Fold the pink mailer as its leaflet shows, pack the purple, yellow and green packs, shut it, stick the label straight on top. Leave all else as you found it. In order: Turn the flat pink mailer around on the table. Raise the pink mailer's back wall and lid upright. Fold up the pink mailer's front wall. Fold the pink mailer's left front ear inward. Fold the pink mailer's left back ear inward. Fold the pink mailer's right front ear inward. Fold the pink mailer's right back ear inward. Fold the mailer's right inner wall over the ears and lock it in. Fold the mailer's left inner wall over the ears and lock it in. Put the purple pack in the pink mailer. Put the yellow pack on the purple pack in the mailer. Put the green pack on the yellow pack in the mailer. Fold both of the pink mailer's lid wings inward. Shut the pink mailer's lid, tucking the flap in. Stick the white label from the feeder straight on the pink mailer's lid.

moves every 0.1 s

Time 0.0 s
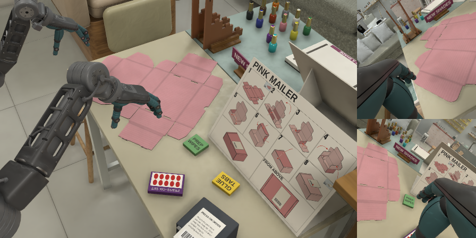C547 R474700439501600500588499548096t515488623i521606624m504606625r487607622e410677351 L407724546500600499413499451096t515512623i521394624m504394625r487393622e331746539

hold
R500498500 L500498500
R500493500e500493500 L500493500e500493500
R500485500e500485500 L500485500e499485500
R500478500e500478500 L500478500e500478500
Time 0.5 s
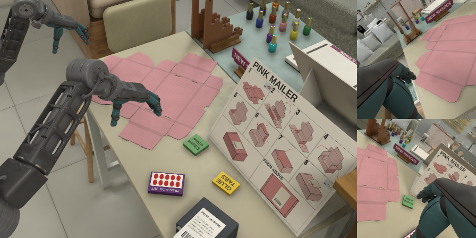C547 R474698439501600500588499548096t515488623i521606624m504606625r487607622e410674350 L407722546500600499413499451096t515512623i521394624m504394625r487393622e331743539

R500473500e500472500 L500473500e504476501
R500473500e500471500 L500473500e505476501
R501475500e500474500 L501475500e502477500
R500477500e500476500 L500477500e500477500
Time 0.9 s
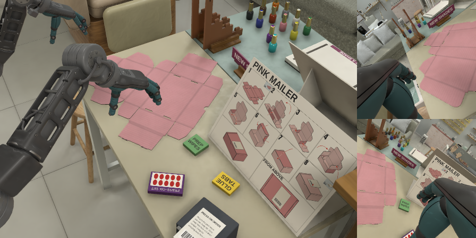C547 R474687439501600500588499548096t515488623i521606624m504606625r487607622e410663350 L407710546500600499413500451096t515512623i521394624m504394625r487393622e333734539

R500477500e500477500 L500477500e500477500
R500478500e500478500 L500478500e499478500
R500479500e500479500 L500479500e498478499
R500477500e500477500 L500478500e499477500
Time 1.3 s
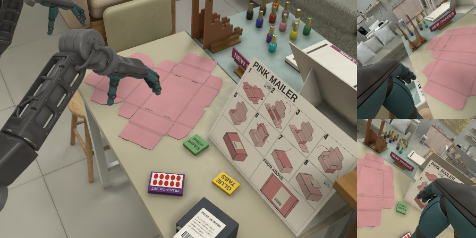C547 R474677439501600500588499548096t515488623i521606624m504606625r487607622e410654350 L407701546500600499413499451096t515512623i521394624m504394625r487393622e333724539

R500477500e500477500 L500477500e500477500
R500478500e500478500 L500477500e500477500
R500480500e500481500 L500480500e497478499
R500485500e500487501 L500485500e494481499
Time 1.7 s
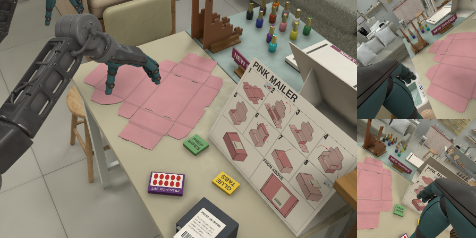C547 R474670439501600500588499548096t515488623i521606624m504606625r487607622e410645350 L407693546500600499413499451096t515512623i521394624m504394625r487393622e332715539

L500493500e495489499
hold
R499500500
hold
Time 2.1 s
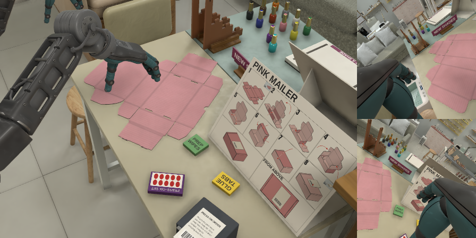C547 R474667439501600500588500548096t515488623i521606624m504606625r487607622e410644351 L407691546500600499413499451096t515512623i521394624m504394625r487393622e331712539

hold
hold
Lt502499500i500499499
Lt527482502i501494497m500494499r500498500
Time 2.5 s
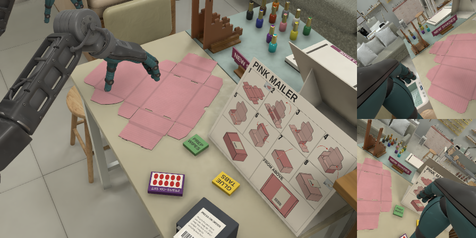C547 R474667439501600500588499548096t515488623i521606624m504606625r487607622e410644351 L407691546500600499413499451096t516511623i521394624m504394625r487393622e331712539

Lt554452492i503477488m500480496r499489496
Lt558424473i504470481m500466487r497475488
Lt527410455i504472479m500466484r496471483
Lt491425457m500477485
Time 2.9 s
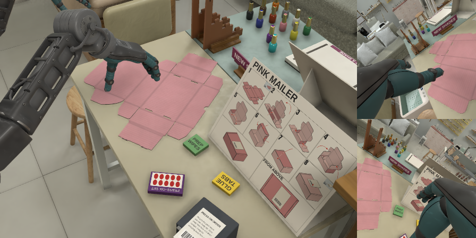C547 R474667439501600500588499548096t515488623i521606624m504606625r487607622e410644351 L407691546500600499413499451052t579427593i525363604m504357612r484366608e331712539

Lm501488491r498489491
Lt482482490i501496495m501492492r499493493
Lt490495499r499494493
Lt496498500
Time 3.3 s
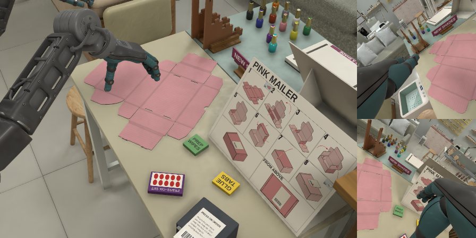C547 R474667439501600500588499548096t515488623i521606624m504606625r487607622e410644351 L407691546500600499413499451030t557397575i526357598m505347603r483356599e331712539

R502501500501500500500
R506503500502501501500
R511505500504502502500e501508501
R515508499506504502500e501517503
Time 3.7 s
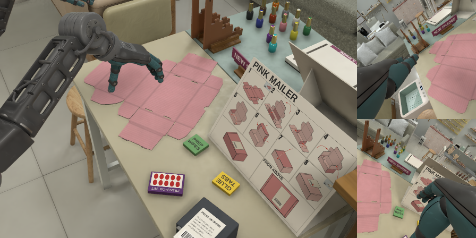C547 R476668439500600503588499547096t515488623i521606624m504606625r487607622e411645351 L407691546500600499413499451030t556396575i527357597m505347602r482355597e331712539

R519513500508504503500e502527506
R523517501510505504500e503528509
R526522504511505504500e504532512
R528527507511505505500e505536516
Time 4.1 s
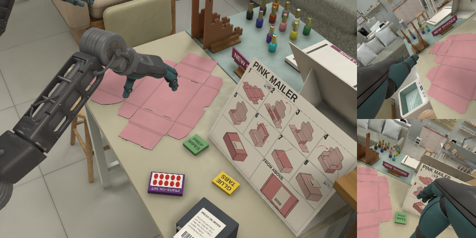C547 R485674440495599516591498541096t515488623i521606624m504606625r487607622e412656354 L407690546500600499413499451030t556396575i527357597m505347602r482355597e331712539

R528534511512505506500e506539521
R527538517512505507500e507540525
R525544525512504507500e508540530
R522548535512503507500e509539537
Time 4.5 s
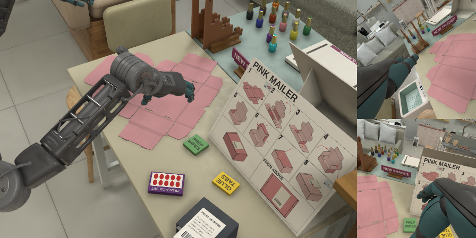C547 R496691449486593534594501535096t515488623i521606624m504606625r487607622e415672364 L407691546500600499413499451030t556396575i527357597m505347602r482355597e331713539

R518551544511502508500e509538542
R512553554509500508500
R506552564508499507500
R499548572507497506500
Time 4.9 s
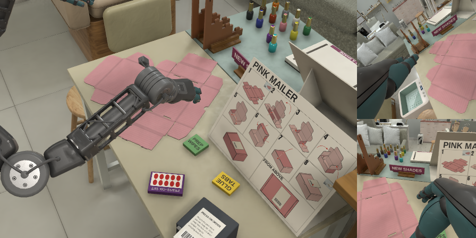C547 R500712472476585546593507536096t515488623i521606624m504606625r487607622e419686383 L407691546500600499413499451030t556396575i527357597m505347602r482355597e331713539

R492545579506495505500
R485540583504494504500
R479534586503493503500
R474528585502492502500
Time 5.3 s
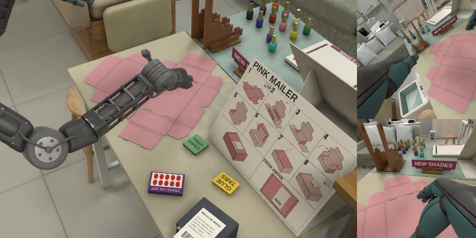C547 R494727506466581548589511545096t515488623i521606624m504606625r487607622e422694407 L407691546500600499413499451030t556396575i527357597m505347602r482355597e331713539

R470522582501491501500e502500556
R467516576500491499500e500496552
R466511570499491498500e498494548
R467508563499492497500e496494545
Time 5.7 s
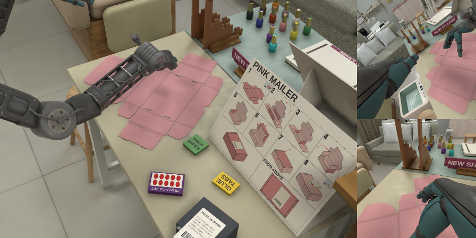C547 R481734536461581543582510556096t515488623i521606624m504606625r487607622e422693429 L407691546500600499413499451030t556396575i527357597m505347602r482355597e331712539

R469505555499492497500e496493539
R472503545499493497500e495492533
R476501536499494497500e495493527
R481500528499495497500e496494521
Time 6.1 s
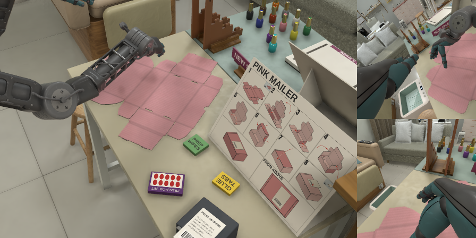C547 R470735553460584538577508564096t515488623i521606624m504606625r487607622e420690443 L407690546500600499413499451030t556396575i527357597m505347602r482355597e331712539

R486500520e497495515
R492500512500498499500e498497509
R497500505500499499500
hold
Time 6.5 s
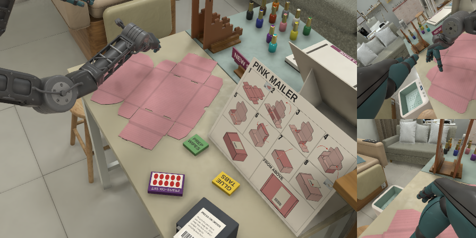C547 R467735558461585536575507566096t515488623i521606624m504606625r487607622e419688448 L407691546500600499413499451030t556396575i527357597m505347602r482355597e331712539

hold
hold
L501503499500502500500
L504511494502507501500e492501507
L506525488503514503500e484502516
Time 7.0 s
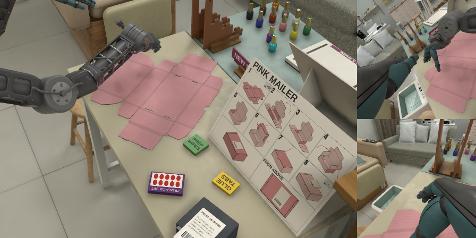C547 R467735558461585536575507566096t515488623i521606624m504606625r487607622e419688447 L408693544499600501410499457030t556396575i527357597m505347602r482355597e330713540

L507540481503520506500e475502523
L503555475501525508500e468501527
L495565470499527509500e463499530
L485571469496527510500e461498531
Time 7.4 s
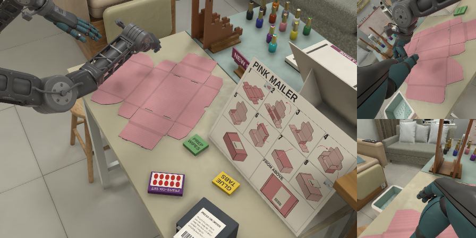C547 R467735558461585536575507566096t515488623i521606624m504606625r487607622e419688447 L408715534489599505401489490030t556396575i527357597m505347602r482355597e318713550

L477569472493523511500e463495529
L473561477492518510500e468493524
R500499500 L476545483493512508500e476493518
L484527490495507505500e486496510
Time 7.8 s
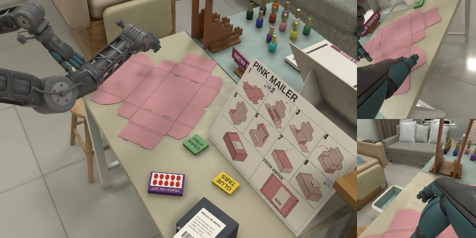C547 R467735558461585536575507566096t515488623i521606624m504606625r487607622e419688447 L398736526477597500403477512030t556396575i527357597m505347602r482355597e306711560

L493511496e494498504
hold
hold
R500501500 L501501500
R501508500 L500508500
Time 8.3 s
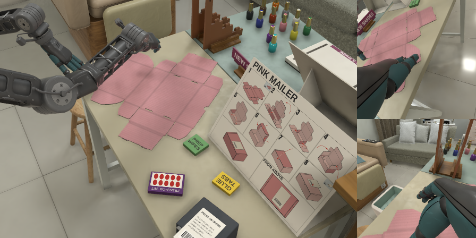C547 R467735557461585536575507566096t515488623i521606624m504606625r487607622e419688447 L396739525475597499404476515030t556396575i527357597m505347602r482355597e304710561

R501516500 L500516499
R501521500 L499521499
R500521501 L500521499
R501517501 L500518500
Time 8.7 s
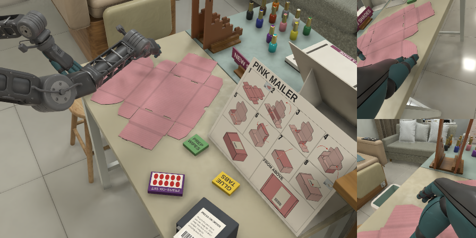C547 R468742558461585536575507566096t515488623i521606624m504606625r487607622e418688450 L396746524475597499404476515030t556396575i527357597m505347602r482355597e302711560

R501514500 L500515500
R500512500500501500500 L500513500
R500511500 L500511500
R500507500 L500507500
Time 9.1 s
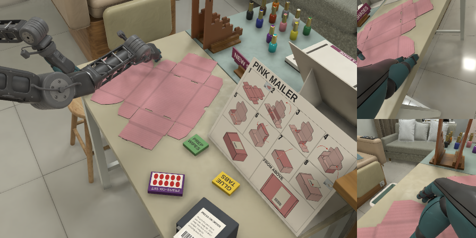C547 R468747558461584537576507565096t515488623i521606624m504606625r488606622e417688452 L396751524476597499404476515030t556396575i527357597m505346601r482355597e301711559

hold
Lm499501501
Rr498501500
Rr497501500
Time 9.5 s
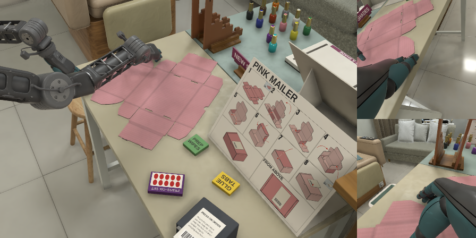C547 R468747558462585537576506565096t515488623i521606624m504606625r489606622e417689451 L396752524477597498404478515030t556396575i527357597m505346601r482355597e300711559

R498503496 L501502501
R497503491 L504502502
R497502486r496501500 L506502503
R497502483 L508502503m498501502
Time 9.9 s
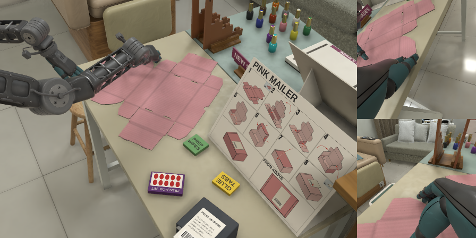C547 R467747555462585537576506565096t515488623i521606624m504606625r488610621e417691448 L398752525477597498404478516030t556396575i527357597m506346601r482355597e301711559

R498502485r496498501 L505502505m497501502
R501502490r497497501 L501502507500498502500
R506502492500500501500r497495502 L498502513500497502500m496501501
R511503489500500500500 L497501521500495502500
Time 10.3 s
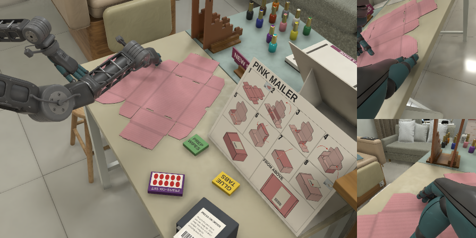C547 R468747551462584538575505565096t515488623i521606624m504606625r487609621e417693444 L399752528477597498403478514030t556396575i527357597m507345601r482355597e302711560

R515503484r497495502 L496501529500493502500m494502502
R515503480 L497501534500492502500m494502502
R514503475r498495501 L500501537500491502500
R510503471 L503501538501491502500m495503504
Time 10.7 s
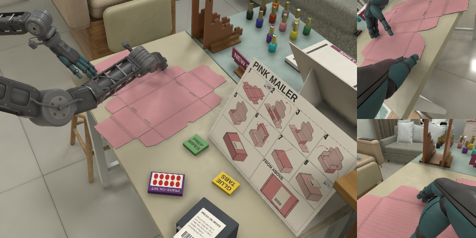C547 R474747544463585538575504566096t515488623i521606624m504606625r487608621e418693440 L399752541477597495403478505030t556396575i527357597m505345600r482355597e299709564

R506503469498500502500 L506501535501491502500m495503504
R502502470498500503500 L508501530500492502500m495503503
R499502475498500503500 L509501524500493502500
R498502481498500503500r498494502 L507502516500494502500
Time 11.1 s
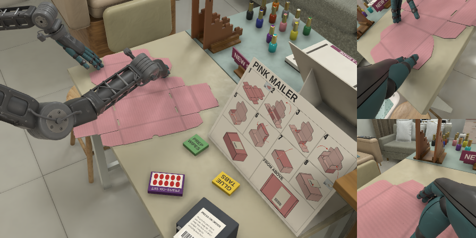C547 R476747534461585537575506565096t515488623i521606624m504606625r487608621e419695431 L402752551478597493403477496030t556396575i527357597m503346601r482355597e300707566

R497502488 L503502509m496503503
Rr499495502 L501502504
R498503497 Lm497504504
Rr499495501
Rr499494501 Lm498503503
hold
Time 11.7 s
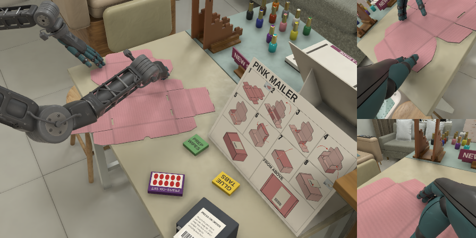C547 R475747532461584536575507566096t515488623i521606624m504606625r487607621e419696428 L403752553478597493403478494029t556396575i527357597m504347602r482355597e301707566

L499503500
R497503498 L500503499
R495503497498500502500 L498503500
R491503494r499494502e501501491 L495503501500498502500m498503503
R483502488498500503500e498505481 L491503503
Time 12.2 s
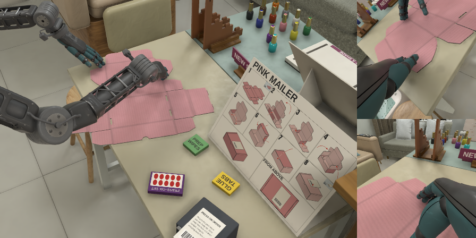C547 R474746531460585536575508565096t515488623i521606624m504606625r487607621e419696427 L403752553479597493403478493030t556396575i527357597m503347601r482355597e301707566

R475503481e493509472 L489502504500496503500m499503504
R471503474 L491502505499495503500
R471503469 L498502506499494502500
R475503464 L511502506499493502500m500504504
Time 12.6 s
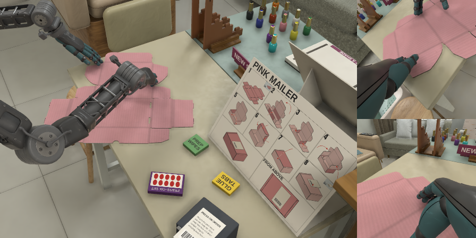C547 R464746521460585535575509565096t515488623i521606624m504606625r487607622e415700414 L401752555479597491403478487030t556396575i527357597m504346602r482355597e299707566

R480504463 L524502506500492502500m499503503
R487503465 L536502503500492502500
R492503469 L541502501500493502500
R496503472499498502500 L543502500499495503500
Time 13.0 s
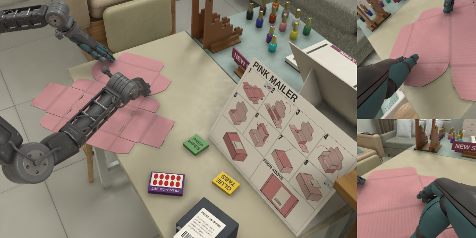C547 R460746508460584535575509565096t515488623i521606624m504606625r488605622e411701400 L416752556480597490405478478029t556396575i527357597m504347602r482355597e310709563

R499503476499497502500 L542502500
R501503478499496502500r498497501 L542502499
R501503480499495501500 L542502498
R500503482498494501500r497498501 L543502497m501501501
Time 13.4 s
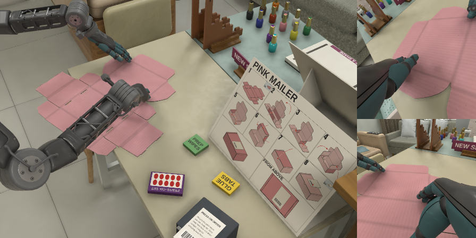C547 R460746501458584533571508570096t515488623i521606624m504606625r489605622e411699394 L432752556479597489406477476029t556396575i527357597m502348604r482355597e327707560

R499503485498495501500 L542502497499500501500m503500501e543483496
R498503489499495502500 L538503497500500500500m503500500e536481501
R496503492499496502500 L532504498501500499500m504500500e529484500
R495503495499497502500r497497501 L522505498501500498500m503501501
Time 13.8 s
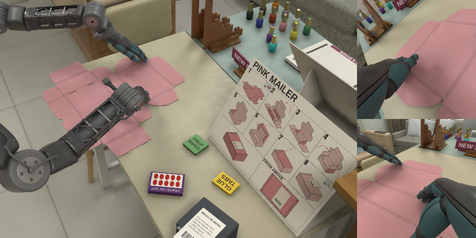C547 R460746497456584530567509574096t515488623i521606624m504606625r488607622e412698392 L447752556481598491405479475029t556396575i527357597m503348603r482355597e341700559

R494504496498498501500 L514505498m503499499
L506503498m503499499
hold
L500502499499501501500
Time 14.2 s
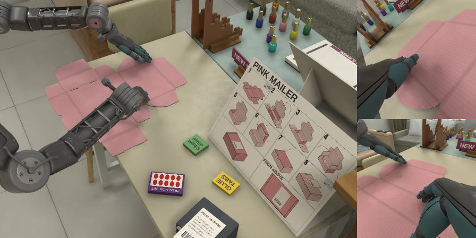C547 R459746497456585529566509575096t515488623i521606624m504606625r487609621e412698391 L450753556483598491405481475029t556396575i527357597m504347602r482355597e344699558

Rr499494501
hold
Rr499493502 Lm502500500
R496503498499501502500 L500501498500502501500
R493503497499503502500r499492502 L503501497500504501500
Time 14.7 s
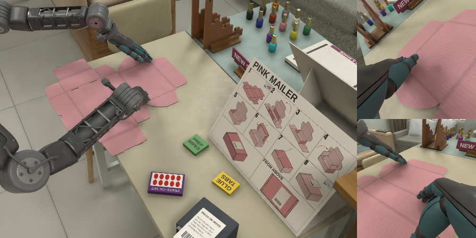C547 R459746497456585529566509575096t515488623i521606624m504606625r487609621e412698391 L450753556483598491405481476030t556396575i527357597m505347602r482355597e344699558

R492503495499505502500 L506501497499506501500
R491503495499506502500 L508501497499507501500
R493503495499505502500 L506501498500506501500
Rr499494502
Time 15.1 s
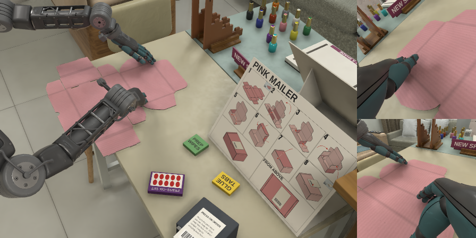C547 R457746496458584533571509569096t515488623i521606624m504606625r487606621e409698388 L453753555482598492403481483030t556396575i527357597m505346601r482355597e347697558

Lm501501501
hold
Rr499495502
R497502498t500505501i500495501m500494500r500497501 L499500500
R497497498t500511501i500488501m500488500r500499500 L499497503
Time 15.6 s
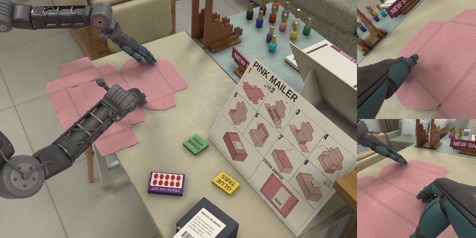C547 R457746496458584533572509569096t515490624i521603625m504603625r487606622e409698388 L453753555482598492403481484030t556396575i527357597m505346601r482355597e348697558

R497490499t500514501i500486501m500488500r500501500 L500493506m501501502
R499483500t500513500i500488500m500488500r500501500 L500485505m500501501
R501479500500501501500t500512500i500490500m500488500 L499480501m499500500
R503481499499505504500t500512500i500494500m500496500r500499500 L492482491500500498500
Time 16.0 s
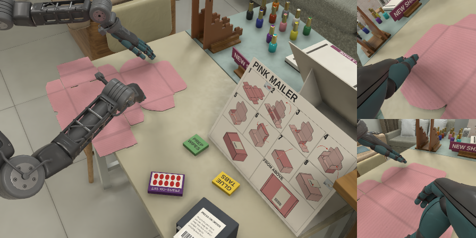C547 R457739495457584533572511568066t515507624i521587626m504587625r487607622e410697387 L452747557482598492403481484029t556396575i527357597m505347602r482355597e348696560

R505485498499511508500t500504500m500497500r500495500 L482491480501499497500e478511506
R507489498498517512500t500513500i500494500m500496500r500484500 L469501468502498495500e465519504
R509492497498520515500t500498500i500499500m500497500r500480500 L462506460502497494500e458523499
R511493497498522516500 L459509455502498493500
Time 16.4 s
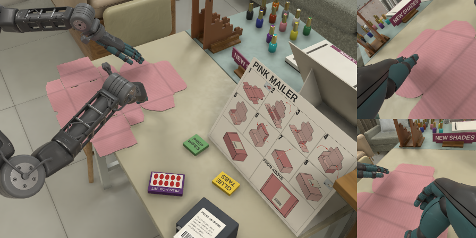C547 R460735495451577542583526549054t515514625i521583626m504584625r487589622e411696387 L440747544490599494402489481029t556396575i527357597m505347602r482355597e335703561

R512493496498522517500 L460508455503498493500
R512493497497522517500 L460508456503498493500
R514492497497522516500 L460508456502497494500
R514493497497522516500 L460509457502497494500
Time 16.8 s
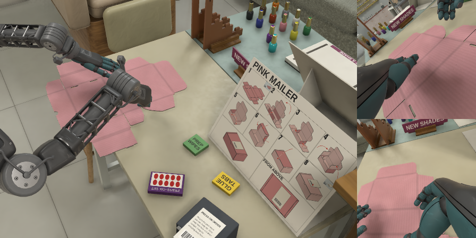C547 R465731494450567555586546522060t515509624i521584626m504585625r487585622e411697389 L424749526500600498403499477030t556396575i527357597m505347602r482355597e318711556

R514493496498522516500 L461508457503498493500
R515494496498522516500 L461509456503498493500
R515494496498522516500 L461508456503498493500e465507482
R515494496498522516500 L461508456503498493500e466505481
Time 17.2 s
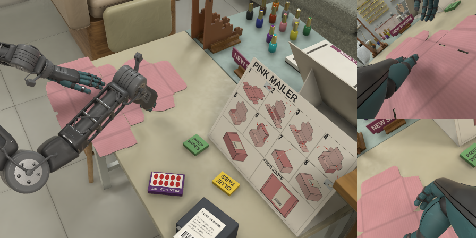C547 R471729493455557568576565495060t515509624i521584626m504585625r487585622e412698392 L409752509510599502404510474030t556396575i527357597m505347602r482355597e303715548

R516494496497522516500 L461508457503498493500e467503480
R515495496497522516500 L461509457502497494500e468502477
R514497496497522516500 L462508457502497494500e471500478
R513499497498523516500 L467509462503498494500
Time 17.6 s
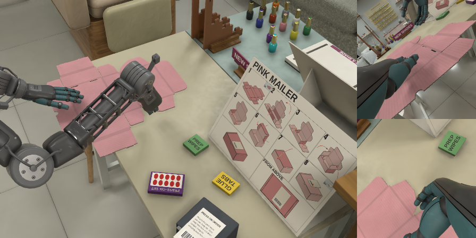C547 R476727491464551578557578475060t515509624i521584626m504585625r487585622e414698397 L395755494518598505406519471030t556396575i527357597m505347602r482355597e290716540

R514501497499523517500 L473510469503499495500
R512505495507515515500 L484514482501499497500
R512509491517506511500 L493518493
R509515489523501509500 L499520500500500500500
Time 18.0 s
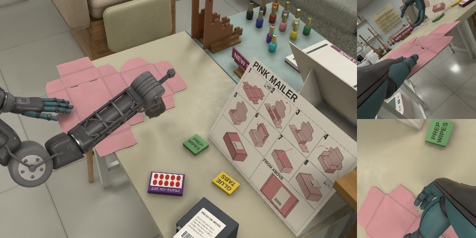C547 R482728489472533590533592477060t515509624i521584626m504585625r487585622e413699399 L388761486523597507408524470030t556396575i527357597m505347602r482355597e285715535

R507518491525501508500 L500519501
R504519495523501507500 L502516501
R502517498520501506500 L502514502
R499511506512500504500 L502508502
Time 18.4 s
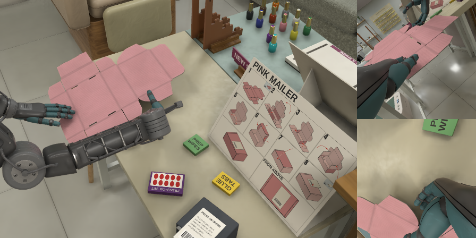C547 R483734488471501596523597506060t515509624i521584626m504585625r487585622e408704402 L388767486523597507408524470030t556396575i527357597m505346601r482355597e285716535

R495506515 L501503501m499501501
R492502523
R490502525 Lm499501501
R489500525
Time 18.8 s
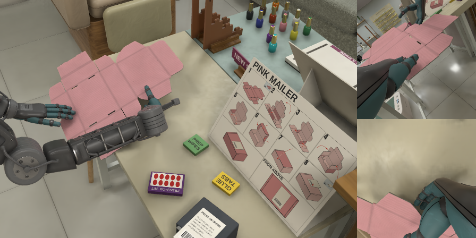C547 R480735496471500596522597507060t515509624i521584626m504585625r487585622e407705406 L388767486523597507408524470030t556396575i527357597m505346601r482355597e285716535

R489500524
R489499524
R490500522
R494500514
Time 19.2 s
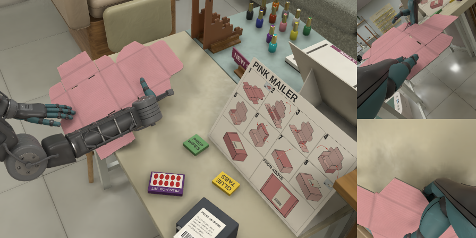C547 R476735504471500596523597507060t515509624i521584626m504585625r487585622e405707410 L388767486523597507408524470030t556396575i527357597m505346601r482355597e285716535

hold
Lm499501502
hold
Lm499502502
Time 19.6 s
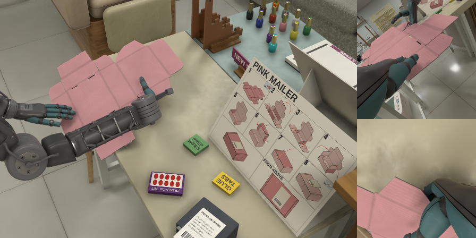C547 R476735506471500596523597507060t515509624i521584626m504585625r487585622e405707411 L388767486523597507408524470030t556396575i527357597m504346602r482355597e285716535

Lm499504503
R500500500 L501497501
L501491501m499501500
L502485501m499499499
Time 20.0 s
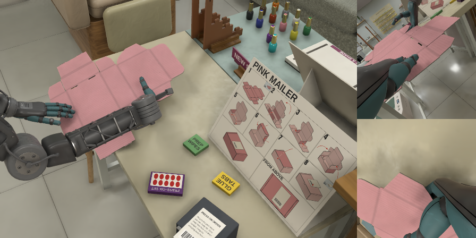C547 R476735506471500596523597507060t515509624i521584626m504585625r487585622e405707410 L389765486523597507408524470028t556396575i527357597m504349604r482355597e285716535

L503482501e502500502
L508480502m500498499e506501502
L517480505m501499499e512503501
R500500500502499500500 L529480509e521505498
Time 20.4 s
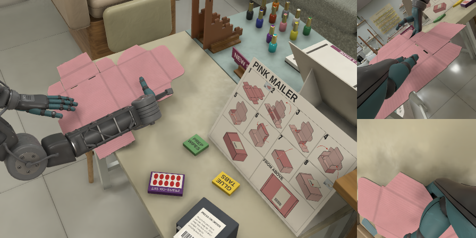C547 R476735506471500596523597507060t515509624i521584626m504585625r487585622e405707410 L393757488523597507408524470029t556396575i527357597m504347602r482355597e287716536

R499499499506498500500 L541481513e531505497
R499498498508498500500 L548484515499500501500e537504497
R499498497509498499500 L549490516499500502500e540503497
R499499497507498499500 L539498513499500502500e532501498
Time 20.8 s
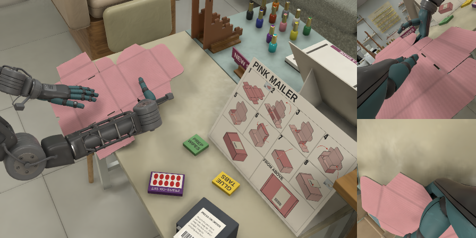C547 R475734505468490594523596518060t515509624i521585626m504585625r487585622e404707411 L412752494521598507407522470029t556396575i527357597m504347602r482355597e301718534

R499500498504499500500 L524508508e519500499
R499500500 L509515503500500501500e507500500
L502520501
L500520501
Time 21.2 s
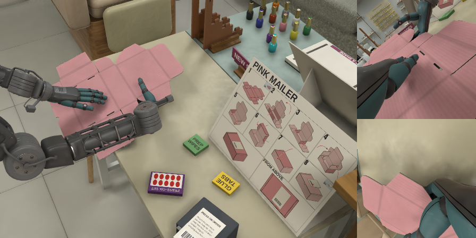C547 R475734504467488594522595520060t515509624i521585626m504585625r487585622e404708411 L416757495519598507407520470029t556396575i527357597m504347602r482355597e306718534

L500521500
L499522500
Rm500499500 L499523500m500502502
Ri500499500m500498500r500498499 L498521500m501504506
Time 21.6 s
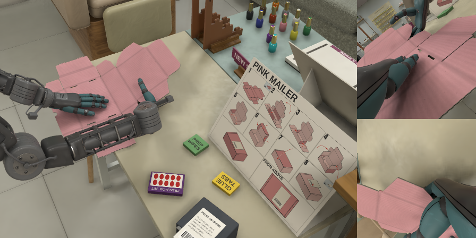C547 R475735504467488594522595520061t515509624i521585626m504586625r487588622e404708411 L416764495523597507408524470033t556396575i526354593m504342596r482352594e305718533

Rm500497500r500496499 Li501502503m501505507
Rr501495499 Li501502503m501507509r501503504
R501498500m500496500r501494500 Li501505507m502506508
Rr501494500 Li501505506m502507509r501504505
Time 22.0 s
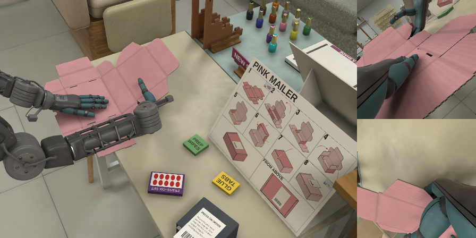C547 R475735505467488594523595520061t515509624i521584626m504585626r487588621e404708412 L416765495524597508408526470035t556396575i527352592m504341595r482351592e305718533

R500497500t500494500i500507500m501503500r501500500 Li501507508r501505507
R496493499500498498500t500482500i500518500m501518500r501512501 Li501507509m502509511r500506507
R491489499499495496500t500479499i500521499m501524499r502518500 L498509500i501507508m502509512r500507508
R486486499499494495500m500524497r502516500 Li501507509m502510512r501508509
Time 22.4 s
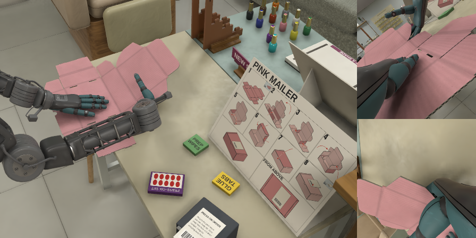C547 R473732504463490592525595520096t515491624i521604625m505604626r489603622e403708410 L416765495525596508408526470033t556396575i527354594m504343597r482353594e305718533

R484486499499494495500i500506498m500509499r501510499 Li501506507m502510512
R483486498499494495500m500499500r500508499e498499487 Li501506507m502511512r501507508
R483487498500494494500r499502500 Li501507508r501508509
R483488496501495493500r498499501 Li501508508
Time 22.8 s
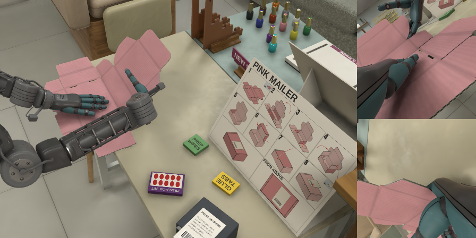C547 R467726503456494590532592522096t515488623i521608623m505608625r490613620e402708405 L417764495526596508409528470031t556396575i526356597m504345600r482355597e305718533

R481489495502495492500 Li501506506m502511511
R481490494503495492500i500499500r497496501 Li501505505m502512511
R480492493503496491500i500498500r497495501 Lm502512511
R480495491505497490500r497493502 Li502505504
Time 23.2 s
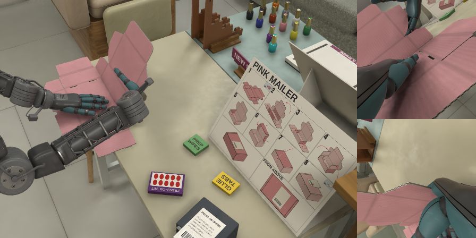C547 R461722501450498587543586527096t515487623i521603625m505607625r488612620e398709401 L417764495527596508409528470029t556396575i526358598m504347601r482356599e304718533

R479498490506497489500r497493502 Li502504503m503512511r501505505
R479500489506496488500r497493502 Li502503502m503512512
R479501489506496487500r497493502 Li502502500m503513512
R479502489507497487500r497493502 Li502501499
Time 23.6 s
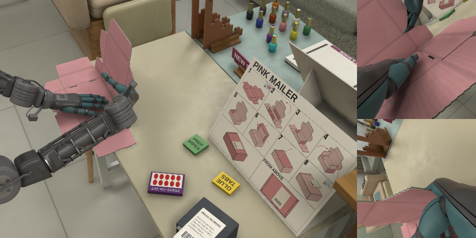C547 R454721497446500584557574536096t515488623i521602625m505607625r488608621e391710395 L417764495527596508409528470030t556396575i527357597m505346601r482356598e304718533

R478503489507498488500 Li501501499m502513512r501504505
R478504489507498488500 Li501502500m502513513r501505505
R479504489508497487500 Li501499498
R480505489508497486500 Li501499498r501504505
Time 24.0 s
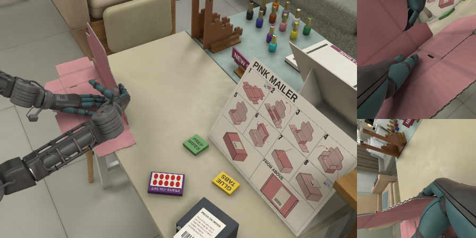C547 R446722493443502582568557545096t515488623i521602625m505607625r487606622e381712391 L417765495526596509409527470031t556396575i528356594m505345599r483354596e305718533

R480507489508497485500 Li500502503m502514514r501506506
R481510490507496485500 Lm502514515
R482511491507496485500r499497501 Li499503505
R482512491506496484500 Lm502516516
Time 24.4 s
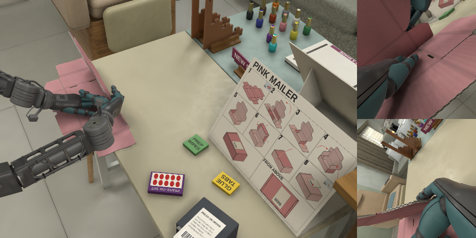C547 R440725490440507580576536554096t515488623i521602625m505607625r487606622e373713390 L417765495526596509409527470031t556396575i528356595m504345600r482355597e305718533

R482513490506496484500r499498501 Li499503504m502516516r501506507
R484515491505496484500r500498501 Li500502502r501507507
R486516492505497484500 Li500502503m502517516
R486518493504497483500
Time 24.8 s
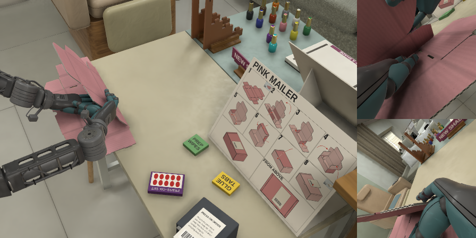C547 R434730487440515578580513559096t515488623i521602625m505607625r488605622e366714390 L417764495526596509409528470031t556396575i527356596m504345600r482355597e305718533

R487519493504497484500r498499500 Li499502503m502517516r501507507
R488518494503497485500 Li499503504m502517516r501507508
R490517494502498487500r498500500 Lm502518516
R493512496r497501500
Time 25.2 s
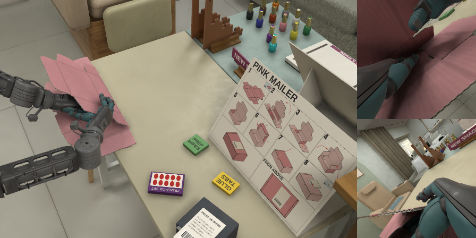C547 R430736485441524577578494562096t515488623i521602625m505607625r489605622e361714392 L417764495526596509409528470030t556396575i527356597m504346601r482356598e305718533

Lm503518516r501506506
R498505498499500501500 Li499503503
Rr495500500 Lm503517516
Lr501505505
Lm503518516
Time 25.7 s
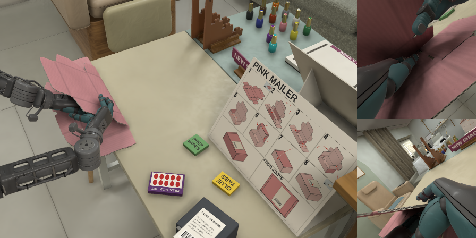C547 R430736485441524577578492562096t515488623i521602625m505607625r489607621e360714392 L417764495526596509409528470030t556396575i527357597m504346601r482356598e305718533

Rr495499500
Lm503518517
Lr502504505
Rr495498501
hold
Lm503518516
Rr495498501 Lr501504504
Li499502503r501503504
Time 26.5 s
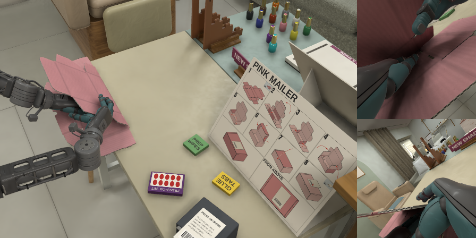C547 R430736485441524577578492562096t515488623i521602625m505607625r488607621e361714392 L417764495527596509409528470030t556396575i527357597m504346601r482356598e305718533

Lm503519517
Lr501503503
Li499502502r502507507
Rr495497501 Lr502508508
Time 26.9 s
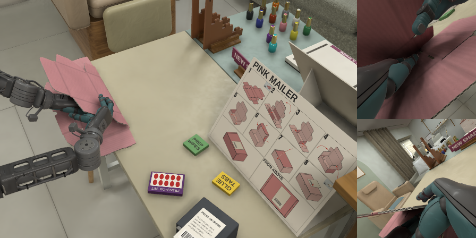C547 R430736485441524577578492562096t515488623i521602625m505607625r488607622e360714392 L417764495527596509409528470030t556396575i527357597m504346602r483356599e305718533

Lm503519517r501503502
Li499502502r501502501
Lr501502501
Rr495498500 Lr501502500
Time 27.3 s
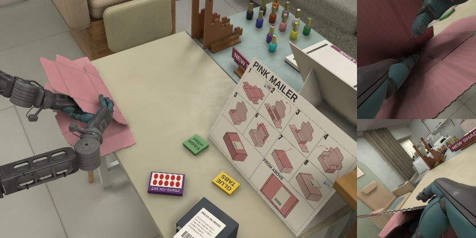C547 R430736485441524577578492562096t515488623i521602625m505607625r487607622e360714392 L417764495527596509409528470029t556396575i527357598m504347602r483357600e305718533

Li498501501
hold
Lm503519516
Li499502502r500501500
Rr496498501 Lr500500499
Lr500500499
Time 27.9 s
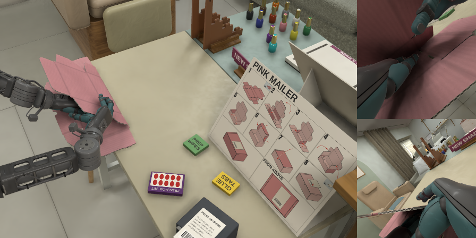C547 R430736485441524577578492562096t515488623i521602625m505607625r487607621e361714392 L417764495526596508409528470031t556396575i527356596m504346600r483355596e305718533

Lm503520518r500502504
hold
Li499503504m503521519r500503505
Lr500502503
Lm503522519r500504504
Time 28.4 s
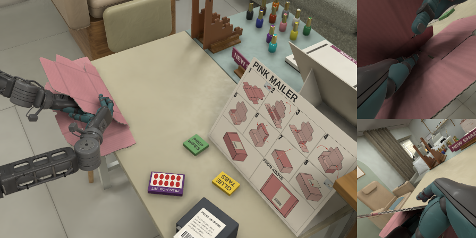C547 R430736485441524577578492562096t515488623i521602625m505607625r487607622e361714392 L417764495526596508409528470030t556396575i526356597m504346601r483356597e305718533

hold
hold
Lm504522519r500504505
Lr500504505
hold
Lr500503503
Lm504522519
Li500503503
Rr497498501
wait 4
R503500501 Lr500502503
R508495504r496498500
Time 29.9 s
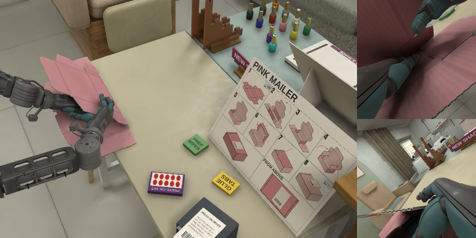C547 R431736485441524577578493562096t515488623i521602625m504607625r486606622e361714392 L417764495527596509409528470030t556396575i527357597m504346601r483355598e305718533

R512492506 Li499502502r500502503
R512490506 Lr500502502
R513491505r499500500 Lm503523520r500502502
R515492505499500500500 Li499502503
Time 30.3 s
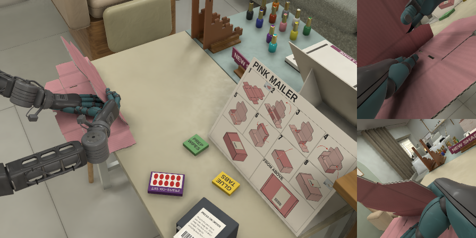C547 R437732488441524577578494562096t515488623i521603625m505607625r484605622e366715394 L417764495526596509409528470030t556396575i527357597m504346601r483355598e305718533

R516495505r502501500 Lr499502502
R517496504498501498500r503501500
R519500501495503496500r503501500 Lm504523519
R521501499491505493500 Li499502502
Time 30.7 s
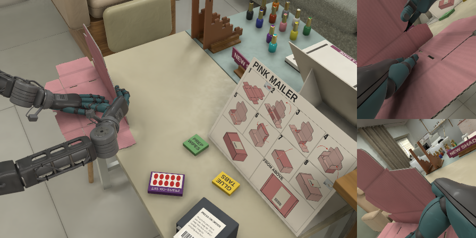C547 R445731489444530577579494561096t515488623i521603625m504607625r487607622e373715395 L417764495527596509409528470030t556396575i527356597m504346602r482355598e305718533

R521503495490505492500 Li499501501
R520504490491503489500 Lm504523519
R521509478493498482500 Li500502502
R523512467495493474500
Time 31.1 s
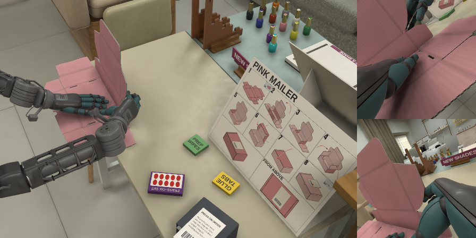C547 R454734483453549573578485561096t515488623i521603625m505607625r487607622e378713392 L417764495526596509409528470030t556396575i527356597m504346601r482355598e305718533

R524514458496490469500
R523513457496488469500
R516509462491484475500 Lr500501501
R508503469486481481500 Lm503524520
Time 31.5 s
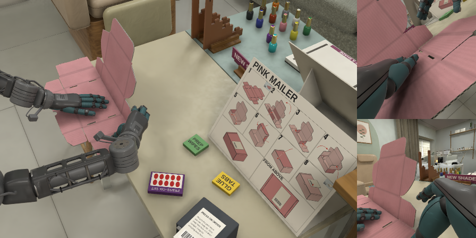C547 R462738467463572559555465576096t515488623i521603625m505607625r487607622e384710388 L417764495526596509409528470030t556396575i527357597m504346602r483355598e305718533

R501497476481478487500
R496494481479476491500 Li499502502
R494492485477475493500
R492493487476475493500
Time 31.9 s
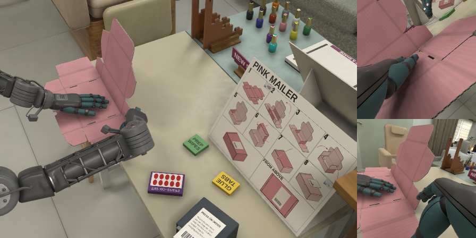C547 R461737458460589522522486596096t515488623i521603625m505607625r487607622e398701381 L417764495527596509409528470030t556396575i527357597m504346602r483355598e305718533

R491492491476476493500
R490493496479476492500 Li499502503
R485500504490475488500 Lr499501501
R480508511503474484500
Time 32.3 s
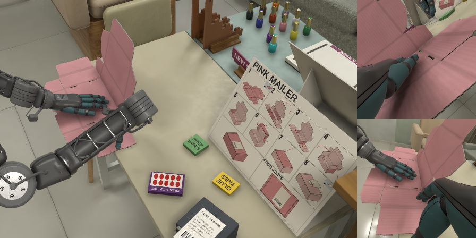C547 R457735457473596490488507599096t515488623i521603625m505607625r487607622e408695381 L417764495527596509409528470030t556396575i526357597m504346602r482355598e305718533

R476513518511474483500 Li500502502
R477513525512476485500 Li500501501
R478512535508481489500 Lm504525520
R478511542504488494500 Li500502502
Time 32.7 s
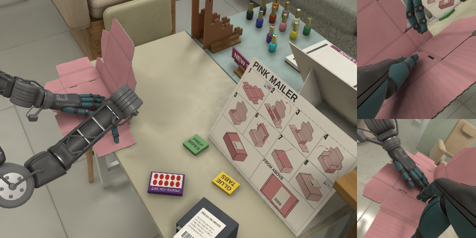C547 R451740466492600497462500592096t515488623i521603625m505607625r487607622e405698383 L417764495527596509409528470030t556396575i527356597m504346601r482355597e305718533

R482511537502493497500
R487514526501496499500
R493518512
R497520504500499500500 L494512499
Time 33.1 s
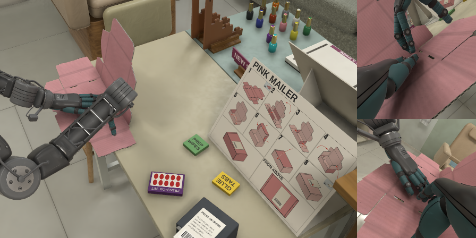C547 R446746478495600498455500589096t515488623i521603625m504607625r487607622e406701390 L417764495527596509409528470030t556396575i527357597m505346602r482355597e305718533

R499521499 L494504499
R498520498 L494496499
R498513499 L493488498r500500501
Rm498500501 L489484496i500499499r501499499e500500503
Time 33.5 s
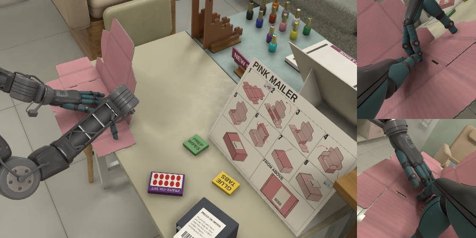C547 R446750479495600500454498589096t516487623i521604625m507607624r487607622e405702391 L417760495523597507408524470023t556396575i527358599m507357612r482355598e305718533

R496511498m497499502 L476485492m501515511e489500503
Rm496499502 L463487489m500508505r500498498e477500502
L452489484i500499499m499500500r500498497e467498500
Rt499501500m496499503 L449490481500501500500m498486490e464497502
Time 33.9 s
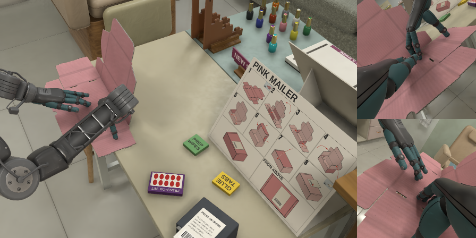C547 R446750479495600501454497589096t515487623i521604625m505606624r487607622e405702391 L402754490520598506407521470020t556396575i527357597m507367619r482356599e297718534

L450497480501505496500m497481485
Rm496500503 L451506479502509492500m498483485
Rt500502500 L452512478503511489500
Rm496499502 L455514477503512488500r500497497e471488517
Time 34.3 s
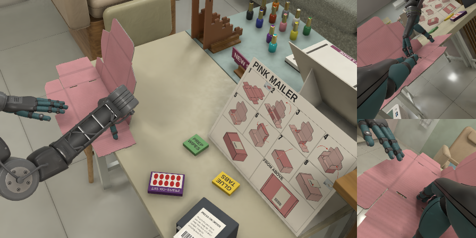C547 R446750478495600501454496589096t514487622i521604625m505607625r487607622e404702391 L384756481533594506408533482029t556396575i527356597m505348603r483357601e282714539

L462522478502511488500e481491515
Rt501502501m496499502 L470532481502510487500e491495511
Rt501503501 L486546487502509487500r499498497e505501504
Rt501505501 L501551494501507488500r500499498e519506498
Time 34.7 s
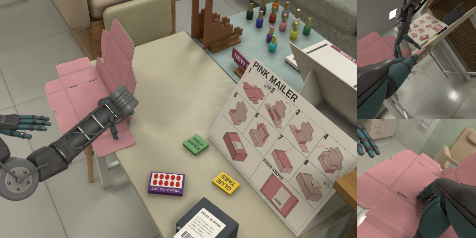C547 R446750478495600501454496589096t514487622i521604625m504607626r487607622e405702391 L375770474550587503414550495029t556396575i527356597m505347602r482354597e277712543

Rt502506501 L515539500500504492500r500500499
Rt502505501 L519520502500501496500r500501501
L513505503
Rm495497501 L504501503
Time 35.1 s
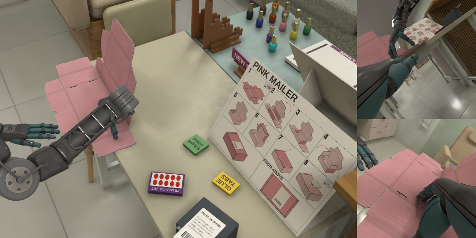C547 R446750478495600501453497588096t515489622i521604625m505608626r487607622e405702391 L381778473555584502417555497029t556396575i527356597m505347602r482355597e285714541

hold
Rt502503501
Rm495497501
hold
Rm495497501
L497500502
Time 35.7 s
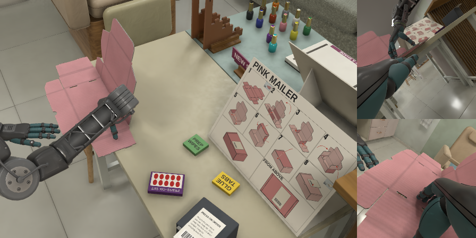C547 R446750478495600501453497588096t515488622i521604625m504607625r487607622e405702391 L381777474555584502416555497029t556396575i527356597m505347602r482355597e285714541

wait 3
Rm496497502
hold
hold
Rm495496503
hold
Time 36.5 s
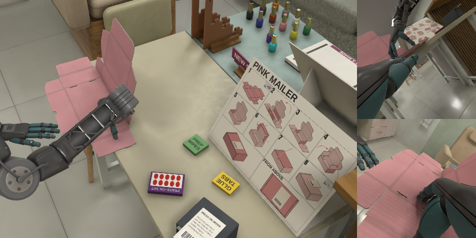C547 R446750478495600501453497588096t515488622i521604625m504607625r487607622e405702391 L381777474555584502416555497029t556396575i527356597m505347602r482355597e285714541

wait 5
Rt503503501
hold
hold
Rm496496501
hold
hold
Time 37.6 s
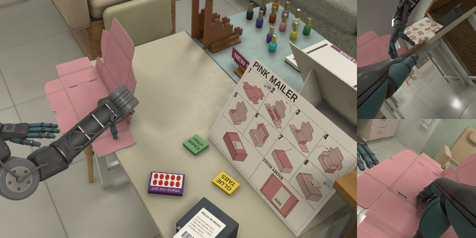C547 R446750478495600501453497588096t515488623i521604625m504606625r487607622e405702391 L381777474555584502416555497029t556396575i527356597m505347602r482355597e285714541

L506499503
L514497504
L518491503500499500500
L514484500500497500500
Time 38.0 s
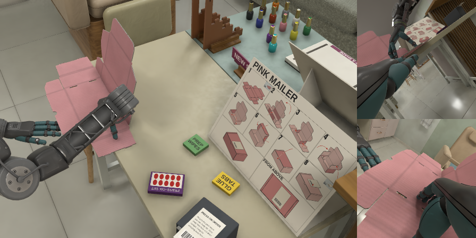C547 R446750478495600501453497588096t515488623i521604625m504606625r487607622e405702391 L386775475555584503416555496029t556396575i527356597m505347602r482355597e286715541

Rm495496502 L508478498500496501500
L504473498500496501500
L506471501500498501500m500498498
L509470504500499502500
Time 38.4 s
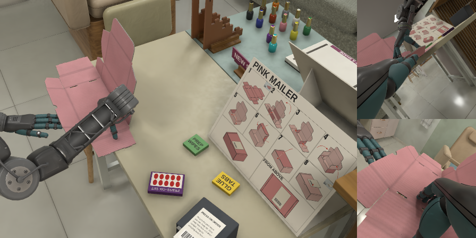C547 R446750478495600501453497588096t515488623i521604625m503606625r487607622e405702391 L389765475552585505415553492028t556396575i527356597m504351606r482358601e285715539

L513472508500500504500m500495495r501497496
L517474510500500506500
Rm498496503 L520475511500500510500m501494494r501495495e513503503
L522477512499500514500m501494493r500495495
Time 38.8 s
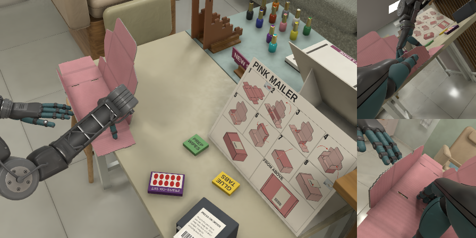C547 R446750479495600501454497589096t515488623i521604625m502607625r487607622e405702391 L394756478542591504410542491028t556396575i527356597m504351607r483355598e286715539

L522480512498500518500m501493492
Rm499496502 L520484513498500520500m500493492r500499499
Rm500496502 L517489510498501520500r500501501
L513494508499501517500m498494492r500502502
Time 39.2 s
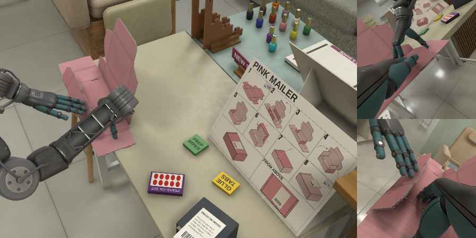C547 R446750479495600501454497589096t516489623i521604625m503607626r487607622e405702391 L401751482517599501402517491029t556396575i527356597m505348604r483354596e296717538

R497512498t501503500 L508497505499500511500m499493490
hold
Rm499495501 Lm499497495
Rm500495501
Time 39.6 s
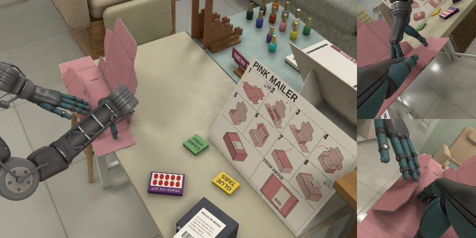C547 R446750479496600501454497589096t516489622i521604625m503607625r487607622e405702391 L402750482511599500401511491031t556396575i527356597m505344600r483355597e301718536

Rt501504501 Lm498497495
Lm498497495
Rt500504501m500494502 Lm498498495
Lm498498495
Lm498498495
Lm498497493
Rm500494503 Lm498497494
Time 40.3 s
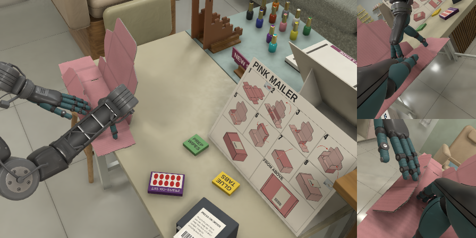C547 R446750479496600501454497589096t516488622i521604625m503607625r487607622e405702391 L402750482511599500401511491031t556396575i527356597m504344599r483355597e301718536

Rt499504501m500493503 Lm498497492
Lm498498493
Rm501493502 Lm499499497
Lm500501502
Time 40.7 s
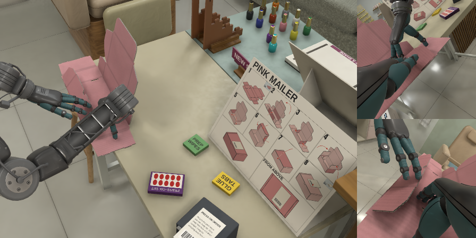C547 R446750479495600501455497589096t516488622i521604625m504607625r487607622e404702391 L402750483511599501401511491032t556396575i527356597m503342591r483355597e301718536

Rm501493502 Lm501503507r499500500
Rt499504500 L499502501500500501500m501504508r498500500
Rt498504500
Lm501503506
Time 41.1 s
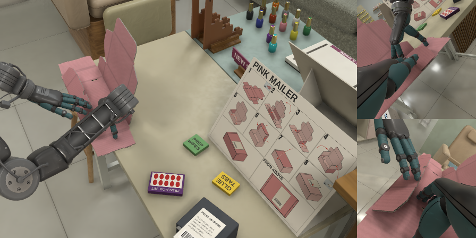C547 R446750479496600501455497589096t516489622i521604625m504607625r487607622e404702391 L402750483512599501401512491032t556396575i527356597m504343596r482355597e301718536

Rm500492502
Lm501504505
Lm501507508r501500500
L495500499500500501500m501507508
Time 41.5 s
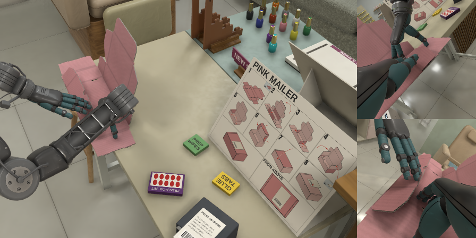C547 R446750479496600501455497589096t516489622i521604625m504607625r487607622e404702391 L403750483512599501401512491031t556396575i527356597m504344599r482355597e301718537

Rt498503501m500492503 L488498499500501499500
Rt497503501 L480496500500503497500m501506508
Rm500491503 L474495502500504496500m500507508
L471493509500506495500m499504504e475491527
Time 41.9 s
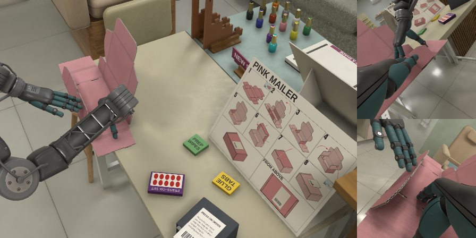C547 R446750479495600501455497589096t515488622i521604625m504606625r487607622e404703391 L395748483518598501402518495028t556396575i527356597m506350607r483355597e295717540

L468491519500510494500m498503503
L468489532501514496500m499498497r499500500
Rm500491502 L472487544502518501500m499498498
Rt498504501 L479484554504520506500m499495495e495457576
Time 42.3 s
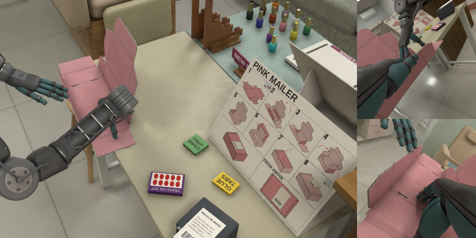C547 R446750479495600501455497589096t515489622i521604625m504606625r487607622e404702391 L384743497521598498403521516028t556396575i527356597m504350605r482355597e284708561

L484482560505522508500e503446579
Rm501492502 L487481563506522509500m500498497
L489481564506522510500m500498498
Rt497504500 L491481563506522510500m500498497
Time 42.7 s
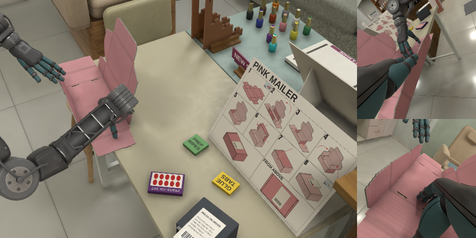C547 R446750479495600501455497589096t515488622i521604625m504606625r487607622e404702391 L380737519511599502410509542029t556396575i527356597m504348604r482355597e285684589

L493481563505522510500m500498498
Rt497504500 L495482558505520509500m500498498
Rt497505501 L497484548504516507500
L497489531502512505500m500498498
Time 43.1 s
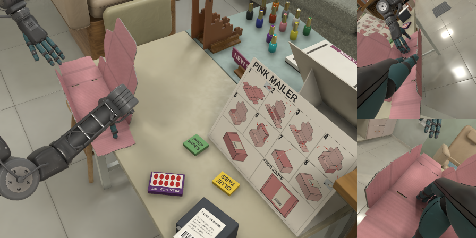C547 R446750479495600501455497589096t515489622i521604625m504606625r487607622e404702391 L378729544501600508426495567030t556396575i527356597m504346602r482355597e284663600

L497495515501506503500
hold
hold
Lm500501501
hold
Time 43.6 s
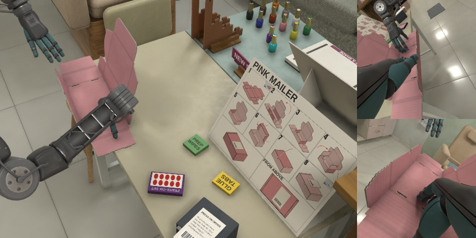C547 R446750479495600501455497589096t515489622i521604625m504607625r487607622e404702391 L378729546499600508428493570030t556396575i527356597m504346601r482355597e284661601

hold
Rt498504501m500492502 L499501499m500501501
L499501498
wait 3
Rt498504500
Lt502501500i500501501
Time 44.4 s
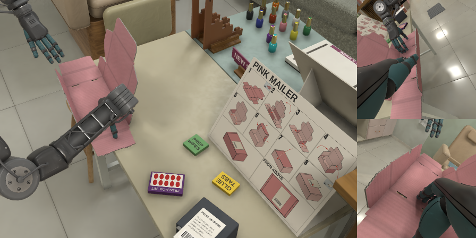C547 R446750479495600501455497589096t515489622i521604625m504606625r487607622e404702391 L378729545499600508428493570030t556396575i527356597m504347602r482355597e284661601

Lt517516509i498509509m500505505r501502502
Rt498504501 Lt522544528i497517516m500517514r502510510
Lt504574544i495532524m500531519r503520517
Lt462591542i496525517m500535515r504526518
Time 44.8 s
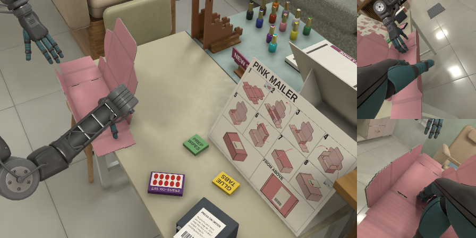C547 R446750479495600501455497589096t515489622i521604625m504606625r487607622e404702391 L378729545499600508428493570050t577433599i524373612m504363615r484364606e284661601

Lt441578525i498516510m500529510r504528515
Li499511505m500517505
Lt478522498m500508502r501511504
Lt490508498
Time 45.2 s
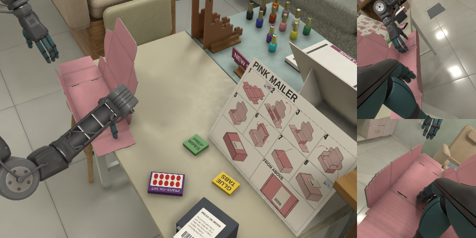C547 R446750479496600501455497589096t515489622i521604625m504606625r487607622e404702391 L378729545499600508428493570096t520509624i521393624m504392625r488392621e284661601

Lt495503499
Rm501492503
hold
hold
hold
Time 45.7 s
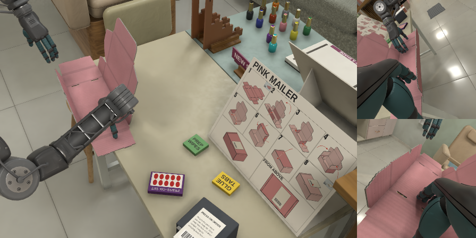C547 R446750479495600501455497589096t515489622i521604625m504607625r487607622e404702391 L378729545499600508428493570096t515512623i521395624m504393625r488393622e284661601

hold
hold
hold
hold
Rm500491502
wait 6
L492505495501504500500
L486511491502508499500
L481519487502511498500
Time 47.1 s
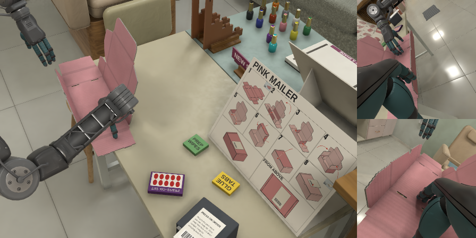C547 R446750479495600501455497589096t515489622i521604625m504606625r487607622e404702391 L375731543501599510433493574096t515512623i521395624m504393625r488393622e284661601

L482524488502511497500
L489530492502506498500
L499533498
L515527505500501501500
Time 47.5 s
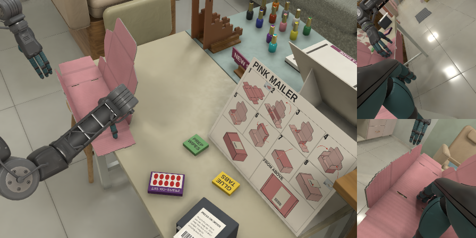C547 R446750479495600501455497589096t515489622i521604625m504606625r487607622e404702391 L372743541504599512439493579096t515512623i521395624m504393625r488393622e283665599

L527518511498504502500
Rt499503500 L536509515498508503500
L539505515498509503500
Rt499504501 L541501509497509503500
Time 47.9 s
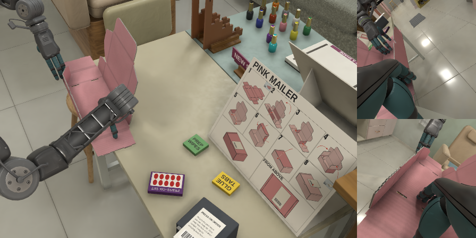C547 R446750479496600501455497589096t515489622i521604625m504607625r487607622e404702391 L387747546501600509448493585096t515512623i521395624m504393625r488394622e294673598

Rt499503501 L541499502497508503500
L538499492497507503500
L534500484498505503500r499499500
L525503476498503502500e533511490
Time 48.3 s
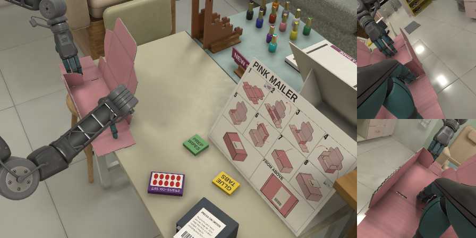C547 R446750479495600501455497589096t515489622i521604625m504606625r487607622e404702391 L402747542498600505456495590096t515512623i521395624m504394625r488393622e311680594

Rt499504501 L515504471
Rm500492503 L502505471500500500500
L493504475i500498499
L491503485i500497499
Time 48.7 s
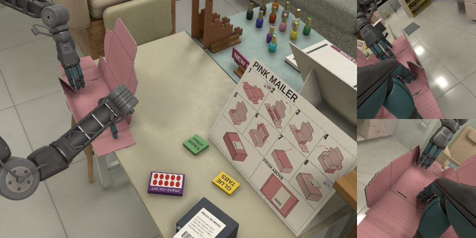C547 R446750479495600501455497589096t515489623i521604625m504606626r487607622e404702391 L403748531498600504456495590096t515512623i521397625m504393625r487393622e317683591

Rm500492502
hold
Li501497499
hold
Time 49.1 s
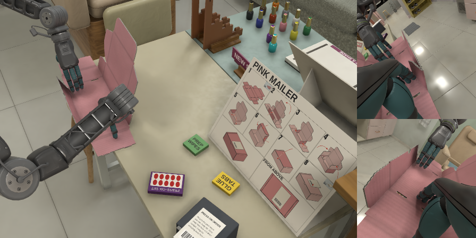C547 R446750479495600501455497589096t515489623i521604625m504606625r487607622e404702391 L402748531498600504456495590096t515512623i521394624m504393625r487393622e316684591

hold
Rm500493502
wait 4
Li501500500
hold
hold
hold
Li501501500
hold
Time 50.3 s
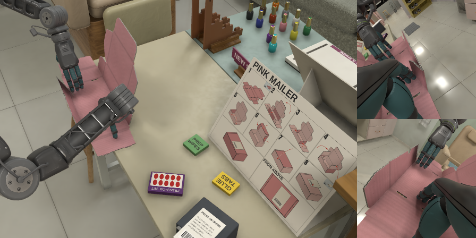C547 R446750479495600501455497589096t515489623i521604625m504606625r487607622e404702391 L402748531498600504456495590096t515512623i521394624m504393625r487393622e316684591

hold
hold
Rt498503501 Li500501501
Li500502501
Rt498503500 Li500501500
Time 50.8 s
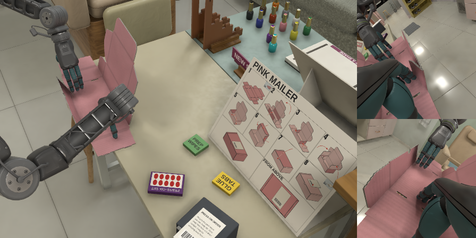C547 R446750479495600501455497589096t515489623i521604625m504606625r487607622e404702391 L402748531498600504456495590096t515512623i521395624m504393625r487393622e316684591

L501501501
L509499508
L519497517i500501500
Rt499504501 L528495528i500503501
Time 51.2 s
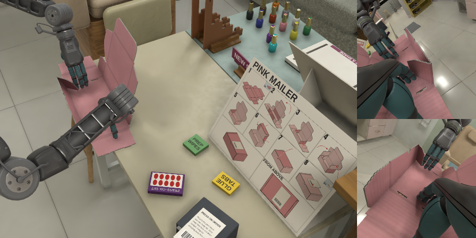C547 R446750479496600501455497589096t515490622i521604625m504607625r487607622e405702391 L408748535498600504456495590096t515512623i521396624m504393625r487393622e319683591

L527495537i500500501
L509495545500496500500i500499500
L488496549500492500500i500497499
L474499551500490500500
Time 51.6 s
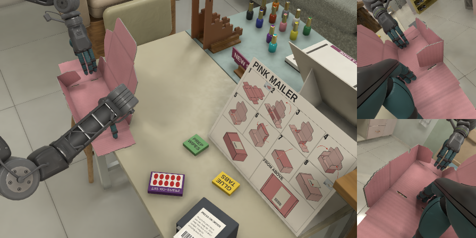C547 R446750479496600501455497589096t515489622i521604625m504607625r487607622e404702391 L410746553497600504450495587096t515512623i521395624m504393625r487393622e318681593

L477499549500490500500
Rt499504501 L496497543501487500500
L517496536501485501500e506494503
L534496525501485501500e524498498
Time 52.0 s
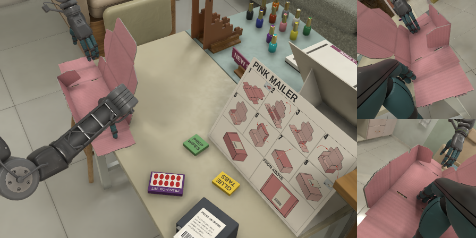C547 R446750479496600501455497589096t515489622i521604625m504606625r487607622e405702391 L411745570496600504436494576096t515512623i521394624m504393625r487393622e312677596

Rt499503501 L538498513501488501500
L527501491501495501500
L511503476501503500500
L492503471500510500500
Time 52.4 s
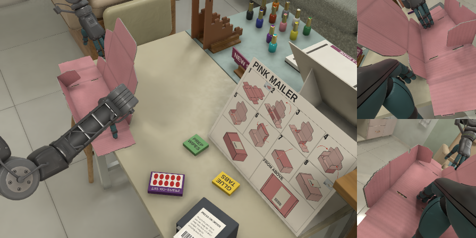C547 R446750479496600501455497589096t515489623i521604625m504606625r487607622e404702391 L421745566495600505433493574096t515512623i521394624m504393625r487393622e321678593

L479503475500514500500i500501501
L474504474500515499500i500501501
L477506471501514498500
L484506466501512497500i501500500
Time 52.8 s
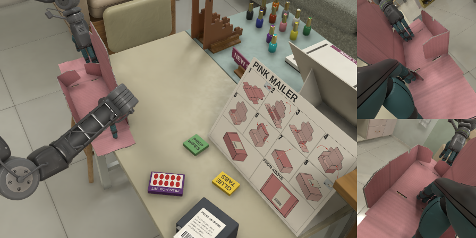C547 R446750479495600501455497589096t515489623i521604625m504606625r487607622e404702391 L413746556499600507448494585096t515512623i519396625m504393625r487393622e318679594

L491506463501510496500
L501507461501506495500
L510509462502503496500
Rm499494502 L520507476502501497500
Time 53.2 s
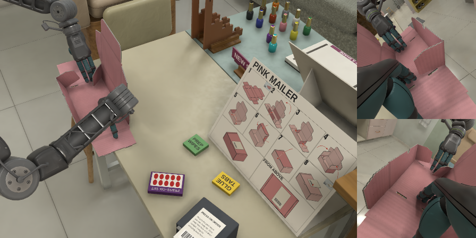C547 R446750479495600501454497589096t514490623i521604625m504606625r487607622e405702391 L414749542505600508453495588096t515512623i521396625m504394625r488395622e319683591

Rt501503500m499494502 L522504488501500498500i500498499r500498499
L512501492499500499500
L499499488498500500500r499497499
L490498485496500501500
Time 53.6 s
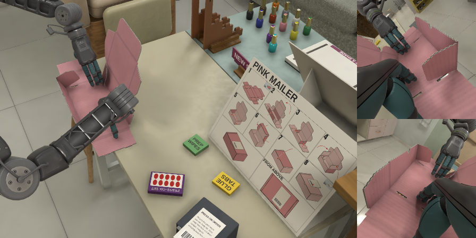C547 R446750479496600501454497589096t514490622i521604625m504607625r487607622e405702391 L419749538506600507454497589096t515512623i521398625m504393625r488393622e324685588

Rt501503501 L488497483495500502500e496500501
Rt502503501 L488497483495500502500e496500501
L490498486496500501500e497500501
Lr500501500
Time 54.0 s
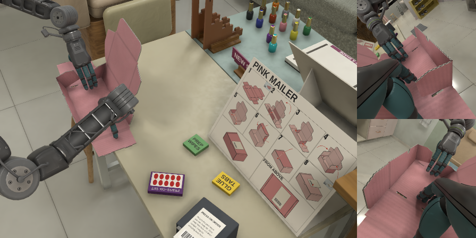C547 R446750479495600501454497589096t514489622i521604625m504606625r487607622e405702391 L414748531505600500454502589096t515512623i521398626m504393625r487392621e323685588

L497500497
Rt503503501
hold
hold
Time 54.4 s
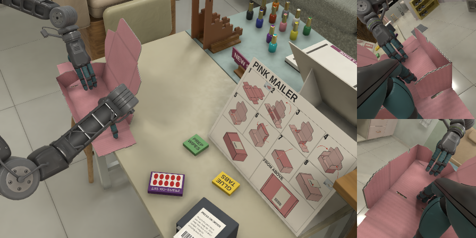C547 R446750479496600501454497589096t514489622i521604625m504606625r487607622e405702391 L414748530504600500454502589096t515512623i521398626m504393625r487393621e322685588

hold
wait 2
Rt503503501
Rm498495503
Rt504503501
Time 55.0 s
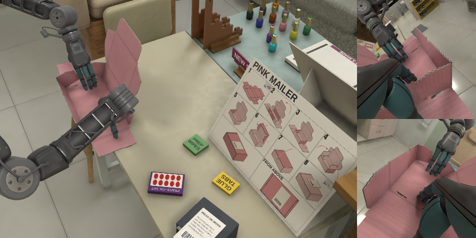C547 R446750479495600501454497589096t515489623i521604625m504606625r487607622e405702391 L414748530504600500454502589096t515512623i521398626m504393625r487393621e322685588

hold
Rm498495502
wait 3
Rm498495501
hold
hold
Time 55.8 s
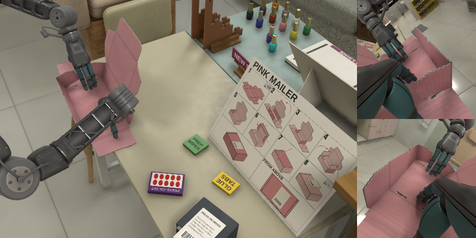C547 R446750479496600501454497589096t515489623i521604625m504606625r487607622e405702391 L414748530504600500454502589096t515512623i521398626m504393625r487393621e322685588

hold
Rt504502501
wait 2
Rm498496502 L503498505504502503500
L508495510509503506500
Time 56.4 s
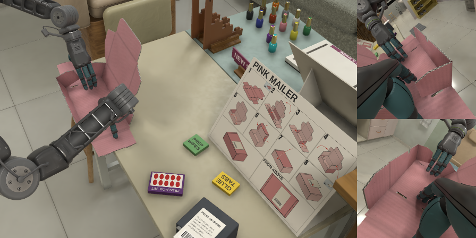C547 R446750479496600501454497589096t515489623i521604625m504606625r487607622e405702391 L415747532502600504455498589096t515512623i521398626m504393625r487393621e323685588

Rt505503500 L513493513513505508500
L513493512514505508500
L513493512513505508500
Rt507502500 L511494511512504507500
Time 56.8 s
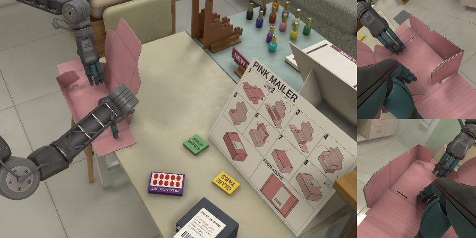C547 R446750479496600501453498588096t515490623i521604625m504607625r487607622e405702391 L421744538493597522462477590096t515512623i521398626m504393625r487393621e335681586

Rt506502500 L506496508508503505500
Rt505502500
Rt504502501
hold
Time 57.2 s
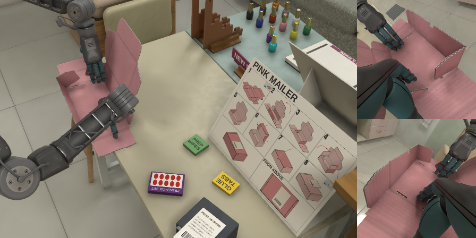C547 R446750479496600501453497588096t516489622i521604625m504607625r487607622e405702391 L422744539490596527465471589096t515512623i521398626m504393625r487393621e340679585

hold
Lt500499500i500499499r500501500
Lt503484501i501497499r500511501
Lt504476502i501510502r499519503
Lt505458501i502520503r497520502
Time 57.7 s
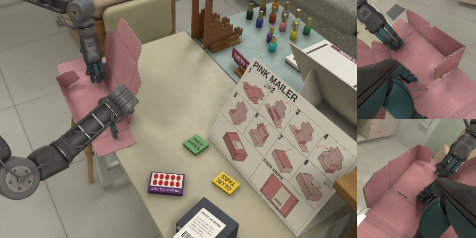C547 R446750479496600501454497589096t516489623i521604625m504606625r487607622e405702391 L422744539490596527465472589087t517499625i522401626m504393625r487403623e340679585

Rm498496503 Lt504463498i502520503r497519500
Lt503467496i501520501r499519499
Lt503474494i499518499r501519497
Li499515499r502518496
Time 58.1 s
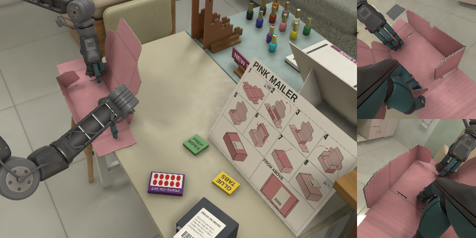C547 R446750479495600501454497589096t516490623i521604625m504606626r487607622e405702391 L422744539490596527465472589026t522454621i522433629m504393625r485431622e340679585

Rt503502500 Lr503517495
Rm498496501 Lt500492497i500506498r502515495
Lt499488495i499508498r503516493
Rt503502501 Lt499483491i499511497r502516492
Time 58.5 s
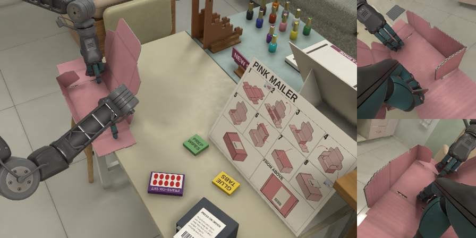C547 R446750479496600501454497589096t516490622i521604625m504607625r487607622e405702391 L422744538491596526465472590022t522451621i523435628m504393625r487439620e340679585

Lt498482490i498519495r502516492
Lt496482489
Lt495481488
Rm499494502 L497501503
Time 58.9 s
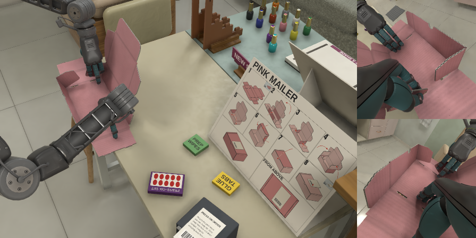C547 R446750479496600501454498589096t515490623i521604625m504607625r487607622e405702391 L422744538491596526466472590021t520451620i522435629m504393625r486440619e340679585

L496504500
Rt504501500 L495508497
L494511496
L494513498
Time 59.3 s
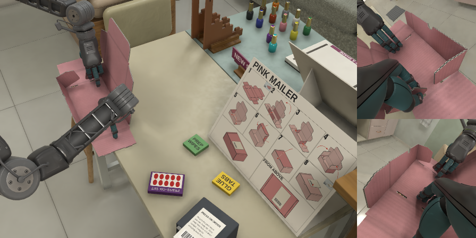C547 R446750479496600501454497589096t516490623i521604625m504607625r487607622e405702391 L422746536491596526465473590021t521450620i522435629m504393625r487445616e340680584

Rt503502501 L495515500
L495514502
Lt492495498
Rt503502500 L495510506t490493498
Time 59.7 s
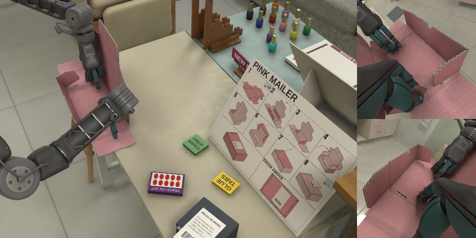C547 R446750479496600501454497589096t516490623i521604625m504607625r487607622e405702391 L421747535492596525465474590021t522452621i521437628m504395625r487448614e339681583

Lt488490496
Lt488483493i499514496
Lt490476487i499512496
Lt491472483i499514496
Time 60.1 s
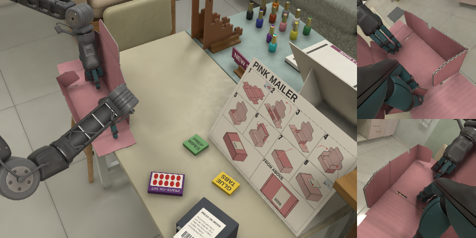C547 R446750479496600501454497589096t516490622i521604625m504607625r487607622e405702391 L421747535492597525465474590022t518453622i521438628m504394624r487448614e339682584

hold
Rm498493501
hold
Lt490490493
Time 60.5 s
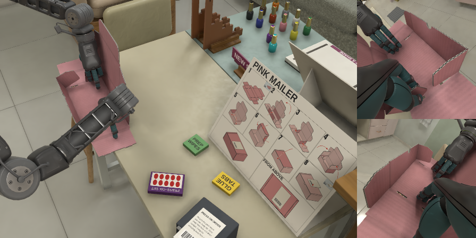C547 R446750479496600500454498589096t516490622i521604625m504607624r487607622e405702391 L421747535493597525465474590021t518452622i521437628m504394625r487448614e339682584

Rm498493502 Lt491486490
Lt492482487
Rm498493503 Lt492477485
Lt494471481
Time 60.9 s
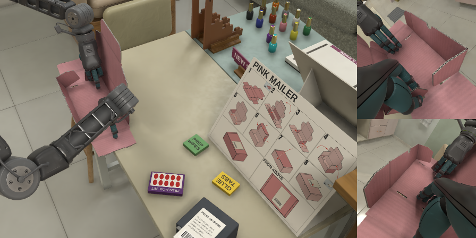C547 R446750479496600500454498589096t516490622i521604625m504607625r487607622e405702391 L421747535493597525465474590023t517454621i521440628m504394624r487448614e339682584

Lt495466478i499514496
Rm499492503
hold
hold
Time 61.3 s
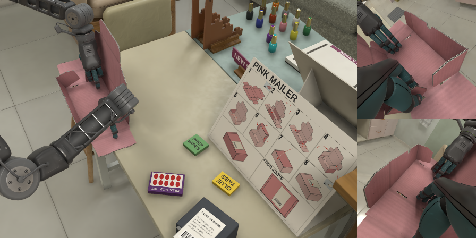C547 R446750479496600501454497589096t516490622i521604625m504607625r487607622e405702391 L421747535493597525465474590021t517451620i521436629m504395625r487447614e339682584

hold
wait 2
R496503498
R496494498m498492502
R497485498t500500501
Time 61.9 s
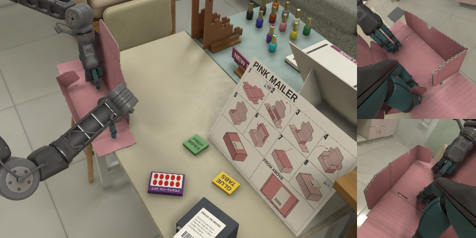C547 R446749478495600499454498589096t518491623i521604625m503603627r487607622e405702391 L421747535493597525465474590021t517451621i521436629m504394624r487447615e339682584

R499478498t498497500m500498500
R501479493499501499500t497497500m501505498
R502484483499502499500m502507498
R505492467498503498500t499499500
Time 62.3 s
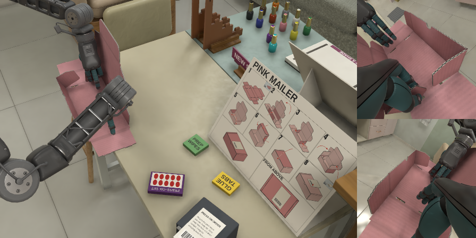C547 R446741475496600498455500589096t516489623i521604625m503604626r487607622e406700387 L421747535493597525465474590021t517451621i521436629m504394625r487447615e339682584

R507498455498504497500e488489466
R508502447498505496500e483487461
R504503446498506496500
R488503451498507496500
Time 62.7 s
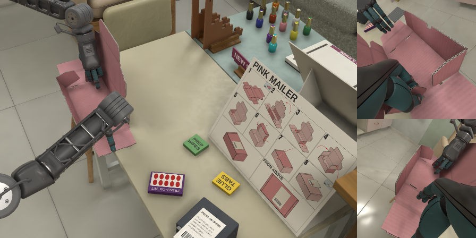C547 R449741455501600495462505592096t516488623i521604625m504606625r487607622e400695372 L421747535493597525465474590021t517451621i521436629m504394625r487447615e339682584

R470503458500508495500
R455503467501508495500e445486460
R450503472501508495500e432496473
R449504480501508496500e430497481
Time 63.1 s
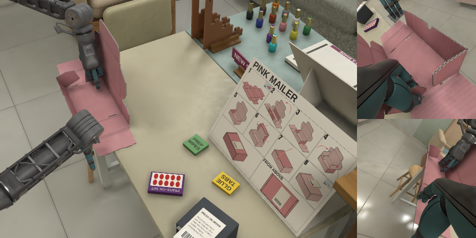C547 R435741440508600495472507596096t516488623i521604625m504606625r487607622e379689356 L421747535493597525465474590021t517451620i521436629m504394625r487447615e339682584

R451505486501508496500e437492485
R461505503e460496494
R473506521500502499500
R495506532500497501500
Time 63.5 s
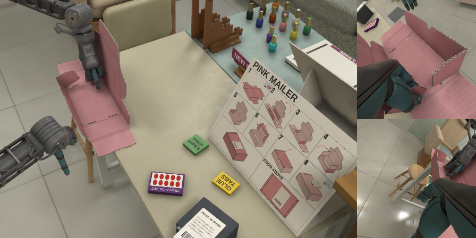C547 R419743440512599495480507598096t516488623i521604625m504606625r487607622e362688354 L421747535493597525465475590021t517451620i521436629m504394624r487447615e339681584

R514506532499493502500
R530505528499490503500
R535504527499489504500 Lt493492496
R534503529500489504500 Lt495489494
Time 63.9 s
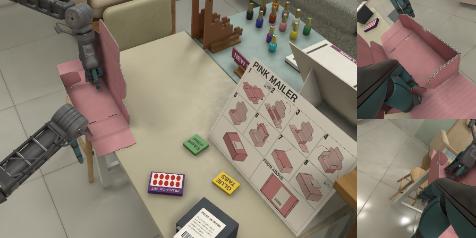C547 R428745452509600495468507595096t516488623i521604625m504606625r488606622e380695363 L421747535493597525465474590021t517452621i521436629m504394624r487447615e339681584

R529501533500490505500e541518539 Lt496485493
R521500537500492505500r499501499 Lt497478489i500514497
R513500539499494504500 Lt498473485
R501502538500496502500 Lt500468480
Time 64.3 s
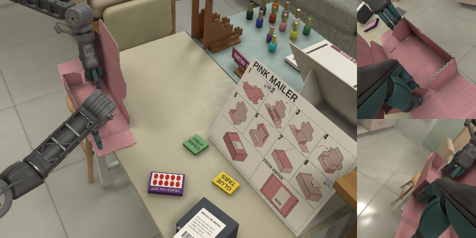C547 R438745465503600495457505590096t516488623i521604625m505605626r487607621e395701378 L421747535492597525465474590022t518454622i522439628m503394624r487448615e339682584

R489504535
R478505525
R474504513 Lt495492496
R481503504i501504499 Lt495488493
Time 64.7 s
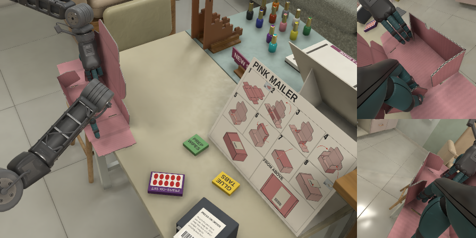C547 R432747476502600496455505589096t516488623i521603625m504606625r487607621e395705384 L421747535493597525465474590022t518453622i522439628m504394624r487448615e339682584

R491501501 Lt496483489
R498500501i501504499 Lt497477486i499511497r501508496
Lt497472483
hold
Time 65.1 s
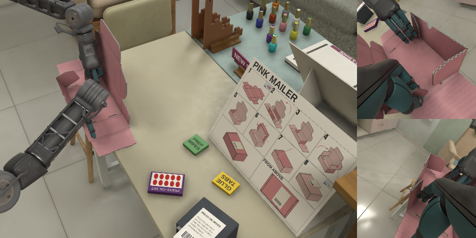C547 R430747476502600496456505589096t516488623i521607624m504606625r487607621e394705384 L421747535492597524465475590023t518455622i522441628m504394624r487448615e339682584

hold
hold
R498501501
hold
hold
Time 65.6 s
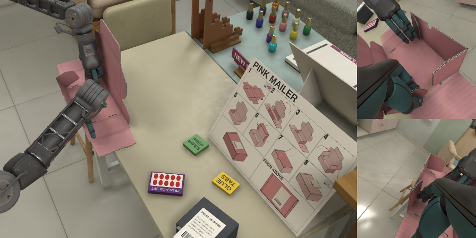C547 R430747476502600496456505589096t515488623i521606624m504606625r487607621e394705384 L421747535492597524465475590023t517455621i522440628m503394624r486448615e339682584

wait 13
Ri500501499
hold
hold
Ri501503499
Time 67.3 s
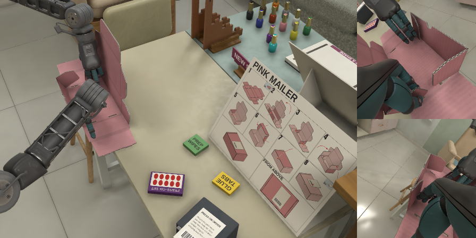C547 R430747476502600496456505589096t515488623i521604625m504606625r487607621e394705384 L421747535492597524465475590023t517455621i522440628m503394624r486448615e339682584

hold
hold
Ri501504498
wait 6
Ri501505498
hold
hold
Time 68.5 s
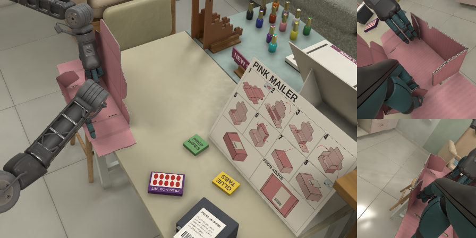C547 R430747476502600496456505589096t515488623i521605624m504606625r487607621e394705384 L421747535492597524465475590022t517455621i522440628m503394624r486448615e339682584

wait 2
Ri500504498
hold
Ri500505497
hold
Ri501506497
Ri501506497
Ri501506497
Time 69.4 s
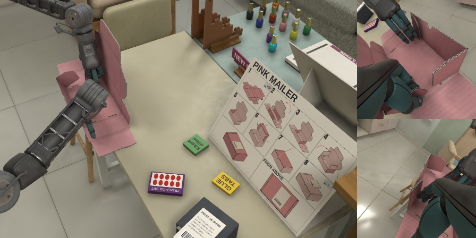C547 R430747476502600496456505589096t515488623i521607624m504606625r487607621e394705384 L421747535492597524465475590022t517455621i522440628m503394624r486448615e339682584

Ri501506497
Ri501506497
Ri501506497
R502500502i501506497
R512499505
R524498509500500499500
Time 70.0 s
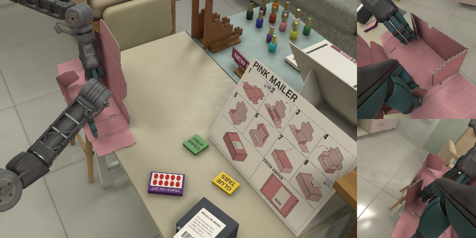C547 R433747477502600496456505589096t515488623i522609623m504606625r487607621e395705385 L421747535493597524465475590022t517455621i522440628m503394624r486448615e339682584

R538497509502500496500i500503498
R543497502503501494500i500499500
R540497483503504494500i499498501
R531498464502507496500e497492479
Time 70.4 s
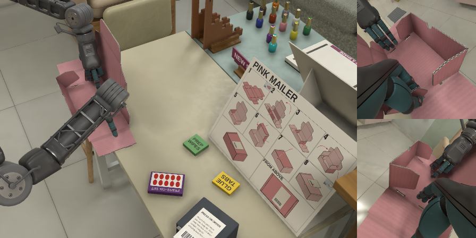C547 R449745474509600499459505591096t515488623i521605624m504606625r487607621e401703388 L421747535493597524465475590023t517455621i522440628m503394624r486448615e339682584

R524499453501508498500i500501500e491491472
R524499456499509500500
R531497472498512503500
R539497490497515505500
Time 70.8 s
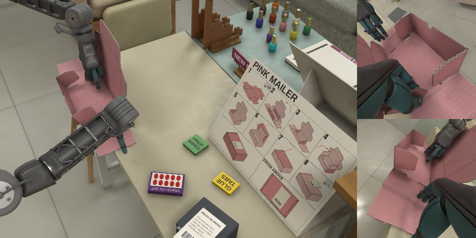C547 R460744459507600497473505596096t515488623i521606624m504606625r487607621e399700379 L421747535493597524465475590022t517455621i522440628m503395624r486449615e339682584

R541496509497516506500
R532497520498513503500
R506499525500506497500
R482501521500498492500 L496509505
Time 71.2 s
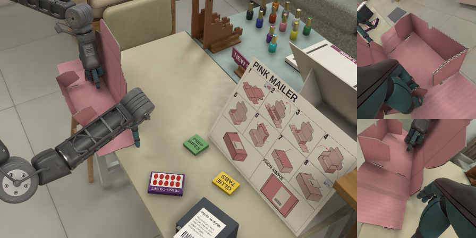C547 R469743466505600494486507599096t515488623i521606624m504606625r487607621e406700388 L421747535492597524465475590022t517455621i522440628m504394624r486449615e339682584

R468502511499490494500
R467500504498485497500
R465498503497485499500
R463498507496488498500
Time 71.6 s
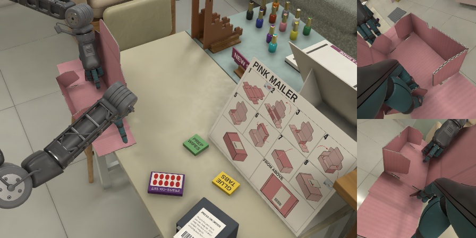C547 R457743468512599492469511594096t515488623i521606624m504606625r487607621e403700385 L421748535493597524465475590022t517454621i522440628m503395624r486449614e339682584

R462498512496491496500
R465499519497493495500
R472499528498496494500
R484500533498498493500e500510522
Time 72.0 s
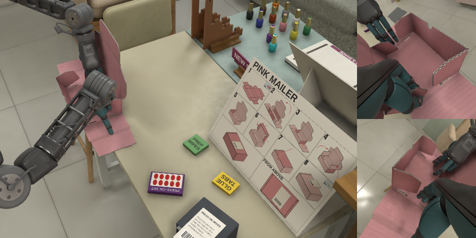C547 R445743476520597489463518591096t515488623i521606624m504606625r487606621e401702385 L421748535493597524465475590022t517454621i522440628m504395624r486449614e339682584

R497500532499499495500r500501500
R503499525499499498500
R495497515500499502500
R482497507502499506500r500501500
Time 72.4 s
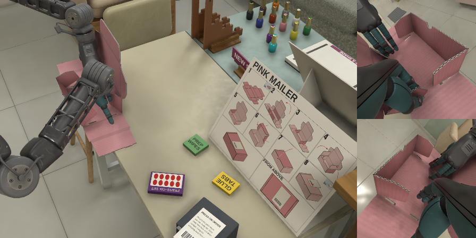C547 R444742485521597488462519590096t515488623i521606624m504606625r487607621e403704394 L421747535492597524465475590022t517454621i522440628m504395624r486449615e339682584

R474497503503498508500
R477497502502499507500
R486498502501499504500
R494500501
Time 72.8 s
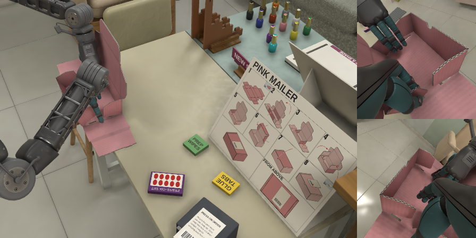C547 R436741486514599491459514590096t515488623i521606624m504606625r487607621e401705393 L421747535493597524465475590022t517454621i522440628m503395624r486449615e339682584

hold
hold
hold
hold
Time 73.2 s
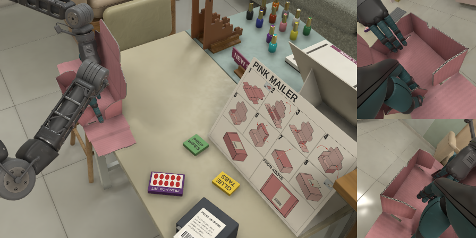C547 R436741486514599491459514590096t515488623i521606624m504606625r487607621e401705393 L421747535493597524465475590022t517454621i522440628m504395624r486449615e339682584

hold
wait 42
Re505496497
Re516487489
Re525478484
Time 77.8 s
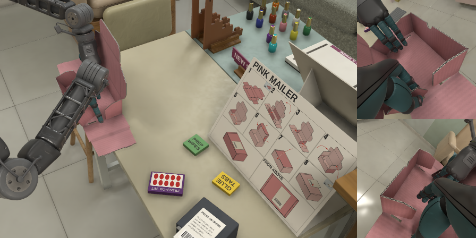C547 R436741486514599491459514590096t515488623i521606624m504606625r487607621e403703391 L421747535493597524465475590022t517454621i522440628m503394624r486449615e339682584

Re528474484
Re527473486
R498501501e526473488
Re525472490
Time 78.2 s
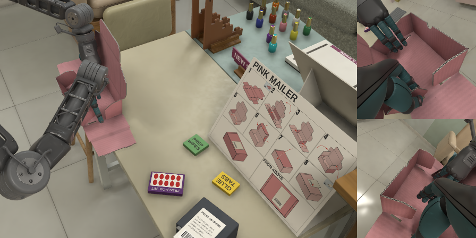C547 R436741486514599491459514590096t515488623i521606624m504606625r487607621e414693385 L421748535493597524465475590022t517454621i522440628m504395624r486449615e339682584

R499501500500500501500e523472493
Re516479495
hold
hold
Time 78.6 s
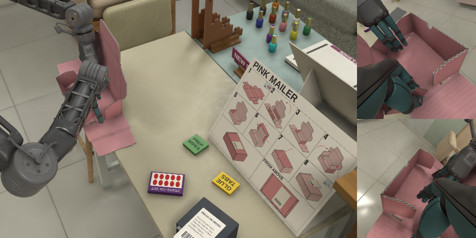C547 R436741486514599491459514590096t515488623i521606624m504606625r487607621e421685383 L421747535493597524465475590022t517454621i522440628m504395624r486449615e339682584

hold
hold
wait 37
R501499490502500501500
R503497479503500503500
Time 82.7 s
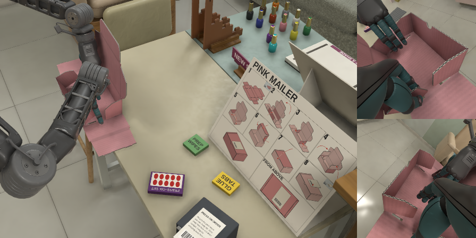C547 R437741484513599493459512590096t515488623i521606624m504606625r487607621e420684382 L421747535493597524465475590022t517454621i522440628m503394624r486448615e339682584

R505497470504500503500
R506497469504500503500
R507498472
R506497479
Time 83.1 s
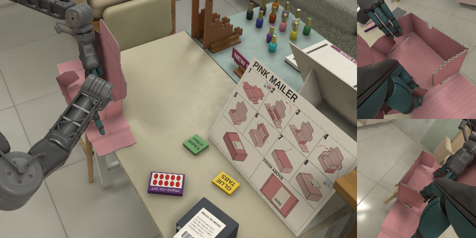C547 R439739472510599497458507591096t515488623i521606624m504606625r487607621e417677371 L421748535493597524465475590022t517454621i522440628m504395624r486449614e339682584

R500493494
R495485507499501500500
R494471509497507499500
R495463502494515499500
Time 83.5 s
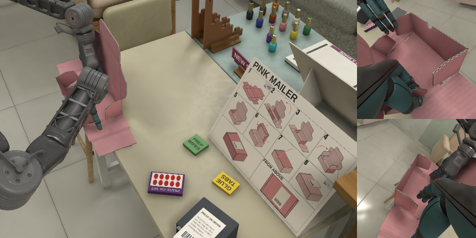C547 R438731473510599494464510593096t515488623i521606624m504606625r487607621e418675370 L421747535493597524465475590022t517454621i522440628m503394624r486449615e339682584

R497471490494523500500
R497488482497529502500
R497500476499533503500
R497504475500534504500
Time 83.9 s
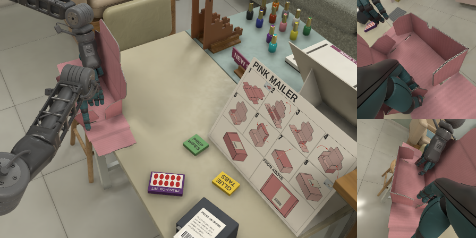C547 R437726465504599486503513599096t515488623i521606624m504606625r487607621e416667362 L421748535493597524465475590022t517454621i522440628m504395624r486449614e339682584

R497506476500534504500
R496509477501534504500
R492512480503534504500
R489515481506533504500
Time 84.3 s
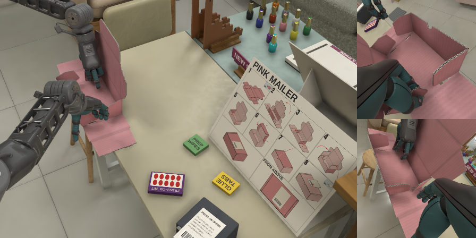C547 R435730456493599490547512587096t515488623i521606624m504606625r487607621e411657354 L421748535493597524465475590022t517454621i522440628m504395624r486449614e339682584

R486518483508533504500
R485519484509533503500
R484520487509533503500
R484519488509533503500
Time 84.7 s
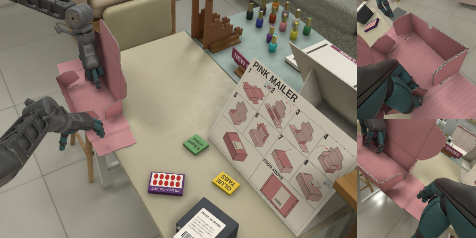C547 R429737451488599507580505559096t515488623i521606624m504606625r487607621e407651350 L421748535493597524465475590022t517454621i522440628m504395624r486449614e339682584

R486519491509533504500
R486519493510533502500
R485522495511529496500e485529499
R483526496512525489500
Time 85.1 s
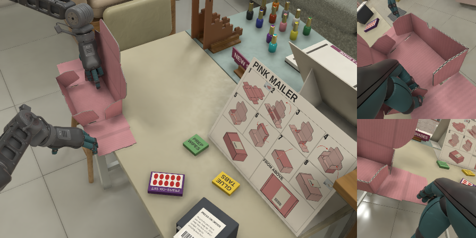C547 R424745448497597525598498522096t515488623i521606624m504606625r487607621e403657349 L421748535492597524465475590022t517454621i522440628m504395624r486449614e339682584

R482528498513523483500
R480530501514523480500
R483529505514523479500
R488528509512523478500
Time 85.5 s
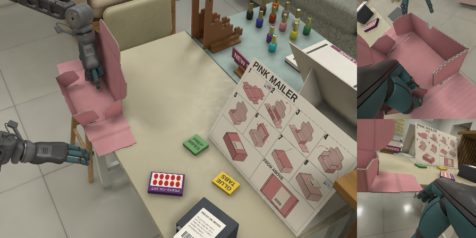C547 R419757449532587538595471487096t515488623i521606624m504606625r487607621e385680351 L421748535493597524465475590022t517454621i522440628m504395624r486449614e339682584

R496526513508524477500
R501526516504526478500e455560552
R507523518501526478500
R510520519500526479500
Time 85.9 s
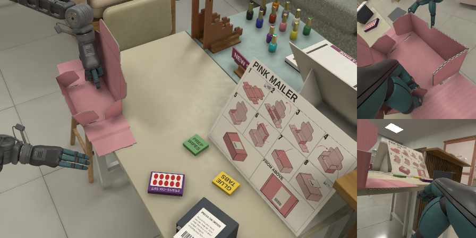C547 R421766454568569524571445456096t515488623i521606624m504606625r487607621e367703370 L421748535493597524465475590022t517454621i522440628m504395624r486449614e339682584

R514515517500519484500
R516510515501511492500
R514505508500504497500
R506502503
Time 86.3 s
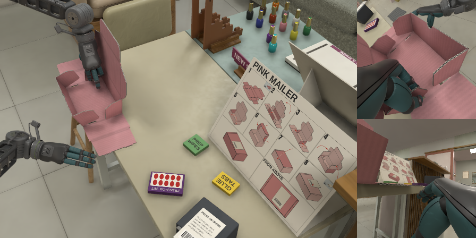C547 R427769458579560514557438446096t515488623i521606624m504606625r487607621e363713387 L421747535492597524465475590022t517454621i522440628m504395624r486449614e339682584

hold
hold
hold
hold
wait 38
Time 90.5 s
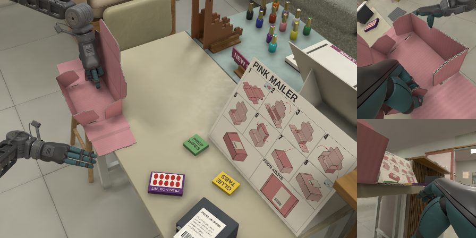C547 R427769458578560514557438446096t515488623i521606624m504606625r487607621e363713387 L421748535492597524465475590022t517454621i522440628m504395624r486449614e339682584

R506500505
R513498508
R514490509
R508482505
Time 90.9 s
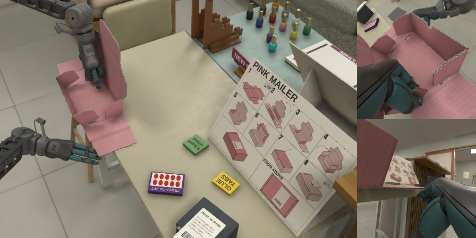C547 R432766461578560514557438446096t515488623i521606624m504606625r487607621e365713389 L421748535492597524465475590022t517454621i522440628m504395624r486449614e339682584

R503476504
R501474503
R499472506500498501500
R498470507500494501500e507493485
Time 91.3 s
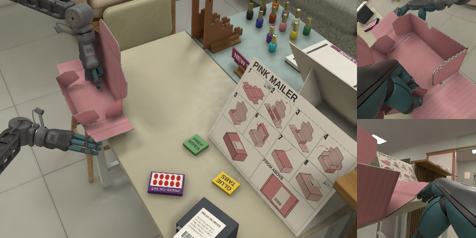C547 R432756463577561515559439447096t515488623i521605624m504606625r487607621e365712385 L421748535493597524465475590022t517454621i522440628m503395624r486449614e339682584

R496469508499489502500e512489478
R494470509499484504500
R492472510499480507500
R492474511499477509500i501502499
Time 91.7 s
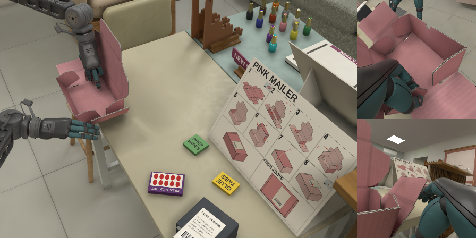C547 R429744467568567531573443463096t515488623i521605625m504606625r487607621e370706375 L421748535492597524464475590022t517454621i522440628m503394624r486449614e339682584

R492475512499476510500
R493477515498477509500
R495481520496484506500
R499486524493490503500
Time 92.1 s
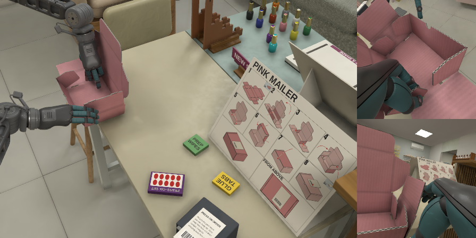C547 R427736474550575544586451487096t515488623i521606624m504606625r487607621e379698366 L421748535492597524464475590022t518454621i522440628m503395624r486450614e339682584

R504490524489492503500
R510492519487490504500e520502510
R513493514487489504500e525497506
R513495510489489503500i500498500
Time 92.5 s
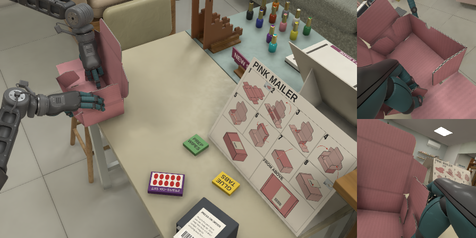C547 R430733481540584536589454507096t515488623i521607624m504606625r487607621e385699370 L421748535493597524464475590022t518454621i522440628m503395624r486449614e339682584

R507497507493493502500i500497501
Ri500496501
Rt499500500i500495502
Rt499501500i500495501
Ri500494502
Ri500494501
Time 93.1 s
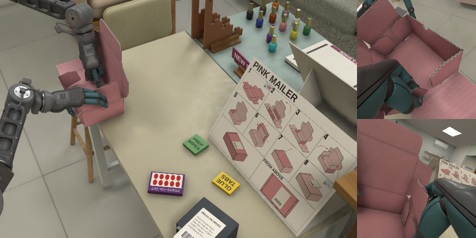C547 R432733482538586535589456512096t515487622i521601625m504606625r487607621e389699370 L421748535493597524464475590022t518454621i522440628m503395624r486449614e339682584

Ri501494501
Ri501495501
Ri501494502
Ri500494502
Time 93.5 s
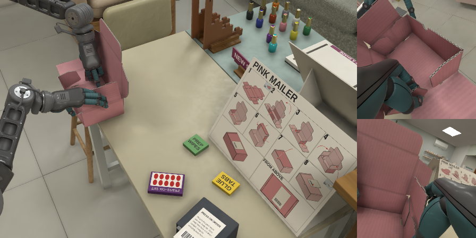C547 R432733482538586535589456512096t515488622i521597626m504606625r487607621e389699370 L421748535493597524464475590022t518454621i522440628m503395624r486449614e339682584

Rt500502500i500495501
Rt500503500
R500500501t501503500i500499500 L495509504502499502500
R502500502498499501500t501503501 L494511504499498500500
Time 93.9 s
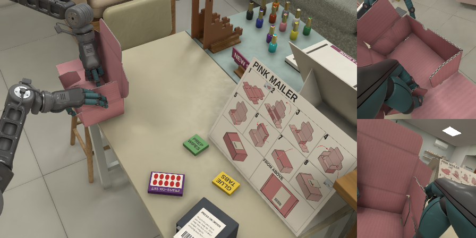C547 R432733482538586534589456512096t515489622i521594627m504606625r487607621e389699370 L421748535493597524464475590022t518454621i522440628m503395624r486449614e339682584

R505500503498497501500i499500500 L493512505498497499500
R506500504497497501500t500503501i500501500 L494511505499497500500
R505500503498497501500
R503500502i501501500 L495510504
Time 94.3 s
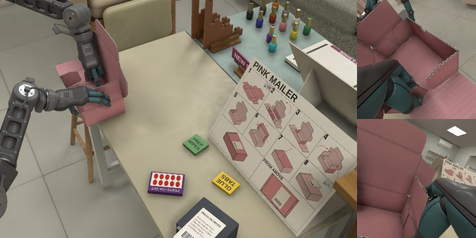C547 R434733483536588533589458516095t516491623i520595627m504606625r487607621e391698371 L421748535496598520461480590021t518454621i522440628m503396625r487450613e336683585

Ri501502499
Lm501499501
Ri501503499
Lm501500501
Ri501501500
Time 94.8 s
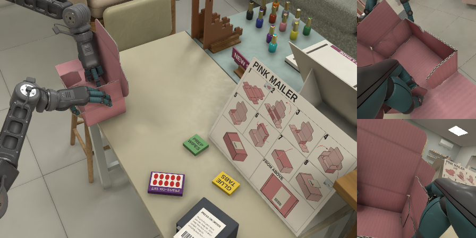C547 R434733483535588533589458517095t516492623i521597626m504606625r487607621e391698371 L421748535496598520461480590022t518454621i522440628m503395625r487450613e336683585

hold
Ri500499500
Ri500498501
Ri500498501
Ri500498501
Ri500499500
hold
Ri501501500
Rt499501500i501501500
hold
Ri500501500
hold
Ri500501499
Ri501502499
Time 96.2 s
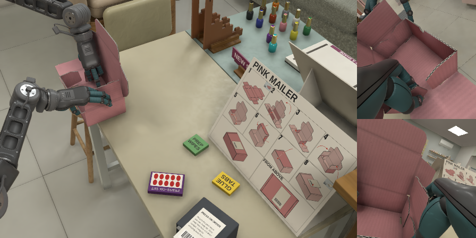C547 R434733483535588533589458517095t515492623i520597627m504606625r487607621e391698371 L421748535496598520461480590022t518454621i522440628m503395625r487450613e336683585

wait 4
Ri501500500
Ri500499500
hold
Ri500498501
hold
Rt500501500i500498501
hold
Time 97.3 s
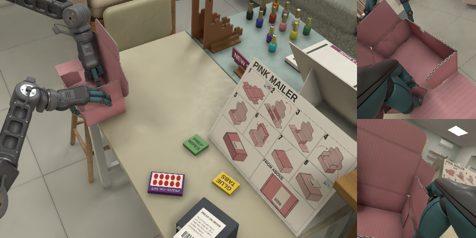C547 R434733483535588533589458517095t515492623i521597626m504606625r487607621e391698371 L421748535496598520461480590022t518454621i522440628m503395625r487450613e336683585

Ri500499500
hold
Ri501500499
Ri501501500
hold
Ri500499500
Rt501500500i500499500
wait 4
Rt500501500i500499500
hold
hold
Ri501498501
Ri501497501
R499500501t499500500
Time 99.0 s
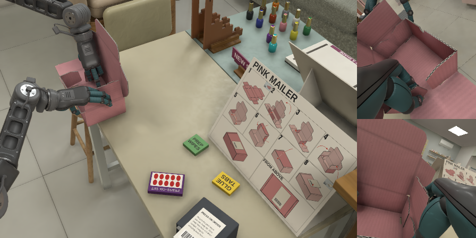C547 R435733483535588533589458517095t516492623i521597626m504606625r487607621e391698371 L421748535496598520461480590022t518454621i522440628m503395625r487450613e336683585

R503500503499499500500i500498500
R507501505499497501500
R507501507495494501500
R504502508490492502500
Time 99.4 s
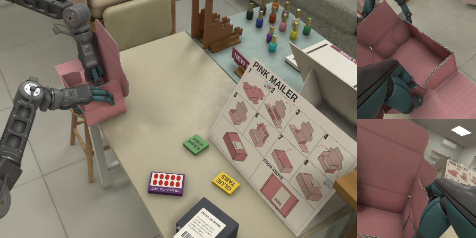C547 R437733484533589532589459521095t515491623i520595626m504606625r487607621e393697371 L421748535496598520461480590022t518454621i522440628m503395625r487450613e336683585

R501504509484492502500i501500501
R499505510478494503500
R498507511472498502500i502500500
R496509511468501500500i503500500e513521553
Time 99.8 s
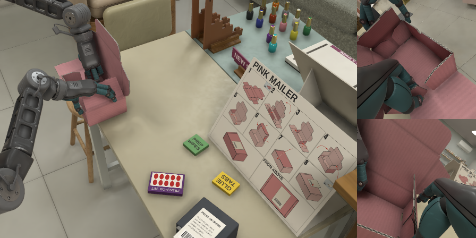C547 R437734486530595509588469537096t515491623i519596627m504606625r487607621e399701381 L421748535496598520460480590022t518454621i522440628m502395625r487450613e335683585

R495511510468502499500i503502499e512518554
R496510507471502499500
R497508504481501500500t501501500i503502499
R498505501491500501500i503501500
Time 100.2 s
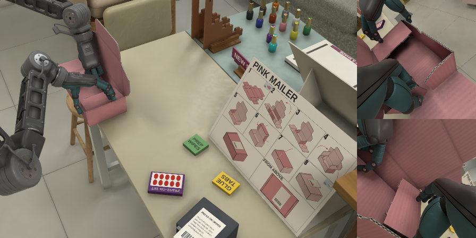C547 R436736488532591474588481543096t515491623i520598626m504606625r487607621e402706398 L421748535496598520461480590022t518454621i522440628m502395625r487450613e336683585

Ri503499501
Ri503499501
Rt501500501i503498501
hold
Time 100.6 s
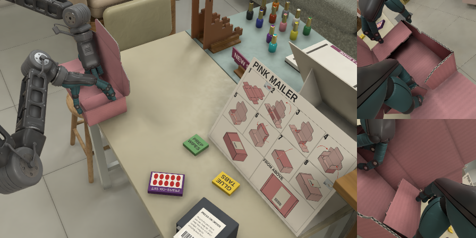C547 R436735488532591473588482544096t515491623i521598626m504606625r487607621e403706399 L421748535496598520461480590022t518454621i522440628m502395625r487450613e335683585

Ri503499500
Rt500498500
Rt500497500i502500500
hold
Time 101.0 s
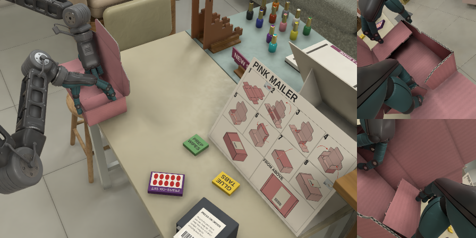C547 R436735488532591473588482544096t516489623i521598626m504606625r487607621e403706399 L421748535496598520461480590022t518454621i522440628m502395625r487450613e335683585

hold
Ri502499500
Rt499500500
R497504501499498501500
R494505504499492500500
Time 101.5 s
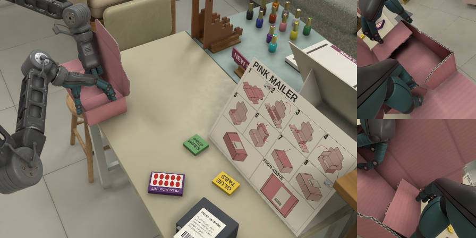C547 R436736488532591473588482544096t515488623i521599626m504606625r487607621e403706399 L421748535496598520461480590022t518454621i522440628m502395625r487450613e335683585

R492506507500485502500i502498501
R491506508502479507500i501497501
R492505506504477513500
R493506505504477519500i501496501
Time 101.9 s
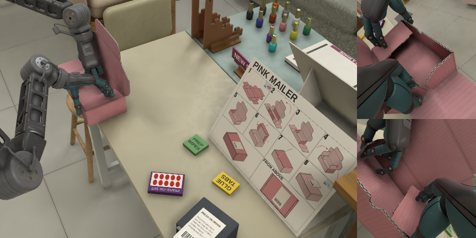C547 R434737491531594484575486564096t515488623i521598626m504606625r487607621e405702392 L421748535496598520461480590022t518454621i522439628m502395625r487450613e335683585

R494507504503480522500e517480481
R495509504498486523500e518484494
R495511501494492522500i499504499
R495513499491499518500i499509498
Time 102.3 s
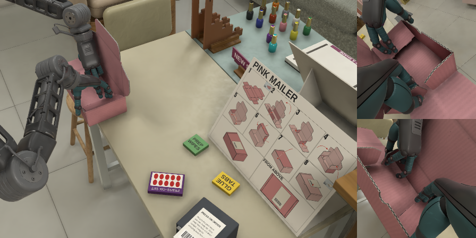C547 R431740493506599487561507579096t515488623i522596627m504607625r487609621e411696388 L421748535496598520461480590022t518454621i522439628m502395625r487450613e335683585

R496514496492505512500i499510498r500497501
R498513494494509506500r500496501
R499510493497511503500r499495502
R501506493498513500500
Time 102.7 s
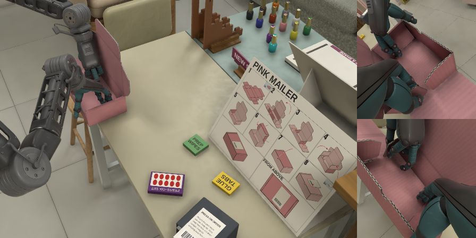C547 R431744491493598480567519572096t515488623i521604625m504607625r488609621e411698391 L421748535496598520461480590022t518454621i522439628m502395625r487450613e336683585

R501503494498514499500r499495502
R503501493497514499500r497493502
R505500491497514499500r497492503
R507500489497515499500r493490503
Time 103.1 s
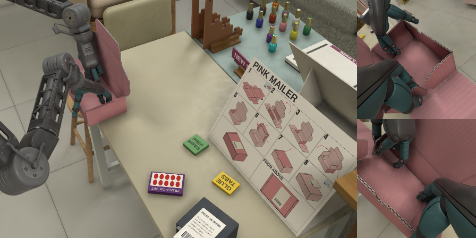C547 R431744490491598480578520560096t515488623i521604625m506607625r495612620e409700393 L421748535496598520461480590022t518454621i522439628m502394625r486449614e336683585

R507500489498514499500r491489504
R507500490498510499500r488488504
Rr488487504
Rr487487504
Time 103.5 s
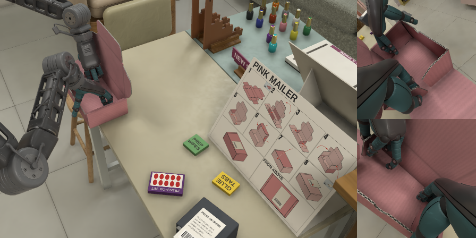C547 R431744489489598481582520553096t515488623i521604625m507606625r496611620e409701394 L421748535496598520462480590023t517454621i522440628m503392625r485445616e336683584

Rr486486504
Rr486485504
R503502493498500500500r485485504
R502502494499494501500r485484504
R500502495500489501500r486484503
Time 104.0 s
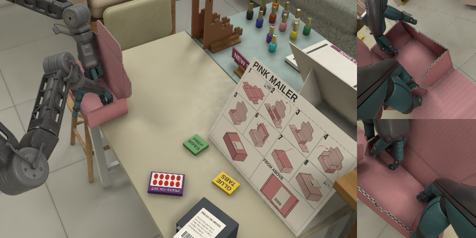C547 R432744489490598480578520559096t515488623i521604625m505606625r491608621e409700393 L421748535496598520462480590023t517453621i522439628m503392625r485445616e336683584

R499503496500488501500
R497506497500490502500r490485503
R495508497501494502500
R496508495500501501500r496489502
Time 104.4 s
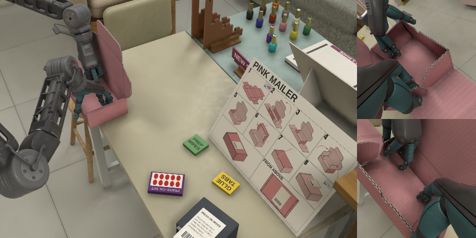C547 R431744490492598481568520571096t515488623i521604625m504606625r482602622e410698390 L421748535496598519462481590022t517453621i522439628m503393625r485445616e336683585

R499506493499507501500r498492502
R502505492498511501500r498493502
R503504490498512501500r498494502
R504505489497513500500
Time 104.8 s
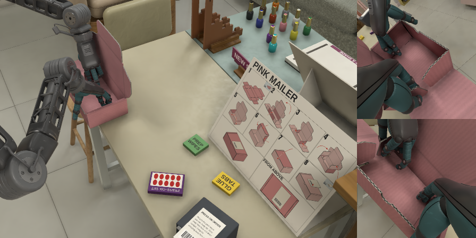C547 R431745489491598483571518567096t515488623i521604625m504606625r485604622e409699389 L421748535496598519462481590022t517453621i522439628m503393625r485445616e336683584

R506505488497513500500r495493502
R507505487497513501500r492492502
R508504486497514501500r491492502
R508505486496512500500r487491502
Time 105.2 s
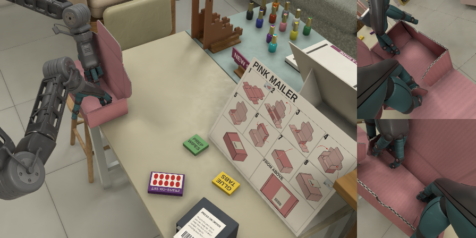C547 R431745488488598485579518558096t515488623i521604625m506607625r495608621e408700390 L421748535496598520462480590023t517453621i522440628m503392625r485444616e336683584

Rr485490503
Rr484489503
Rr483489503 L496510506502498503500
Rr482488503
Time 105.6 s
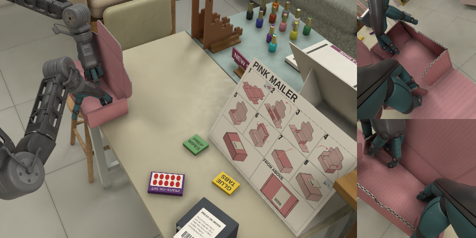C547 R431745488488598484581518556096t515488623i521604625m506607625r495608621e408700390 L421748535497598520462480591023t517453621i522440628m503392625r485444616e336683584

Rr481488503
R506504488
R506503488r480487503
R506501488r479487503
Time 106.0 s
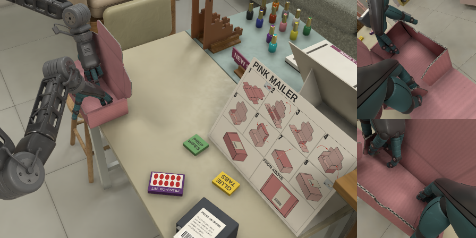C547 R431745487488598484581519556096t515488623i521604625m506607625r495608621e408700390 L421748535497598520463480591023t517453621i522440628m503392625r485444616e336683584

R506500488r478486503e503498499
R506499489
R506498491r480486502
R505498493r482486502
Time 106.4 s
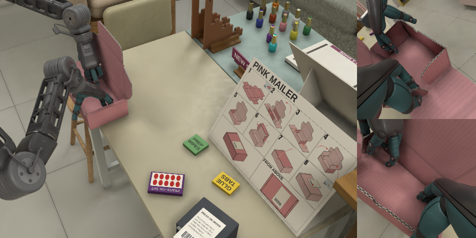C547 R432744486487598483581520555096t515488623i521604625m504607625r487606622e409699389 L421748534497598519463481591022t516453621i522440628m504392625r484441617e336683584

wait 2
Rr488490501
hold
Rr488492501
R504502491498505499500r489492501
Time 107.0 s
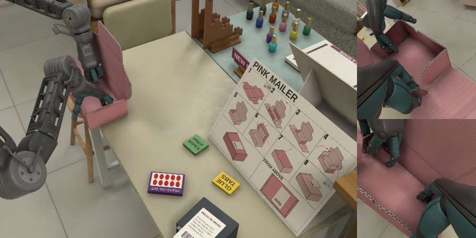C547 R432744486487598483581521555096t515488623i521604625m504607625r483604622e409699390 L421748534497598519463481591022t516453621i522440628m504392625r484441617e336683584

R502505490498504499500r489493501
R501507490497503499500r489493501
R500509489r490494501
R499511489497504500500 L495510508
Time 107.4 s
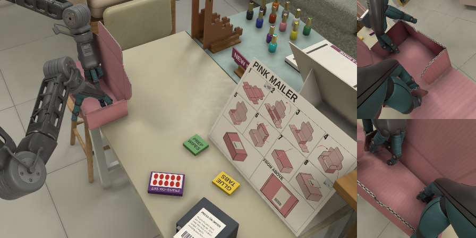C547 R431745486488598481580521557096t515488623i521604625m504607625r483605622e409699389 L421748534497598520463481591022t516453621i522440628m504393625r484441617e336683584

R498513489496504501500r491493501
R499512489496504502500r491492501
R500510490497504502500r492492502
hold
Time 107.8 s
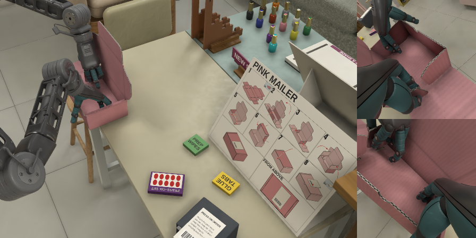C547 R431747485489597480579521557096t515488623i521604625m504607625r483608621e408699389 L421748534497598520463481591022t516453621i522440628m504393625r484441617e336683584

Rr493491503
hold
R502508491m499499500r494490503
R503509490499505504500r494490503
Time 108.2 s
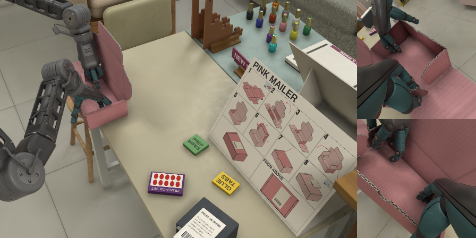C547 R431747485489597480579520557096t515488623i521604625m505607625r484608621e408699389 L421748534497598520463481591022t516453621i522440628m504393625r484441617e336683584

R504511489500505504500r495490503
R504512487501505505500r495491503
R504513487m499500501r495492502
hold
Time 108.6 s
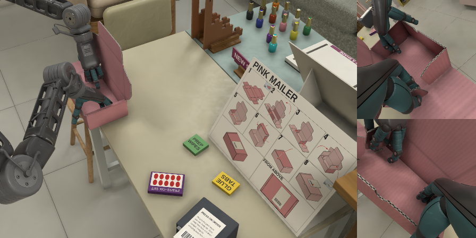C547 R431747485488598484579519558096t515488623i521604625m505605625r486606622e407698386 L421748534497598520463481591022t516453621i522440628m504393625r484441617e336683584

Rm498501501r494493502
R503512488498505505500
Rm497502501r494494502
Rr494495502
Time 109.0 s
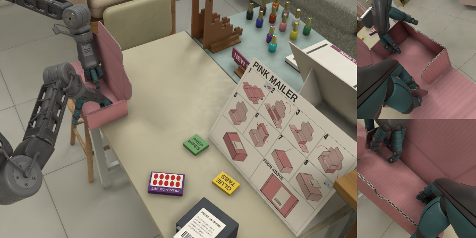C547 R432747485489598485579518559096t515488623i521604625m505605625r487605622e407698386 L421748534497598520463481591022t516453621i522440628m504393625r484441617e336683584

Rm497503501
R499509490497503505500
R495506492496500504500r494496501
R491503496497496503500m497503500
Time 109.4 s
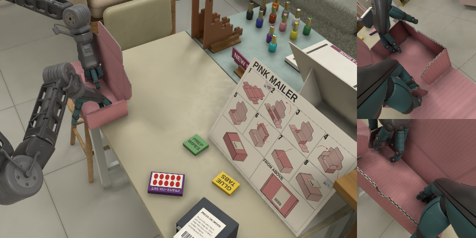C547 R431747484489598483576519562096t515488623i521604625m504607625r486607622e408698386 L421748534497598520463481591022t516453621i522440628m504393625r484441617e336683584

R489500500498493501500
R489496504502491499500m499500501
R493491507507490496500m500498501r497496501
R498485506514493489500m502498500r502500500
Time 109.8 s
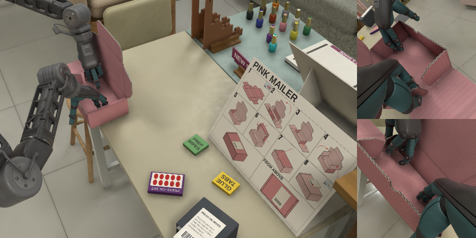C547 R428744486496599487568512572096t515488623i521604625m502608626r481602623e408697384 L421748535496598519462481590021t516453621i522439628m503395625r485443617e336683585

R502480501521498483500r505504499 Lm501499501
R502479499525502481500r506505498 Lr503512494
R503480500524504482500 Lm501497501
R503487500516511487500r502502499 Lm501497500
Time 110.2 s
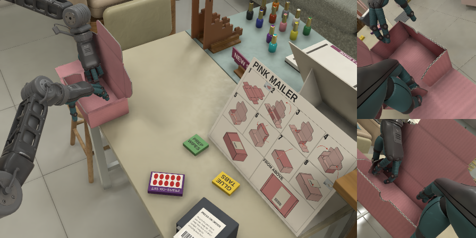C547 R431736486522596517568473568096t515488623i521604625m504607625r487606621e401693371 L421748535496598519461481590020t516453621i522439628m503396625r484444617e335683585

R504493498507518493500e479515504
R503498498502516498500e487515509
hold
R500501500500502500500
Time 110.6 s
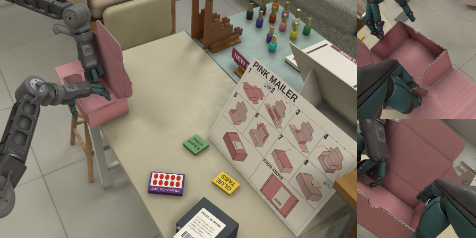C547 R432735485528595516578468555096t515488623i521604625m504607625r488607621e395697372 L421748535496598519462481590020t516453621i522439628m503396625r484444617e336683585

hold
hold
hold
R500503501497500505500
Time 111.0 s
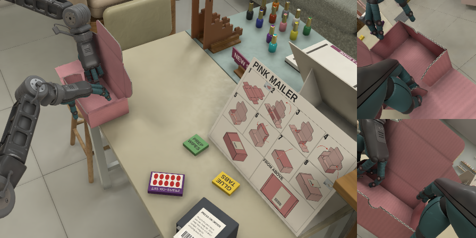C547 R432735485527595516578469554096t515488623i521604625m504607625r488607621e395698372 L421748535496598519462481590020t516453621i522439628m503396625r484444617e336683585

R501506502494500510500
R502507504493500512500
R501507504493499513500
R501507504493499513500
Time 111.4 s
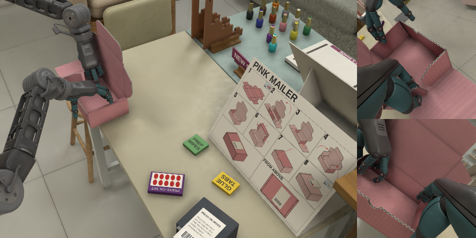C547 R433737486514599508581484556096t515488623i521604625m504607625r487607621e399698377 L421748535496598519461481590020t516453621i522439628m503396625r484444617e335683585

R502511503492499513500
R500513502494500510500
R498514500496500508500r501495503
Rr501494503
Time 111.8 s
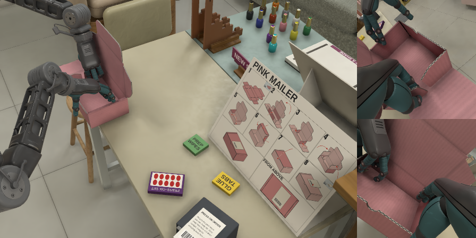C547 R434736487508600503582492557096t515488623i521604625m504607625r487612619e401699380 L421748535496598519461481590020t516453621i522439628m503397625r484444616e335683585

Rr501492504
hold
R497509499t500511502i500490501m500488500r501482503
R496501499t500511503i500494502m500496501r501489502
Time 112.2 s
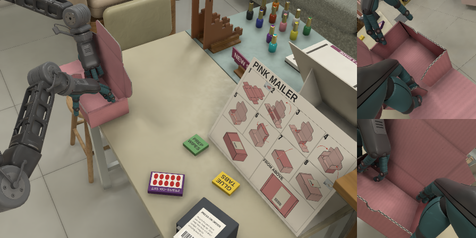C547 R434736487508600503582492557092t515493624i521599626m504601626r487610620e401699380 L421748535496598519461481590020t516453621i522439628m503397625r484444616e335683585

R496491499t501529504i499483503m500490501r500485502
R495482498t502545499i499476501m501487500r500486502
R497478499499496504500t502546495i499473499m501485499
R499479500498490503500t502532493i500482498m500489499e515487497
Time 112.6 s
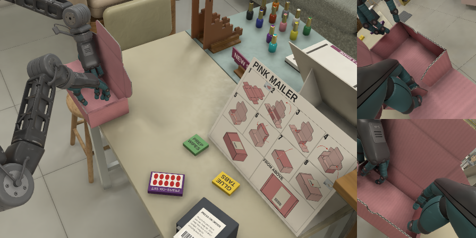C547 R432729486502600501580498560026t516539624i520572627m504587626r487595622e404698381 L421748535496598519461481590020t516453621i522439628m503396624r484444616e336683585

R500486500496482502500t499485499i501499498m500491500r500482501
R502493501495474503500t498467502i501513499m500498500r500489500
R503498502495468503500t498457502i501525499m500510500r500503499
R505499504495467503500t499473500
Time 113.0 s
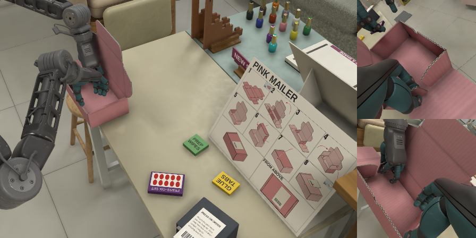C547 R434726486500600494553505585065t515508625i521587626m504588626r487589622e411690379 L421748535496598519461481590020t516453621i522439628m503396624r484444616e335683585

R506500504494467503500
R507500505494467504500r500503500
R508502505495466504500m500501500
R508505506496466503500
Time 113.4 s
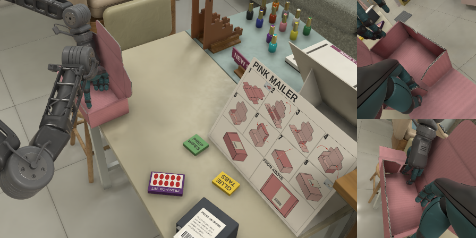C547 R437726487500599485509514599080t515499625i521594625m504594626r487595622e419685382 L421748535496598519461481590020t516453621i522439628m503396624r484444616e335683585

R508510506498466502500
R509516504501466502500
R510523503503466503500
R511527502504467503500
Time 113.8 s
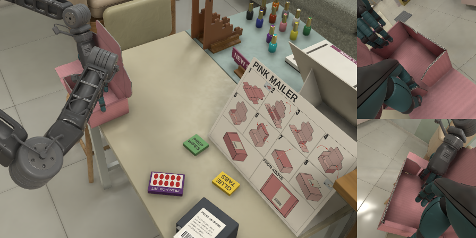C547 R441733489503599487463513592080t515499625i521594625m504594626r487595622e423684388 L421748535496598519461481590020t516453621i522439628m503397624r484444616e335683585

R508527503503474502500
R503526502502486500500
R498525501501495500500 L495507505
R497525501 L495505505
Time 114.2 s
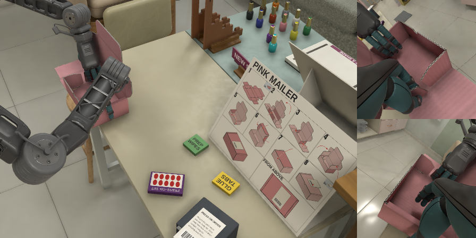C547 R443742489504599490447510584080t515499625i521594625m504594626r487595622e423687393 L421748535496598519462481590020t516453621i522439628m503396625r484444616e335683585

R498524502 L496502504
R497523502 L497499503
R498518501 L498499502
L499499501
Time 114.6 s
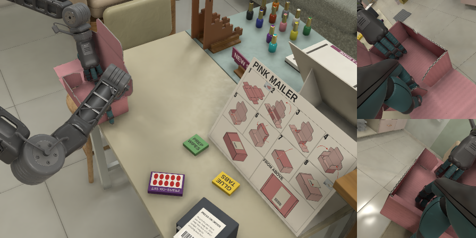C547 R442749490503600492446508584079t515499625i522595625m505592624r487595622e422690394 L420748536494598520461479590021t516453621i522439628m504396625r484445616e335682585

Ri499500500m499504501 Lm500498500
hold
Rm498505502
Lt498480489i500510498m500499500r503507496
R499510498m498506502 Lt499493497i500503499r501503499
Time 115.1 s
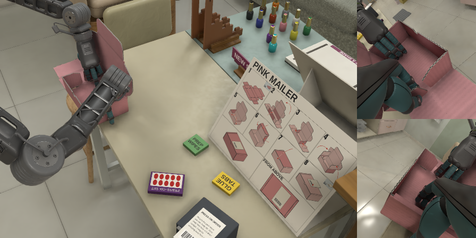C547 R442749490503600493446507584079t515499625i521595625m505592624r487595622e421690394 L420748536494598521461479590021t516453621i522439628m504396625r484445616e336682585

Lt500501500i500499500r500499500
Rm498507503 Lt500503500i499497500m500497500r499497500
Ri499499501 Lt499505500i499496500r499495500
Rm497508503 Lt498531502i500480497r499476503
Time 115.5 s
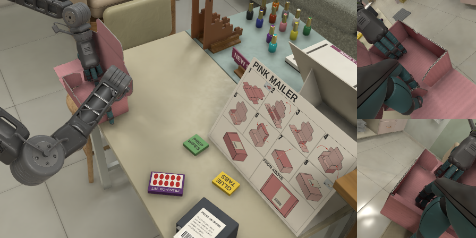C547 R442749490503600494446507584078t515499625i521594625m505591625r487595622e421690394 L420748536494598521461478590026t517456621i521435628m504395625r484442616e336682585

Rm497510502 Lt499532503i500478496r500480504
Ri499500500 Lt499526502i500484497r502482504
Rm497511502 Li500495499r503492502
Rm497511502 Lr503495501
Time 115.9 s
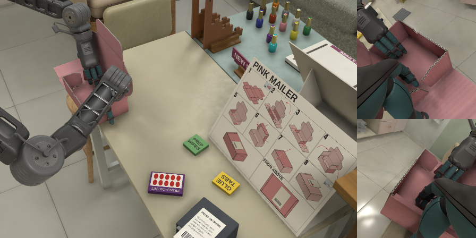C547 R442749490503600494446507584079t515499625i520594626m504591625r487595622e421690394 L420748536494598521461478589067t515487624i521416625m504394625r485420621e336682585

Rm497512502
Lt500501500i500501500m500498500r502499500
Rm497513502 Lr501499500
Ri501500500
Rm496514502
Rm496514501
Rm496515501
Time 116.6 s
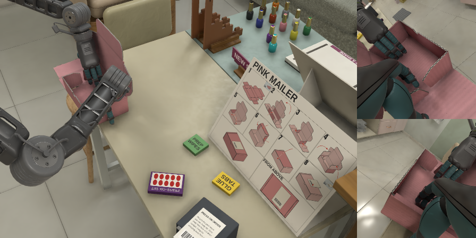C547 R442749490503600494446507584079t515499625i521594626m504593625r487595622e421690394 L420748536494598521461478590068t515489624i521417625m504394625r487417621e336682585

hold
Rm496515501
Lm499498500
Rm496515501
Rm496516501
hold
Lm500498500
hold
Rm495517500
hold
hold
hold
Rm495517500
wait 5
Rm495518500
hold
hold
hold
hold
Lm500498499
hold
hold
hold
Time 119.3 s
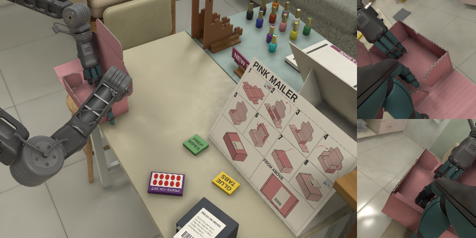C547 R443749490503600494446507584080t515499625i521594626m504594625r487595622e421690393 L420748536494598521461478589068t515489624i521417625m504393625r487417621e336682585

hold
Lm501499500
hold
Lm501500500
hold
Lm500500501
hold
L498499502m500501501
L498498502
L498497502
L499495502
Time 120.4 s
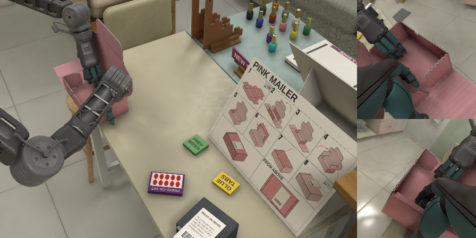C547 R443749489503600494446507584080t515499625i521594626m504594625r487595622e421690393 L420747536494597521461478589068t515489624i521417625m504394626r487417621e336682585

L498488501
L497479500500499500500
L492470494499494498500
L486466489498488495500m500502499
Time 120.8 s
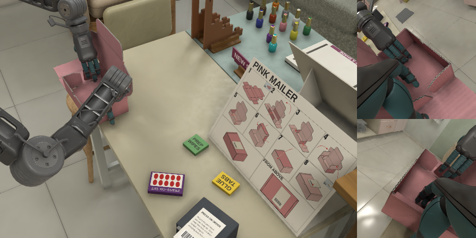C547 R443749490503600494446507584081t515499625i521594626m503597625r487595622e421690393 L419738534495598520456479588068t515489624i521417625m504394626r487417621e335680587

L479466487497481493500m500505499
Rm497513500 L473472491496476494500m500507500
Rm498510500 L470483502495471496500m500509500
Rm499507501 L469496513495469499500m500509500
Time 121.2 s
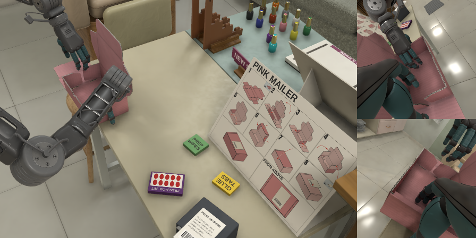C547 R443749490503600494447506584085t515499625i521594626m502605624r487595622e421690394 L409728532496599513427488568064t515489624i521417625m505403625r487417621e322679593

Rm500504501 L468503520496467501500m500510500
Rm500500502 L468506521496467501500m499509500
Rm501498502 L468508519495467500500m499510500
Rm501496502 L468510517495467499500m500508500e459492504
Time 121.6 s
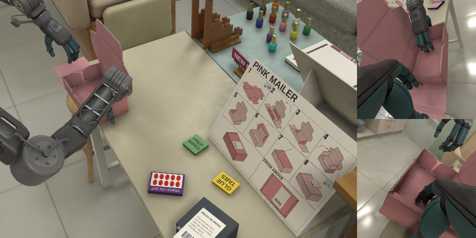C547 R443749491503600495447506584085t515499625i521594626m502604625r487595622e421690394 L396730540491600504405491530058t515488624i521417625m504414625r487417621e304678596

Rm501495502 L468516514494469494500
Rm501493502 L467523510493471487500
Rm501492503 L466528506492472483500
R497510495m501491503 L466529503492472482500
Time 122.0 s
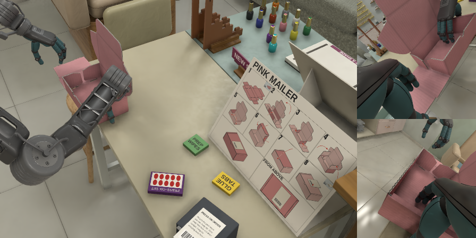C547 R442749491503600495447506585084t515499625i521594626m502602625r487595622e421690394 L384739543509599493401508489056t515489624i521417625m504418625r487417621e284674595

Rm502490503 L470528501492473482500
Rm502489502 L473528498493473482500
Rm502488502 L477529494493473482500
Rm502487501 L480530489493473481500e474532461
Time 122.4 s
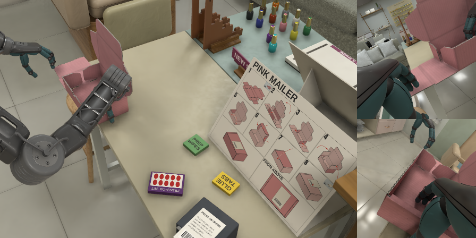C547 R442749492503600495447506585083t515499625i521594626m503600625r487595622e421690394 L375749543535593492417527452056t515489624i521417625m504418625r487417621e268679586

Rm502487501 L484529485494474479500e479536455
Rm502486501 L488527484495474479500
Rm502485501 L495526485499475479500
Rm503485501 L502526488504475479500
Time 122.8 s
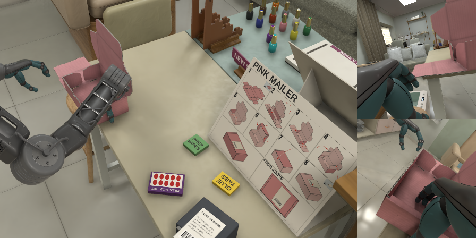C547 R442749492503600495447506585081t515499625i521594626m504596625r487595622e421690394 L373760538561579505449544426056t515489624i521417625m504418625r487417621e262694566

Rm503484501 L508524491509475479500
L512521495510477481500
L516514501508484487500
Ri500499500m500492502 L518508506504492493500
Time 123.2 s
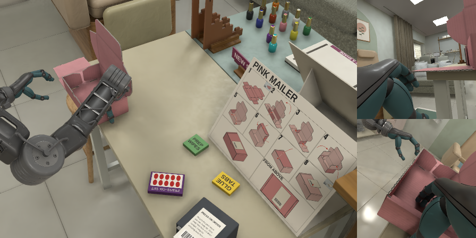C547 R442749491503600494447506584079t515499625i521596626m506590625r487595622e421690394 L379766538572561532482561423056t515489624i521417625m504418625r487417621e270709545

L511503507
Rm499495502
Ri501498499m499496502 L499501499
Rm499498502
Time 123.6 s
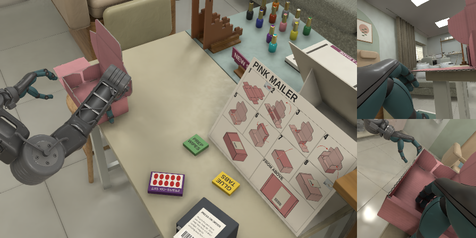C547 R442749491503600494447506584077t515499625i521593625m505589625r487595622e421690394 L381767540573561533483561423056t515489624i521417625m504418625r487417621e273710544

Rm499499502
Ri500501500m499500502
hold
Rm499501503
Rm499501503 L500500499
Rm499502503
Rm498503502
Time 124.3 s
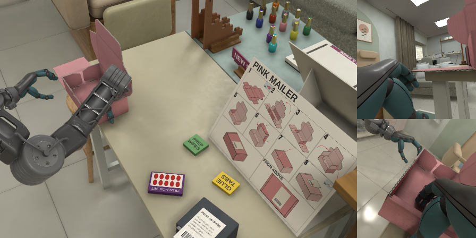C547 R442749491503600494446507584078t515499625i521594625m505591625r487595622e421690394 L381767540572561533483561423056t515489624i521417625m504418625r487417621e273710544

Rm498503502
Rm498504502
L503501502502500497500
Rm498505502 L510503508506500492500
L516500511508500489500
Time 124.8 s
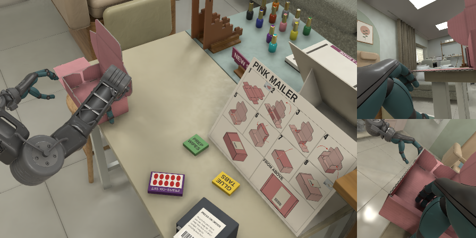C547 R442749491503600494446507584079t515499625i521594625m504592625r487595622e421690394 L383767541575556535486565425056t515489624i521417625m504418625r487417621e276711543

Rm498506502 L516493511507499490500
L511484507504499494500
Rm498506502 L505478504
L501472499497500503500
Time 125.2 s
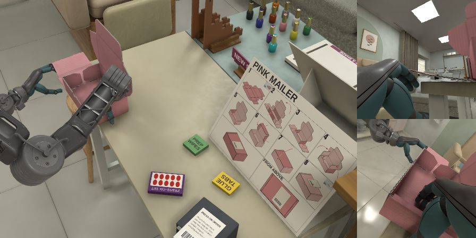C547 R442749491503600494446507584079t515499625i521594625m504593625r487595622e421690394 L388761544580546539494570429056t515489624i521418625m504418625r487417621e280712544

L500467495491499509500e482492507
Rm498507502 L501464492484501514500e478490509
L503465492478505516500e478487513
Rm499507502 L504466492475510517500e481486516
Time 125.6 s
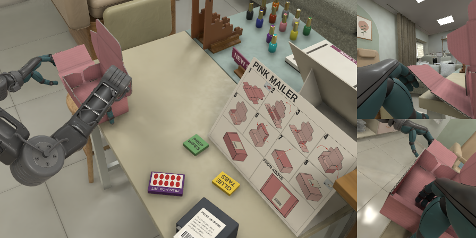C547 R442749490503600494446507584080t515499625i521594625m503594625r487595622e421690394 L389749541571565526482553417055t515489624i521418625m504418625r487417621e272708548

L505467492474512517500e489488520
L504470492476515517500i500499500e497488528
L504475495481521517500e504483542
Rm499507502 L503480497485526516500e510476553
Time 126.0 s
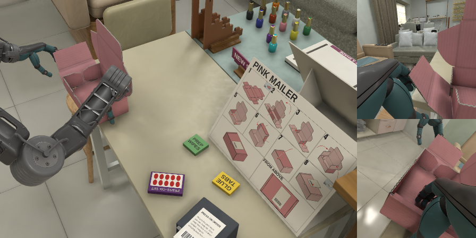C547 R443749490503600494446507584080t515499625i521594625m504594625r487595622e421690394 L390738537555583489455518412056t515489624i521418625m504418625r487417621e269703559

L504483499487528515500e516471558
L505485499487529515500
Rm499508502 L506487499488529514500
L506489500492530510500
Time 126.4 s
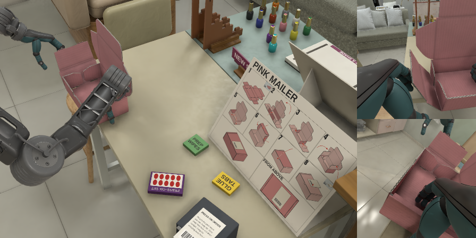C547 R443749491503600494447507584079t515499625i521594625m504593625r487595622e421690394 L391731535527587458423493436056t515489624i521417625m504418625r487417621e277691580

L505493501497532505500
L505496502501534500500
Rm499509502 L505497502502534498500i501500500
Rm498509501 L506497502503533497500
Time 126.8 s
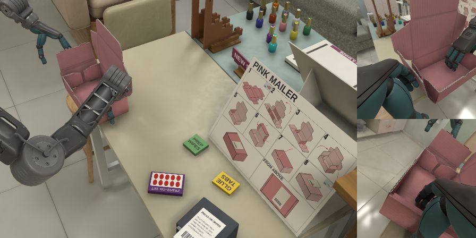C547 R443749491503600494447507584080t515499625i521594625m504594625r487595622e421690394 L393729535503587451403490476056t515489624i521417625m504418625r487417621e285681592

L507498502503533496500
L507499501504533492500
L507501500505531487500
L506503499505529482500
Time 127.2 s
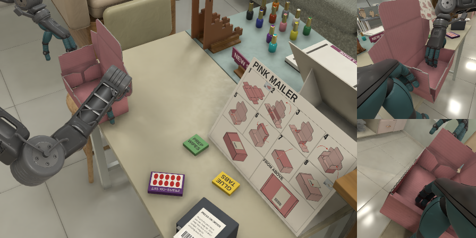C547 R443749490503600494446507584080t515499625i521594625m504594625r487595622e421690394 L396729536493590457402501520056t515489624i521418625m504418625r487417621e292678595

L506503499505528481500
L506503499505526481500
L507502499505524483500
L505502500504518487500
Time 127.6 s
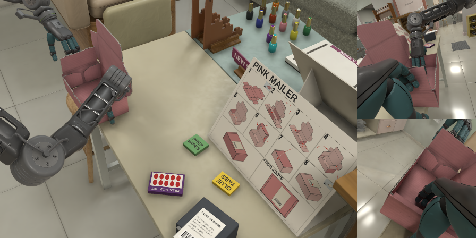C547 R443749490503600494446507584080t515499625i521594625m504594625r487595622e421690394 L399730536502593464418523553056t515489624i521418625m504418625r487417621e295681594

hold
hold
Lm500499500
L499500500
L499501500501500499500m500498500
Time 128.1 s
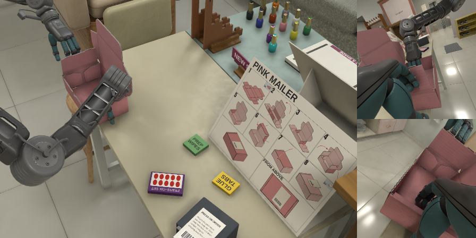C547 R443749490503600494446507584080t515499625i521594625m504595625r487595622e421690394 L400730536505594465424526560055t515489624i522418625m504418625r487417621e296682593

L500503497502501492500
Rm499508502 L501507494504501485500
L502509492505503484500
L503509492506505488500
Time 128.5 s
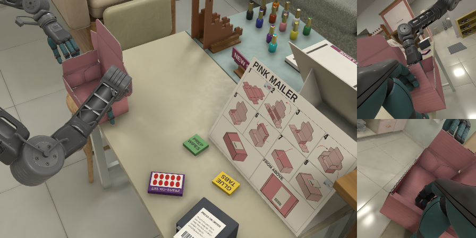C547 R443749490503600494447507584080t515499625i521594625m504594625r487595622e421690394 L402732534519593469430535562056t515489624i522418625m504417625r487417621e293683592

L506507493507508496500i499500500
L507507493509511505500
Rm498510502 L508507494512513510500i500496501m500499501
L508507494515513513500i500494501
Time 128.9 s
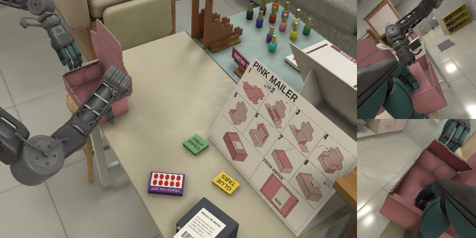C547 R443749491503600494447507584079t515499625i521594625m504593625r487595622e421690394 L405734532515596477440527575054t515489624i521421625m504417625r487417621e301685591

L507507492515510512500m499500501
Rm498510502 L507506490513506510500i500495500
L508507485509502507500i500499500
L510507483506501505500i500501499m500497501
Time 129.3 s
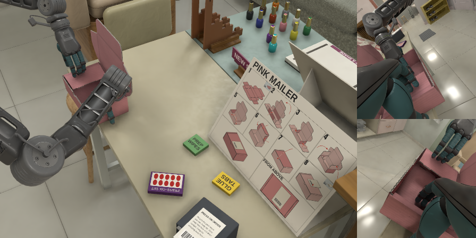C547 R443749490503600494446507584080t515499625i521594625m504594626r487595622e421690394 L408735529501600492446507584056t515489624i521415626m503419625r487417621e314686589

Rm498510501 L509510484503500503500i500502500m500497501
L506512488
L502510494m501498500
hold
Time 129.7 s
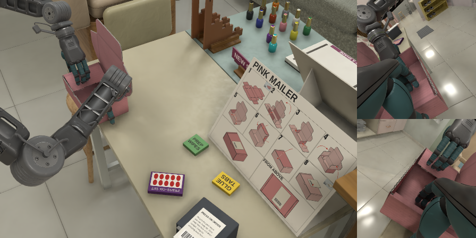C547 R443749490503600494446507584080t515499625i521594625m504595626r487595622e421690393 L411739523499600495446504584057t515489624i521417626m503417626r487417621e320689586

hold
Rm498509501
Rm498509501 Lm500501500
L498502500t500495500i500505500m500505500r500505500
L498505500499500500500
L498507499498500500500t500495500i500505500m500505500r500505500
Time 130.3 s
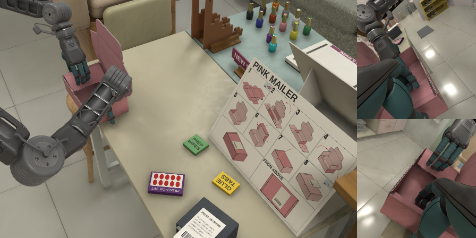C547 R443749490503600494446507584080t515499625i521594625m504595625r487595622e421690393 L411740523500600494446504584051t515485624i521421626m504418625r487421622e320689586

Rm498508501 L498509499t500496500i500505500m500505500r500505500
L498509499499501500500t500496500i500502500m501500500r500505500
L497509499498501500500i500500499m500499500r500505500
L497508500499501501500t500494499i500504499m500502499
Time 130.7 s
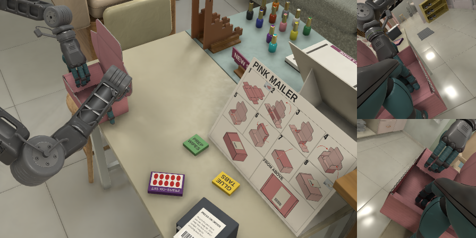C547 R443749490503600494446507584080t515499625i521594625m504595625r487595622e421690394 L411743523500600492446507584045t515483624i521424625m504420625r487426622e319690585

Rm498508501 L497509500501501502500m500503500r500501500
L497509501503501502500i500505500
L497509501503502502500t501494500i500504500m500502500r500501500
L497509502503502502500t501493500i500504500m500502500
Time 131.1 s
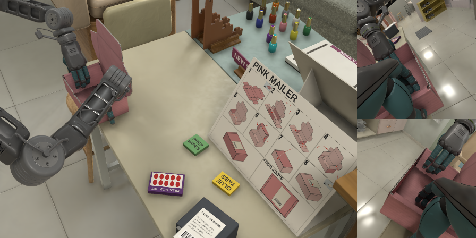C547 R443749490503600494446507584080t515499625i521594625m504595625r487595622e421690394 L410745523498600494447504585038t515479624i521429625m504423625r487427622e320691584

L497508502503502502500t501493500i500503500m500503500
L496508503502502502500t500492499i500504500m500504500r500501500
L496506503501503501500t500491498i500505499m500504499r500501500
Rm498508502 L496505504501504500500t500490498i500506499m500504499r500502500
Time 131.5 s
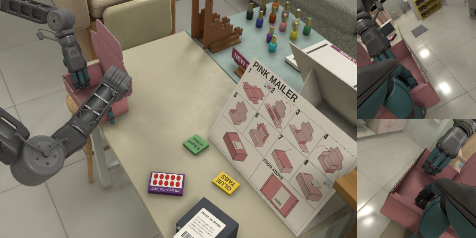C547 R443749490503600494446507584080t515499625i521594625m504595625r487595622e421690394 L410748524495600497450501587029t516474623i520432624m504427625r487428621e321691584

L496505504501504500500t500491498i500506499m500504499
L496504503500503500500t500492498i500506499r500502500
Lt500492498i500508499m500503500r500502500
Lt500491498i500510498
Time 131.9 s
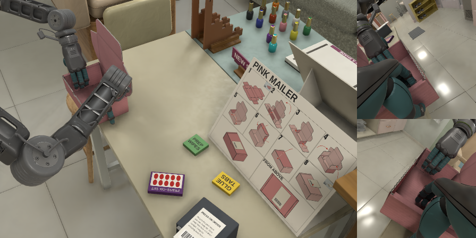C547 R443749490503600494446507584080t515499625i521594625m504595625r487595622e421690394 L409748525496600497453501589023t516470623i520432625m504431624r487431621e321690585

L497503502t500490498i500511498m500503500r500502500
L497502502t500488497i500513497m500503499r500502500
L497501502t500486496m500504499r500502499
L497501502t500485496i500515496m500505499r500503499
L497500502t500484495
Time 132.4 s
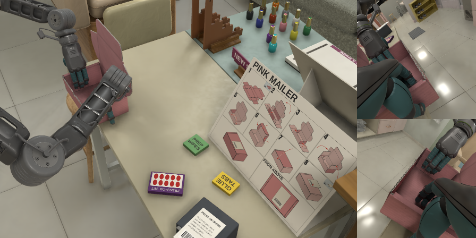C547 R443749490503600494446507584080t515499625i521594625m504595625r487595622e421690394 L409748525496600497453501588021t516469623i521433625m504433624r487434621e321690585

Lt500483495i500516496
Lt500481493i500517495m500506498
Lt500480493i500518495r500501500
Lt500479493m500507498
Lt500477492i499519494r500502500
hold
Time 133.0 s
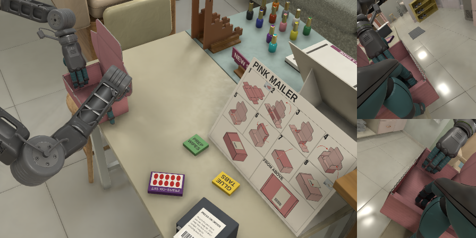C547 R443749490503600494446507584080t515499625i521594625m504595625r487595622e421690394 L409748525496600497453501588019t516469623i521434626m504434625r487436621e321690585

Lt501475490i499520493m500507497
Rm499507503
Lt501473489i500521492m500508496r501503500
L497500501500500500500
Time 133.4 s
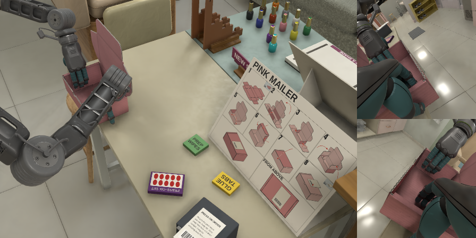C547 R443748490503600494446507584080t515499625i521594625m504594626r487595622e421690394 L409748525496600497453501588019t516468623i521435625m504435624r488436621e321690585

L497499501498500499500t501472488i499522492m501508497r500503499
Rm498507501 L497498502497500499500t501471487i499522492m501508497r500504499
L497497502497500499500t502469486i499524491m501510497
L498496501497500498500
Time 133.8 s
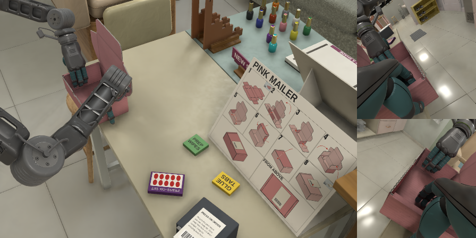C547 R443748490503600494446506584080t515499625i521594625m504594626r487595622e421690394 L409748526497600494453504588012t516465622i522438625m505438624r488439621e319690585

L499495500t502469486i499524491m500509497r500504499
Rm498508501 Lt502469485i498522491m500508497
L501495497499501499500t503470485i497520491m500506498r500502500
Lt503468484i496521491m500507498r500502500
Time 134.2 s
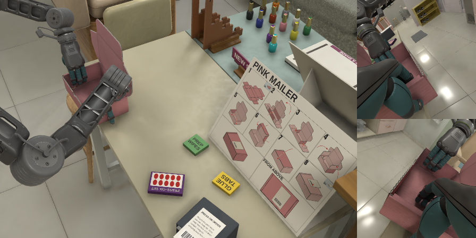C547 R442749490503600494446506584079t515499625i521594625m504593625r487595622e421690394 L408747526498600492453506588004t515461622i522443624m505443623r488442620e318690585

Rm498509501 Lt504467482i498522490m500507497r500502500
L501496497499500500500t504465481i497524489m500508497r500503499
Rm498510501 Lt504464480i497525488m500509496
hold
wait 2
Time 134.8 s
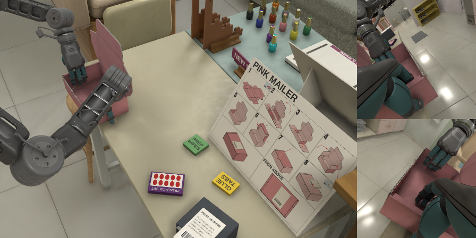C547 R443749490503600494446507584080t515499625i521594625m504594625r487595622e421690394 L408747526498600492453506588003t515462623i522444625m504444623r488444620e318690585

R498502498
R498493498
R498484499m499509501
R500477500m500501500
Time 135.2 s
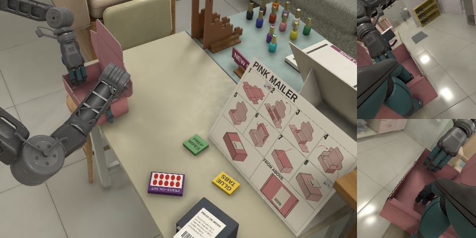C547 R442746490503600491447509584084t515499625i521594625m502603626r487595622e422689393 L408746526498600491453507588003t515461623i522443625m504444623r488444620e318690585

R501474500m502494500 L501499500
R500473499m502492499
R497468498
R495463495m500497499 L502500501
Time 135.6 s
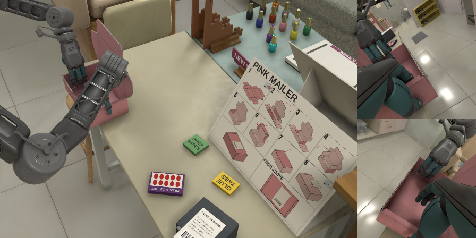C547 R442735489504599491447510584081t515499625i521594625m504596626r487595622e424686392 L408746526498600491453507588003t515461623i522443625m504444623r488444620e318690585

R499465484501503501500 L510500505500501500500
R506474469502506503500m500499500 L520500511500502500500
R513487456503509505500 L527499514500503499500
R517495452504509505500 L529500515i498525487r501504499
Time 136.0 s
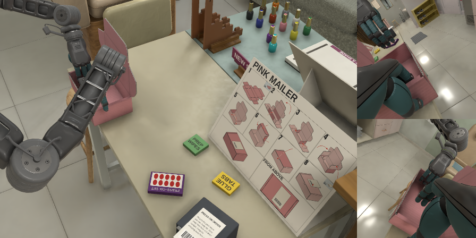C547 R443723479500600493453506588080t515499625i521594625m504594625r487595622e423679381 L415746529498600491455507589003t515461623i522443625m504443623r487443620e324690584

R516500457504508504500 L528500516500502500500
R512500466503506503500 L527500516500503500500
R507500481502504502500 L528499516500503500500e527492493
L528499516500502500500
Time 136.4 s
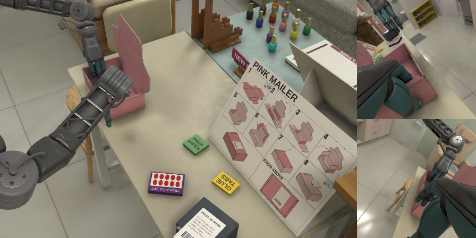C547 R448723465495600498461500592080t515499625i521594625m504594625r487595622e418673368 L426746535498600491459508591003t515461623i520443625m504443623r488444620e334689581

L528499516501502500500
L527500516501503500500
L528500515500503500500
L528500516500502500500
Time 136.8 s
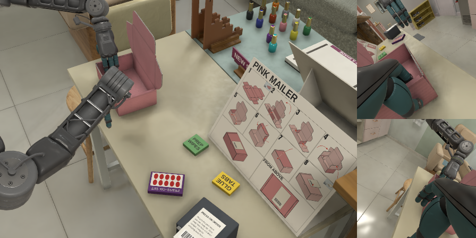C547 R448723465495600498461500592080t515499625i521594625m504594625r487595622e418673368 L437746541497600491462507592003t515461623i520443625m504443623r488444620e346685576

L528499516500502499500
L525500514501502499500
L516503509502502500500
L507507503503501501500
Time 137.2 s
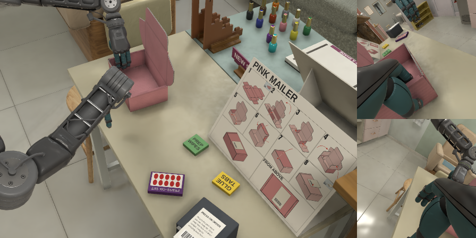C547 R448723465495600498461500592080t515499625i521594625m504594625r487595622e418673368 L447746547498600492465507593003t515461623i520443625m504443623r488444620e357680569

L500510500503500501500
L499510499503500501500
L500510500504500501500
L500513500504500502500
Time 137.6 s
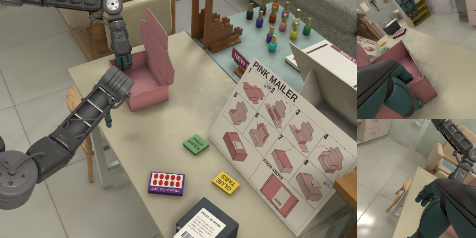C547 R448723465495600498461500592080t515499625i521594625m504594625r487595622e418672368 L448748547496600496466503594003t515461623i520443625m504444623r488444620e359680567

L499513500t506463478i499524488
hold
hold
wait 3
R501499498
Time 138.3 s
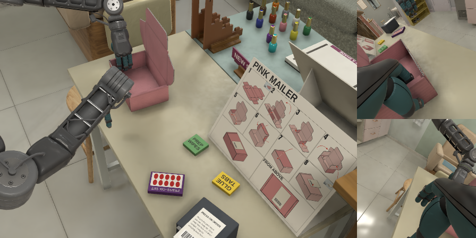C547 R448723465495600498461500592080t515499625i521594625m504594625r487595622e418673368 L448749547496600497466501594003t516461623i522443625m504444623r488445620e359679567

R501499497
hold
hold
hold
L498514500503499501500
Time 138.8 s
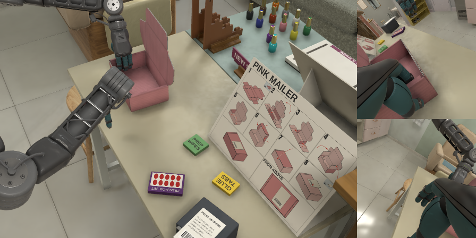C547 R448723465495600498461500592080t515499625i521594625m504594625r487595622e418672368 L448749547496600497466501594003t516461623i522443625m504444623r488445620e359679567

L497516499504499502500
L497518499505499502500
L497520499505500503500
L496520499504500502500
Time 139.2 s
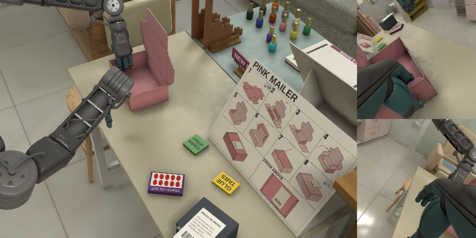C547 R448723465495600498461500592080t515499625i521594625m504594625r487595622e418672368 L448749547494600502466496594003t517462623i522444625m504444622r488445620e360679567

hold
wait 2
L495521499
L495522499
L494523499
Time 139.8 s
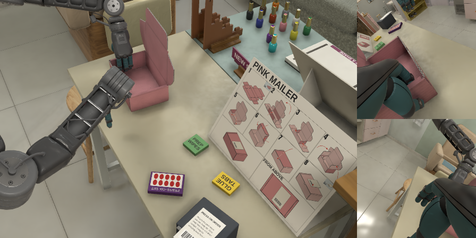C547 R448723465495600498461500592080t515499625i521594625m504594625r487595622e418672368 L448749547494600503466495594003t517462623i522444625m504445622r488445619e360679567

L493524498
hold
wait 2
L494520499500499501500
L495516500498498500500
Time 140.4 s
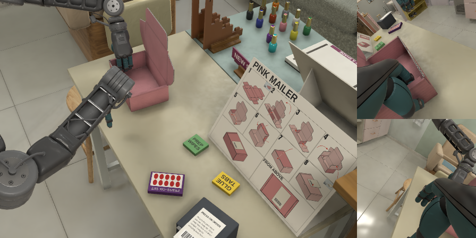C547 R448723465495600498461500592080t515499625i521594625m504594625r487595622e418672368 L448749547494600503466495594003t516462623i522444624m504445622r488445619e359679567

L496512500496497500500
L498509500496497499500
L498508500
L498509500499499500500
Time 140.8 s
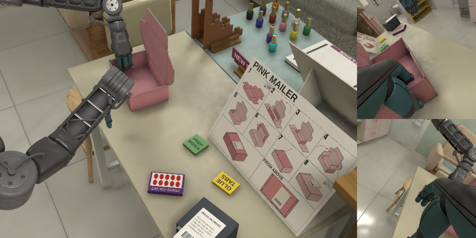C547 R448723465495600498461500592080t515499625i521594625m504594625r487595622e418672368 L448749547496600498463500593003t516462623i522444625m504444623r488444620e358680568

hold
hold
R500500499
L500500499500500500500
hold
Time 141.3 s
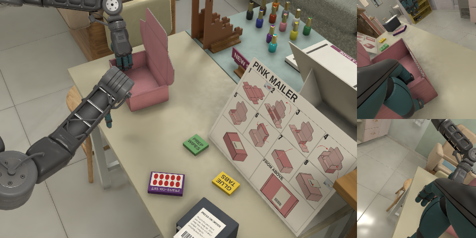C547 R448723465495600498461500592080t515499625i521594625m504594625r487595622e418672368 L448748547495600498463500593003t516462623i522444625m504444623r488444620e358680568

hold
hold
hold
Lt503472487i498517493m501506498r500502499
Lt501491497i499505498m500502499r500501500
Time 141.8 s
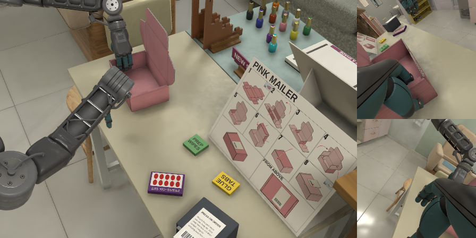C547 R448723465495600498461500592080t515499625i521594625m504594625r487595622e418672368 L448748546495600498463501593003t515462623i520443625m504444623r488444620e358680568

Lt500501500i501499500m500499500r500499500
Lt500503500i502497500m500497500r500497500
Lt500503500i501497500m500497500r500496500
Lr500497500
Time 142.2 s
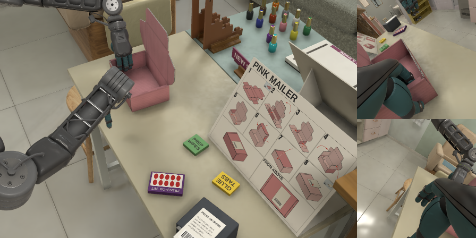C547 R448723465495600498461500592080t515499625i521594625m504594625r487595622e418672368 L448748546495600498463500593010t515465623i522440625m504441623r488441620e358680568

Lr500499500
Lt500501500i500499500m500501500
Lt500502501m500500501r500499501
Li500499500m500498501r500498501
Lt500502501i499499500m500498501r500497501
Lm500498501
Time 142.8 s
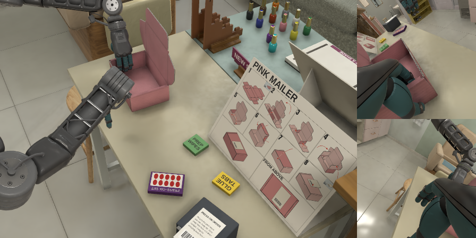C547 R448723465495600498461500592080t515499625i521594625m504594625r487595622e418672368 L448749546495600498463500593014t515468624i521439625m504439624r488438621e358680568

hold
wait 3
L501500501m500499500
hold
hold
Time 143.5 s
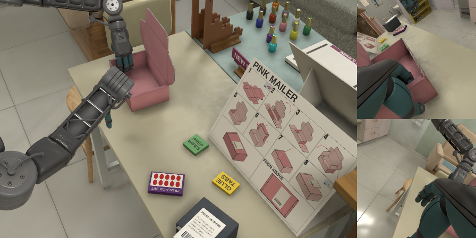C547 R448723465495600498461500592080t515499625i521594625m504594625r487595622e418672368 L448749547495600498463500593015t515468624i521438625m504438625r488437621e359680567

hold
L499503500t500507500i500493500m500493500r499493500
L499506500
hold
L499501500i500497500r500498500
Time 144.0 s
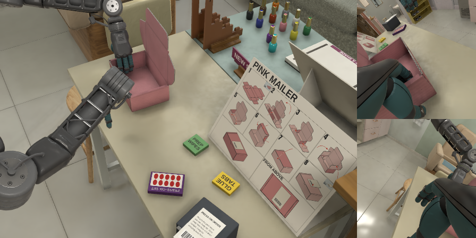C547 R448723465495600498461500592080t515499625i521594625m504594625r487595622e418672368 L448750547495600498463500593028t515475624i521432625m504431625r487431621e359680567

L499490500
L499479500
L500469500
L501465500
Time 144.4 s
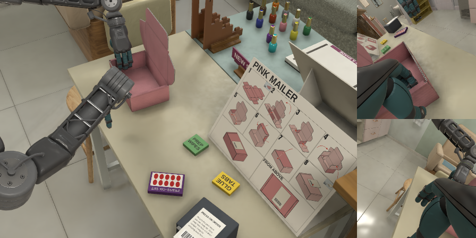C547 R448723465495600498461500592080t515499625i521594625m504594625r487595622e418672368 L447743547496600498463500593030t515475624i521431625m504431625r487430621e357679570

L500466500
L500472501500499500500
L502485506500498501500
L504495512500496501500
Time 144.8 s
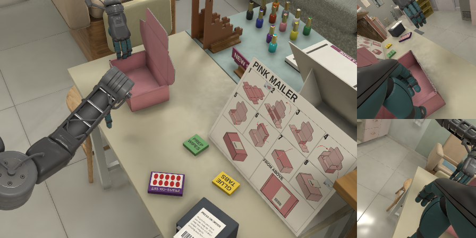C547 R448723465495600498461500592080t515499625i521594625m504594625r487595622e418672368 L448732548495600498462500592030t515475624i521431625m504430625r487430621e356677574

L506501515500496500500
L506503516500496500500
L504507510500497500500
L502511504
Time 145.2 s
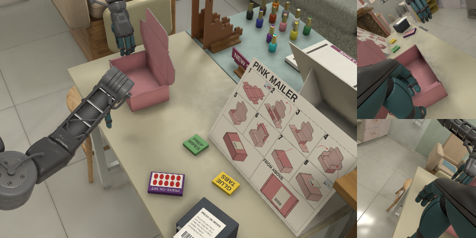C547 R448723465495600498461500592080t515499625i521594625m504594625r487595622e418672368 L450733553495600498457500590030t515475624i521431625m504430625r487430621e357675573

L500514500
L499515500
L499519500m500498502
L498522501i500498501
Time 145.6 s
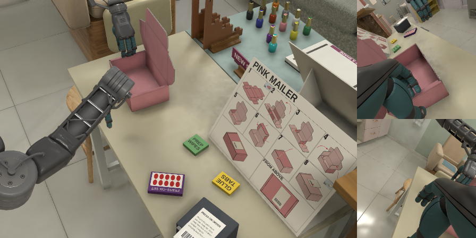C547 R448723465495600498461500592080t515499625i521594625m504594625r487595622e418672368 L451735552496600496457502590026t515475624i521433624m504434622r487430621e358676572

L497522502m500495504
Li500495502m499492505
Li500493503m499491506
Li499492503m499489507
Li499491503m499488507
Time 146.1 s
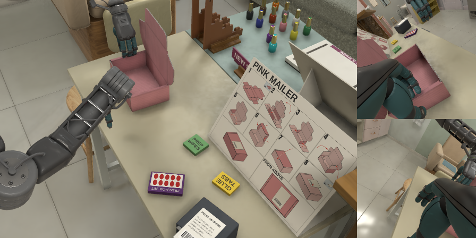C547 R448723465495600498461500592080t515499625i521594625m504594625r487595622e418672368 L452735552497600495458503590025t515475624i521435624m505436622r487430621e358676571

Rt500498500i500502501m500502500r500502500 L494516503i499490503m499486507
L495507503i499490503m498485508
R505496496500503500500 L495498502i499490502m498485507e499495506
R515490492500508500500 L496489500i500494501m498486507
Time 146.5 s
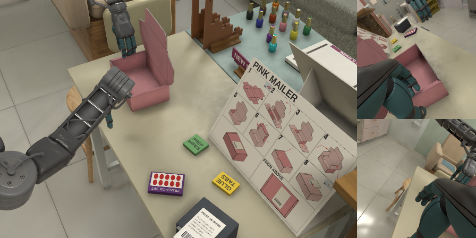C547 R449722464495600498463500593084t515497625i521596626m504596625r487597622e418672367 L450734553496600497457501590034t515475624i520425627m503427628r487430621e357676573

R524484488500512500500 L495483500500497503500i501503499
R529482487500514500500 L491480503498492503500i501506498m501501499
R531481487500515500500 L482484510495485505500m501509496
R529482488500515500500 L472490516493477507500i500503499m501510495
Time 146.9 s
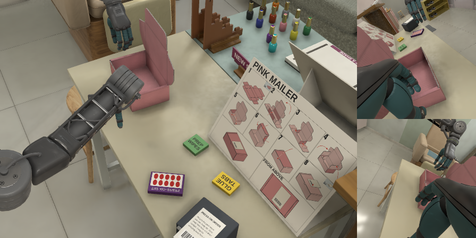C547 R461715459495600500482500598084t515497625i521596626m504596625r487597622e418667364 L445727555492599492444502583032t515476624i521430625m503426627r487430621e352676578

R529482487500515500500 L466494519491471509500
R530482486499515500500 L465495519490469509500
R530481486499515500500 L467495518490470509500
R529482487500514500500 L470495516491473508500
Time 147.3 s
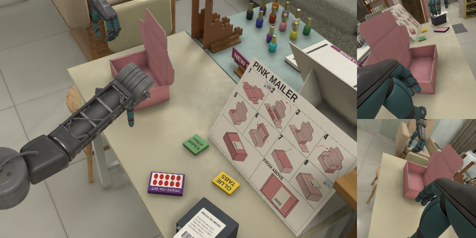C547 R472707453495600500503500600084t515497625i521596626m504596625r487597622e418663362 L432724562486596475415501553030t515476624i521431625m504430625r487430621e333680589

R521487491500511500500 L478496512493480506500
R511494495500506500500 L488498506496490503500
hold
hold
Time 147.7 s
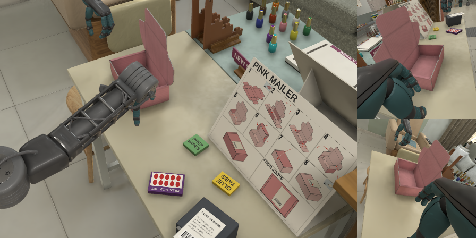C547 R477704452495600501511500599084t515497625i521596626m504596625r487597622e418662362 L427723564486594469409500541030t515476624i521431625m504430625r487430621e324680592

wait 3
R500501501
hold
hold
R500500501
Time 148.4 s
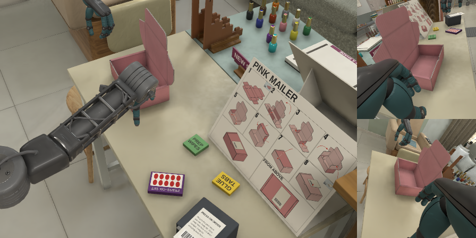C547 R477705452495600501511500599084t515497625i521596626m504596625r487597622e419662362 L427723564486594469409500542030t515476624i521431625m504430625r487430621e324680592

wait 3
L500500501 B500499500
L499500503 B500498500
L498500504 B500496500
L497501505 B500494500
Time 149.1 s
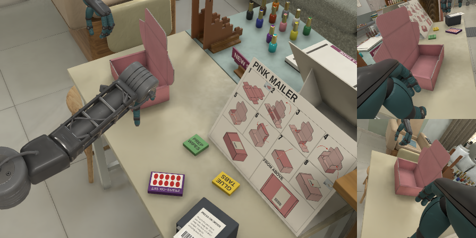C547 R477705451495600501510500599084t515497625i521596626m504596625r487597622e419662362 L427723565486594469409500542030t515476624i521431625m504430625r487430621e324680591

L496501506 B500492500
R500500499 L495500508 B500491500
L495500510 B500489500
L494500511e495495505 B500488500
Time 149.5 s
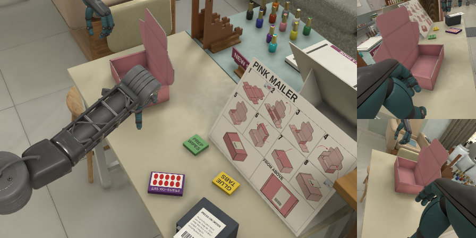C547 R479705448495600501511500599084t515497625i521596626m504596625r487597622e421662358 L427724565486594469409500542030t515476624i521431625m504430625r487430621e324679589

L494500511 B500486500
L493499512 B500485500
L492500513 B500484500
L492501514 B500484500
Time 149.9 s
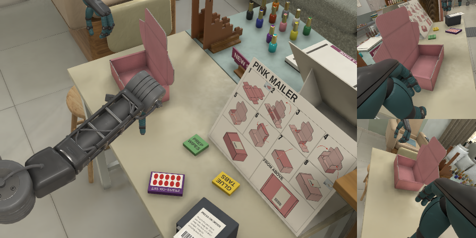C547 R481705444495600501510500599084t515497625i521596626m504596625r487597622e423662353 L427723564486594469409500542030t515476624i521431625m504430625r487430621e324678586

L492500515 B500483500
L492500516 B500483500
L491500515 B500482500
L491500515 B500482500
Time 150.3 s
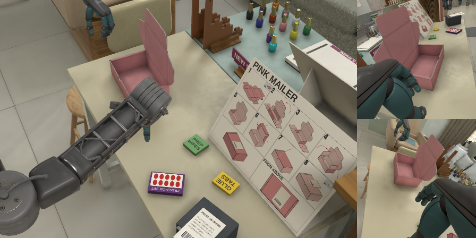C547 R485705437495600501511500599084t515497625i521596626m504596625r487597622e427662347 L428724564486594469409500542030t515476624i521431625m504430625r487430621e325677581

L491500515 B500482500
L492500515 B500483500
L492500515 B500483499
L492500514 B500484499
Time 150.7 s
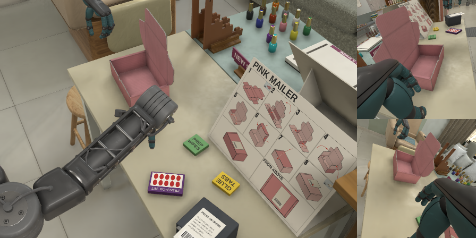C547 R488705432495600501511500599084t515497625i521596626m504596625r487597622e430662341 L428724564486594469409500541030t515476624i521431625m504430625r487430621e326676575

L492500513 B500484500
L492500513 B500485500
L493500513 B500486500
L494500510 B500488500
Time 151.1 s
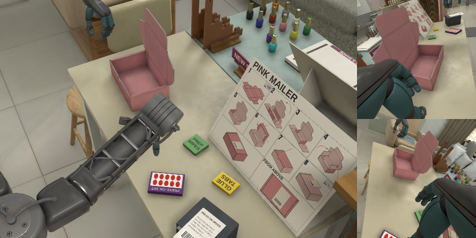C547 R491705425495600501511500599084t515497625i521596626m504596625r487597622e433662336 L428724564486594469409500542030t515476624i521431625m504430625r487430621e327675571

L495500509 B500489500
L495500508 B500490500
L496500507 B500492500
L497500505 B500494500
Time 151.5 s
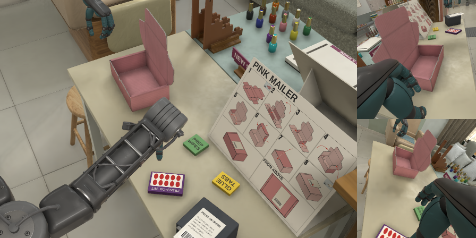C547 R493705422495600501511500599084t515497625i521596626m504596625r487597622e435662332 L428724564486594469409500542030t515476624i521431625m504430625r487430621e328675568

L498500504
L499500503
hold
hold
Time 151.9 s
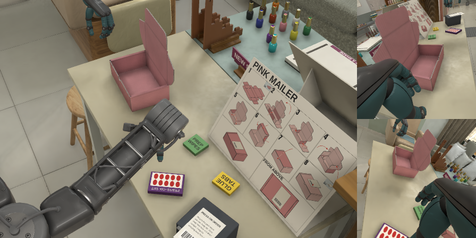C547 R493705421495600501511500599084t515497625i521596626m504596625r487597622e435662332 L428724564486594469409500542030t515476624i521431625m504430625r487430621e328674567

hold
hold
R500501500
R500504500e500503500 Le500502501
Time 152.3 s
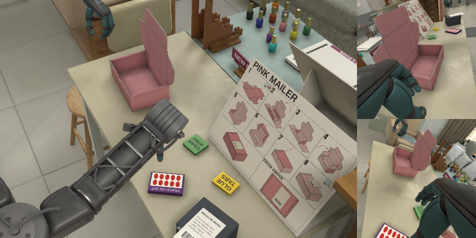C547 R493705421495600501511500599084t515497625i521596626m504596625r487597622e435662332 L428724564486594469409500542030t515476624i521431625m504430625r487430621e328674567

R500507500e500507500 L500499500e499505501
R500510500e500511500 Le499507502
R500512500e500514500 Le499509503
R500516500e500516500 Le499511503
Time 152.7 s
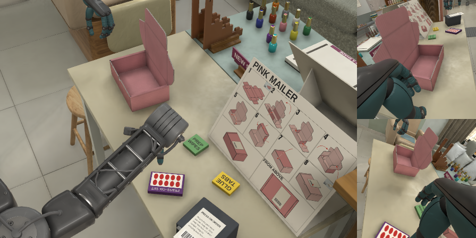C547 R493709421495600501511500599084t515497625i521596626m504596625r487597622e435666332 L428724564486594469409500542030t515476624i521431625m504430625r487430621e328677568

R500518500e500518500 L499499500e499513503
R500520500e500520500 Le499513503
R500522500e500522500 Le499514503
R500522500e500522500 Le500514503
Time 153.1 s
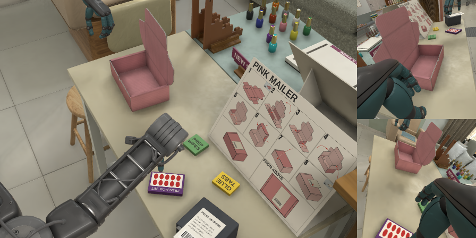C547 R493717421495600501511500599084t515497625i521596626m504596625r487597622e435674332 L428723564486594469409500542030t515476624i521431625m504430625r487430621e328682569

R500522500e500521500 Le501514503
R500522500e500521500 Le501514503
R500522500e500521500 L500500500e501515503
R500521500e500522500 Le501515503
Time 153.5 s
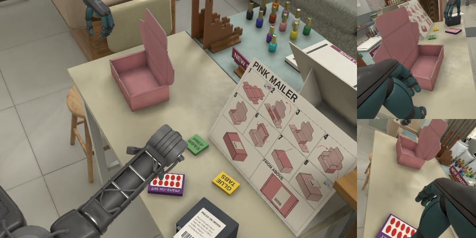C547 R493726421495600501511500599084t515497625i521596626m504596625r487597622e435682332 L428723564486594469409500542030t515476624i521431625m504430625r487430621e328688570

R500519500e500521500 Le501516503
R500516500e500519500 L500500500e501513502
R500513500e500515500 Le501511502
R500511500e500511500
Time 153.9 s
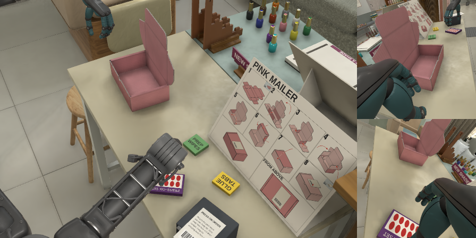C547 R493733421495600501511500599084t515497625i521596626m504596625r487597622e435690332 L428723564486594469409500542030t515476624i521431625m504430625r487430621e328693571

R500509500e500507500
Re500504500
hold
hold
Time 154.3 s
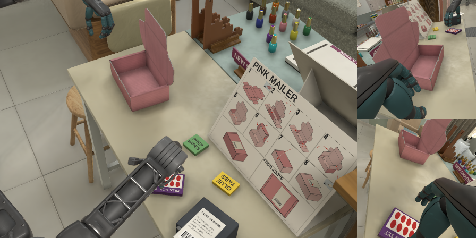C547 R493735421495600501511500599084t515497625i521596626m504596625r487597622e435692332 L428724564486594469409500542030t515476624i521431625m504430625r487430621e329695571

hold
hold
R500512500
R500523500
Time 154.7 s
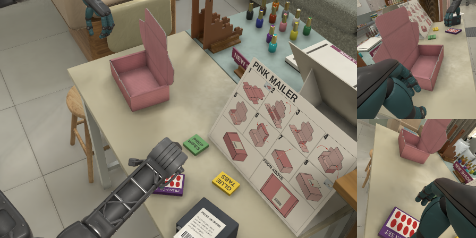C547 R494737421495600501511500599084t515497625i521596626m504596625r487597622e435692332 L428723564486594469409500542030t515476624i521431625m504430625r487430621e329695571

R500531500
R500530500
R500525500
R500519500
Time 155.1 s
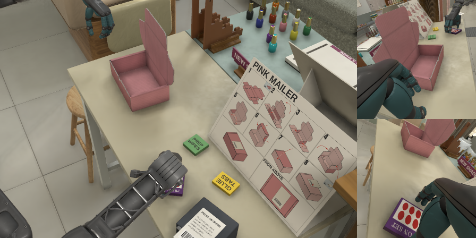C547 R494748421495600501511500599084t515497625i521596626m504596625r487597622e434696333 L428724564486594469409500542030t515476624i521431625m504430625r487430621e329695571

R500510500
R500504500
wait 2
Rt500504500i500497500m500495501r500495500
R500500500m500495501
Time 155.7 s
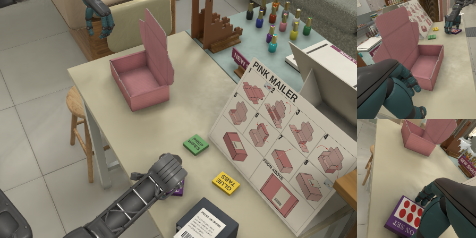C547 R494750421495600501511499599081t515499625i521594626m504595625r487594622e434697333 L428724564486594469409500542030t515476624i521431625m504430625r487430621e329695571

Rm500495500r500495500
Rt500504500i500497500m500495500r500495500
Rt500504500m500495500r500495500
Ri500497500m500495500r500495500
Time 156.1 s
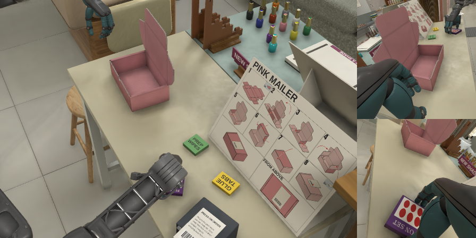C547 R494750421495600501511500599072t515504625i521591626m504590625r487588622e434697333 L428724564486594469409500542030t515476624i521431625m504430625r487430621e329695571

Rt500504500i500497500m500495500r500495500
Rm500495500r500495500
Rt500499500i500497500m500495500r500499500
Ri500497500m500495500r500501500
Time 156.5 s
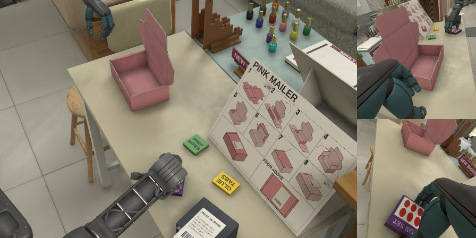C547 R494750421495600501511500599068t515504625i521588626m504586625r487585622e434697333 L428724564486594469409500542030t515476624i521431625m504430625r487430621e329695571

Rm500499500
Ri500497500m500501500
Ri500497500
hold
R500499500t500502500i500501500m500499500
Rt500507500i500499500m500498500r500499500
Rt500511500i500496500m500497500
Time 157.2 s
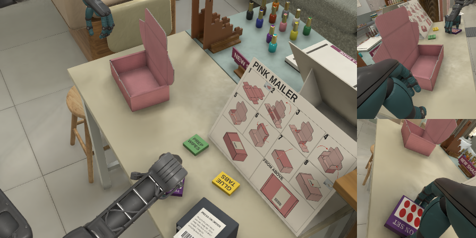C547 R494749421495600501511500599066t515505624i521586626m504586625r487586622e434697333 L428724564486594469409500542030t515476624i521431625m504430625r487430621e329695571

Rt500511500i499494499m500496499r500498500
Rt501511500i499493499m500494499
Ri500492500
Rt501512500i500493500r500498500
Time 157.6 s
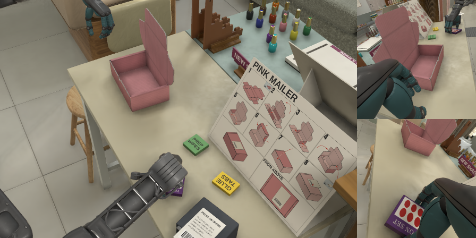C547 R494749421495600501511500599064t515506624i521584625m504584625r487585622e434697333 L428724564486594469409500542030t515476624i521431625m504430625r487430621e329695571

Rt500512500m500495500
R500498501
R500487500
R500473500
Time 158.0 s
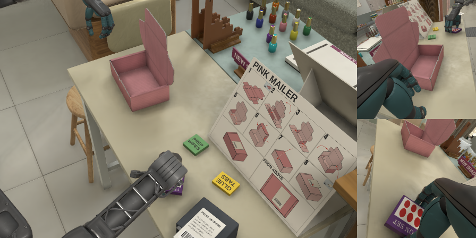C547 R493746421495600501511500599064t515505625i521584625m504584625r487584622e434697333 L428724564486594469409500542030t515476624i521431625m504430625r487430621e329695571

R501459500
R500452503
R497453516500499500500
R494461531500498500500
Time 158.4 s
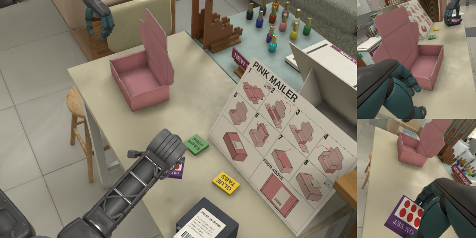C547 R493728425495600501510500600064t515505625i521584625m504584625r487584622e437693333 L428724564486594469409500542030t515476624i521431625m504430625r487430621e329695571

R490476551500495500500
R487490564500494500500
R485498571500493500500
R485499572500493500500e523513557
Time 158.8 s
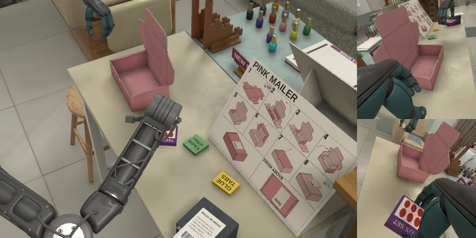C547 R488724450495600500502500600064t515505625i521584625m504584625r487584622e446700350 L428724564486594469409500542030t515476624i521431625m504430625r487430621e329695571

R486499572500493500500
R486499571500494500500
R485500571501494500500
R484500571501493500500
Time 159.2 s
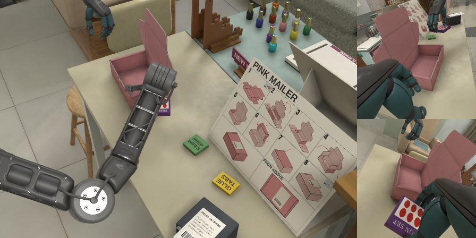C547 R483724479494600499493500600064t515505625i521584625m504584625r487584622e453703375 L428724564486594469409500542030t515476624i521431625m504430625r487430621e329695571

R483500569501491499500
R481500567500489499500
R478502565500488499500
R476503563500486500500t499512500
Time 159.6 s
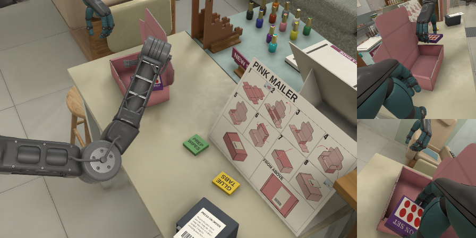C547 R475724506495600498477501597064t515505625i521584625m504584625r487584622e453701401 L428724564486594469409500542030t515476624i521431625m504430625r487430621e329695571

R476503561501485500500
R477505557501486500500
R484516541501490499500
R491529523
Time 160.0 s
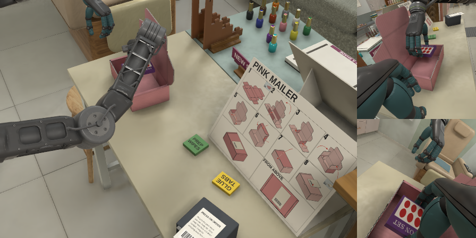C547 R467729526495600498461500592064t515505625i521584625m504584625r487584622e447695424 L428723565486594469409500542030t515476624i521431625m504430625r487430621e329695571

R498539508
R499540502500500500500
R500536500
R500529500
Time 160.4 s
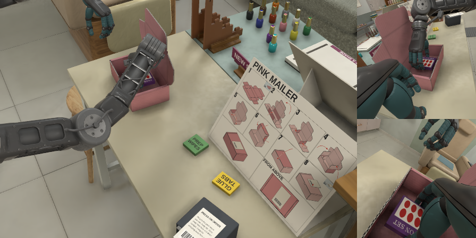C547 R466744527495600498460500592064t515505625i521584625m504584625r487584622e443700427 L428724564486594469409500542030t515476624i521431625m504430625r487430621e329695571

R501523500
R501517500e499502500
R501509500e500500499
L500500500
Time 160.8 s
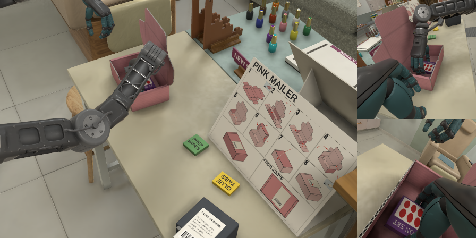C547 R467749527495600498460500592064t515505625i521584625m504584625r487584622e443701427 L428724564486594469409500542030t515476624i521431625m504430625r487430621e329695571

R500502499
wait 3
Rt500506500i500497500m500498500
Rt499500500i500499500m500499500r500499500
Rt500498500i500502500m500502500r500502500
Rt500496500i500505500m500505500r500505500
Rt500494500i500510500m500511500r500510500
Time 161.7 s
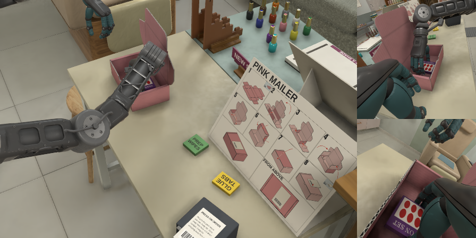C547 R467749527495600498461500592070t514502624i521587626m504585625r487587622e443702427 L428724564486594469409500542030t515476624i521431625m504430625r487430621e329695571

Rt501494500m500512500
Rt501499500i500505500m500512501
Ri500501500m500509501
Rm500507501
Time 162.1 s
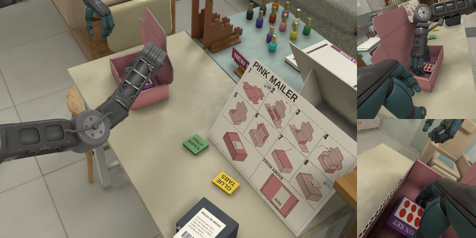C547 R467749527495600498461500592081t515499624i521594626m504595625r487594622e443702427 L428724564486594469409500542030t515476624i521431625m504430625r487430621e329695571

Rt500501500m500505500
R499495500
R498482499m500502500
R497465499m500498500
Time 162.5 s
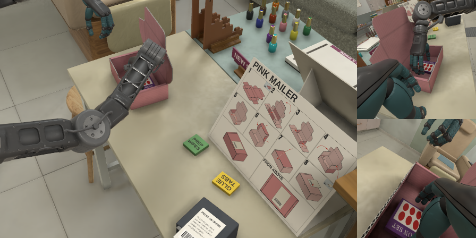C547 R466745527495600498461500592082t515500624i521594626m504599625r487594622e443701426 L427724564486594469409500542030t515476624i521431625m504430625r487430621e329695571

R497453498m500495500
R501453490
R507461476m500497500
R515474459
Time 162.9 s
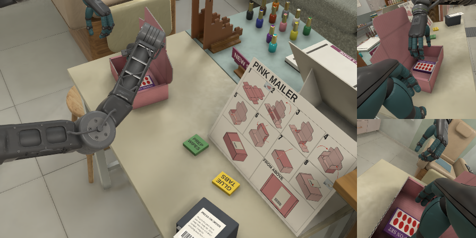C547 R467728521495600498461500592080t515500624i521594626m504594625r487594622e448697422 L428724565486594469409500542030t515476624i521431625m504430625r487430621e329695571

R522486444e518505452
R528496436
R531499433
R533500437500505500500
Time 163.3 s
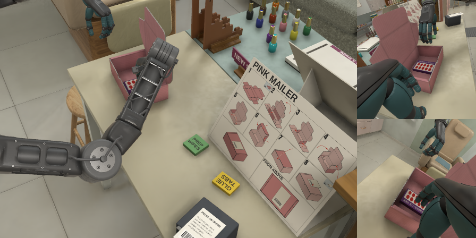C547 R477725499496600498461500592080t515500624i521594626m504594625r487594622e454700401 L428724564486594469409500542030t515476624i521431625m504430625r487430621e329695571

R537500441499515498500
R542500444499523497500
R545500445499526496500
R546500446499526496500
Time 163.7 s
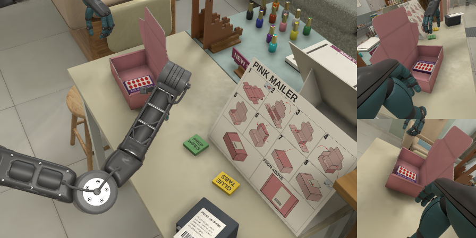C547 R495725473500600498491502600080t515500624i521594626m504594625r487594622e454702380 L428724564486594469409500542030t515476624i521431625m504430625r487430621e328695571

R546500446499526496500e497492455
R546500446499527496500
R546500445499527496500
R546500446499526496500
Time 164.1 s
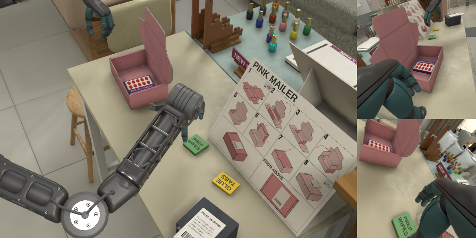C547 R513725450504600496528502596080t515500624i521594626m504594625r487594622e452699363 L428724564486594469409500542030t515476624i521431625m504430625r487430621e329695571

R547500447499526495500
R545501449499527495500
R542501453499527495500
R535508460499522497500
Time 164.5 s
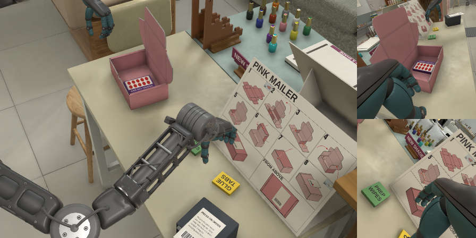C547 R531725430508599493561500579080t515500624i521594626m504594625r487594622e450696354 L428724564486594469409500542030t515476624i521431625m504430625r487430621e329695571

R527517469499515498500
R518526479499508498500
R509529489
R503524496
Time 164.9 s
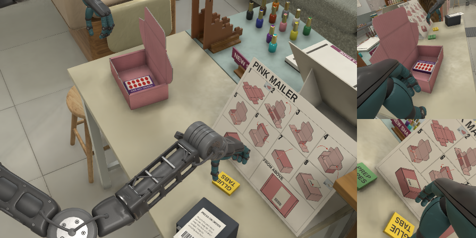C547 R537735422509599492569500573080t515500624i521594626m504594625r487594622e448698353 L428724564486594469409500542030t515476624i521431625m504430625r487430621e329695571

R501512499500500500500
R500503500
hold
hold
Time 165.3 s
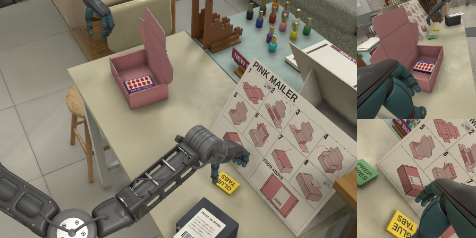C547 R537737422509599492569500573080t515500624i521594626m504594625r487594622e448699353 L428724564486594469409500542030t515476624i521431625m504430625r487430621e329695571

R500509499502500502500t500505500i500496500m500495500r500495500
R501519499503501503500
R501526498504501505500t500505500i500496500m500495500r500495500
R500525498504501504500t500504500i500496500m500496500r500496500
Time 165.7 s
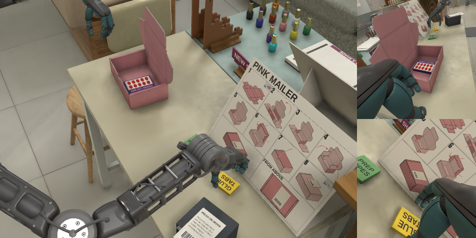C547 R538743422505600495569500572071t515504624i521590626m504590625r487589622e447701354 L428724564486594469409500542030t515476624i521431625m504430625r487430621e329695571

R500522499503501503500t500501500i500500499m500499500
R500516499t500506500i500497500m500498500
R500509500t500502500
Rt500504500i500497500m500498500
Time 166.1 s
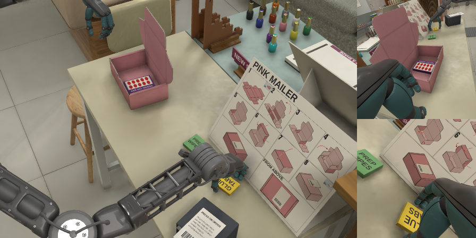C547 R537750422502600498570500571064t515508624i521588625m504587625r487587622e446703354 L428724564486594469409500542030t515476624i521431625m504430625r487430621e329695571

R500501500t500499500m500499500
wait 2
Rt500504500i500494500m500495500r500495500
hold
Ri500494500m500495500r500495500
Rt500504500i500494500m500495500r500495500
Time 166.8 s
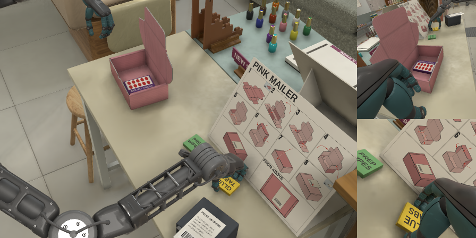C547 R538750422502600498570500572056t515511624i521582625m504582625r487582622e446703354 L428724564486594469409500542030t515476624i521431625m504430625r487430621e329695571

Rt500504500m500495500r500495500
Rt500504500i500495500m500495500r500495500
Rt500504500i500495500m500495500r500495500
Rt500504500m500495500r500495500
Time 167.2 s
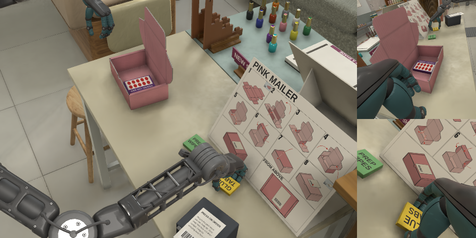C547 R538750422502600498570500572048t515514625i521578625m504576625r487576622e446703354 L428724564486594469409500542030t515476624i521431625m504430625r487430621e329695571

Rt499500500i500496500m500498500r500495500
Ri500495500m500501500r501500500
hold
Ri500495500r500501500
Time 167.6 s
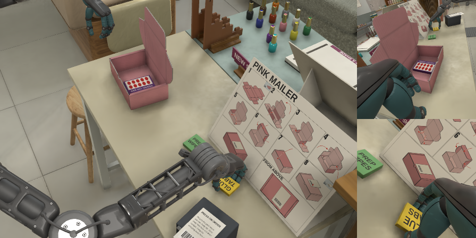C547 R538750422502600498570500571047t515513625i521575625m504576625r488575622e446703354 L428724564486594469409500542030t515476624i521431625m504430625r487430621e329695571

Rt500504500i500499500m500499500r500499500
Rt501509499i500497499m500497499
Rt501513498i500495499m500496499r500498499
Rt501513498i500494499m500496499
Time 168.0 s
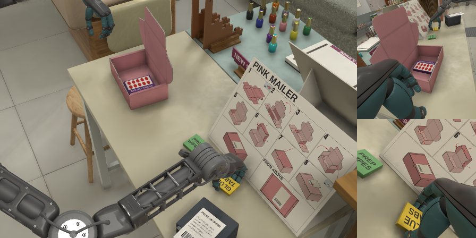C547 R538750422502600498570500571045t515515624i521575625m504575625r488575622e446703354 L428724564486594469409500542030t515476624i521431625m504430625r487430621e329695571

Ri500492499m500496499r500497499
Rr500498500
hold
hold
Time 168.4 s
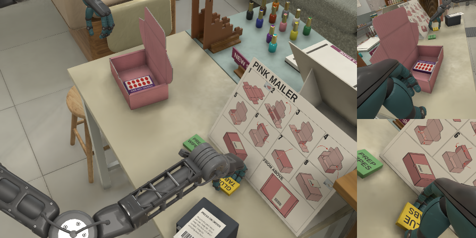C547 R538750422502600498570500571044t516516624i521575625m504575625r487574622e446703354 L428724564486594469409500542030t515476624i521431625m504430625r487430621e329695571

hold
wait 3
R500488500
R500474500
R500457501e506484495
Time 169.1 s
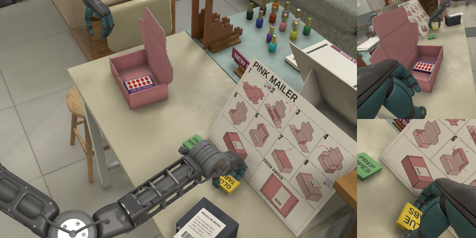C547 R537745422502600498570500571044t516516624i521574625m504574625r487574622e447702354 L427724564486594469409500542030t515476624i521431625m504430625r487430621e329695571

R498452503e506482495
R491452512500499500500
R481461524500498500500
R468476539500496500500
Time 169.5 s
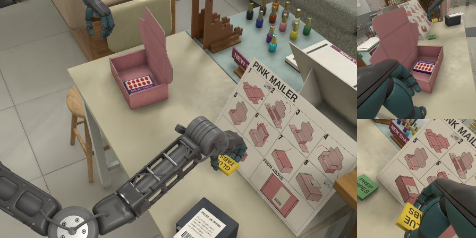C547 R534727426503600497569500572044t516516624i521574625m504574625r487574622e449696353 L428724564486594469409500542030t515476624i521431625m504430625r487430621e329695571

R459490550500494500500
R454497556500493501500
R453499557500494501500
R454499557500494500500
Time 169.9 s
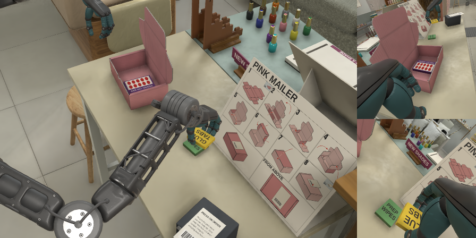C547 R517724447502600497563501578044t516516624i521574625m504574625r487574622e450699359 L428724564486594469409500542030t515476624i521431625m504430625r487430621e329695571

R454499557501494500500
R454499557501494500500e505508530
R453499556500494501500e505506533
R454499556500494501500
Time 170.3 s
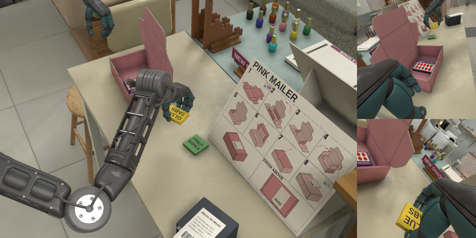C547 R499724470503600498557500582044t516516624i521574625m504574625r487574622e452702371 L428724564486594469409500542030t515476624i521431625m504430625r487430621e329695571

R454499557500494500500
R456500557500493500500
R458499558501491500500
R464501559501488500500t499512499
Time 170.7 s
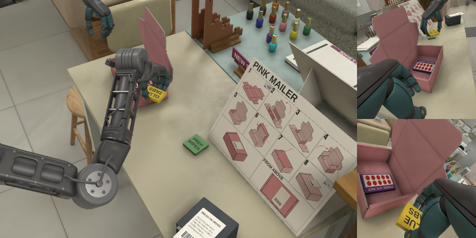C547 R481724493503600498548500588044t516516624i521574625m504574625r487574622e453705388 L428724564486594469409500542030t515476624i521431625m504430625r487430621e329695571

R470501561501486500500
R474502562500484500500
R476503561500483500500
R479509553500485499500
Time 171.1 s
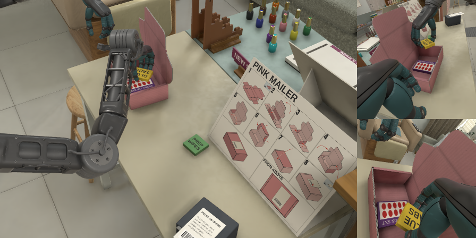C547 R470725518503600499528501596044t515516625i521574625m504574625r487574622e450703410 L428724564486594469409500542030t515476624i521431625m504430625r487430621e329695571

R483517541501488500500
R490528523e491503517
R497536509501498500500
R501535501
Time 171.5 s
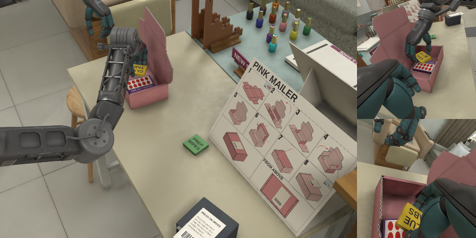C547 R466735530503600499518500598044t515516625i521574625m504574625r487574622e446703419 L428724564486594469409500542030t515476624i521431625m504430625r487430621e329695571

R500529500
R500522500
R500517500
R501510499
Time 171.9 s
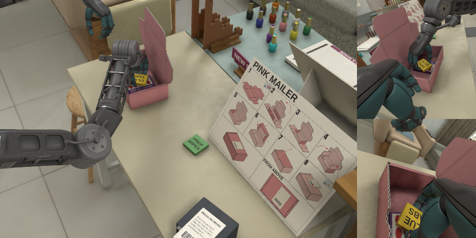C547 R466744530503600500518500598044t515516625i521574625m504574625r487574622e444707418 L428724564486594469409500542030t515476624i521431625m504430625r487430621e329695571

hold
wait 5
R500499500
Rt501512498m500497500
hold
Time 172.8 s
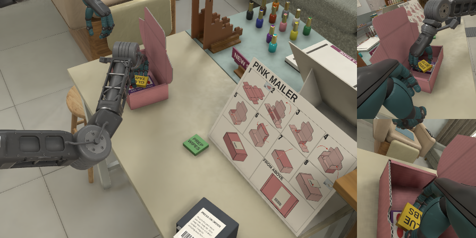C547 R466745530503600500518500598044t515516625i521574625m504574625r487574622e444708418 L428724564486594469409500542030t515476624i521431625m504430625r487430621e329695571

hold
Rt500506500i500496500m500498500r500499500
Rt499500500i500499500m500500499r500499500
Rt500498500i500502500m500502500r500502500
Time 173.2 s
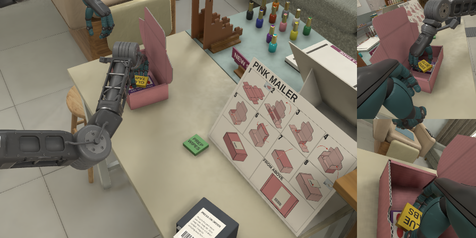C547 R466745530503600500518500598046t515514625i521574626m504575625r487574622e444707418 L428724564486594469409500542030t515476624i521431625m504430625r487430621e329695571

Rt500496500i500504500m500505500r500505500
Rt500494500i500509500m500508500r500509500
Rt500496500r500508500
Rt500499500i500505500r500505500
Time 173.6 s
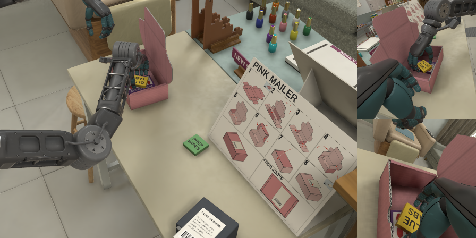C547 R466745530503600500518500598059t515509625i521583626m504582625r487583622e444707418 L428724564486594469409500542030t515476624i521431625m504430625r487430621e329695571

Ri500501500
hold
Rt500501500
R499493500
R498480499
R498465498
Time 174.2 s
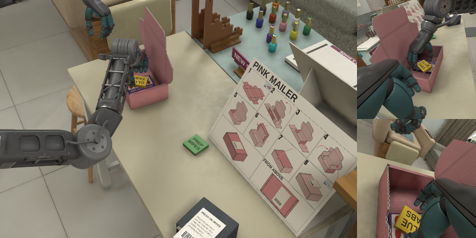C547 R465740529503600500518500598058t515511625i521583626m504583625r487583622e444707418 L428724564486594469409500542030t515476624i521431625m504430625r487430621e329695571

R498455495
R504458482
R514472460
R523487441499500500500
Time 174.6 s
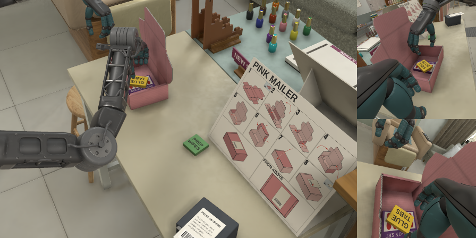C547 R468726519504600500518499598057t515511625i521583626m504583625r487584622e449703412 L428724565486594469409500542030t515476624i521431625m504430625r487430621e328695571

R527495433e515503441
R530498434499497500500
R534499438500491500500
R540500443500483499500
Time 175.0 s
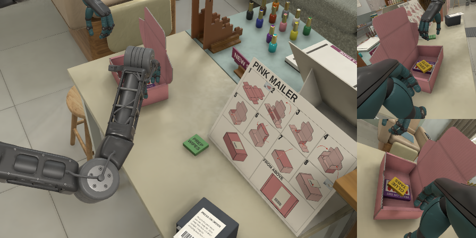C547 R481725493504600500510499599057t515511625i521583626m504583625r487584622e453704389 L428724564486594469409500542030t515476624i521431625m504430625r487430621e329695571

R546500447500474498500
R550500449500468497500
R552499451501465497500
R551500453501465497500
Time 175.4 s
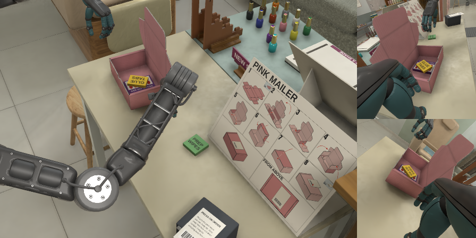C547 R500725473507600504467499594057t515511625i521583626m504583625r487584622e455700380 L428724564486594469409500542030t515476624i521431625m504430625r487430621e329695571

R547501457501466496500
R539506464501471496500
R530516472500479497500
R520525481500488499500
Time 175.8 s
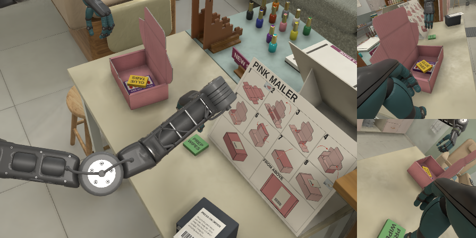C547 R514727460509599508438499578057t515511625i521583626m504583625r487584622e458693387 L428724564486594469409500542030t515476624i521431625m504430625r487430621e329695571

R511530490
R504525496499499499500
R501514499
hold
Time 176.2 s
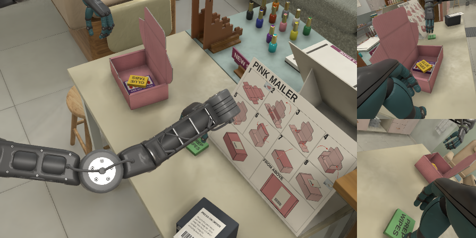C547 R516737457509599508434500575057t515511625i521583626m504583625r487584622e458694389 L428724564486594469409500542030t515476624i521431625m504430625r487430621e329695571

hold
hold
R500506500499500501500t500494500i500506500m500506500r500506500
R499513500498500502500t500491500i500509500m500509500r500509500
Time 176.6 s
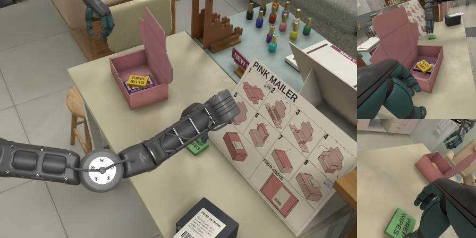C547 R516738457508599507434500575063t515508625i521586626m504586625r487586622e458694390 L428724564486594469409500542030t515476624i521431625m504430625r487430621e329695571

R499520500497499503500
R499522500497499503500
R500519500498500503500
R500515500
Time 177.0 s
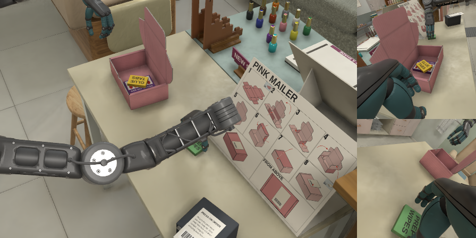C547 R516746457504600504434500575075t515502625i521592626m504592625r487592622e457694395 L428724564486594469409500542030t515476624i521431625m504430625r487430621e329695571

R500512500
R500511500
R500507500
hold
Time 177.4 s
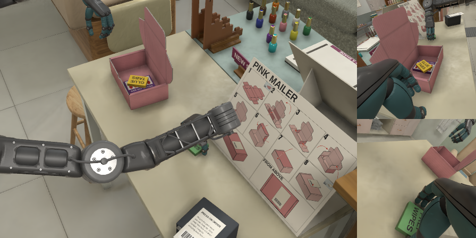C547 R516750457504600504434500575075t515502625i521592626m504592625r487592622e457695396 L428724564486594469409500542030t515476624i521431625m504430625r487430621e329695571

hold
hold
Rt500504500i500496500m500495500r500495500
hold
Rt500504500i500496500m500495500
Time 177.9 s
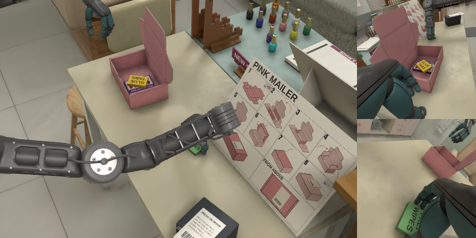C547 R516750457504600504434500575068t515505625i521588626m504588625r487588622e457695396 L428724564486594469409500542030t515476624i521431625m504430625r487430621e329695571

Rt500504500i500496500m500495500r500495500
Rt500504500i500496500m500495500r500495500
Rt500504500i500496500m500495500r500495500
Rt500504500i500495500m500495500r500495500
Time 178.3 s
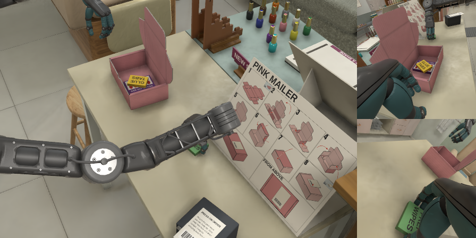C547 R516750457504600504434500575059t515509625i521584626m504582625r487583622e457695396 L428724564486594469409500542030t515476624i521431625m504430625r487430621e329695571

Rt500504500i500495500m500495500r500495500
Rt500499500i500495500m500500501r500495500
Ri500495500m500501500r500495500
Rt500504500i500499500m500499500r500499500
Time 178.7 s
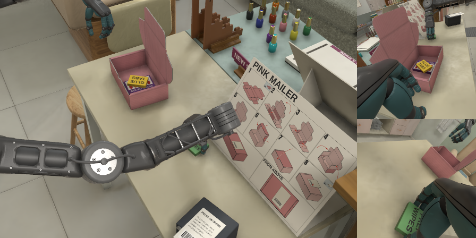C547 R516750457504600504434500575058t515507625i521579626m504581626r487578622e457695396 L428724564486594469409500542030t515476624i521431625m504430625r487430621e329695571

Rt500511499i500498499m500497499
Rt501516499i500497499m500496499r500499500
Rt500513499i500495499
Rt500513499i500492499m500495499
hold
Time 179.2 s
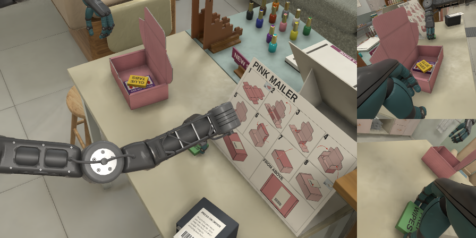C547 R516750457504600504434500575054t516511624i521580625m504580625r487579622e457695396 L428724564486594469409500542030t515476624i521431625m504430625r487430621e329695571

Ri500493500
hold
hold
hold
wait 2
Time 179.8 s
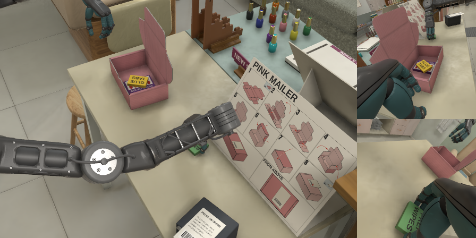C547 R516750457504600504434500575054t516511624i521580625m504580625r487579622e457695396 L428724564486594469409500542030t515476624i521431625m504430625r487430621e329695571

R500487500
R500473500
R500459501
R498454503e506485492
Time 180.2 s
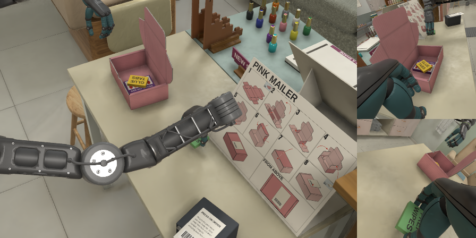C547 R516738457504600504434500575054t516511624i521580625m504580625r487579622e458693394 L428724564486594469409500542030t515476624i521431625m504430625r487430621e329695571

R490453510500501500500
R479460520499502500500
R464475533500505501500t499512499
R453489544500507501500
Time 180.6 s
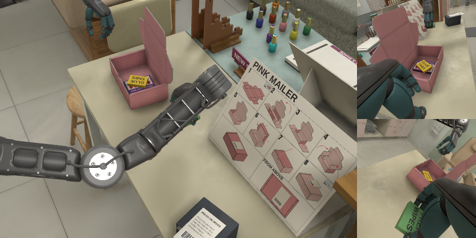C547 R506724467504600503438500578054t515510624i521580625m504580625r487579622e458691391 L428724564486594469409500542030t515476624i521431625m504430625r487430621e329695571

R447498549500507501500
R447499551500507500500e494514507
R449499551501507500500e495511512
R451498552501508501500e495508518
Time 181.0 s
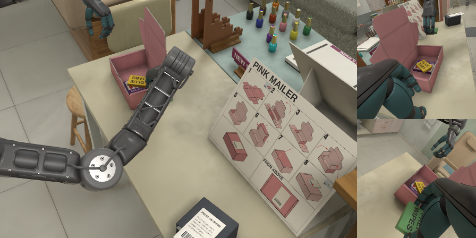C547 R486724487505600503446500584054t515510624i521580625m504580625r487579622e456697393 L428724564486594469409500542030t515476624i521431625m504430625r487430621e329695571

R458500555501507501500
R465501558500506500500
R472501561500505500500
R475502561501505500500
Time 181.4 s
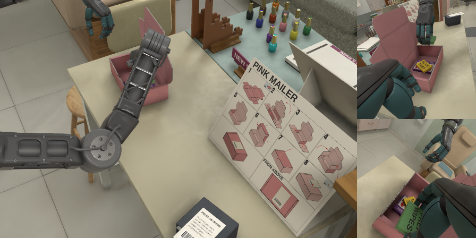C547 R472724511504600502453500588054t515510624i521580625m504580625r487579622e453698407 L428724564486594469409500542030t515476624i521431625m504430625r487430621e329695571

R478505557501505500500
R481510550500505500500
R488521533
R495531516
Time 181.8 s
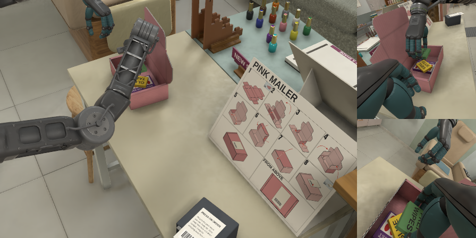C547 R466730529504600501458500591054t515510624i521580625m504580625r487579622e447696424 L428724565486594469409500542030t515476624i521431625m504430625r487430621e329695571

R500533503501501499500
R500528500
R501522500
R500517500
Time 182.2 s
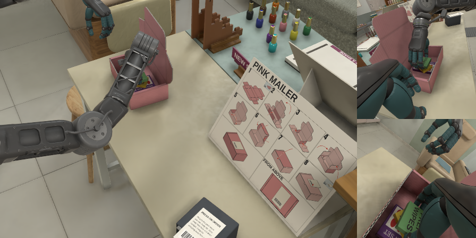C547 R466741529505600502459500591054t515510624i521580625m504580625r487579622e445701424 L428724564486594469409500542030t515476624i521431625m504430625r487430621e329695571

R500509500
hold
hold
hold
R500501500t499509500i500495500m500497500r501498499
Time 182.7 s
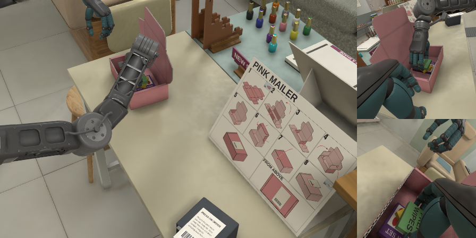C547 R466742529505600502459500591054t515510624i521580625m504580625r487579622e444702424 L428724564486594469409500542030t515476624i521431625m504430625r487430621e329695571

Rt500503500i500498500m500499500r500499500
Rt500499500i500501500m500501500r500501500
R500498500t500497500i500504500m500503500r500504500
R499489500t500496500i500505500m500505500r500506500
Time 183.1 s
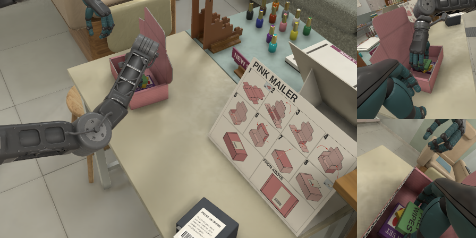C547 R466742529505600502459500591058t515508624i521581626m504581625r487580622e444702424 L428724564486594469409500542030t515476624i521431625m504430625r487430621e329695571

R498477499t500494500i500508500m500508500r500510500e507490498
R498464496t500497500i500506500m500506500r500507500
R500458489t500499500i500503500
R505465471t500501500
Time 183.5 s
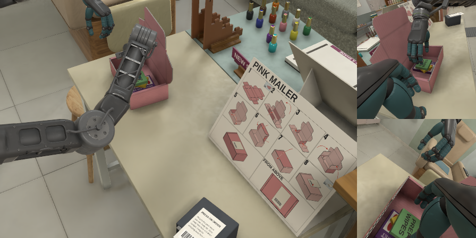C547 R465730527505600502458500591069t515504624i521589626m504588625r487589622e447698422 L428724564486594469409500542030t515476624i521431625m504430625r487430621e329695571

R510478452 L501499501499498500500
R514489440t500501500 L509495506494490500500
R516491440500500502500 L517489512488481500500
R517491451501505505500 L524485518484474500500
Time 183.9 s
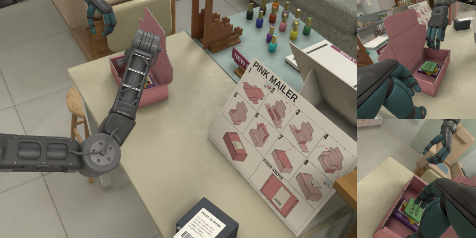C547 R470723506505600503459500591068t515505624i521588626m504588625r487589622e453701403 L431722566490591460405503530030t515476624i521431625m504430625r487430621e329695571

R518490464502511508500 L526483521483471499500
R516491477504519512500e502504471 L526483520482470499500
R515492485505524516500 L525483518482470499500
R514492490506527518500 L525485516482470500500
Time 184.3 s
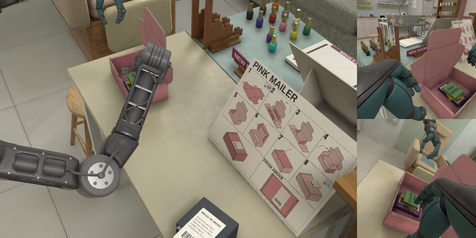C547 R476719495491599509481490598068t515505624i521588626m504588625r487589622e454703390 L442714573511579440401505488030t515476624i521431625m504430625r487430621e331696571

R514492491506527518500 L525487514483472500500
R515492492506527517500 L530488511487480499500
R516492492506527517500 L536488507493488499500
R516492492506527517500 L538490502
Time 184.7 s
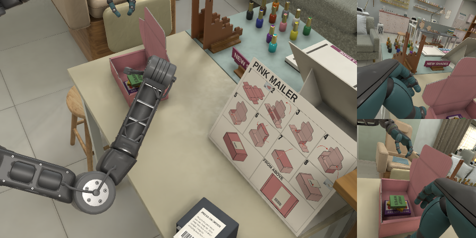C547 R481716492473593524522482596068t515505624i521588626m504588625r487589622e452707382 L455709577530567432409500460030t515476624i521431625m504430625r487430621e336696570

R516491492506527517500 L532493500
R515492492506527517500 L518498499
R514493492506527517500 L506500499
R513493493506527518500 L500501500
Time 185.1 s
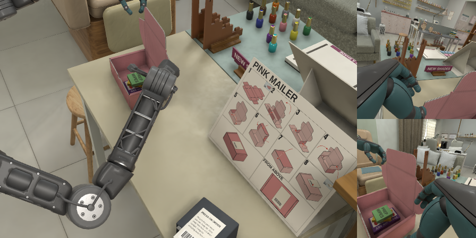C547 R487712490465583543560484579068t515505624i521588626m504588625r487589622e449710375 L464707577531567433409500458030t515476624i521431625m504430625r487430621e345695568

R512494494506527518500
R512494496506527518500
R512495499506526516500
R517493507504519512500
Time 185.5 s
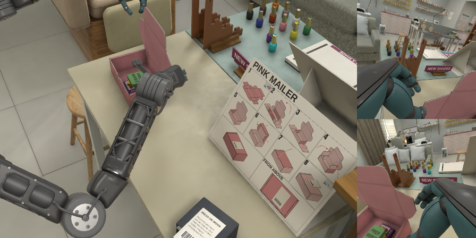C547 R492709488467570563586496550068t515505624i521588626m504588625r487589622e446713372 L464707577531567433409500458030t515476624i521431625m504430625r487430621e345695568

R523491515502510506500
R524491521
R519494521500501500500
R510498514
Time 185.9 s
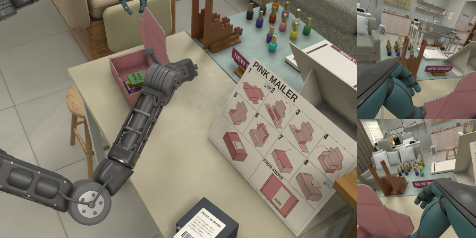C547 R500706496468567567591500542068t515505624i521588626m504588625r487589622e449711381 L464707577531567433409500458030t515476624i521431625m504430625r487430621e345695568

hold
hold
hold
hold
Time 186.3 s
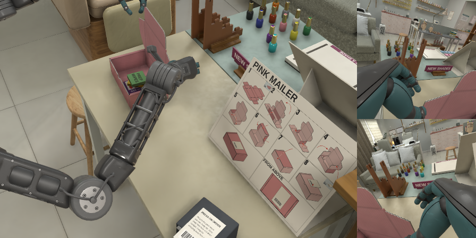C547 R501706497469567567591500542068t515505624i521588626m504588625r487589622e449711383 L464707577531567433409500458030t515476624i521431625m504430625r487430621e345695568

hold
Le504507496
Le508514491
Le511518488
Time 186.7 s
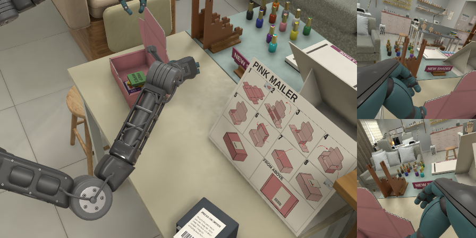C547 R501706497469567567591500542068t515505624i521588626m504588625r487589622e449711383 L464707577531567433409500458030t515476624i521431625m504430625r487430621e346698566

Le512517488
Le513517487
L500500500e514515486
L500501499e511511489
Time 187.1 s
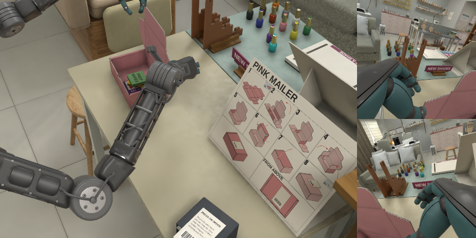C547 R501706497469567567591500542068t515505624i521588626m504588625r487589622e449711383 L464707577531567433409500458030t515476624i521431625m504430625r487430621e351704561

Le506505494
hold
hold
hold
hold
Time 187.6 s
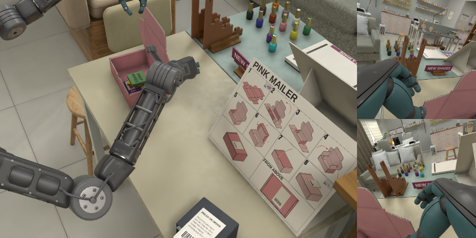C547 R501706497469567567591500542068t515505624i521588626m504588625r487589622e449711383 L464707577531567433409500458030t515476624i521431625m504430625r487430621e352706559

R498505505t500506500i500495500m500494500r500495500 L503505495499500500500t500497500i500504500m500504500r500504500
R496511511t500512500i500489500m500488500r500489500 L506511489
R493516516i500489500m500488500r500489500 L509516484t500499500i500501500m500501500r500503500
R493516516t500511500i500489500m500488500r500488500 L509516483t501490498i500504499m501503499
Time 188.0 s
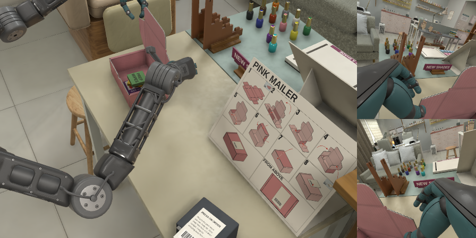C547 R500709500469567567591500542050t515514625i521579626m504578625r487580622e449712385 L466711574531567432409500458024t515473624i521434625m504434625r487434621e353708558

R494516516t500510500i500488500m500488500r500488500 L509516484t500498500i500501500m500501500
R495514514t500509500i500489500m500493500r500488500 L507514486t501491498i500505499m500503499
R496509510t500509500i500494500m500495500r500494500 L505509491t499503501i500498501m500499501
Rt500503500i500496500m500497500r500496500 Li500499501m500500501
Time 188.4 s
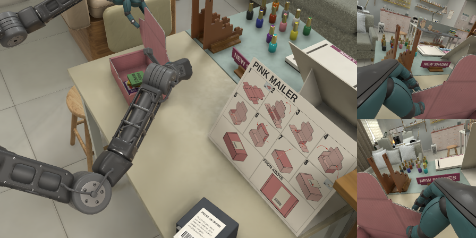C547 R498715506469567567591500542028t515525625i521567626m504568625r487567622e447714389 L469716568531567432409500458016t516467623i521437625m504435625r487434621e353711555

Rm500499500 Lm500499501
Rt500504499i500496499m500498499
Rt500502500i500500499m500499500
Lt500501500
Rt500504500i500496500m500496500r500494500 Lt500495500i500506499m500506499r500505500
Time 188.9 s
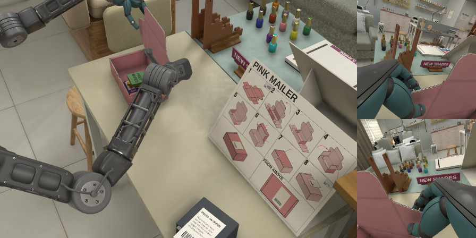C547 R498715506469567567591500542022t515528624i521565625m504565625r487566622e447714389 L469716568531567432409500458021t515471624i521435626m504434626r487434621e353711555

Rt500505500i500497501m500495500
Rm500495500r500494500 Li500506500m500506500r500505500
Rt500504500i500495500m500495500r500494499 Lt500496500i500504500m500504500r500505500
Rt500504500i500494500m500495500r500494500 Lt500496500i500504500m500504500r500505500
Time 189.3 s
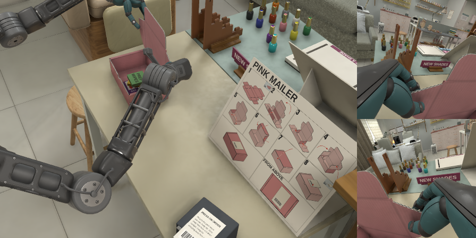C547 R498715506469567567591500542012t515533624i521561626m504560625r487559622e447714389 L469716568531567432409500458010t515466624i521442625m504441625r487440622e353711555

Rt500504500i500494500m500495500r500494500 Li500505500m500505500r500505500
Rt500504500i500494500m500495500r500495500 Lt500496500i500504500m500505500r500505500
Rt500505500i500494500m500495500 Lt500496500i500505500m500505500r500505500
Rt500505500m500495500 Lt500496500i500504500m500504500r500505500
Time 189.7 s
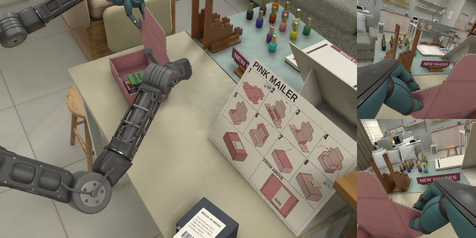C547 R498715506469567567591500542002t515537625i521554626m504554625r487552622e447714389 L469716568531567432409500458001t515462624i521446626m504446625r487446622e353711555

Rt500503499i499497499m500500499r500496500 Lt500498499i500502499m500501499r500505500
Rt500508496i499495497m500499498 Lt501492497i499504498m500501499
Rt501514494i499493496m500498498 Lt502486495i499506497m501502498
Rt501515494i499492496r501497499 Lt502485494m501503498r501503499
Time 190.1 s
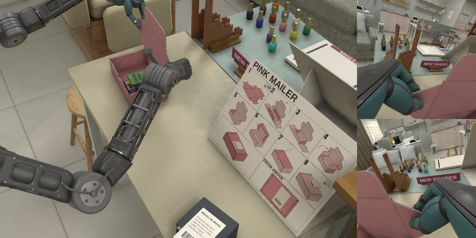C547 R498715506469567567591500542000t515538624i521553625m504553624r487550622e447714389 L469716568531567432409500458000t515462624i521447625m504447625r487449622e353711555

Rt501514495m500497499r501497498 Lt501485495i500507497m500504498
Lt501486495i500508497
Ri500492497
Rr500498499
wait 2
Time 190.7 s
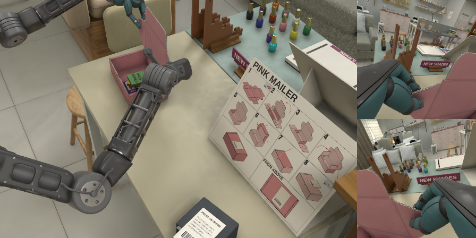C547 R498715506469567567591500542000t515539624i521553625m504552624r487550622e447714389 L469716568531567432409500458000t515461624i522447625m504448625r487449622e353711555

R497500499500510500500 L497500498500490501500
R494500498500519500500 L494500495500480501500
R489501498500527501500 L490501491500472501500
R487501499500531501500 L489502489500468500500
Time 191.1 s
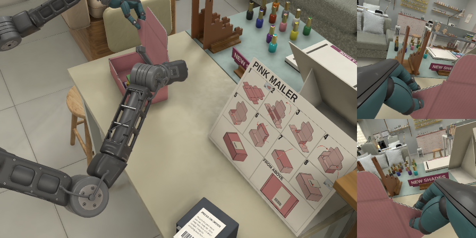C547 R496715506484567572598500522000t515539624i521552625m504552624r487550622e444718388 L467716567545567441421499439000t515461624i522448625m504448625r487449623e345716555

R485500501500533500500e484518519 L490502487499467500500i499507497m501503499r501504498
R482500502500534500500e483516527 L490502484499467500500
R480501504501534499500e482513534 L491503480499466499500e500527472
R478502507502533498500e486506536 L492504478500467497500
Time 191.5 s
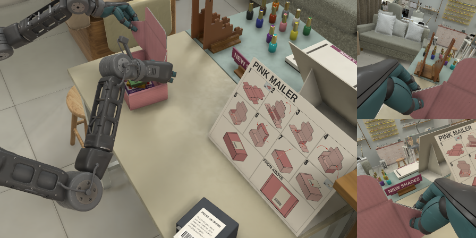C547 R492715505518567572597500476000t515539624i521552625m504552624r487551622e438724398 L464716563567567467456500410000t515461624i521448625m504448625r488449622e339725549

R476504510504530496500e491500532 L494506475501470494500
R476505511505526493500e489501530 L495508474502475491500
R476508512507521490500e485505525 L495511474503480487500
R476511511508515487500 L494514476505484485500i499510496r499500500
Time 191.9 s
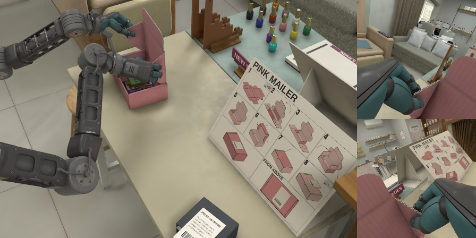C547 R485715508550559564581494442000t516540624i521556626m504552624r487548621e433725409 L461717555582558496491506401000t516460624i522445626m504449624r488452621e340735535

R478515507509509485500t499511496m501498499 L492519481507491481500
R480519503508503485500 L491522486510496477500t498488495i499510496m500501499
R481522500508500485500 L489526489511500476500r500501500e460516475
R483523498507499485500 L488526490511501476500e466512474
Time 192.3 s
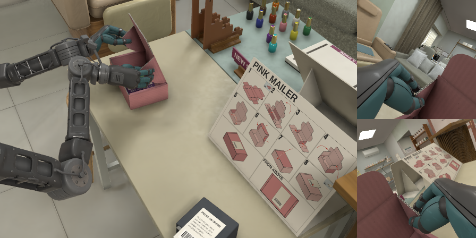C547 R478720508567538564572485433000t517540624i521558627m504553625r487548621e428730408 L457721551595530511505518402000t518460624i522444626m504448624r487452621e328743524

R487521496506499487500t497509497m500495498 L490524494509501480500
R491517496505499490500 L493519497507501484500
R496511498503499494500 L497512499504501491500
hold
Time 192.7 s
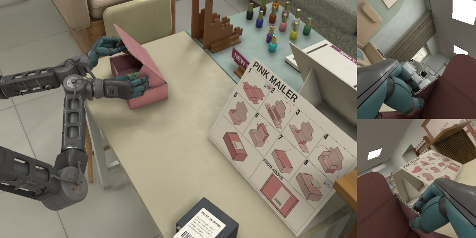C547 R475725505572521566569479431000t516540624i521556626m504552625r487548621e426732403 L453727550599506512510526404000t517460624i522444626m504448624r487453621e320745517

R499504502t499511496 Lt497489496m500502500r500501500
hold
hold
hold
Rt500505498i499494498m500498499 Lt499478490i498519492m500505497r501502499
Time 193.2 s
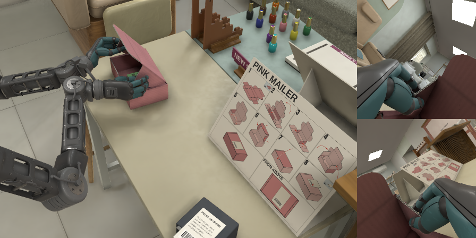C547 R475725505572521566569479431000t516540624i521556626m504552625r487548621e426733403 L453727550599505512510526404000t517460624i522444626m504448625r487453621e320745517

Rt501500500i500499500m500499500 Lt502465481i497527487m501509495r501504498
Rt500498500i500502500m500502500r500502500 Lt503461476i497529484m501511494
Rt500496500i500504500m500504500r500505500 Lr501504498
Rt499489500i500510499m500511500r499519502
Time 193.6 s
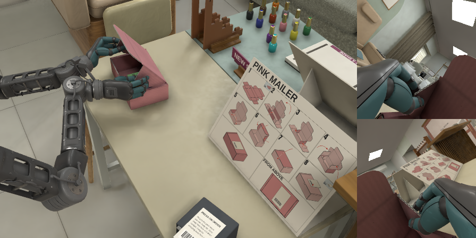C547 R475725506572521566569479431006t516537624i522560627m504556625r487551621e426733403 L453727550599505512511526404000t517459624i521446625m506448625r488454621e320745517

Rt499478500i500522498m500525499r499529501 Li497528485
Rt499469500i500532496m501534498r500531501
Rt499469500i499534497m500531499r501531499 L501503499500500501500
Ri499519500m500521500
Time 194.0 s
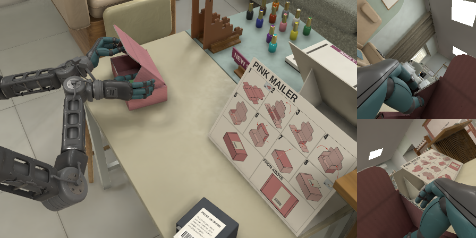C547 R475726506572522566570479431074t515504625i521595624m504591624r487588622e426733403 L453727550599505513511526404000t517459624i522446626m506449625r488454621e320746516

Ri500506501m500509501r501513499
Rt500496500i500498502m500503501
Rr500502500
hold
Lt501462477
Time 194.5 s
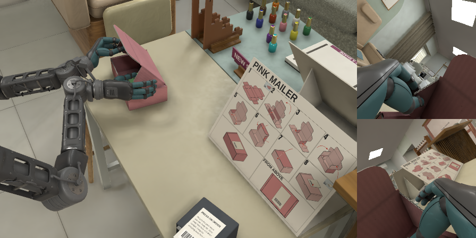C547 R475726506572522566570479431085t515497625i521597626m504597625r488597622e426733403 L453727550599505513511526404000t517459624i522446626m506449625r488454621e320746516

R500500497
R498499493
R492499489
R481498486e499504489
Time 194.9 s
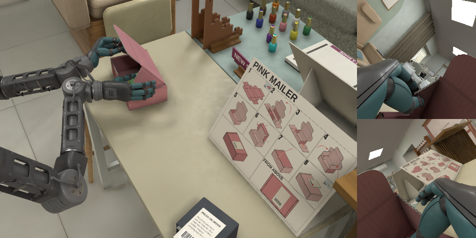C547 R474725504572522566570479431085t515497625i521596626m504597625r488597622e426733401 L453727550599505513511526404000t517459624i522446626m506449625r488454621e320746516

R477494480e499504484 L500503500
R480488471e501503477
R488481465499499501500e504501471
R493476464497498501500e508497468
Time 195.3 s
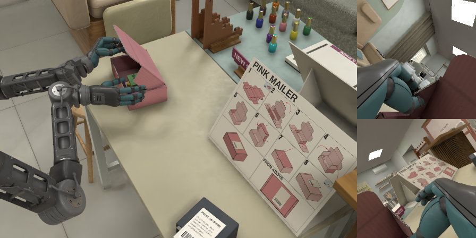C547 R466721494571523566570479432085t515497625i521596626m504597625r488597622e426734392 L453727550599505512511526404000t517459624i522446626m506449625r488454621e320746516

R498472473491494502500e514491471
R502472489482487503500e521484479
R504473503475482504500e526479488 L501503500498498500500
R504473510472480505500e527476497 L501503499494493497500e509503489
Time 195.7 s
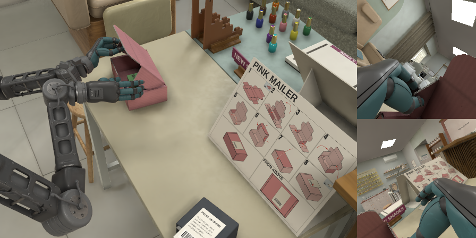C547 R465711488559541570581470449085t515497625i521596626m504597625r488597622e434729383 L453727550599505513512526404000t517459624i522446626m506449625r488454621e321746516

R503473512472480505500e527474505 L501503499490489495500e515502489
R502474513472480505500e527472511 L502503499488487494500t500462477m499510495r501506497e518501493
R501476515472480506500 L502502500491490496500
R500478516472479506500 L501502501495494498500e509500498
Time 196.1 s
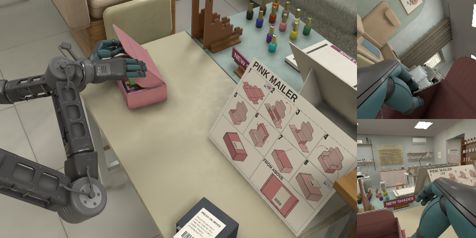C547 R465702493537570561592464486085t515497625i521596626m504597625r488597622e444718387 L453727550596501527527512405000t516459624i522447625m505449625r487452621e327746512

R500480517472479506500
R499482517472479506500 Li497526486r502508496
R498484521473481506500
R498487525474482506500
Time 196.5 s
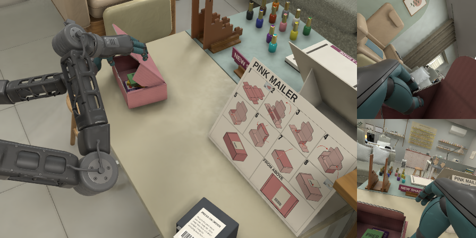C547 R464695499515592537593475525085t515497625i521596626m504597625r488597622e452705399 L453727550596501529529511405000t516459624i521447625m505449625r487452621e327746512

R500491535477487507500e505462548
R504496547481493508500e503453549
R507500556485498509500e498446551
R509502557487500508500e491444551
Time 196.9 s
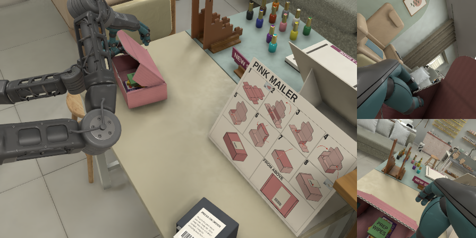C547 R465693515501599511591495541085t515497625i521596626m504597625r488597622e453687418 L453727550596501529529511405000t516459624i521447625m505449625r487452621e327746512

R509503554489501507500e481452552
R508503548491501506500e474461549
R506503537493501505500e474468539
R504502519
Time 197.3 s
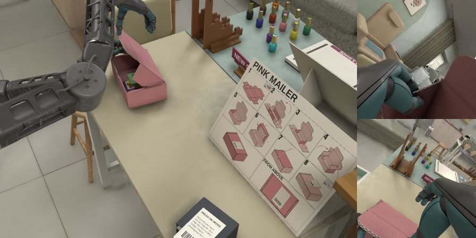C547 R467694534490599496591510540085t515497625i521596626m504597625r488597622e444670438 L453727550596501529529511405000t516459624i521447625m505449625r487452621e327747512

Li497526485m500509495r502509495
hold
R501500500
Lr503508496
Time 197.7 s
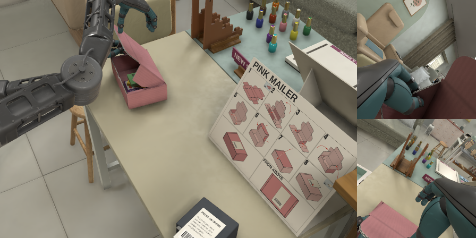C547 R468694535490599496591511540085t515497625i521596626m504597625r488597622e443668439 L453727550596501529529511405000t516460624i522447625m506449625r486453621e327747512

R500500501
L501501500
Lt500462477i497525486r502510495
R501505501
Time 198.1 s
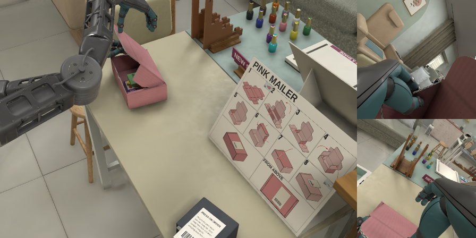C547 R468694535490599496591510540085t515497625i521596626m504597625r488597622e443668439 L453727550596501529529511405000t516460624i522447625m506449625r487452621e327747512

R502512502e502498498
R500518501500501503500e503496498
R498519498500502507500e504498494
R493519496500503510500e504501495
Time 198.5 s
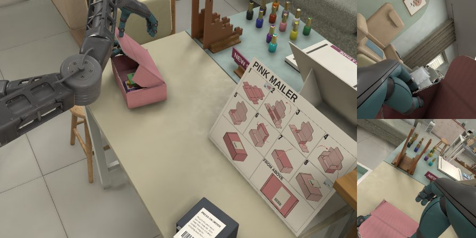C547 R468699536488599496591513539084t514497625i521596626m504597625r488597622e444667438 L453727550596501529529511405000t515460624i521447625m506449624r485453621e327746512

R491520494501503511500t501500500e507502493
R490518494501503510500e507502492
R492519495500502507500e506500491 Lm499509495r505510494
R492520497500501504500e504504494
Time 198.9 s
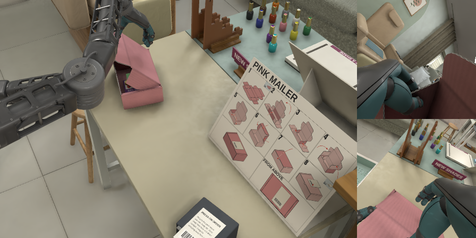C547 R464706534473596498590526536087t516495624i521596626m504597625r488597622e446668436 L453728550596501529529510405000t515460624i521448625m505449625r485452622e327746512

R493520497t499503500e504508494
R494521497t499505500e504509495 Lm501508496
R497521499t499507501e502510496
R499520500
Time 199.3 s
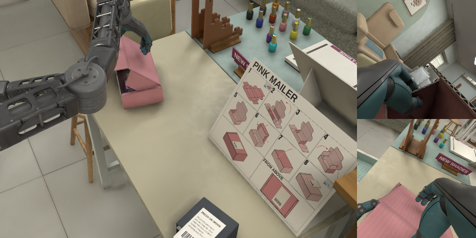C547 R462713533471596498589528535087t516495624i521596626m504597625r488597622e447670434 L453728550596501529529510405000t514460623i521448625m503448625r488451623e327747512

R500519500t499506501
R500516500t499507501 Lt503462478r502514492
hold
R499505500t499506501 Lr501513492
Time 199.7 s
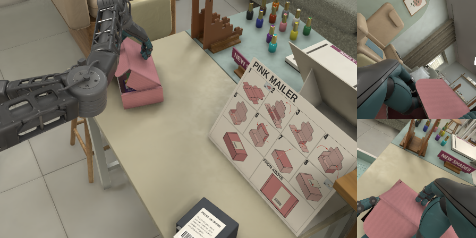C547 R462717533471596498589528535085t514497624i521596626m504597625r488597622e447673434 L453728550596501529529511405000t514460624i521448625m504448625r491450622e327746512

Lr499510493
hold
Rt500504501 Lr504514492
Lm501509495r502512493
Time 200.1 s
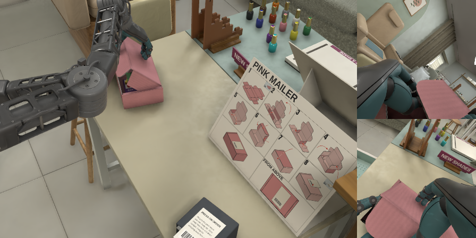C547 R462718533471596498589528535083t514498624i521597626m504597625r488597622e447673434 L453727550596501529529511405000t514460623i521448625m504448625r488450622e328746512

Ri500499500r500496500 Lt502472486i498518491m501506496r501508496
R498504500500503497500t501510501i500496501m500498500r500495500 Lt500491497i500505498m500502499r502502499
R497505500501507495500t501509501 Lt500501500i499499500m500499500r500498500
R495506501501509494500 Lt500503500i499497500m500497500r500496500
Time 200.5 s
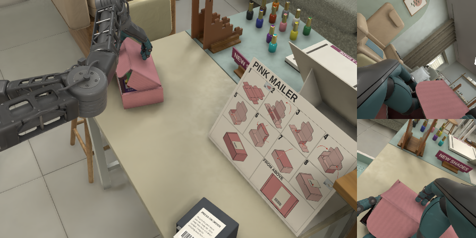C547 R462718533473596500592525531081t513501624i521596626m504596625r488592622e447673434 L453727550596501529529510405000t514461624i522447625m503447626r488449622e327746512

R496506500501508495500m500498500 L498500500t500505500i500495500m500493500r500494500
R497504500501505497500 L491503499t501518500i500482500m500482500r500484500
Rm500498500 L483507498t502534499i500467498m500471499r500475500
L474509496t502537498i499472499m501478500r500472500
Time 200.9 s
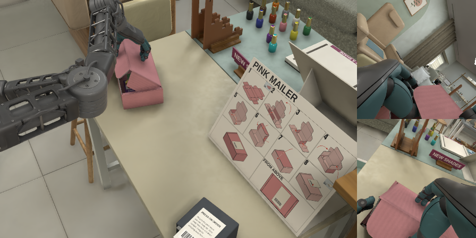C547 R461719533477597502594521525078t512502625i521594626m504595625r488592622e447673434 L451728550596501529529510405020t514471624i521436626m503436626r489438622e324746512

L470508499t501518500i500484500m501483500r499480500
L470504513t499503500
Rt504506501 L473500529500501501500t499495501m500496500r499496499e472494519
L480496540500503504500i500501500e475490528
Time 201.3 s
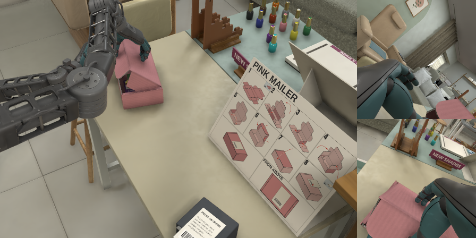C547 R461719533478597503595521525078t512502625i521594626m505595625r488592622e447673434 L439730554596502529529510405066t515494624i521413626m504414626r488414622e313746515

L487494540499507508500e478486535
Rt503506500 L498493534498513514500e483483538
L506493527497518520500e487477548
L511491524497521523500e492463564
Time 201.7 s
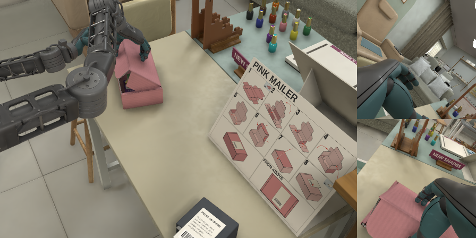C547 R461719533478597503595521525078t513502624i521594626m505595625r488592622e447673434 L437729567597519513511512401064t515493624i521414625m504414625r487413621e305739530

Ri500498500r500499500 L513492523497521524500e496446576
Rt502507501i500497500m499497501r500498500 L514493523497521524500
L513495522497521524500
Rm500497500 L514496521497521524500
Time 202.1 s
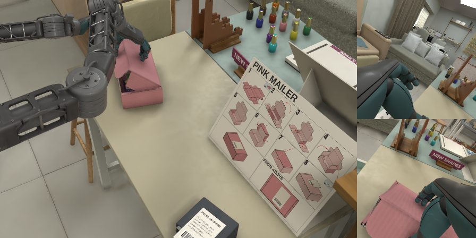C547 R461719533478597503595521525077t512502624i521593626m504595625r488590622e447673434 L443727575586549484478507403064t515493624i521414625m504414625r487413621e306716558

L515497520497521525500
L520498517498522523500
L527497514501525518500
L538497507505528510500
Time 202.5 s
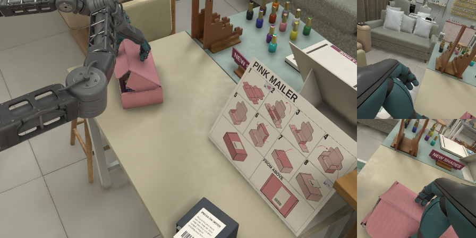C547 R461719533478597503595521525077t512502625i521593626m504595625r488590622e447673434 L449727582559571462450495414064t515493624i521414625m504414625r487413621e318700570

L550495501509530502500
L558496493511531497500
L559496488512532495500
L554498480510525495500
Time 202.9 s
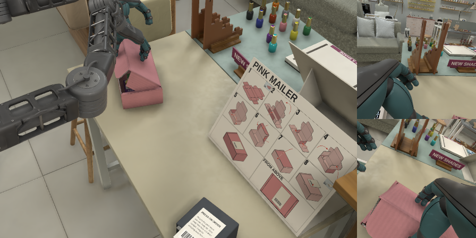C547 R461719533478597503595521525077t512502625i521593626m504595625r488590622e447673434 L470726580540577450419505442064t515493624i521414625m504414625r487413621e344700566

L548501471506514497500
L542505463
L538507459
L532510459499501499500
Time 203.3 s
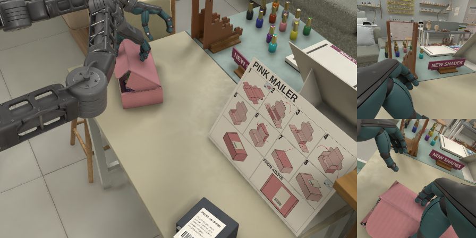C547 R461719533478597503595521525077t513502625i521593626m504595625r488590622e447673434 L488727566536578449412510453064t515493624i521414625m504414625r487413621e362699558

L524517461497506496500
L516524468497508495500
L509528477497507496500
L504527486498504497500
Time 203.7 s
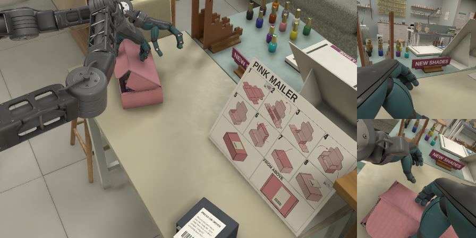C547 R461719533478597503595521525077t513502625i521593626m505595625r488590622e447673434 L495734552535574443409513461064t515493624i521414625m504414625r487413621e369703550

L500528492499502499500
L498521497
L499511499
hold
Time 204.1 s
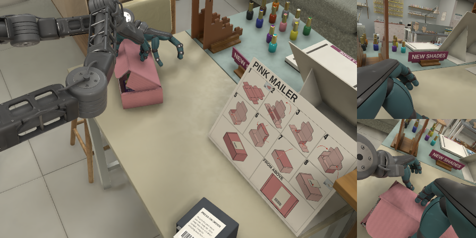C547 R461719533478597503595521525077t513502625i521593626m504595625r488590622e447673434 L495743550535573442408513462064t515493624i521414625m504414625r487413621e369707547

L500499500
hold
hold
R497502500500502492500 L499500497500501500500
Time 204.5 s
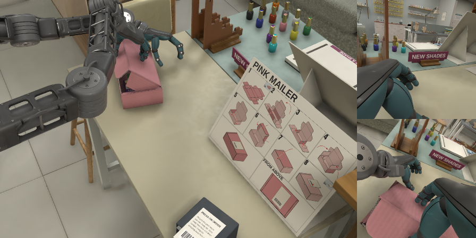C547 R461719533478597503595521525077t513502625i521593626m504595625r488590622e447673434 L495743550535573442408513462064t515493624i521414625m504414625r487413621e369707547

R494502500501503485500 L499500495500503500500
R492504500502502482500 L499501495
R493505499502501483500
R495507499502500483500t502505500i500499500m500499500r500499500e500497500
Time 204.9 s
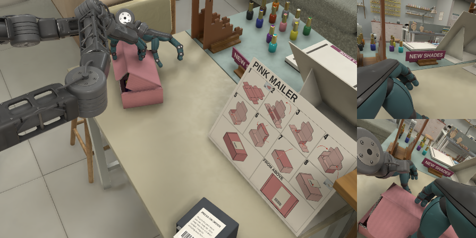C547 R459720533498600505597501522072t513505625i521592626m504593625r488590622e447673434 L495743548533573441407513465064t515493624i521414625m504414625r487413621e369707547

R495507500502500484500 Le499498503
R498505500501500489500t502505500
hold
hold
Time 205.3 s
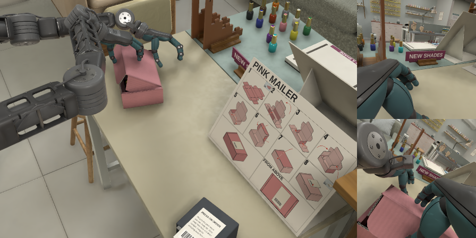C547 R458722533513599506596486522070t513506625i521591626m504592625r488589622e446672435 L495743548533573441407513465064t515492624i521414625m504414625r487413621e369706547

R500500500500500500500 L500500500
R500500500
Rt502506500i500498500m500498500r500498500 Lt500501500
hold
hold
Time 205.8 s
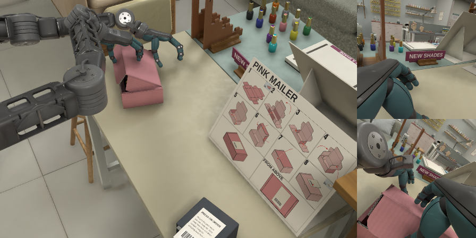C547 R458722533512599506597487522068t514507624i521589626m504590625r488588622e446672435 L495743548533573441407513465063t515492624i521414625m504414625r487413621e369706547

hold
R501503501501500494500e498505503
R501505501501501489500e496514503
R500505501501501487500e495515504 L500500500
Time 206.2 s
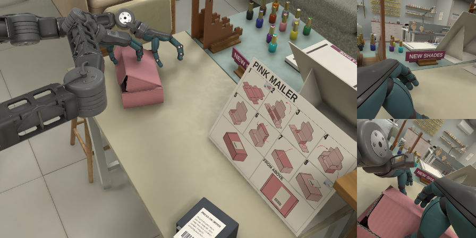C547 R458723533521598506595479522067t514508624i521589626m504590625r488587622e446674435 L495743548533573441407513465063t515492624i521414625m504414625r487413621e369706547

R499503501501501487500e495512504
R500503501501501486500e494510506 L500500500501500499500
R499503501501501486500e493514506
R499502501500501490500 Lt501502501
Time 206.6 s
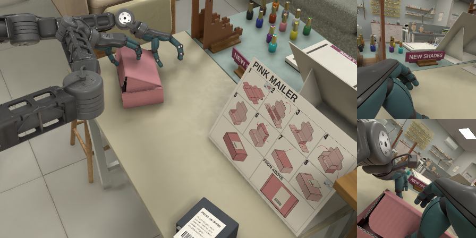C547 R458724533537593506590463520066t513508624i521589626m504590625r488587622e444678437 L495742548534574441407514465063t515492624i521414625m504414625r487413621e369706547

L500501500
hold
Lt500501500
Lt500501499
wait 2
Lt499502499
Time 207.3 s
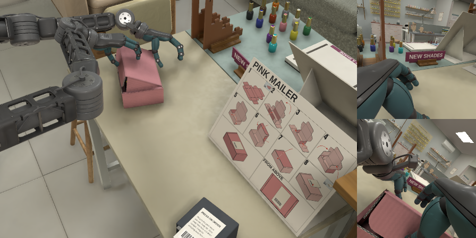C547 R458724533539592506590461520066t513509624i521589626m504590625r488587622e443679438 L495743548534574441407514465062t515491624i521414625m504414625r487413621e369706547

hold
hold
hold
Lt500504500
hold
hold
hold
Lt500504500
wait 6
Lt500502499
hold
hold
hold
hold
Lt500504500
hold
Lt500505500
hold
hold
hold
hold
hold
Lt500503500
hold
hold
hold
Lt500502499
hold
hold
hold
hold
hold
Lt501503500
hold
Lt501504500
hold
Rt502506500i500497499m500497500r500497500
hold
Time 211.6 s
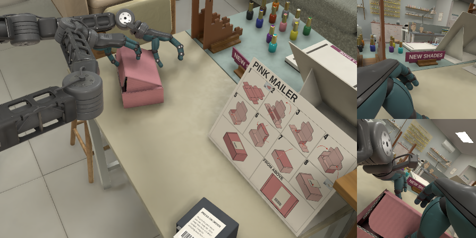C547 R458724533539592506590461520065t513509624i521588626m504590625r488587622e443679438 L495743548533574441407514465064t515493624i521414625m504414625r487413621e369706547

hold
hold
hold
hold
hold
hold
hold
Lt500503500
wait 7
Lt501502500
hold
hold
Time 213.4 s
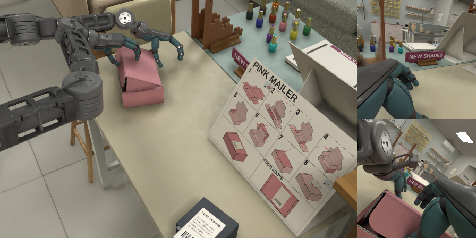C547 R458724533539592506590461520062t514510624i521586625m504587625r488585622e443679438 L495743548533574441407514465063t515492624i521414625m504414625r487413621e369706547

hold
hold
hold
hold
hold
hold
hold
Lt500502499
hold
Lt500502499
hold
hold
hold
Lt500504500
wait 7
Lt501504500
hold
hold
hold
hold
hold
hold
Lt500502500
hold
hold
Rt502508500i500497500m500497500r500497500
Lt501502500
Rr500497500
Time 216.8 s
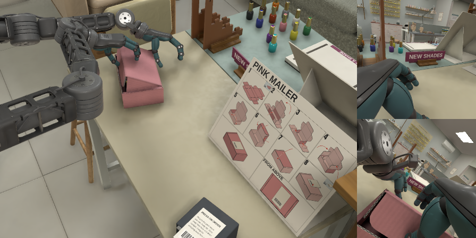C547 R458724533539592506590461520058t514511624i521584625m504585625r488583622e443679438 L495743548533574441407514465064t515493625i521414625m504414625r487413621e369706547

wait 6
Lt500502499
hold
hold
R504501501501500504500
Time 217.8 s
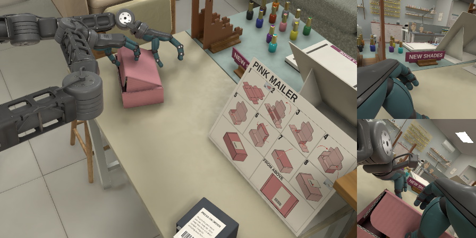C547 R458724533539592506590461520056t514513624i521583625m504584625r488581622e443679438 L495743548533574441407514465063t515492624i521414625m504414625r487413621e369706547

R507502501501500509500t502503500r500501500
R510503501501500512500t502498500i500503500m500502500r500504500
R510503501500500513500t502494500i500505500m500504500r500507500
R510504501500500512500t501494500 Lt501504500
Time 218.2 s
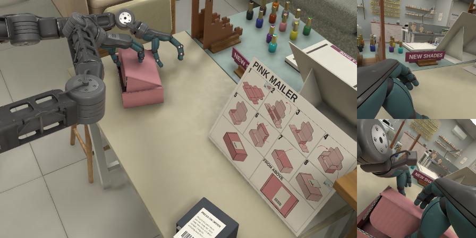C547 R461725533522597506595477520065t514507624i521587625m504587625r488586622e444681435 L495743548533574441407514465063t515492624i521414625m504414625r487413621e369706547

R509504501500500510500t502495500r500504500
R505504501500500506500
hold
hold
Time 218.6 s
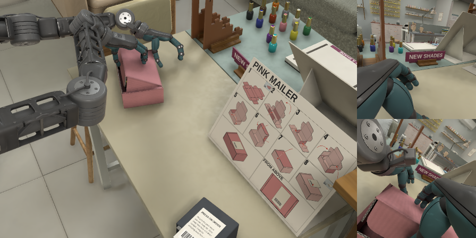C547 R462726534515599506597484520072t514501624i521588625m504588625r488589622e445681435 L495743549533574441407514465064t515493624i521414625m504414625r487413621e369706547

Rt502504501
Rt502505501
R500502500500500498500
R500506500500500497500t502506501 Lt500502500
R499509500501500495500t502507501
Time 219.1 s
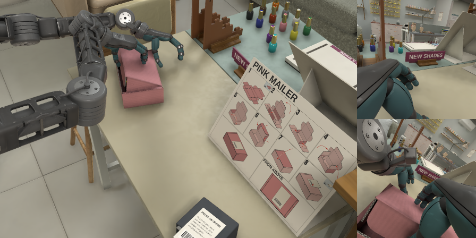C547 R462727534516599506596483521072t515502624i521588625m504588625r488589622e445682435 L495743549533574441407514465064t515493624i521414625m504414625r487413621e369706547

R497510500501500493500
R497508500501500493500t502507500
Rt501504500i500499500m500499500r500497500
Rt501507500i500495500m500496500r500494500
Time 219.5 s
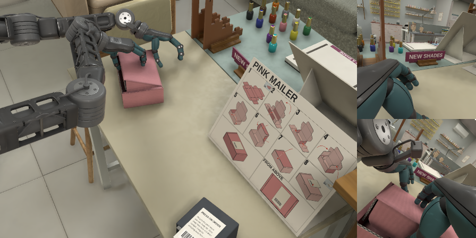C547 R461730534523597507595476520070t515504624i521588625m504589625r488588622e444683435 L495743548533574441407514465064t515493624i521414625m504414625r487413621e369706547

hold
Ri500495500r500495500
hold
Lt501501500
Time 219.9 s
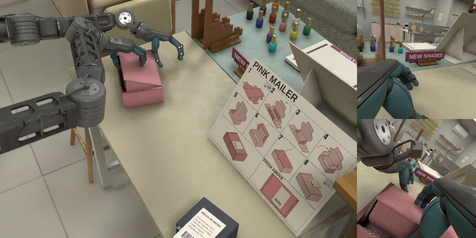C547 R462730534524597507595475520068t515504624i521586625m504588625r488583622e444683435 L495743548534574441407514465065t515493624i521414625m504414625r487413621e369706547

Rt501505500i500497500r500499500
Rt500502500i500499500m500499500
R498502500500500501500t500501500i500500501m500499500r500501500
R497502499500500503500t500498500i500502500m500502500r500502500
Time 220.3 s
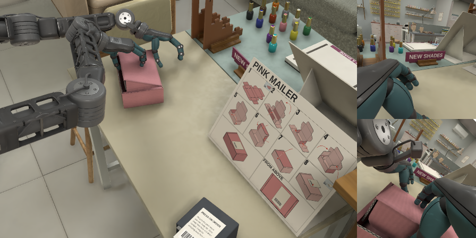C547 R461730534523597507595476520070t514503624i521587626m504589625r488584622e444683435 L495743549534574441407514465064t515493624i521414625m504414625r487413621e369706547

R496502499500500504500t500497500i500504500m500504500r500504500
R495502499501500505500t501492500i500510499m500509500r500514500
R494502499501500506500t501491500i500513499m500511500r500514499
R495502498500500506500t501493500i500512499m500510500r500515499 Lt500501500
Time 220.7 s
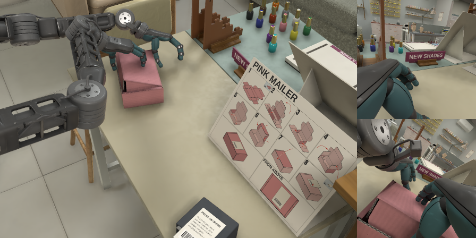C547 R459730533517598508596482520091t515493624i521600625m504600625r488597621e445684434 L495743549534574441407514465064t516493624i521414625m504414625r487413621e369706547

R496501499500500505500t500499500m500506500r500507499 Lt499500500
R497503499i500499500m500503500r500501500
R497507499i500496501
R497510499i500496501m500499501
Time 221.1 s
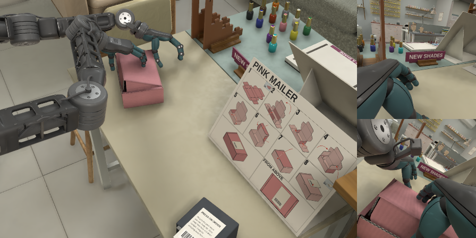C547 R459730533515599508597484520095t515494624i521603624m504605624r488601621e445685434 L495743549534574441407514465064t515493624i521414625m504414625r487413621e369706547

R496513499i500496501m500497501r500498501
R496516499i500495501m500495501e499504500
R497515499i500495501m500494501
R498511499m500493501
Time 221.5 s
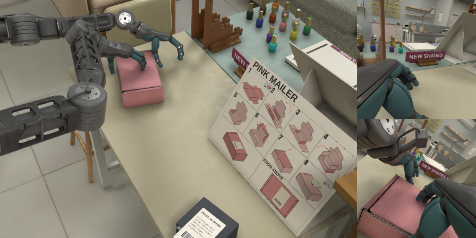C547 R458734533515599508597484520093t515494624i521599625m504605624r488600622e444686434 L495743549534574441407514465064t515493624i521414625m504414625r487413621e369706547

Ri500497501m500492502
hold
Rm500491502
Rm499490502
Rt500506500i500494500r500496500 L499500500t500496500i500505500m500505500r500505500
R495498498t500513500i500488500m500485501r500489500 L500496502t500488500i500512500m500512500r500512500
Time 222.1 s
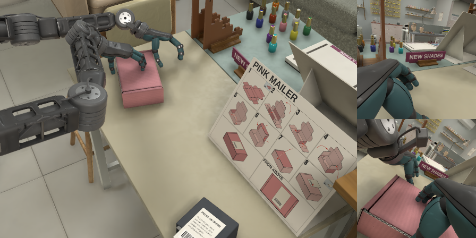C547 R458734533516598508596483520088t515497624i521596626m504604625r488597622e444686434 L495742549534574441407514465060t515491624i521416625m504416625r487415621e369706547

R493490498t500513500m500486501r500489500 L500491505i500512500m500512500r500512500
R492481498t500513500i500489500m500487500r500489500 L499480508t500489500i500512500m500512500r500512500
R494475499t500513500i500489500m500488500r500489500 L497471512t500490500i500512500m500512500r500512500
R497475495502498501500t500514500i500489500m500488500r500489500 L495463516501501500500t500490500i500512500m500512500r500512500
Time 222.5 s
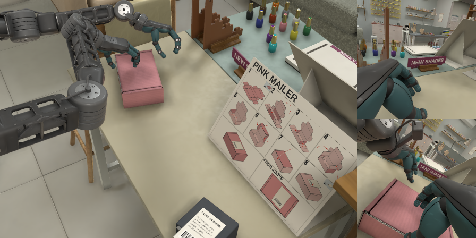C547 R455727532514599508597485520054t515514624i521581626m504585625r488583622e445684434 L495734552534574441407515465030t515478625i521432626m504432626r487431621e369704549

R500479489505496501500t500512500i500488500m500488500r500488500 L491465517502503501500t500490500i500506500m500506500r500505500
R509487473512491501500t500509500i500489500m500488500r500488500e529500451 L486472513507511503500t500499500m500501500r500505500
R517493459519485502500t500507500i500494500m500488500r500494500e536507422 L483482508513519505500t501490497i499507498m500504498
R524497448523481502500t500502500i500496500m500495500r500494500e533513399 L481489505516523505500t500497499i500502499m500502499
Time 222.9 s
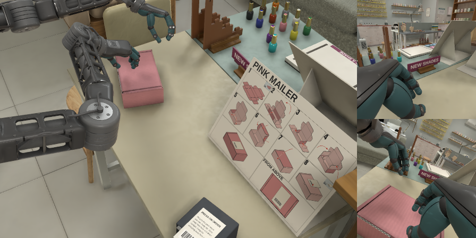C547 R459722521509595529593481532030t515525624i521569626m504570626r488571622e455684416 L489724558520582446402514484015t515469624i521440625m504438625r487438621e370696553

R524498445525480502500t500502500m500495500e520515391 L479492503517524505500t502482495i499510497m500506498
R523499445526480502500t500503499i500495499m500499499e505513390 L477495501517525505500t503473489i500514494m500508497
R523499446526479502500t500499500i500499500m500498500e492508394 L477496497518525505500t499504501i500497501m500499501
R525498446526479502500t500501500m500499500e480507403 L478498490515526500500t499511504i501493503m500497502
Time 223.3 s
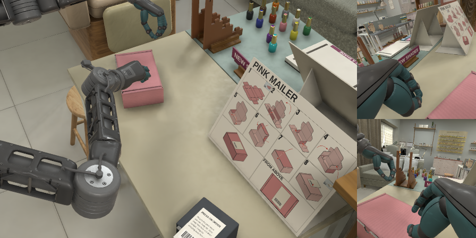C547 R468720501495579561582468548026t515526624i521566625m504568625r488568622e458688374 L479722559500593464402508520001t516458621i521443624m504442624r487438621e372689554

R526499445526480502500 L477498486512526493500t499513505
R524500445526480502500 L476499482508526489500
R523502445526480502500 L476501480508526488500
R523503442525481501500 L480501478507525488500
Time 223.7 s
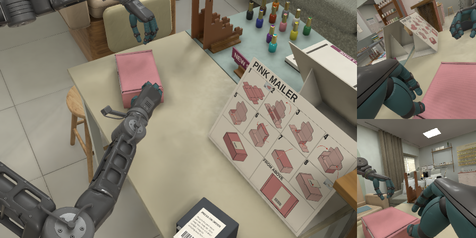C547 R476719480474554580568451555026t515527624i521567626m504567625r488568622e447690345 L470722552504597476418517555014t515468625i521439626m504439625r487438621e366693558

R523505437524482500500 L483502478506522489500
R520505433519489496500 L487502484504516492500
R516506430510500490500
R511506429504508485500
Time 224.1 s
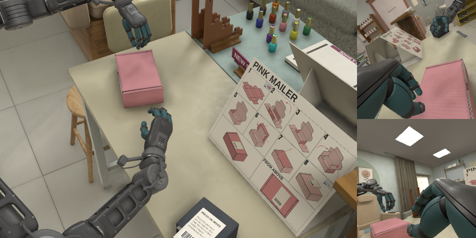C547 R482720453471541587556434550026t515527624i521567626m504567625r488568622e437690333 L466723547509597479432521570014t515468625i521439626m504439625r487438621e362697559

R508508429501511484500 L500500500
R505509429500510485500
R504509429500510485500
R503509429500510485500
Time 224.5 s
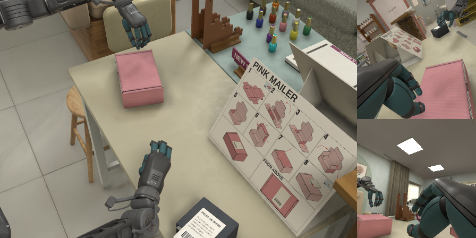C547 R485724424492544589547423542026t515527624i521567626m504567625r488568622e427676320 L465722546509597479431521570014t515468625i521439626m504439625r487438621e362697559

R503510430500510485500
R503511430500510485500
R503512429501510485500
R503512429501510485500
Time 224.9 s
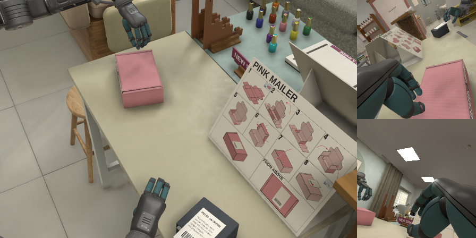C547 R487727396514543589536414536026t515527624i521567626m504567625r488568622e423664317 L465722546508597479431521569014t515468625i521439626m504439625r487438621e362697559

R504512429500511484500
R506512435500513485500
R510512443500515487500
R514511453501517489500
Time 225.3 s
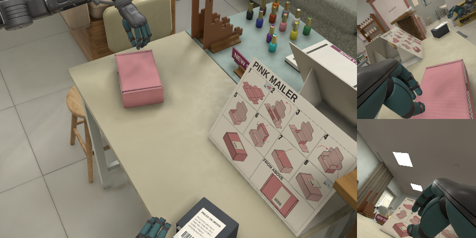C547 R490731371539538584524408531026t515527624i521567626m504567625r488568622e422662316 L465723546508597479431521569014t515468625i521439626m504439625r487438621e362697559

R519511459501519491500
R521510467501520493500
R520509474501519494500
R514506484501514495500
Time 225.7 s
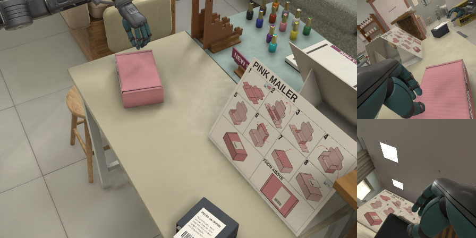C547 R498734358560532573521405524026t515527624i521567626m504567625r488568622e422666316 L465723546508597479431521569014t515468625i521439626m504439625r487438621e362697559

R507504493
hold
hold
R500500500 L500500500500501500500
Le499496502
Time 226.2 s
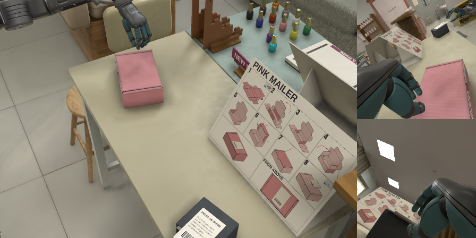C547 R500735356565530569520405522026t515527624i521567626m504567625r488568622e422668316 L465723546508597479431521570014t515468625i521439626m504439625r487438621e362697559

L500500500
hold
R501500501
R506499506
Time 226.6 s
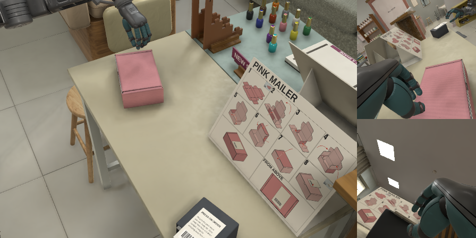C547 R500735356565530569521405522026t515527624i521567626m504567625r488568622e422668316 L465723547508597479432521570014t515468625i521439626m504439625r487438621e362696559

R511499512
R514499516
R514499517
R514499515
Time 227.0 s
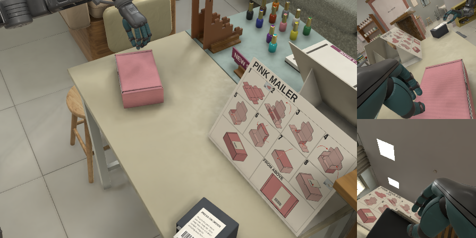C547 R505734362565530570521405522026t515527624i521567626m504567625r488568622e423670317 L465723547508597479432521570014t515468625i521439626m504439625r487438621e362696559

R512500513
R507500508
hold
hold
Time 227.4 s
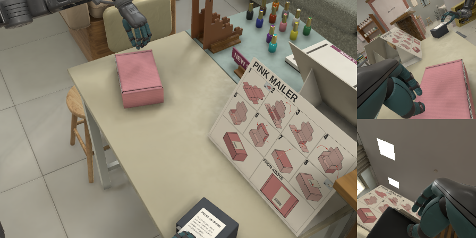C547 R508734365565530569521405522026t515527624i521567626m504567625r488568622e423672317 L465723547508597479432521570014t515468625i521439626m504439625r487438621e362696559

hold
R501500500
Rt500504500i500494500m500495500r500494500
hold
Rt500504500i500494500m500495500r500494500
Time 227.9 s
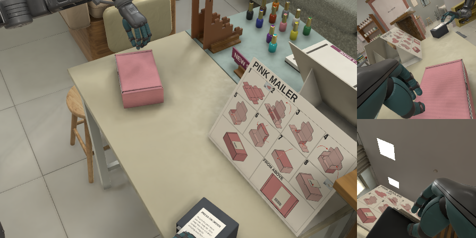C547 R509734365565530569521405522019t515529624i521563626m504564625r488563622e423672317 L465723547508597479432521570014t515468625i521439626m504439625r487438621e362696559

Rt500504500i500493500m500495500r500494500
Ri500494500m500495500r500494500
Rt500504500i500493499m500495499r500494499
Rt500504500i500493499m500494499r500494499
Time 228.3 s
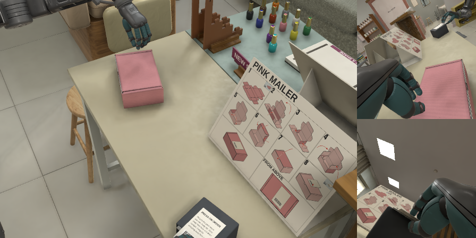C547 R508734365565530569521405522009t515533624i521556626m504558625r488557622e423672317 L465723546508597479432521570014t515468625i521439626m504439625r487438621e362696559

Rt500504500m500495500r500494500
Rt500504500
Rt500504500i500501500m500496500r500498500
Rt500504500
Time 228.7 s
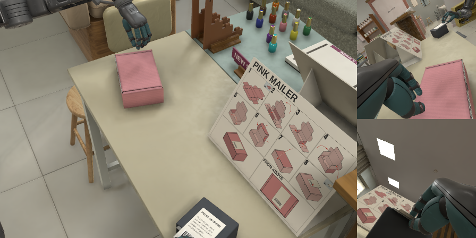C547 R508734365565530569520405522000t515538624i521553626m504553625r488552622e423672317 L465723546508597479432521570014t515468625i521439626m504439625r487438621e362696559

Rt500505500m500497500
Rt500503500i500499500m500499500
Rt501508497i499494498m500497498r500498499
Rt501515494i499490497m501494497r500497499
Rt502520491i499488495m501493496r500496498
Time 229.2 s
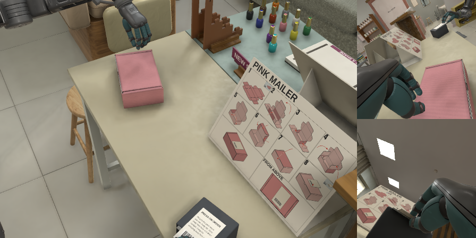C547 R508734365565530569520405522000t515540624i521552625m504553625r487552622e423672317 L465723546508597479432521570014t515468625i521439626m504439625r487438621e362696559

Ri499490496
Ri499489496m500493497
Rr501497499
hold
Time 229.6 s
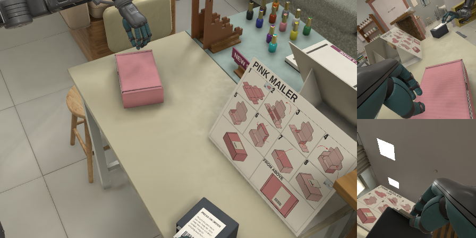C547 R509734365565530570520405522000t515540624i521551626m504552625r487551621e423672317 L465723546508597479432521570014t515468625i521439626m504439625r487438621e362696559

hold
R499494500i499490495
R499486500
R499479499
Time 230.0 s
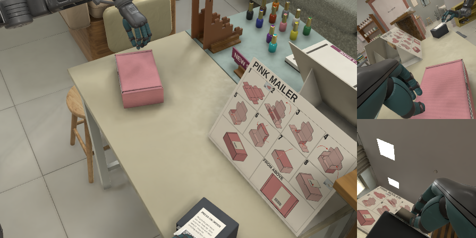C547 R509730366565530569520405522000t515541624i521551625m504551625r488549621e423670317 L466722547508597479432521570014t515468625i521439626m504439625r487438621e362696559

R497475497
R495469495
R495464495e487469495
R493464501500501500500e486469496
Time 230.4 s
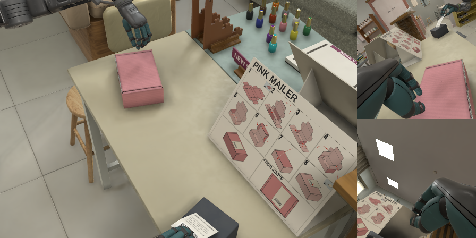C547 R507718364565531569521405523000t515541623i521552625m504551625r488548621e420659316 L466723546508597479432521570014t515468625i521439626m504439625r487438621e362696559

R490469510500502500500
R486482531500503500500
R484493550501505500500
R483501561501506500500
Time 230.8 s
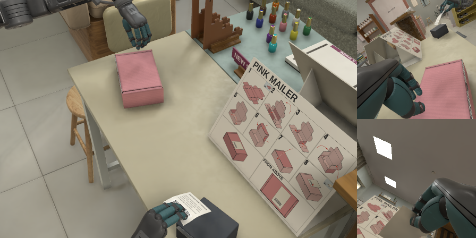C547 R502711375568531566522405521000t515541623i521552625m504551625r488548621e416651315 L466723546508597479432521570014t515468625i521439626m504439625r487438621e362696559

R482502562500506500500
R482502562500506500500
R482501561500506500500
R482502562500506500500t501517493m501493496
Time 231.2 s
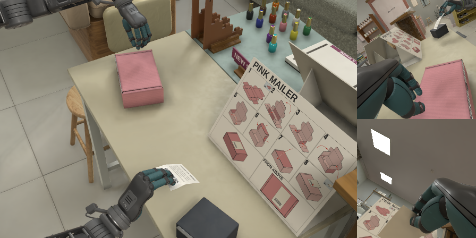C547 R495712402575530559524405519000t515541623i521552625m504551625r488548621e419658315 L465723546508597479432521570014t515468625i521439626m504439625r487438621e362696559

R482501562499506500500
R482502562499506500500
R482501561500507500500
R482501561500507500500
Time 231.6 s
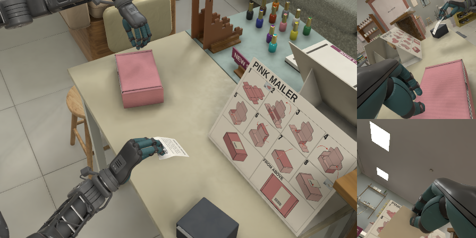C547 R488713427580530552526405516000t515541623i521552625m505551625r488548621e426675319 L465723546508597479432521570014t515468625i521439626m504439625r487438621e362696559

R482501561500506500500
R483502562499506500500
R483502562499506500500e518561548
R482502562499506500500e515557555
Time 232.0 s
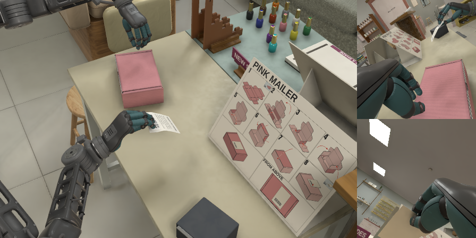C547 R482713448584531546527405515000t515541623i521552625m505551625r488548621e433700334 L465723546508597479432521570014t515468625i521439626m504439625r487438621e362696559

R482502561500506499500e511553561
R482502561500506500500e506549566
R482501562500506500500e502543570
R482501562500506500500e498535573
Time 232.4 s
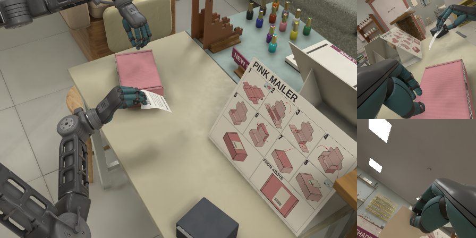C547 R475714476588531537528405512000t515541623i521552625m505551625r488548621e437720360 L465723546508597479432521570014t515468625i521439626m504439625r487438621e362696559

R482501562500506500500e493528574
R481501562500506500500e490521574
R481501562500506500500e486515574
R482502562500506500500t502516494i499489495e483509573
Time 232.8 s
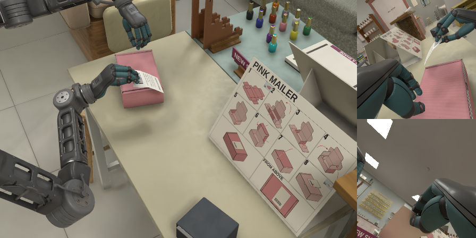C547 R468715500591530529529405509000t515541623i521552625m505551625r488548621e433729390 L465723546508597479432521570014t515468625i521439626m504439625r487438621e362696559

R482501561500506500500e479502571
R483501559500506500500e477496568
R484500554500505500500e477492561
R490501534e484493538
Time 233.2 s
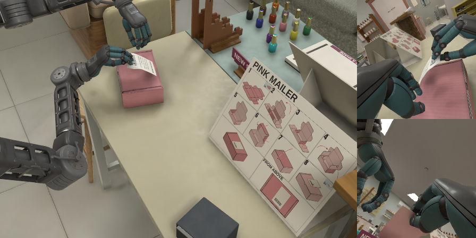C547 R462715523593530521529405507000t516541624i522551625m505551625r488548621e424728417 L465723547508597479432521570014t515468625i521439626m504439625r487438621e362696559

R496500513
hold
hold
R500500500500500500500
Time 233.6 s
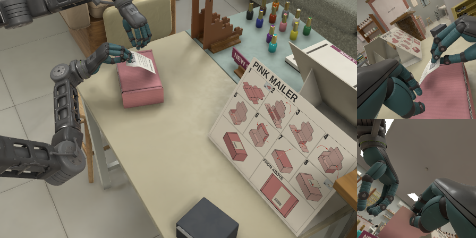C547 R461715524593530521530405507000t516541624i522551625m505551625r488548621e423727421 L466723546508597479432521570014t515468625i521439626m504439625r487438621e362696559

hold
hold
R503507499500501500500e504497501
R505513498500502500500e507494503
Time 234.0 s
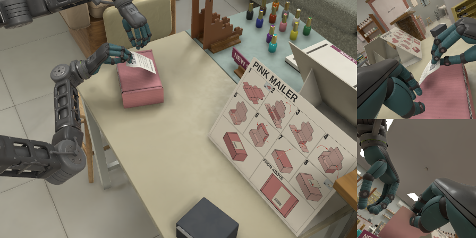C547 R462717524593530520530405507000t516541624i522551625m505551625r488548621e423727421 L465723546508597479432521570014t515468625i521439626m504439625r487438621e362696559

R504515498e505496502
R501513499500501501500e500499501
R497512500499500503500e498501501
R495512500499500505500e500500501 L500501498
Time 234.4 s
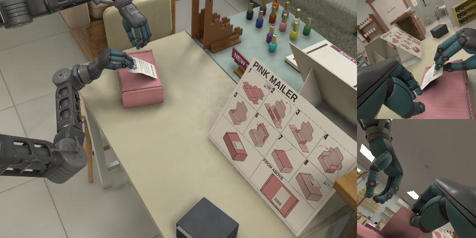C547 R462722523593532519532405507000t516541624i522551625m505551625r488548621e424726422 L465723546508597479432521570014t515468625i521439626m504439625r487438621e362696559

R494511499499500505500m500492496e501499501 L503502490
R495511499499500505500e501499501 L506503479
R496511499499500505500e501498501 L508504471
R497512499499500506500e501499501 L509506469500499500500
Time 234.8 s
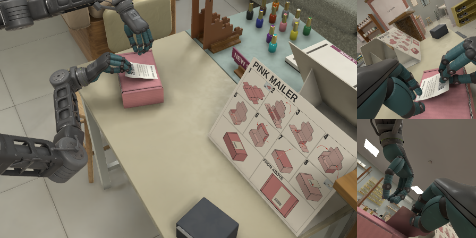C547 R460727523590539519538408508000t516541624i522551625m504551625r488548621e424726422 L468724538508597479432521570014t515468625i521439626m504439625r487438621e363697558

R497511500499500506500e502498502 L509505468
R498510501499500505500e502498502 L509506469
R498506501499500503500e501498501 L507508473
R499503500 L506512479
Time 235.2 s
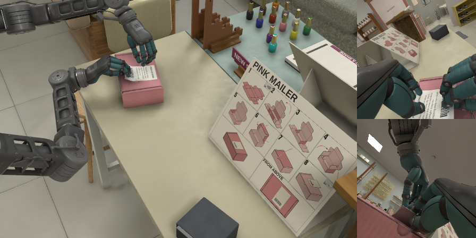C547 R459730523588544518544410509000t516541624i522551625m504551625r488549621e425725423 L471727526508597479431521570014t515468625i521439626m504439625r487438621e365700555

L504517486
L502520492
L501519496
L500515499
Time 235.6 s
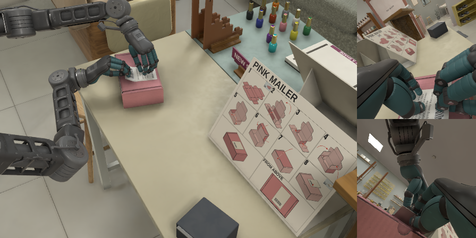C547 R459731523588545518544411509000t516541624i522551625m504551625r488550621e425725423 L472733523509597479431521569013t516467624i521439626m504439625r487438621e365703553

Ri498490496r500497499 L500510500
L499509499
hold
Rm500493496r501496498 Lt497503501
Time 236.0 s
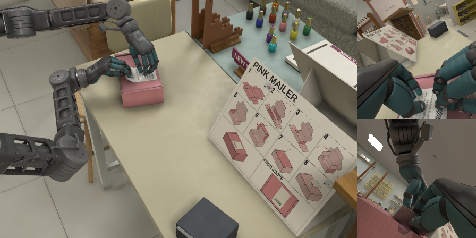C547 R459731523588545518544411509000t516540624i522551625m504551625r487550621e425725423 L472734524509597479431521569012t517466624i521439626m504439625r487438621e365703553

hold
Rt501509497i499495498m500497498r501498499
R499497499t500501500i500501500m501500500r499500500 Lt497504500
Rt500498500i500502500m500502500r500502500 Lt496504500
R499496499t500496500i500504500m500504500r500505500
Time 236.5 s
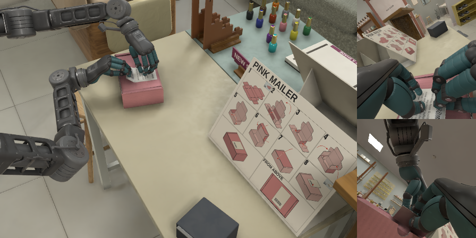C547 R459730523588545518544411509000t516538625i522552625m504551625r487550621e425725422 L472734524508597479431521569013t516466624i521439626m504439625r487438621e365703553

R498498499t500493499i500508500m500510500r500512500 Lt496504501
R498498499t500494499i500508500r500510500
R497499499t499495499i499506500m500506500
R496499499 Lt495504501
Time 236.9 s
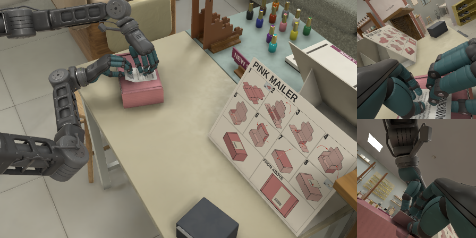C547 R459729523588545518544410509016t516529624i522560625m504561625r487561621e425725423 L472734523508597479431521569013t516467624i521439626m504439625r487438621e365703553

Lt495505501
R495500498t499502499
Rt499503499
R495500498t499504499
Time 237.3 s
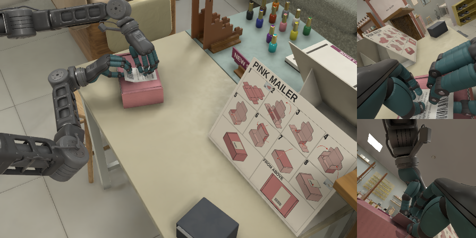C547 R459729523588544518544410509018t516528624i521561625m504561625r487561621e425725422 L472734523509597479431521569013t516467624i521439626m504439625r487438621e365703553

R495499499t499505499 Lt495505502
R495499499
R495499499t498505499
hold
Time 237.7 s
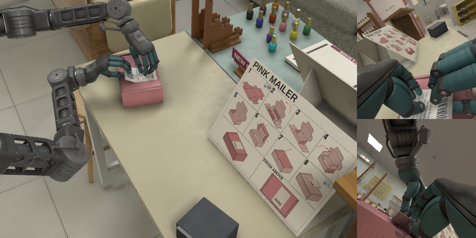C547 R458729523588544518544410509017t515529624i521561625m504561625r487561621e425725422 L472733523509597479431521569013t516467625i521439626m504439625r487438621e365703553

Rt499505499 Lt494506501
hold
Rt499504500
hold
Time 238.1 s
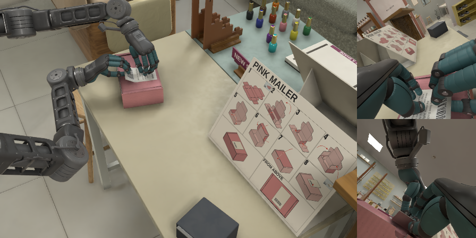C547 R458729523588545518544410509014t515532624i521561625m504561625r487561621e425725423 L472733523509597479431521569013t515467625i521439626m504439625r487438621e365703553

R497500499 Lt495507500
hold
R498501499t501500500
Rt501499500
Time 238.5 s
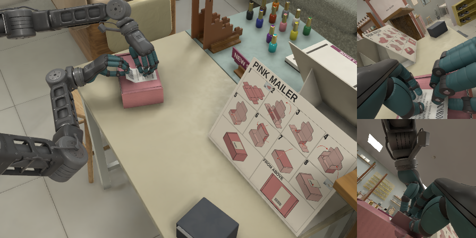C547 R457729523588545518544411509012t514534624i521561625m504561625r487561621e425725422 L472734523508597479431521569013t514467624i521439626m504439625r487438621e365704553

R498500499 Lt496507501
hold
hold
hold
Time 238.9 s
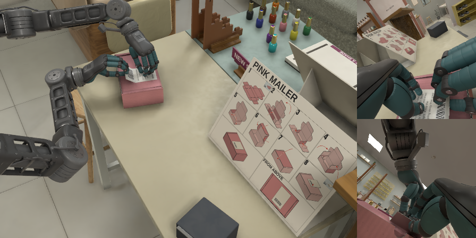C547 R457729523588545518544411509013t515533624i521561625m504561625r487561621e425725422 L472734523509597479431521569014t514468624i521439626m504439625r487438621e365704553

R495499499 Lt497507501
R490498497
R486497496
R486497493
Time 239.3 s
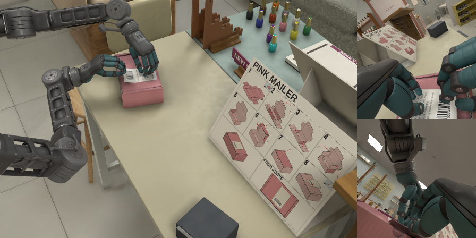C547 R454728522588545518544410509013t515533624i521561625m504561625r487561621e424726422 L472734523509597479431521569014t514468624i521439626m504439625r487438621e365704553

R487495487500498501500e506502488 Lt497507502
R487493478500495501500e513503478
R487490467500492500500
R486489459500490500500 L499505500
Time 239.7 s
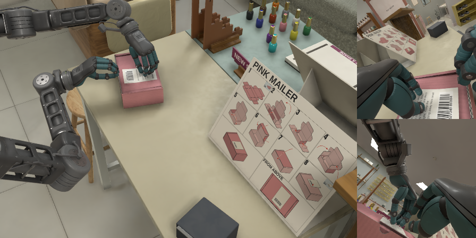C547 R448725514586545524544411511013t515533624i521561625m504561625r487561621e428728414 L472734523509597479431521569014t515467624i521439626m504439625r487438621e365704553

R492487452500488500500 L498500500
R499486447500486500500e529490434 L498495501
R507485444500485499500e531480425 L499490501t498507501
R510485445500485499500e526473422 L499487500500498501500t500501500
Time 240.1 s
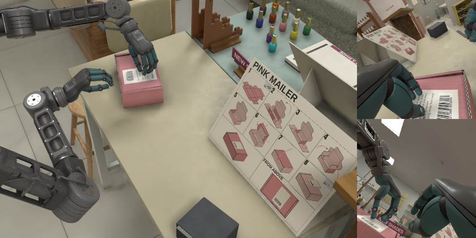C547 R446721497581545537541411518013t515533624i521561625m504561625r487561621e438725388 L471733523508597479431521569019t512473626i521439626m504439625r487438621e365703553

R510487453500486500500e518472429 L493490498502490506500t503495499
R508490463500489500500e510473443 L486494497503481511500t503494499
R504494479500494500500 L480497496504475515500
L479497496505473517500
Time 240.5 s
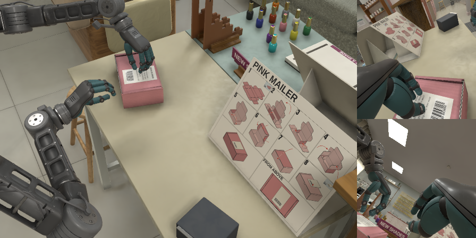C547 R449715479573545551537411526013t515533624i521561625m504561625r487561621e443714365 L467729522500599484416509553015t514469625i521439626m504439625r487438621e361701557

L480498496505472517500
L482497496505471517500
L482498496504472516500
L484499496504475515500
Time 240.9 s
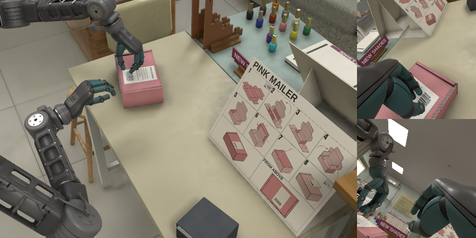C547 R449715479573545551537411526013t515533624i521561625m504561625r487561621e443714365 L458728521482598488403484517015t515468625i521439626m504439625r487438621e360697560

L490508498502484510500
L497516499
L500522500
L500520500
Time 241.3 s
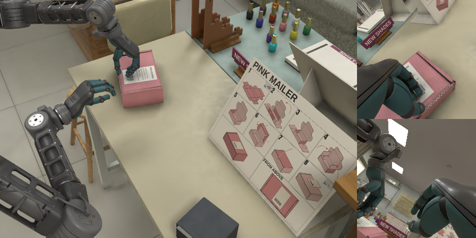C547 R449715479573545551537411526013t515533624i521561625m504561625r487561621e443714365 L455733520476596487403476503015t515468625i521439626m504439625r487438621e360698559

L500508500
L499496500m500498501
L498489500i499498500m500497501
L501485500
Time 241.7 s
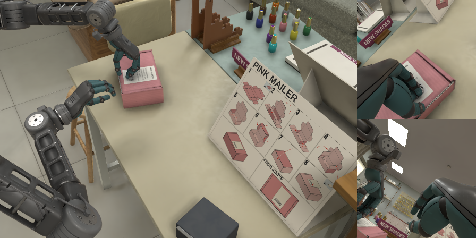C547 R449715479573545551537411526013t515533624i521561625m504561625r487561621e443714365 L455733520476596487403476503014t515468625i521439625m504439625r487438621e360698559

L509488503
L518494504
L523497505
L522499504
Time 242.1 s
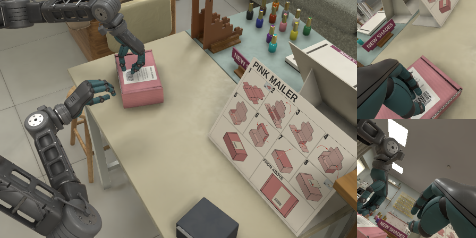C547 R449715479573545551537411526013t515533624i521561625m504561625r487561621e443714365 L461730522475596487403476503015t515468625i520438625m504438625r487438621e365696557

L514505503
L506513502
L500518501
L499516500
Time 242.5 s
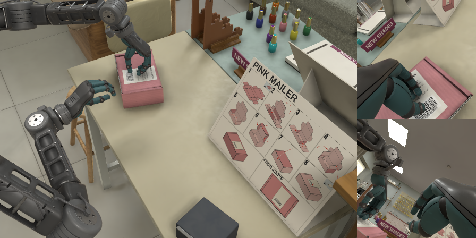C547 R449715479573545551537411526013t515533624i521561625m504561625r487561621e443714365 L465734523475596487403476503015t515468625i520438625m504438625r487438621e367697555

L500505500
L499496500e500495503
L498489500i501499501r500498501
L500485500
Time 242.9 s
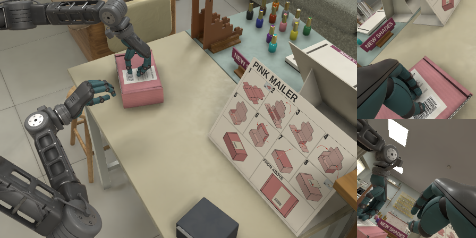C547 R449716479573545551537411526013t515533624i521561625m504561625r487561621e443715365 L465733522475596487403476503015t515468625i521439625m504439625r487438621e367696555

L509488502
L518494504
L523498505
L522499505
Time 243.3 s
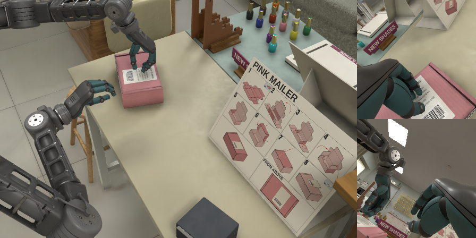C547 R449715479573545551537411526013t515533624i521561625m504561625r487561621e443715365 L470730524475596487403476503015t515468625i521439626m504438625r487438622e372693553

L514506503
L506512501
L500518500
L499515500
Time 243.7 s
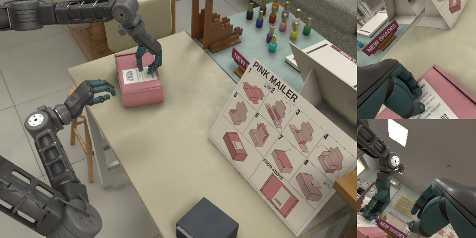C547 R449715479573545551537411526013t515533624i521561625m504561625r487561621e443715365 L474734524475596487403475503015t515468625i521439626m504438625r487438622e375694550

L500504500
L499496500
L498489500
L499485500i499499500
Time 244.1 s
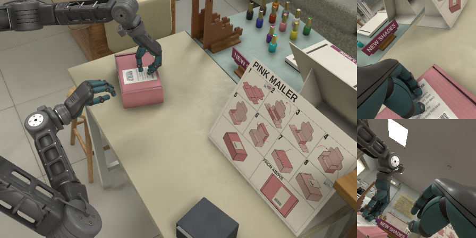C547 R449715479573545551537411526013t515533624i521561625m504561625r487561621e443715365 L474732524475596487403476503014t515468625i521439626m504439625r487438622e375693550

L500489501
hold
hold
L500500499
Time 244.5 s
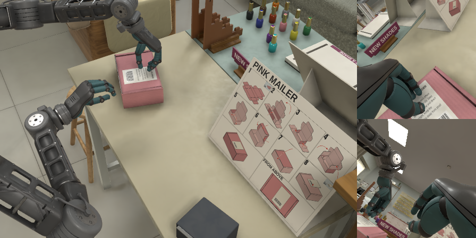C547 R449715479573545551537411526013t515533624i521561625m504561625r487561621e443715365 L474730525476596487403476503015t515468625i521439625m504438625r487438622e375692550

hold
hold
Rt500493500i500506500m500506500r500507500 L500492501t500505500i500494500m500494500r500494500
Rt500481500i500518500m500517500r500518500 L498483503t500517500i500482500m500483500r500482500
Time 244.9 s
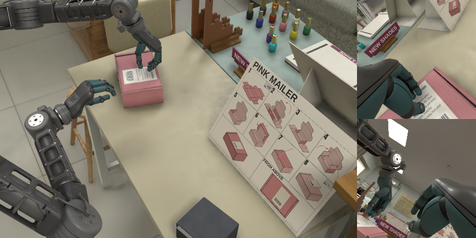C547 R449715479573545551537411526015t515532624i521562625m504562625r487562621e443715365 L474729525475596487403476503016t515469625i521438625m504437625r487437622e375692550

Rt500477500i500523500m500523500r501518501 L491477514501502497500t500522500i500478500m500479500
R500500500r501514501 L482480526501504495500m500483500r500487500
Rm500509500r500509500 L474485537501505493500r500491500e466498528
L471491541500506493500
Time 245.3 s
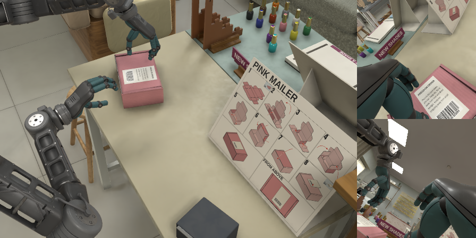C547 R449715479573545551537411526059t515510624i521584625m504584625r488582622e443715365 L468721533481598489402482507058t515490625i521416625m504416625r487419622e368690557

L470494543500506492500
L471494543500506492500
L471494543501506492500
L471494543501506493500
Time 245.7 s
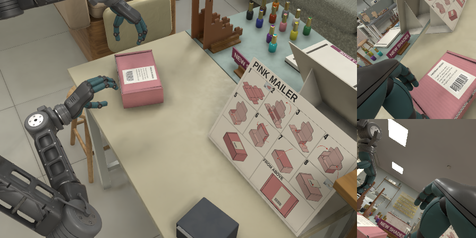C547 R449715479573545551537411526060t515509624i521584625m504584625r487585622e443714365 L457718551491599490401493516060t515491625i521416625m504416625r487415622e351692566

L475495538501506494500
L480496530500505495500
L489498517500503497500
hold
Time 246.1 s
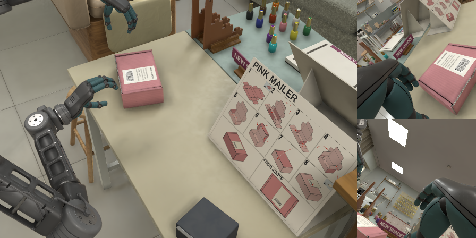C547 R449715479573545551537411526060t515509624i521584625m504584625r487585622e443714365 L449717563498600491402500522060t515491625i521416625m504416625r487415622e341692570

L500500500
hold
hold
hold
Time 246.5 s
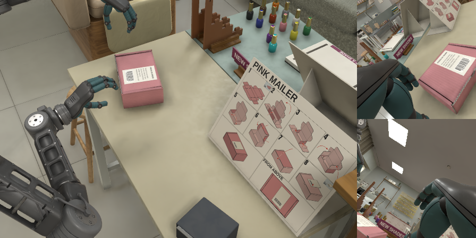C547 R449715479573545551537411526060t515509624i521584625m504584625r487585622e443714365 L449717564498600491402500522060t515491625i521416625m504416625r487415622e341692570

hold
hold
hold
hold
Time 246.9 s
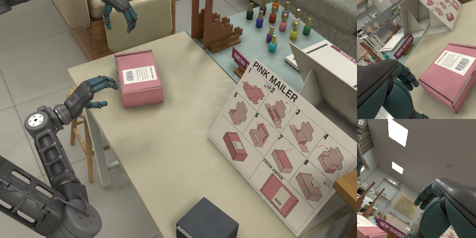C547 R449715479573545551537411526060t515509624i521584625m504584625r487585622e443714365 L449717563498600491402500522060t515491625i521416625m504416625r487415622e341692570

hold
hold
hold
hold
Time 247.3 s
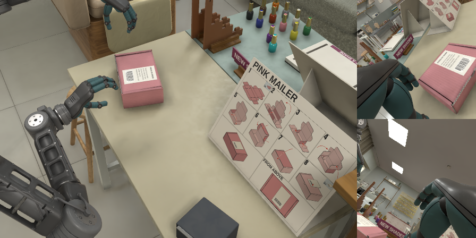C547 R449715479573545551537411526060t515509624i521584625m504584625r487585622e443714365 L449717563498600491402500522060t515491625i521416625m504416625r487415622e341692570

done
